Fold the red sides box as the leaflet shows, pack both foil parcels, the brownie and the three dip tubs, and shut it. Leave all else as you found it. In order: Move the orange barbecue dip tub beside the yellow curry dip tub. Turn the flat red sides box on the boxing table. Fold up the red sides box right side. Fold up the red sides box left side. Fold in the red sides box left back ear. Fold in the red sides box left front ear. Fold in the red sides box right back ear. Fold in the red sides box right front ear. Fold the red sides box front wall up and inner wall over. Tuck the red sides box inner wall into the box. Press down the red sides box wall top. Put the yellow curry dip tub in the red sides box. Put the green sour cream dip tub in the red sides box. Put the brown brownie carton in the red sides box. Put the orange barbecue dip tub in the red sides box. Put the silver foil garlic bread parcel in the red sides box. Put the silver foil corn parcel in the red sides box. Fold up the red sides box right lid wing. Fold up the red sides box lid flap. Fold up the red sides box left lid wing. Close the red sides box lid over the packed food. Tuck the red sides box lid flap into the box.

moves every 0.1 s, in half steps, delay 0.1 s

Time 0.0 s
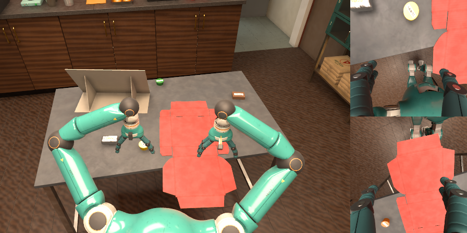C541 R544712433500600500401500511126t500425646i512574647m488574647e602690405 L458719445500600501599500490126t500575645i512426647m488426647e392692430

hold
B503502505
B510508519
B518516537
B525522552
B528526560
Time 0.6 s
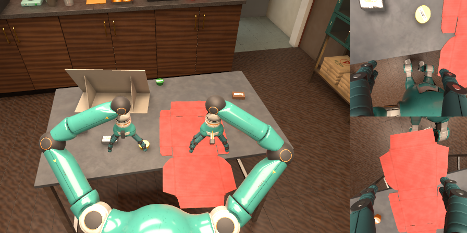C541 R533712443500600500400500503126t500425646i512574647m488574647e595690415 L447719448500600501600500497126t500575645i512426647m488426647e384692429

B529526561
B526523554
B520517541
B511510524
hold
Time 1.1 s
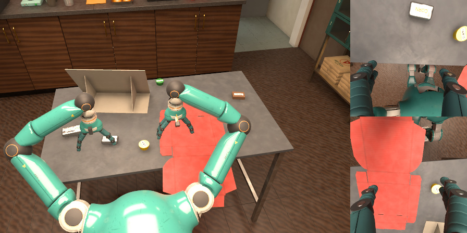C541 R500712464501600500401501484126t500425646i512574647m488574647e565690450 L414720453500600501599500517126t500575645i512426647m488426647e356692420

hold
hold
hold
hold
hold
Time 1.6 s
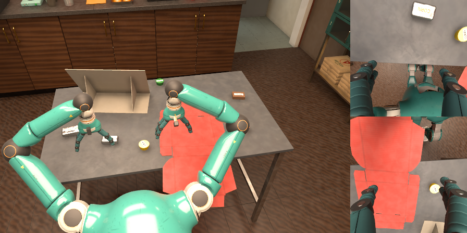C541 R500712464500600500401500483126t500425646i512574647m488574647e563690452 L414719452500600501599500517126t500575645i512426647m488426647e354692419

hold
R500496500 L500496500
R499488498e502486494 L501486498e501506517
R501472496e503466489 L501470496e503502526
R501456496502500501500e502454486 L501460498502500501500e505484518
R501448498e497454491 L498450499e507466504
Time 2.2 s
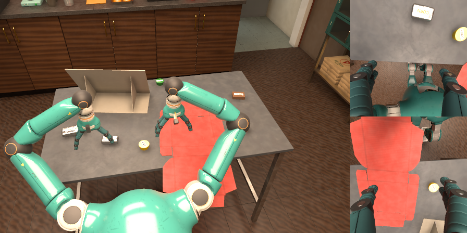C541 R500708464500600500401500483126t500425646i512574647m488574647e563687451 L414714452500600501599500517126t500575645i512426647m488426647e354692422

R500448500e494456494 L498448499e507458496
R499456502e496458493 L500456500e506458494
R500462500e498460493 L502460501e504460493
R500462500e497462495 L500462500e504460493
R500462500e497462495 L500462500e502462494
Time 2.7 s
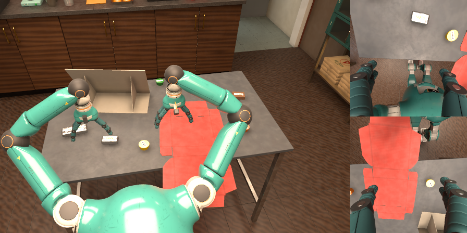C541 R500695463500600500401500483126t500425646i512574647m488574647e562675448 L414702452500600502599500517126t500575645i512426647m488426647e356682422

R499464502e500460494 L499464502e501464496
R499458502e498456493 L499460502e504458495
R499458502e498456493 L499458502e504456493
R499462502e500460494 L499462502e504460495
R499474502e502464494 L499474502498500499500e499466496
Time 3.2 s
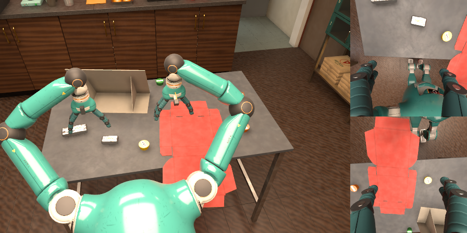C541 R500684464500600501401500483126t500425646i512574647m488574647e562663447 L414691452500600502599500517126t500575645i512426647m488426647e357670420

R499488502498500499500e502478499 L499488502e499480498
L499498502
hold
hold
R500498500
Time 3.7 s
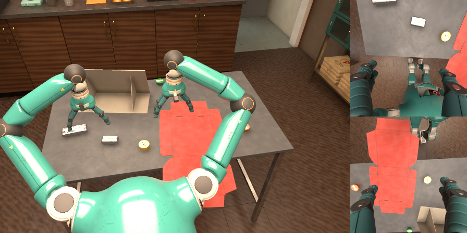C541 R500682464500600500401500483126t500425646i512574647m488574647e562659446 L414689452500600501599500517126t500575645i512426647m488426647e357666420

hold
hold
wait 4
R534520519500514500500t500501500i500499500m500499500 L475534494e472510475
R568540537500526500500t500510500i500490500m500490500 L448568486e446524450
R581548543500532500500t500512500i500488500m500488500 L436580485e438536443
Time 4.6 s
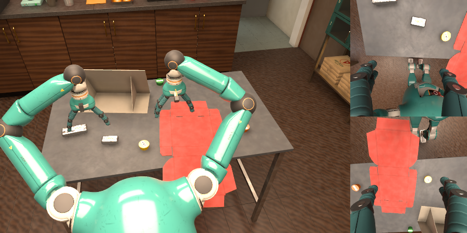C541 R503683466500600500401500487126t500425646i512573647m488573647e564660446 L412691452500600501599500517126t500575645i512426647m488426647e354667418

R581548543500532500500t500511499i500489499m500489499 L438578485e443540445
R580548545502532501500t500508499i500490499m500490499 L438578485e450540445
R580548545502530499500t500506500i500489500m500489500 L438578485e455540442
R579546543501530498500t500506500i500489500m500489500 L438578485e460534438
R579546543500532500500t500506500i500494500m500494500 L438580485
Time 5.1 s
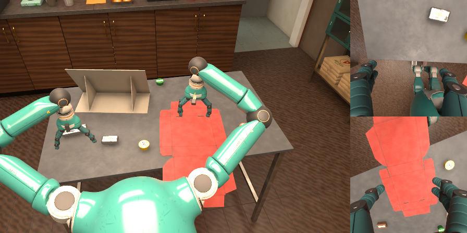C541 R525696478500600500401500517097t500441645i512555646m488555646e579671440 L395713448500600501599500517126t500575645i512426647m488426647e340677402

R581548543500532500500t500507500i500496500m500496500 L438578485
R581548543501532498500t500497500 L441574486
R580548545502532499500t500501500i500494500m500494500 L463544491
R580548545502530499500t500504500i500499500m500499500 L487514496
R581548543500530500500t500504500i500499500m500499500
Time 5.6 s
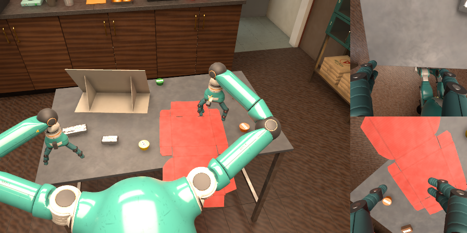C541 R546710489500600500411500545085t500445646i512547647m488548647e587678434 L380732444500600501599500517126t500575645i512426647m488426647e333684387

R579548543500532500500t500504500i500502500m500502500
R579548543502532499500 L500500500498498499500
R578548545502532499500
R580548545500532500500e498506506 L502500501500500500500
R580548545500530500500e494506513
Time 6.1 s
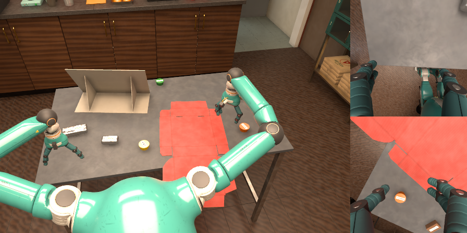C541 R568723501500600500428500570080t500451646i512547647m488548647e590683433 L380732444500600500598500518126t500575645i512426647m488426647e333684387

R579548543502530499500e492504514
R579550543502532499500e489512524
R578546545502532499500e481514534
R573546541501528498500e475514541
R544528526501518498500
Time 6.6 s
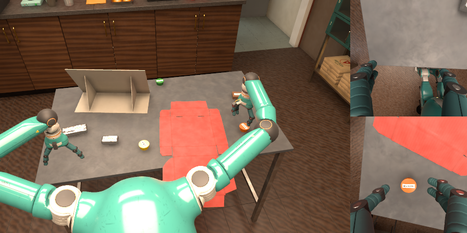C541 R590736513500600500452500588080t500451646i512548647m488548647e587685439 L380732444500600500599500517126t500575645i512426647m488426647e333684387

hold
R499498502 L498500499
hold
hold
R497534497
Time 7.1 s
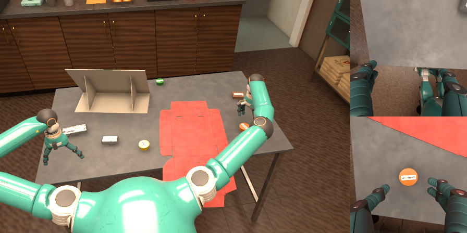C541 R596740516500600500459500591080t500451646i512548647m488548647e584687443 L380732444500600500599500517126t500575645i512426647m488426647e333684387

R495566494t500504500i500496500m500496500
R499568496t500505500i500495500m500495500
R500550500i500495500m500495500
R500526500t500503500i500495500m500495500
R498508499i500495500m500495500
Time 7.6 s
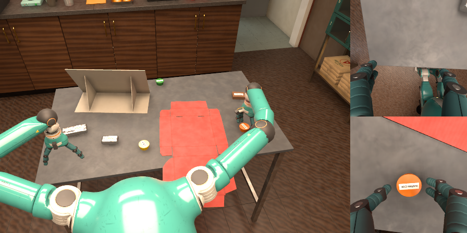C541 R596752515501600500459500591072t500455646i512544647m488544647e586690442 L380732444500600500599500517126t500575645i512426647m488426647e333684387

Rt500504500i500495500m500495500
R500500500t500505500i500495500m500495500
Ri500495500m500495500
Rt500505500i500495500m500495500
Rt500505500i500495500m500495500
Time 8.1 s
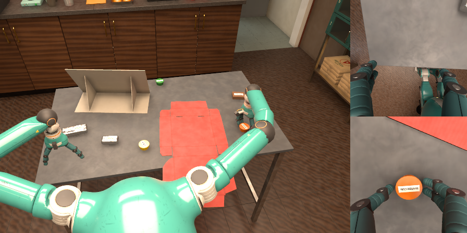C541 R596753515501600500459500591059t500460646i512537647m488537647e586690442 L380732444500600500599500517126t500575645i512426647m488426647e333684387

Rt500505500i500495500m500495500
Rt500505500i500495500m500495500
Rt500505500i500495500m500495500
Rt500501500i500499500m500495500
Rt500503499i500498499m500498499
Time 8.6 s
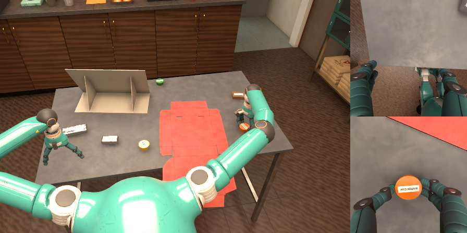C541 R596753515501600500459500591048t500466646i512531647m488530647e586690442 L380732444500600500599500517126t500575645i512426647m488426647e333684387

Rt500508498i500495499m500496499
Rt500512497i500492498m500493498
Ri500491498m500492498
Rt500511498m500491498
hold
R500494500
R500470500
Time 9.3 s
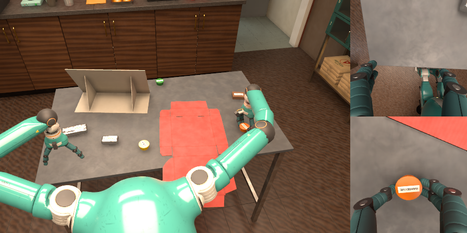C541 R596753515501600500459500591045t500467645i512530646m488529646e586690442 L380732444500600500599500517126t500575645i512426647m488426647e333684387

R496446499
R471442491
R442452484
R417474477
R404492473499500502500e508484481
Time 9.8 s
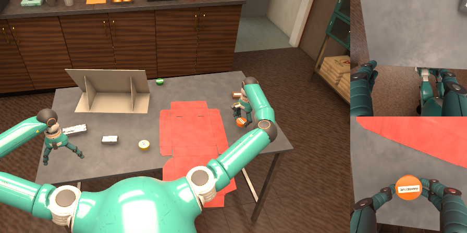C541 R587741513501600500459500591045t500467645i512530646m488529646e587687439 L380732444500600500599500517126t500575645i512426647m488426647e333684387

R398500471
R398498471
R398500471
R398500471
R398500471
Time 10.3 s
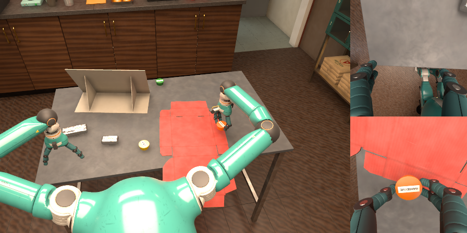C541 R559741505501600500459500591045t500467645i512530646m488529646e588685437 L380732444500600500599500517126t500575645i512426647m488426647e333684387

R398500471
R397500473
R398500471e472488529
R396500471e467484532
R396498471e462484535
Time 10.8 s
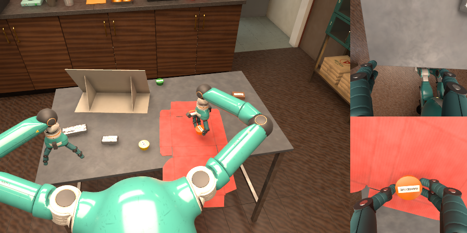C541 R532741498501600500459500591045t500467645i512530646m488529646e583683443 L380732444500600500599500517126t500575645i512426647m488426647e333684387

R400500472e457488537
R400500472e450488539
R398500471e444488541
R398498471e440488540
R398500471499500502500e434486538
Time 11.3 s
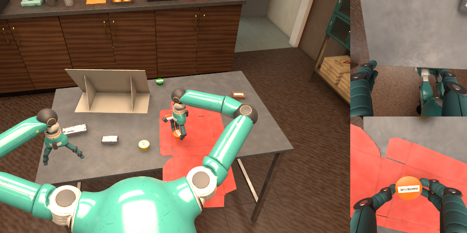C541 R507741491501600500459500591045t500467645i512530646m488529646e570679453 L380732444500600500599500517126t500575645i512426647m488426647e333684387

R398500471e428488537
R398500471e425488534
R398500471e417490531
R398500471e415490526
R400500472e412492521
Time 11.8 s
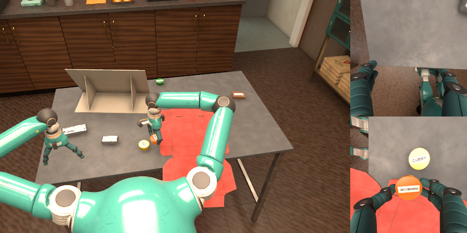C541 R476741483501600500459500591045t500467645i512530646m488529646e549676463 L380732444500600500599500517126t500575645i512426647m488426647e333684387

R400498472e409494516
R398498471e409498512
R398500471e404500506
R406502473e410500500
R443500483e446502498
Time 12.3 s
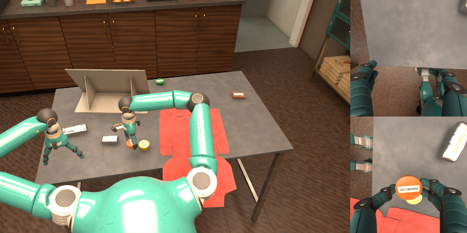C541 R448741475501600500459500591045t500467645i512530646m488529646e524674467 L380732444500600500599500517126t500575645i512426647m488426647e333684387

R481500494e482500499
R500500500499500502500
hold
R500504500
R500530500
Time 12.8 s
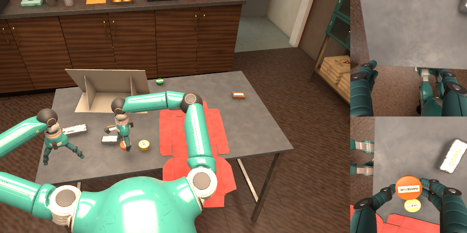C541 R443741474500600500459500591045t500467645i512530646m488529646e516674467 L380732444500600500599500517126t500575645i512426647m488426647e333684387

R502558501
R502560501
R500544500t500508499i500493499m500494499
R500522500t500503500i500498500m500498500
R500508500t500499500i500501500m500501500
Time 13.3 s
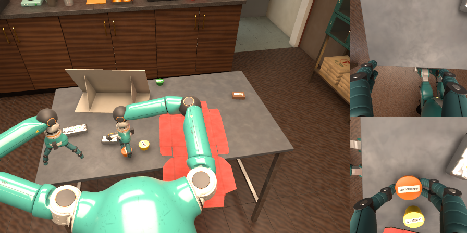C541 R443753474500600500459500591046t500467645i512530646m488530646e516680469 L380732444500600500599500517126t500575645i512426647m488426647e333684387

Rt500498500i500502500m500502500
Rt500497500i500503500m500503500
Rt500496500i500504500m500504500
Rt500489500i500512500m500513500
Rt500491500
hold
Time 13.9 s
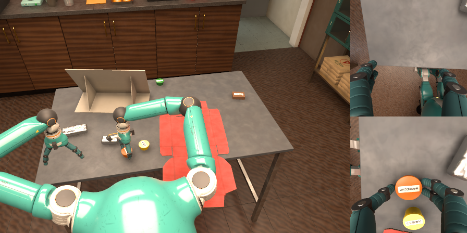C541 R443754474500600500459500591054t500463646i512535646m488534646e516681469 L380732444500600500599500517126t500575645i512426647m488426647e333684387

hold
Rt500499500
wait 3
R500496500
R500476500e500482494
R500452500
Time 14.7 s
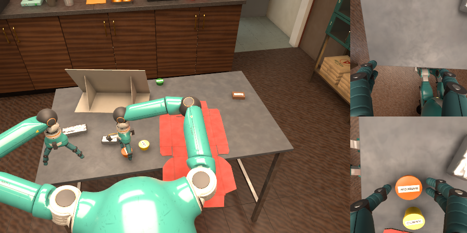C541 R443753474500600500459500591072t500455646i512544646m488544646e516681469 L380732444500600500599500517126t500575645i512426647m488426647e333684387

R500442500
R500446500
R500466500
R499488502
hold
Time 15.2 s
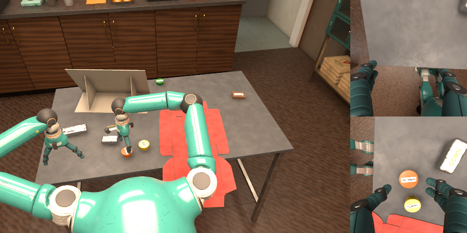C541 R443741474500600500459500591072t500455646i512544646m488544646e517675467 L380732444500600500599500517126t500575645i512426647m488426647e333684387

R500500500
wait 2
B499499499
B496496494
B491489485
B485482475
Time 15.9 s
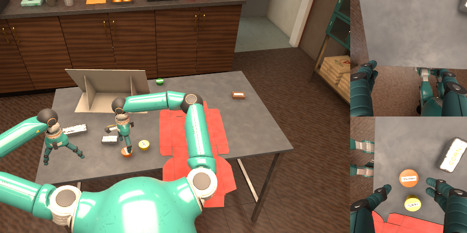C541 R445741474500600500460500591072t500455646i512544646m488544646e518675466 L381732444500600500599500517126t500575645i512426647m488426647e334684387

B479476467
B475471460
B474469457
B474470457
B476472460
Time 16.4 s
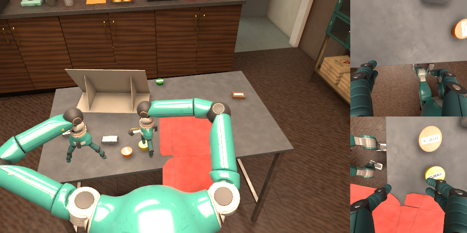C541 R475741466500600500472500596072t500455646i512544646m488544646e546675450 L408732446500600500600500504126t500575645i512426647m488426647e353684395

B479476466
B484481474
B490488484
B497495492
B504495489
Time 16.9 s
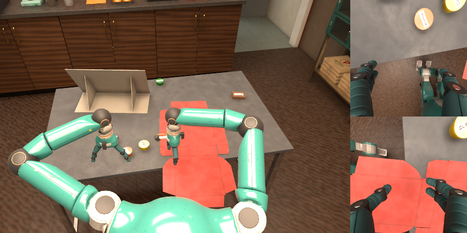C541 R501740457500600500483500598072t500455646i512544646m488544646e570675433 L432732444500600500600500492126t500575645i512426647m488426647e372684400

B510488476
B514478461
B517472450
B519469445
B518470446
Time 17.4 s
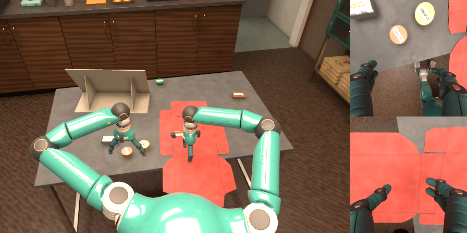C541 R522741461500600500494500600072t500455646i512544646m488544646e588675429 L452732455500600500598500482126t500575645i512426647m488426647e388684418

B516475454
B511482466
B506491482
hold
hold
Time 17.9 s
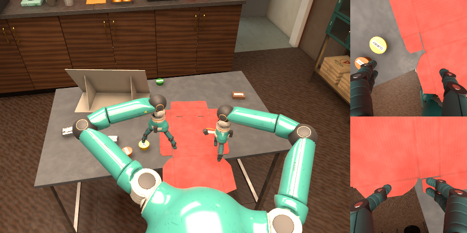C541 R553741462500600500509500600072t500455646i512544646m488544646e614675420 L483732467500600500594500467126t500575645i512426647m488426647e414684440

hold
hold
hold
hold
hold
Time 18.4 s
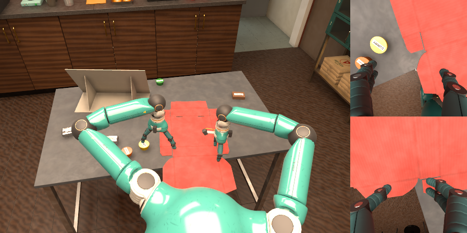C541 R552741462500600500508500600072t500455646i512544646m488544646e613675421 L482732467500600500594500467126t500575645i512426647m488426647e413684440

R521504527513500500500t500497500i500503500m500503500 L497510511503514503500
R542508555526500497500 L496520522504526507500
R551512566530500497500t500497500i500503500m500503500 L496524528505532510500
R548516563530500499500 L494524527506532508500
R538532547523500499500e523514494 L492524525506532508500
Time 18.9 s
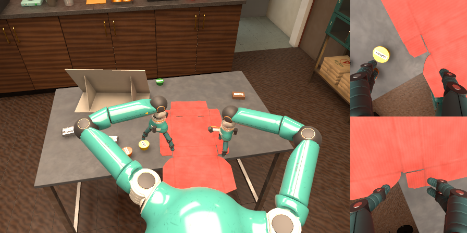C541 R561743474502598518508482598078t500452646i512547646m488547646e617676419 L481736472495600504586506450126t500575645i512426647m488426647e414685442

R524548530515500498500e513516500 L492522525508532509500
R512550516 L493524523508532509500
R503540505 L496528522506530508500
R500522500 L496544520504524507500
L495558515503514505500
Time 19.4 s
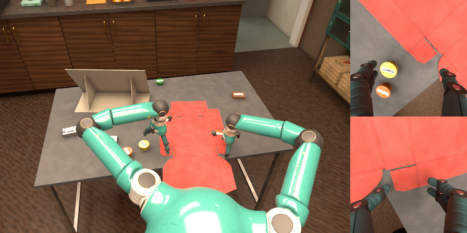C541 R565752480503596526508473596078t500452645i512547646m488547646e621680419 L479743478490599512568516428126t500575645i512426647m488426647e416687444

R500512500 L497556510501506502500
L499544504
L499526502
Rt500498500
L500510500502500501500
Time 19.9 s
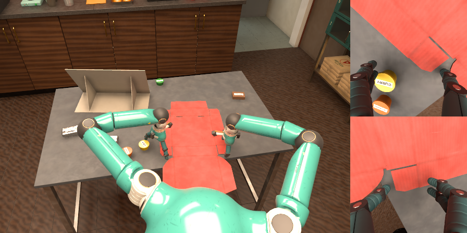C541 R565752479502597526508474596077t500453645i512547646m488547646e621681419 L479753480489599512564516425126t500576645i512426647m488426647e416690445

hold
Rt500497501
R498510501 L502508501
R489510503t500496501 L510508503t500499501
R477510506 L520506504
R470510508 L525504508
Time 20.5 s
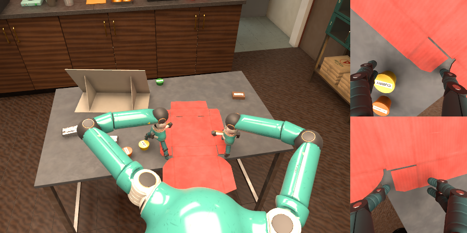C541 R565752479503597526508474596078t500452645i512547646m488547646e620681420 L479754480490599512564516424126t500576645i512426647m488426646e416690445

R474510505 L526504510
R491510487 L528504519t500498500e528498525
R511510470 L527504527
R524510461t500495500 L531502536t500497501
R527512460t500493500 L535502542t500497501
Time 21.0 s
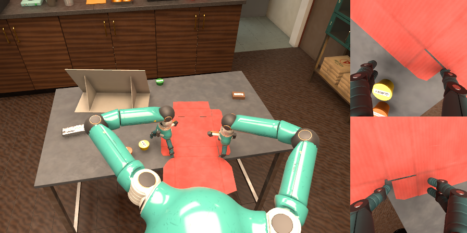C541 R561752478502596526508474596076t500454646i512547646m488547646e619680420 L486754484490599512563516424126t500577645i512426647m488426646e422690451

R523510465 L542504548t500496501
R521502471t500498500e525488478 L545504551
R518500474 L550502555t500496502
R517502478t500499500 L553502558e566506537
R515502486t500498499 L561502562t500493503e569502534
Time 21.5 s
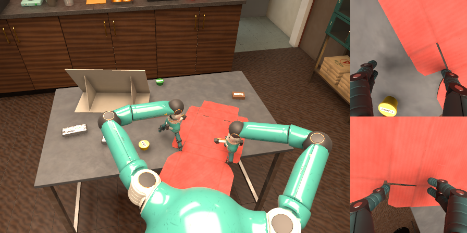C541 R567754470503596527508473596079t500451646i512547646m488547646e626679415 L495754494489599511562516423126t500578644i512426647m488426646e434693460

R512500489t500495499 L562502565t500492503
R514500496t500498499 L562502558
R514498502t500501500 L560504556t500495502
R515500505 L558504551
R515500507 L553504545
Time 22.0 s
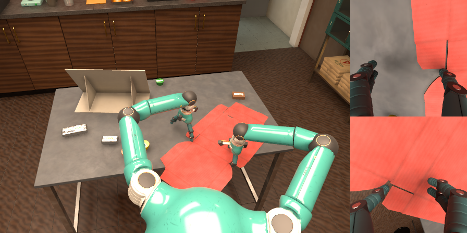C541 R572754467503596527508473596080t500450645i512547646m488547646e630679412 L513753511490599512563516424126t500574646i512426647m488426646e453695468

R512502508 L549504540
R510502509 L545506537t500498501
R510500509 L542506534
R510500507 L537506528
L524506518t500499501
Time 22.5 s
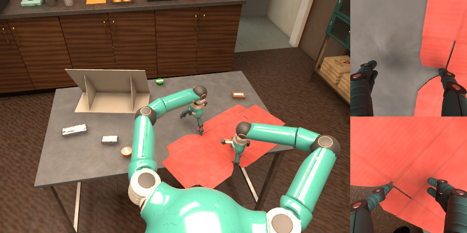C541 R574754468503596527508473596079t500451645i512547646m488547646e632679411 L524753521489599512563516424126t500573646i512426647m488426646e470697471

R501498502 L510502507
R499476502 L503482503
R499454502 L501458502t500499500
R500444500502500501500 L500440500t500501499
R500446500e498472487 L501444498500500500500t500502499
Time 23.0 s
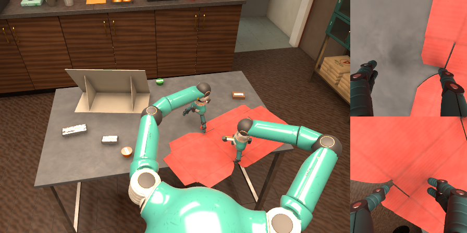C541 R576749469503596527508473596079t500451645i512547646m488547646e632678410 L528749524489598513564517425126t500573647i512426647m488426646e475695471

R500466500 L500466500t500502499
L500490500
hold
hold
hold
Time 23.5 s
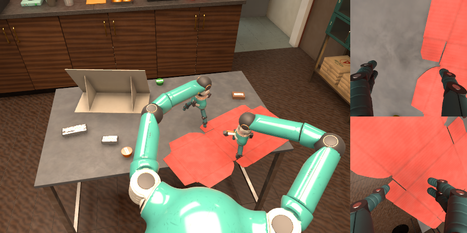C541 R575741469502596527508473596079t500451645i512547646m488547646e632674408 L528742524489599513564517425126t500575646i512426647m488426646e476692470

B501503497
B502508492
B504513485
B506518480
B508523475
B509527470
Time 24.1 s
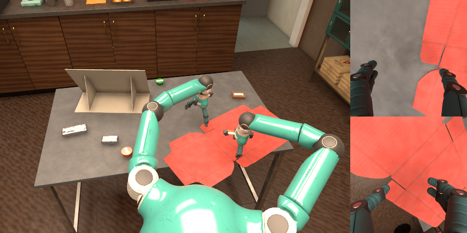C541 R576741470503596527512473595079t500451645i512547646m488547646e630674407 L531741526489598514561517422126t500575646i512426647m488426646e477692475

B510531466
B511533463
B512535461
B512536460
B512536460
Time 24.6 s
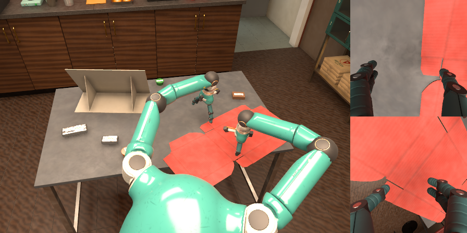C541 R578742473507596527524473593079t500451645i512547646m488547646e623674403 L540741535491598515550517415126t500575646i512426647m488426646e480692491

B512535461
B512533462
B511531464
B510528468
B508525473
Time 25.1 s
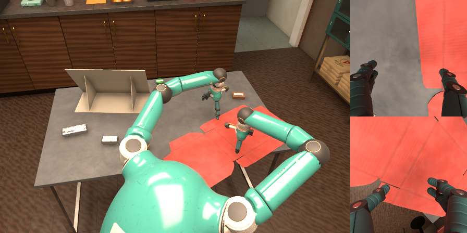C541 R580742476511596525538473588079t500451645i512547646m488547646e615674400 L552742543493598516537517409126t500575646i512426647m488426646e486692508

B507521477
B505516482
B503510488
B501505495
hold
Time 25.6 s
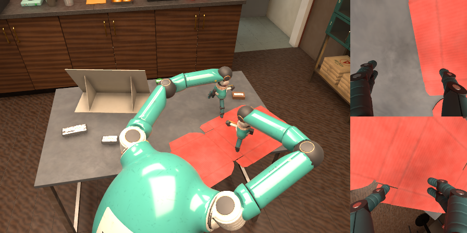C541 R582742478513596524544473585079t500451645i512547646m488547646e610674399 L559742546495599516530517406126t500575646i512426647m488426646e491692516

hold
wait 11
Ri500501500
Rt500495501i500506501m500506501
Rt500485502i500515502m500515502
Rt500481502i500521501m500522501
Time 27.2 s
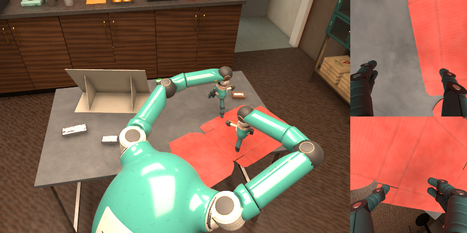C541 R582742477513596524545473585082t500450646i512549647m488549647e610674399 L559741546495598517530517406126t500575646i512426647m488426646e490692517

Rt500480499i500520499m500520499
Rt500486498
hold
Rt500498499
hold
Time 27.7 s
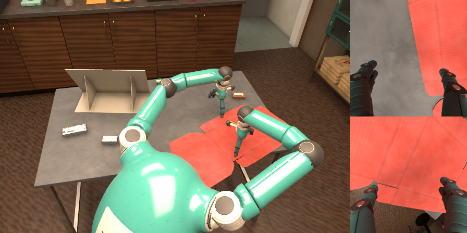C541 R582742477513596524545473585126t500424646i512574647m488573647e610674399 L559741546495598517530517406126t500575646i512426647m488426646e490692517

R497498497500496500500t500506500i500494500m500495500 L500496500t500494500i500506500m500506500
R490492493496484499500t500512500i500488500m500488500 L502484499498500499500t500488500i500512500m500512500
R481488486494474498500t500512500i500489500 L503478497496498499500t500489500i500512500m500512500
R476492482495468496500t500510499i500490499m500490499 L503484497493496496500t500491500i500511500m500511500
R476496482493464496500t500507499i500489499m500490499 L504494499489494495500t500493500i500511500m500511500
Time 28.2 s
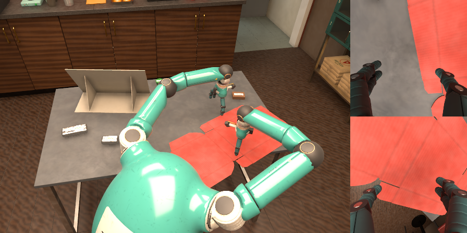C541 R580740476511597523535474590111t500435646i512563647m488563647e610673399 L560739546495599515530516406110t500564646i512437647m488437647e491691516

R476500482492464498500t500505500i500489500m500489500 L504498499487492494500t500494500i500511500m500511500
R474500482492464498500t500505500i500495500m500495500 L505500497489494495500t500494500i500511500m500511500
R476500482492464498500t500506500i500494500m500495500e498496501 L506500495489494495500t500494499i500511497m500511497
R474500482492464498500t500508500m500496500 L506500495489494495500t500493499i500511493m500511493
R474500482492464498500t500502501i500495500m500495500 L505500497489494495500t500492500i500513487m500513487
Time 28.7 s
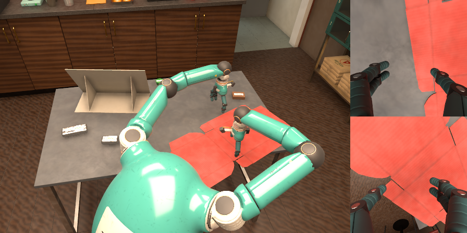C541 R573740471506598520502480598089t500445645i512551647m488552647e610673398 L561738545500600505536504407084t500554646i512453646m488453646e492692516

R474502482492464498500t500498500i500499500m500499500 L506500495487494494500t500491498i500510487m500511487
R476500482492464498500t500502500m500499500 L506500495487494494500t500491494i500504493m500504493
R476500482492464498500t500504500i500496500m500496500 L506500495489492495500t500491491i500502496m500502496
R476500482492464498500t500517500i500488500m500487500 L505500497489492495500t500490488
R474500482494464498500t500502500i500501500m500501500e496498505 L505500497489494495500t500496493
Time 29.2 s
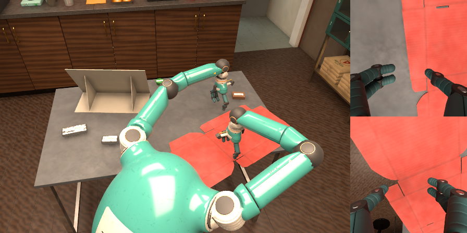C541 R566740466503599514469487594081t500449646i512547646m488547647e610674400 L563738543505600494542492410056t500541640i512467632m488467632e493693516

R474500482496464501500i500504500m500504500e498496501 L505502497489494495500t500498495
R476500482496464501500 L505502497487494494500t500498497
R476500482496464501500 L505500497487494494500t500497500i500501499m500501499
R475500480496464501500 L503502497489494495500t500502503i500500499m500500499
R475500480497464503500 L503502497489494495500t500499499
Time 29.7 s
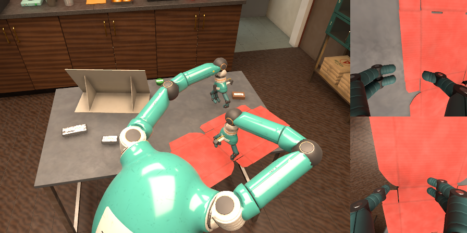C541 R559740461499600510438492578078t500452646i512547647m488547647e610674401 L564738542511598483547480414048t500534631i512469631m488469631e494695516

R476500482497464503500 L503502497489492495500t500499497i500499500m500499500
R476500482496464501500 L505502497489492495500
R474500482496464501500e495500509 L502504499487494494500
R474500482495464503500e496498507 L502504499487494494500
R476500482497464503500 L505506497491494495500
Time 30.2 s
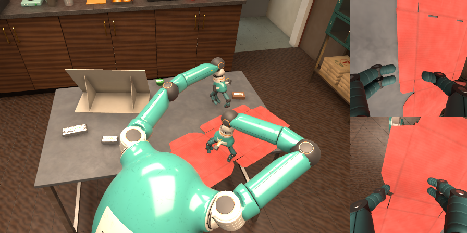C541 R552740455495600505416493553079t500452646i512547647m488547647e609675402 L565739541518595473551468420047t500533630i512468630m488468630e494697516

R476500482498464501500 L507518496495496496500
R476500482498464501500 L506530494496498499500
R474500482497464503500 L503536497498500499500
R474500482498464506500 L502540501
R476500482500464506500 L500542500
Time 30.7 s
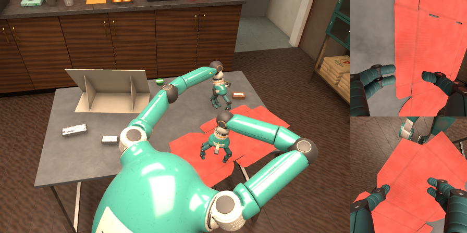C541 R545740450492600500403492522079t500452646i512547647m488547647e608677405 L567744540521593469552463423047t500533629i512468630m488468630e493701517

R476500482500464506500 L500540500
R474500482500464506500e498506508 L499534502
R474500482500464506500e495504509 L500528500
R476500482500464506500e497508510 L500522500
R476500482500464506500e499510510 L500514500
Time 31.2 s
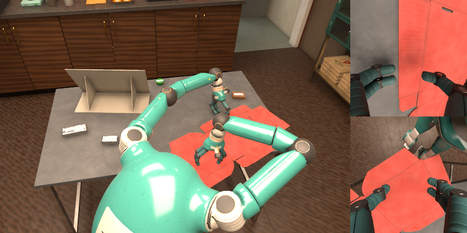C541 R538740445487599496402486488079t500452646i512547647m488547647e608679407 L567754540521593469552463423047t500533629i512468630m488468630e492706518

R475500480498464506500 L500508500
R474500482498464506500
R477504485500464506500
R481516486500468506500
R485542487501478504500
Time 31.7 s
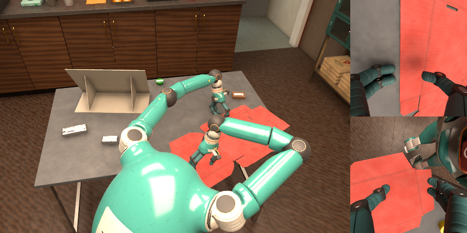C541 R531740441483598491413481455079t500452646i512547647m488547647e607683411 L567756540521593469552463423047t500533629i512468630m488468630e492707518

R488556492499486502500e499530516
R493536496
hold
hold
R501514502
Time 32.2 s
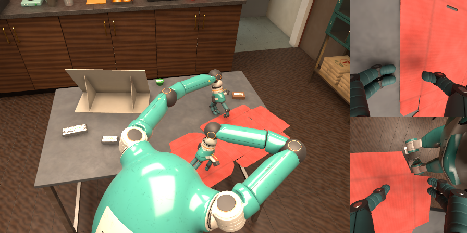C541 R529749439483598488419479445079t500452646i512547647m488547647e606688415 L567756540521593469552463423047t500533629i512468630m488468630e492707518

R501530504
R498536506
R498532506500502500500 L501500496
R499520504 L510500488498500499500
L517504478496500499500
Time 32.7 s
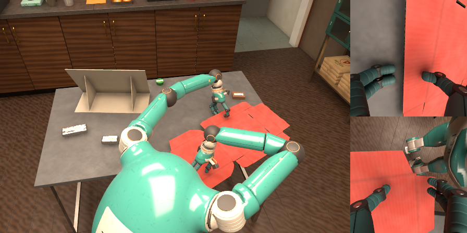C541 R529754440484598489418480446077t500453645i512547647m488547647e606691416 L567756540521593469552463423047t500532629i512468630m488468630e492707518

Rt500497500 L523504473496500499500
R498510501t500497501 L522504475496500499500
R498488501t500496501 L515502484t500501501
R505466506 Lt500501502
R530462526499498502500e510484480 Lt500501501
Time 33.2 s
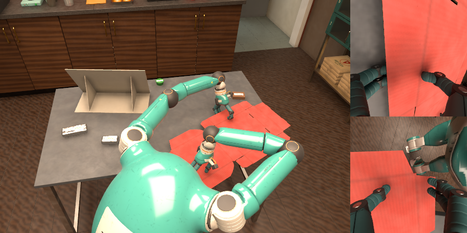C541 R529754440484598489418481446078t500452646i512547647m488547647e606691416 L571756534522591466551459424047t500532629i512468630m488468630e494708517

R559472547502500499500t500501500e517488472
R576486561504500495500e518498474 L500500500
R582496567504500495500e514506481
R585502572504500493500e510508488
R585502572504500493500e506506494
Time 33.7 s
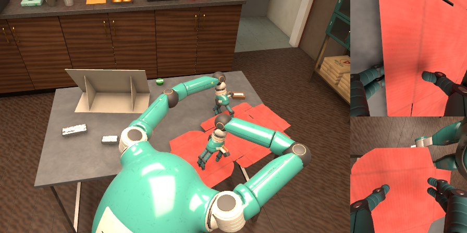C541 R544747452486599491418483445079t500451646i512547647m488547647e610689410 L571756534522591466551460424048t500533630i512468630m488468630e493708517

R584500569504500493500e502506499
R584500569506500494500e499502502
R584500569506500494500 Lm500500501
R585500570505500491500
R584502569505500491500
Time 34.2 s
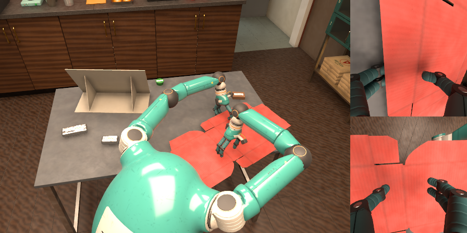C541 R568747471491599495417489445079t500451646i512547647m488547647e610691410 L571756534522591466551460424048t500533630i512468630m488468631e493707517

R583500571504500493500
R583500571506500494500e478504531 Lm500500499
R584502569507500492500e474504536
R584506569507500492500e468506543
R575516564504500493500
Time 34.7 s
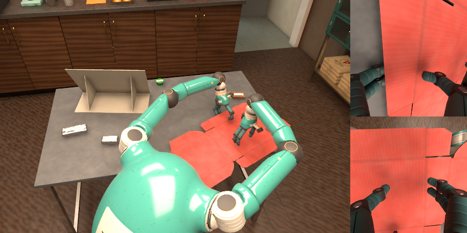C541 R591748490497600498417496445079t500451646i512547647m488547647e605693418 L571756534522591466551460424048t500533630i512468630m488468631e493708517

R547538544504500495500
R519556520 L501496498
R505546506 L508478488497500497500m500501500
R500528500 L518456476495500494500
Rm500498501 L526450464493502496500i500503499
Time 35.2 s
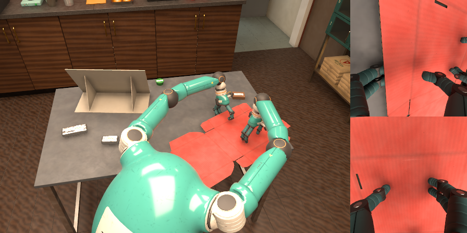C541 R602754499499600500417500444079t500452646i512548646m488549646e599698425 L572755533523591466551459425051t500533630i512465631m488465631e493707517

R499528502 L533458454493502496500i500505499m500506499
Rt500498500m500497501 L537476446493500496500i500506499m500507499
Ri500499501 L540494443493500496500i500507498m500507498
L539514447493500496500i500507498m500508498
L535526452i500508498m500508498
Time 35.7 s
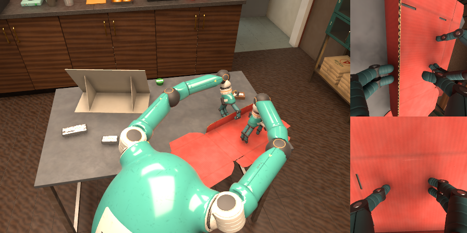C541 R602755499499600500417499444079t500452645i512548646m488549646e599699425 L579747522527588461549453427051t500533630i512465631m488465631e496705516

Rm500496501 L523524467m500507499
Rt500497500i500499502 L511510485
L499494502496502499500i500504501
R499526502m500496501 L487476523i500503502
Rm500496501 L475470542m500503502
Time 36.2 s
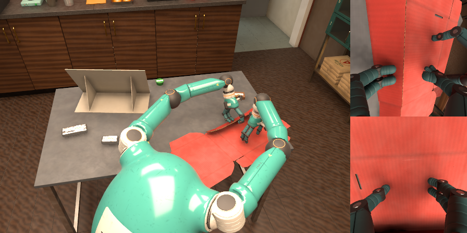C541 R602755499499600500417499444079t500452645i512547646m488549647e599699425 L582748518528587459549451428046t500534630i512470629m488470629e497707515

L470468551m500501502
L478458539i500499500m500499501
Ri500500501 L489448522i500497500
Rm500496500 L497466510m500498500
Rt500498501 L501490504m500497500
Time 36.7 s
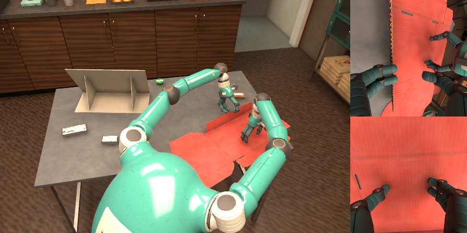C541 R602755499499600499417499444079t500451645i512547647m488548647e599699425 L576737527528587459548450428045t500534630i512471630m488472631e495701516

Ri500501501
Li500499500
hold
hold
Ri500501501 L503504503
L505506504
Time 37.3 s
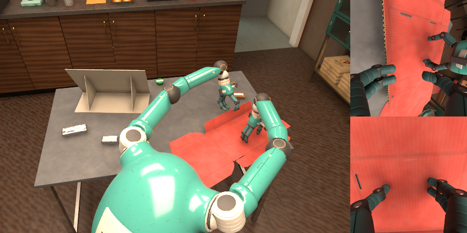C541 R602755499499600500417499444079t500451646i512547647m488547647e599699425 L575735528528587459548450428048t500534630i512469630m488469631e496700515

hold
Ri500502501
Rt500497500
hold
R499506502 L504494501501498502500t500503505i500492510m500492510
R501464502 L507478498504490507500t500509513i500485516m500484516
R500418500t500499500m500499500 L511472493507482511500t500514514m500486513
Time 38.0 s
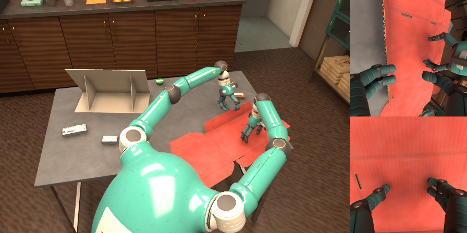C541 R602754499499600499417499444079t500450646i512547647m488546647e599698425 L576735528528587459549451428050t500534631i512466633m488467633e497699515

R498388493t500501500i500499500m500502500e489436495 L512480489510476514500i500492506m500492506
R499406489502508501500t500508496i500494498m500493491e493444489 L514494490512472516500i500498502
R502446486503522503500t500513491i500490493m500488486e510472482 L516502490511470518500
R503482482504530507500t500511490i500489489m500488486e525496472 L516502488509470517500
R504492478505536510500t500507492i500489486m500496494e531496466 L519498487512472516500
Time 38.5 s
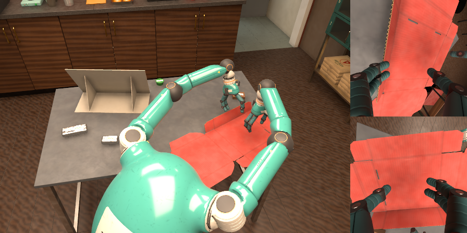C541 R602733497499600501413500451066t500457642i512543645m488537639e598687423 L579732526523593473570465438079t500548646i512452646m488452646e499694513

R503496476505538510500i500496493m500499496 L516500488512472516500
R503500476506536508500t500501498i500497494 L516500488511472518500
R502500473505536510500t500500499 L514504490511470518500
R504500474505536510500t500501497 L514504490512470516500
R504500474505536510500t500503498m500499500 L513504491512472516500
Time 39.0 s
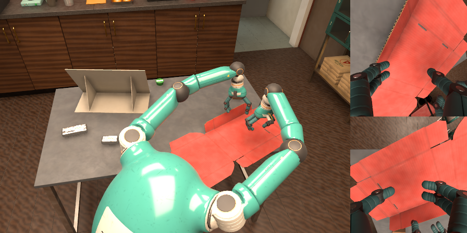C541 R603732491492599508402494483051t500464634i512532631m488532631e607687413 L583732523513598488589483457079t500548645i512453647m488452646e506690507

R502500473505536510500t500505500i500496499m500496499 L513506491511472518500
R504500472505538510500t500502498i500500499m500499500 L513518491510474516500
R504500474503538509500i500501500m500501500 L514540490507482511500
R504500474503536511500e519496460 L511566493504490507500
R502500473502534513500e517494459 L505588497
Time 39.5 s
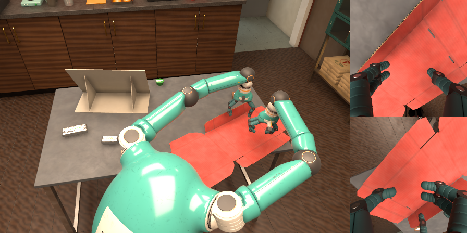C541 R604732484489598517403486517046t500468631i512531630m488530630e615688401 L587736521501600499598499479079t500548645i512453647m488452646e516690497

R504500474502534515500 L502590499
R504500474501534517500 L500578500
R504500474501536517500 L500552500
R504502474502536515500 L500524500
R504502474500534515500 L500520500
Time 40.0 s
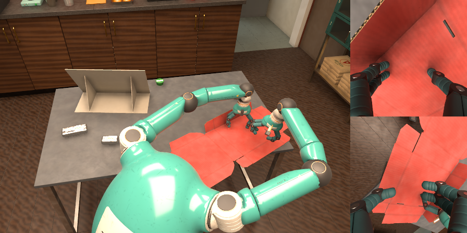C541 R604732477482595524416472547047t500467630i512532630m488532630e619688390 L587755521500600500598500481079t500548645i512452646m488452646e516700500

R505504476500534515500
R504506478502534515500 Lt500501501i500500501m500500501
R504508480501534517500e506498458
R503522482500530515500
R503552484500520508500
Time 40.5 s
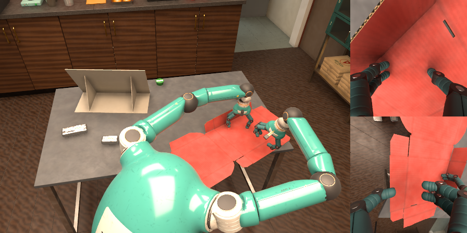C541 R605733470478592532441462571047t500467630i512532630m488532630e622689378 L587755520500600501598501481079t500548645i512453646m488452646e516700500

R503584489
R504602495499502502500 Lt500501500i500499501
R502588501
R499546502
Lm500500501
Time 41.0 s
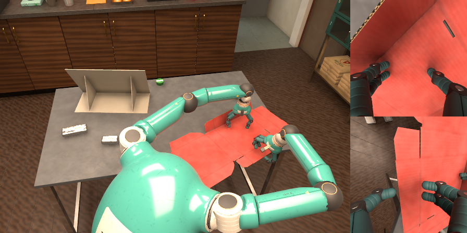C541 R605753467477592533449460576047t500467630i512532630m488532630e624697374 L587755520500600501598501481079t500548646i512453646m488452646e516700500

hold
hold
Li500499501
hold
R503500503 Lt500502500
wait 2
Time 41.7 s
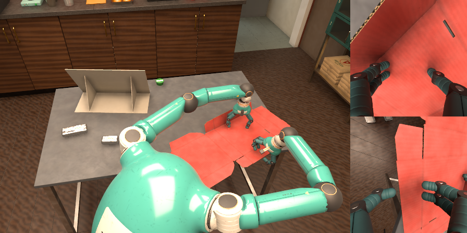C541 R605755467478592533449460576047t500467630i512532630m488532630e624697374 L587755521499600501598501481078t500548646i512453647m488453647e516700500

R501502502 Li500498501
hold
R501504502
R501524502502500501500e501504498
R500546508503500503500e501512504
R489538524503500503500
R476514539503500503500
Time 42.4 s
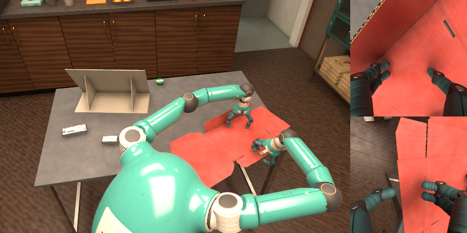C541 R605759468477591535449458575047t500467630i512532630m488532630e624698375 L587755520499600501598501481079t500549646i512453647m488453647e516700500

R477482533
R487458521 Li500497501
R489448522497500497500 L500522500m500499500
R482446530494500494500t500502499 L500524500
R472454544490500493500t500505498 L500526500498500499500i500498500
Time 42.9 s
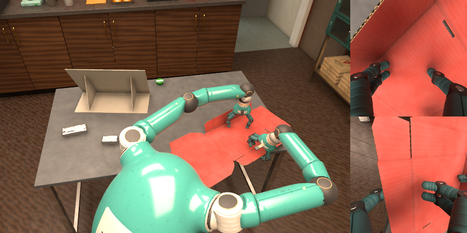C541 R601755475476591535450458575051t500463631i512532630m488532630e623698382 L587755520500600501598500481079t500548645i512452647m488452647e516700500

R465466552486500490500t500507497 L500528500t500503500
R462486557485500489500t500509497e466474586
R462502557485500489500t500509497 Lt500503500
R465518554488498492500t500509497 Li500499501m500501501
R468528551493498496500t500510497
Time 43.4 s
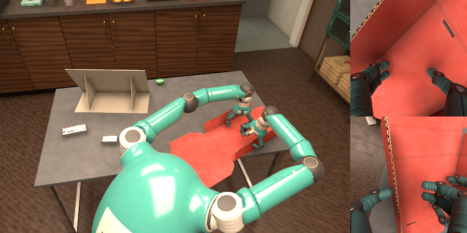C541 R593748486485596523447472580052t500463630i512532630m488532630e616692400 L587755521499600501598501481080t500548645i512452646m488452646e516700500

R480526532
R489514515t500508500
R504496495502500501500 Lt500502500
R518478476t500509501 Lt500496500i500504500m500504500
R529472461t500506501 Lt500491500i500507500m500508500
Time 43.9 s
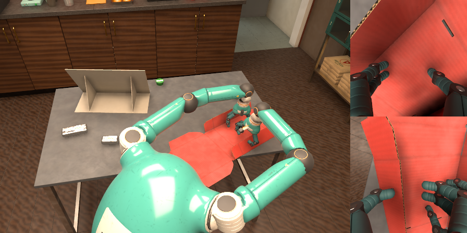C541 R590750491487597520446477581046t500468628i512532630m488532630e612692407 L587755521499600501598501480081t500549645i512451647m488451647e516700500

R535470452t500503501 Lt500487500i500510500m500510500
R528460463t500500501e513474456 Lt500488500i500509500
R517448480t500499501 Lt500492500m500508500
R508462494t500497501 Lt500497501i500505501m500505501
R504490499t500495500 Lt500500501i500503501m500504501
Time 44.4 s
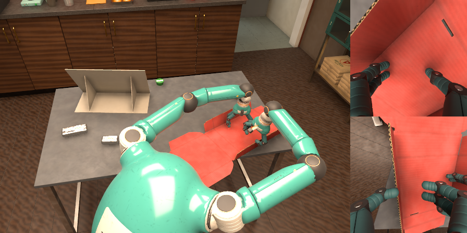C541 R596739481487597521446475581042t500473629i512532630m488532630e616687396 L587755521500600501598500481074t500544645i512453646m488453646e515700500

Rt500495500 Lt500501500i500502501m500502501
Lt500502500i500501501
Lm500501501
Lt500503500
hold
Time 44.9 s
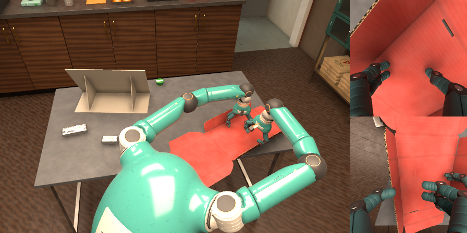C541 R597738481487597520446476581047t500467629i512532630m488532630e616686396 L587755521500600501598501481074t500544645i512453646m488453646e515700500

Li500500501
Lt500503500
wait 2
R502488501
R501476496t500498503i500505506m500505506
R500478487498500499500t500494510i500509515m500509515 Lt500504500
R499490475497500497500t500481515i500516514m500516514
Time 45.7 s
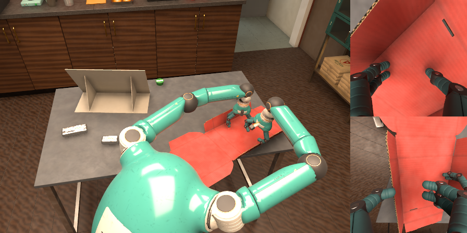C541 R596734480487597520446476581052t500466631i512535634m488535634e616685396 L587755521499600501598501481074t500544645i512454646m488453646e516700500

R497498470495500496500t500475512i500524509m500524509
R497500468494500498500t500474506i500523503m500524503 Lt500503501
R497502468494500498500
R497502468494500498500t500491500
R497502470495500496500m500502500
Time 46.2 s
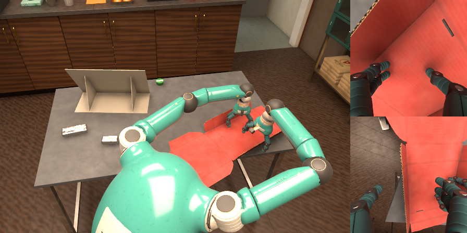C541 R595733471490598516445481582113t500435646i512564646m488565647e617684390 L587755521499600501598501481074t500545645i512453646m488453646e516700500

R495500469495500496500
R497500468494500498500i500501500
R497502468494500498500e503490478
R497502468494500498500
R497502468495500496500
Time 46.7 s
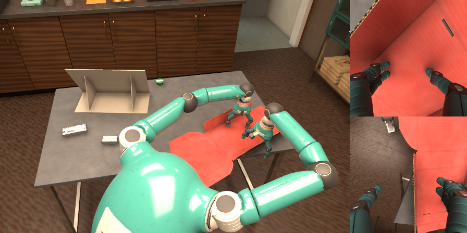C541 R594733462493599512445486582116t500433646i512566646m488566647e619682385 L587755521500600501598501481074t500545645i512453646m488453646e516700500

R497502468495500496500
R497502470494500498500
R497502470494500498500
R497502468495500496500
R497502468
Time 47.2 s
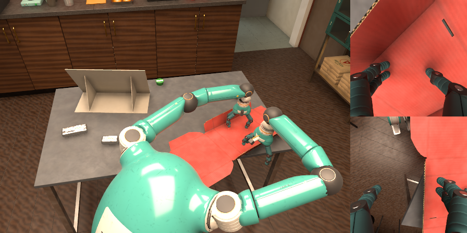C541 R592733452496600507445491583116t500433646i512566646m488566647e619681379 L587755521500600501598501481074t500545645i512453646m488453646e516700500

R497502468494500498500
R497502468494500498500
R497500470495500496500
R497500470495500496500
R497502468494500498500
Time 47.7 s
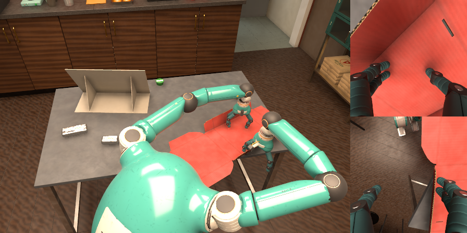C541 R591733443499600504445496583116t500433646i512566646m488566647e620680373 L587755521500600501598501481074t500545645i512453646m488453646e516700500

R499508470494500498500
R499514475e499498483
R498524485496500499500e501502490
R499530496e502506499
R502522501
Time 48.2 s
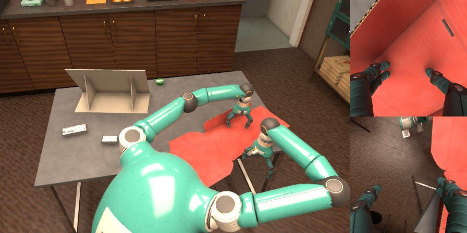C541 R590737436500600500445500583116t500433646i512566646m488566647e620680369 L587755521500600501598501481074t500545645i512453646m488453646e516700500

hold
hold
hold
R501534504
R498564508
R485562523
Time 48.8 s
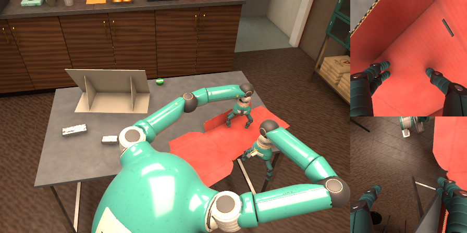C541 R590739436501600500445500583116t500433646i512566646m488566647e621682369 L587755521500600501598501481074t500545645i512453646m488453646e516700500

R473540542
R466522559e491500570
R466514565
R478508573502500501500
R498510575
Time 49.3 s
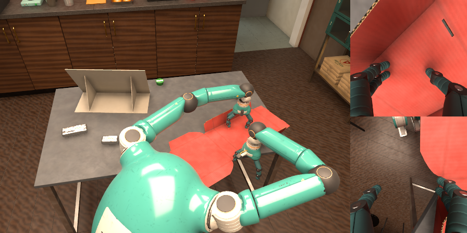C541 R583751448501600499445501583116t500433646i512566646m488565647e620685384 L587755521500600501598501481074t500545645i512453646m488453646e516700500

R525510570
R547510558m500502499
R564508536
R573506516
R576502492m500501500e511502470
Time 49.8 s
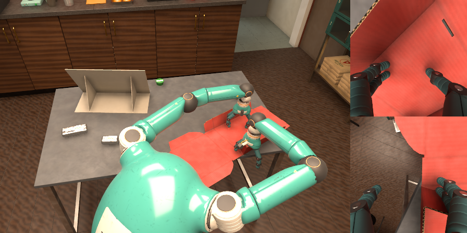C541 R590753463500600500445500583117t500433646i512566646m488566646e617689395 L587755521500600501598501481074t500545645i512453646m488453646e516700500

R561502479e512496462
R502502494m500499501e500492494
R442498520m500496501
R417478533
R424454529
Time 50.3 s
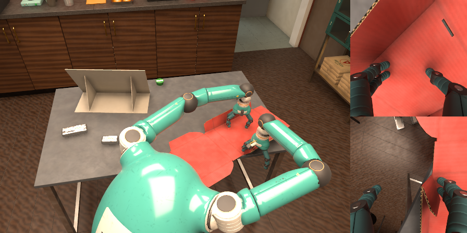C541 R596753463500600500445500583118t500433646i512567646m488568646e618688393 L587755521500600501598501481074t500545645i512453646m488453646e516700500

R449430516
R475420507
R493446504
R499482502
hold
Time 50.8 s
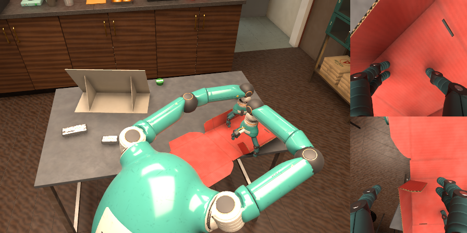C541 R583737467501600501445500583117t500433646i512567646m488566646e613681399 L587755521500600501598501481074t500545645i512454646m488453646e516700500

hold
hold
R533484510501500498500e500490492
R564470517504500495500e499484489
R583478521507500492500
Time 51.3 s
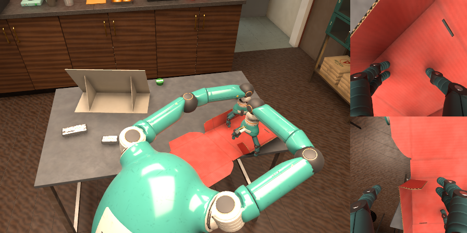C541 R586735467501600500445500583117t500433646i512567646m488566646e613680399 L587755521500600501598501481074t500545645i512454646m488453646e516700500

R596494523507500490500
R604502523506500487500
R603502525506500487500
R601502524508500488500
R601504524507500490500e502508501
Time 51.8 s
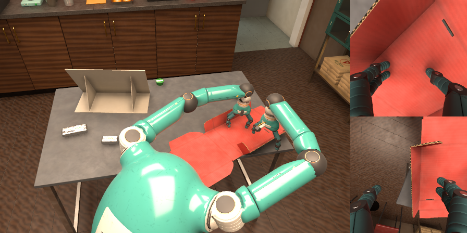C541 R611732473510599506445500583117t500433646i512567646m488566646e614681396 L587755521500600501598501481074t500545645i512454646m488453646e516700500

R603504525507500490500e498504506
R603502525508500488500
R601502524508500488500
R601502524508500488500
R601502524508500488500
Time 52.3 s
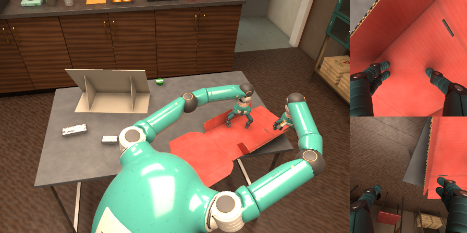C541 R639732479519597513445500583117t500433646i512567646m488566646e614684399 L587755521500600501598501481074t500545645i512454646m488453646e516700500

R599508524508500488500
R583530523507500490500
R561548519505500491500
R533536510
R511514505
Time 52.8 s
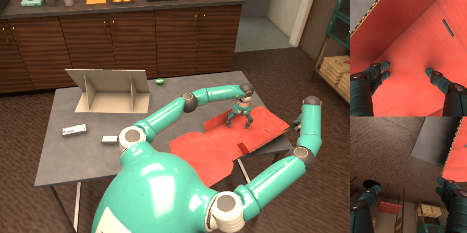C541 R662737484528594518445500583117t500433646i512567646m488566646e611691408 L587755521500600501598501481074t500545645i512454646m488453646e516700500

hold
hold
hold
hold
R498538506
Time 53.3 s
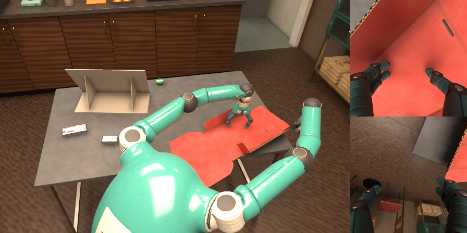C541 R663738484529594519445500583117t500433646i512567646m488566646e611692408 L587755521500600501598501481074t500545645i512454646m488453646e516700500

R492568512e506522500
R480564532
R468540551
R456522562500498500500
R450512562500498500500
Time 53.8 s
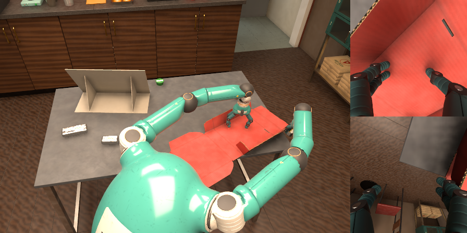C541 R658750492529594519445500583116t500433646i512565647m488566646e610697413 L587755521500600501598501481074t500545645i512453646m488453646e516700500

R438506546
R429506527
R430506497i500502500e523478465
R434506470e538472445
R450506443e543474427
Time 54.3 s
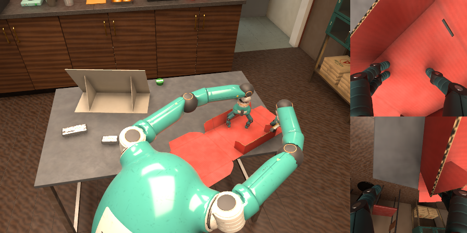C541 R640752498529594519444500583116t500433646i512566647m488566646e607696416 L587755521500600501598501481074t500545645i512453646m488453646e516700500

R470504441e536482436
R493498489e506494487
R509492547e473506548
R509476567i500499500e456504568
R507456559e453496565
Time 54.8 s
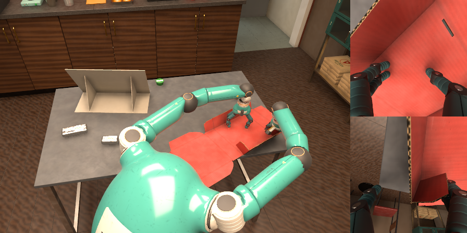C541 R636750496529594519444500583117t500433646i512567647m488566646e611693410 L587755521500600501598501481074t500545645i512454646m488453646e516700500

R505438537e461482545
R505434518e473474525
R504456507e486480512
R503488503
hold
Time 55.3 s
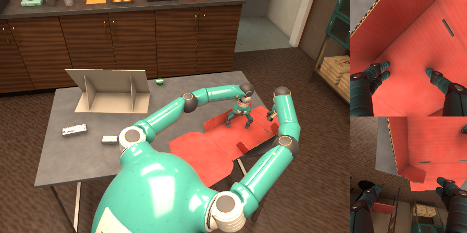C541 R636736503529594519444500583116t500433646i512566647m488566646e602689420 L587755521500600501598501481074t500545645i512454646m488453646e516700500

hold
R489486501497492503500t500504500i500496500m500495500 L502488499
R475470499492482506500t500512500i500488500m500487500 L502452499
R459474496490474505500m500488500 L502420501t500502500i500499500m500499500
R450490493488470507500t500508500i500489500m500488500 L496414501t500505500i500496500m500495500
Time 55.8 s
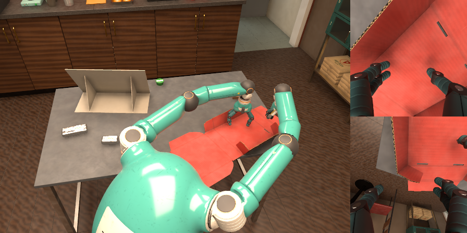C541 R633733503524595518437501578101t500440646i512559647m488558646e601687420 L587749521500600500598500481077t500547646i512453647m488454647e516698499

R450500493487468509500t500505500i500496500m500495500 L482428505500506500500t500513500i500487500m500487500
R449502497487466509500t500505500i500495500m500495500 L465446510500514500500t500516500i500482500m500482500
R449502497487466509500t500506500i500495500m500497500 L442470518500520500500t500514500
R449500497487468509500t500501500 L427488520500526500500t500510499i500492499m500492499e420482565
R449500495487468509500t500501500 L420500522498530499500
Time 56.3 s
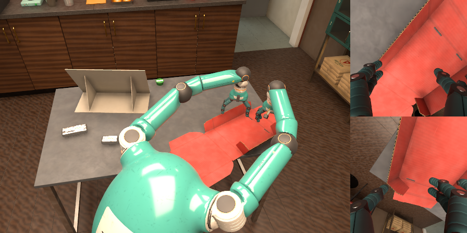C541 R618732501512598513416504554083t500449646i512549647m488549646e600686421 L578734523500600501595500470112t500565646i512436647m488436647e508689504

R450502493487468509500i500500499 L420500522498530499500t500502500
R452504494487468509500t500505500i500495500m500494500 L420502522499530502500
R453508496487468509500t500502500i500499500m500499500 L422500522499530502500t500499500
R459526496489474507500 L422500522498530499500
R468550496492480506500i500502500e500518508 L420500522498530499500
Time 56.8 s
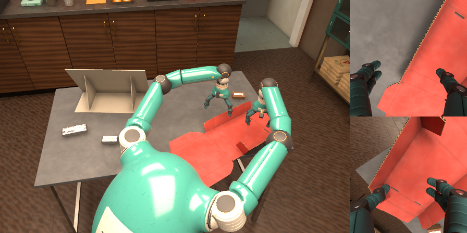C541 R605733500502600503404502526077t500452646i512546647m488546646e597687425 L556734529500600500583500444116t500567646i512434646m488434646e485687518

R484576499e508528500 L422500522499530502500
R494592500i500501500m500501500 L423500520499530502500
R501586498499500502500 L422502522500528500500
R500566500 L425504521500528500500
R500536500 L437520516499524502500
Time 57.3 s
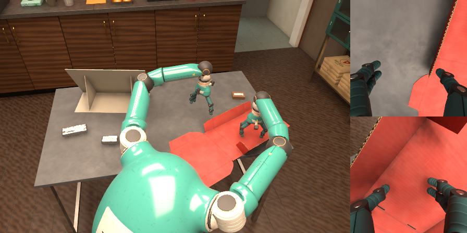C541 R602754499500600500402500520079t500451646i512547647m488547646e599696425 L535734535501600501564500423116t500567645i512434646m488434646e464689523

L457534512498516501500
Rt500501500 L479530508498508501500
Rt500502500 L495512503500502500500
hold
R500516500m500501501 L501500502
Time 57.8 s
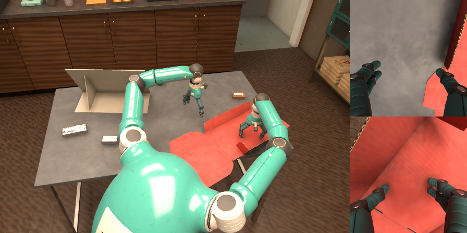C541 R602755500500600501402500520080t500450645i512547646m488547646e599697425 L527739537500600500555500417116t500567645i512434646m488434646e454691524

Rt500502500
Ri500501501
hold
Rm500501500
L500500500
Rt500503500m500502500
Ri500501501
hold
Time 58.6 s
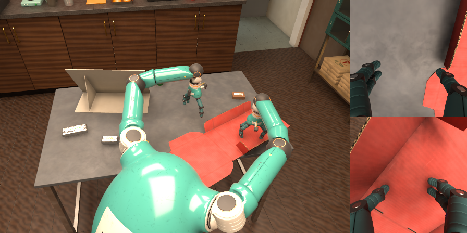C541 R602755500499600501402499520080t500451645i512548646m488547647e599697425 L527739537500600500556500417116t500567645i512434646m488434646e454691524

R500518500 L502518501e500498500
R500522500 L504550499
L512562487
R498524499 L523552467
Ri500500501 L534532450
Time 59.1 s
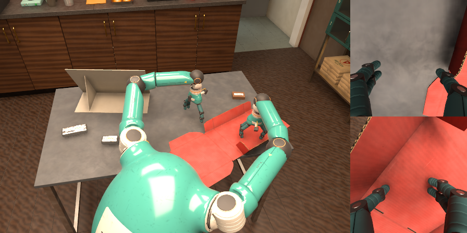C541 R602755499499600501402499520080t500451645i512548646m488548647e599697425 L528748535500600500556500417116t500567645i512434646m488434646e454693524

Rt500503501 L543518442
L553510449
L564508461
R500524500t500504501 L570510482t500501500
L573510508e570504490
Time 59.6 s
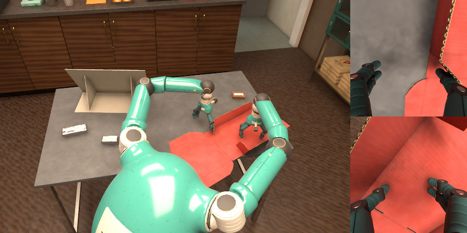C541 R602755500500600501402499520080t500451646i512547646m488548647e599697425 L542752522500600500555500417115t500566646i512434646m488434646e465696524

L565508534e562502488
L551506553
Rt500504500 L530504568
L510502576
Ri500500502 L497502539
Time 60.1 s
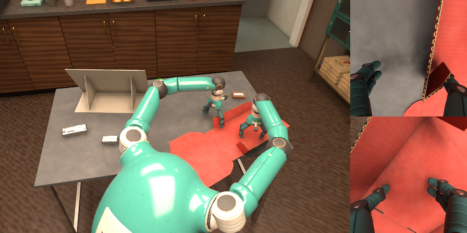C541 R602755499500600501402500520080t500451646i512548646m488548647e599697425 L555753534500600500555500417117t500568645i512434646m488434646e480697521

Rt500504500 L493502469
L497488422
Rm500499500 L497466413t500498500
Ri500500501 L497442434t500499500
L496420465
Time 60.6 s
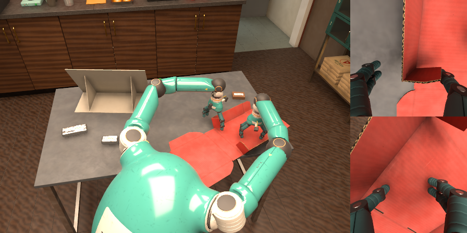C541 R602755499499600501402499520080t500451645i512548647m488548647e599697425 L553748522501600501555500417116t500567645i512434646m488434646e478695522

L498428485
L499464496
hold
hold
hold
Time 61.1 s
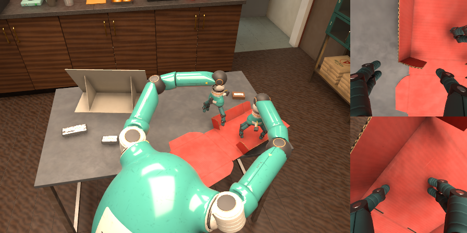C541 R602755499499600501402499520080t500451645i512548647m488548647e599697425 L552737518501600500556500417116t500567645i512434646m488434646e478689521

Rt500505501
R498512499 L501496502
R500482500 L501478502
R500450500 L502468501
R500422500t500499500i500500499
R498420499t500497499 L500496500
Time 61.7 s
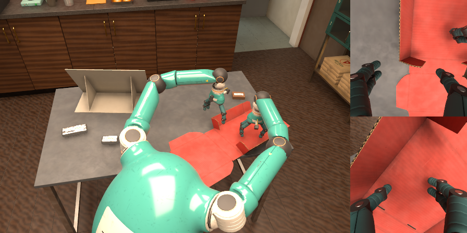C541 R602750500500600500402500520076t500455646i512548648m488548647e599695425 L553733518500600500556500417116t500567645i512434646m488434646e479688520

R499422502t500496499i500500499e479456506
R500436500
R500464500
hold
hold
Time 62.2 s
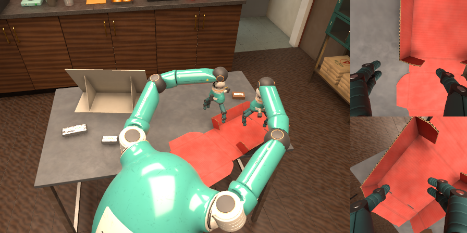C541 R602732499500600500402500520079t500451645i512548647m488548647e595686426 L553732518500600500556500417116t500567645i512434646m488434646e479687520

hold
hold
R500500500 L498500499
R499500498 L499500498
hold
hold
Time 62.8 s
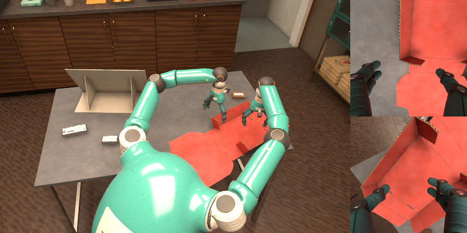C541 R601732499500600500402500520079t500451645i512548647m488548647e595686426 L553732518500600500556500417116t500567645i512434646m488434646e479687520

L500500500
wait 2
B500497502
B500494504
B501490506
B501487508
B501483511
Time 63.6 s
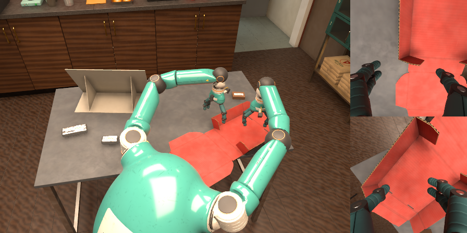C541 R602732499500600500402500519079t500451645i512548647m488548647e596686426 L553732517500600500557500418116t500567645i512434646m488434646e479687519

L500500500 B501480513
B502478515
B502475517
B502472518
B503469520
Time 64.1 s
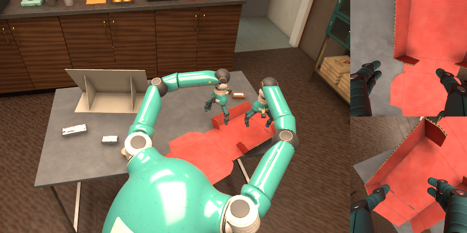C541 R605732498500600500401500514079t500451645i512548647m488548647e603686425 L555732514500600500561500421116t500567645i512434646m488434646e481687511

B503468521
B503466522
B503464523
B503463525
B503462525
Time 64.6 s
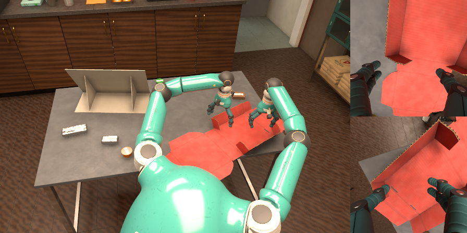C541 R610732497500600500400500506079t500451645i512548647m488548647e614686424 L559732509500600500567500426116t500567645i512434646m488434646e486687500

B503461525
B504461525
B504461526
B503462525
B503463525
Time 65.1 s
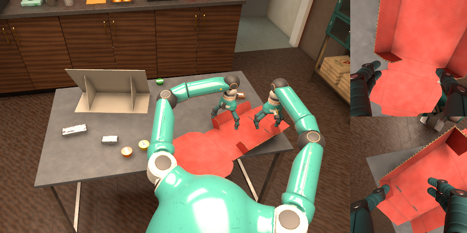C541 R616732497500600500400500496079t500451645i512548647m488548647e627686424 L564732504500600500574500433116t500567645i512434646m488434646e492687488

B503464524
B503464523
B503466522
B503468521
B502470520
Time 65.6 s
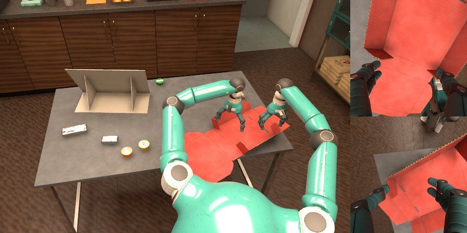C541 R622732497500600500401500487079t500451645i512548647m488548647e639686425 L570732499500600500580500440116t500567645i512434646m488434646e499687477

B502473518
B502476516
B502478514
B501481512
B501484510
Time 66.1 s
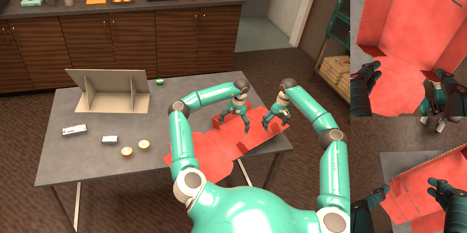C541 R626732497500600500402500480079t500451645i512548647m488548647e648686427 L574732496500600500583500445116t500567645i512434646m488434646e505687469

B501488508
B501491506
B500495504
B500498502
B502497503
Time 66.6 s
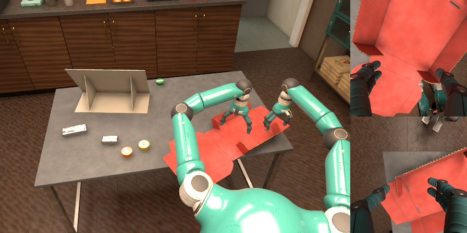C541 R628732497500600500403500478079t500451645i512548647m488548647e652686428 L575732495500600500585500447116t500567645i512434646m488434646e507687466

B506493506
B510488511
B514484516
B518480520
B521476524
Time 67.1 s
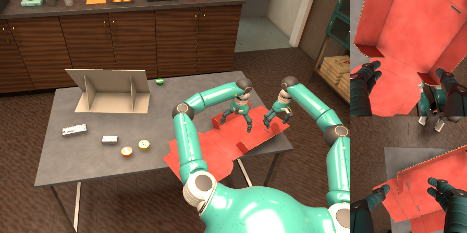C541 R628732501500600500403500475079t500451645i512548647m488548647e655686433 L576732497500600500587500450116t500567645i512434646m488434646e509687466

B523472527
B526470530
B528468533
R499500502 B530466535
B532465536
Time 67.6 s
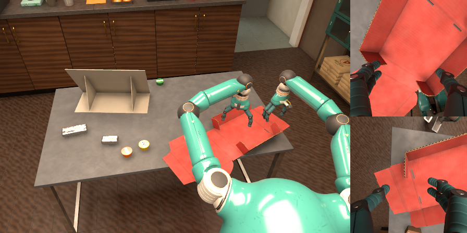C541 R630732516500600500406500465079t500451645i512548647m488548647e663686450 L578732506500600500591500459116t500567645i512434646m488434646e515687468

B532464536
B532464537
B532464537
B531465535
B530466534
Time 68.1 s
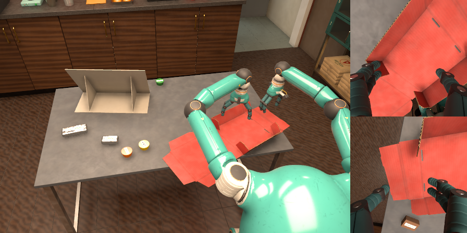C541 R629732533500600500412500453079t500451645i512548647m488548647e671686474 L580732516500600500596500471116t500567645i512434646m488434646e522687471

B528468532
B525471530
B523474526
B520477523
B516481519
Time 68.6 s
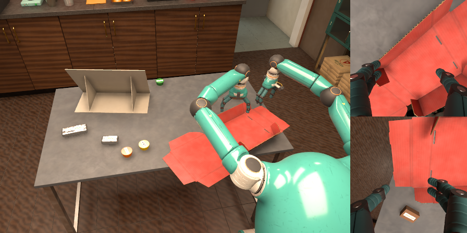C541 R627732550500600500419500442079t500451645i512548647m488548647e676686495 L580732527500600500599500484116t500567645i512434646m488434646e528687475

B512485515
B509489510
B505494506
hold
hold
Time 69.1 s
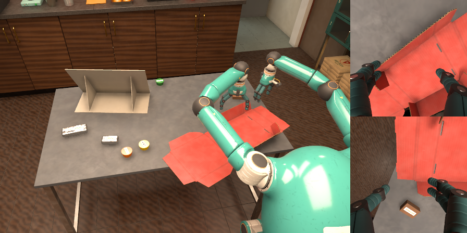C541 R626732557500600500422500438079t500451645i512548647m488548647e677686505 L579732532500600500599500489116t500567645i512434646m488434646e530687476

hold
hold
hold
hold
hold
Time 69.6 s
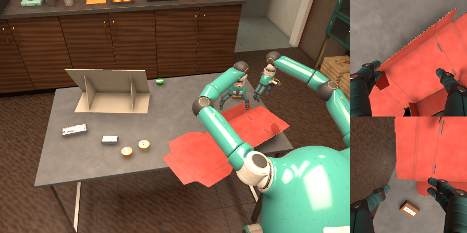C541 R625732557500600500422500438079t500451645i512548647m488548647e677686504 L579732532500600500599500489116t500567645i512434646m488434646e530687476

R499496502500514500500t500493500i500507500m500506500 L515500477500486500500t500493500i500507500m500507500
R498494506501530502500t500485500i500515500m500515500 L530502457500472500500t500488500i500512500m500512500
R498494508501536502500i500517500m500517500 L537502448500466500500i500512500m500512500
R500496508501536502500t500489500 L537502448499466502500t500493500i500512500m500512500
R498500508501538502500t500494500 L534502450499466502500t500495500i500505500m500505500
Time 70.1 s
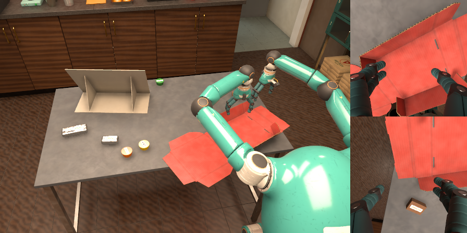C541 R625731558498600501410499456108t500438646i512563647m488563647e676686504 L585733523500600501600500509093t500556645i512446646m488446646e529687475

R500500508501538502500t500496500 L534502450498466499500t500495500i500505500m500505500
R498500508501536502500 L535502448498466499500i500501500m500501500
R498500508501536504500 L537502448498466499500t500497501i500508500m500508500
R498500508501538504500 L536504450500466500500t500501500i500502500m500502500
R500500508501538502500e501494498 L533508454500468500500t500495500i500505500m500505500e507484498
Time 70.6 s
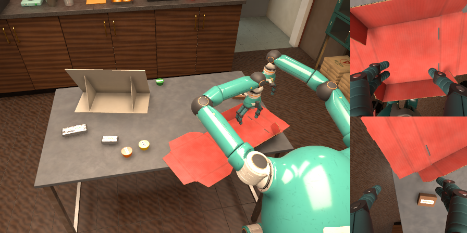C541 R624731560496600503401497489116t500433645i512566647m488565647e676686504 L595733509500600500592500540080t500551646i512454646m488454646e529685475

R498500506501536502500e501492498 L526528462498474499500t500498499i500498500m500498500e506496502
R498500506501536502500 L519552472498482499500t500498500
R498500508501538502500 L510576486
R497500510501538502500 L504586495500498500500
R498500508501536502500 L501578498
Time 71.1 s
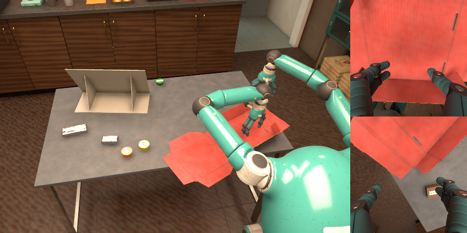C541 R624731562496600506403494525116t500433645i512566647m488565647e675685504 L601746501500600500584500555078t500549646i512453646m488453646e530687476

R498500508501536502500 L500562500
R498500508501536504500 L500534500
R498500508500538506500
R500502508500538506500
R497502510500536506500
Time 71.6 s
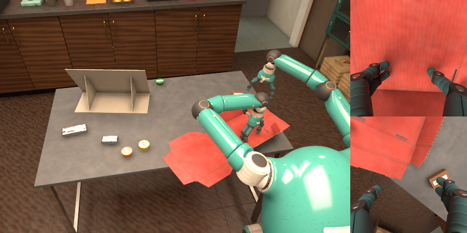C541 R623731564494599508418490557116t500433645i512566647m488565647e674686504 L601755501500600500583500555079t500548646i512452646m488452646e530693477

R497500510500536506500 Lt500501500
R498500508499536504500e495494496 Li500501501m500501501
R500500508499536504500
R497500510500536506500
R497502510500538506500
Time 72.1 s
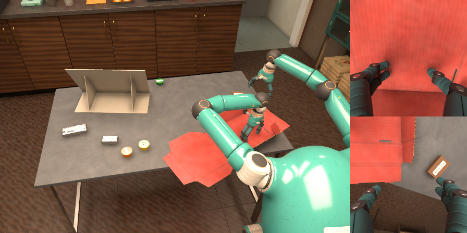C541 R623731566493599511443487581116t500433645i512566647m488565647e674685504 L601755501500600500583500555079t500549645i512452646m488452646e530693478

R498500508500538506500
R498500508500536506500
R499502510501536504500
R497502510499536504500
R495500509498536506500
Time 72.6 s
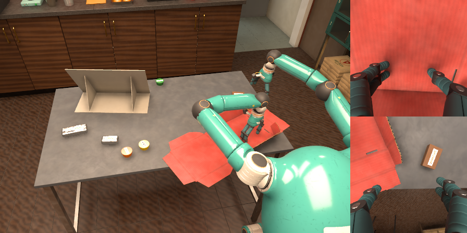C541 R622731569492599514475485596116t500433645i512566647m488565647e674686504 L601755501499600500583500555079t500549645i512452646m488452646e530693478

R497500510500538506500
R500500508500538506500 Li500500501
R500502508498536508500e499494498
R497502510498536508500 Lm500501501
R497500510500536508500
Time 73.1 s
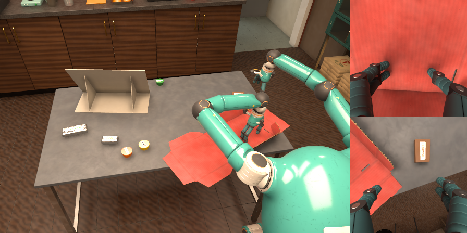C541 R622731571491598516511485598116t500433645i512566647m488565647e672686504 L601755501499600500583500555079t500549645i512452647m488452647e530693478

R498500508500536508500
R500502508498536508500 Lt500501500
R497502510497536510500
R497502510497536510500
R498500508500536508500
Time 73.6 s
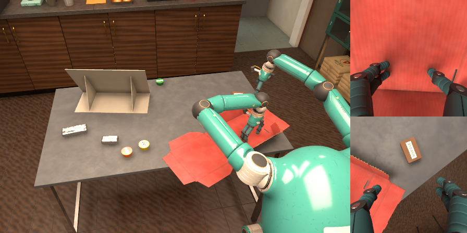C541 R621731573489598518545489589116t500433645i512566647m488565647e672686504 L601755501499600500583501555079t500549645i512453647m488452647e530692478

R498500508500536508500
R498502508498536508500
R498504508498536508500
R498502508498536508500
R500502506500536508500 Lt500501501
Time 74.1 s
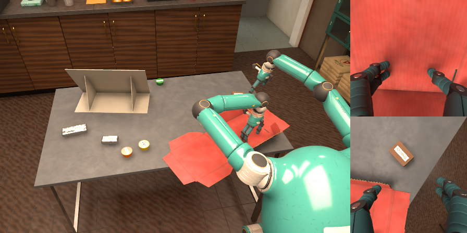C541 R621731574488597521573495568116t500433645i512566647m488565647e672686504 L601755501499600500583501555079t500549645i512453647m488453647e530692478

R498508506500534508500
R498528508498528508500e506508502
R497546510498518506500e500514506
R498536506499508502500
R499514502
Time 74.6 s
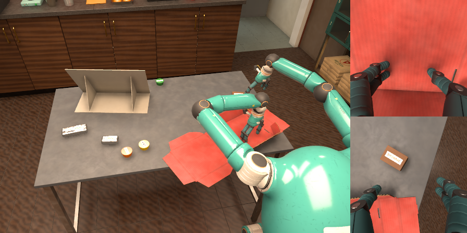C541 R620738576487597523588500548116t500433645i512566647m488565647e673688504 L601755501500600500583500555079t500549646i512453647m488452647e530693478

hold
Lt500502500
R499506502 L498516499
R498534499 L498520499t500502499m500501500
R502562492 L498524499
R518560476 Lm500500499
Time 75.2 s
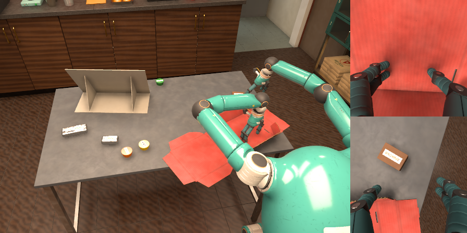C541 R620743576487597523588500548116t500433645i512566647m488565647e674690505 L601755501499600500583500555079t500549645i512453647m488452647e530692478

R532540457 L498524499m500501500
R537520440e592478499 Lm500501500
R534514429e584472492 Li500500501m500501501
R516508426e562474489 Lt500502501
R495508425e534480491
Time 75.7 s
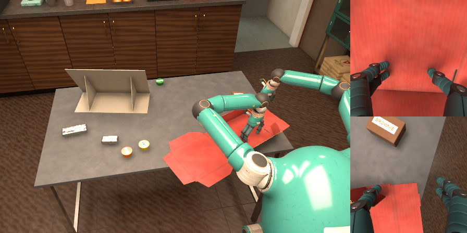C541 R628751561487596524588500548116t500433646i512566647m488565647e694688506 L601755501499600500583501555079t500549645i512452646m488452646e530693478

R465508435e499486496
R444506452 Li500501501
R428504474
R433502494
R484498497
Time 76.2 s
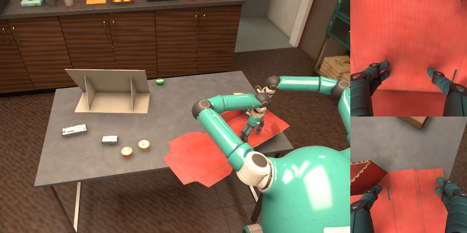C541 R616752548488597523588500548114t500434646i512566647m488565647e692685505 L601755501499600501583500555079t500548645i512452646m488452646e530693478

R542490492
R566470489 Lm500501501
R556452488e557466484
R533438493e534464483
R515432498e515468486
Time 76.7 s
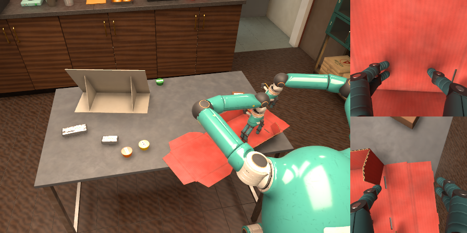C541 R626744545487596523588500548115t500433646i512566647m488565647e700681503 L601755501499600500583500555079t500548645i512452646m488452646e530693478

R506456502e502480492 Li500501501m500502501
hold
hold
hold
Li500501501
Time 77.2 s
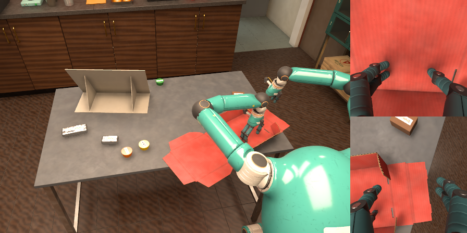C541 R627736545488597523588500548115t500433646i512566647m488565647e701677501 L601755501499600500583500555079t500549645i512452646m488452646e530693478

hold
R499502504
hold
R499502504 Lt500503500
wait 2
R499478502 L498480499
R502458501t500505500i500496500m500496500 L498436499t500503501
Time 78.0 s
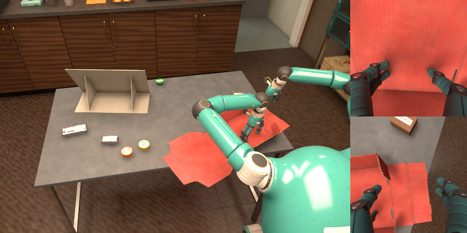C541 R627736545488597523588500548115t500433646i512566647m488565647e701677501 L601755501499600500583501555079t500549645i512453647m488453647e530693478

R507456496498498501500t500513500i500488500m500489500 L499400502t500500501m500500501e500448485
R515470492493494502500m500489500 L498398499501498498500t500503500i500495500m500494500e501446484
R521484494489490503500t500508500i500489500m500489500 L492422506500488500500t500511499i500486499m500486499
R523494492487486502500t500504500i500488500m500489500 L484452512502478501500t500517499i500479499m500479499
R526500491487486502500t500504500i500488498m500489498 L479474513504472501500t500520500i500483500m500483500
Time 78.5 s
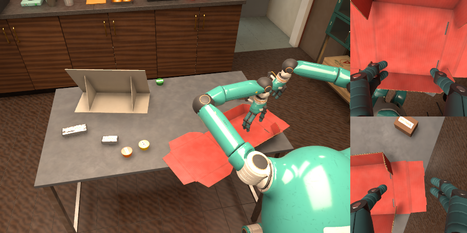C541 R630728544485597516585504553090t500446646i512552647m488552647e704675500 L599733502500600500580500560096t500558646i512444647m488445647e530682474

R526500489488486505500t500505500i500488493m500488494 L479488513504466501500t500515500i500488500m500487500
R528502490487486502500t500508500i500488487m500488488 L479496513504464501500t500507500i500492500m500492500
R528500490487486502500t500509496i500490486m500489486 L479500514504464501500
R524500489486488504500t500509493i500497493m500496493 L476502516504464501500
R526502489487488502500t500508490i500498496m500498495 L476502516504464501500
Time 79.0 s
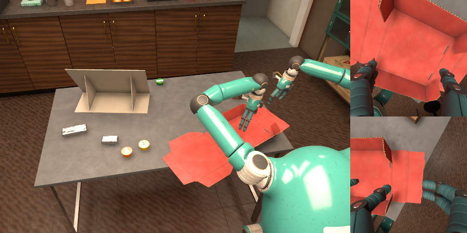C541 R637727541480598502577514563060t500456644i512532633m488533634e710678500 L593731506499600504557498582126t500575646i512426647m488426647e527680471

R526502491487486502500t500506492m500499498 L477500514504464501500
R526500489486486504500t500504494e516504496 L477500514502462501500
R528500490486486504500t500503495 L476500516502462501500
R526500489487486502500t500503496 L476500516504464501500
R526502489487486502500t500503499i500499499m500499499 L477502514506464502500
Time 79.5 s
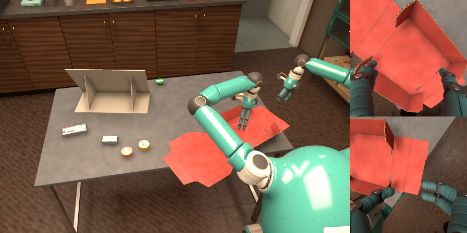C541 R644727537478597487567525570049t500465632i512531631m488532631e715680499 L587731510496600506525495597126t500575646i512426647m488426647e525680469

R526502491487486502500t500504502i500496499m500496499 L477500514506464500500
R524506490487488502500t500501499i500501500m500501500 L477500514505464497500e493494489
R519508491489488503500m500501500 L476500516505464497500e490492486
R519516491491488503500 L476500516504464499500
R517524493491490502500t500499499i500501500 L476500516504464499500
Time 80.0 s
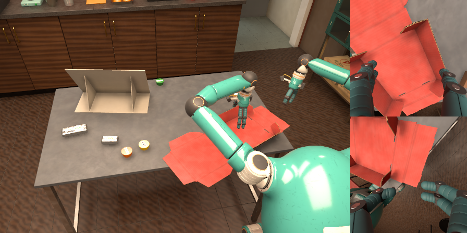C541 R651729534477594474558534574046t500468630i512531630m488531630e717683499 L580731514495599509491490599126t500575646i512426647m488426647e522679466

R512538495 L476502516506464500500
R505550497 L477502514506464500500
R502554499 L479504513505464497500
R502554501 L481508513505466497500
R500554500499500502500e506518502 L481522513504470499500
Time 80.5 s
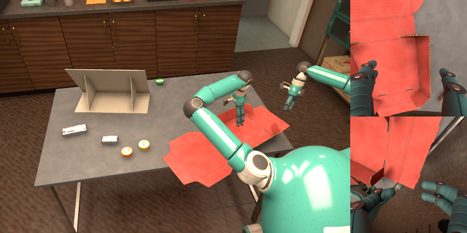C541 R653740533478593470555537575047t500467630i512532631m488531630e720688500 L574731518493599512458486590126t500575646i512426647m488426647e520679465

R498556499e504514501 L482538511504476501500
R500556500e503520503 L488566507502486501500
R500550500 L495590503
R500530500 L500588500
L501570498
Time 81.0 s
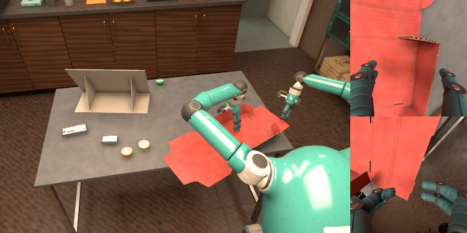C541 R653754533477593470555538575047t500467630i512532631m488531630e720694501 L571748520491599513445485582126t500575646i512426647m488426647e518684465

L501538498
Lm500501500
R500502500
Li500501500
Li500502500m500502500
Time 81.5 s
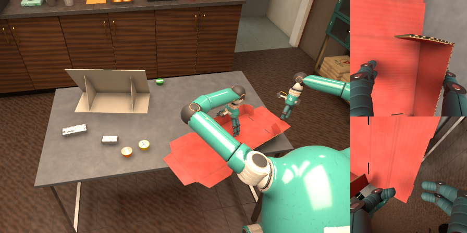C541 R653755533477593470555538575047t500467630i512532631m488531630e720695501 L571753520493599512445486582126t500575645i512425647m488425646e518688466

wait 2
R502498501 Lm500502501
Lm500503501
hold
Li500503501
Lm500503502
R497514495498500501500 Lt500498501i500503502
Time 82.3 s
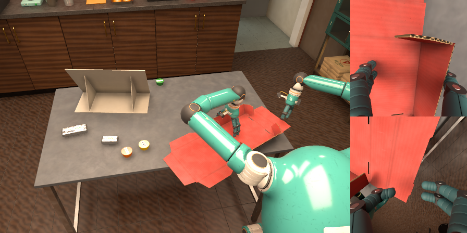C541 R653755533477593470555538575047t500467630i512532631m488531630e721694501 L571753520493599512445486582126t500576645i512425646m488425646e518688466

R496538486493500504500 Lm500504502
R487542473489498507500
R470522460492494506500 Lt500498500
R467490457494490505500
R481462467497482503500 Li500503501
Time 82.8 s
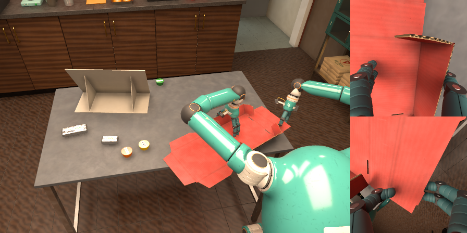C541 R649761526475590463551544574047t500467630i512532631m488531630e721699501 L571753520493599511445486583126t500575645i512426647m488426646e518688466

R495454475502476499500t500497505i500505507m500505507 L500514500
R498464479509470497500t500494508 L500522500
R500476479514468496500i500504507m500506507e492470498 L501526498t500496502i500504502
R500482479516466494500i500502506e492472498 L501526496t500489503i500509503m500509503
R498482479516466494500 L502526494t500478505i500517505m500517505e500500500
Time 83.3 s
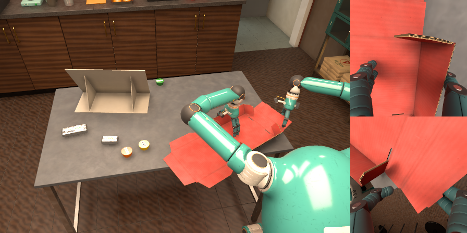C541 R648752519485593465532538587061t500461637i512542638m488538638e719693501 L571754520494599510446488583126t500573646i512426647m488426646e518688466

R499482477516466494500i500497503 L504526493t500467505i500527506m500527506
R497482476518468495500t500496505i500500508m500503507 L502526492t500470503i500528506m500528506
R496484478522472496500t500493507i500501509 L501528496t500478500i500527504m500527504
R496486480528476498500m500505506 L498528499t500486498i500525503m500525503
R496486478530478499500i500495504 L499528498t500486498i500526503
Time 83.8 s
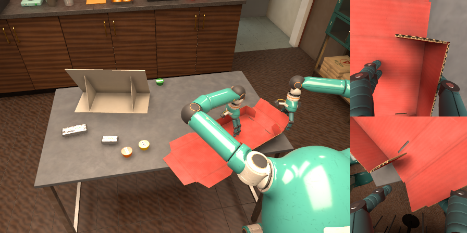C541 R648747514497598481508519598074t500455644i512551648m488542645e719688500 L573753518496600508446491584092t500544651i512435649m488435649e518688466

R494484477532480499500i500493502 L497528495t500485497i500526502m500526502
R494484479533480502500i500493501 L497528495t500482496i500527500m500527500
R494486479533482502500i500494499 L499528496t500480496i500527500m500526500
R492488477533484502500 Lt500481496i500525500
R487488475535490502500i500496498e496476493 Lt500487498i500516501m500516501
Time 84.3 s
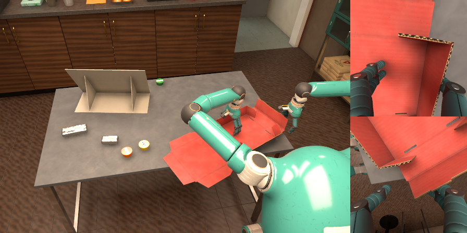C541 R647743509498599510491490599074t500454645i512545650m488545647e722682497 L574754518497600507445492583086t500547648i512444648m488444648e518688466

R483490472537496503500i500495498e485472495 Lt500495499i500509501m500509501
R480494471535502502500 L494526498t500502500i500503501m500503501
R477500474530508503500i500495498 Lt500505499i500500501m500499500
R475502478525516501500 Lt500499499i500505500m500505500
R475504480521524500500 Lt500500499i500504500m500504500
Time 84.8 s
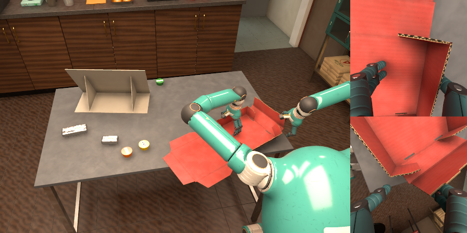C541 R643741503497591541493459591075t500454645i512546647m488545647e717676497 L574754517495599509445490583089t500550647i512444647m488445647e518688466

R470504489516522501500i500494499 Lt500500499i500503500m500503500
R460502500512512502500 Lt500501499
R454500515508498500500
R448500528504484499500
R453500525500474500500i500498500e491504503
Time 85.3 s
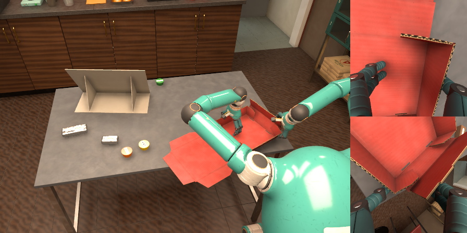C541 R634740503501585552502448585073t500453645i512542646m488545647e700674500 L574754517495599510445489583090t500552646i512445646m488445646e518688466

R465500510496468501500i500499500e509500498 Lm500502501
R477498501494466500500i500500501 Lt500501500
R480498496494464500500i500501501
R476500495494464500500i500501501 Li500502501
R475502494492464498500t500502500 Lt500502500i500498501m500497501
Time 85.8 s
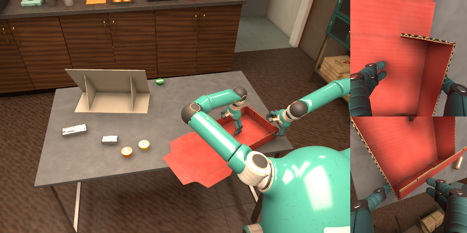C541 R626740504487587547476451584075t500453645i512545647m488545647e702675500 L574754517495599510445489583091t500552645i512445646m488445646e518688466

R475506494487466496500t500502501 Lt500508500i500495501m500495501
R475510494483468493500 Lt500508500
R476514497480470490500i500496500 Lt500507500i500495501m500495501
R479516500479474487500t500504500i500497500m500498500 Li500495501m500495501
R484518504476480484500t500507499i500496500m500495500 Li500495501
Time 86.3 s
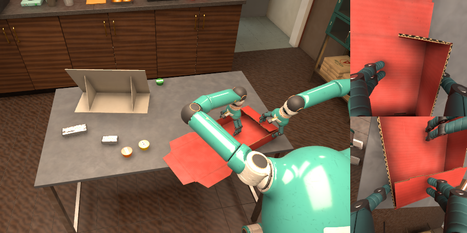C541 R620741502481593530450464579076t500453646i512547647m488545647e703678501 L574754518495599510445488583101t500561646i512442646m488442646e518688466

R488522507474484482500 Li500494501m500494500
R493528508472490481500t500507499i500496500m500495500e470516510
R502532515471496479500t500508500i500495500m500494499 Li500493500m500493500
R511536520471498479500t500506500i500497500 Li500493500
R520540525471500479500t500505500i500499500m500497499 Li500492500m500492499
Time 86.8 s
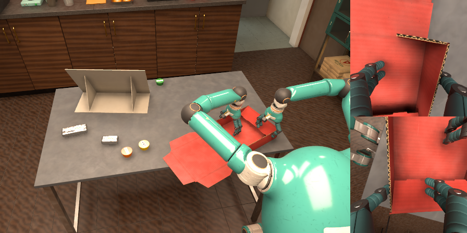C541 R619746502496600506438493579069t500456645i512541647m488542645e696681504 L573753518494599511445488583103t500562646i512442647m488442647e518687466

R520540525477502480500t500503500i500502500
R511542518483504487500m500500501 Li500492499m500492499
R507534512490504493500t500503500i500503500m500501501 Li500492499m500491499
R507526511t500503500m500502501 Li500491499
Lm500491498
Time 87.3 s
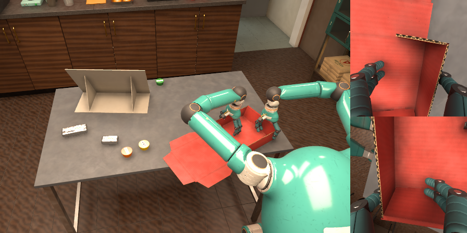C541 R621752504506599490438512578070t500454645i512543647m488540644e692688506 L573753518494599511445488582104t500562646i512441647m488441647e518687466

R509518511499504496500 Li500491499
Rt500503500i500501500 Li500490499m500491498
L497516497
L493492502i500489499m500503501
L492456506i500489498m500506501
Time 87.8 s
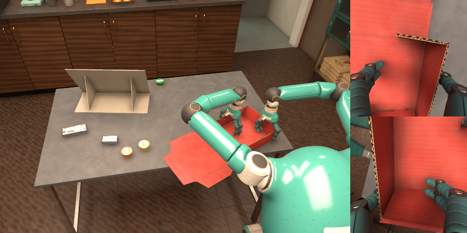C541 R622753505507599490438512578071t500453645i512543646m488541645e691688506 L573753518493599510445488582109t500562646i512438647m488432645e518687466

R505510504 L496412507i500499499m500506501
L505406506502496501500t500491500i500509501m500509501
Rm500501500 L516430509499486498500t500489500i500514501m500513500
L523460513495476496500t500492500i500514501m500512500e528478517
L527482514493470496500t500496500i500512500m500511500e531486522
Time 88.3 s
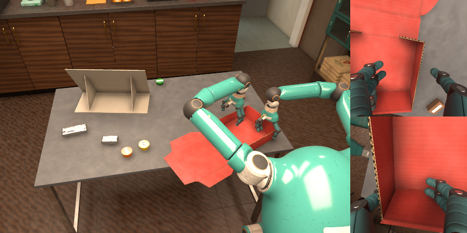C541 R622753505507599491439512578071t500454645i512544646m488541645e692688506 L574735519492599511439487578092t500554646i512442647m488446647e520681466

L526494516491466495500t500498500i500512500m500512494e530494524
L528500517492464493500t500496500i500512496m500512491e530496524
L530500518492464493500t500494500i500512491m500514485e530500524
L530502518492464493500t500492496i500513485m500507491
L530502518490464493500t500491493i500510488m500504493
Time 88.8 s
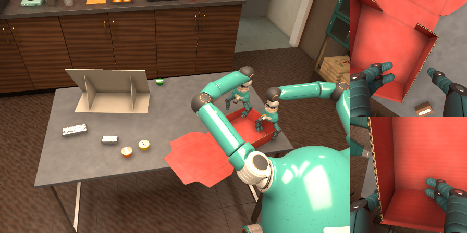C541 R622753505507599491439512578071t500454645i512544646m488541645e692688506 L582733523496600501417496555066t500548646i512462640m488467635e528679472

L530502518492464493500t500491490i500503493m500502497
L530502518492464493500t500489487i500502497
L530502518492464493500t500489496i500503499m500503499
L530502518491464495500t500502501i500501500m500501500
L530500518489466497500t500502499
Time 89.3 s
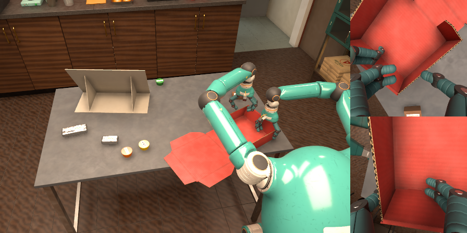C541 R622753505507599491439512578071t500454645i512544646m488541645e692688506 L590733528504600492403505524044t500531633i512470630m488470630e536680478

L530500518488466498500t500500495m500499500
L530502518487464500500t500496497i500503499m500503499
L530502518487464502500t500491498i500508497m500508498
L530500518487466500500t500501500i500500499m500500501
L530500518487466500500t500502499i500497501m500497501
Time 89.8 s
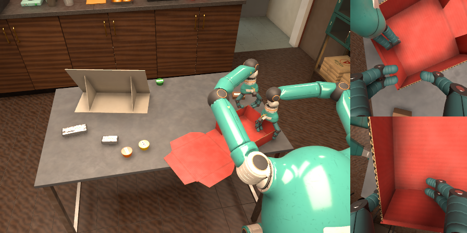C541 R622753505507599491439512578071t500454645i512544646m488541645e692688506 L599733532508598482401506490037t500528630i512475629m488474629e547682483

L528502517485466502500t500503499i500495502m500495501
L530504518485466500500
L528504517487466500500
L524512516487466500500
L525522514489470501500
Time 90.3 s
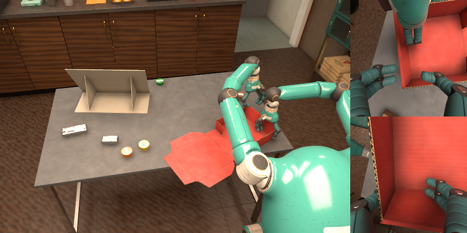C541 R622753505507599491439512578071t500454645i512544646m488541645e692688506 L607734536515595474409503458044t500531629i512470631m488470630e559684487

L519548512491478502500
L511580505
L503598503
L499594502
L499568502
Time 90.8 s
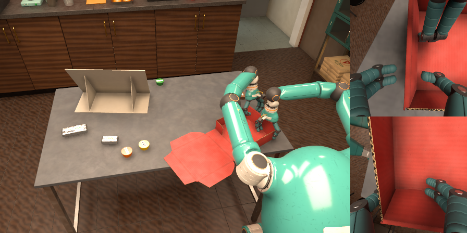C541 R622753505507599491439512578071t500454645i512544646m488541645e692688506 L610752538518594471416500446044t500531629i512470631m488470630e562693490

L500530500
L500506500
L499500502
Lt500493500i500505500m500505500
L501500502
Li500505500m500505500
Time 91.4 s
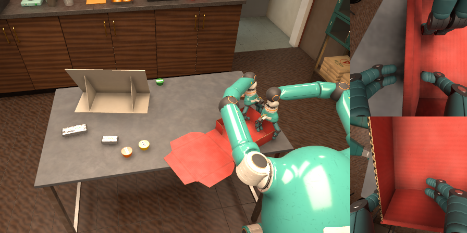C541 R622753505507599491439512578071t500454645i512544646m488541645e692688506 L610758538518594471416500446042t500530629i512471631m488471630e561698490

Lt500501500i500505500m500505500
Li500505500m500505500
Li500505500m500505500
Lt500501500i500505500m500505500
Li500505500m500505500
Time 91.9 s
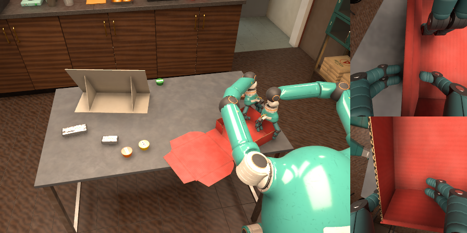C541 R622753505507599491440512579071t500454645i512544646m488541645e692688506 L610758538518594471416500447032t500528630i512479631m488478630e562698491

Li500505500m500505500
Li500505500m500505500
Li500505500m500505500
Li500505500m500505500
Li500505500m500505500
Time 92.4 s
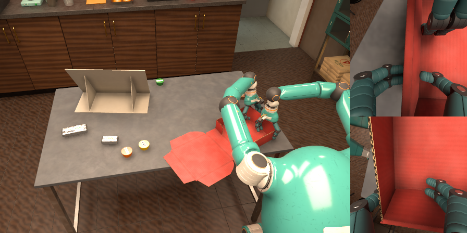C541 R622753505507599491440512579071t500454645i512544646m488541645e692688506 L610758538518594471415500447026t500529630i512486631m488486630e562698491

Lt500493499i500502499m500501499
Lt500487496i500505496m500505497
Lt500481492i500510493m500510494
Lt500479489i500515491m500514491
Li500515491
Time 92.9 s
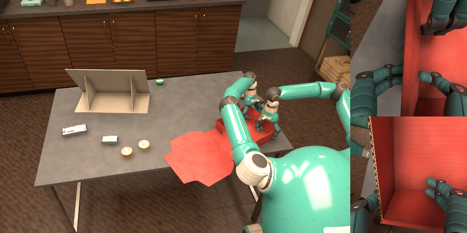C541 R622753505507599491440512579071t500454645i512544646m488541645e692688506 L610758538518594471416500446022t500526630i512487631m488487631e562698491

Lt500479489i500517491m500517491
Li500517492
L500498500t500484491m500515493
Lt500487493i500514493m500513494
L502498501
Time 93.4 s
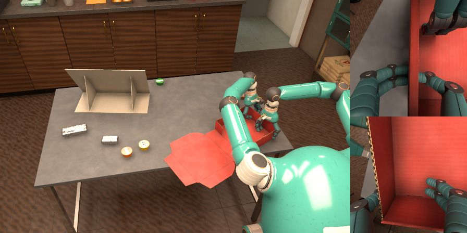C541 R622754505507599491439512579071t500454645i512544646m488542645e692688506 L611758538518594471416500446004t500515627i512493629m488494628e562698491

L502498501500500500500
R507494498499502498500
R510466488502504501500
R508440486505506504500t500499500i500501500m500503501e521458487 L500500500
R507430492508506507500m500503502
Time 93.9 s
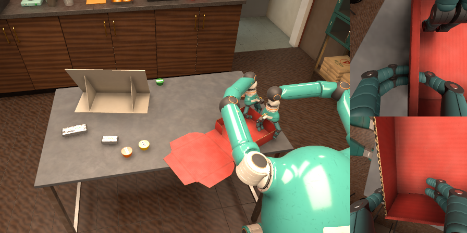C541 R623751504506599491440511579070t500456645i512544647m488542645e693687505 L611758538519594471416500446004t500515628i512494630m488494629e562698491

R508438500509510505500
R516458509505518504500
R518476510501518502500
hold
hold
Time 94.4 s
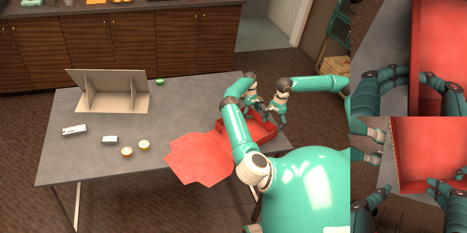C541 R626737505501600497450503586073t500454645i512545646m488545647e700678502 L611758538519594471416500446004t500515628i512494630m488494629e562698491

hold
hold
R498512506
R495520509500498500500
R496516507
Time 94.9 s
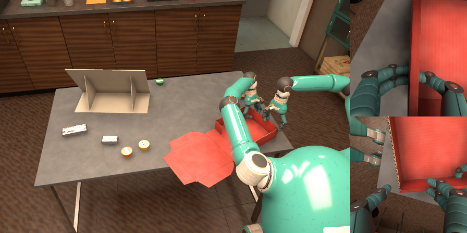C541 R627737505501600497450503587073t500454645i512545646m488545647e700679502 L611758538519594471416500446004t500515628i512494630m488494629e562698491

R499510502500498500500
R500510500
Rm500504501 Lt500486490
Rm500505501
R500512500m500506501
R500516500
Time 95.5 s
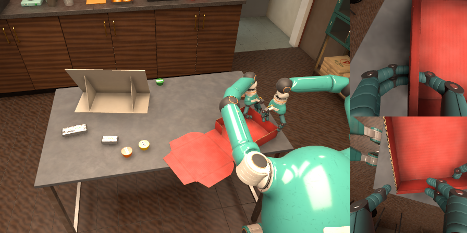C541 R626738506501600498449502586072t500454645i512545646m488542646e699679503 L611758538519594471416500446004t500515628i512494630m488494629e562698491

R500520500m500507501
R500524500m500508501
R501526498m500509502
R501528498m500510502
Rm500511503
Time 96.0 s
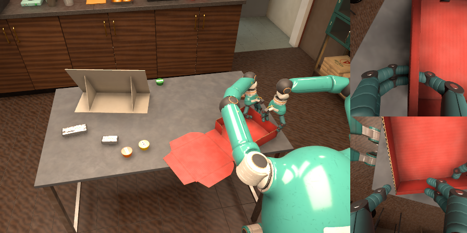C541 R626739506500600500450500586071t500454645i512545646m488541645e700680503 L611758538519594471416500446004t500515629i512494630m488494629e562698491

Rm500512503
Rm500513503
Rm500514503
hold
Rm500515503
Rm500516503
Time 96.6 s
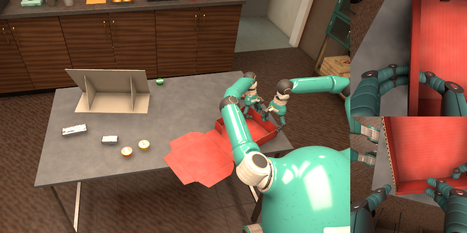C541 R626739506500600501450499586072t500454645i512545646m488542645e700680503 L611758538519594471416500446004t500515629i512494630m488494629e562698491

hold
Rm500517503
Rm500518503
R499530502
R499532502m500519502
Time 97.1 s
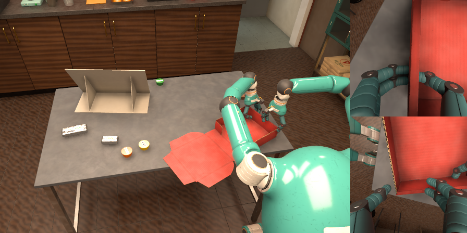C541 R626739506500600502450499586072t500454645i512545646m488542646e700679503 L611758538519594471416500446004t500515629i512494630m488494629e562698491

Rm500520501
Rm500521501
Rm500522501
hold
Rm500523500
Rm500524500
hold
Rm500525499
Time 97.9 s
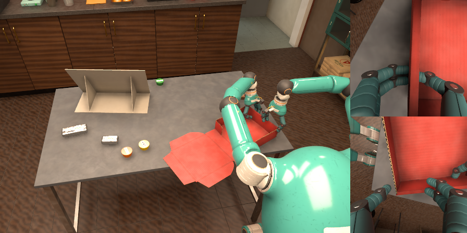C541 R626739506500600502450498586072t500454645i512545646m488542647e700679503 L611758538519594472416500446004t500515629i512494630m488494629e562698491

R501530502 Lt500490494i500509495m500508496
R501522502m500525499 Lt500498499i500502499m500502499
R499514504m500525499 Lt500501500i500499500m500499500
R498506506m500524499 Lt500502500i500498500m500498500
R499498502 Lt500503500i500497500m500497500
R500488500m500505499 Lt500505500i500493500m500493500
R500484500m500488501 Lt500510500i500486500m500487500
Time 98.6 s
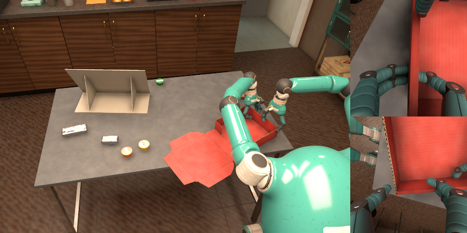C541 R626739506501600499449502586084t500454645i512545646m488566646e699680503 L611758538518594471416500446009t500518629i512492630m488492630e562698491

R500490500m500481501 Lt500506500i500488500
Rm500482500e497490497 Lt500501500m500492501
Rm500489500 Lt500497500
hold
hold
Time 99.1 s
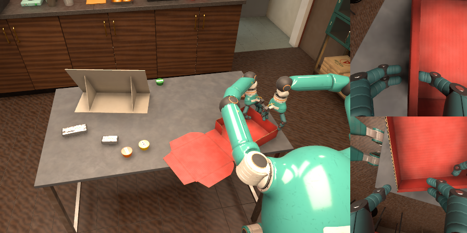C541 R626736506501600497449503586075t500454645i512545646m488547646e699678502 L611758538518594471416500446028t500524629i512479630m488479630e562698491

R500500500
R500504500
R502514501
R502520501
R502512501
hold
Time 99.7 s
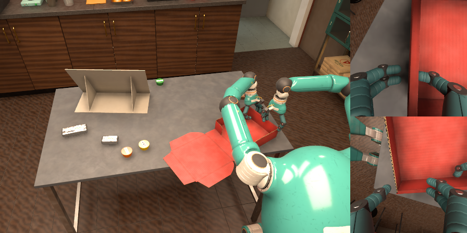C541 R626738506501600497449503586074t500454645i512545646m488545646e699679503 L611758538518594471416500446027t500522629i512478630m488479630e562698491

hold
R500510500
R500516500
R502518501
R502522499
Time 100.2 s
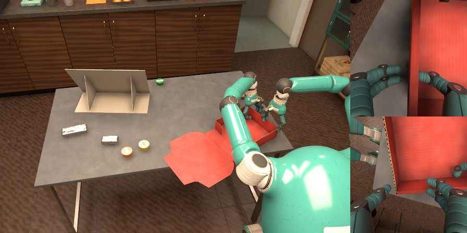C541 R626739506500600499449501586073t500454645i512545646m488545645e700679503 L611758538518594471416500446027t500522629i512478630m488479630e562698491

R502526499m500501502
R502528499
Rm500501503
hold
hold
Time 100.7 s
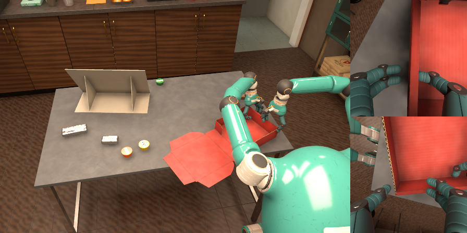C541 R626739506500600501449499586073t500454645i512545646m488544645e700679503 L611758538518594471416500446027t500522629i512478630m488479630e562698491

hold
Rm500502504
hold
Rm500503504
hold
hold
R504530501
Rm500504503
hold
Rm500505503
hold
hold
Rm500506503
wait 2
R504518501m500507503
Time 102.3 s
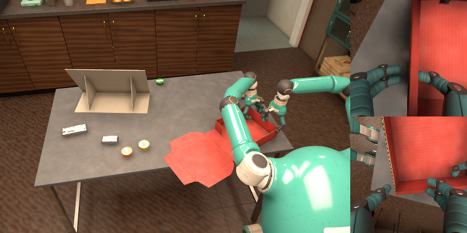C541 R626739506499600502449498586073t500454645i512545646m488544647e700679502 L611758538518594471416500446027t500522629i512478630m488479630e562698491

R504506501
R502494501
R501484502
R500476500m500503499
R500472500m500497497
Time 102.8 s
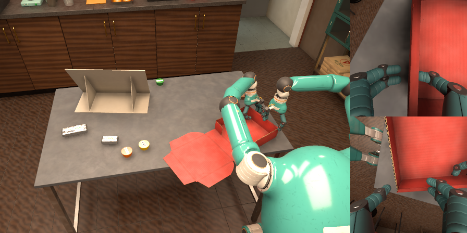C541 R626736506501600498449502586076t500454645i512545646m488550650e700679502 L611758538518594471416500446027t500522629i512478630m488479630e562698491

R500482500m500495497
R500494500
hold
hold
L500456500
L500412500
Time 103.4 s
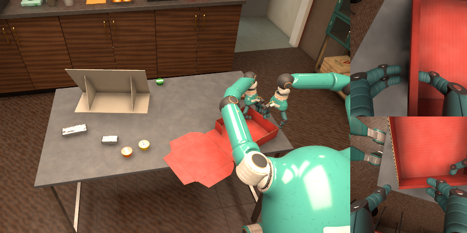C541 R626733506501600497449503586074t500454645i512545646m488545646e700677502 L611758538518594471416500446027t500522629i512478630m488479630e562698491

L500392500
L500404500
L500442500
L501482498
hold
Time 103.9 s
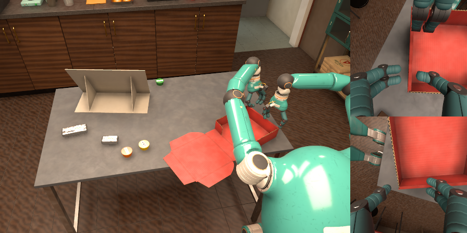C541 R626733506501600497449503586074t500454645i512545646m488545646e699677502 L611735538518594471416500446027t500522629i512478630m488479630e565687489

hold
Li500500501
Lt500506506i500494506m500494506
Lt500521515i500478515m500478515
Lt500536517i500460516m500459516
L500500500t500541510i500456509m500456509
hold
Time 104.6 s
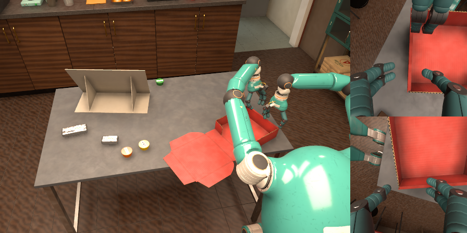C541 R626733506501600497449503586074t500454645i512545646m488545646e699677502 L611735538518594471416500446068t500542644i512457645m488457645e565687489

Lt500518498i500485498m500485498
Li500495499
hold
hold
Rt500495502i500504501m500504501
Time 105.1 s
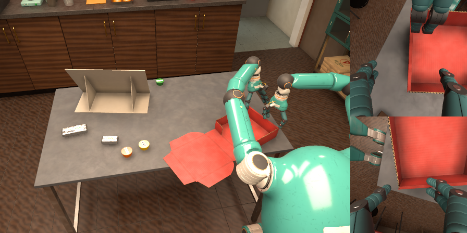C541 R626733506501600497449503586074t500454645i512545646m488545646e699677502 L611735538518594471416500446126t500575646i512426646m488427647e565687489

Rt500486503i500513502m500514502
Rt500478501i500523501m500521501
Rt500476498i500523499m500520500
Rt500485498i500516498m500516498
Rt500492499
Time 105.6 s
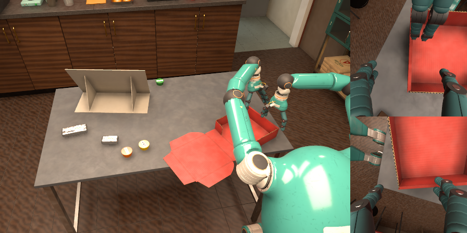C541 R626733506501600497449503586115t500433647i512566648m488564648e699677502 L611735538518594471416500446126t500575646i512426646m488426646e565687489

Rm500505499
Rt500499500
R507500498 L492500498t500496500i500504500m500505500
R538498491 L458500485504506501500t500488500i500512500m500512500
R575496481502500501500e573492480 L421500472506510502500t500488500i500512500m500512500
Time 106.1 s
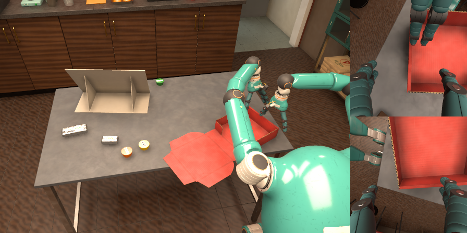C541 R627733506501600497449503586126t500425646i512574647m488574647e700677502 L610735538518594471416500446126t500574646i512427647m488428647e565687489

R591496475504500501500e593492470 L402500464506512500500t500490500i500511500m500511500e391480467
R594494474e594498466 L401500462506514500500t500493500i500511500m500511500
R593496476502500501500e594502459 L403498462506514502500t500495500i500511500m500512500
R586496478 L402502464505512504500t500495500i500510500m500504500
R554498487500500500500 L400500463506512502500t500494500i500504500m500505500
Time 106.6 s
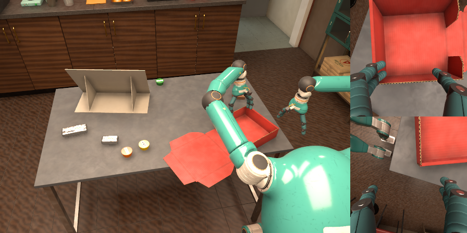C541 R650732500500600500449500586126t500425646i512574647m488574647e724676494 L586735529514596475410502456095t500558646i512446647m488447647e538683480

R518500495 L400500463506512502500t500492500i500503500
L400502463506512502500t500501500i500502500
L400502463506514502500t500498500i500507500m500506500
L402500464506514502500t500497499i500501500m500501500
L402500464506512502500i500502500m500502500
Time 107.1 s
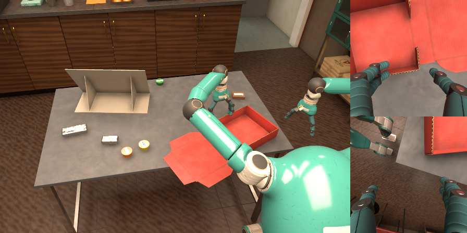C541 R657732498500600500449500586126t500425646i512574647m488574647e731677490 L559736519510597480406503467084t500554646i512453647m488452647e518683464

L402500464506512502500i500498500m500498500e453498435
L402500464506512502500
L402500464506512502500
L402502464506514502500
L402500464508514502500
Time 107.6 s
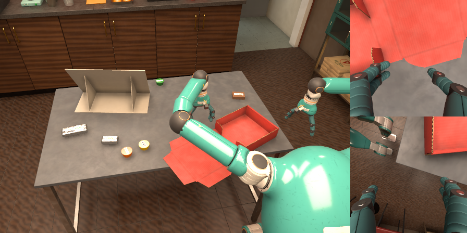C541 R657732498500600500449500586126t500425646i512574647m488574647e730677490 L532736509507599485402504479079t500549645i512453647m488452647e505684447

L402500464507512504500
L402500464505512504500i500499500
L402500464506512502500
L400502463508512502500
L400502463508512502500
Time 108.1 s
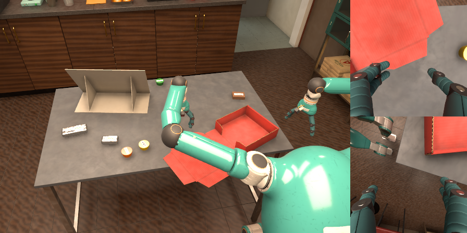C541 R657732498500600500449500586126t500425646i512574647m488574647e730677490 L505736499504599490400503491080t500549645i512452647m488452647e498686431

L402502464508512502500
L402500464508514502500
L402500464506514502500
L404502465506512502500
L414516468506510502500
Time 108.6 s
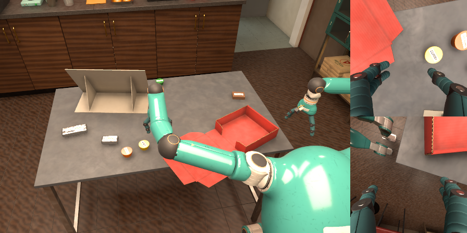C541 R657732498500600500449500586126t500425646i512574647m488574647e730677490 L478736489502600497400502503080t500549645i512452647m488452647e496687420

L428528474505510504500
L458522485503506503500
hold
hold
hold
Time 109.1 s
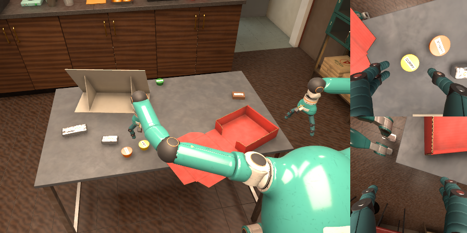C541 R657732498500600500449500586126t500425646i512574647m488574647e730677490 L462740484500600500401500510080t500549645i512452647m488452647e495688417

hold
hold
L497534503
L494566506t500496500i500504500m500504500
L494568505t500495500m500505500
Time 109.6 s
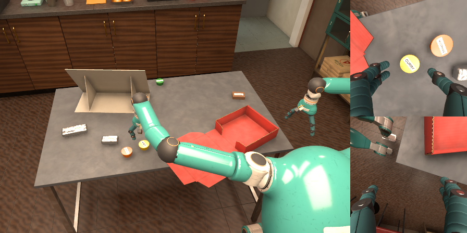C541 R657732498500600500449500586126t500425646i512574647m488574647e730677490 L462745484500600500401500510080t500549645i512452647m488452647e495688417

L498550501i500505500
L500526500t500497500i500505500m500505500
L500508500t500496500i500505500m500505500
Lt500495500i500505500m500505500
Lt500495500i500505500m500505500
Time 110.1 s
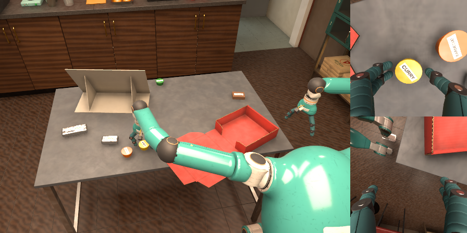C541 R657732498500600500449500586126t500425646i512574647m488574647e730677490 L462754485500600500401500510066t500543645i512459647m488460647e495690418

Lt500495500i500505500m500505500
Lt500495500i500505500m500505500
Lt500495500i500505500m500505500
Lt500495500i500505500m500505500
Lt500495500i500505500m500505500
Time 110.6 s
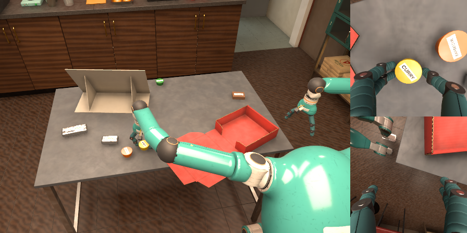C541 R657732498500600500449500586126t500425646i512574647m488574647e730677490 L462754485500600500401500510051t500535645i512466647m488466647e495690418

Lt500495500i500505500m500505500
Lt500501500i500501500m500505500
Lt500497499i500503499m500503499
Lt500492498i500506498m500505498
Lt500487497i500508498m500507498
hold
Li500508499m500508499
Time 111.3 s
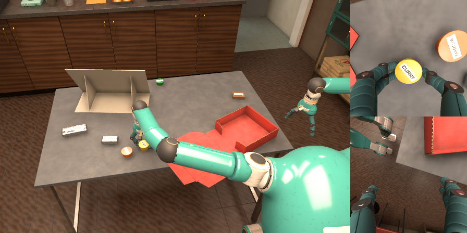C541 R657732498500600500449500586126t500425646i512574647m488574647e730677490 L462754485500600500401500510045t500532645i512470646m488470646e495690418

hold
L500496500t500489498
L500472500
L500442500
L504416501
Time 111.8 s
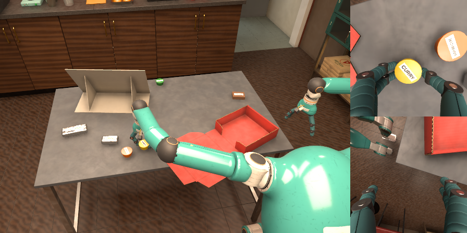C541 R657732498500600500449500586126t500425646i512574647m488574647e730677490 L462752485500600500401500510044t500532645i512469647m488470647e495689418

L511406503500502500500
L543430511500510500500
L578462519500520500500
L595484525498526499500
L599496526498526499500
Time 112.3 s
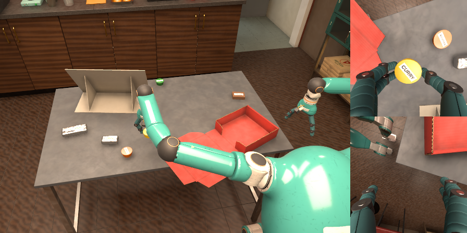C541 R657732498500600500449500586126t500425646i512574647m488574647e730677490 L471733487500600501402500518044t500531645i512469647m488470647e496687417

L601500526500526500500
L601500526500526500500
L603500527499526498500
L603502527499526498500
L601502526501526498500e509490534
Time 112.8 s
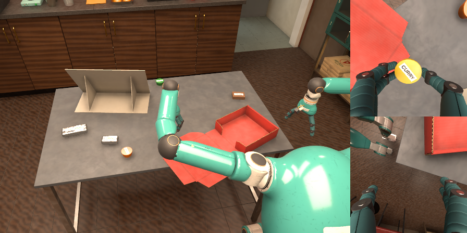C541 R657732498500600500449500586126t500425646i512574647m488574647e730677490 L498732494499600500409499541044t500531645i512469647m488470647e496687421

L601500526501526498500e511490541
L603496527501526498500
L601502524498526499500
L601500526500526500500
L601500526500526500500
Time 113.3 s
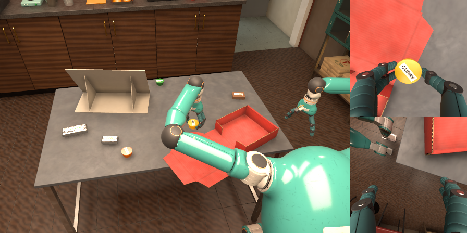C541 R657732498500600500449500586126t500425646i512574647m488574647e730677490 L526732502500600500422500562044t500531645i512469647m488470647e499685433

L601500526501526498500
L601500526501526498500
L601500526501526498500e540490569
L601500526500526500500e546488568
L601500526500526500500
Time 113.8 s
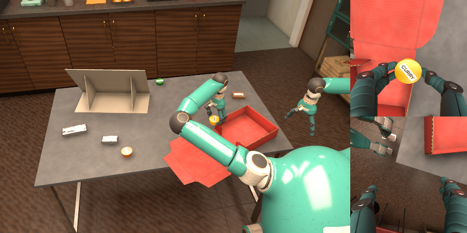C541 R657732498500600500449500586126t500425646i512574647m488574647e730677490 L554733509500600500439500580044t500531645i512469647m488470647e507684451

L601502526501526498500
L600500528501526498500
L600500528500526500500
L603500527500526500500
L603500527501526498500e574494552
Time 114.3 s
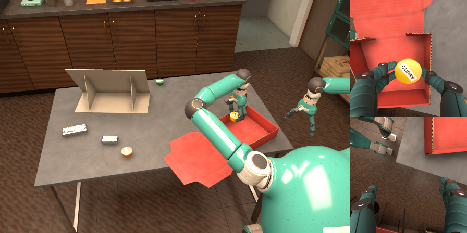C541 R657732498500600500449500586126t500425646i512574647m488574647e730677490 L581733516500600499461500592044t500531645i512469647m488470647e524683470

L601500526501526498500
L593500524502524501500
L559500514502514501500
L520498504
L500498500501500498500
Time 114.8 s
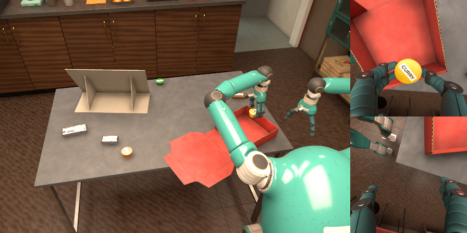C541 R657732498500600500449500586126t500425646i512574647m488574647e730677490 L605733522499600500481500598044t500531645i512469647m488470647e543683482

hold
L499506502
L502532501
L502562499500502500500
L502576499
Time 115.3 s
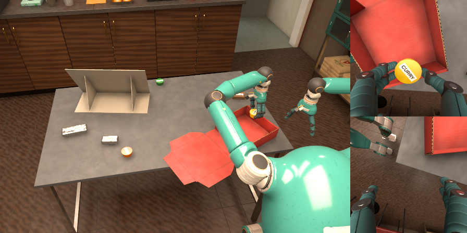C541 R657732498500600500449500586126t500425646i512574647m488574647e730677490 L606735523500600500481500598044t500531645i512469647m488470647e543684482

L500572500
L500558500
L501542498t500492499i500507499m500506499
L500522500t500497500i500502500m500502500
L500506500t500501500i500499500m500499500
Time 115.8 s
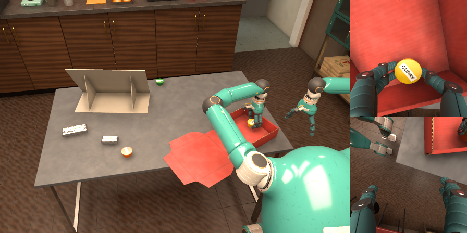C541 R657732498500600500449500586126t500425646i512574647m488574647e730677490 L606753522500600500482500598045t500532645i512469647m488470647e542693484

Lt500502500i500498500m500498500
Lt500503500i500497500m500497500
Lt500504500i500496500m500496500
Lt500506500i500494500m500493500
hold
hold
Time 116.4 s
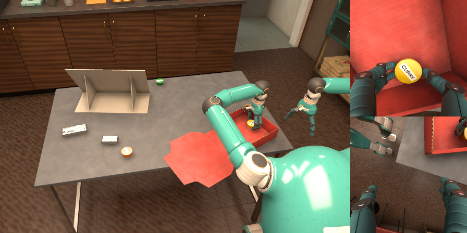C541 R657732498500600500449500586126t500425646i512574647m488574647e730677490 L606753522500600500482500598055t500537645i512464647m488465647e542693484

hold
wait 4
L500496500
L500476500
L500454500
L500442500
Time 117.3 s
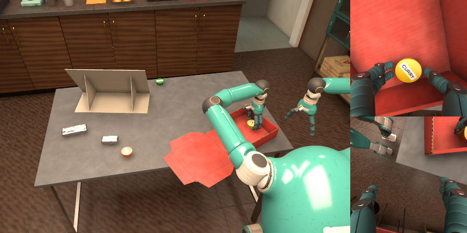C541 R657732498500600500449500586126t500425646i512574647m488574647e730677490 L606751522500600500482500598061t500540645i512462647m488461647e542692484

L500442500
L500444500e506466494
L500450500
L500468500
hold
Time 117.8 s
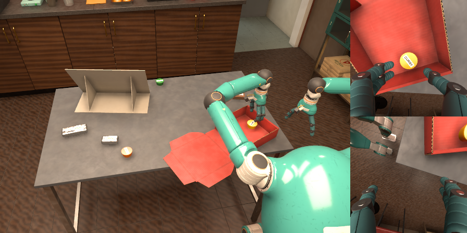C541 R657732498500600500449500586126t500425646i512574647m488574647e730677490 L606737522500600500482500598061t500540645i512461647m488461647e543684482

hold
L500500500
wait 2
B500498502
B500497504
B499496506
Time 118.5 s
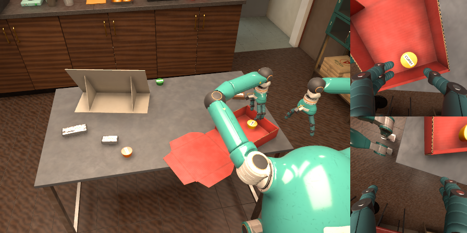C541 R657732498500600500449500586126t500425646i512574647m488574647e730677490 L606735522500600500482500598061t500540645i512461647m488461647e543684482

B499494507
B500493508
B500492510
B499490512
B499489513
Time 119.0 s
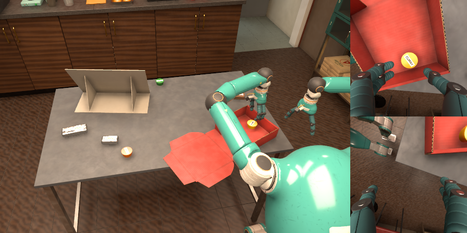C541 R657732499500600500446500584126t500425646i512574647m488574647e731677493 L606735522500600500479500598061t500540645i512461647m488461647e544684480

B499488515
B499487516
B499486518
B499484519
B499483520
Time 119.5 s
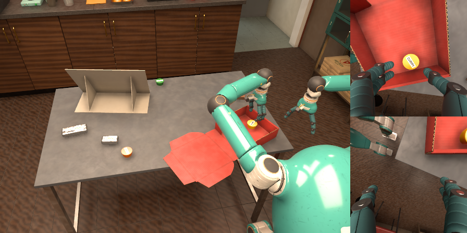C541 R658732501500600500441500581126t500425646i512574647m488574647e732677499 L605735520500600500473500596061t500540645i512462647m488461647e546684475

B499482522
B499481524
B499480525
B499479526
B499477527
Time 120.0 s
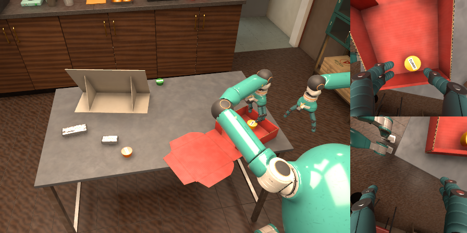C541 R658732503500600500434500575126t500425646i512574647m488574647e732677508 L604735518500600500464500593061t500540645i512461647m488461647e549684468

B499476529
B499475530
B499475531
B498474533
B498472534
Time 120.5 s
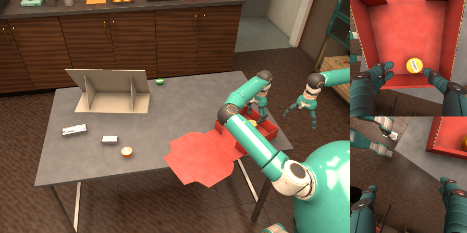C541 R659732507500600500426500567126t500425646i512574647m488574647e732677520 L604735515500600500454500589061t500540645i512461647m488461647e555684460

B499471535
B499471536
B499470537
B499469538
B498468539
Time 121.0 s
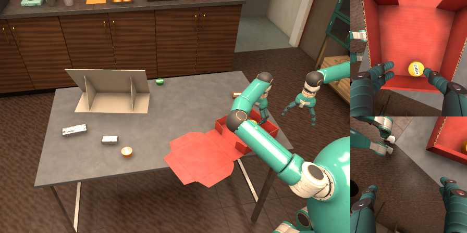C541 R659732511500600500418500557126t500425646i512574647m488574647e730677534 L603735512500600500442500582061t500540645i512461647m488461647e562684450

B498467541
B499466541
B499465542
B499465543
B498464544
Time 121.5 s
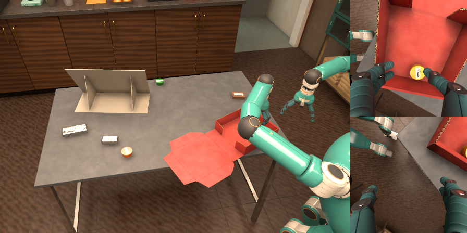C541 R659732516500600500410500543126t500425646i512574647m488574647e725677549 L603735508500600500430500572061t500540645i512461647m488461647e572684441

B498464545
B499463545
B499462546
B499462547
B499461547
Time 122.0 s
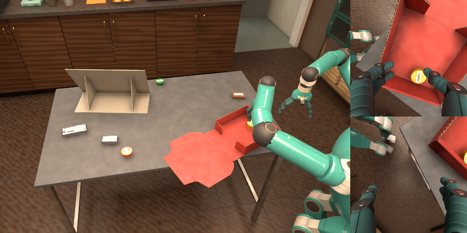C541 R657732522500600500404500527126t500425646i512574647m488574647e717677565 L604735504500600500419500559061t500540645i512461647m488461647e585684432

B498461548
B498461548
B499460549
B499459549
B499459550
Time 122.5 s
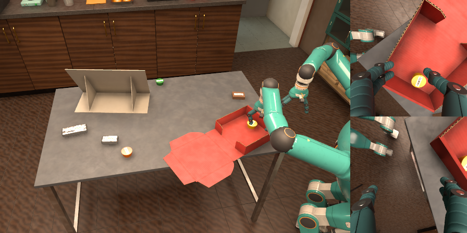C541 R655732527500600500400500509126t500425646i512574647m488574647e706677581 L606735500500600500410500543061t500540645i512461647m488461647e600684426

B498460550
B498459550
B499459550
B499459551
B499458551
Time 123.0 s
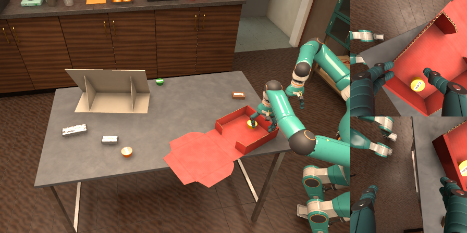C541 R652732531500600500400500492126t500425646i512574647m488574647e691677594 L608735496500600500404500527061t500540645i512461647m488461647e617684422

B499458551
B499458551
B498459551
B498459551
B499459550
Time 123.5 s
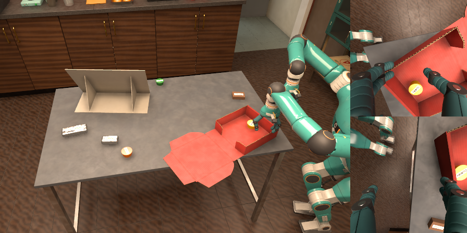C541 R647732536500600500404500473126t500425646i512574647m488574647e674677605 L611735493500600500400500507061t500540645i512462647m488461647e634684422

B499458550
B499459550
B498459550
B498460550
B499460550
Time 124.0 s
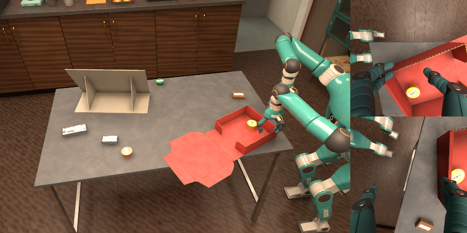C541 R642732539500600500412500453126t500425646i512574647m488574647e655677612 L615735490500600500401500487061t500540645i512461647m488461647e651684425

B499460549
B499460548
B498460548
B498461548
B499462547
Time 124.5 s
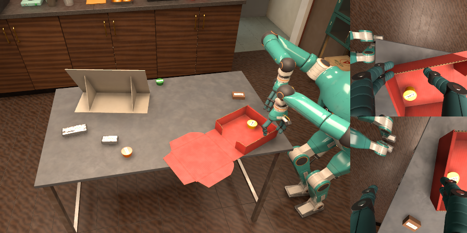C541 R636732541500600500422500438126t500425646i512574647m488574647e636677615 L620735488500600500405500468061t500540645i512461647m488461647e666684430

B499462546
B499463545
B499464545
B498464544
B498464543
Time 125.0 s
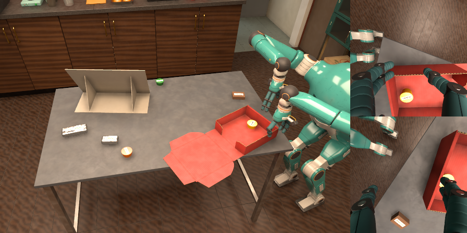C541 R631732542500600500434500425126t500425646i512574647m488574647e617677615 L624735487500600500412500452061t500540645i512461647m488461647e680684438

B499465542
B499466542
B499467541
B498468540
B498469539
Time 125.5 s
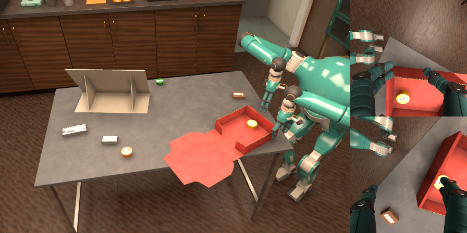C541 R626732542500600500447500416126t500425646i512574647m488574647e601677612 L627735486500600500421500439061t500540645i512461647m488461647e691684448

B499469537
B499470536
B499471535
B499472534
B498473533
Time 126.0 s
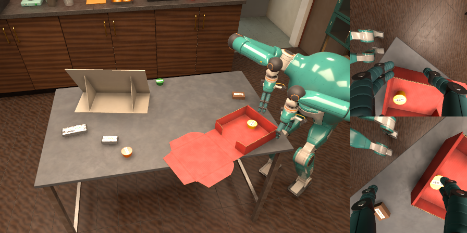C541 R621732542500600500459500409126t500425646i512574647m488574647e587677607 L631735487500600500430500429061t500540645i512461647m488461647e699684457

B498474532
B499475531
B499476529
B499477528
B499479527
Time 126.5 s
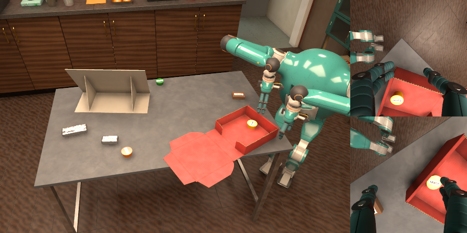C541 R618732541500600500470500405126t500425646i512574647m488574647e576677602 L633735487500600500439500421061t500540645i512461647m488461647e705684466

B499480525
B499481524
B499481522
B499483521
B499484520
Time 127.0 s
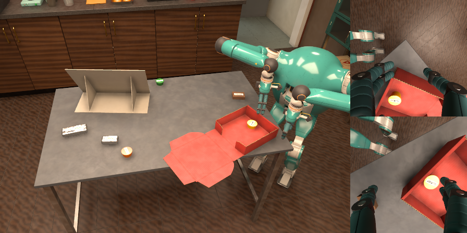C541 R615732540500600500479500402126t500425646i512574647m488574647e567677596 L636735488500600500446500416061t500540645i512461647m488461647e709684474

B499485518
B499486516
B499488515
B499489514
B499490512
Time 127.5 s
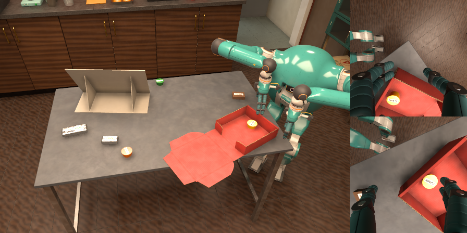C541 R613732539500600500485500401126t500425646i512574647m488574647e562677592 L637735488500600500452500412061t500540645i512461647m488461647e711684479

B499491511
B500493509
B500494507
B500495506
B500497505
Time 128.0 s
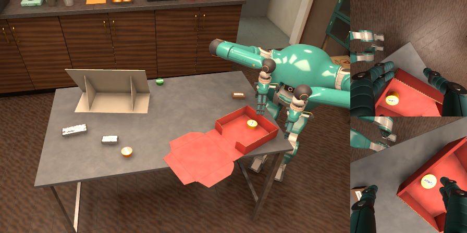C541 R612732538500600500488500401126t500425646i512574647m488574647e559677590 L638735489500600500455500411061t500540645i512462647m488461647e712684482

B500498503
hold
hold
R476500516500516500500t500504500i500497500m500496500
R453502530499532502500t500512500i500488500m500488500
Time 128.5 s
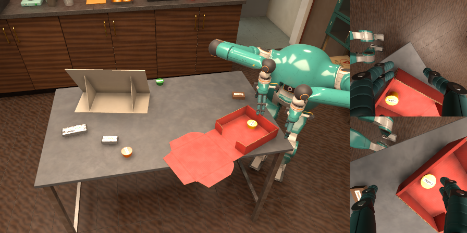C541 R612732539500600500488500401126t500425646i512573647m488574647e558677589 L638735489500600500456500410061t500540645i512461647m488461647e712684483

R443502537499538502500i500488500m500488500
R443502537499538502500t500510499i500489499m500489499
R443502535499538502500t500507499i500489499m500489499
R443502535499538502500t500506500i500489500m500489500
R443502535499538502500t500506500i500495500m500494500
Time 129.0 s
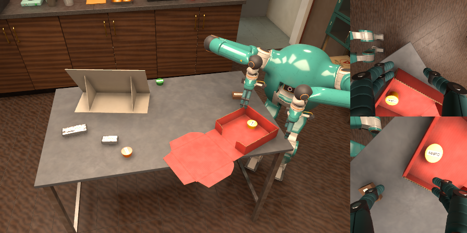C541 R597733548499600499454499411098t500440645i512555646m488555646e553679606 L638735489500600500456500410061t500540645i512461647m488461647e713684483

R443500537501538502500t500507500i500494500m500494500
R443500535501538502500t500508500i500496500
R443502535499538502500t500499500
R443502535499538502500t500503500i500494500m500494500
R443500535499538502500i500499500m500499500
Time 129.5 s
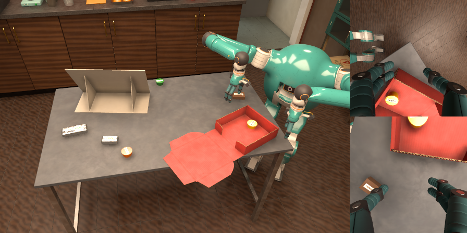C541 R581733558497600500425498433084t500447646i512548646m488548646e552682624 L638735489500600500456500410061t500540645i512461647m488461647e713684483

R443500535499538502500i500498500m500498500
R443502535499538502500t500502500i500502500m500502500
R443502535499538502500
R443502535499536504500
R443502535499536504500
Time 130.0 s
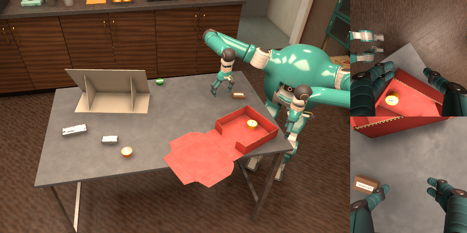C541 R566733568496600500407496464079t500450646i512547646m488547646e555685639 L638735489500600500456500410061t500540645i512461647m488461647e713684483

R445500536499538502500
R445500538498538501500e514512538
R443502537497538503500e514512536
R443502535497538503500e514510531
R443502535499538504500
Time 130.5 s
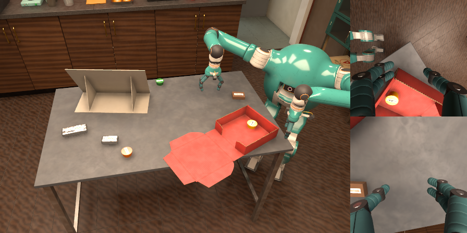C541 R550734578494600500400494499080t500451646i512547646m488547646e559688650 L638735489500600500456500410061t500540645i512461647m488461647e713684483

R443500535497538503500
R443502535498538501500
R443502535498536501500
R443502535499536504500
R443500535499538504500
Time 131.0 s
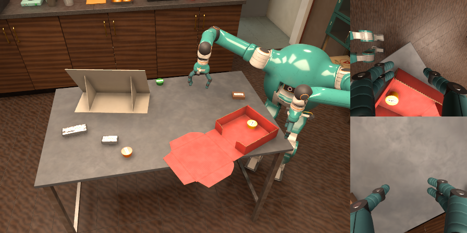C541 R535734588493600500406493534080t500451646i512547646m488547646e562689657 L638735489500600500456500410061t500540645i512461647m488461647e713684483

R443500535497538503500e505506510
R445502538498538501500e504506507
R445502538498538501500e503504505
R443502535497538503500
R443502535497538503500
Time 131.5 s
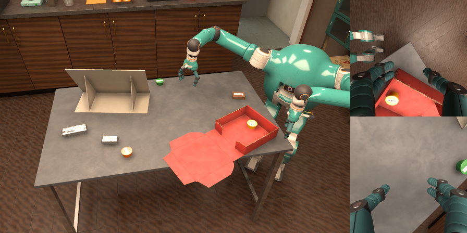C541 R520735598491600501425493565080t500451646i512547646m488547646e564690659 L638735489500600500456500410061t500540645i512461647m488461647e712684483

R443502535497536503500
R443500535495536503500
R443500535495538503500
R445502536497538503500
R445502536497538503500
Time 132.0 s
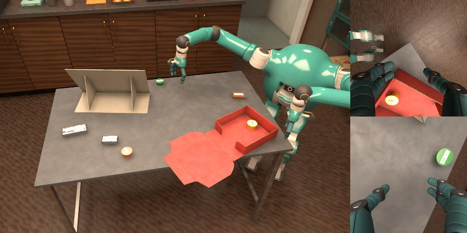C541 R504735608490599500452495588080t500451646i512547646m488547646e563689659 L638735489500600500456500410061t500540645i512461647m488461647e712684483

R443502537497538503500
R443502535497536503500
R443502535495536503500
R443502535494538505500
R445504536496538505500
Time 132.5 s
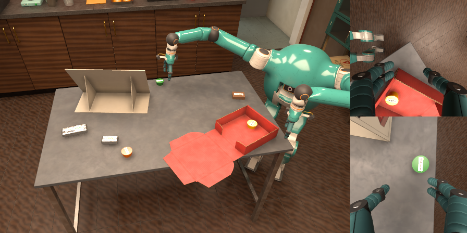C541 R489736618488599500486498599080t500451646i512547646m488547646e561688654 L638735489500600500456500410061t500540645i512461647m488461647e713684483

R451514531497534503500
R458524527498528501500
R474518515499516502500
R492506506
hold
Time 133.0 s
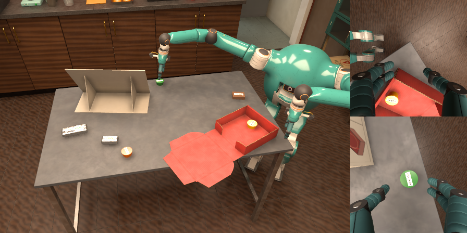C541 R479739624487599501510500599080t500451646i512547646m488547646e557688647 L638735489500600500456500410061t500540645i512461647m488461647e712684483

hold
R493532502
R488564507t500504500i500495500m500495500
R490568505t500505500m500494500
R498552501i500495500
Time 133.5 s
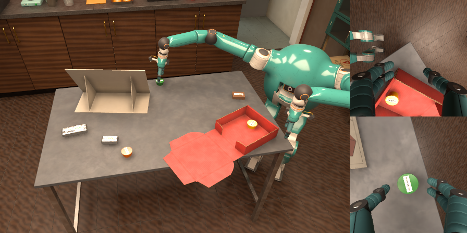C541 R477748625486599502510500599076t500452646i512545646m488545646e557688646 L638735489500600500456500410061t500540645i512462647m488461647e712684483

R502528501t500503500i500495500m500495500
Rt500502500i500495500m500495500
R500500500t500504500i500495500m500495500
Rt500505500i500495500m500495500
Rt500505500i500495500m500495500
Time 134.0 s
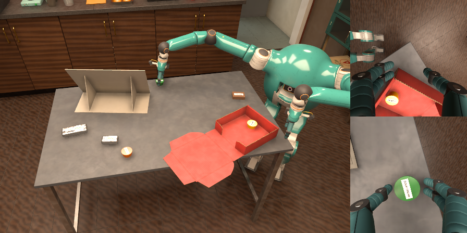C541 R477753625486599502510500599063t500458646i512538646m488538646e556689646 L638735489500600500456500410061t500540645i512462647m488461647e712684483

Rt500505500i500495500m500495500
Rt500505500i500495500m500495500
Rt500505500i500495500m500495500
Rt500505500i500495500m500495500
Rt500502500i500495500m500495500
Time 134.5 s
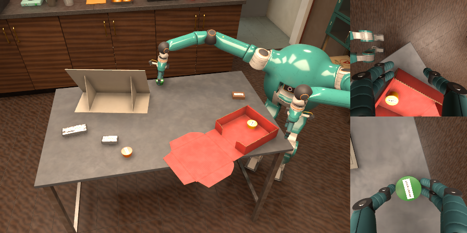C541 R477753625486599502510500599051t500464646i512532647m488532646e556689646 L638735489500600500456500410061t500540645i512461647m488461647e712684483

Rt500500499i500499500m500501500
Rt500505499i500498500m500498500
Rt500510498i500495499m500495499
Rt500513497i500492498m500491498
Rt500512498
Ri500491498m500490498
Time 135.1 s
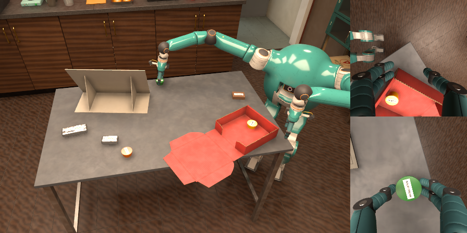C541 R477753625486599502510500599047t500467645i512530647m488531647e556689646 L638735489500600500456500410061t500540645i512461647m488461647e712684483

hold
R500494500
R500470500
R500442500
R503418497
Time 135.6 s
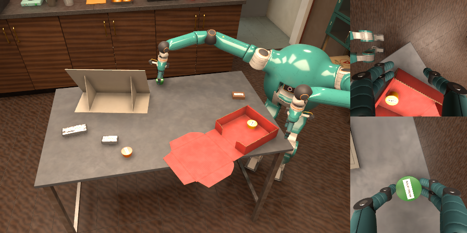C541 R477750625486599501510500599046t500467645i512530647m488530646e556689646 L638735489500600500456500410061t500540645i512461647m488461647e712684483

R509408490500498500500
R525434478501486498500e505500510
R544466465502472499500e509506526
R556488454502464499500
R561498452501464496500
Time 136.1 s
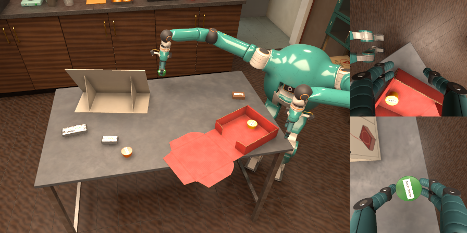C541 R483733620486599500499500600046t500467645i512530647m488530646e558688649 L638735489500600500456500410061t500540645i512461647m488461647e712684483

R561500450501464496500
R562500448501462496500
R562500448501462496500
R561500450501464496500
R561498450501464496500
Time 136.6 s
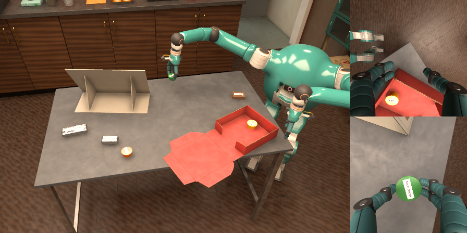C541 R499732607489599498465498594046t500467645i512530647m488530646e561688655 L638735489500600500456500410061t500540645i512461647m488461647e712684483

R561500450501464496500e498506499
R562500448501464496500
R562500448499464496500
R562500448501462496500
R561500450501462496500
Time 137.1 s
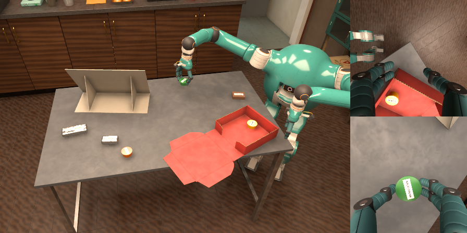C541 R516732593492600496436498576046t500467645i512530646m488530646e561689655 L638735489500600500456500410061t500540645i512461647m488461647e712684483

R561498450501464496500
R561498450501464496500
R562500448501464496500
R561500450499464498500
R561500450499464498500
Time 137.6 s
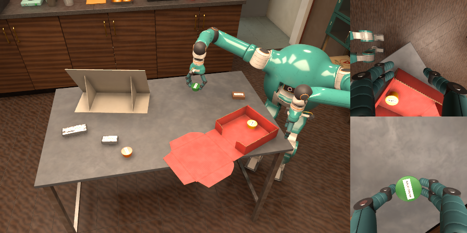C541 R533732579497600495413499550046t500467645i512530646m488530646e559688650 L638735489500600500456500410061t500540645i512461647m488461647e712684483

R561498450496464499500
R562500448496464499500
R561500450496464499500
R561498450496464499500
R563498450498462499500
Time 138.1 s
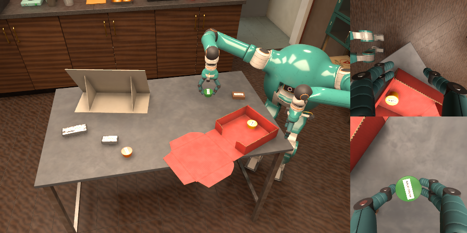C541 R549732565499600492402501517046t500467645i512530646m488530646e555686642 L638735489500600500456500410061t500540645i512462647m488461647e712684483

R561500450498462499500
R561500450496464499500e492486452
R561500450496464499500
R561498450496464499500
R561502450498464499500
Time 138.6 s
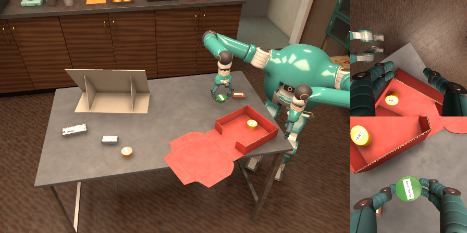C541 R566731551502599490402501482046t500467645i512530646m488530646e552683629 L638735489500600500456500410061t500540645i512461647m488461647e712683483

R562500448496464499500
R562500448496464499500
R561498450496464499500
R563498450496464499500e507488437
R558500453498466499500e510486438
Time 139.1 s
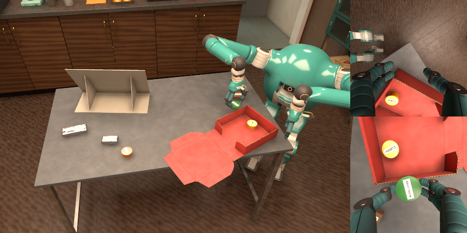C541 R583732536506599489413500450046t500467645i512530646m488530646e552681611 L638735489500600500456500410061t500540645i512461647m488461647e712684483

R536500471498478499500
hold
hold
hold
R502532501
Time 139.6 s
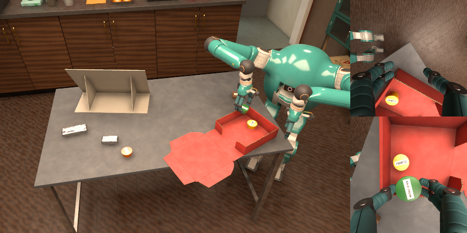C541 R591731530509599489423500436046t500467645i512530646m488530646e553680603 L638735489500600500456500410061t500540645i512461647m488461647e712684483

R506564502500498500500
R504578501
R502572501
R502558501
R500540500t500508499i500493499m500493499
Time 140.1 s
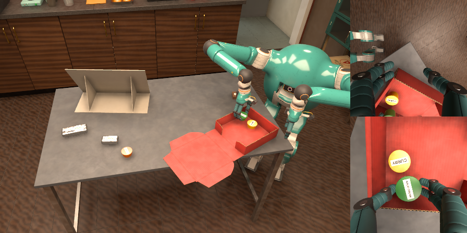C541 R592746530509599489423500436046t500467645i512530646m488530646e552685602 L638735489500600500456500410061t500540645i512461647m488461647e712684483

R500520500t500503500i500498500m500498500
R500506500t500499500i500501500m500501500
Rt500498500i500502500m500502500
Rt500497500i500503500m500503500
Rt500496500i500504500m500504500
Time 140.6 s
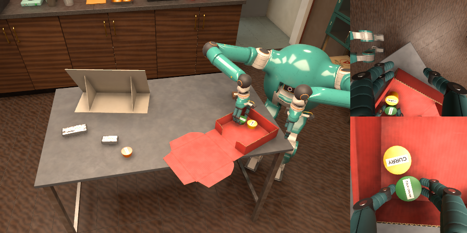C541 R592752530509599489423500436049t500465646i512531647m488532647e551687601 L638735489500600500456500410061t500540645i512461647m488461647e712684483

Rt500494500i500507500m500507500
Rt500497500
hold
hold
hold
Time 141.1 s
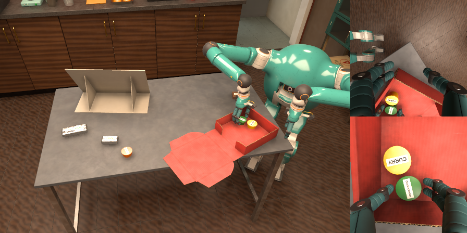C541 R592752530509599489423500436062t500460646i512539647m488539647e551687601 L638735489500600500456500410061t500540645i512462647m488461647e712684483

Ri500501500
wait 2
R500496500
R500476500
R500454500e505480504
R500444500e507474504
R500444500
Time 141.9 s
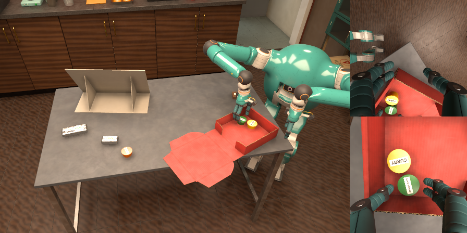C541 R592745530509599489423500436062t500460646i512539647m488539647e552685602 L638735489500600500456500410061t500540645i512462647m488461647e712684483

R500446500
R500452500
R500472500
R500492500
hold
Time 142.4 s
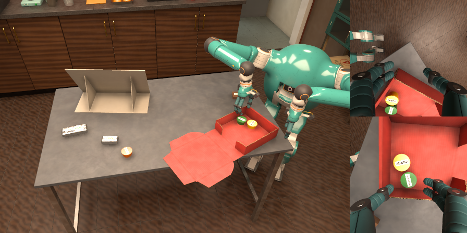C541 R592734530509599489423500436062t500460646i512539647m488539647e553680603 L638735489500600500456500410061t500540645i512461647m488461647e712684483

R500500500
hold
B501502500
B504505499
B507508497
B510512496
B512516495
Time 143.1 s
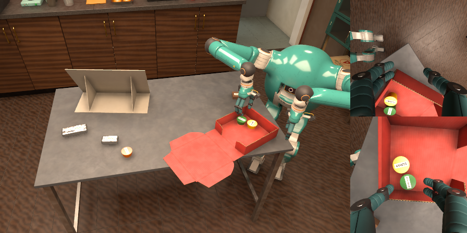C541 R593734528509599489423500436062t500460646i512539647m488539647e554680601 L639735486500600500455500411061t500540645i512462647m488461647e713684481

B514519494
B517522493
B519525493
B522527492
B524529491
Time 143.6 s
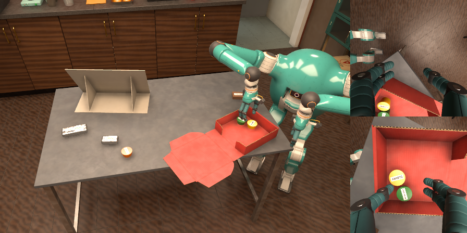C541 R597734517509599489422500438062t500460646i512539647m488539647e559680591 L642735474500600500453500412061t500540645i512461647m488461647e715684468

B525532490
B526534489
B527535489
B529536489
B530538488
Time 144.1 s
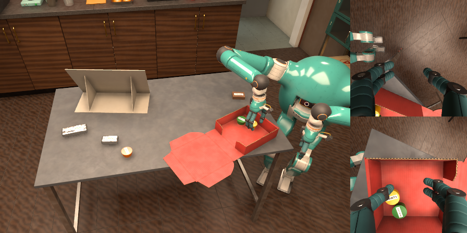C541 R602734499508599488419500441062t500460646i512539647m488539647e567680576 L645735455500600500449500414061t500540645i512461647m488461647e718684446

B530539488
B530539488
B531538488
B530538488
B530537488
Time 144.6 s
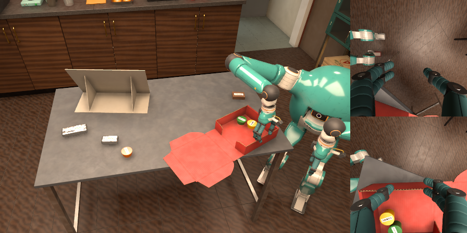C541 R607734479508599488417500445062t500460646i512539647m488539647e576680557 L648735432500600500446500416061t500540645i512461647m488461647e721684421

B529537489
B528536489
B526534489
B525531490
B523529491
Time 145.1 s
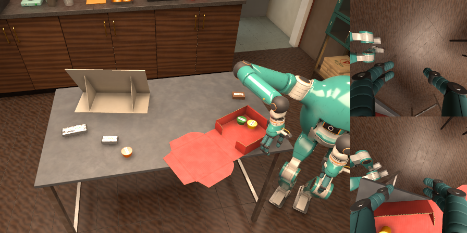C541 R611734459507599488414500449062t500460646i512539647m488539647e583680539 L650735411500600500442500419061t500540645i512461647m488461647e723684396

B522527492
B520525492
B517522493
B514519494
B512516495
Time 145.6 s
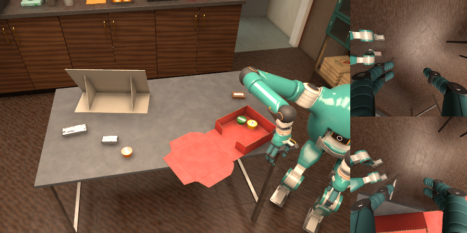C541 R613734446507599488413500451062t500460646i512539647m488539647e588680525 L651735396500600500440500420061t500540645i512462647m488461647e723684379

B510513496
B507509498
B504505499
B502502499
B501502496
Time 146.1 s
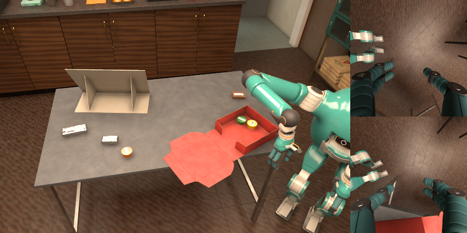C541 R614734441507599488412500452062t500460646i512539647m488539647e590680519 L651735391500600500439500421061t500540645i512461647m488461647e723684371

B502503492
B505506486
B507508481
B509510475
B511512470
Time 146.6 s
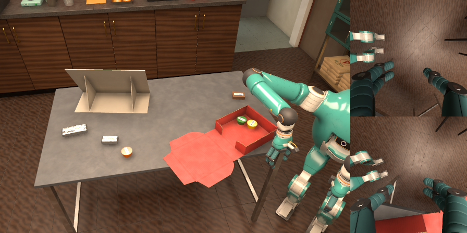C541 R612734443506599487410500456062t500460646i512539647m488539647e592680522 L647735391500600500435500424061t500540645i512461647m488461647e719684368

B513515465
B514517460
B516518456
B518520451
B519521446
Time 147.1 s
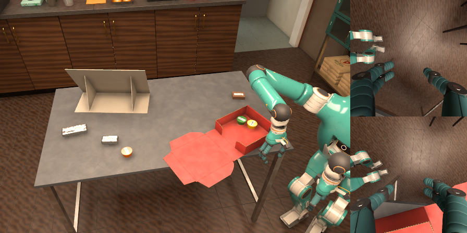C541 R607734449504599486405500470062t500460646i512539647m488539647e598680530 L633735393500600500425500434061t500540645i512461647m488461647e702684360

B521523442
B523525438
B524526434
B525527431
B527528428
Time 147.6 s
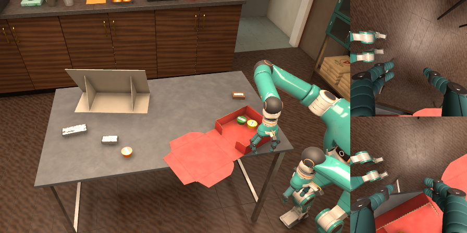C541 R600734460501599486400500493062t500460646i512539647m488539647e609680541 L613735399500600500411500454061t500540645i512462647m488461647e673684352

B528530425
B529531422
B529531420
B530532418
B531533417
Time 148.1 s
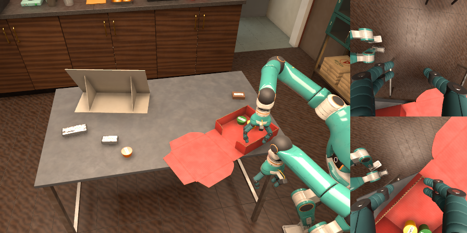C541 R595734476497599486402500522062t500460646i512539647m488539647e627680550 L590735414500600500402500481061t500540645i512462647m488461647e635684351

B532533416
B532533415
B532533414
B532533414
B532534414
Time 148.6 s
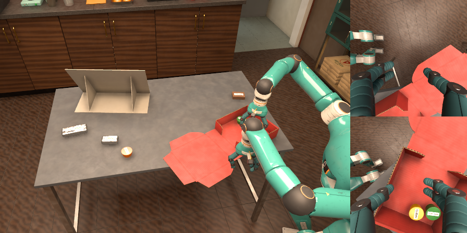C541 R596734495492599488415500552062t500460646i512539647m488539647e649680555 L571735438500600500401500514061t500540645i512462647m488461647e593684364

B532534415
B531533415
B531532417
B530532418
B530531420
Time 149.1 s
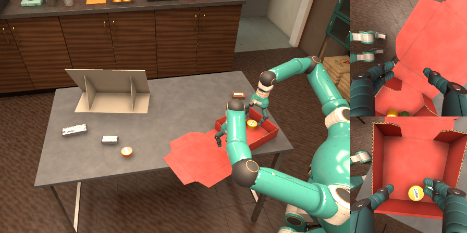C541 R602734512489599491436500576062t500460646i512539647m488539647e672680552 L561735466500600500410500544061t500540645i512462647m488461647e558684388

B529530423
B528529426
B526528429
B525527431
B523526435
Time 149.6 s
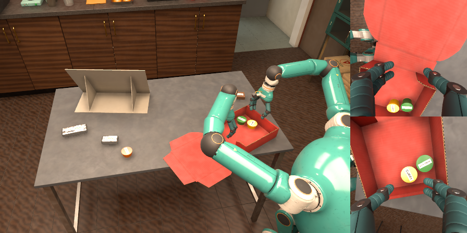C541 R612734525487599494460500591062t500460646i512539647m488539647e691680543 L559735492500600500426500568061t500540645i512461647m488461647e535684419

B522525439
B521523443
B519521447
B517519452
B516518456
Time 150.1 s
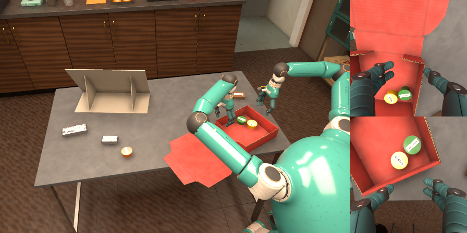C541 R622734533486599497481500598062t500460646i512539647m488539647e703680533 L563735512500600500443500582061t500540645i512462647m488461647e523684447

B514516461
B512514466
B510512471
B508509476
B506507482
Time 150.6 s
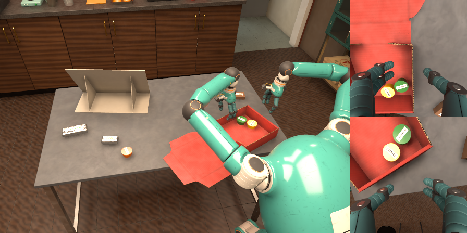C541 R628734536486599499494500600062t500460646i512539647m488539647e709680525 L568735524500600500454500589061t500540645i512462647m488461647e519684466

B504505488
B503503493
hold
hold
hold
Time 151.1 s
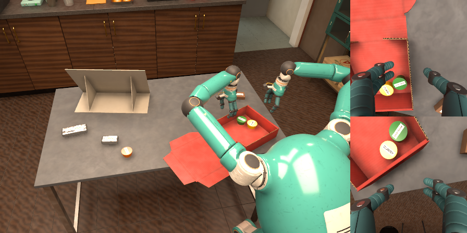C541 R630734537486599500497500600062t500460646i512539647m488539647e711680523 L569735526500600500457500590061t500540645i512461647m488461647e519684472

hold
hold
R481502534500502500500t500497500i500503500m500502500 L459502483500486500500t500502500i500497500m500498500
R461504568t500492500i500508500m500508500 L416502466500470500500t500509500i500491500m500491500
R450506581500502500500 L398502458500464500500
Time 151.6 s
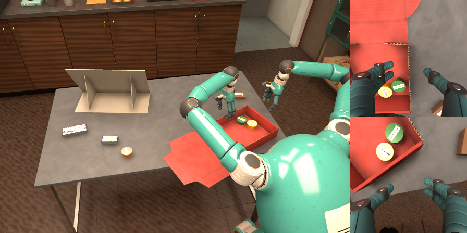C541 R628734542486599500498500600064t500459646i512540647m488540647e709681524 L563735524500600500451500587063t500541645i512460647m488460647e516684470

R452506582500504500500 L400502459500466500500
R456506583e434504524 L404502458500466500500
R456504583502504501500 L402502458498466499500
R453504580 L401502460498466501500
R453506580502504499500 L401502460499464502500
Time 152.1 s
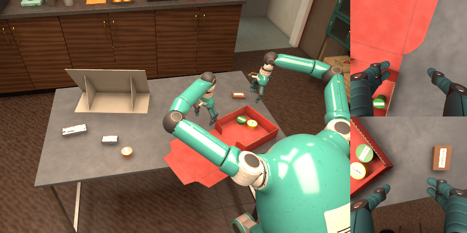C541 R615736564486599499501501600077t500452646i512546647m488547647e692683531 L536735513501600500425500567078t500548645i512453647m488453647e499685450

R454506582502504501500 L401502460500464500500e470496428
R457506581502504501500 L401502460500466500500
R459516573502504501500 L401502460500466500500
R465526560 L401502460499466502500
R481520536 L401502460499466502500
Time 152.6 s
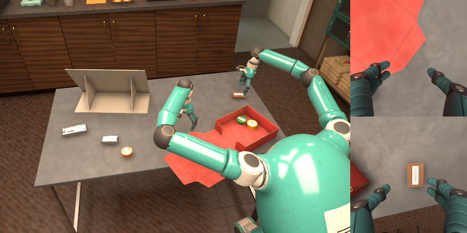C541 R603739585486599499504501600077t500452646i512547647m488547647e668688534 L509736501500600500408500538078t500549645i512453647m488453647e491685431

L404502458500466500500
L404502458500464500500
L401502460499464502500
L401502460498466501500
L401502460500466500500
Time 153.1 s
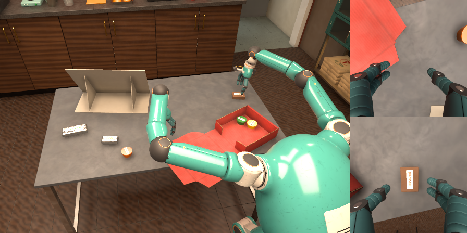C541 R602740588486599500504500600077t500452646i512547647m488547647e661691534 L482737490500600500400500506079t500549645i512453647m488453647e488687417

R500500500 L403502460500466500500
L401502460499466502500e500498487
L401502462499466502500e502496494
L403502462502466501500
L413514463500468500500
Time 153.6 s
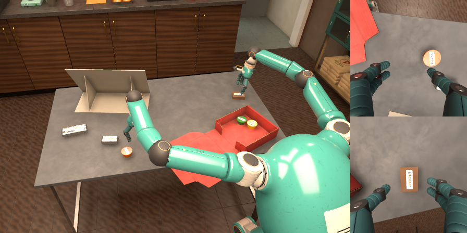C541 R602740588486599500504500600077t500452646i512547647m488547647e662691534 L455737479501600500403501474079t500549645i512453647m488453647e488687412

L426524469499472502500
L457518483
L485506493499496502500
hold
hold
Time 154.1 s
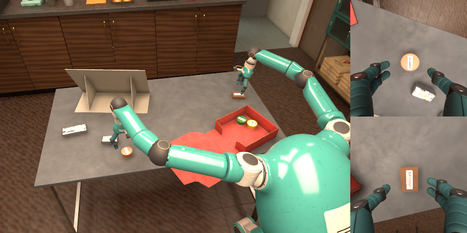C541 R602740588486599500504500600077t500452646i512547647m488547647e662691534 L442741473500600500409500459079t500549645i512453647m488453647e487689414

R498534501500504500500e501508502 L492532498
R495566503500508500500t500504500i500496500m500496500 L487562496t500495500i500504500m500504500
R496568501t500505500i500495500m500495500 L490568497t500494500
R498548499500502500500i500495500m500495500 L498550499i500504500m500505500
R500528500t500504500i500495500m500495500 L501528498t500496500i500505500m500505500
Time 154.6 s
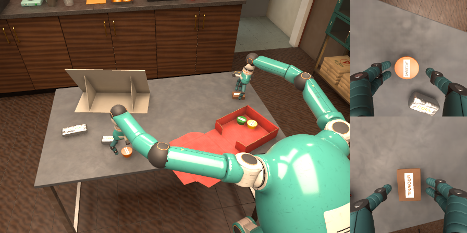C541 R601752588486599501508500600070t500456646i512543647m488543647e662695535 L440752473500600500409500459071t500544645i512456647m488456647e487692414

Rt500504500i500495500m500495500 Lt500496500m500505500
R500500500t500504500i500495500m500495500 Lt500496500i500505500m500505500
Rt500505500i500495500m500495500 Lt500495500i500505500m500505500
Rt500505500i500495500m500495500 Lt500495500i500505500m500505500
Rt500505500i500495500m500495500 Lt500495500i500505500m500505500
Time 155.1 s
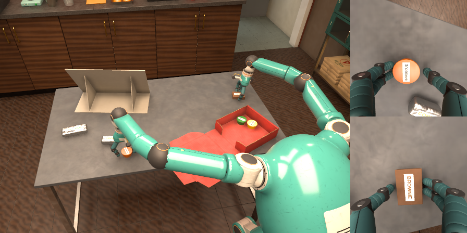C541 R601754588486599501508500600057t500462646i512536647m488537647e662696535 L440754473500600500409500459058t500538645i512462647m488463647e487693414

Rt500505500i500495500m500495500 Lt500495500i500505500m500505500
Rt500505500i500495500m500495500 Lt500495500i500505500m500505500
Rt500501500i500495500m500495500 Lt500495500i500506500m500506500
Rt500503499i500498499m500498499 Lt500495500i500506500m500506500
Rt500508498i500495499m500495499 Lt500498499i500502499m500502499
Rt500513497i500493498m500493498 Lt500493499i500504499m500504499
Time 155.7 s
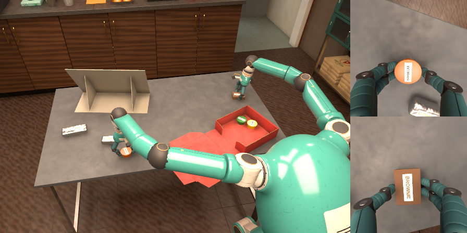C541 R601754588486599501508500600049t500465646i512532647m488532647e662696535 L440754473500600500409500459046t500532646i512469647m488469647e487693414

Ri500492498 Lt500489497i500507498m500507498
R500496500i500491498m500491498 Lt500488497i500509498m500508498
R500470500t500512498 Lt500488497i500510498m500509498
R500442500 Lm500509498
R500428500
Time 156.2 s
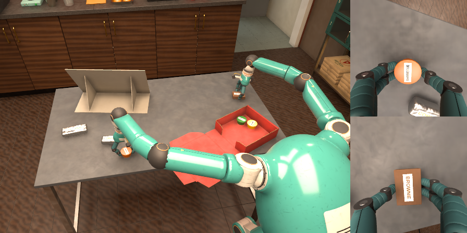C541 R601753588486599501508500600047t500467645i512531646m488532646e662695535 L440754473500600500409500459044t500531645i512469647m488470647e487693414

R500424500 L500496500
R500422500 L500472500
R500428500e477460487 L500442500
R500456500e484476491 L502414501
R500484500e493490496 L508406500500502500500
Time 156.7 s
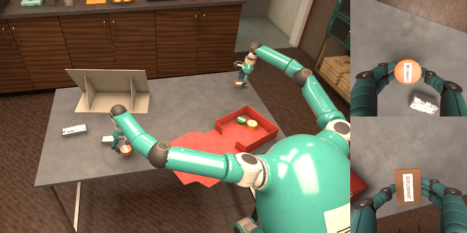C541 R601732588486599501508500600047t500467646i512531646m488532646e658686533 L440748473500600500409500459044t500531645i512469647m488470646e487691414

L524432503500514500500
L538462505500526500500
L547484504498534499500
L553494504498536499500
L557500505500538500500
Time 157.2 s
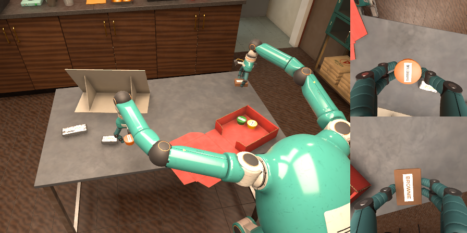C541 R601730588486599501508500600047t500467646i512531646m488532646e657685532 L448733474500600500403500475044t500531645i512469647m488470646e488687412

L556502507500538500500
L556500507501538498500
L557500505501538498500
L555500504501536498500
L557500505500536500500
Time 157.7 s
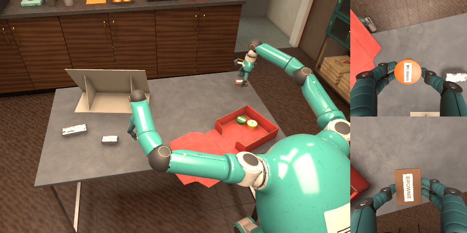C541 R601730588486599501508500600047t500467646i512531646m488532646e657685532 L462733475500600500400500507044t500531645i512469647m488470646e488687405

L556498507500538500500
L553498506501534498500
L532500504501520498500
hold
L500500500
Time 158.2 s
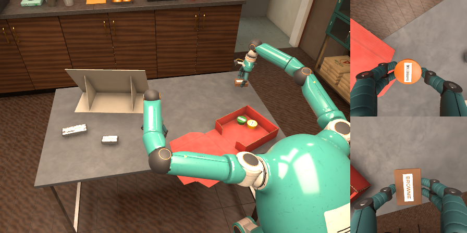C541 R601730588486599501508500600047t500467646i512531646m488532646e657685532 L477733477500600500408500539044t500531645i512469647m488470646e488686403

hold
L504500501498504499500
L524500503500516500500
L544500505500530500500
L555498504500536500500
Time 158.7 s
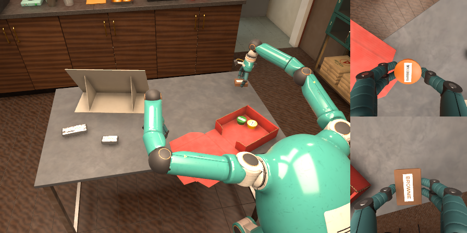C541 R601730588486599501508500600047t500467646i512531646m488532646e657685532 L478733477500600500409500542044t500531645i512469647m488470646e488686404

L559500505500538500500
L557500505501538498500
L557500505501538498500
L556500507500536500500e501494511
L556500507500536500500e502490513
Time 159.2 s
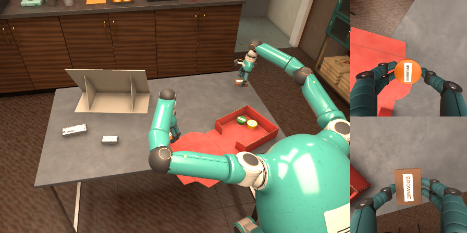C541 R601730588486599501508500600047t500467646i512531646m488532646e657685532 L494733478500600500431500573044t500531645i512469647m488470646e488686404

L557498505500538500500
L555500504500538500500
L555500506499538498500
L556500507499538498500
L557500505500536500500
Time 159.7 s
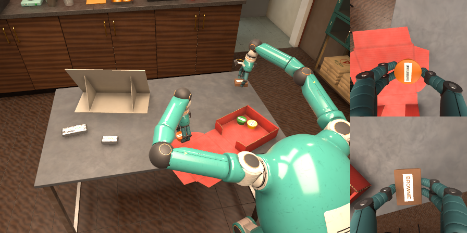C541 R601730588486599501508500600047t500467646i512531646m488532646e657685532 L510733480500600500461500592044t500531645i512469647m488470646e489685409

L557500505500536500500
L556498507501538498500
L556500507501538498500
L555500506500536500500
L555500504500536500500
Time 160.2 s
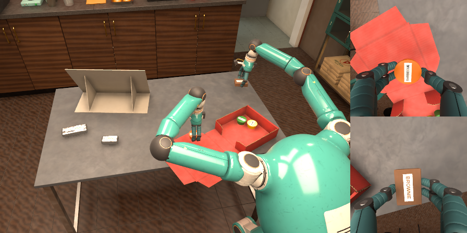C541 R601730588486599501508500600047t500467646i512531646m488532646e657685532 L525733482500600500495500600044t500531645i512469647m488470646e489684417

L557500505501538498500
L556500507501538498500e509490538
L556500507500536500500
L557500505500536500500
L555500504501538498500
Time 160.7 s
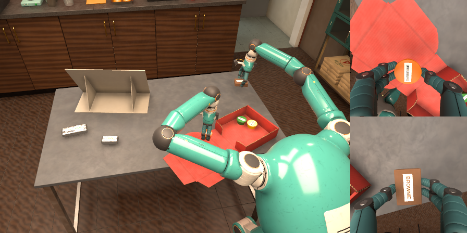C541 R601730588486599501508500600047t500467646i512531646m488532646e657685532 L541733483500600500530500595044t500531645i512469647m488470646e491682428

L555500506501538498500
L556500507500536500500
L556500507500536500500
L556500507500538500500e527490550
L555500504500538500500
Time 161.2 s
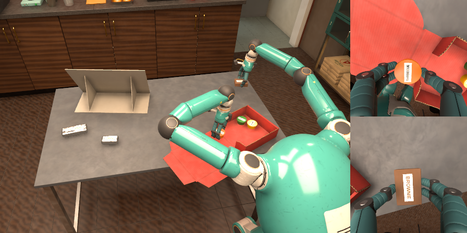C541 R601730588486599501508500600047t500467646i512531646m488532646e657685532 L556733485500600500561500579044t500531645i512469647m488470646e496681441

L555498504501536498500
L556500507501536498500
L556500507500538500500
L556500507500538500500
L556500507501538498500
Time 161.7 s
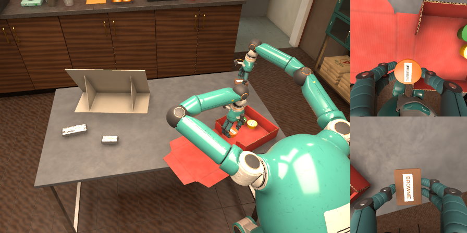C541 R601730588486599501508500600047t500467646i512531646m488532646e657685532 L572733486500600500585500553044t500531645i512469647m488470646e504680455

L556500507501536498500
L557500505500536500500e544492542
L557500505500538500500
L555500504500538500500
L551500505501534498500
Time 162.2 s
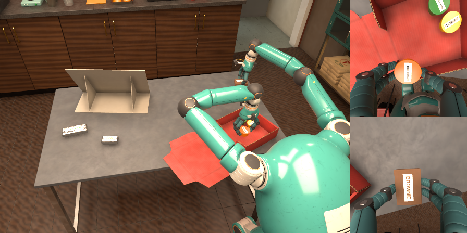C541 R601730588486599501508500600047t500467646i512531646m488532646e657685532 L587733488500600500598500520044t500531645i512469647m488470646e516679467

L532500504501520498500
hold
L500498500500502500500
hold
hold
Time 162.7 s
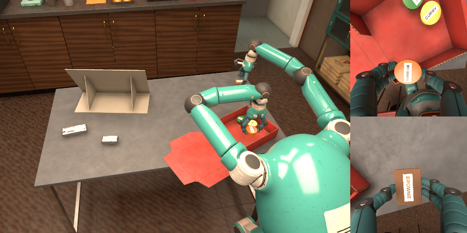C541 R601730588486599501508500600047t500467646i512531646m488532646e657685532 L594733489500600500600500503044t500531645i512469647m488470646e521680472

R504500480501484498500 L501532504
R505500457501470498500 L502564507500498500500
R507500450502464499500 L503578505
R507500450501462498500 L501572502
R506502452501464498500 L500558500e498524506
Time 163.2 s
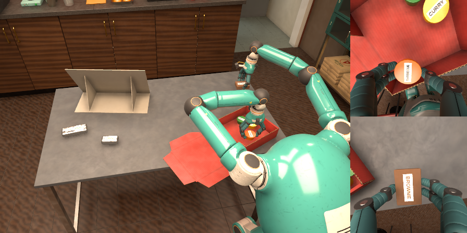C541 R602730581487599500490499599047t500467646i512531646m488532646e665684533 L595744490500600500600500504044t500531645i512469647m488470646e521686475

R504502451501464498500 L500542500t500491498i500507499m500506499e499516504
R507500450501464498500 L500522500t500497500i500502500m500502500
R506498452501464498500 Lt500501500i500499500m500499500
R506504452499462496500 Lt500502500i500498500m500498500
R504502451499462496500 Lt500503500i500497500m500497500
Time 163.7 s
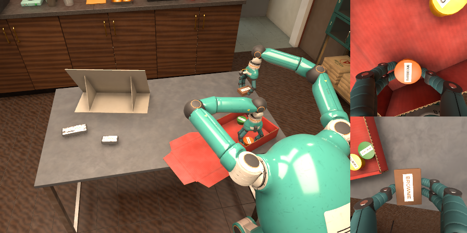C541 R604730568490599497457498590047t500467646i512531646m488532646e674683533 L595754490500600500600500504046t500532646i512468647m488469647e521691476

R504502451501464498500 Lt500504500i500496500m500496500
R506500452501464498500e518492497 L500494500t500507500i500494500m500493500
R507500450501464498500 L500474500
R505500449501464498500 L500454500
R504502451501464496500 L500444500
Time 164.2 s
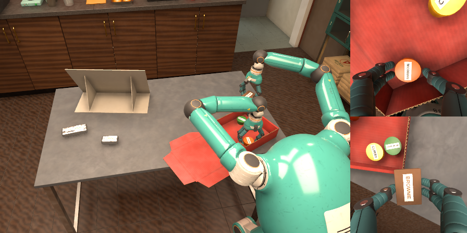C541 R605731554494600495428499570047t500467646i512531646m488532646e678682533 L595751490500600500600500504059t500539646i512462647m488462647e521690475

R504502451501464496500 L496444499
R506502452499462498500 L475444499
R506500452496462499500 L452448498
R504502451496464501500e507496498 L428464497
R504502451496464501500 L410484494
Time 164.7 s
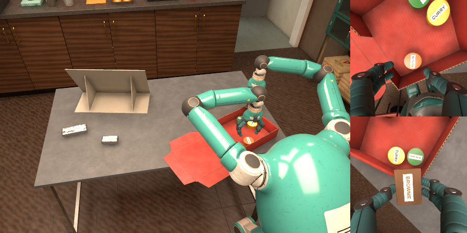C541 R607731541498600494409500541047t500467646i512531646m488532646e681682533 L590736490500600500600500504062t500540646i512461647m488461647e517683470

R506500452496464499500 L402492493e430506427
R506500452498464499500 L401492495e436504422
R505502449498464501500 L403492496e444508422
R507502450496464501500 L409492496e455508428
R506502452496464499500 L445494496
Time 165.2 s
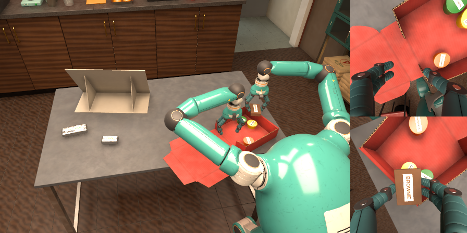C541 R608732527500600491400500508047t500467646i512531646m488532646e682682532 L564733488500600500600500504062t500540645i512461647m488461647e500684450

R504500451496464499500 L482498499
R506502452496462499500
R506502452498462499500
R504502451498464499500
R504502451496464501500e485498500
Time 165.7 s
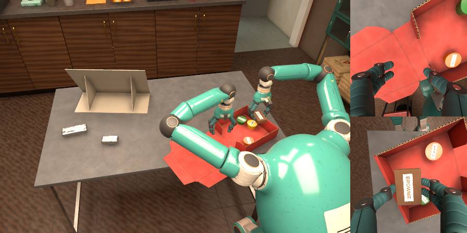C541 R610732514504599489404501473047t500467646i512531646m488532646e680682533 L557732488500600500600500504062t500540645i512461647m488461647e496685444

R506502452496464501500e485498500
R506500454496466499500e484494499
R504500472498480499500e490496499
R501500490
hold
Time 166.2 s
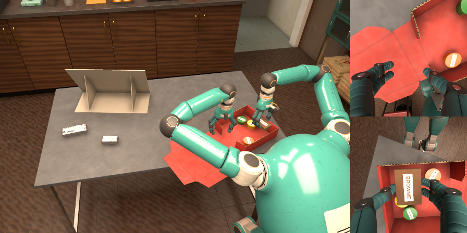C541 R611733502508599489416500446047t500467646i512531646m488532646e677682533 L557732488500600500600500504062t500540646i512461647m488461647e496685444

hold
R496530507500498500500
R494562513
R497576510
R499572504
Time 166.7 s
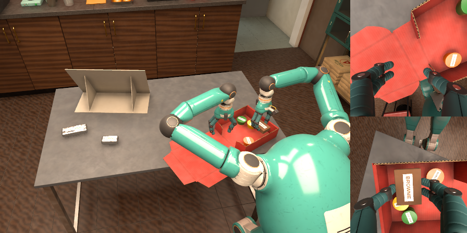C541 R611739504508599488417500445047t500467646i512531646m488532646e676686534 L557732488500600500600500504062t500540646i512461647m488461647e496685444

R500560500
R500542500t500509498i500493499m500494499
R500522500t500503500i500498500m500498500
Rt500499500i500501500m500501500
Rt500498500i500502500m500502500
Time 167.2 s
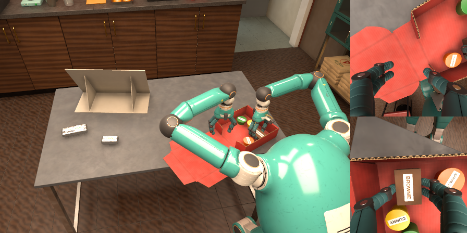C541 R610753504508599489416500445048t500467646i512532647m488532646e676693536 L557732488500600500600500504062t500540646i512461647m488461647e496685444

Rt500497500i500503500m500503500
Rt500496500i500504500m500504500
Rt500496500i500504500m500504500
hold
hold
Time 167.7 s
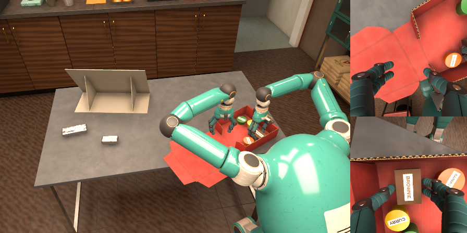C541 R610753504508599489417500445058t500462646i512537647m488537647e676693536 L557732488500600500600500504062t500540645i512461647m488461647e496685444

Ri500501500
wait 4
R500496500
R500476500
R500454500e500472494
R500444500e504466493
R500442500e502468492
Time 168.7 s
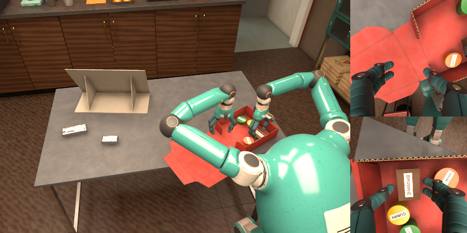C541 R610748504508599489416500445059t500461646i512538647m488538647e676690535 L557732488500600500600500504062t500540646i512461647m488461647e496685445

R500444500e500470492
R500448500
R500468500
R500488500
hold
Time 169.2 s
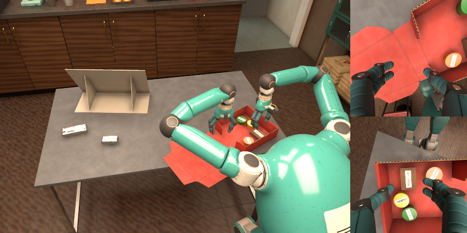C541 R610735504507599489417500445059t500461646i512538647m488538647e676683533 L557732488500600500600500504062t500540646i512461647m488461647e496685445

hold
hold
B499502498
B498505495
B497508491
B496512487
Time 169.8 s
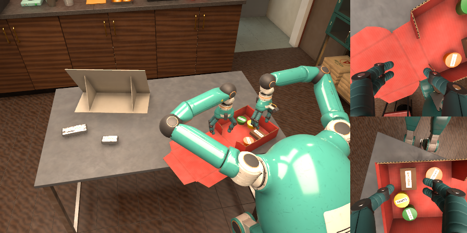C541 R611735504507599488416500446059t500461646i512538647m488538647e676683532 L557732488500600500600500503062t500540645i512461647m488461647e496685445

B495515484
B494518480
B493521477
B493525474
B492527471
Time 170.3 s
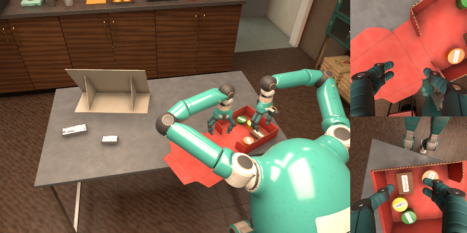C541 R610735499507599488413500451059t500461646i512538647m488538647e678683523 L555732486500600500600500497062t500540645i512461647m488461647e492685448

B491530468
B490532466
B490533464
B489535462
B489537460
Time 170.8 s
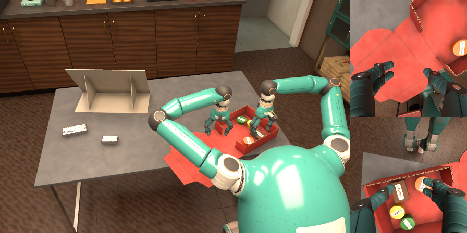C541 R607735490505599487407500462059t500461646i512538647m488538647e678683506 L551732484500600500599500484062t500540645i512461647m488461647e484685454

B488538459
B488539459
B488539458
B489539458
B488539458
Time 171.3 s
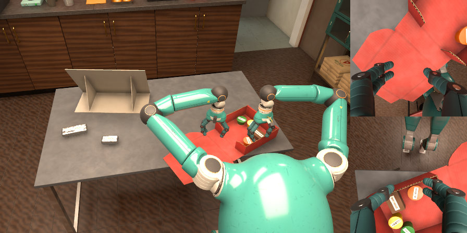C541 R603735479503599487403500477059t500461646i512538647m488538647e675683484 L546732482500600500595500469062t500540645i512461647m488461647e475685463

B488539458
B488539459
B489538460
B490536462
B490534463
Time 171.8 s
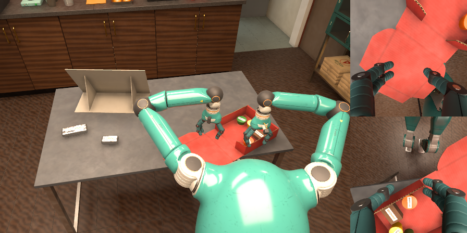C541 R596734469501599486400500493059t500461646i512538647m488538647e668683463 L541732481500600500589500455062t500540646i512461647m488461647e468685473

B490531465
B491529468
B491527471
B492525473
B493522476
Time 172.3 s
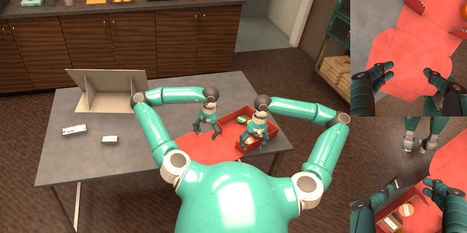C541 R590735462499599486400500505059t500461646i512538647m488538647e661683446 L537732481500600500583500444062t500540645i512461647m488461647e463685482

B494519480
B495516483
B496513486
B497509490
B498505494
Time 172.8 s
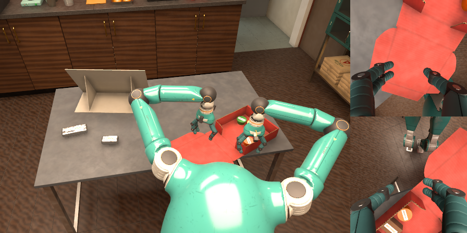C541 R586735458498599486401500513059t500461646i512538647m488538647e655683437 L535732481500600500578500438062t500540645i512461647m488461647e461685488

hold
hold
hold
hold
hold
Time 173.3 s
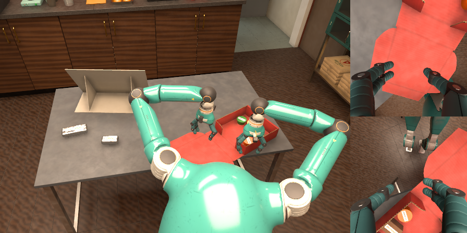C541 R586735458498599486401500514059t500461646i512538647m488538647e655683436 L535732481500600500578500437062t500540646i512461647m488461647e461685488

R545496510504500499500 L465500506500484500500t500508500i500492500m500492500
R590494519511500499500 L427502513499468502500t500510500i500490500m500491500
R607492520513500498500 L412502515501462502500t500508500m500492500
R607492520513500498500 L414502514501462502500
R606494522511500497500e547502427 L414502514499462502500
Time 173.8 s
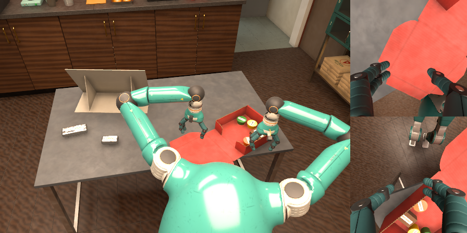C541 R604733461499600494401500514059t500461646i512538647m488538647e664685426 L520732484499600500590501456079t500549646i512452647m488453647e449685482

R600494522511500497500 L414502516499462504500
R561494512 L414502516501462504500
R520498504 L416502516501464502500
L414502516501464502500
L414502516501462504500
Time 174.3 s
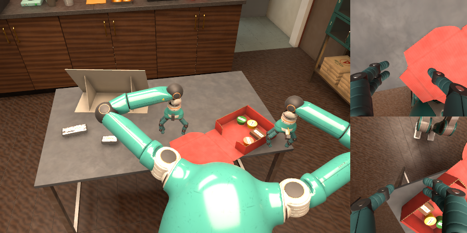C541 R621732465500600500401500514060t500461646i512538647m488538647e672686413 L496733488497600500599503490080t500549646i512451647m488452647e430686465

R500500500 L416502514499462504500
L416502516499462502500
L414502516501462502500
L414502516503464503500e476502442
L416502514503464505500
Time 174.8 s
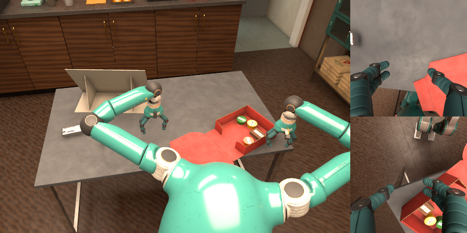C541 R621732465500600500401500514060t500461646i512538647m488538647e672686413 L473734492496600498597505526081t500549646i512451647m488452647e419685446

L416502516503462505500
L414504516503462505500
L414502516503464503500
L416502516501464502500
L416502516501462502500e495500475
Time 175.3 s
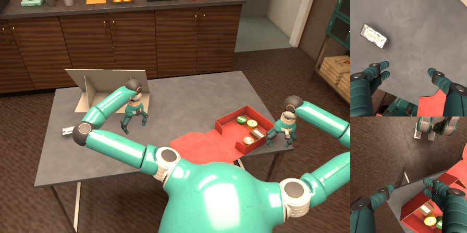C541 R621732465500600500401500514060t500461646i512538647m488538647e672686413 L451734496493600499584506554081t500549646i512451647m488452647e415684434

L416502514503462503500e496504480
L414502516503462505500e496502484
L414502516503462505500
L416502516503464503500
L416502516503464503500
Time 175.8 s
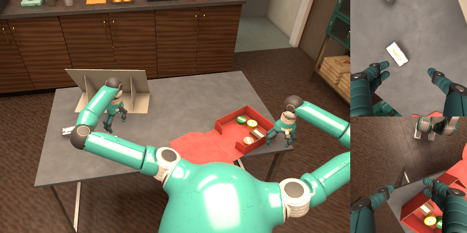C541 R621732465500600500401500514060t500461646i512538647m488538647e672686413 L425735500491600498556507583081t500549646i512451647m488452647e415684429

L414502516503462505500
L414502516505462506500e501502511
L416502516505464504500e500506515
L416502516505464504500e502504520
L416504516503462505500e506502527
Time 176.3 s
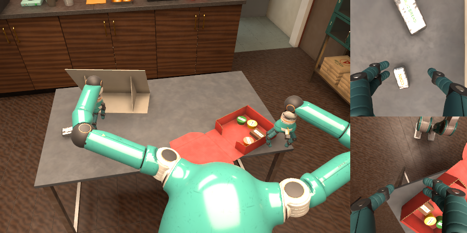C541 R621732465500600500401500514060t500461646i512538647m488538647e672685413 L402735505490599498524505597081t500549646i512451647m488452647e415684431

L416504516503462505500e507506533
L416502516505464506500
L414502516505464504500
L416506516505464504500
L426518515503468505500
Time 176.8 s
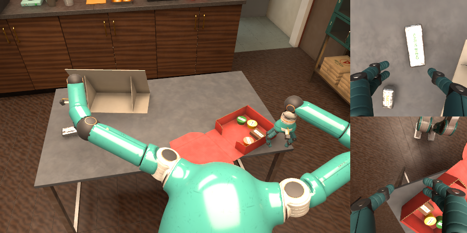C541 R621732465500600500401500514060t500461646i512538647m488538647e672685413 L378736508488599497489502599081t500549646i512451647m488452647e417685442

L440528513503474505500
L466522509503484503500
L489508503
R501500498
hold
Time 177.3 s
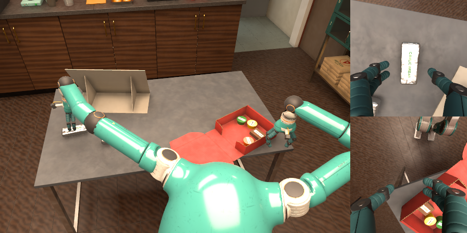C541 R621732465500600500401500514060t500461646i512538647m488538647e672685413 L368741510487599496472500596081t500549646i512451647m488452647e421689454

hold
hold
L497532503
L496564505t500495500i500504500m500504500
L497568503t500494500
L500550500i500504500m500505500
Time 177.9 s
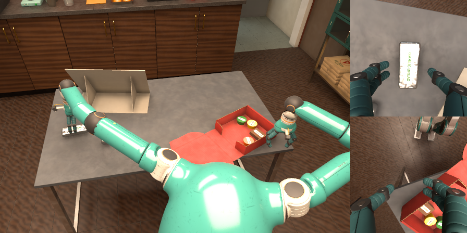C541 R621732465500600500401500514060t500461646i512538647m488538647e672685413 L367747511486599497473500596079t500549646i512452647m488452647e421690454

L501526498i500504500m500505500
Li500505500m500505500
L500500500t500496500m500505500
Li500505500m500505500
Lt500495500i500505500m500505500
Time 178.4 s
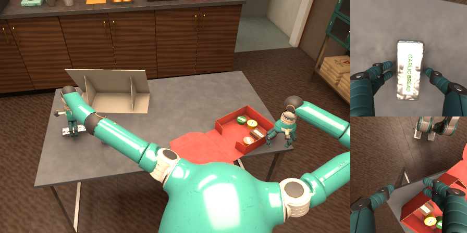C541 R621732465500600500401500514060t500461646i512538647m488538647e672685413 L367754511487599497473500596067t500543646i512459647m488460647e421691454

Lt500495500i500505500m500505500
Lt500495500i500505500m500505500
Lt500495500i500505500m500505500
Lt500495500i500505500m500505500
Lt500500499i500505500m500501500
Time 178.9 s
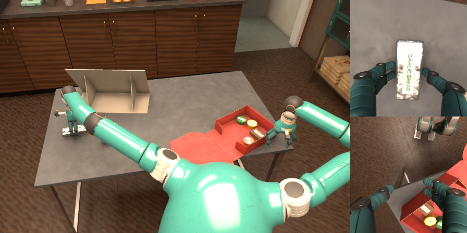C541 R621732465500600500401500514060t500461646i512538647m488538647e672685413 L367754511487599497473500596053t500536646i512465647m488466647e421691454

Lt500497499i500502499m500502499
Lt500492499i500505499m500506499
Lt500487498i500507498m500508498
L500496500i500508499m500509499
L500470500i500509498m500510498
L500442500
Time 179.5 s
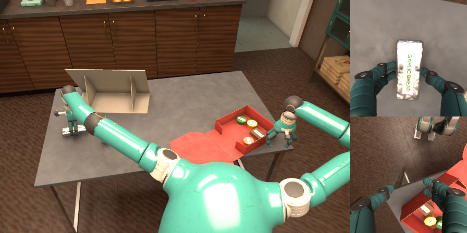C541 R621732465500600500401500514060t500461646i512538647m488538647e672685413 L367753511487599497473500596049t500534645i512467647m488468647e421691454

L502416501t500489497
L510408501t500489498
L534434500498506499500
L557466498498510499500
L571480499500512500500e478488443
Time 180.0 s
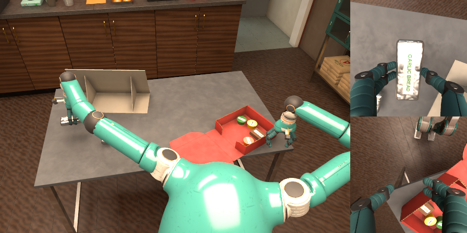C541 R621732465500600500401500514060t500461646i512538647m488538647e672685413 L372734511487599497476500597048t500534645i512468646m488468646e421688453

L589490498500514500500e479496446
L602498500499518498500
L604500500499518498500
L604500500499518498500
L607500499499518498500
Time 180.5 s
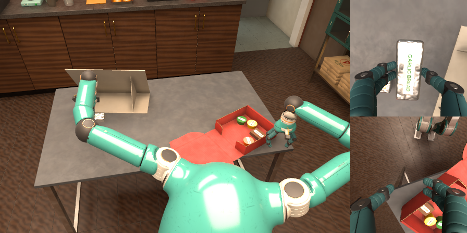C541 R621732465500600500401500514060t500461646i512538647m488538647e672686413 L395732511486599499489500599048t500534645i512468646m488468646e416685439

L607500499499518498500
L606500501499518498500
L606500501499516498500
L606500501501516498500e504506520
L604500500501518498500e506508527
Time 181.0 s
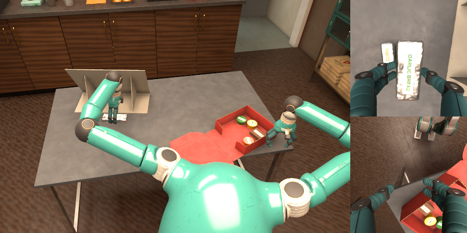C541 R621732465500600500401500514060t500461646i512538647m488538647e672686413 L424732512487599500505500600048t500534645i512468646m488468646e417684439

L604500502499518498500
L604500502499518498500
L604500500499518498500
L604500500501518498500
L604500500501518498500
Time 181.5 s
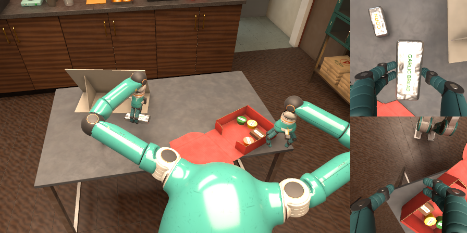C541 R621732465500600500401500514060t500461646i512538647m488538647e672686413 L453733512488599503522500598048t500534645i512468646m488468646e420686448

L604500500499518498500
L604500500498518499500
L606500501500516500500e545502566
L606500501500516500500e551500566
L604498502500518500500e558496564
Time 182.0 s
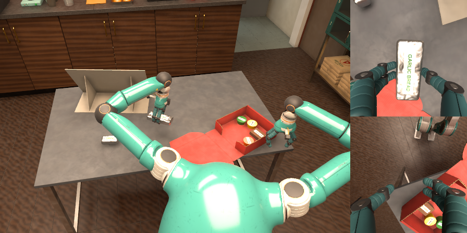C541 R621732465500600500401500514060t500461646i512538647m488538647e672686413 L485733512489599505539500592048t500534645i512468646m488468646e429687465

L604500502500518500500
L604500500501518498500
L604500500500518500500
L604500500502518501500
L604500500502518501500
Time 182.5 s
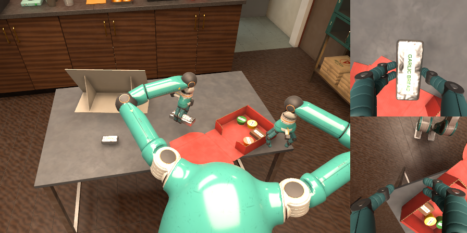C541 R621732465500600500401500514060t500461646i512538647m488538647e672686413 L513733512489599506554500584048t500534645i512468646m488468646e448687482

L604500500501518498500
L606500501501518498500e590496534
L606500501500516500500
L604500500500516500500
L604500500502518501500
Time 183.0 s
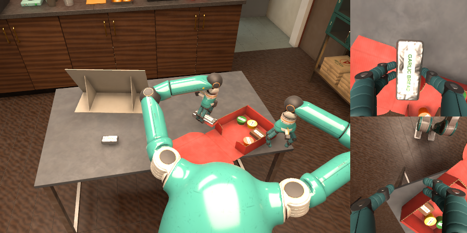C541 R621732465500600500401500514060t500461646i512538647m488538647e672686413 L542733513490599508567501574048t500534645i512468646m488468646e473687493

L604500502502518499500
L604500500501518498500
L604500500501518498500
L606500501502518501500
L606498501502518501500
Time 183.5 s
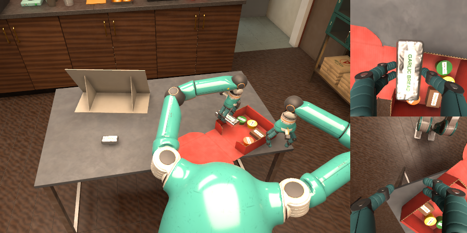C541 R621732465500600500401500514060t500461646i512538647m488538647e672686413 L571733513491599510579500562048t500534645i512468646m488468646e500688495

L592500501502516499500
L550500501
L513500500501502498500
hold
hold
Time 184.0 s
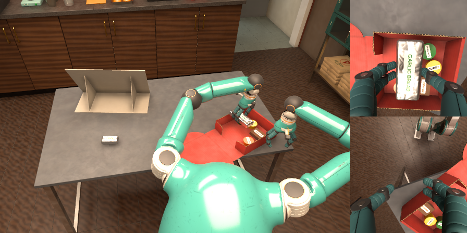C541 R621732465500600500401500514060t500461646i512538647m488538647e672686413 L586733513492599512584500555048t500534645i512468646m488468646e519688490

L502532501
L503564503
L503578503
L502572501
L501558498
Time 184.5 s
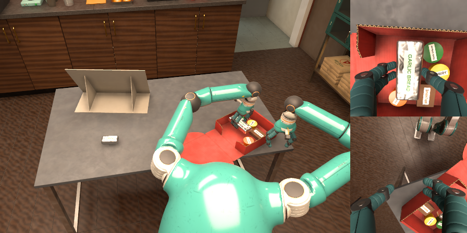C541 R621732465500600500401500514060t500461646i512538647m488538647e672686413 L587746513493599512584500555048t500534645i512468646m488468646e518693492

L500540500t500491498i500506499m500507499
L500520500t500497500i500502500m500502500
L500506500t500501500i500499500m500499500
Lt500502500i500498500m500498500
Lt500503500i500497500m500497500
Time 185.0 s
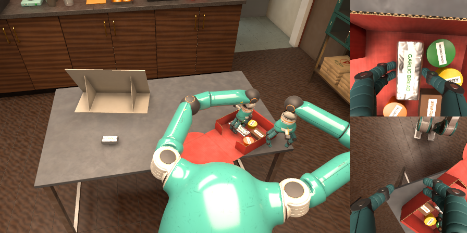C541 R621732465500600500401500514060t500461646i512538647m488538647e672686413 L587753513493599512584500555051t500535646i512467647m488467647e517698493

Lt500504500i500496500m500496500
Lt500505500i500495500m500495500
Lt500503500
hold
hold
hold
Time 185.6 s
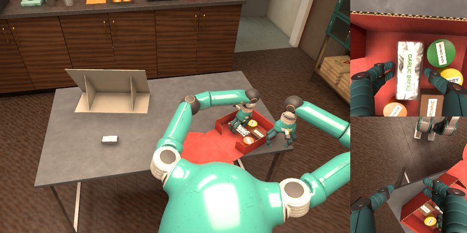C541 R621732465500600500401500514060t500461646i512538647m488538647e672686413 L587753513493599512584500555062t500540646i512461647m488461647e517698493

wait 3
L500496500
L500476500
L500454500
L500442500
L496442499t500504500i500496500m500496500
L482446499500492500500t500512500i500487500m500487500
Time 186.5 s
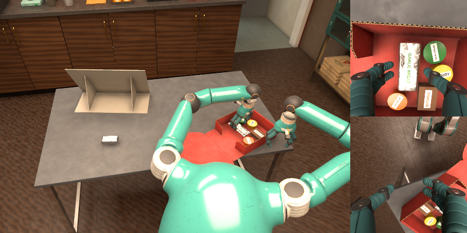C541 R621732465500600500401500514060t500461646i512538647m488538647e672686413 L587745513493599512584500555062t500540646i512461646m488461647e518694492

L461452497501482498500t500520500i500480500m500480500e461468505
L439468494503474497500t500521500i500480500m500480500
L423488491503466497500
L419500490501464496500
L419502490501464496500
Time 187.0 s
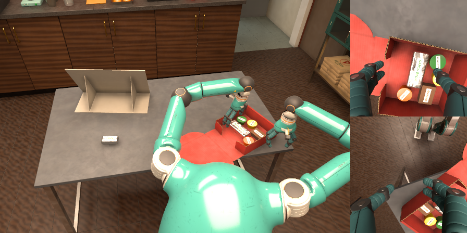C541 R621732465500600500401500514060t500461646i512538647m488538647e672686413 L574735512493599512572496569107t500563646i512439647m488439647e505688494

L417500490501462496500t500500499
L417500490501462496500
L417502490501464496500
L419500490503464497500
L419498492503464497500
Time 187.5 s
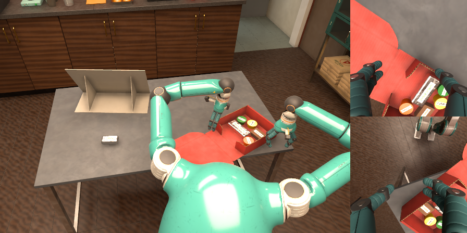C541 R621732465500600500401500514060t500461646i512538647m488538647e672686413 L552735509494599512544492589110t500565645i512437647m488437647e482688495

L419500492501464496500t500500501
L417502490502464494500
L419500490502464494500e420492467
L419500490501462496500e426488463
L419500490501462496500
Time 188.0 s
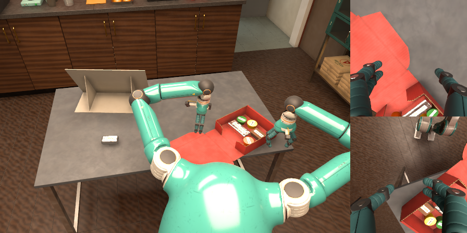C541 R621732465500600500401500514060t500461646i512538647m488538647e672686413 L530735507495599513511488599111t500565646i512437647m488437647e459687488

L419500490501464496500
L417500490501464496500
L417500490502464494500
L419500490502464494500
L419500490501464496500
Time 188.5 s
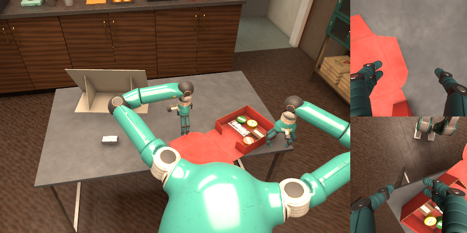C541 R621732465500600500401500514060t500461646i512538647m488538647e672686413 L507735504495599513475486596110t500565646i512437647m488437647e439686475

L419498490501464496500
L419500490501464496500
L419500490502464494500
L419500490502464494500
L417500490501464496500
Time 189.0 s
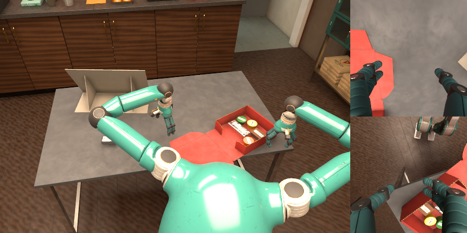C541 R621732465500600500401500514060t500461646i512538647m488538647e672686413 L485735501496599513444487582110t500565646i512437647m488437647e423686456

L419500492501464496500
L419500492502462494500e475502430
L419500490502462494500
L419500490502464494500
L419500490501464496500
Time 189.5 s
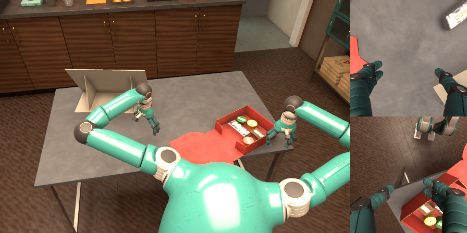C541 R621732465500600500401500514060t500461646i512538647m488538647e672686413 L463735499497599513419490557110t500565646i512437647m488437647e415685435

L419498490501464496500e490504443
L417500490502464494500
L417500492502464494500
L419500490499464496500
L421500491499464496500e498506466
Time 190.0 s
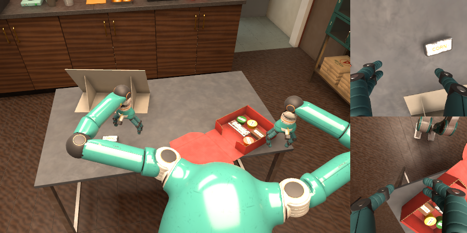C541 R621732465500600500401500514060t500461646i512538647m488538647e672686413 L440735496498599514404494526110t500565646i512437647m488437647e413686419

L419500490501464496500
L421502491502464494500
L433520492501468496500
L449536495501476498500
L471526498
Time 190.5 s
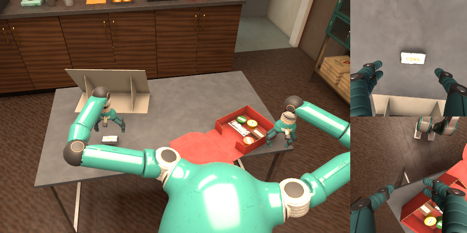C541 R621732465500600500401500514060t500461646i512538647m488538647e672686413 L419737493499599513400500493110t500565646i512437647m488437647e413686411

L490508499502496501500
hold
L502500501
hold
hold
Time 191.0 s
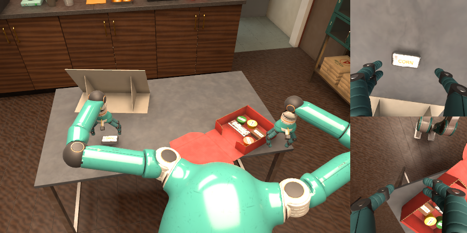C541 R621732465500600500401500514060t500461646i512538647m488538647e672686413 L416740493498599514401500488110t500565646i512437647m488437647e413686410

L502500501
hold
L501500502
hold
hold
hold
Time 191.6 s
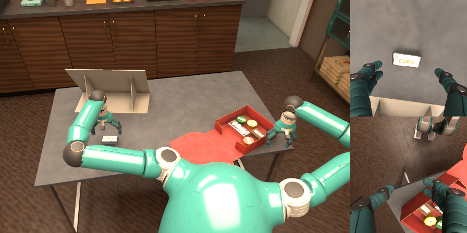C541 R621732465500600500401500514060t500461646i512538647m488538647e672686413 L416740493498599514401500488110t500565646i512437647m488437647e413686410

L506526502500512500500e497510503
L510552503500520500500t500496500i500504500m500503500e496514505
L508562502500514500500t500495500m500504500e497510503
L502558501i500504500m500504500e498506506
L500536500t500497500i500505500m500504500
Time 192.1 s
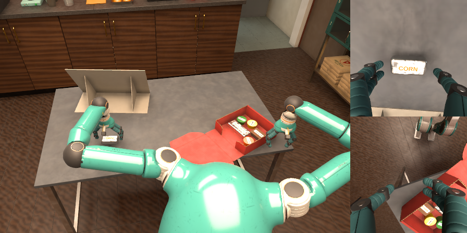C541 R621732465500600500401500514060t500461646i512538647m488538647e672686413 L417751494499599514400500498104t500561646i512440647m488440647e413688411

L500514500i500505500m500504500
Lt500498500i500505500m500504500
Lt500498500i500505500m500505500
Lt500497500i500505500m500505500
Lt500497500i500505500m500505500
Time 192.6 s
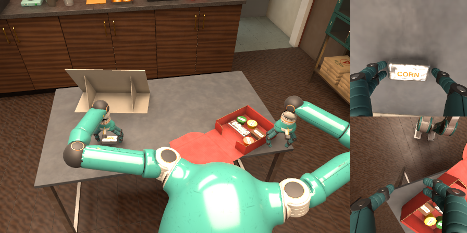C541 R621732465500600500401500514060t500461646i512538647m488538647e672686413 L417754494499599514400500497094t500557646i512447647m488446647e413688411

Lt500497500i500505500m500505500
Lt500496500i500505500m500505500
Li500505500m500505500
Lt500496500i500505500m500505500
Lt500501500i500501500m500505500
Lt500498500i500502500m500501500
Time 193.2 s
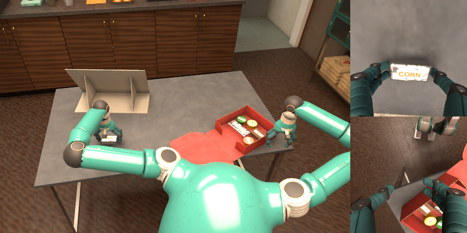C541 R621732465500600500401500514060t500461646i512538647m488538647e672686413 L417754494499599514400500497082t500553646i512454647m488453647e413688411

Lt500493500i500505500m500504500
L500496500t500487500i500508500m500507500
L500470500t500487500i500509500m500508500
L500442500t500487499i500511499m500510499
L502418499m500511499e501496502
L510408501500502500500i500511499e500496506
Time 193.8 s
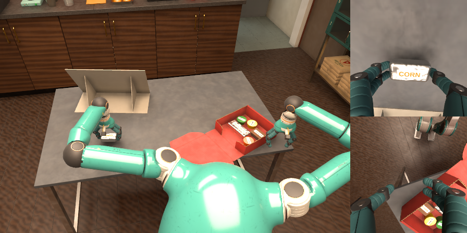C541 R621732465500600500401500514060t500461646i512538647m488538647e672686413 L417748494499599514400500497078t500550646i512455647m488455647e413687411

L543430503500508500500t500488500e502492515
L577460507498516499500e501494525
L596484508498520499500e499500531
L602496508500520500500e500500535
L603500506500518500500e502498542
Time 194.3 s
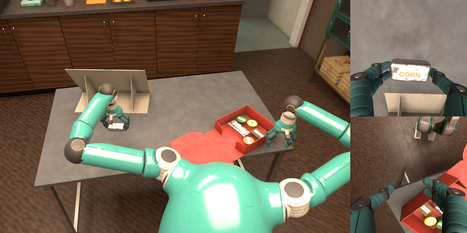C541 R621732465500600500401500514060t500461646i512538647m488538647e672686413 L432732495501599514400500507077t500550645i512456646m488456646e413686415

L602500508500518500500e503498551
L602500508501520498500e505500558
L602500508499520498500
L602500508498518499500
L602502508500518500500
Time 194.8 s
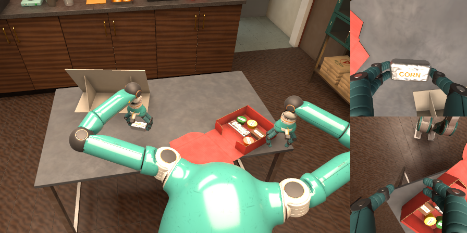C541 R621732465500600500401500514060t500461646i512538647m488538647e672685413 L460732497503599513403500525077t500550645i512456646m488456646e414685430

L602500508501520498500
L602500508501520498500
L602500508500520500500
L602500508500520500500
L602500508501518498500
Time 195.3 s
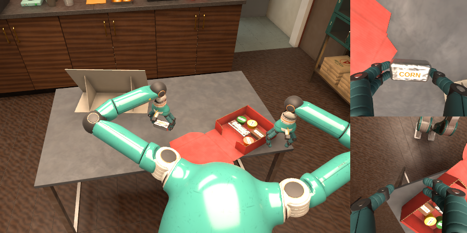C541 R621732465500600500401500514060t500461646i512538647m488538647e672686413 L485733499505599513409500541077t500550645i512456646m488456646e422685453

L602500508501518498500e562502584
L602500508500520500500e571502582
L604498509500520500500e577498576
L602500508501520498500
L602500508501520498500
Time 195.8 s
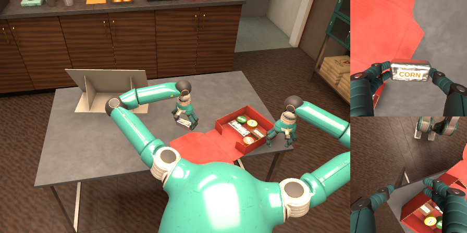C541 R621732465500600500401500514060t500461646i512538647m488538647e672686413 L516733501507599511418500558077t500550645i512456646m488456646e440686476

L602500508500518500500
L602500508500518500500
L602500508501520498500
L602500508501520498500
L602500508501520498500
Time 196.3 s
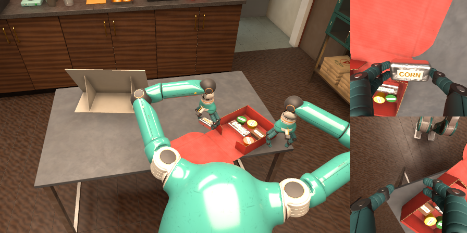C541 R621732465500600500401500514060t500461646i512538647m488538647e672686413 L545733504509599509430500572077t500550645i512456646m488456646e466687491

L604498509501518498500e595496516
L604498509501518498500
L596500506502518499500
L558500503502512501500
L518500501
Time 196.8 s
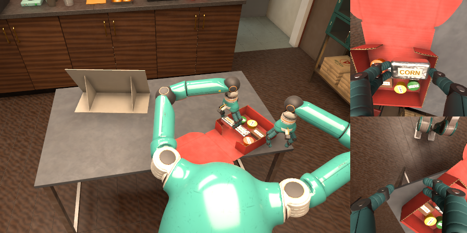C541 R621732465500600500401500514060t500461646i512538647m488538647e672686413 L572733506511599507444500583077t500550645i512456646m488456646e492687495

L499500502501500498500
hold
L498504499
L499532502
L499562504
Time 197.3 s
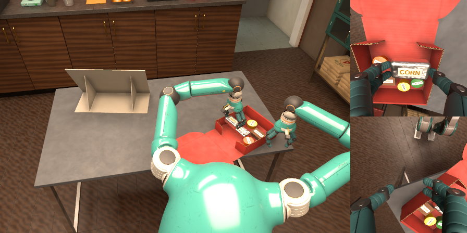C541 R621732465500600500401500514060t500461646i512538647m488538647e672686413 L575733506511599508446500584077t500550645i512456646m488456646e494688495

L498576501
L498572499
L500556500
L500540500t500490500i500507500m500507500
L500520500t500497500i500502500m500502500
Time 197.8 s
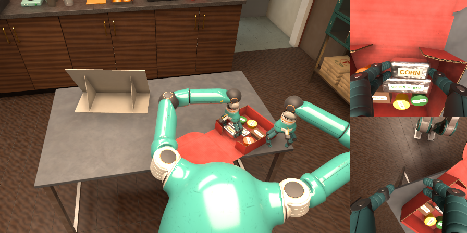C541 R621732465500600500401500514060t500461646i512538647m488538647e672686413 L575751506511599508446500584077t500550645i512456646m488456646e493697497

Lt500501500i500499500m500499500
L500510500t500502500i500498500m500498500
Lt500503500i500497500m500497500
Lt500503500i500496500m500496500
Lt500506500i500491500m500491500
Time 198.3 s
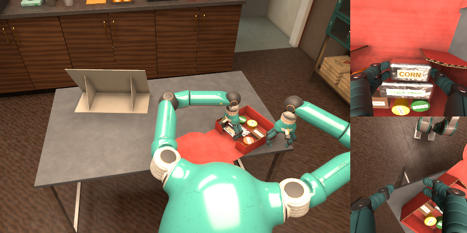C541 R621732465500600500401500514060t500461646i512538647m488538647e672686413 L575753506511599508446500584083t500554645i512454646m488454646e493698497

Lt500502500i500493500m500493500
hold
Lt500498500
hold
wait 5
L500496500
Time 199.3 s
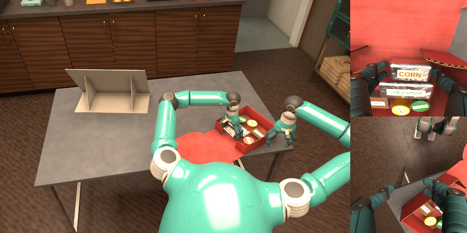C541 R621732465500600500401500514060t500461646i512538647m488538647e672686413 L575753506511599508446500584092t500556645i512446646m488446646e493698497

L500476500
L500454500
L500442500
L500442500
L500442500
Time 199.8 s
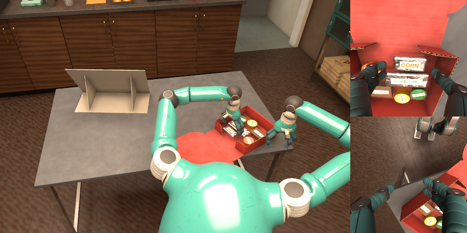C541 R621732465500600500401500514060t500461646i512538647m488538647e672686413 L575743506512599508446500584092t500556645i512446646m488446646e493694497

L500446500
L500466500
hold
hold
L500500500
hold
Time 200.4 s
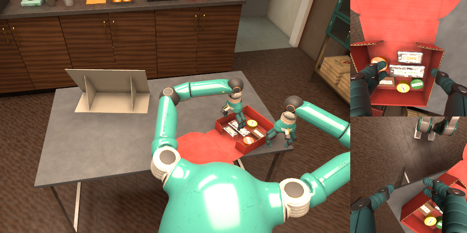C541 R621732465500600500401500514060t500461646i512538647m488538647e672686413 L575734506511599508446500584092t500556645i512446646m488446646e494689496

hold
hold
hold
L498500499
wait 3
B498501500
B493505500
B486511500
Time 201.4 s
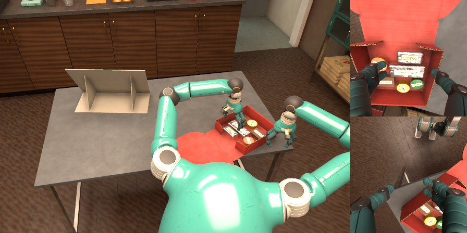C541 R621732465500600500401500514060t500461646i512538647m488538647e672686413 L574734506511599508446500584092t500556645i512446646m488446646e494689495

B479517500
B472523501
L499498498 B466527501
B461531500
B458533500
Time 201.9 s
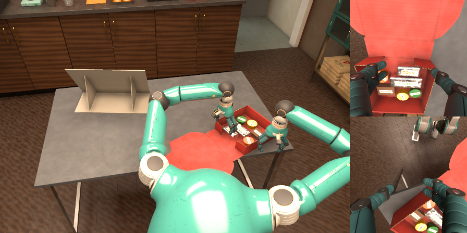C541 R607732456500600500401500514060t500461646i512538647m488538647e659686404 L561735497511599507445500584092t500556645i512446646m488446646e480689487

B456535501
B455535501
B455535500
B457534500
B460531500
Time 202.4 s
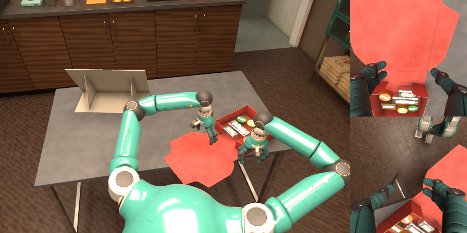C541 R582732439500600500401500514060t500461646i512538647m488538647e633686388 L535734480511599508445500584092t500556645i512446646m488446646e455689470

B465528501
B470524501
B476519500
B483513500
B490508500
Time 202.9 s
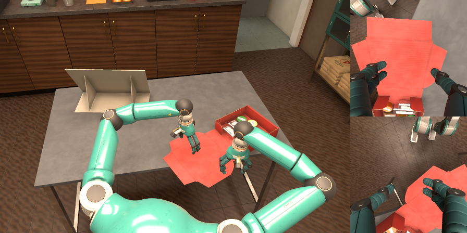C541 R562732427500600500401500514060t500461646i512538647m488538647e614686375 L515734467512599508445500584092t500556645i512446646m488446646e435689457

hold
hold
hold
hold
hold
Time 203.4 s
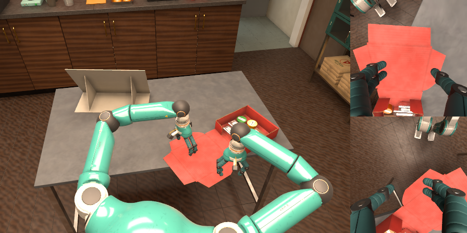C541 R559732425500600500401500514060t500461646i512538647m488538647e611686373 L513734466511599508445500584092t500556645i512446646m488446646e433689455

hold
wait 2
Lt500502501i500497501m500498501
Lt500508501i500492501m500492501
Lt500511502i500486501m500488501
Lt500515500i500485499m500488500
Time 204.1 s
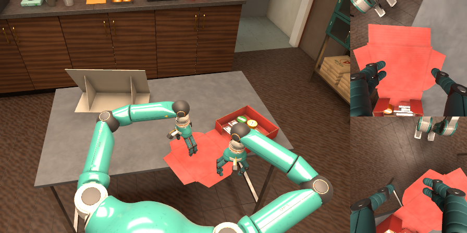C541 R559732425500600500401500514060t500461646i512538647m488538647e611686373 L513734466511599508445500584099t500559646i512442647m488443647e433689455

Lt500509500i500489499m500488499
Lt500507498
Lt500504499i500497500
hold
hold
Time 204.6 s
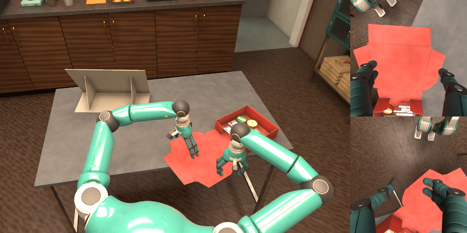C541 R559732425500600500401500514060t500461646i512538647m488538647e611686373 L513734466511599508445500584126t500574645i512426646m488426646e433689455

Rt500496501i500504501m500504501
Rt500485503i500515503m500515503
Rt500477502i500525502m500522502
Rt500470499i500525500m500529499
Ri500522497
Rm500514497
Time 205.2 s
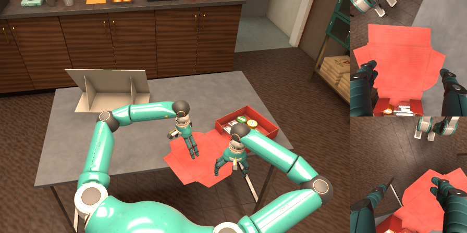C541 R559732425500600500401500514105t500438648i512560649m488560649e611686373 L513734466511599508445500584126t500576645i512426647m488426646e433689455

Rt500495498
Ri500503499
Rt500501499i500498500m500498500
R498490501501502502500t500511500i500489500m500489500 L500488500
R495478503501506502500t500512500i500488500m500488500 L499472502t500497500i500503500m500503500
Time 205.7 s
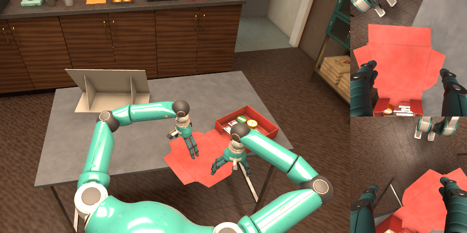C541 R559732425500600500401500514126t500425645i512573647m488573646e611686373 L513734466511599508445500584126t500576645i512426647m488426646e433689455

R495480503503512505500t500511500i500489500m500489500 L498472512496500499500t500489500i500511500m500512500
R493490504504516507500t500508500i500490500m500489500 L496484522492500498500t500488500i500512500m500512500
R493498504504518507500t500506500i500489500m500488500 L495494530489500497500t500489500i500511500m500512500
R493500504504518507500t500505500i500489500m500489500 L494498534486502498500t500492500i500511500m500512500
R492500506506518508500t500506499i500489499m500489497 L493500536488502498500t500494500i500511500m500512500
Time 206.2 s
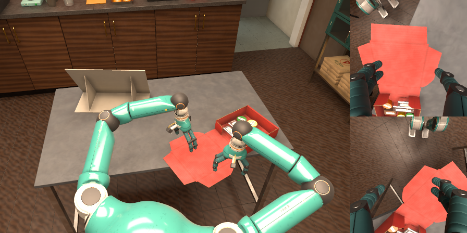C541 R558729426496600503403495523098t500441646i512556647m488556647e611685372 L512729469513599504445504584110t500564646i512437647m488438647e433688455

R493500504506518508500t500507500i500489495m500488493 L493500536489500497500t500495500i500511500m500512500
R493500504504518507500t500508499i500488489m500487487 L493500536489500497500t500494500i500511500m500512497
R492500506504518507500t500509499i500488485m500490487 L494502534487502496500t500493500i500511495m500512492
R492500506506518508500t500509495i500496493m500496493 L496502534487502496500t500492500i500511491m500513486
R491500503506518508500t500509492i500497494m500498496 L493500536489500497500t500491499i500513485m500508490
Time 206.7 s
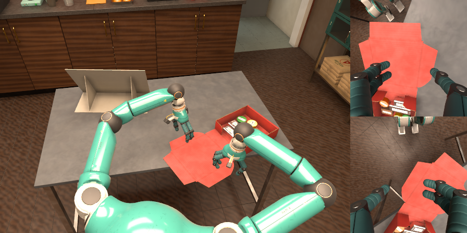C541 R555729427490599508409487539068t500451645i512537639m488535637e612685370 L510729478515598492446515583082t500555646i512453647m488456645e435691455

R491500503504518507500t500510488 L494500534489500497500t500491495i500504493m500503493
R491500503504516507500t500505493 L493500536488500498500t500490491i500503493m500502496
R493500504506516508500t500503495 L495500536488502498500t500490488i500501496
R493500504505518510500t500502497 L496500534489502497500t500494493
R493500504503518509500t500503498i500499499 L496504534489500497500t500497495i500501499
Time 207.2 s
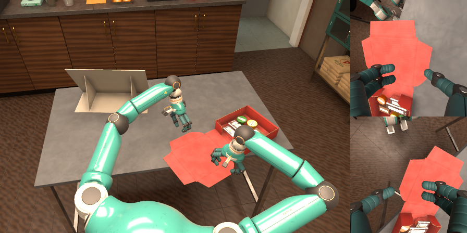C541 R553729429484597516419478554050t500464633i512532631m488532631e613686368 L509729489518596478448528581053t500538637i512467632m488468631e443692455

R493502504504518507500t500504501i500496499m500496499 L495508530489500497500t500498496
R493502504506518508500t500500499i500501500m500500499 L497514524492500498500t500498498i500501500
R493502504506518508500t500500498i500501501m500501500e502494488 L498522520494500498500t500497501i500504499m500503499
R493502504504516507500 L498528514t500499500i500500499m500499500
R493502502504516507500i500501500 L498534508t500500498i500499500m500499500
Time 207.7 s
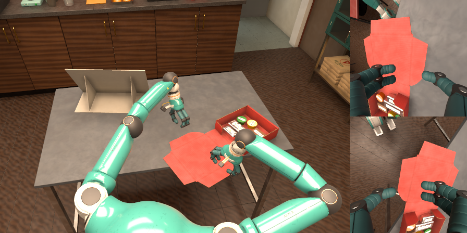C541 R550729430480595524431469566046t500467631i512531630m488531630e614686365 L507732496521593469449538578047t500533632i512469631m488469630e459693450

R493504502506518508500 L496538505
R493504502506518508500 L499538502
R495504503504518507500 L502536501
R495506503504518507500 L500536500
R493520504503512505500 L500538500
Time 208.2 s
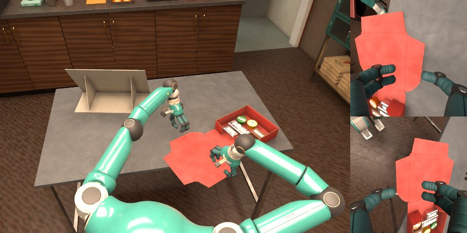C541 R549730431478592531445462574047t500467630i512532631m488532631e615686362 L507742497520593469449538578047t500533630i512468630m488468630e456698452

R490540505501504502500 L500536500
R493554504 L500536500
R498556501 L500534500
R498556499 L500530500
R500556500 L500524500
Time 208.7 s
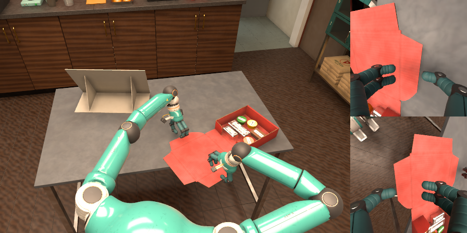C541 R547739432478591534450460577047t500467630i512532631m488532631e616690364 L507751497521593469449538578048t500533630i512468630m488468630e452704454

R500558500e503516503 L499520502
R500556500e503516503 L499516502
R501536498e502508501 L500510500
R501514498e499506502
Re500502500
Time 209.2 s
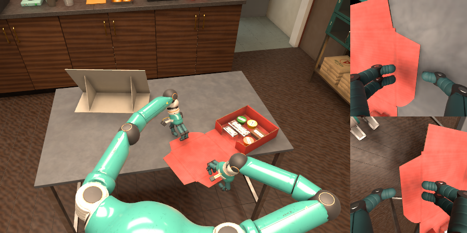C541 R547755432478591534450460577047t500467630i512532631m488532631e616694365 L507756497521593469449537578047t500533629i512468630m488468630e452706454

hold
hold
R498526508501500502500
R495548517503500503500
R484534533503500503500
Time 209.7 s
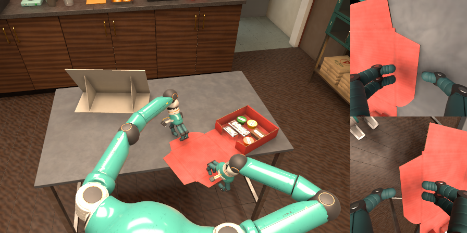C541 R547757432477591534450459576047t500467630i512532631m488532631e617695365 L507756497521593469449537578047t500533629i512468630m488468630e451706454

R474502544504500501500
R477468533
R490444514502500501500
R498434506
R498438506e497470497 L501504496
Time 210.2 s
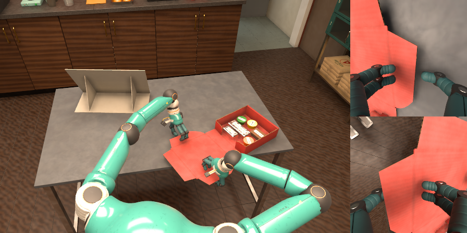C541 R542755440476590537451456575048t500467630i512532631m488532631e614697372 L507756497520593469449537578047t500532629i512468630m488468630e451706454

R499460504 L508504486496500499500
Rt500501499 L516504476494500498500t500501500
L519504470494500498500
R500506500 L519504470495500496500t500500501
R500538500 L512504481i500499501
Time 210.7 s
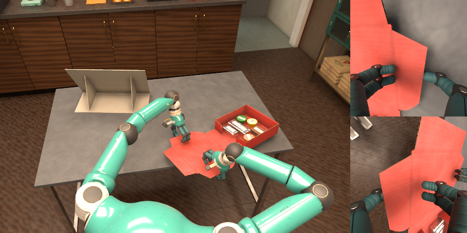C541 R542746441476590537451456575048t500466630i512532631m488532631e613693372 L510756493521592468449539577048t500534629i512469630m488468630e449707455

R501570496 L507506492
R512572481496500499500t500502499
R523550467495500496500 Lt500499501
R525500466494500494500 L501506496
R518456474491500495500t500498503i500504506m500505506
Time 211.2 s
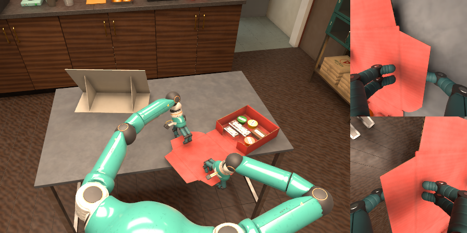C541 R544759438476590536451457576048t500467629i512533631m488532631e615698370 L511756491522592467449540577049t500534630i512468631m488468630e448707455

R511436493490506497500t500494511i500510517m500509515 Lt500498501
R503442509492516498500t500484516i500510514m500510513e490470512
R499466523492526500500i500505507e486478527 Lt500498501
R500486527491532502500i500505502m500506503
R501498530489534503500m500505502 Lt500498500
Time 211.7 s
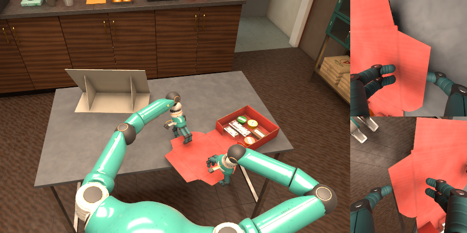C541 R547747436482593531458465584072t500454644i512543645m488543645e614691370 L511756491522592467449539577049t500534632i512468631m488468630e448707455

R501500530489536503500
R499500531491536502500
R499500531491536502500
R501502532491536502500
R501502530491536502500
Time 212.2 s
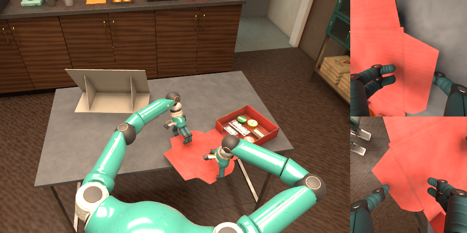C541 R547747444490596526489473596080t500451645i512547646m488548646e609691379 L511756491522592467449539577048t500533631i512468631m488468630e448707455

R501500530491536502500
R501500530491536502500
R499500531491536502500e476492530
R499500531489534503500
R501500530489534503500 Lt500498500
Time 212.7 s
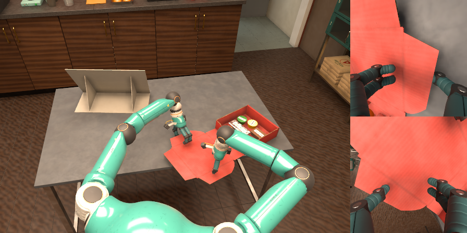C541 R548747452496598520523481595079t500451645i512547646m488548646e603691388 L511756491522592467449539577048t500533631i512468631m488468630e448707455

R501502530491536502500
R501500532491536502500 Lt500498501
R501500532491536502500
R501500530491536502500
R501502530491536502500 Lt500499500
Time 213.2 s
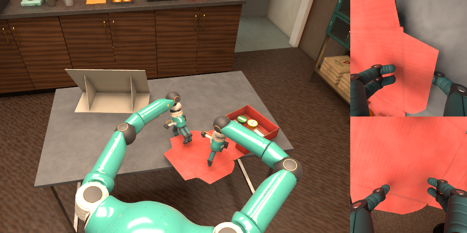C541 R548747460499599511554491584079t500451645i512547646m488548646e596691396 L511756491522592467449539577047t500533632i512468631m488468630e448707455

R503502530491536502500
R501502530491534502500
R500508527491534502500e470500524 Lt500500501
R501518523491530502500e472504523 Lt500501500
R502538515496518501500e488516513
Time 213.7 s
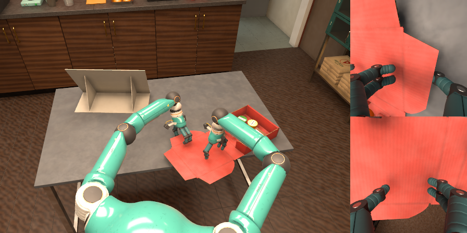C541 R548748467500600502579498562079t500451645i512547646m488548646e588692403 L511756491522592467449539577047t500532632i512468631m488468630e448707455

R502556509 L501504496
R501544504 L508484486492500498500
R499526502500500500500 L519464472489500495500
L529456459490502493500
Rt500502501 L539466447490502493500t500492498
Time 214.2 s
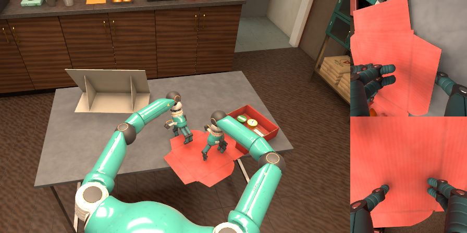C541 R549755469500600501584499555080t500450645i512547646m488548646e587695405 L513753488523590464450543575055t500540634i512468631m488468630e448706455

Ri500501501 L542490444492502493500t500490498
Ri500501501 L542518444493502496500t500489498
Ri500501501m500499501 L538542451495502496500t500490499
Rt500502500 L531554461t500490499
L514542481t500495501
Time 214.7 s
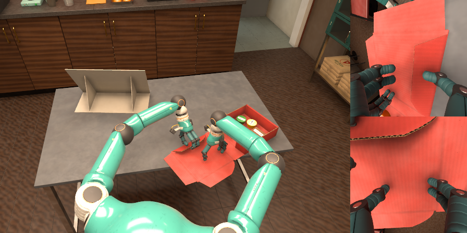C541 R549755469500600501584499554080t500451646i512547646m488548646e587695405 L521752475527587459452549573047t500532631i512468631m488468630e445709456

Rm500499501 L507526492t500497502
Ri500501501m500498501 L496502505t500498502
L485476523t500499502
L472458544
Rm500498502 L467454553t500503501
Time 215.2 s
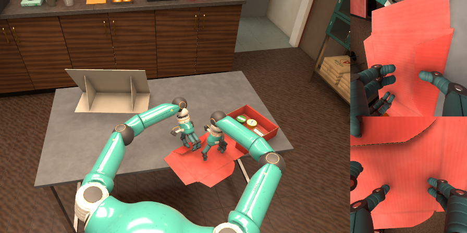C541 R549755469501600501584499554080t500451645i512547647m488548646e586695405 L521752476526588460452548574042t500528631i512468631m488468630e445708456

Rm500498501 L475448542t500503500
Rt500503500 L482442530t500504498
Rm500497501 L493460517
Rt500503501i500502500 Lt500502498
hold
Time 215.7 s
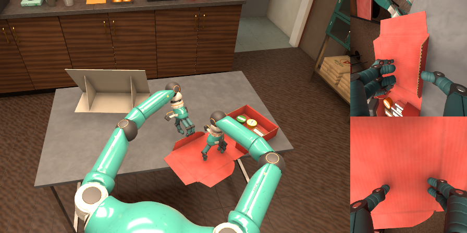C541 R549755469501600501584498554080t500451645i512547647m488548647e586695405 L514738485528587458453550573047t500532631i512468631m488468630e450700454

hold
hold
Rt500503500
L501502504
L500504506
hold
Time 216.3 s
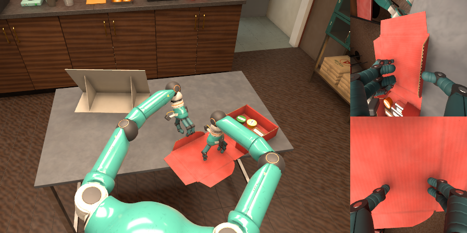C541 R549755469501600501584499554080t500451646i512547647m488548647e586695406 L514738486527587459452550573048t500533630i512468631m488468630e451700454

Ri500503500
Rm500496501
hold
R502502501 L500498500502504499500
R501462502 L497490491510514495500
R501424504t500501500i500499500m500496500 L494486479517522491500
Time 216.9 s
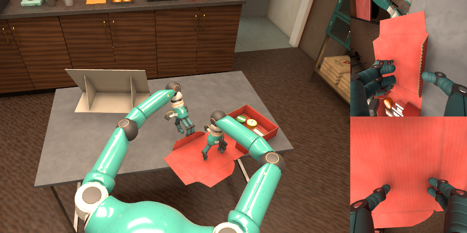C541 R549754469501600500584499555078t500453646i512550647m488546647e586695406 L514738486527587459455549575048t500533630i512468631m488468630e451700454

R498408508499496502500t500499500m500501500 L490488470522526490500
R497428511500488500500t500498500i500498500m500503499e477464506 L490496470524528490500
R496462513500476500500 L490502472522528490500
R496486513500468500500 L490502470522528490500
R496496513500464500500 L490500470522528488500
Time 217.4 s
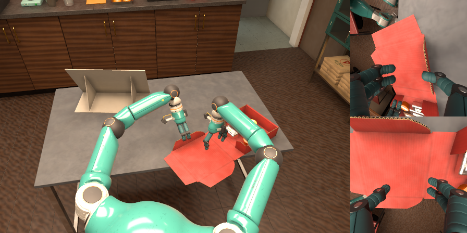C541 R548737472499600500576500565079t500452646i512548647m488547647e582687406 L512736478526592472480534592048t500533630i512468631m488468630e436700457

R497498516501464498500 L492500470522528488500
R497500518501466498500 L492500472522530490500
R495500517500466500500 L490500472524530490500
R495502515500464500500 L490500472524528490500
R495504515500464500500 L490500470524528490500
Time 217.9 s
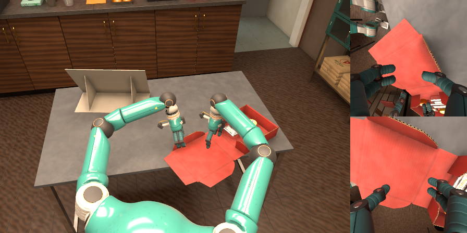C541 R547736476500600500551500586079t500452646i512548647m488548647e578688409 L510736471530594485509513599048t500533630i512468631m488468630e425700457

R497504516500466500500 L490500470523528494500
R497508516500466500500 L490502472521528498500
R497514516500468500500 L492502472523530501500
R495534515502476501500e492512506 L492500470525530501500
R497566511502488501500 L490500470525530501500
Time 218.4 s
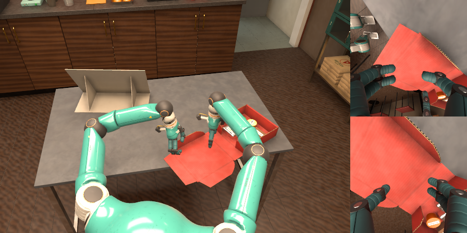C541 R546739481499600500521501598079t500452646i512548647m488548647e573691412 L507736463530595498536490593048t500533630i512468631m488468630e418700456

R498584506 L490500472523530501500
R499580502 L492502472522528503500
R498554499 L492502470524528503500
R501526498 L490502470525530501500
L491502474525530501500
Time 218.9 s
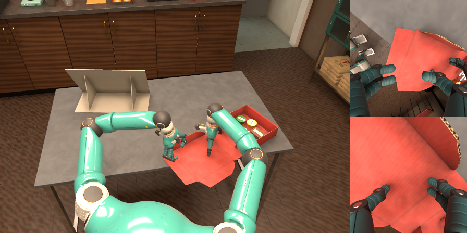C541 R546755482499600501518499598079t500452646i512548647m488548646e574699413 L505736456530595511557473577048t500533630i512468631m488468630e415698455

Rt500499500i500499500 L492506479523528501500
L494520479520526502500
Rt500499500 L494542479516520503500e492510500
L494568486510512501500e492522500
R501516498498500499500t500499500i500499500 L497590495
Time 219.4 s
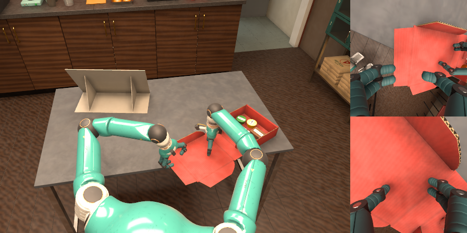C541 R546755482499600501518499598079t500452645i512548647m488548646e574699413 L503743449533592523575460553048t500533630i512468631m488468630e412699455

Rm500499501 L500584500
L500546500
hold
Rt500499501i500498500
Rt500498501
hold
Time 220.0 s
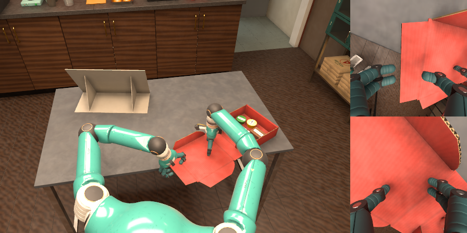C541 R546755482500600501518499598079t500452645i512547646m488548646e574699413 L502756448534591523575459552048t500533630i512468631m488468630e411706455

Ri500500501
Ri500501500 L502500501
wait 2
Ri500501500
hold
Rt500497500 L502502501
L506522502501500498500
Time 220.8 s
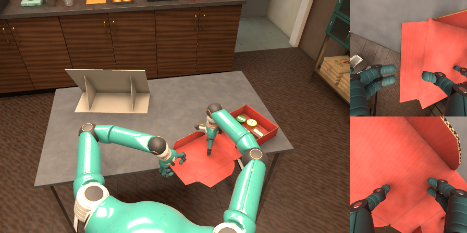C541 R546755482500600500518500598079t500452646i512547646m488548647e574699413 L503756448534591523575459552048t500533630i512468631m488468630e411706455

L511544503
L525538514503500497500
L540514527
L535482523
Rt500497500 L521458515501500498500
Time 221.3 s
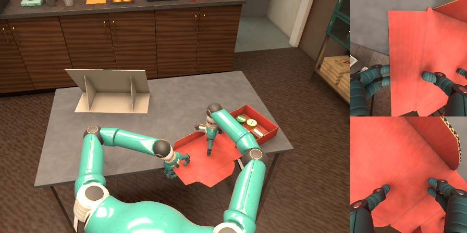C541 R546755482500600501518499598079t500452646i512547647m488548647e574699413 L509762452535590525574457551048t500533629i512468631m488468630e415711456

R501520498m500499501 L517448512
R501522498t500497500 L526448518i500501499
L538456526503500497500i500503499m500504499e526474504
L546468533504500493500i500505498
L550488536505500491500i500506498m500506499
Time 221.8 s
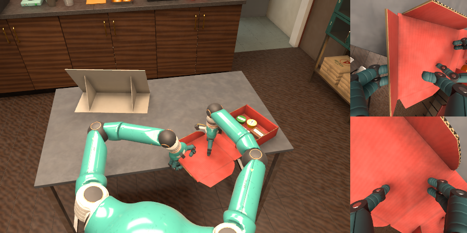C541 R546755482500600501518499598079t500451645i512548647m488548647e574699413 L515750456537589526574455550052t500533630i512464631m488464631e420706457

L552504537507500492500i500506498m500507499
L546524533i500507499
L537542528m500507499
L522534517i500500501
L506514506i500498501
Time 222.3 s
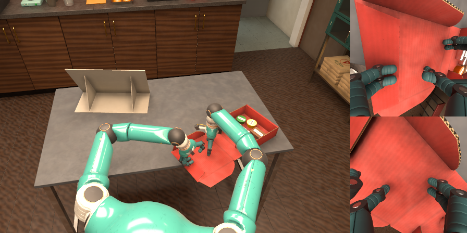C541 R546755482500600501518499598079t500451645i512548647m488547647e574699413 L527754464541587528572450549045t500533630i512471630m488471630e428709457

L488488492i500497501m500500501
L468468480m500499501
L454460472i500497501m500497501
Rt500497501 L449462468i500497501m500497501
R501522498m500500501 L460454473i500499500m500497500
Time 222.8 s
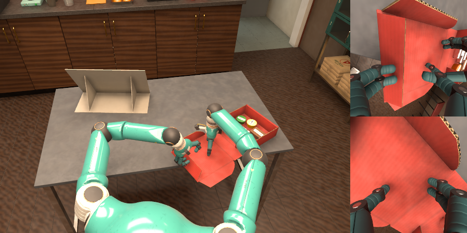C541 R546755482500600501518499598079t500451645i512548647m488547647e574699413 L521748460541587529571450549046t500533630i512468631m488471630e424706457

L476446484m500498500e483462495
L492462493i500501500e490470497
L498486499
hold
Rt500497500
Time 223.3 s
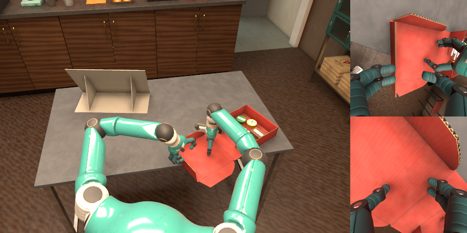C541 R546755482500600501518499598079t500451646i512548647m488547647e574699413 L514738455541586529571450549048t500533630i512468631m488468631e419700456

hold
R501510498
R501468498
R501422498e494456498
R501390496t500502500m500500499e487438494
R502398486502496501500t500507499i500494497m500496499 L500492500t500502504i500494508m500493508
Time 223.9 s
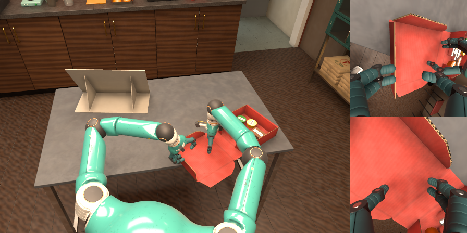C541 R546747482500600500518500598082t500449646i512548647m488548647e573695413 L515738456541587529571450549048t500533630i512468631m488468631e419699456

R506434466508484502500t500512492i500488489m500489490 L505466510497500503500t500507512i500490515m500490515
R509466448514474502500t500511490i500487486m500488487 L514448521493500508500t500515515i500490513m500490513
R513490435518468503500t500509489i500494492m500490486 L524464532488500517500
R513498429517466505500t500504494i500496493m500497493 L528486544484500524500i500494503m500495503
R514500427517466505500m500498496 L532498552481500528500t500502501
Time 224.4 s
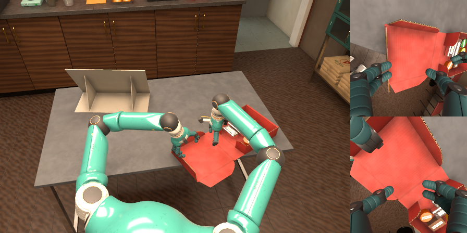C541 R547731472498599510501490600054t500462636i512534634m488534635e586687403 L517731460535590524575457551073t500546644i512457645m488457645e425695456

R513500429517466505500e571502430 L534498552481500528500m500497501
R513502429517466505500t500501498e564500425 L535500550482500526500i500499500
R511500428515466505500t500503498 L533500550482500524500
R513502429515468505500t500503501i500497500m500497499 L530508547484500524500
R512502433517468505500t500501499i500501500m500500499 L524520539487500523500
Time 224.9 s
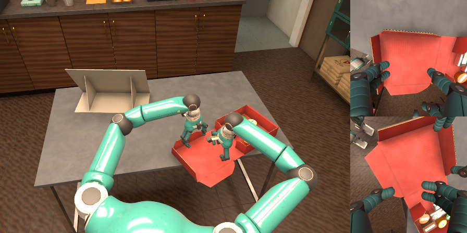C541 R551731452489596524471473592049t500466632i512531630m488532631e606687384 L525731473511599507582487556079t500548646i512452647m488452647e449692453

R512506435517466505500t500500497i500501500m500501500 L517550526492498512500
R511516443515468505500t500500497 L508578515499498504500
R508548459510480503500 L502592509
R503582476504490501500 L501588504
R501602490e509528490 L499574502
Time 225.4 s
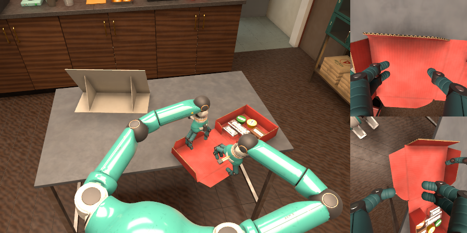C541 R553736437477591534449459576048t500467630i512532630m488532630e616691363 L529746479500600500582501557079t500548645i512452647m488452647e461698450

R501598496e504524501 L500556500
R501558498e501518504 L499528502
R500520500e502508501 L498520499
hold
hold
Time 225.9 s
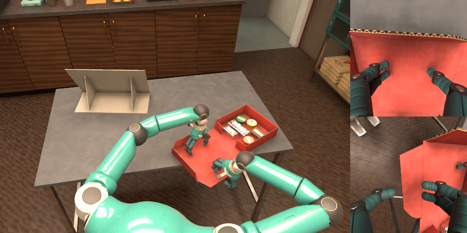C541 R553755435477591534448459575048t500467630i512532630m488532630e618696362 L529755479500600500582500557079t500549645i512452646m488452646e460703451

hold
Li500500501
R501500502 Lm500500501
R503500505
hold
Li500500501
Lt500500501
hold
R499516504
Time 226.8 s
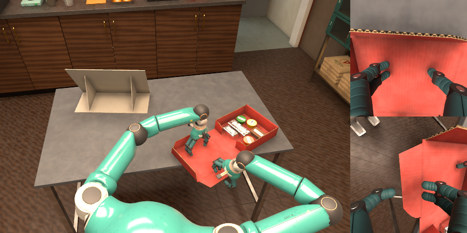C541 R554755435477591533448459575048t500467630i512532630m488532630e618696362 L529755479500600500582500557079t500549645i512453646m488453646e460703451

R495540509501502502500 Li500500501
R487542523503502503500
R474524538503500503500
R476492539504500501500
R484462524
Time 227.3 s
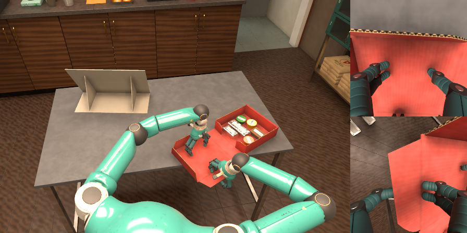C541 R549761441475590535449457575048t500467630i512532630m488532630e617700367 L529755479500600500582500557079t500549646i512452646m488453647e460703451

R490446520502500501500 L499522502
R483444528 L499524502
R473450540503500503500t500505498 Lt500501500i500500501m500500501
R466462550507500504500t500507497e480490540
R462486555508500507500t500509497e478502544
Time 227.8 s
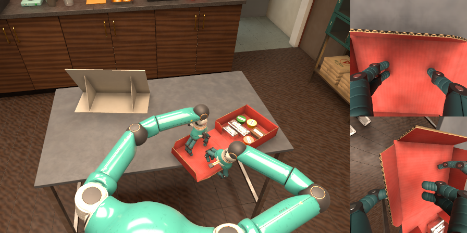C541 R545749448474589537450455574053t500461631i512532630m488532630e614698374 L529755479500600500582500557079t500548646i512452647m488452647e460703451

R462508557506500506500t500509498e475512547
R466532550505498504500t500510498
R473550540t500509498 Lt500501500
R484548524t500505500
R492528512 Li500500501
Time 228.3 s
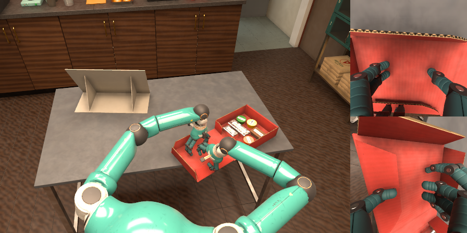C541 R537753459472587541450450571044t500470627i512532630m488532630e608702385 L529755479499600500582500557079t500549646i512453647m488453647e461703451

R503508497t500502502
R514480481t500501502 Lt500500499m500499500
R528460464t500498502
R538454451t500496502 Lt500501500
R532450455t500496502
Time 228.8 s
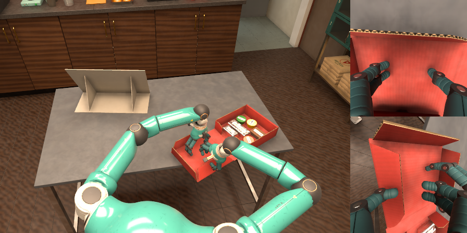C541 R541748454472587541450450571043t500472629i512532630m488532630e610699381 L529755479499600500582501557079t500549645i512452647m488453647e461703451

R524442470t500497501
R513452483t500498500
hold
hold
R501502502t500499500 Lm500499500
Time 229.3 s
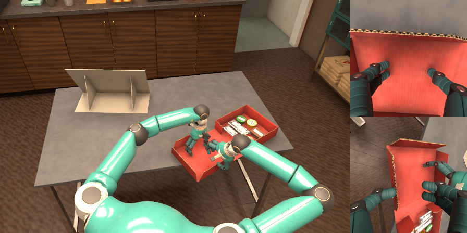C541 R545737447471586541451450571047t500468630i512532630m488532630e614694371 L529755479499600500582501557079t500549645i512452647m488453647e461703451

Lt500500501
R501500502 L500518500
R501492502 L500484500
R501484502e496486501 L500440500
R500486500 L499400502i500500499
L498394499
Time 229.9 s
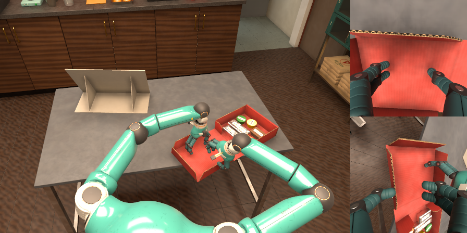C541 R545735448471587541451450571048t500467630i512532630m488532630e614693371 L529750480499600500582501557080t500549646i512452648m488452647e461700451

L500432500m500501500
L500478500
L500500500
hold
R500500500
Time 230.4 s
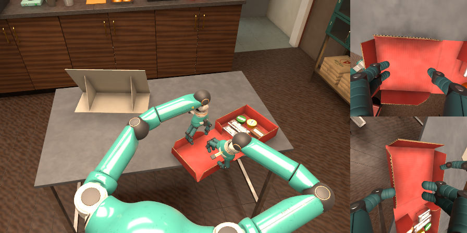C541 R545735448471586541451450571048t500467630i512532630m488532630e614692371 L529735479500600500582500557079t500549646i512452646m488453647e462692449

hold
hold
L501500498
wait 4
B501498501
B501495503
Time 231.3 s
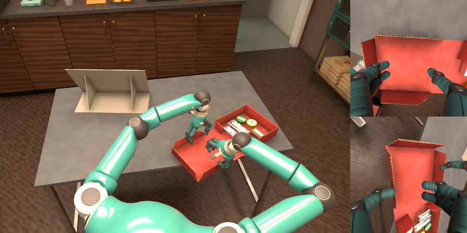C541 R545735448471586541451450571048t500467630i512532630m488532630e614692371 L529735479500600500582500557079t500549646i512452646m488453647e462692449

B501493505
R501500498 B502490506
B503488508
B503486509
B504484511
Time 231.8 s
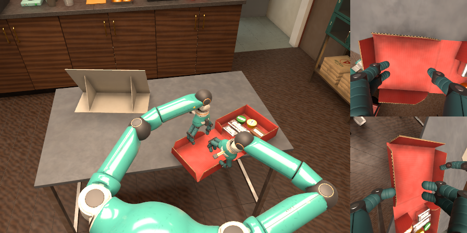C541 R547734448470586541449450570048t500467630i512532630m488532630e617692373 L530735480500600500581500558079t500549646i512452646m488453647e465692448

B504481512
B504479514
B505477515
B506475516
B506473518
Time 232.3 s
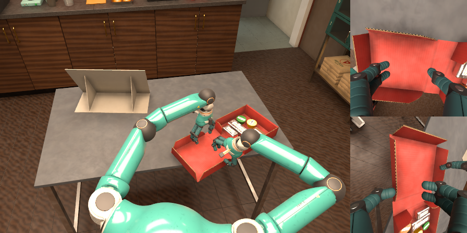C541 R553734451468586539446450567048t500467630i512532630m488532630e626692379 L535735481500600500578500563079t500549646i512452646m488453647e470692446

B507472519
B507470520
B507468521
B507467522
B508466523
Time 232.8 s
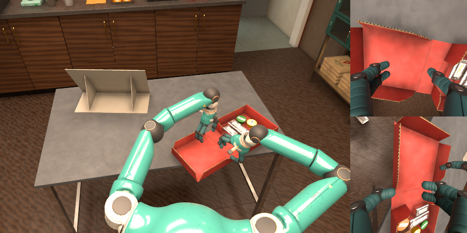C541 R561735455465587536441450563048t500467630i512532630m488532630e639692388 L540735484500600500573500568079t500549646i512452646m488453647e478692444

B509464523
B509463524
B509463525
B509462526
B509461526
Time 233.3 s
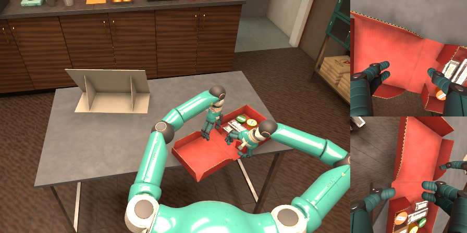C541 R570735461462587533435450557048t500467630i512532630m488532630e653692402 L546735488500600500566500575079t500549646i512452646m488453647e488692443

B509460526
B509460526
B509460526
B509460526
B509460526
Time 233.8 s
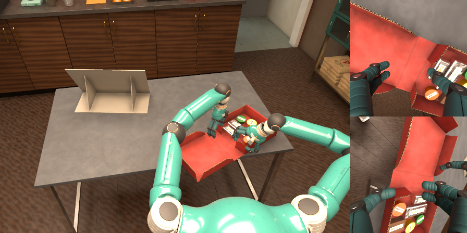C541 R579735468459587529430450551048t500467630i512532630m488532630e668692417 L553735493500600500559500581079t500549646i512452646m488453647e499692442

B509461526
B510461526
B509461526
B509462525
B509463524
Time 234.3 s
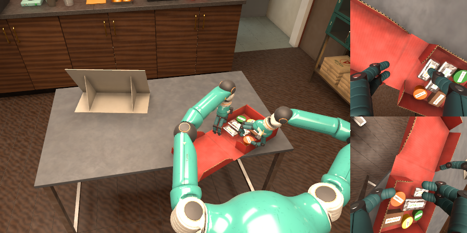C541 R587735476456587525425450543048t500467630i512532630m488532630e681692434 L559735498500600500550500586079t500549646i512452646m488453647e510692442

B508464524
B508465523
B508467522
B507468521
B507470520
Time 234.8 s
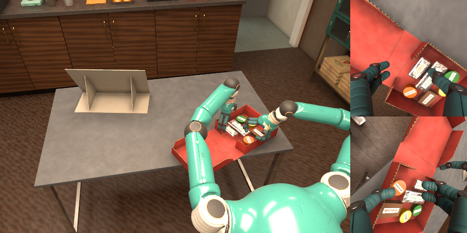C541 R594735484454586521422450537048t500467630i512532630m488532630e691692451 L564735503500600500543500590079t500549646i512452646m488453647e521692443

B507471519
B506473518
B505475517
B505477515
B505479514
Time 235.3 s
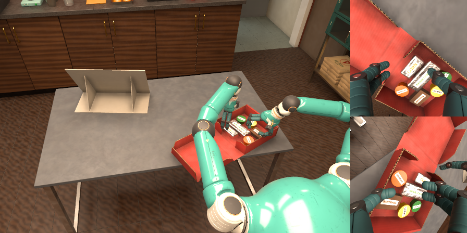C541 R598735490453586518419450531048t500467630i512532630m488532630e698692464 L567735507500600500536500593079t500549646i512452646m488453647e528692445

B504481513
B504483511
B503485509
B503488508
B502490507
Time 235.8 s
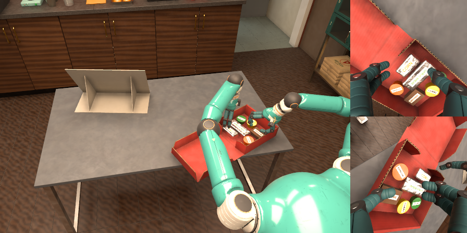C541 R601735495452586516418450528048t500467630i512532630m488532630e702692473 L569735510500600500532500595079t500549646i512452646m488453647e533692446

B502493505
B501495503
hold
hold
hold
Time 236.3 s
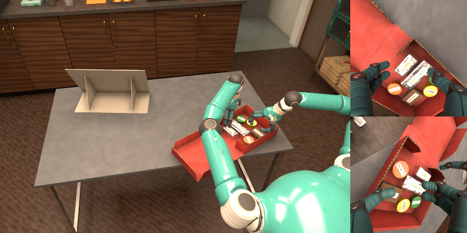C541 R602735496452586515418450527048t500467630i512532630m488532630e703692477 L570735511500600500531500595079t500549646i512452646m488453647e535692447

hold
hold
R506480508496504501500t500498503i500506507m500505507 L481494465498492491500t500505499i500495500m500495500
R511462518489506501500t500493511i500513516m500513516 L461490430497486482500t500514499i500486500m500486500
R517468528484510499500t500482514i500520514m500520514 L448492411496482480500t500522499i500482500m500481500
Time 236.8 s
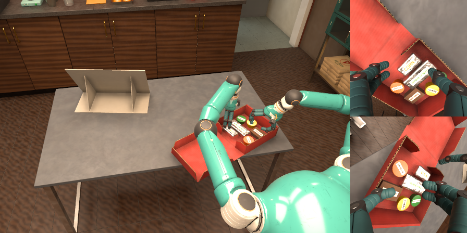C541 R603732497452587514419450529053t500466632i512536635m488535635e703692476 L568734506504600500527499596084t500551646i512450647m488450647e530693446

R522490536477514499500t500478512 L449498407494482477500t500519501i500479500m500479500
R527500542475516501500i500512502m500512502 L451500406494482477500t500511501
R527502542475516501500 L449500405494482477500t500505501
R525500541475516499500t500497499 L447500405495482475500t500503499m500498500
R525500541475516499500 L449500405493480475500t500502499
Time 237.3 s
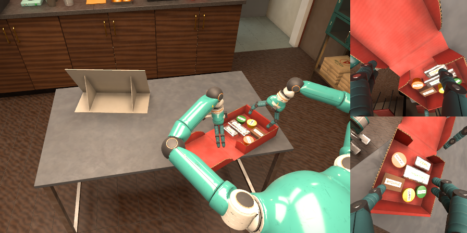C541 R609729506452588502423457548096t500442646i512556646m488556646e704692476 L556734484522597499512498599126t500573646i512426647m488426647e498698428

R526502539475516499500 L449500405492480477500
R528502540475516501500 L449500405494482477500
R527500542477516501500 L451500406495482475500
R525500541477516499500 L451502406495482475500
R526502539475516499500e480500511 L449502405494482477500
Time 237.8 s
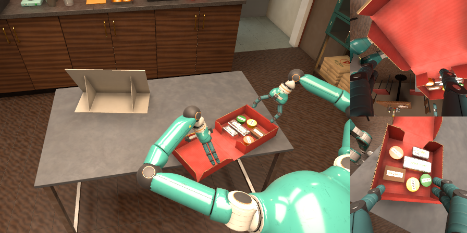C541 R616729517451586488433472569099t500441645i512557646m488557646e701694478 L542734456545589502493502600126t500575645i512426647m488426647e478701398

R528502540475516499500 L449500405494482477500
R527500542475516501500 L451500406495482475500
R525502541475516501500 L453500406495482475500
R524506537477516499500 L453502408494482477500e552410371
R522512532477514499500 L451504412494482477500e557428394
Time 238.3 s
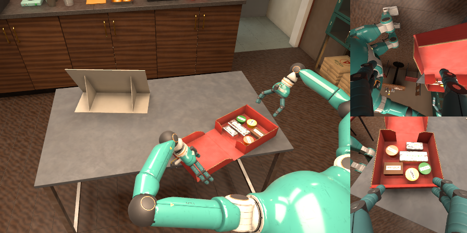C541 R624729528448582475444490583099t500441645i512557646m488557646e695696481 L528734431563578508477509597126t500575645i512426647m488426647e477685356

R517532528484510499500 L460526425498486480500
R513556521490506499500 L471556443498490487500
R509574511496504499500 L484582470498494493500
R503576505 L495590490
R499548502 L498560499
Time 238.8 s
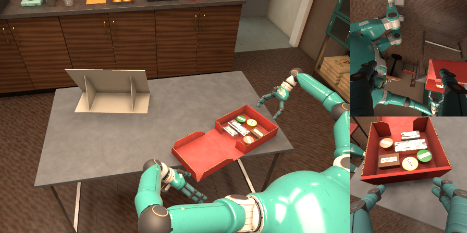C541 R627742533447579469450500587099t500441645i512557646m488557646e690702484 L521747416571569513468515594126t500575645i512426647m488426647e486674340

L500520500
hold
hold
hold
R500500500
L498500499
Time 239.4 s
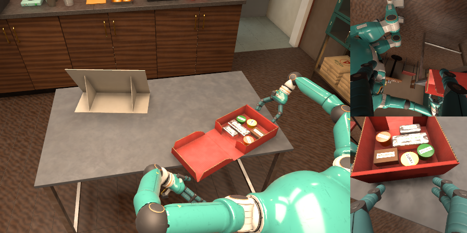C541 R627746533447579470451500587099t500441645i512557646m488557646e691705484 L521752416571569513468515594126t500575645i512426647m488426647e484676342

hold
hold
hold
R494500494 L508528502
R487500488 L520552508
R484500485e507492498 L538538520498502499500
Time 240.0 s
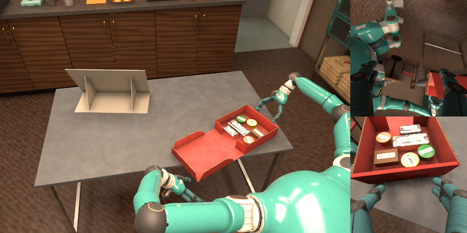C541 R626746532447579470450500587099t500441645i512557646m488557646e691705484 L522756416571569513468515594126t500575645i512426647m488426647e484677343

R486500485 L549506532
R492498491 L539470531
R497500497 L520444523502500499500
L506434527506500494500
L500436540510500486500
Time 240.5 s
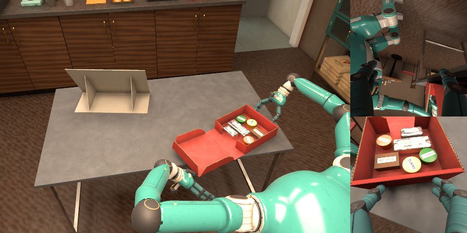C541 R624746530447579470450500587099t500442645i512557646m488557646e692704483 L530753422571569512469516594126t500575645i512426647m488426647e480680348

L500442548513500483500
L503448553512500483500
L511458560510500482500
L518470566508500481500
Ri500500501 L521478569505498483500
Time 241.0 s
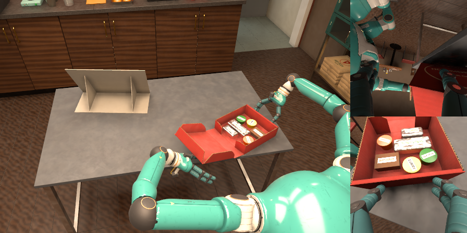C541 R624746530447579470451500587099t500441645i512557646m488557646e692704483 L532737437581555519471511595126t500575645i512426647m488426647e478684353

L523486570505498483500
L525500570506498487500
L523518570505498491500e489544564
L525532564502498494500e494544567
L528540559e498542562
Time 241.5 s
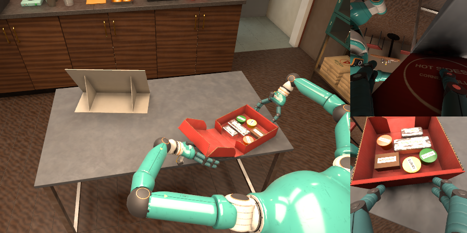C541 R624746530447579470451500587099t500442645i512558647m488557646e692704483 L538737456587544522471511595126t500575646i512426647m488426647e473697369

L530548551499500502500e503538559
L532552545498500508500
L533552541494502519500
L535546536489502528500
L538528532491500524500
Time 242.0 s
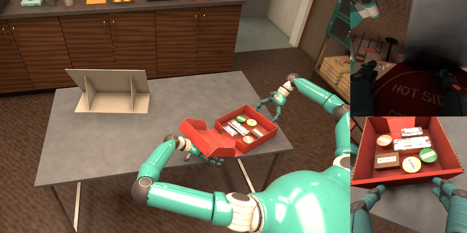C541 R624746530447579470451500587099t500441645i512558647m488557646e692704483 L547750469583552519471511595126t500575645i512426647m488426647e474707386

L539514531493500517500
Ri500500499 L538504526494500513500
L537498524493500508500
L529486521485498500500
L521478519477498493500
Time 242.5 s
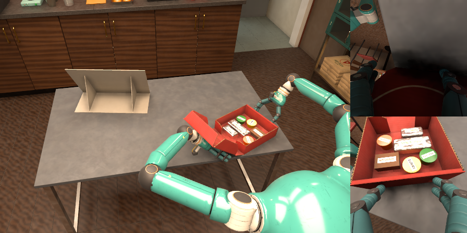C541 R624746530447579470451500587099t500442645i512558646m488557646e692704483 L557753476576563515470515594126t500575645i512426647m488426647e478707400

L514470517474496488500
L508466515474492482500
Ri500499501 L506462514475490478500
L504466514477492480500m500502500
L504478507487494488500
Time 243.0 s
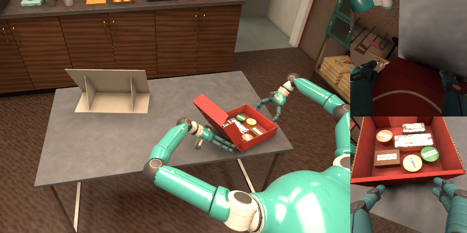C541 R624746530446579470451500587100t500441645i512559646m488557646e692704483 L560744480584553505469541586126t500575645i512426647m488425647e482708408

Ri500497501 L503492503495498494500
hold
Ri500497501
L499498502498498499500m500499500
Ri500496500 L496490513488492490500
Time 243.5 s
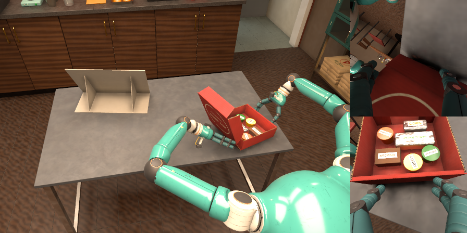C541 R624746530446579470451500587099t500441645i512559647m488557646e693704483 L561743481586550504470545584126t500575645i512426647m488427647e482708409

L494480525479484479500m500499500
L497478530476482476500
L500476529476480476500
L505478526476476482500
Ri500499501 L510484524476472489500
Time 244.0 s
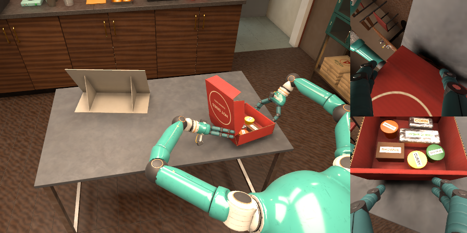C541 R624746530447579470451500587098t500441645i512556647m488557646e692704483 L560737488593535510468565569126t500575645i512426647m488425646e483711411

Ri500500501 L514486521478470491500e494480492
L515488519477468493500m500502501e494476492
L517486520476468495500
R500500500i500501500 L519486520478468497500
L522490523477470501500
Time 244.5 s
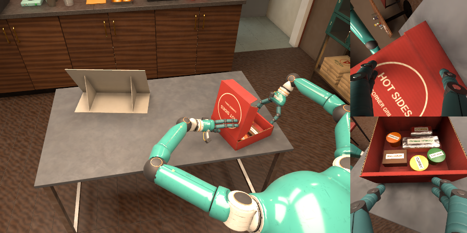C541 R624746530447579470451500587098t500441645i512556647m488557646e692704483 L564733494590533529457580542126t500575645i512426647m488426647e482707409

L523492526475472507500
Ri500502499 L525498522476478518500
L522502517479484529500
L520506517479488533500
L518506516481488530500
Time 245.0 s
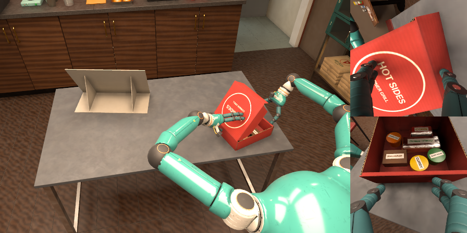C541 R624746530447579470451500587099t500441645i512557647m488557646e692704483 L570732500576552538439578516126t500575645i512426647m488426647e487692413

L510504509488490519500
hold
hold
R500500500
hold
hold
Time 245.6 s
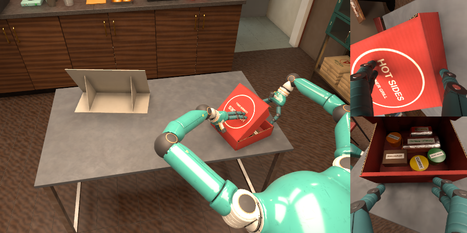C541 R624746530447579470451500587099t500441645i512558646m488557646e692704483 L571733501568563538430571507126t500575645i512425646m488426647e493682417

L500506521492504514500
L499510537483508528500
Ri500499500 L502512540479508533500i500502501
L503514532481506534500m500501500
L502516520481502534500
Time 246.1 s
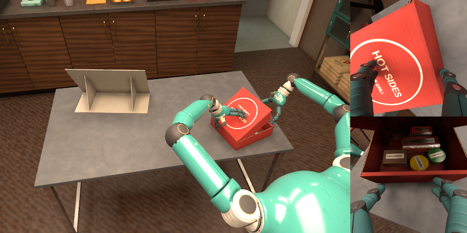C541 R624746530447579470451500587099t500441645i512558646m488557646e692704483 L571736508556578526418558504126t500575645i512425646m488426647e502679425

R499498502500502500500 L502516509483500535500
R494488513499512502500 L501512502489500522500m500501500
R489476522499520502500
R488464517500516500500 Li500503500
R489456503 L500500500
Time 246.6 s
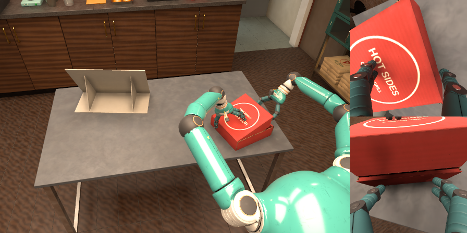C541 R622743533443579475459500591099t500441645i512557646m488557646e692703483 L571739509541590518409542499126t500575645i512425646m488426646e515675433

R476468489
R466484481
R475496486 Li500501501
R489498495 L502502501499500502500
L504506501498500508500
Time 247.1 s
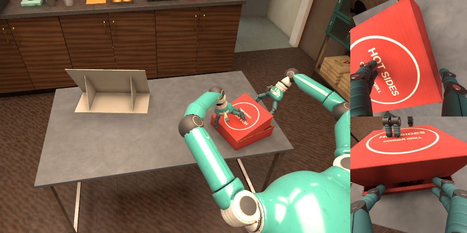C541 R617737530444579476460500592099t500441645i512557646m488557646e691701484 L571738509541589518409542499126t500575645i512426646m488426646e515674432

L508508502495500511500i500501501m500501501
L510510503494500513500
R504498501 L510508503494500513500
R517482507e500486500 L506504502495500509500
R523464513e498478499 L504504501
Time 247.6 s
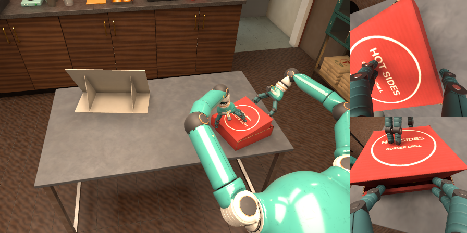C541 R617736530443579475460500592098t500442645i512557646m488557646e691701484 L572740510533593513406534498126t500575645i512428647m488427647e520674435

R502458501 L503504503498500506500i500499500
R470466482 L505508504497500510500m500499500
R449482474 L507506504495500511500i500499500
R446504471 L505504504495498509500
R464530481 L504502501
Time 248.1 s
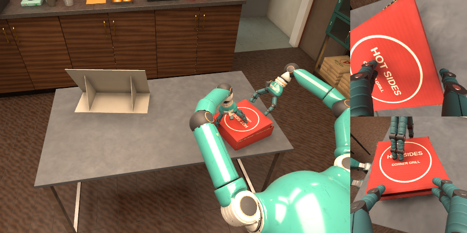C541 R612728528444579476460500592098t500442645i512557646m488557646e689696484 L573741510527596510404527497126t500575645i512426647m488425647e525673437

R488548492 L498496499499500502500
R498550499 L483466493i500500499
R500538500e504512501 L471430485
R498520499e502500499 L470408482
R502502501e500496500 L475410486i500499500
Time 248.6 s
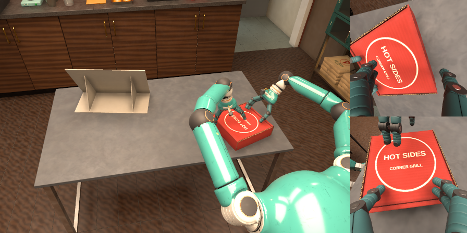C541 R609739526443579476460500592099t500442645i512557646m488558646e689701484 L569731508526596510404526496126t500575645i512427647m488425647e524670435

R511466505 L487444494
R520432510 L496482499
R525416514
R525422514
R516452509
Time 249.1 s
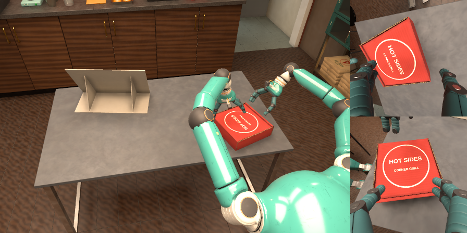C541 R613725528443579476460500592099t500442645i512557646m488558646e689696484 L567721507526596510404526496126t500575645i512426647m488425647e523665432

R505484504
L500502500
hold
hold
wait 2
R499500498
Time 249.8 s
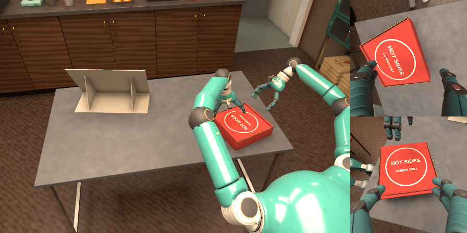C541 R614721529443579476460500592099t500442645i512557646m488558646e688694484 L567721507525596510404526496126t500575645i512426647m488425647e523665432

hold
R500500500
hold
hold
hold
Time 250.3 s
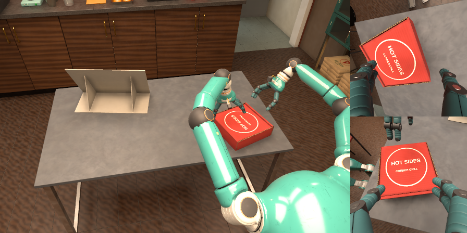C541 R614721529443579476460500592099t500442645i512557646m488558646e688694484 L567721507526596510404526496126t500575645i512426647m488425647e523665432

hold
hold
hold
hold
hold
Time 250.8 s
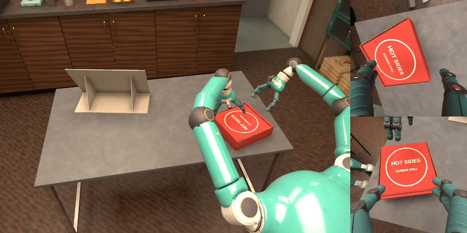C541 R614721529443579476460500592099t500442645i512557646m488558646e688694484 L567721507526596510404526496126t500575645i512426647m488425647e523665432

done
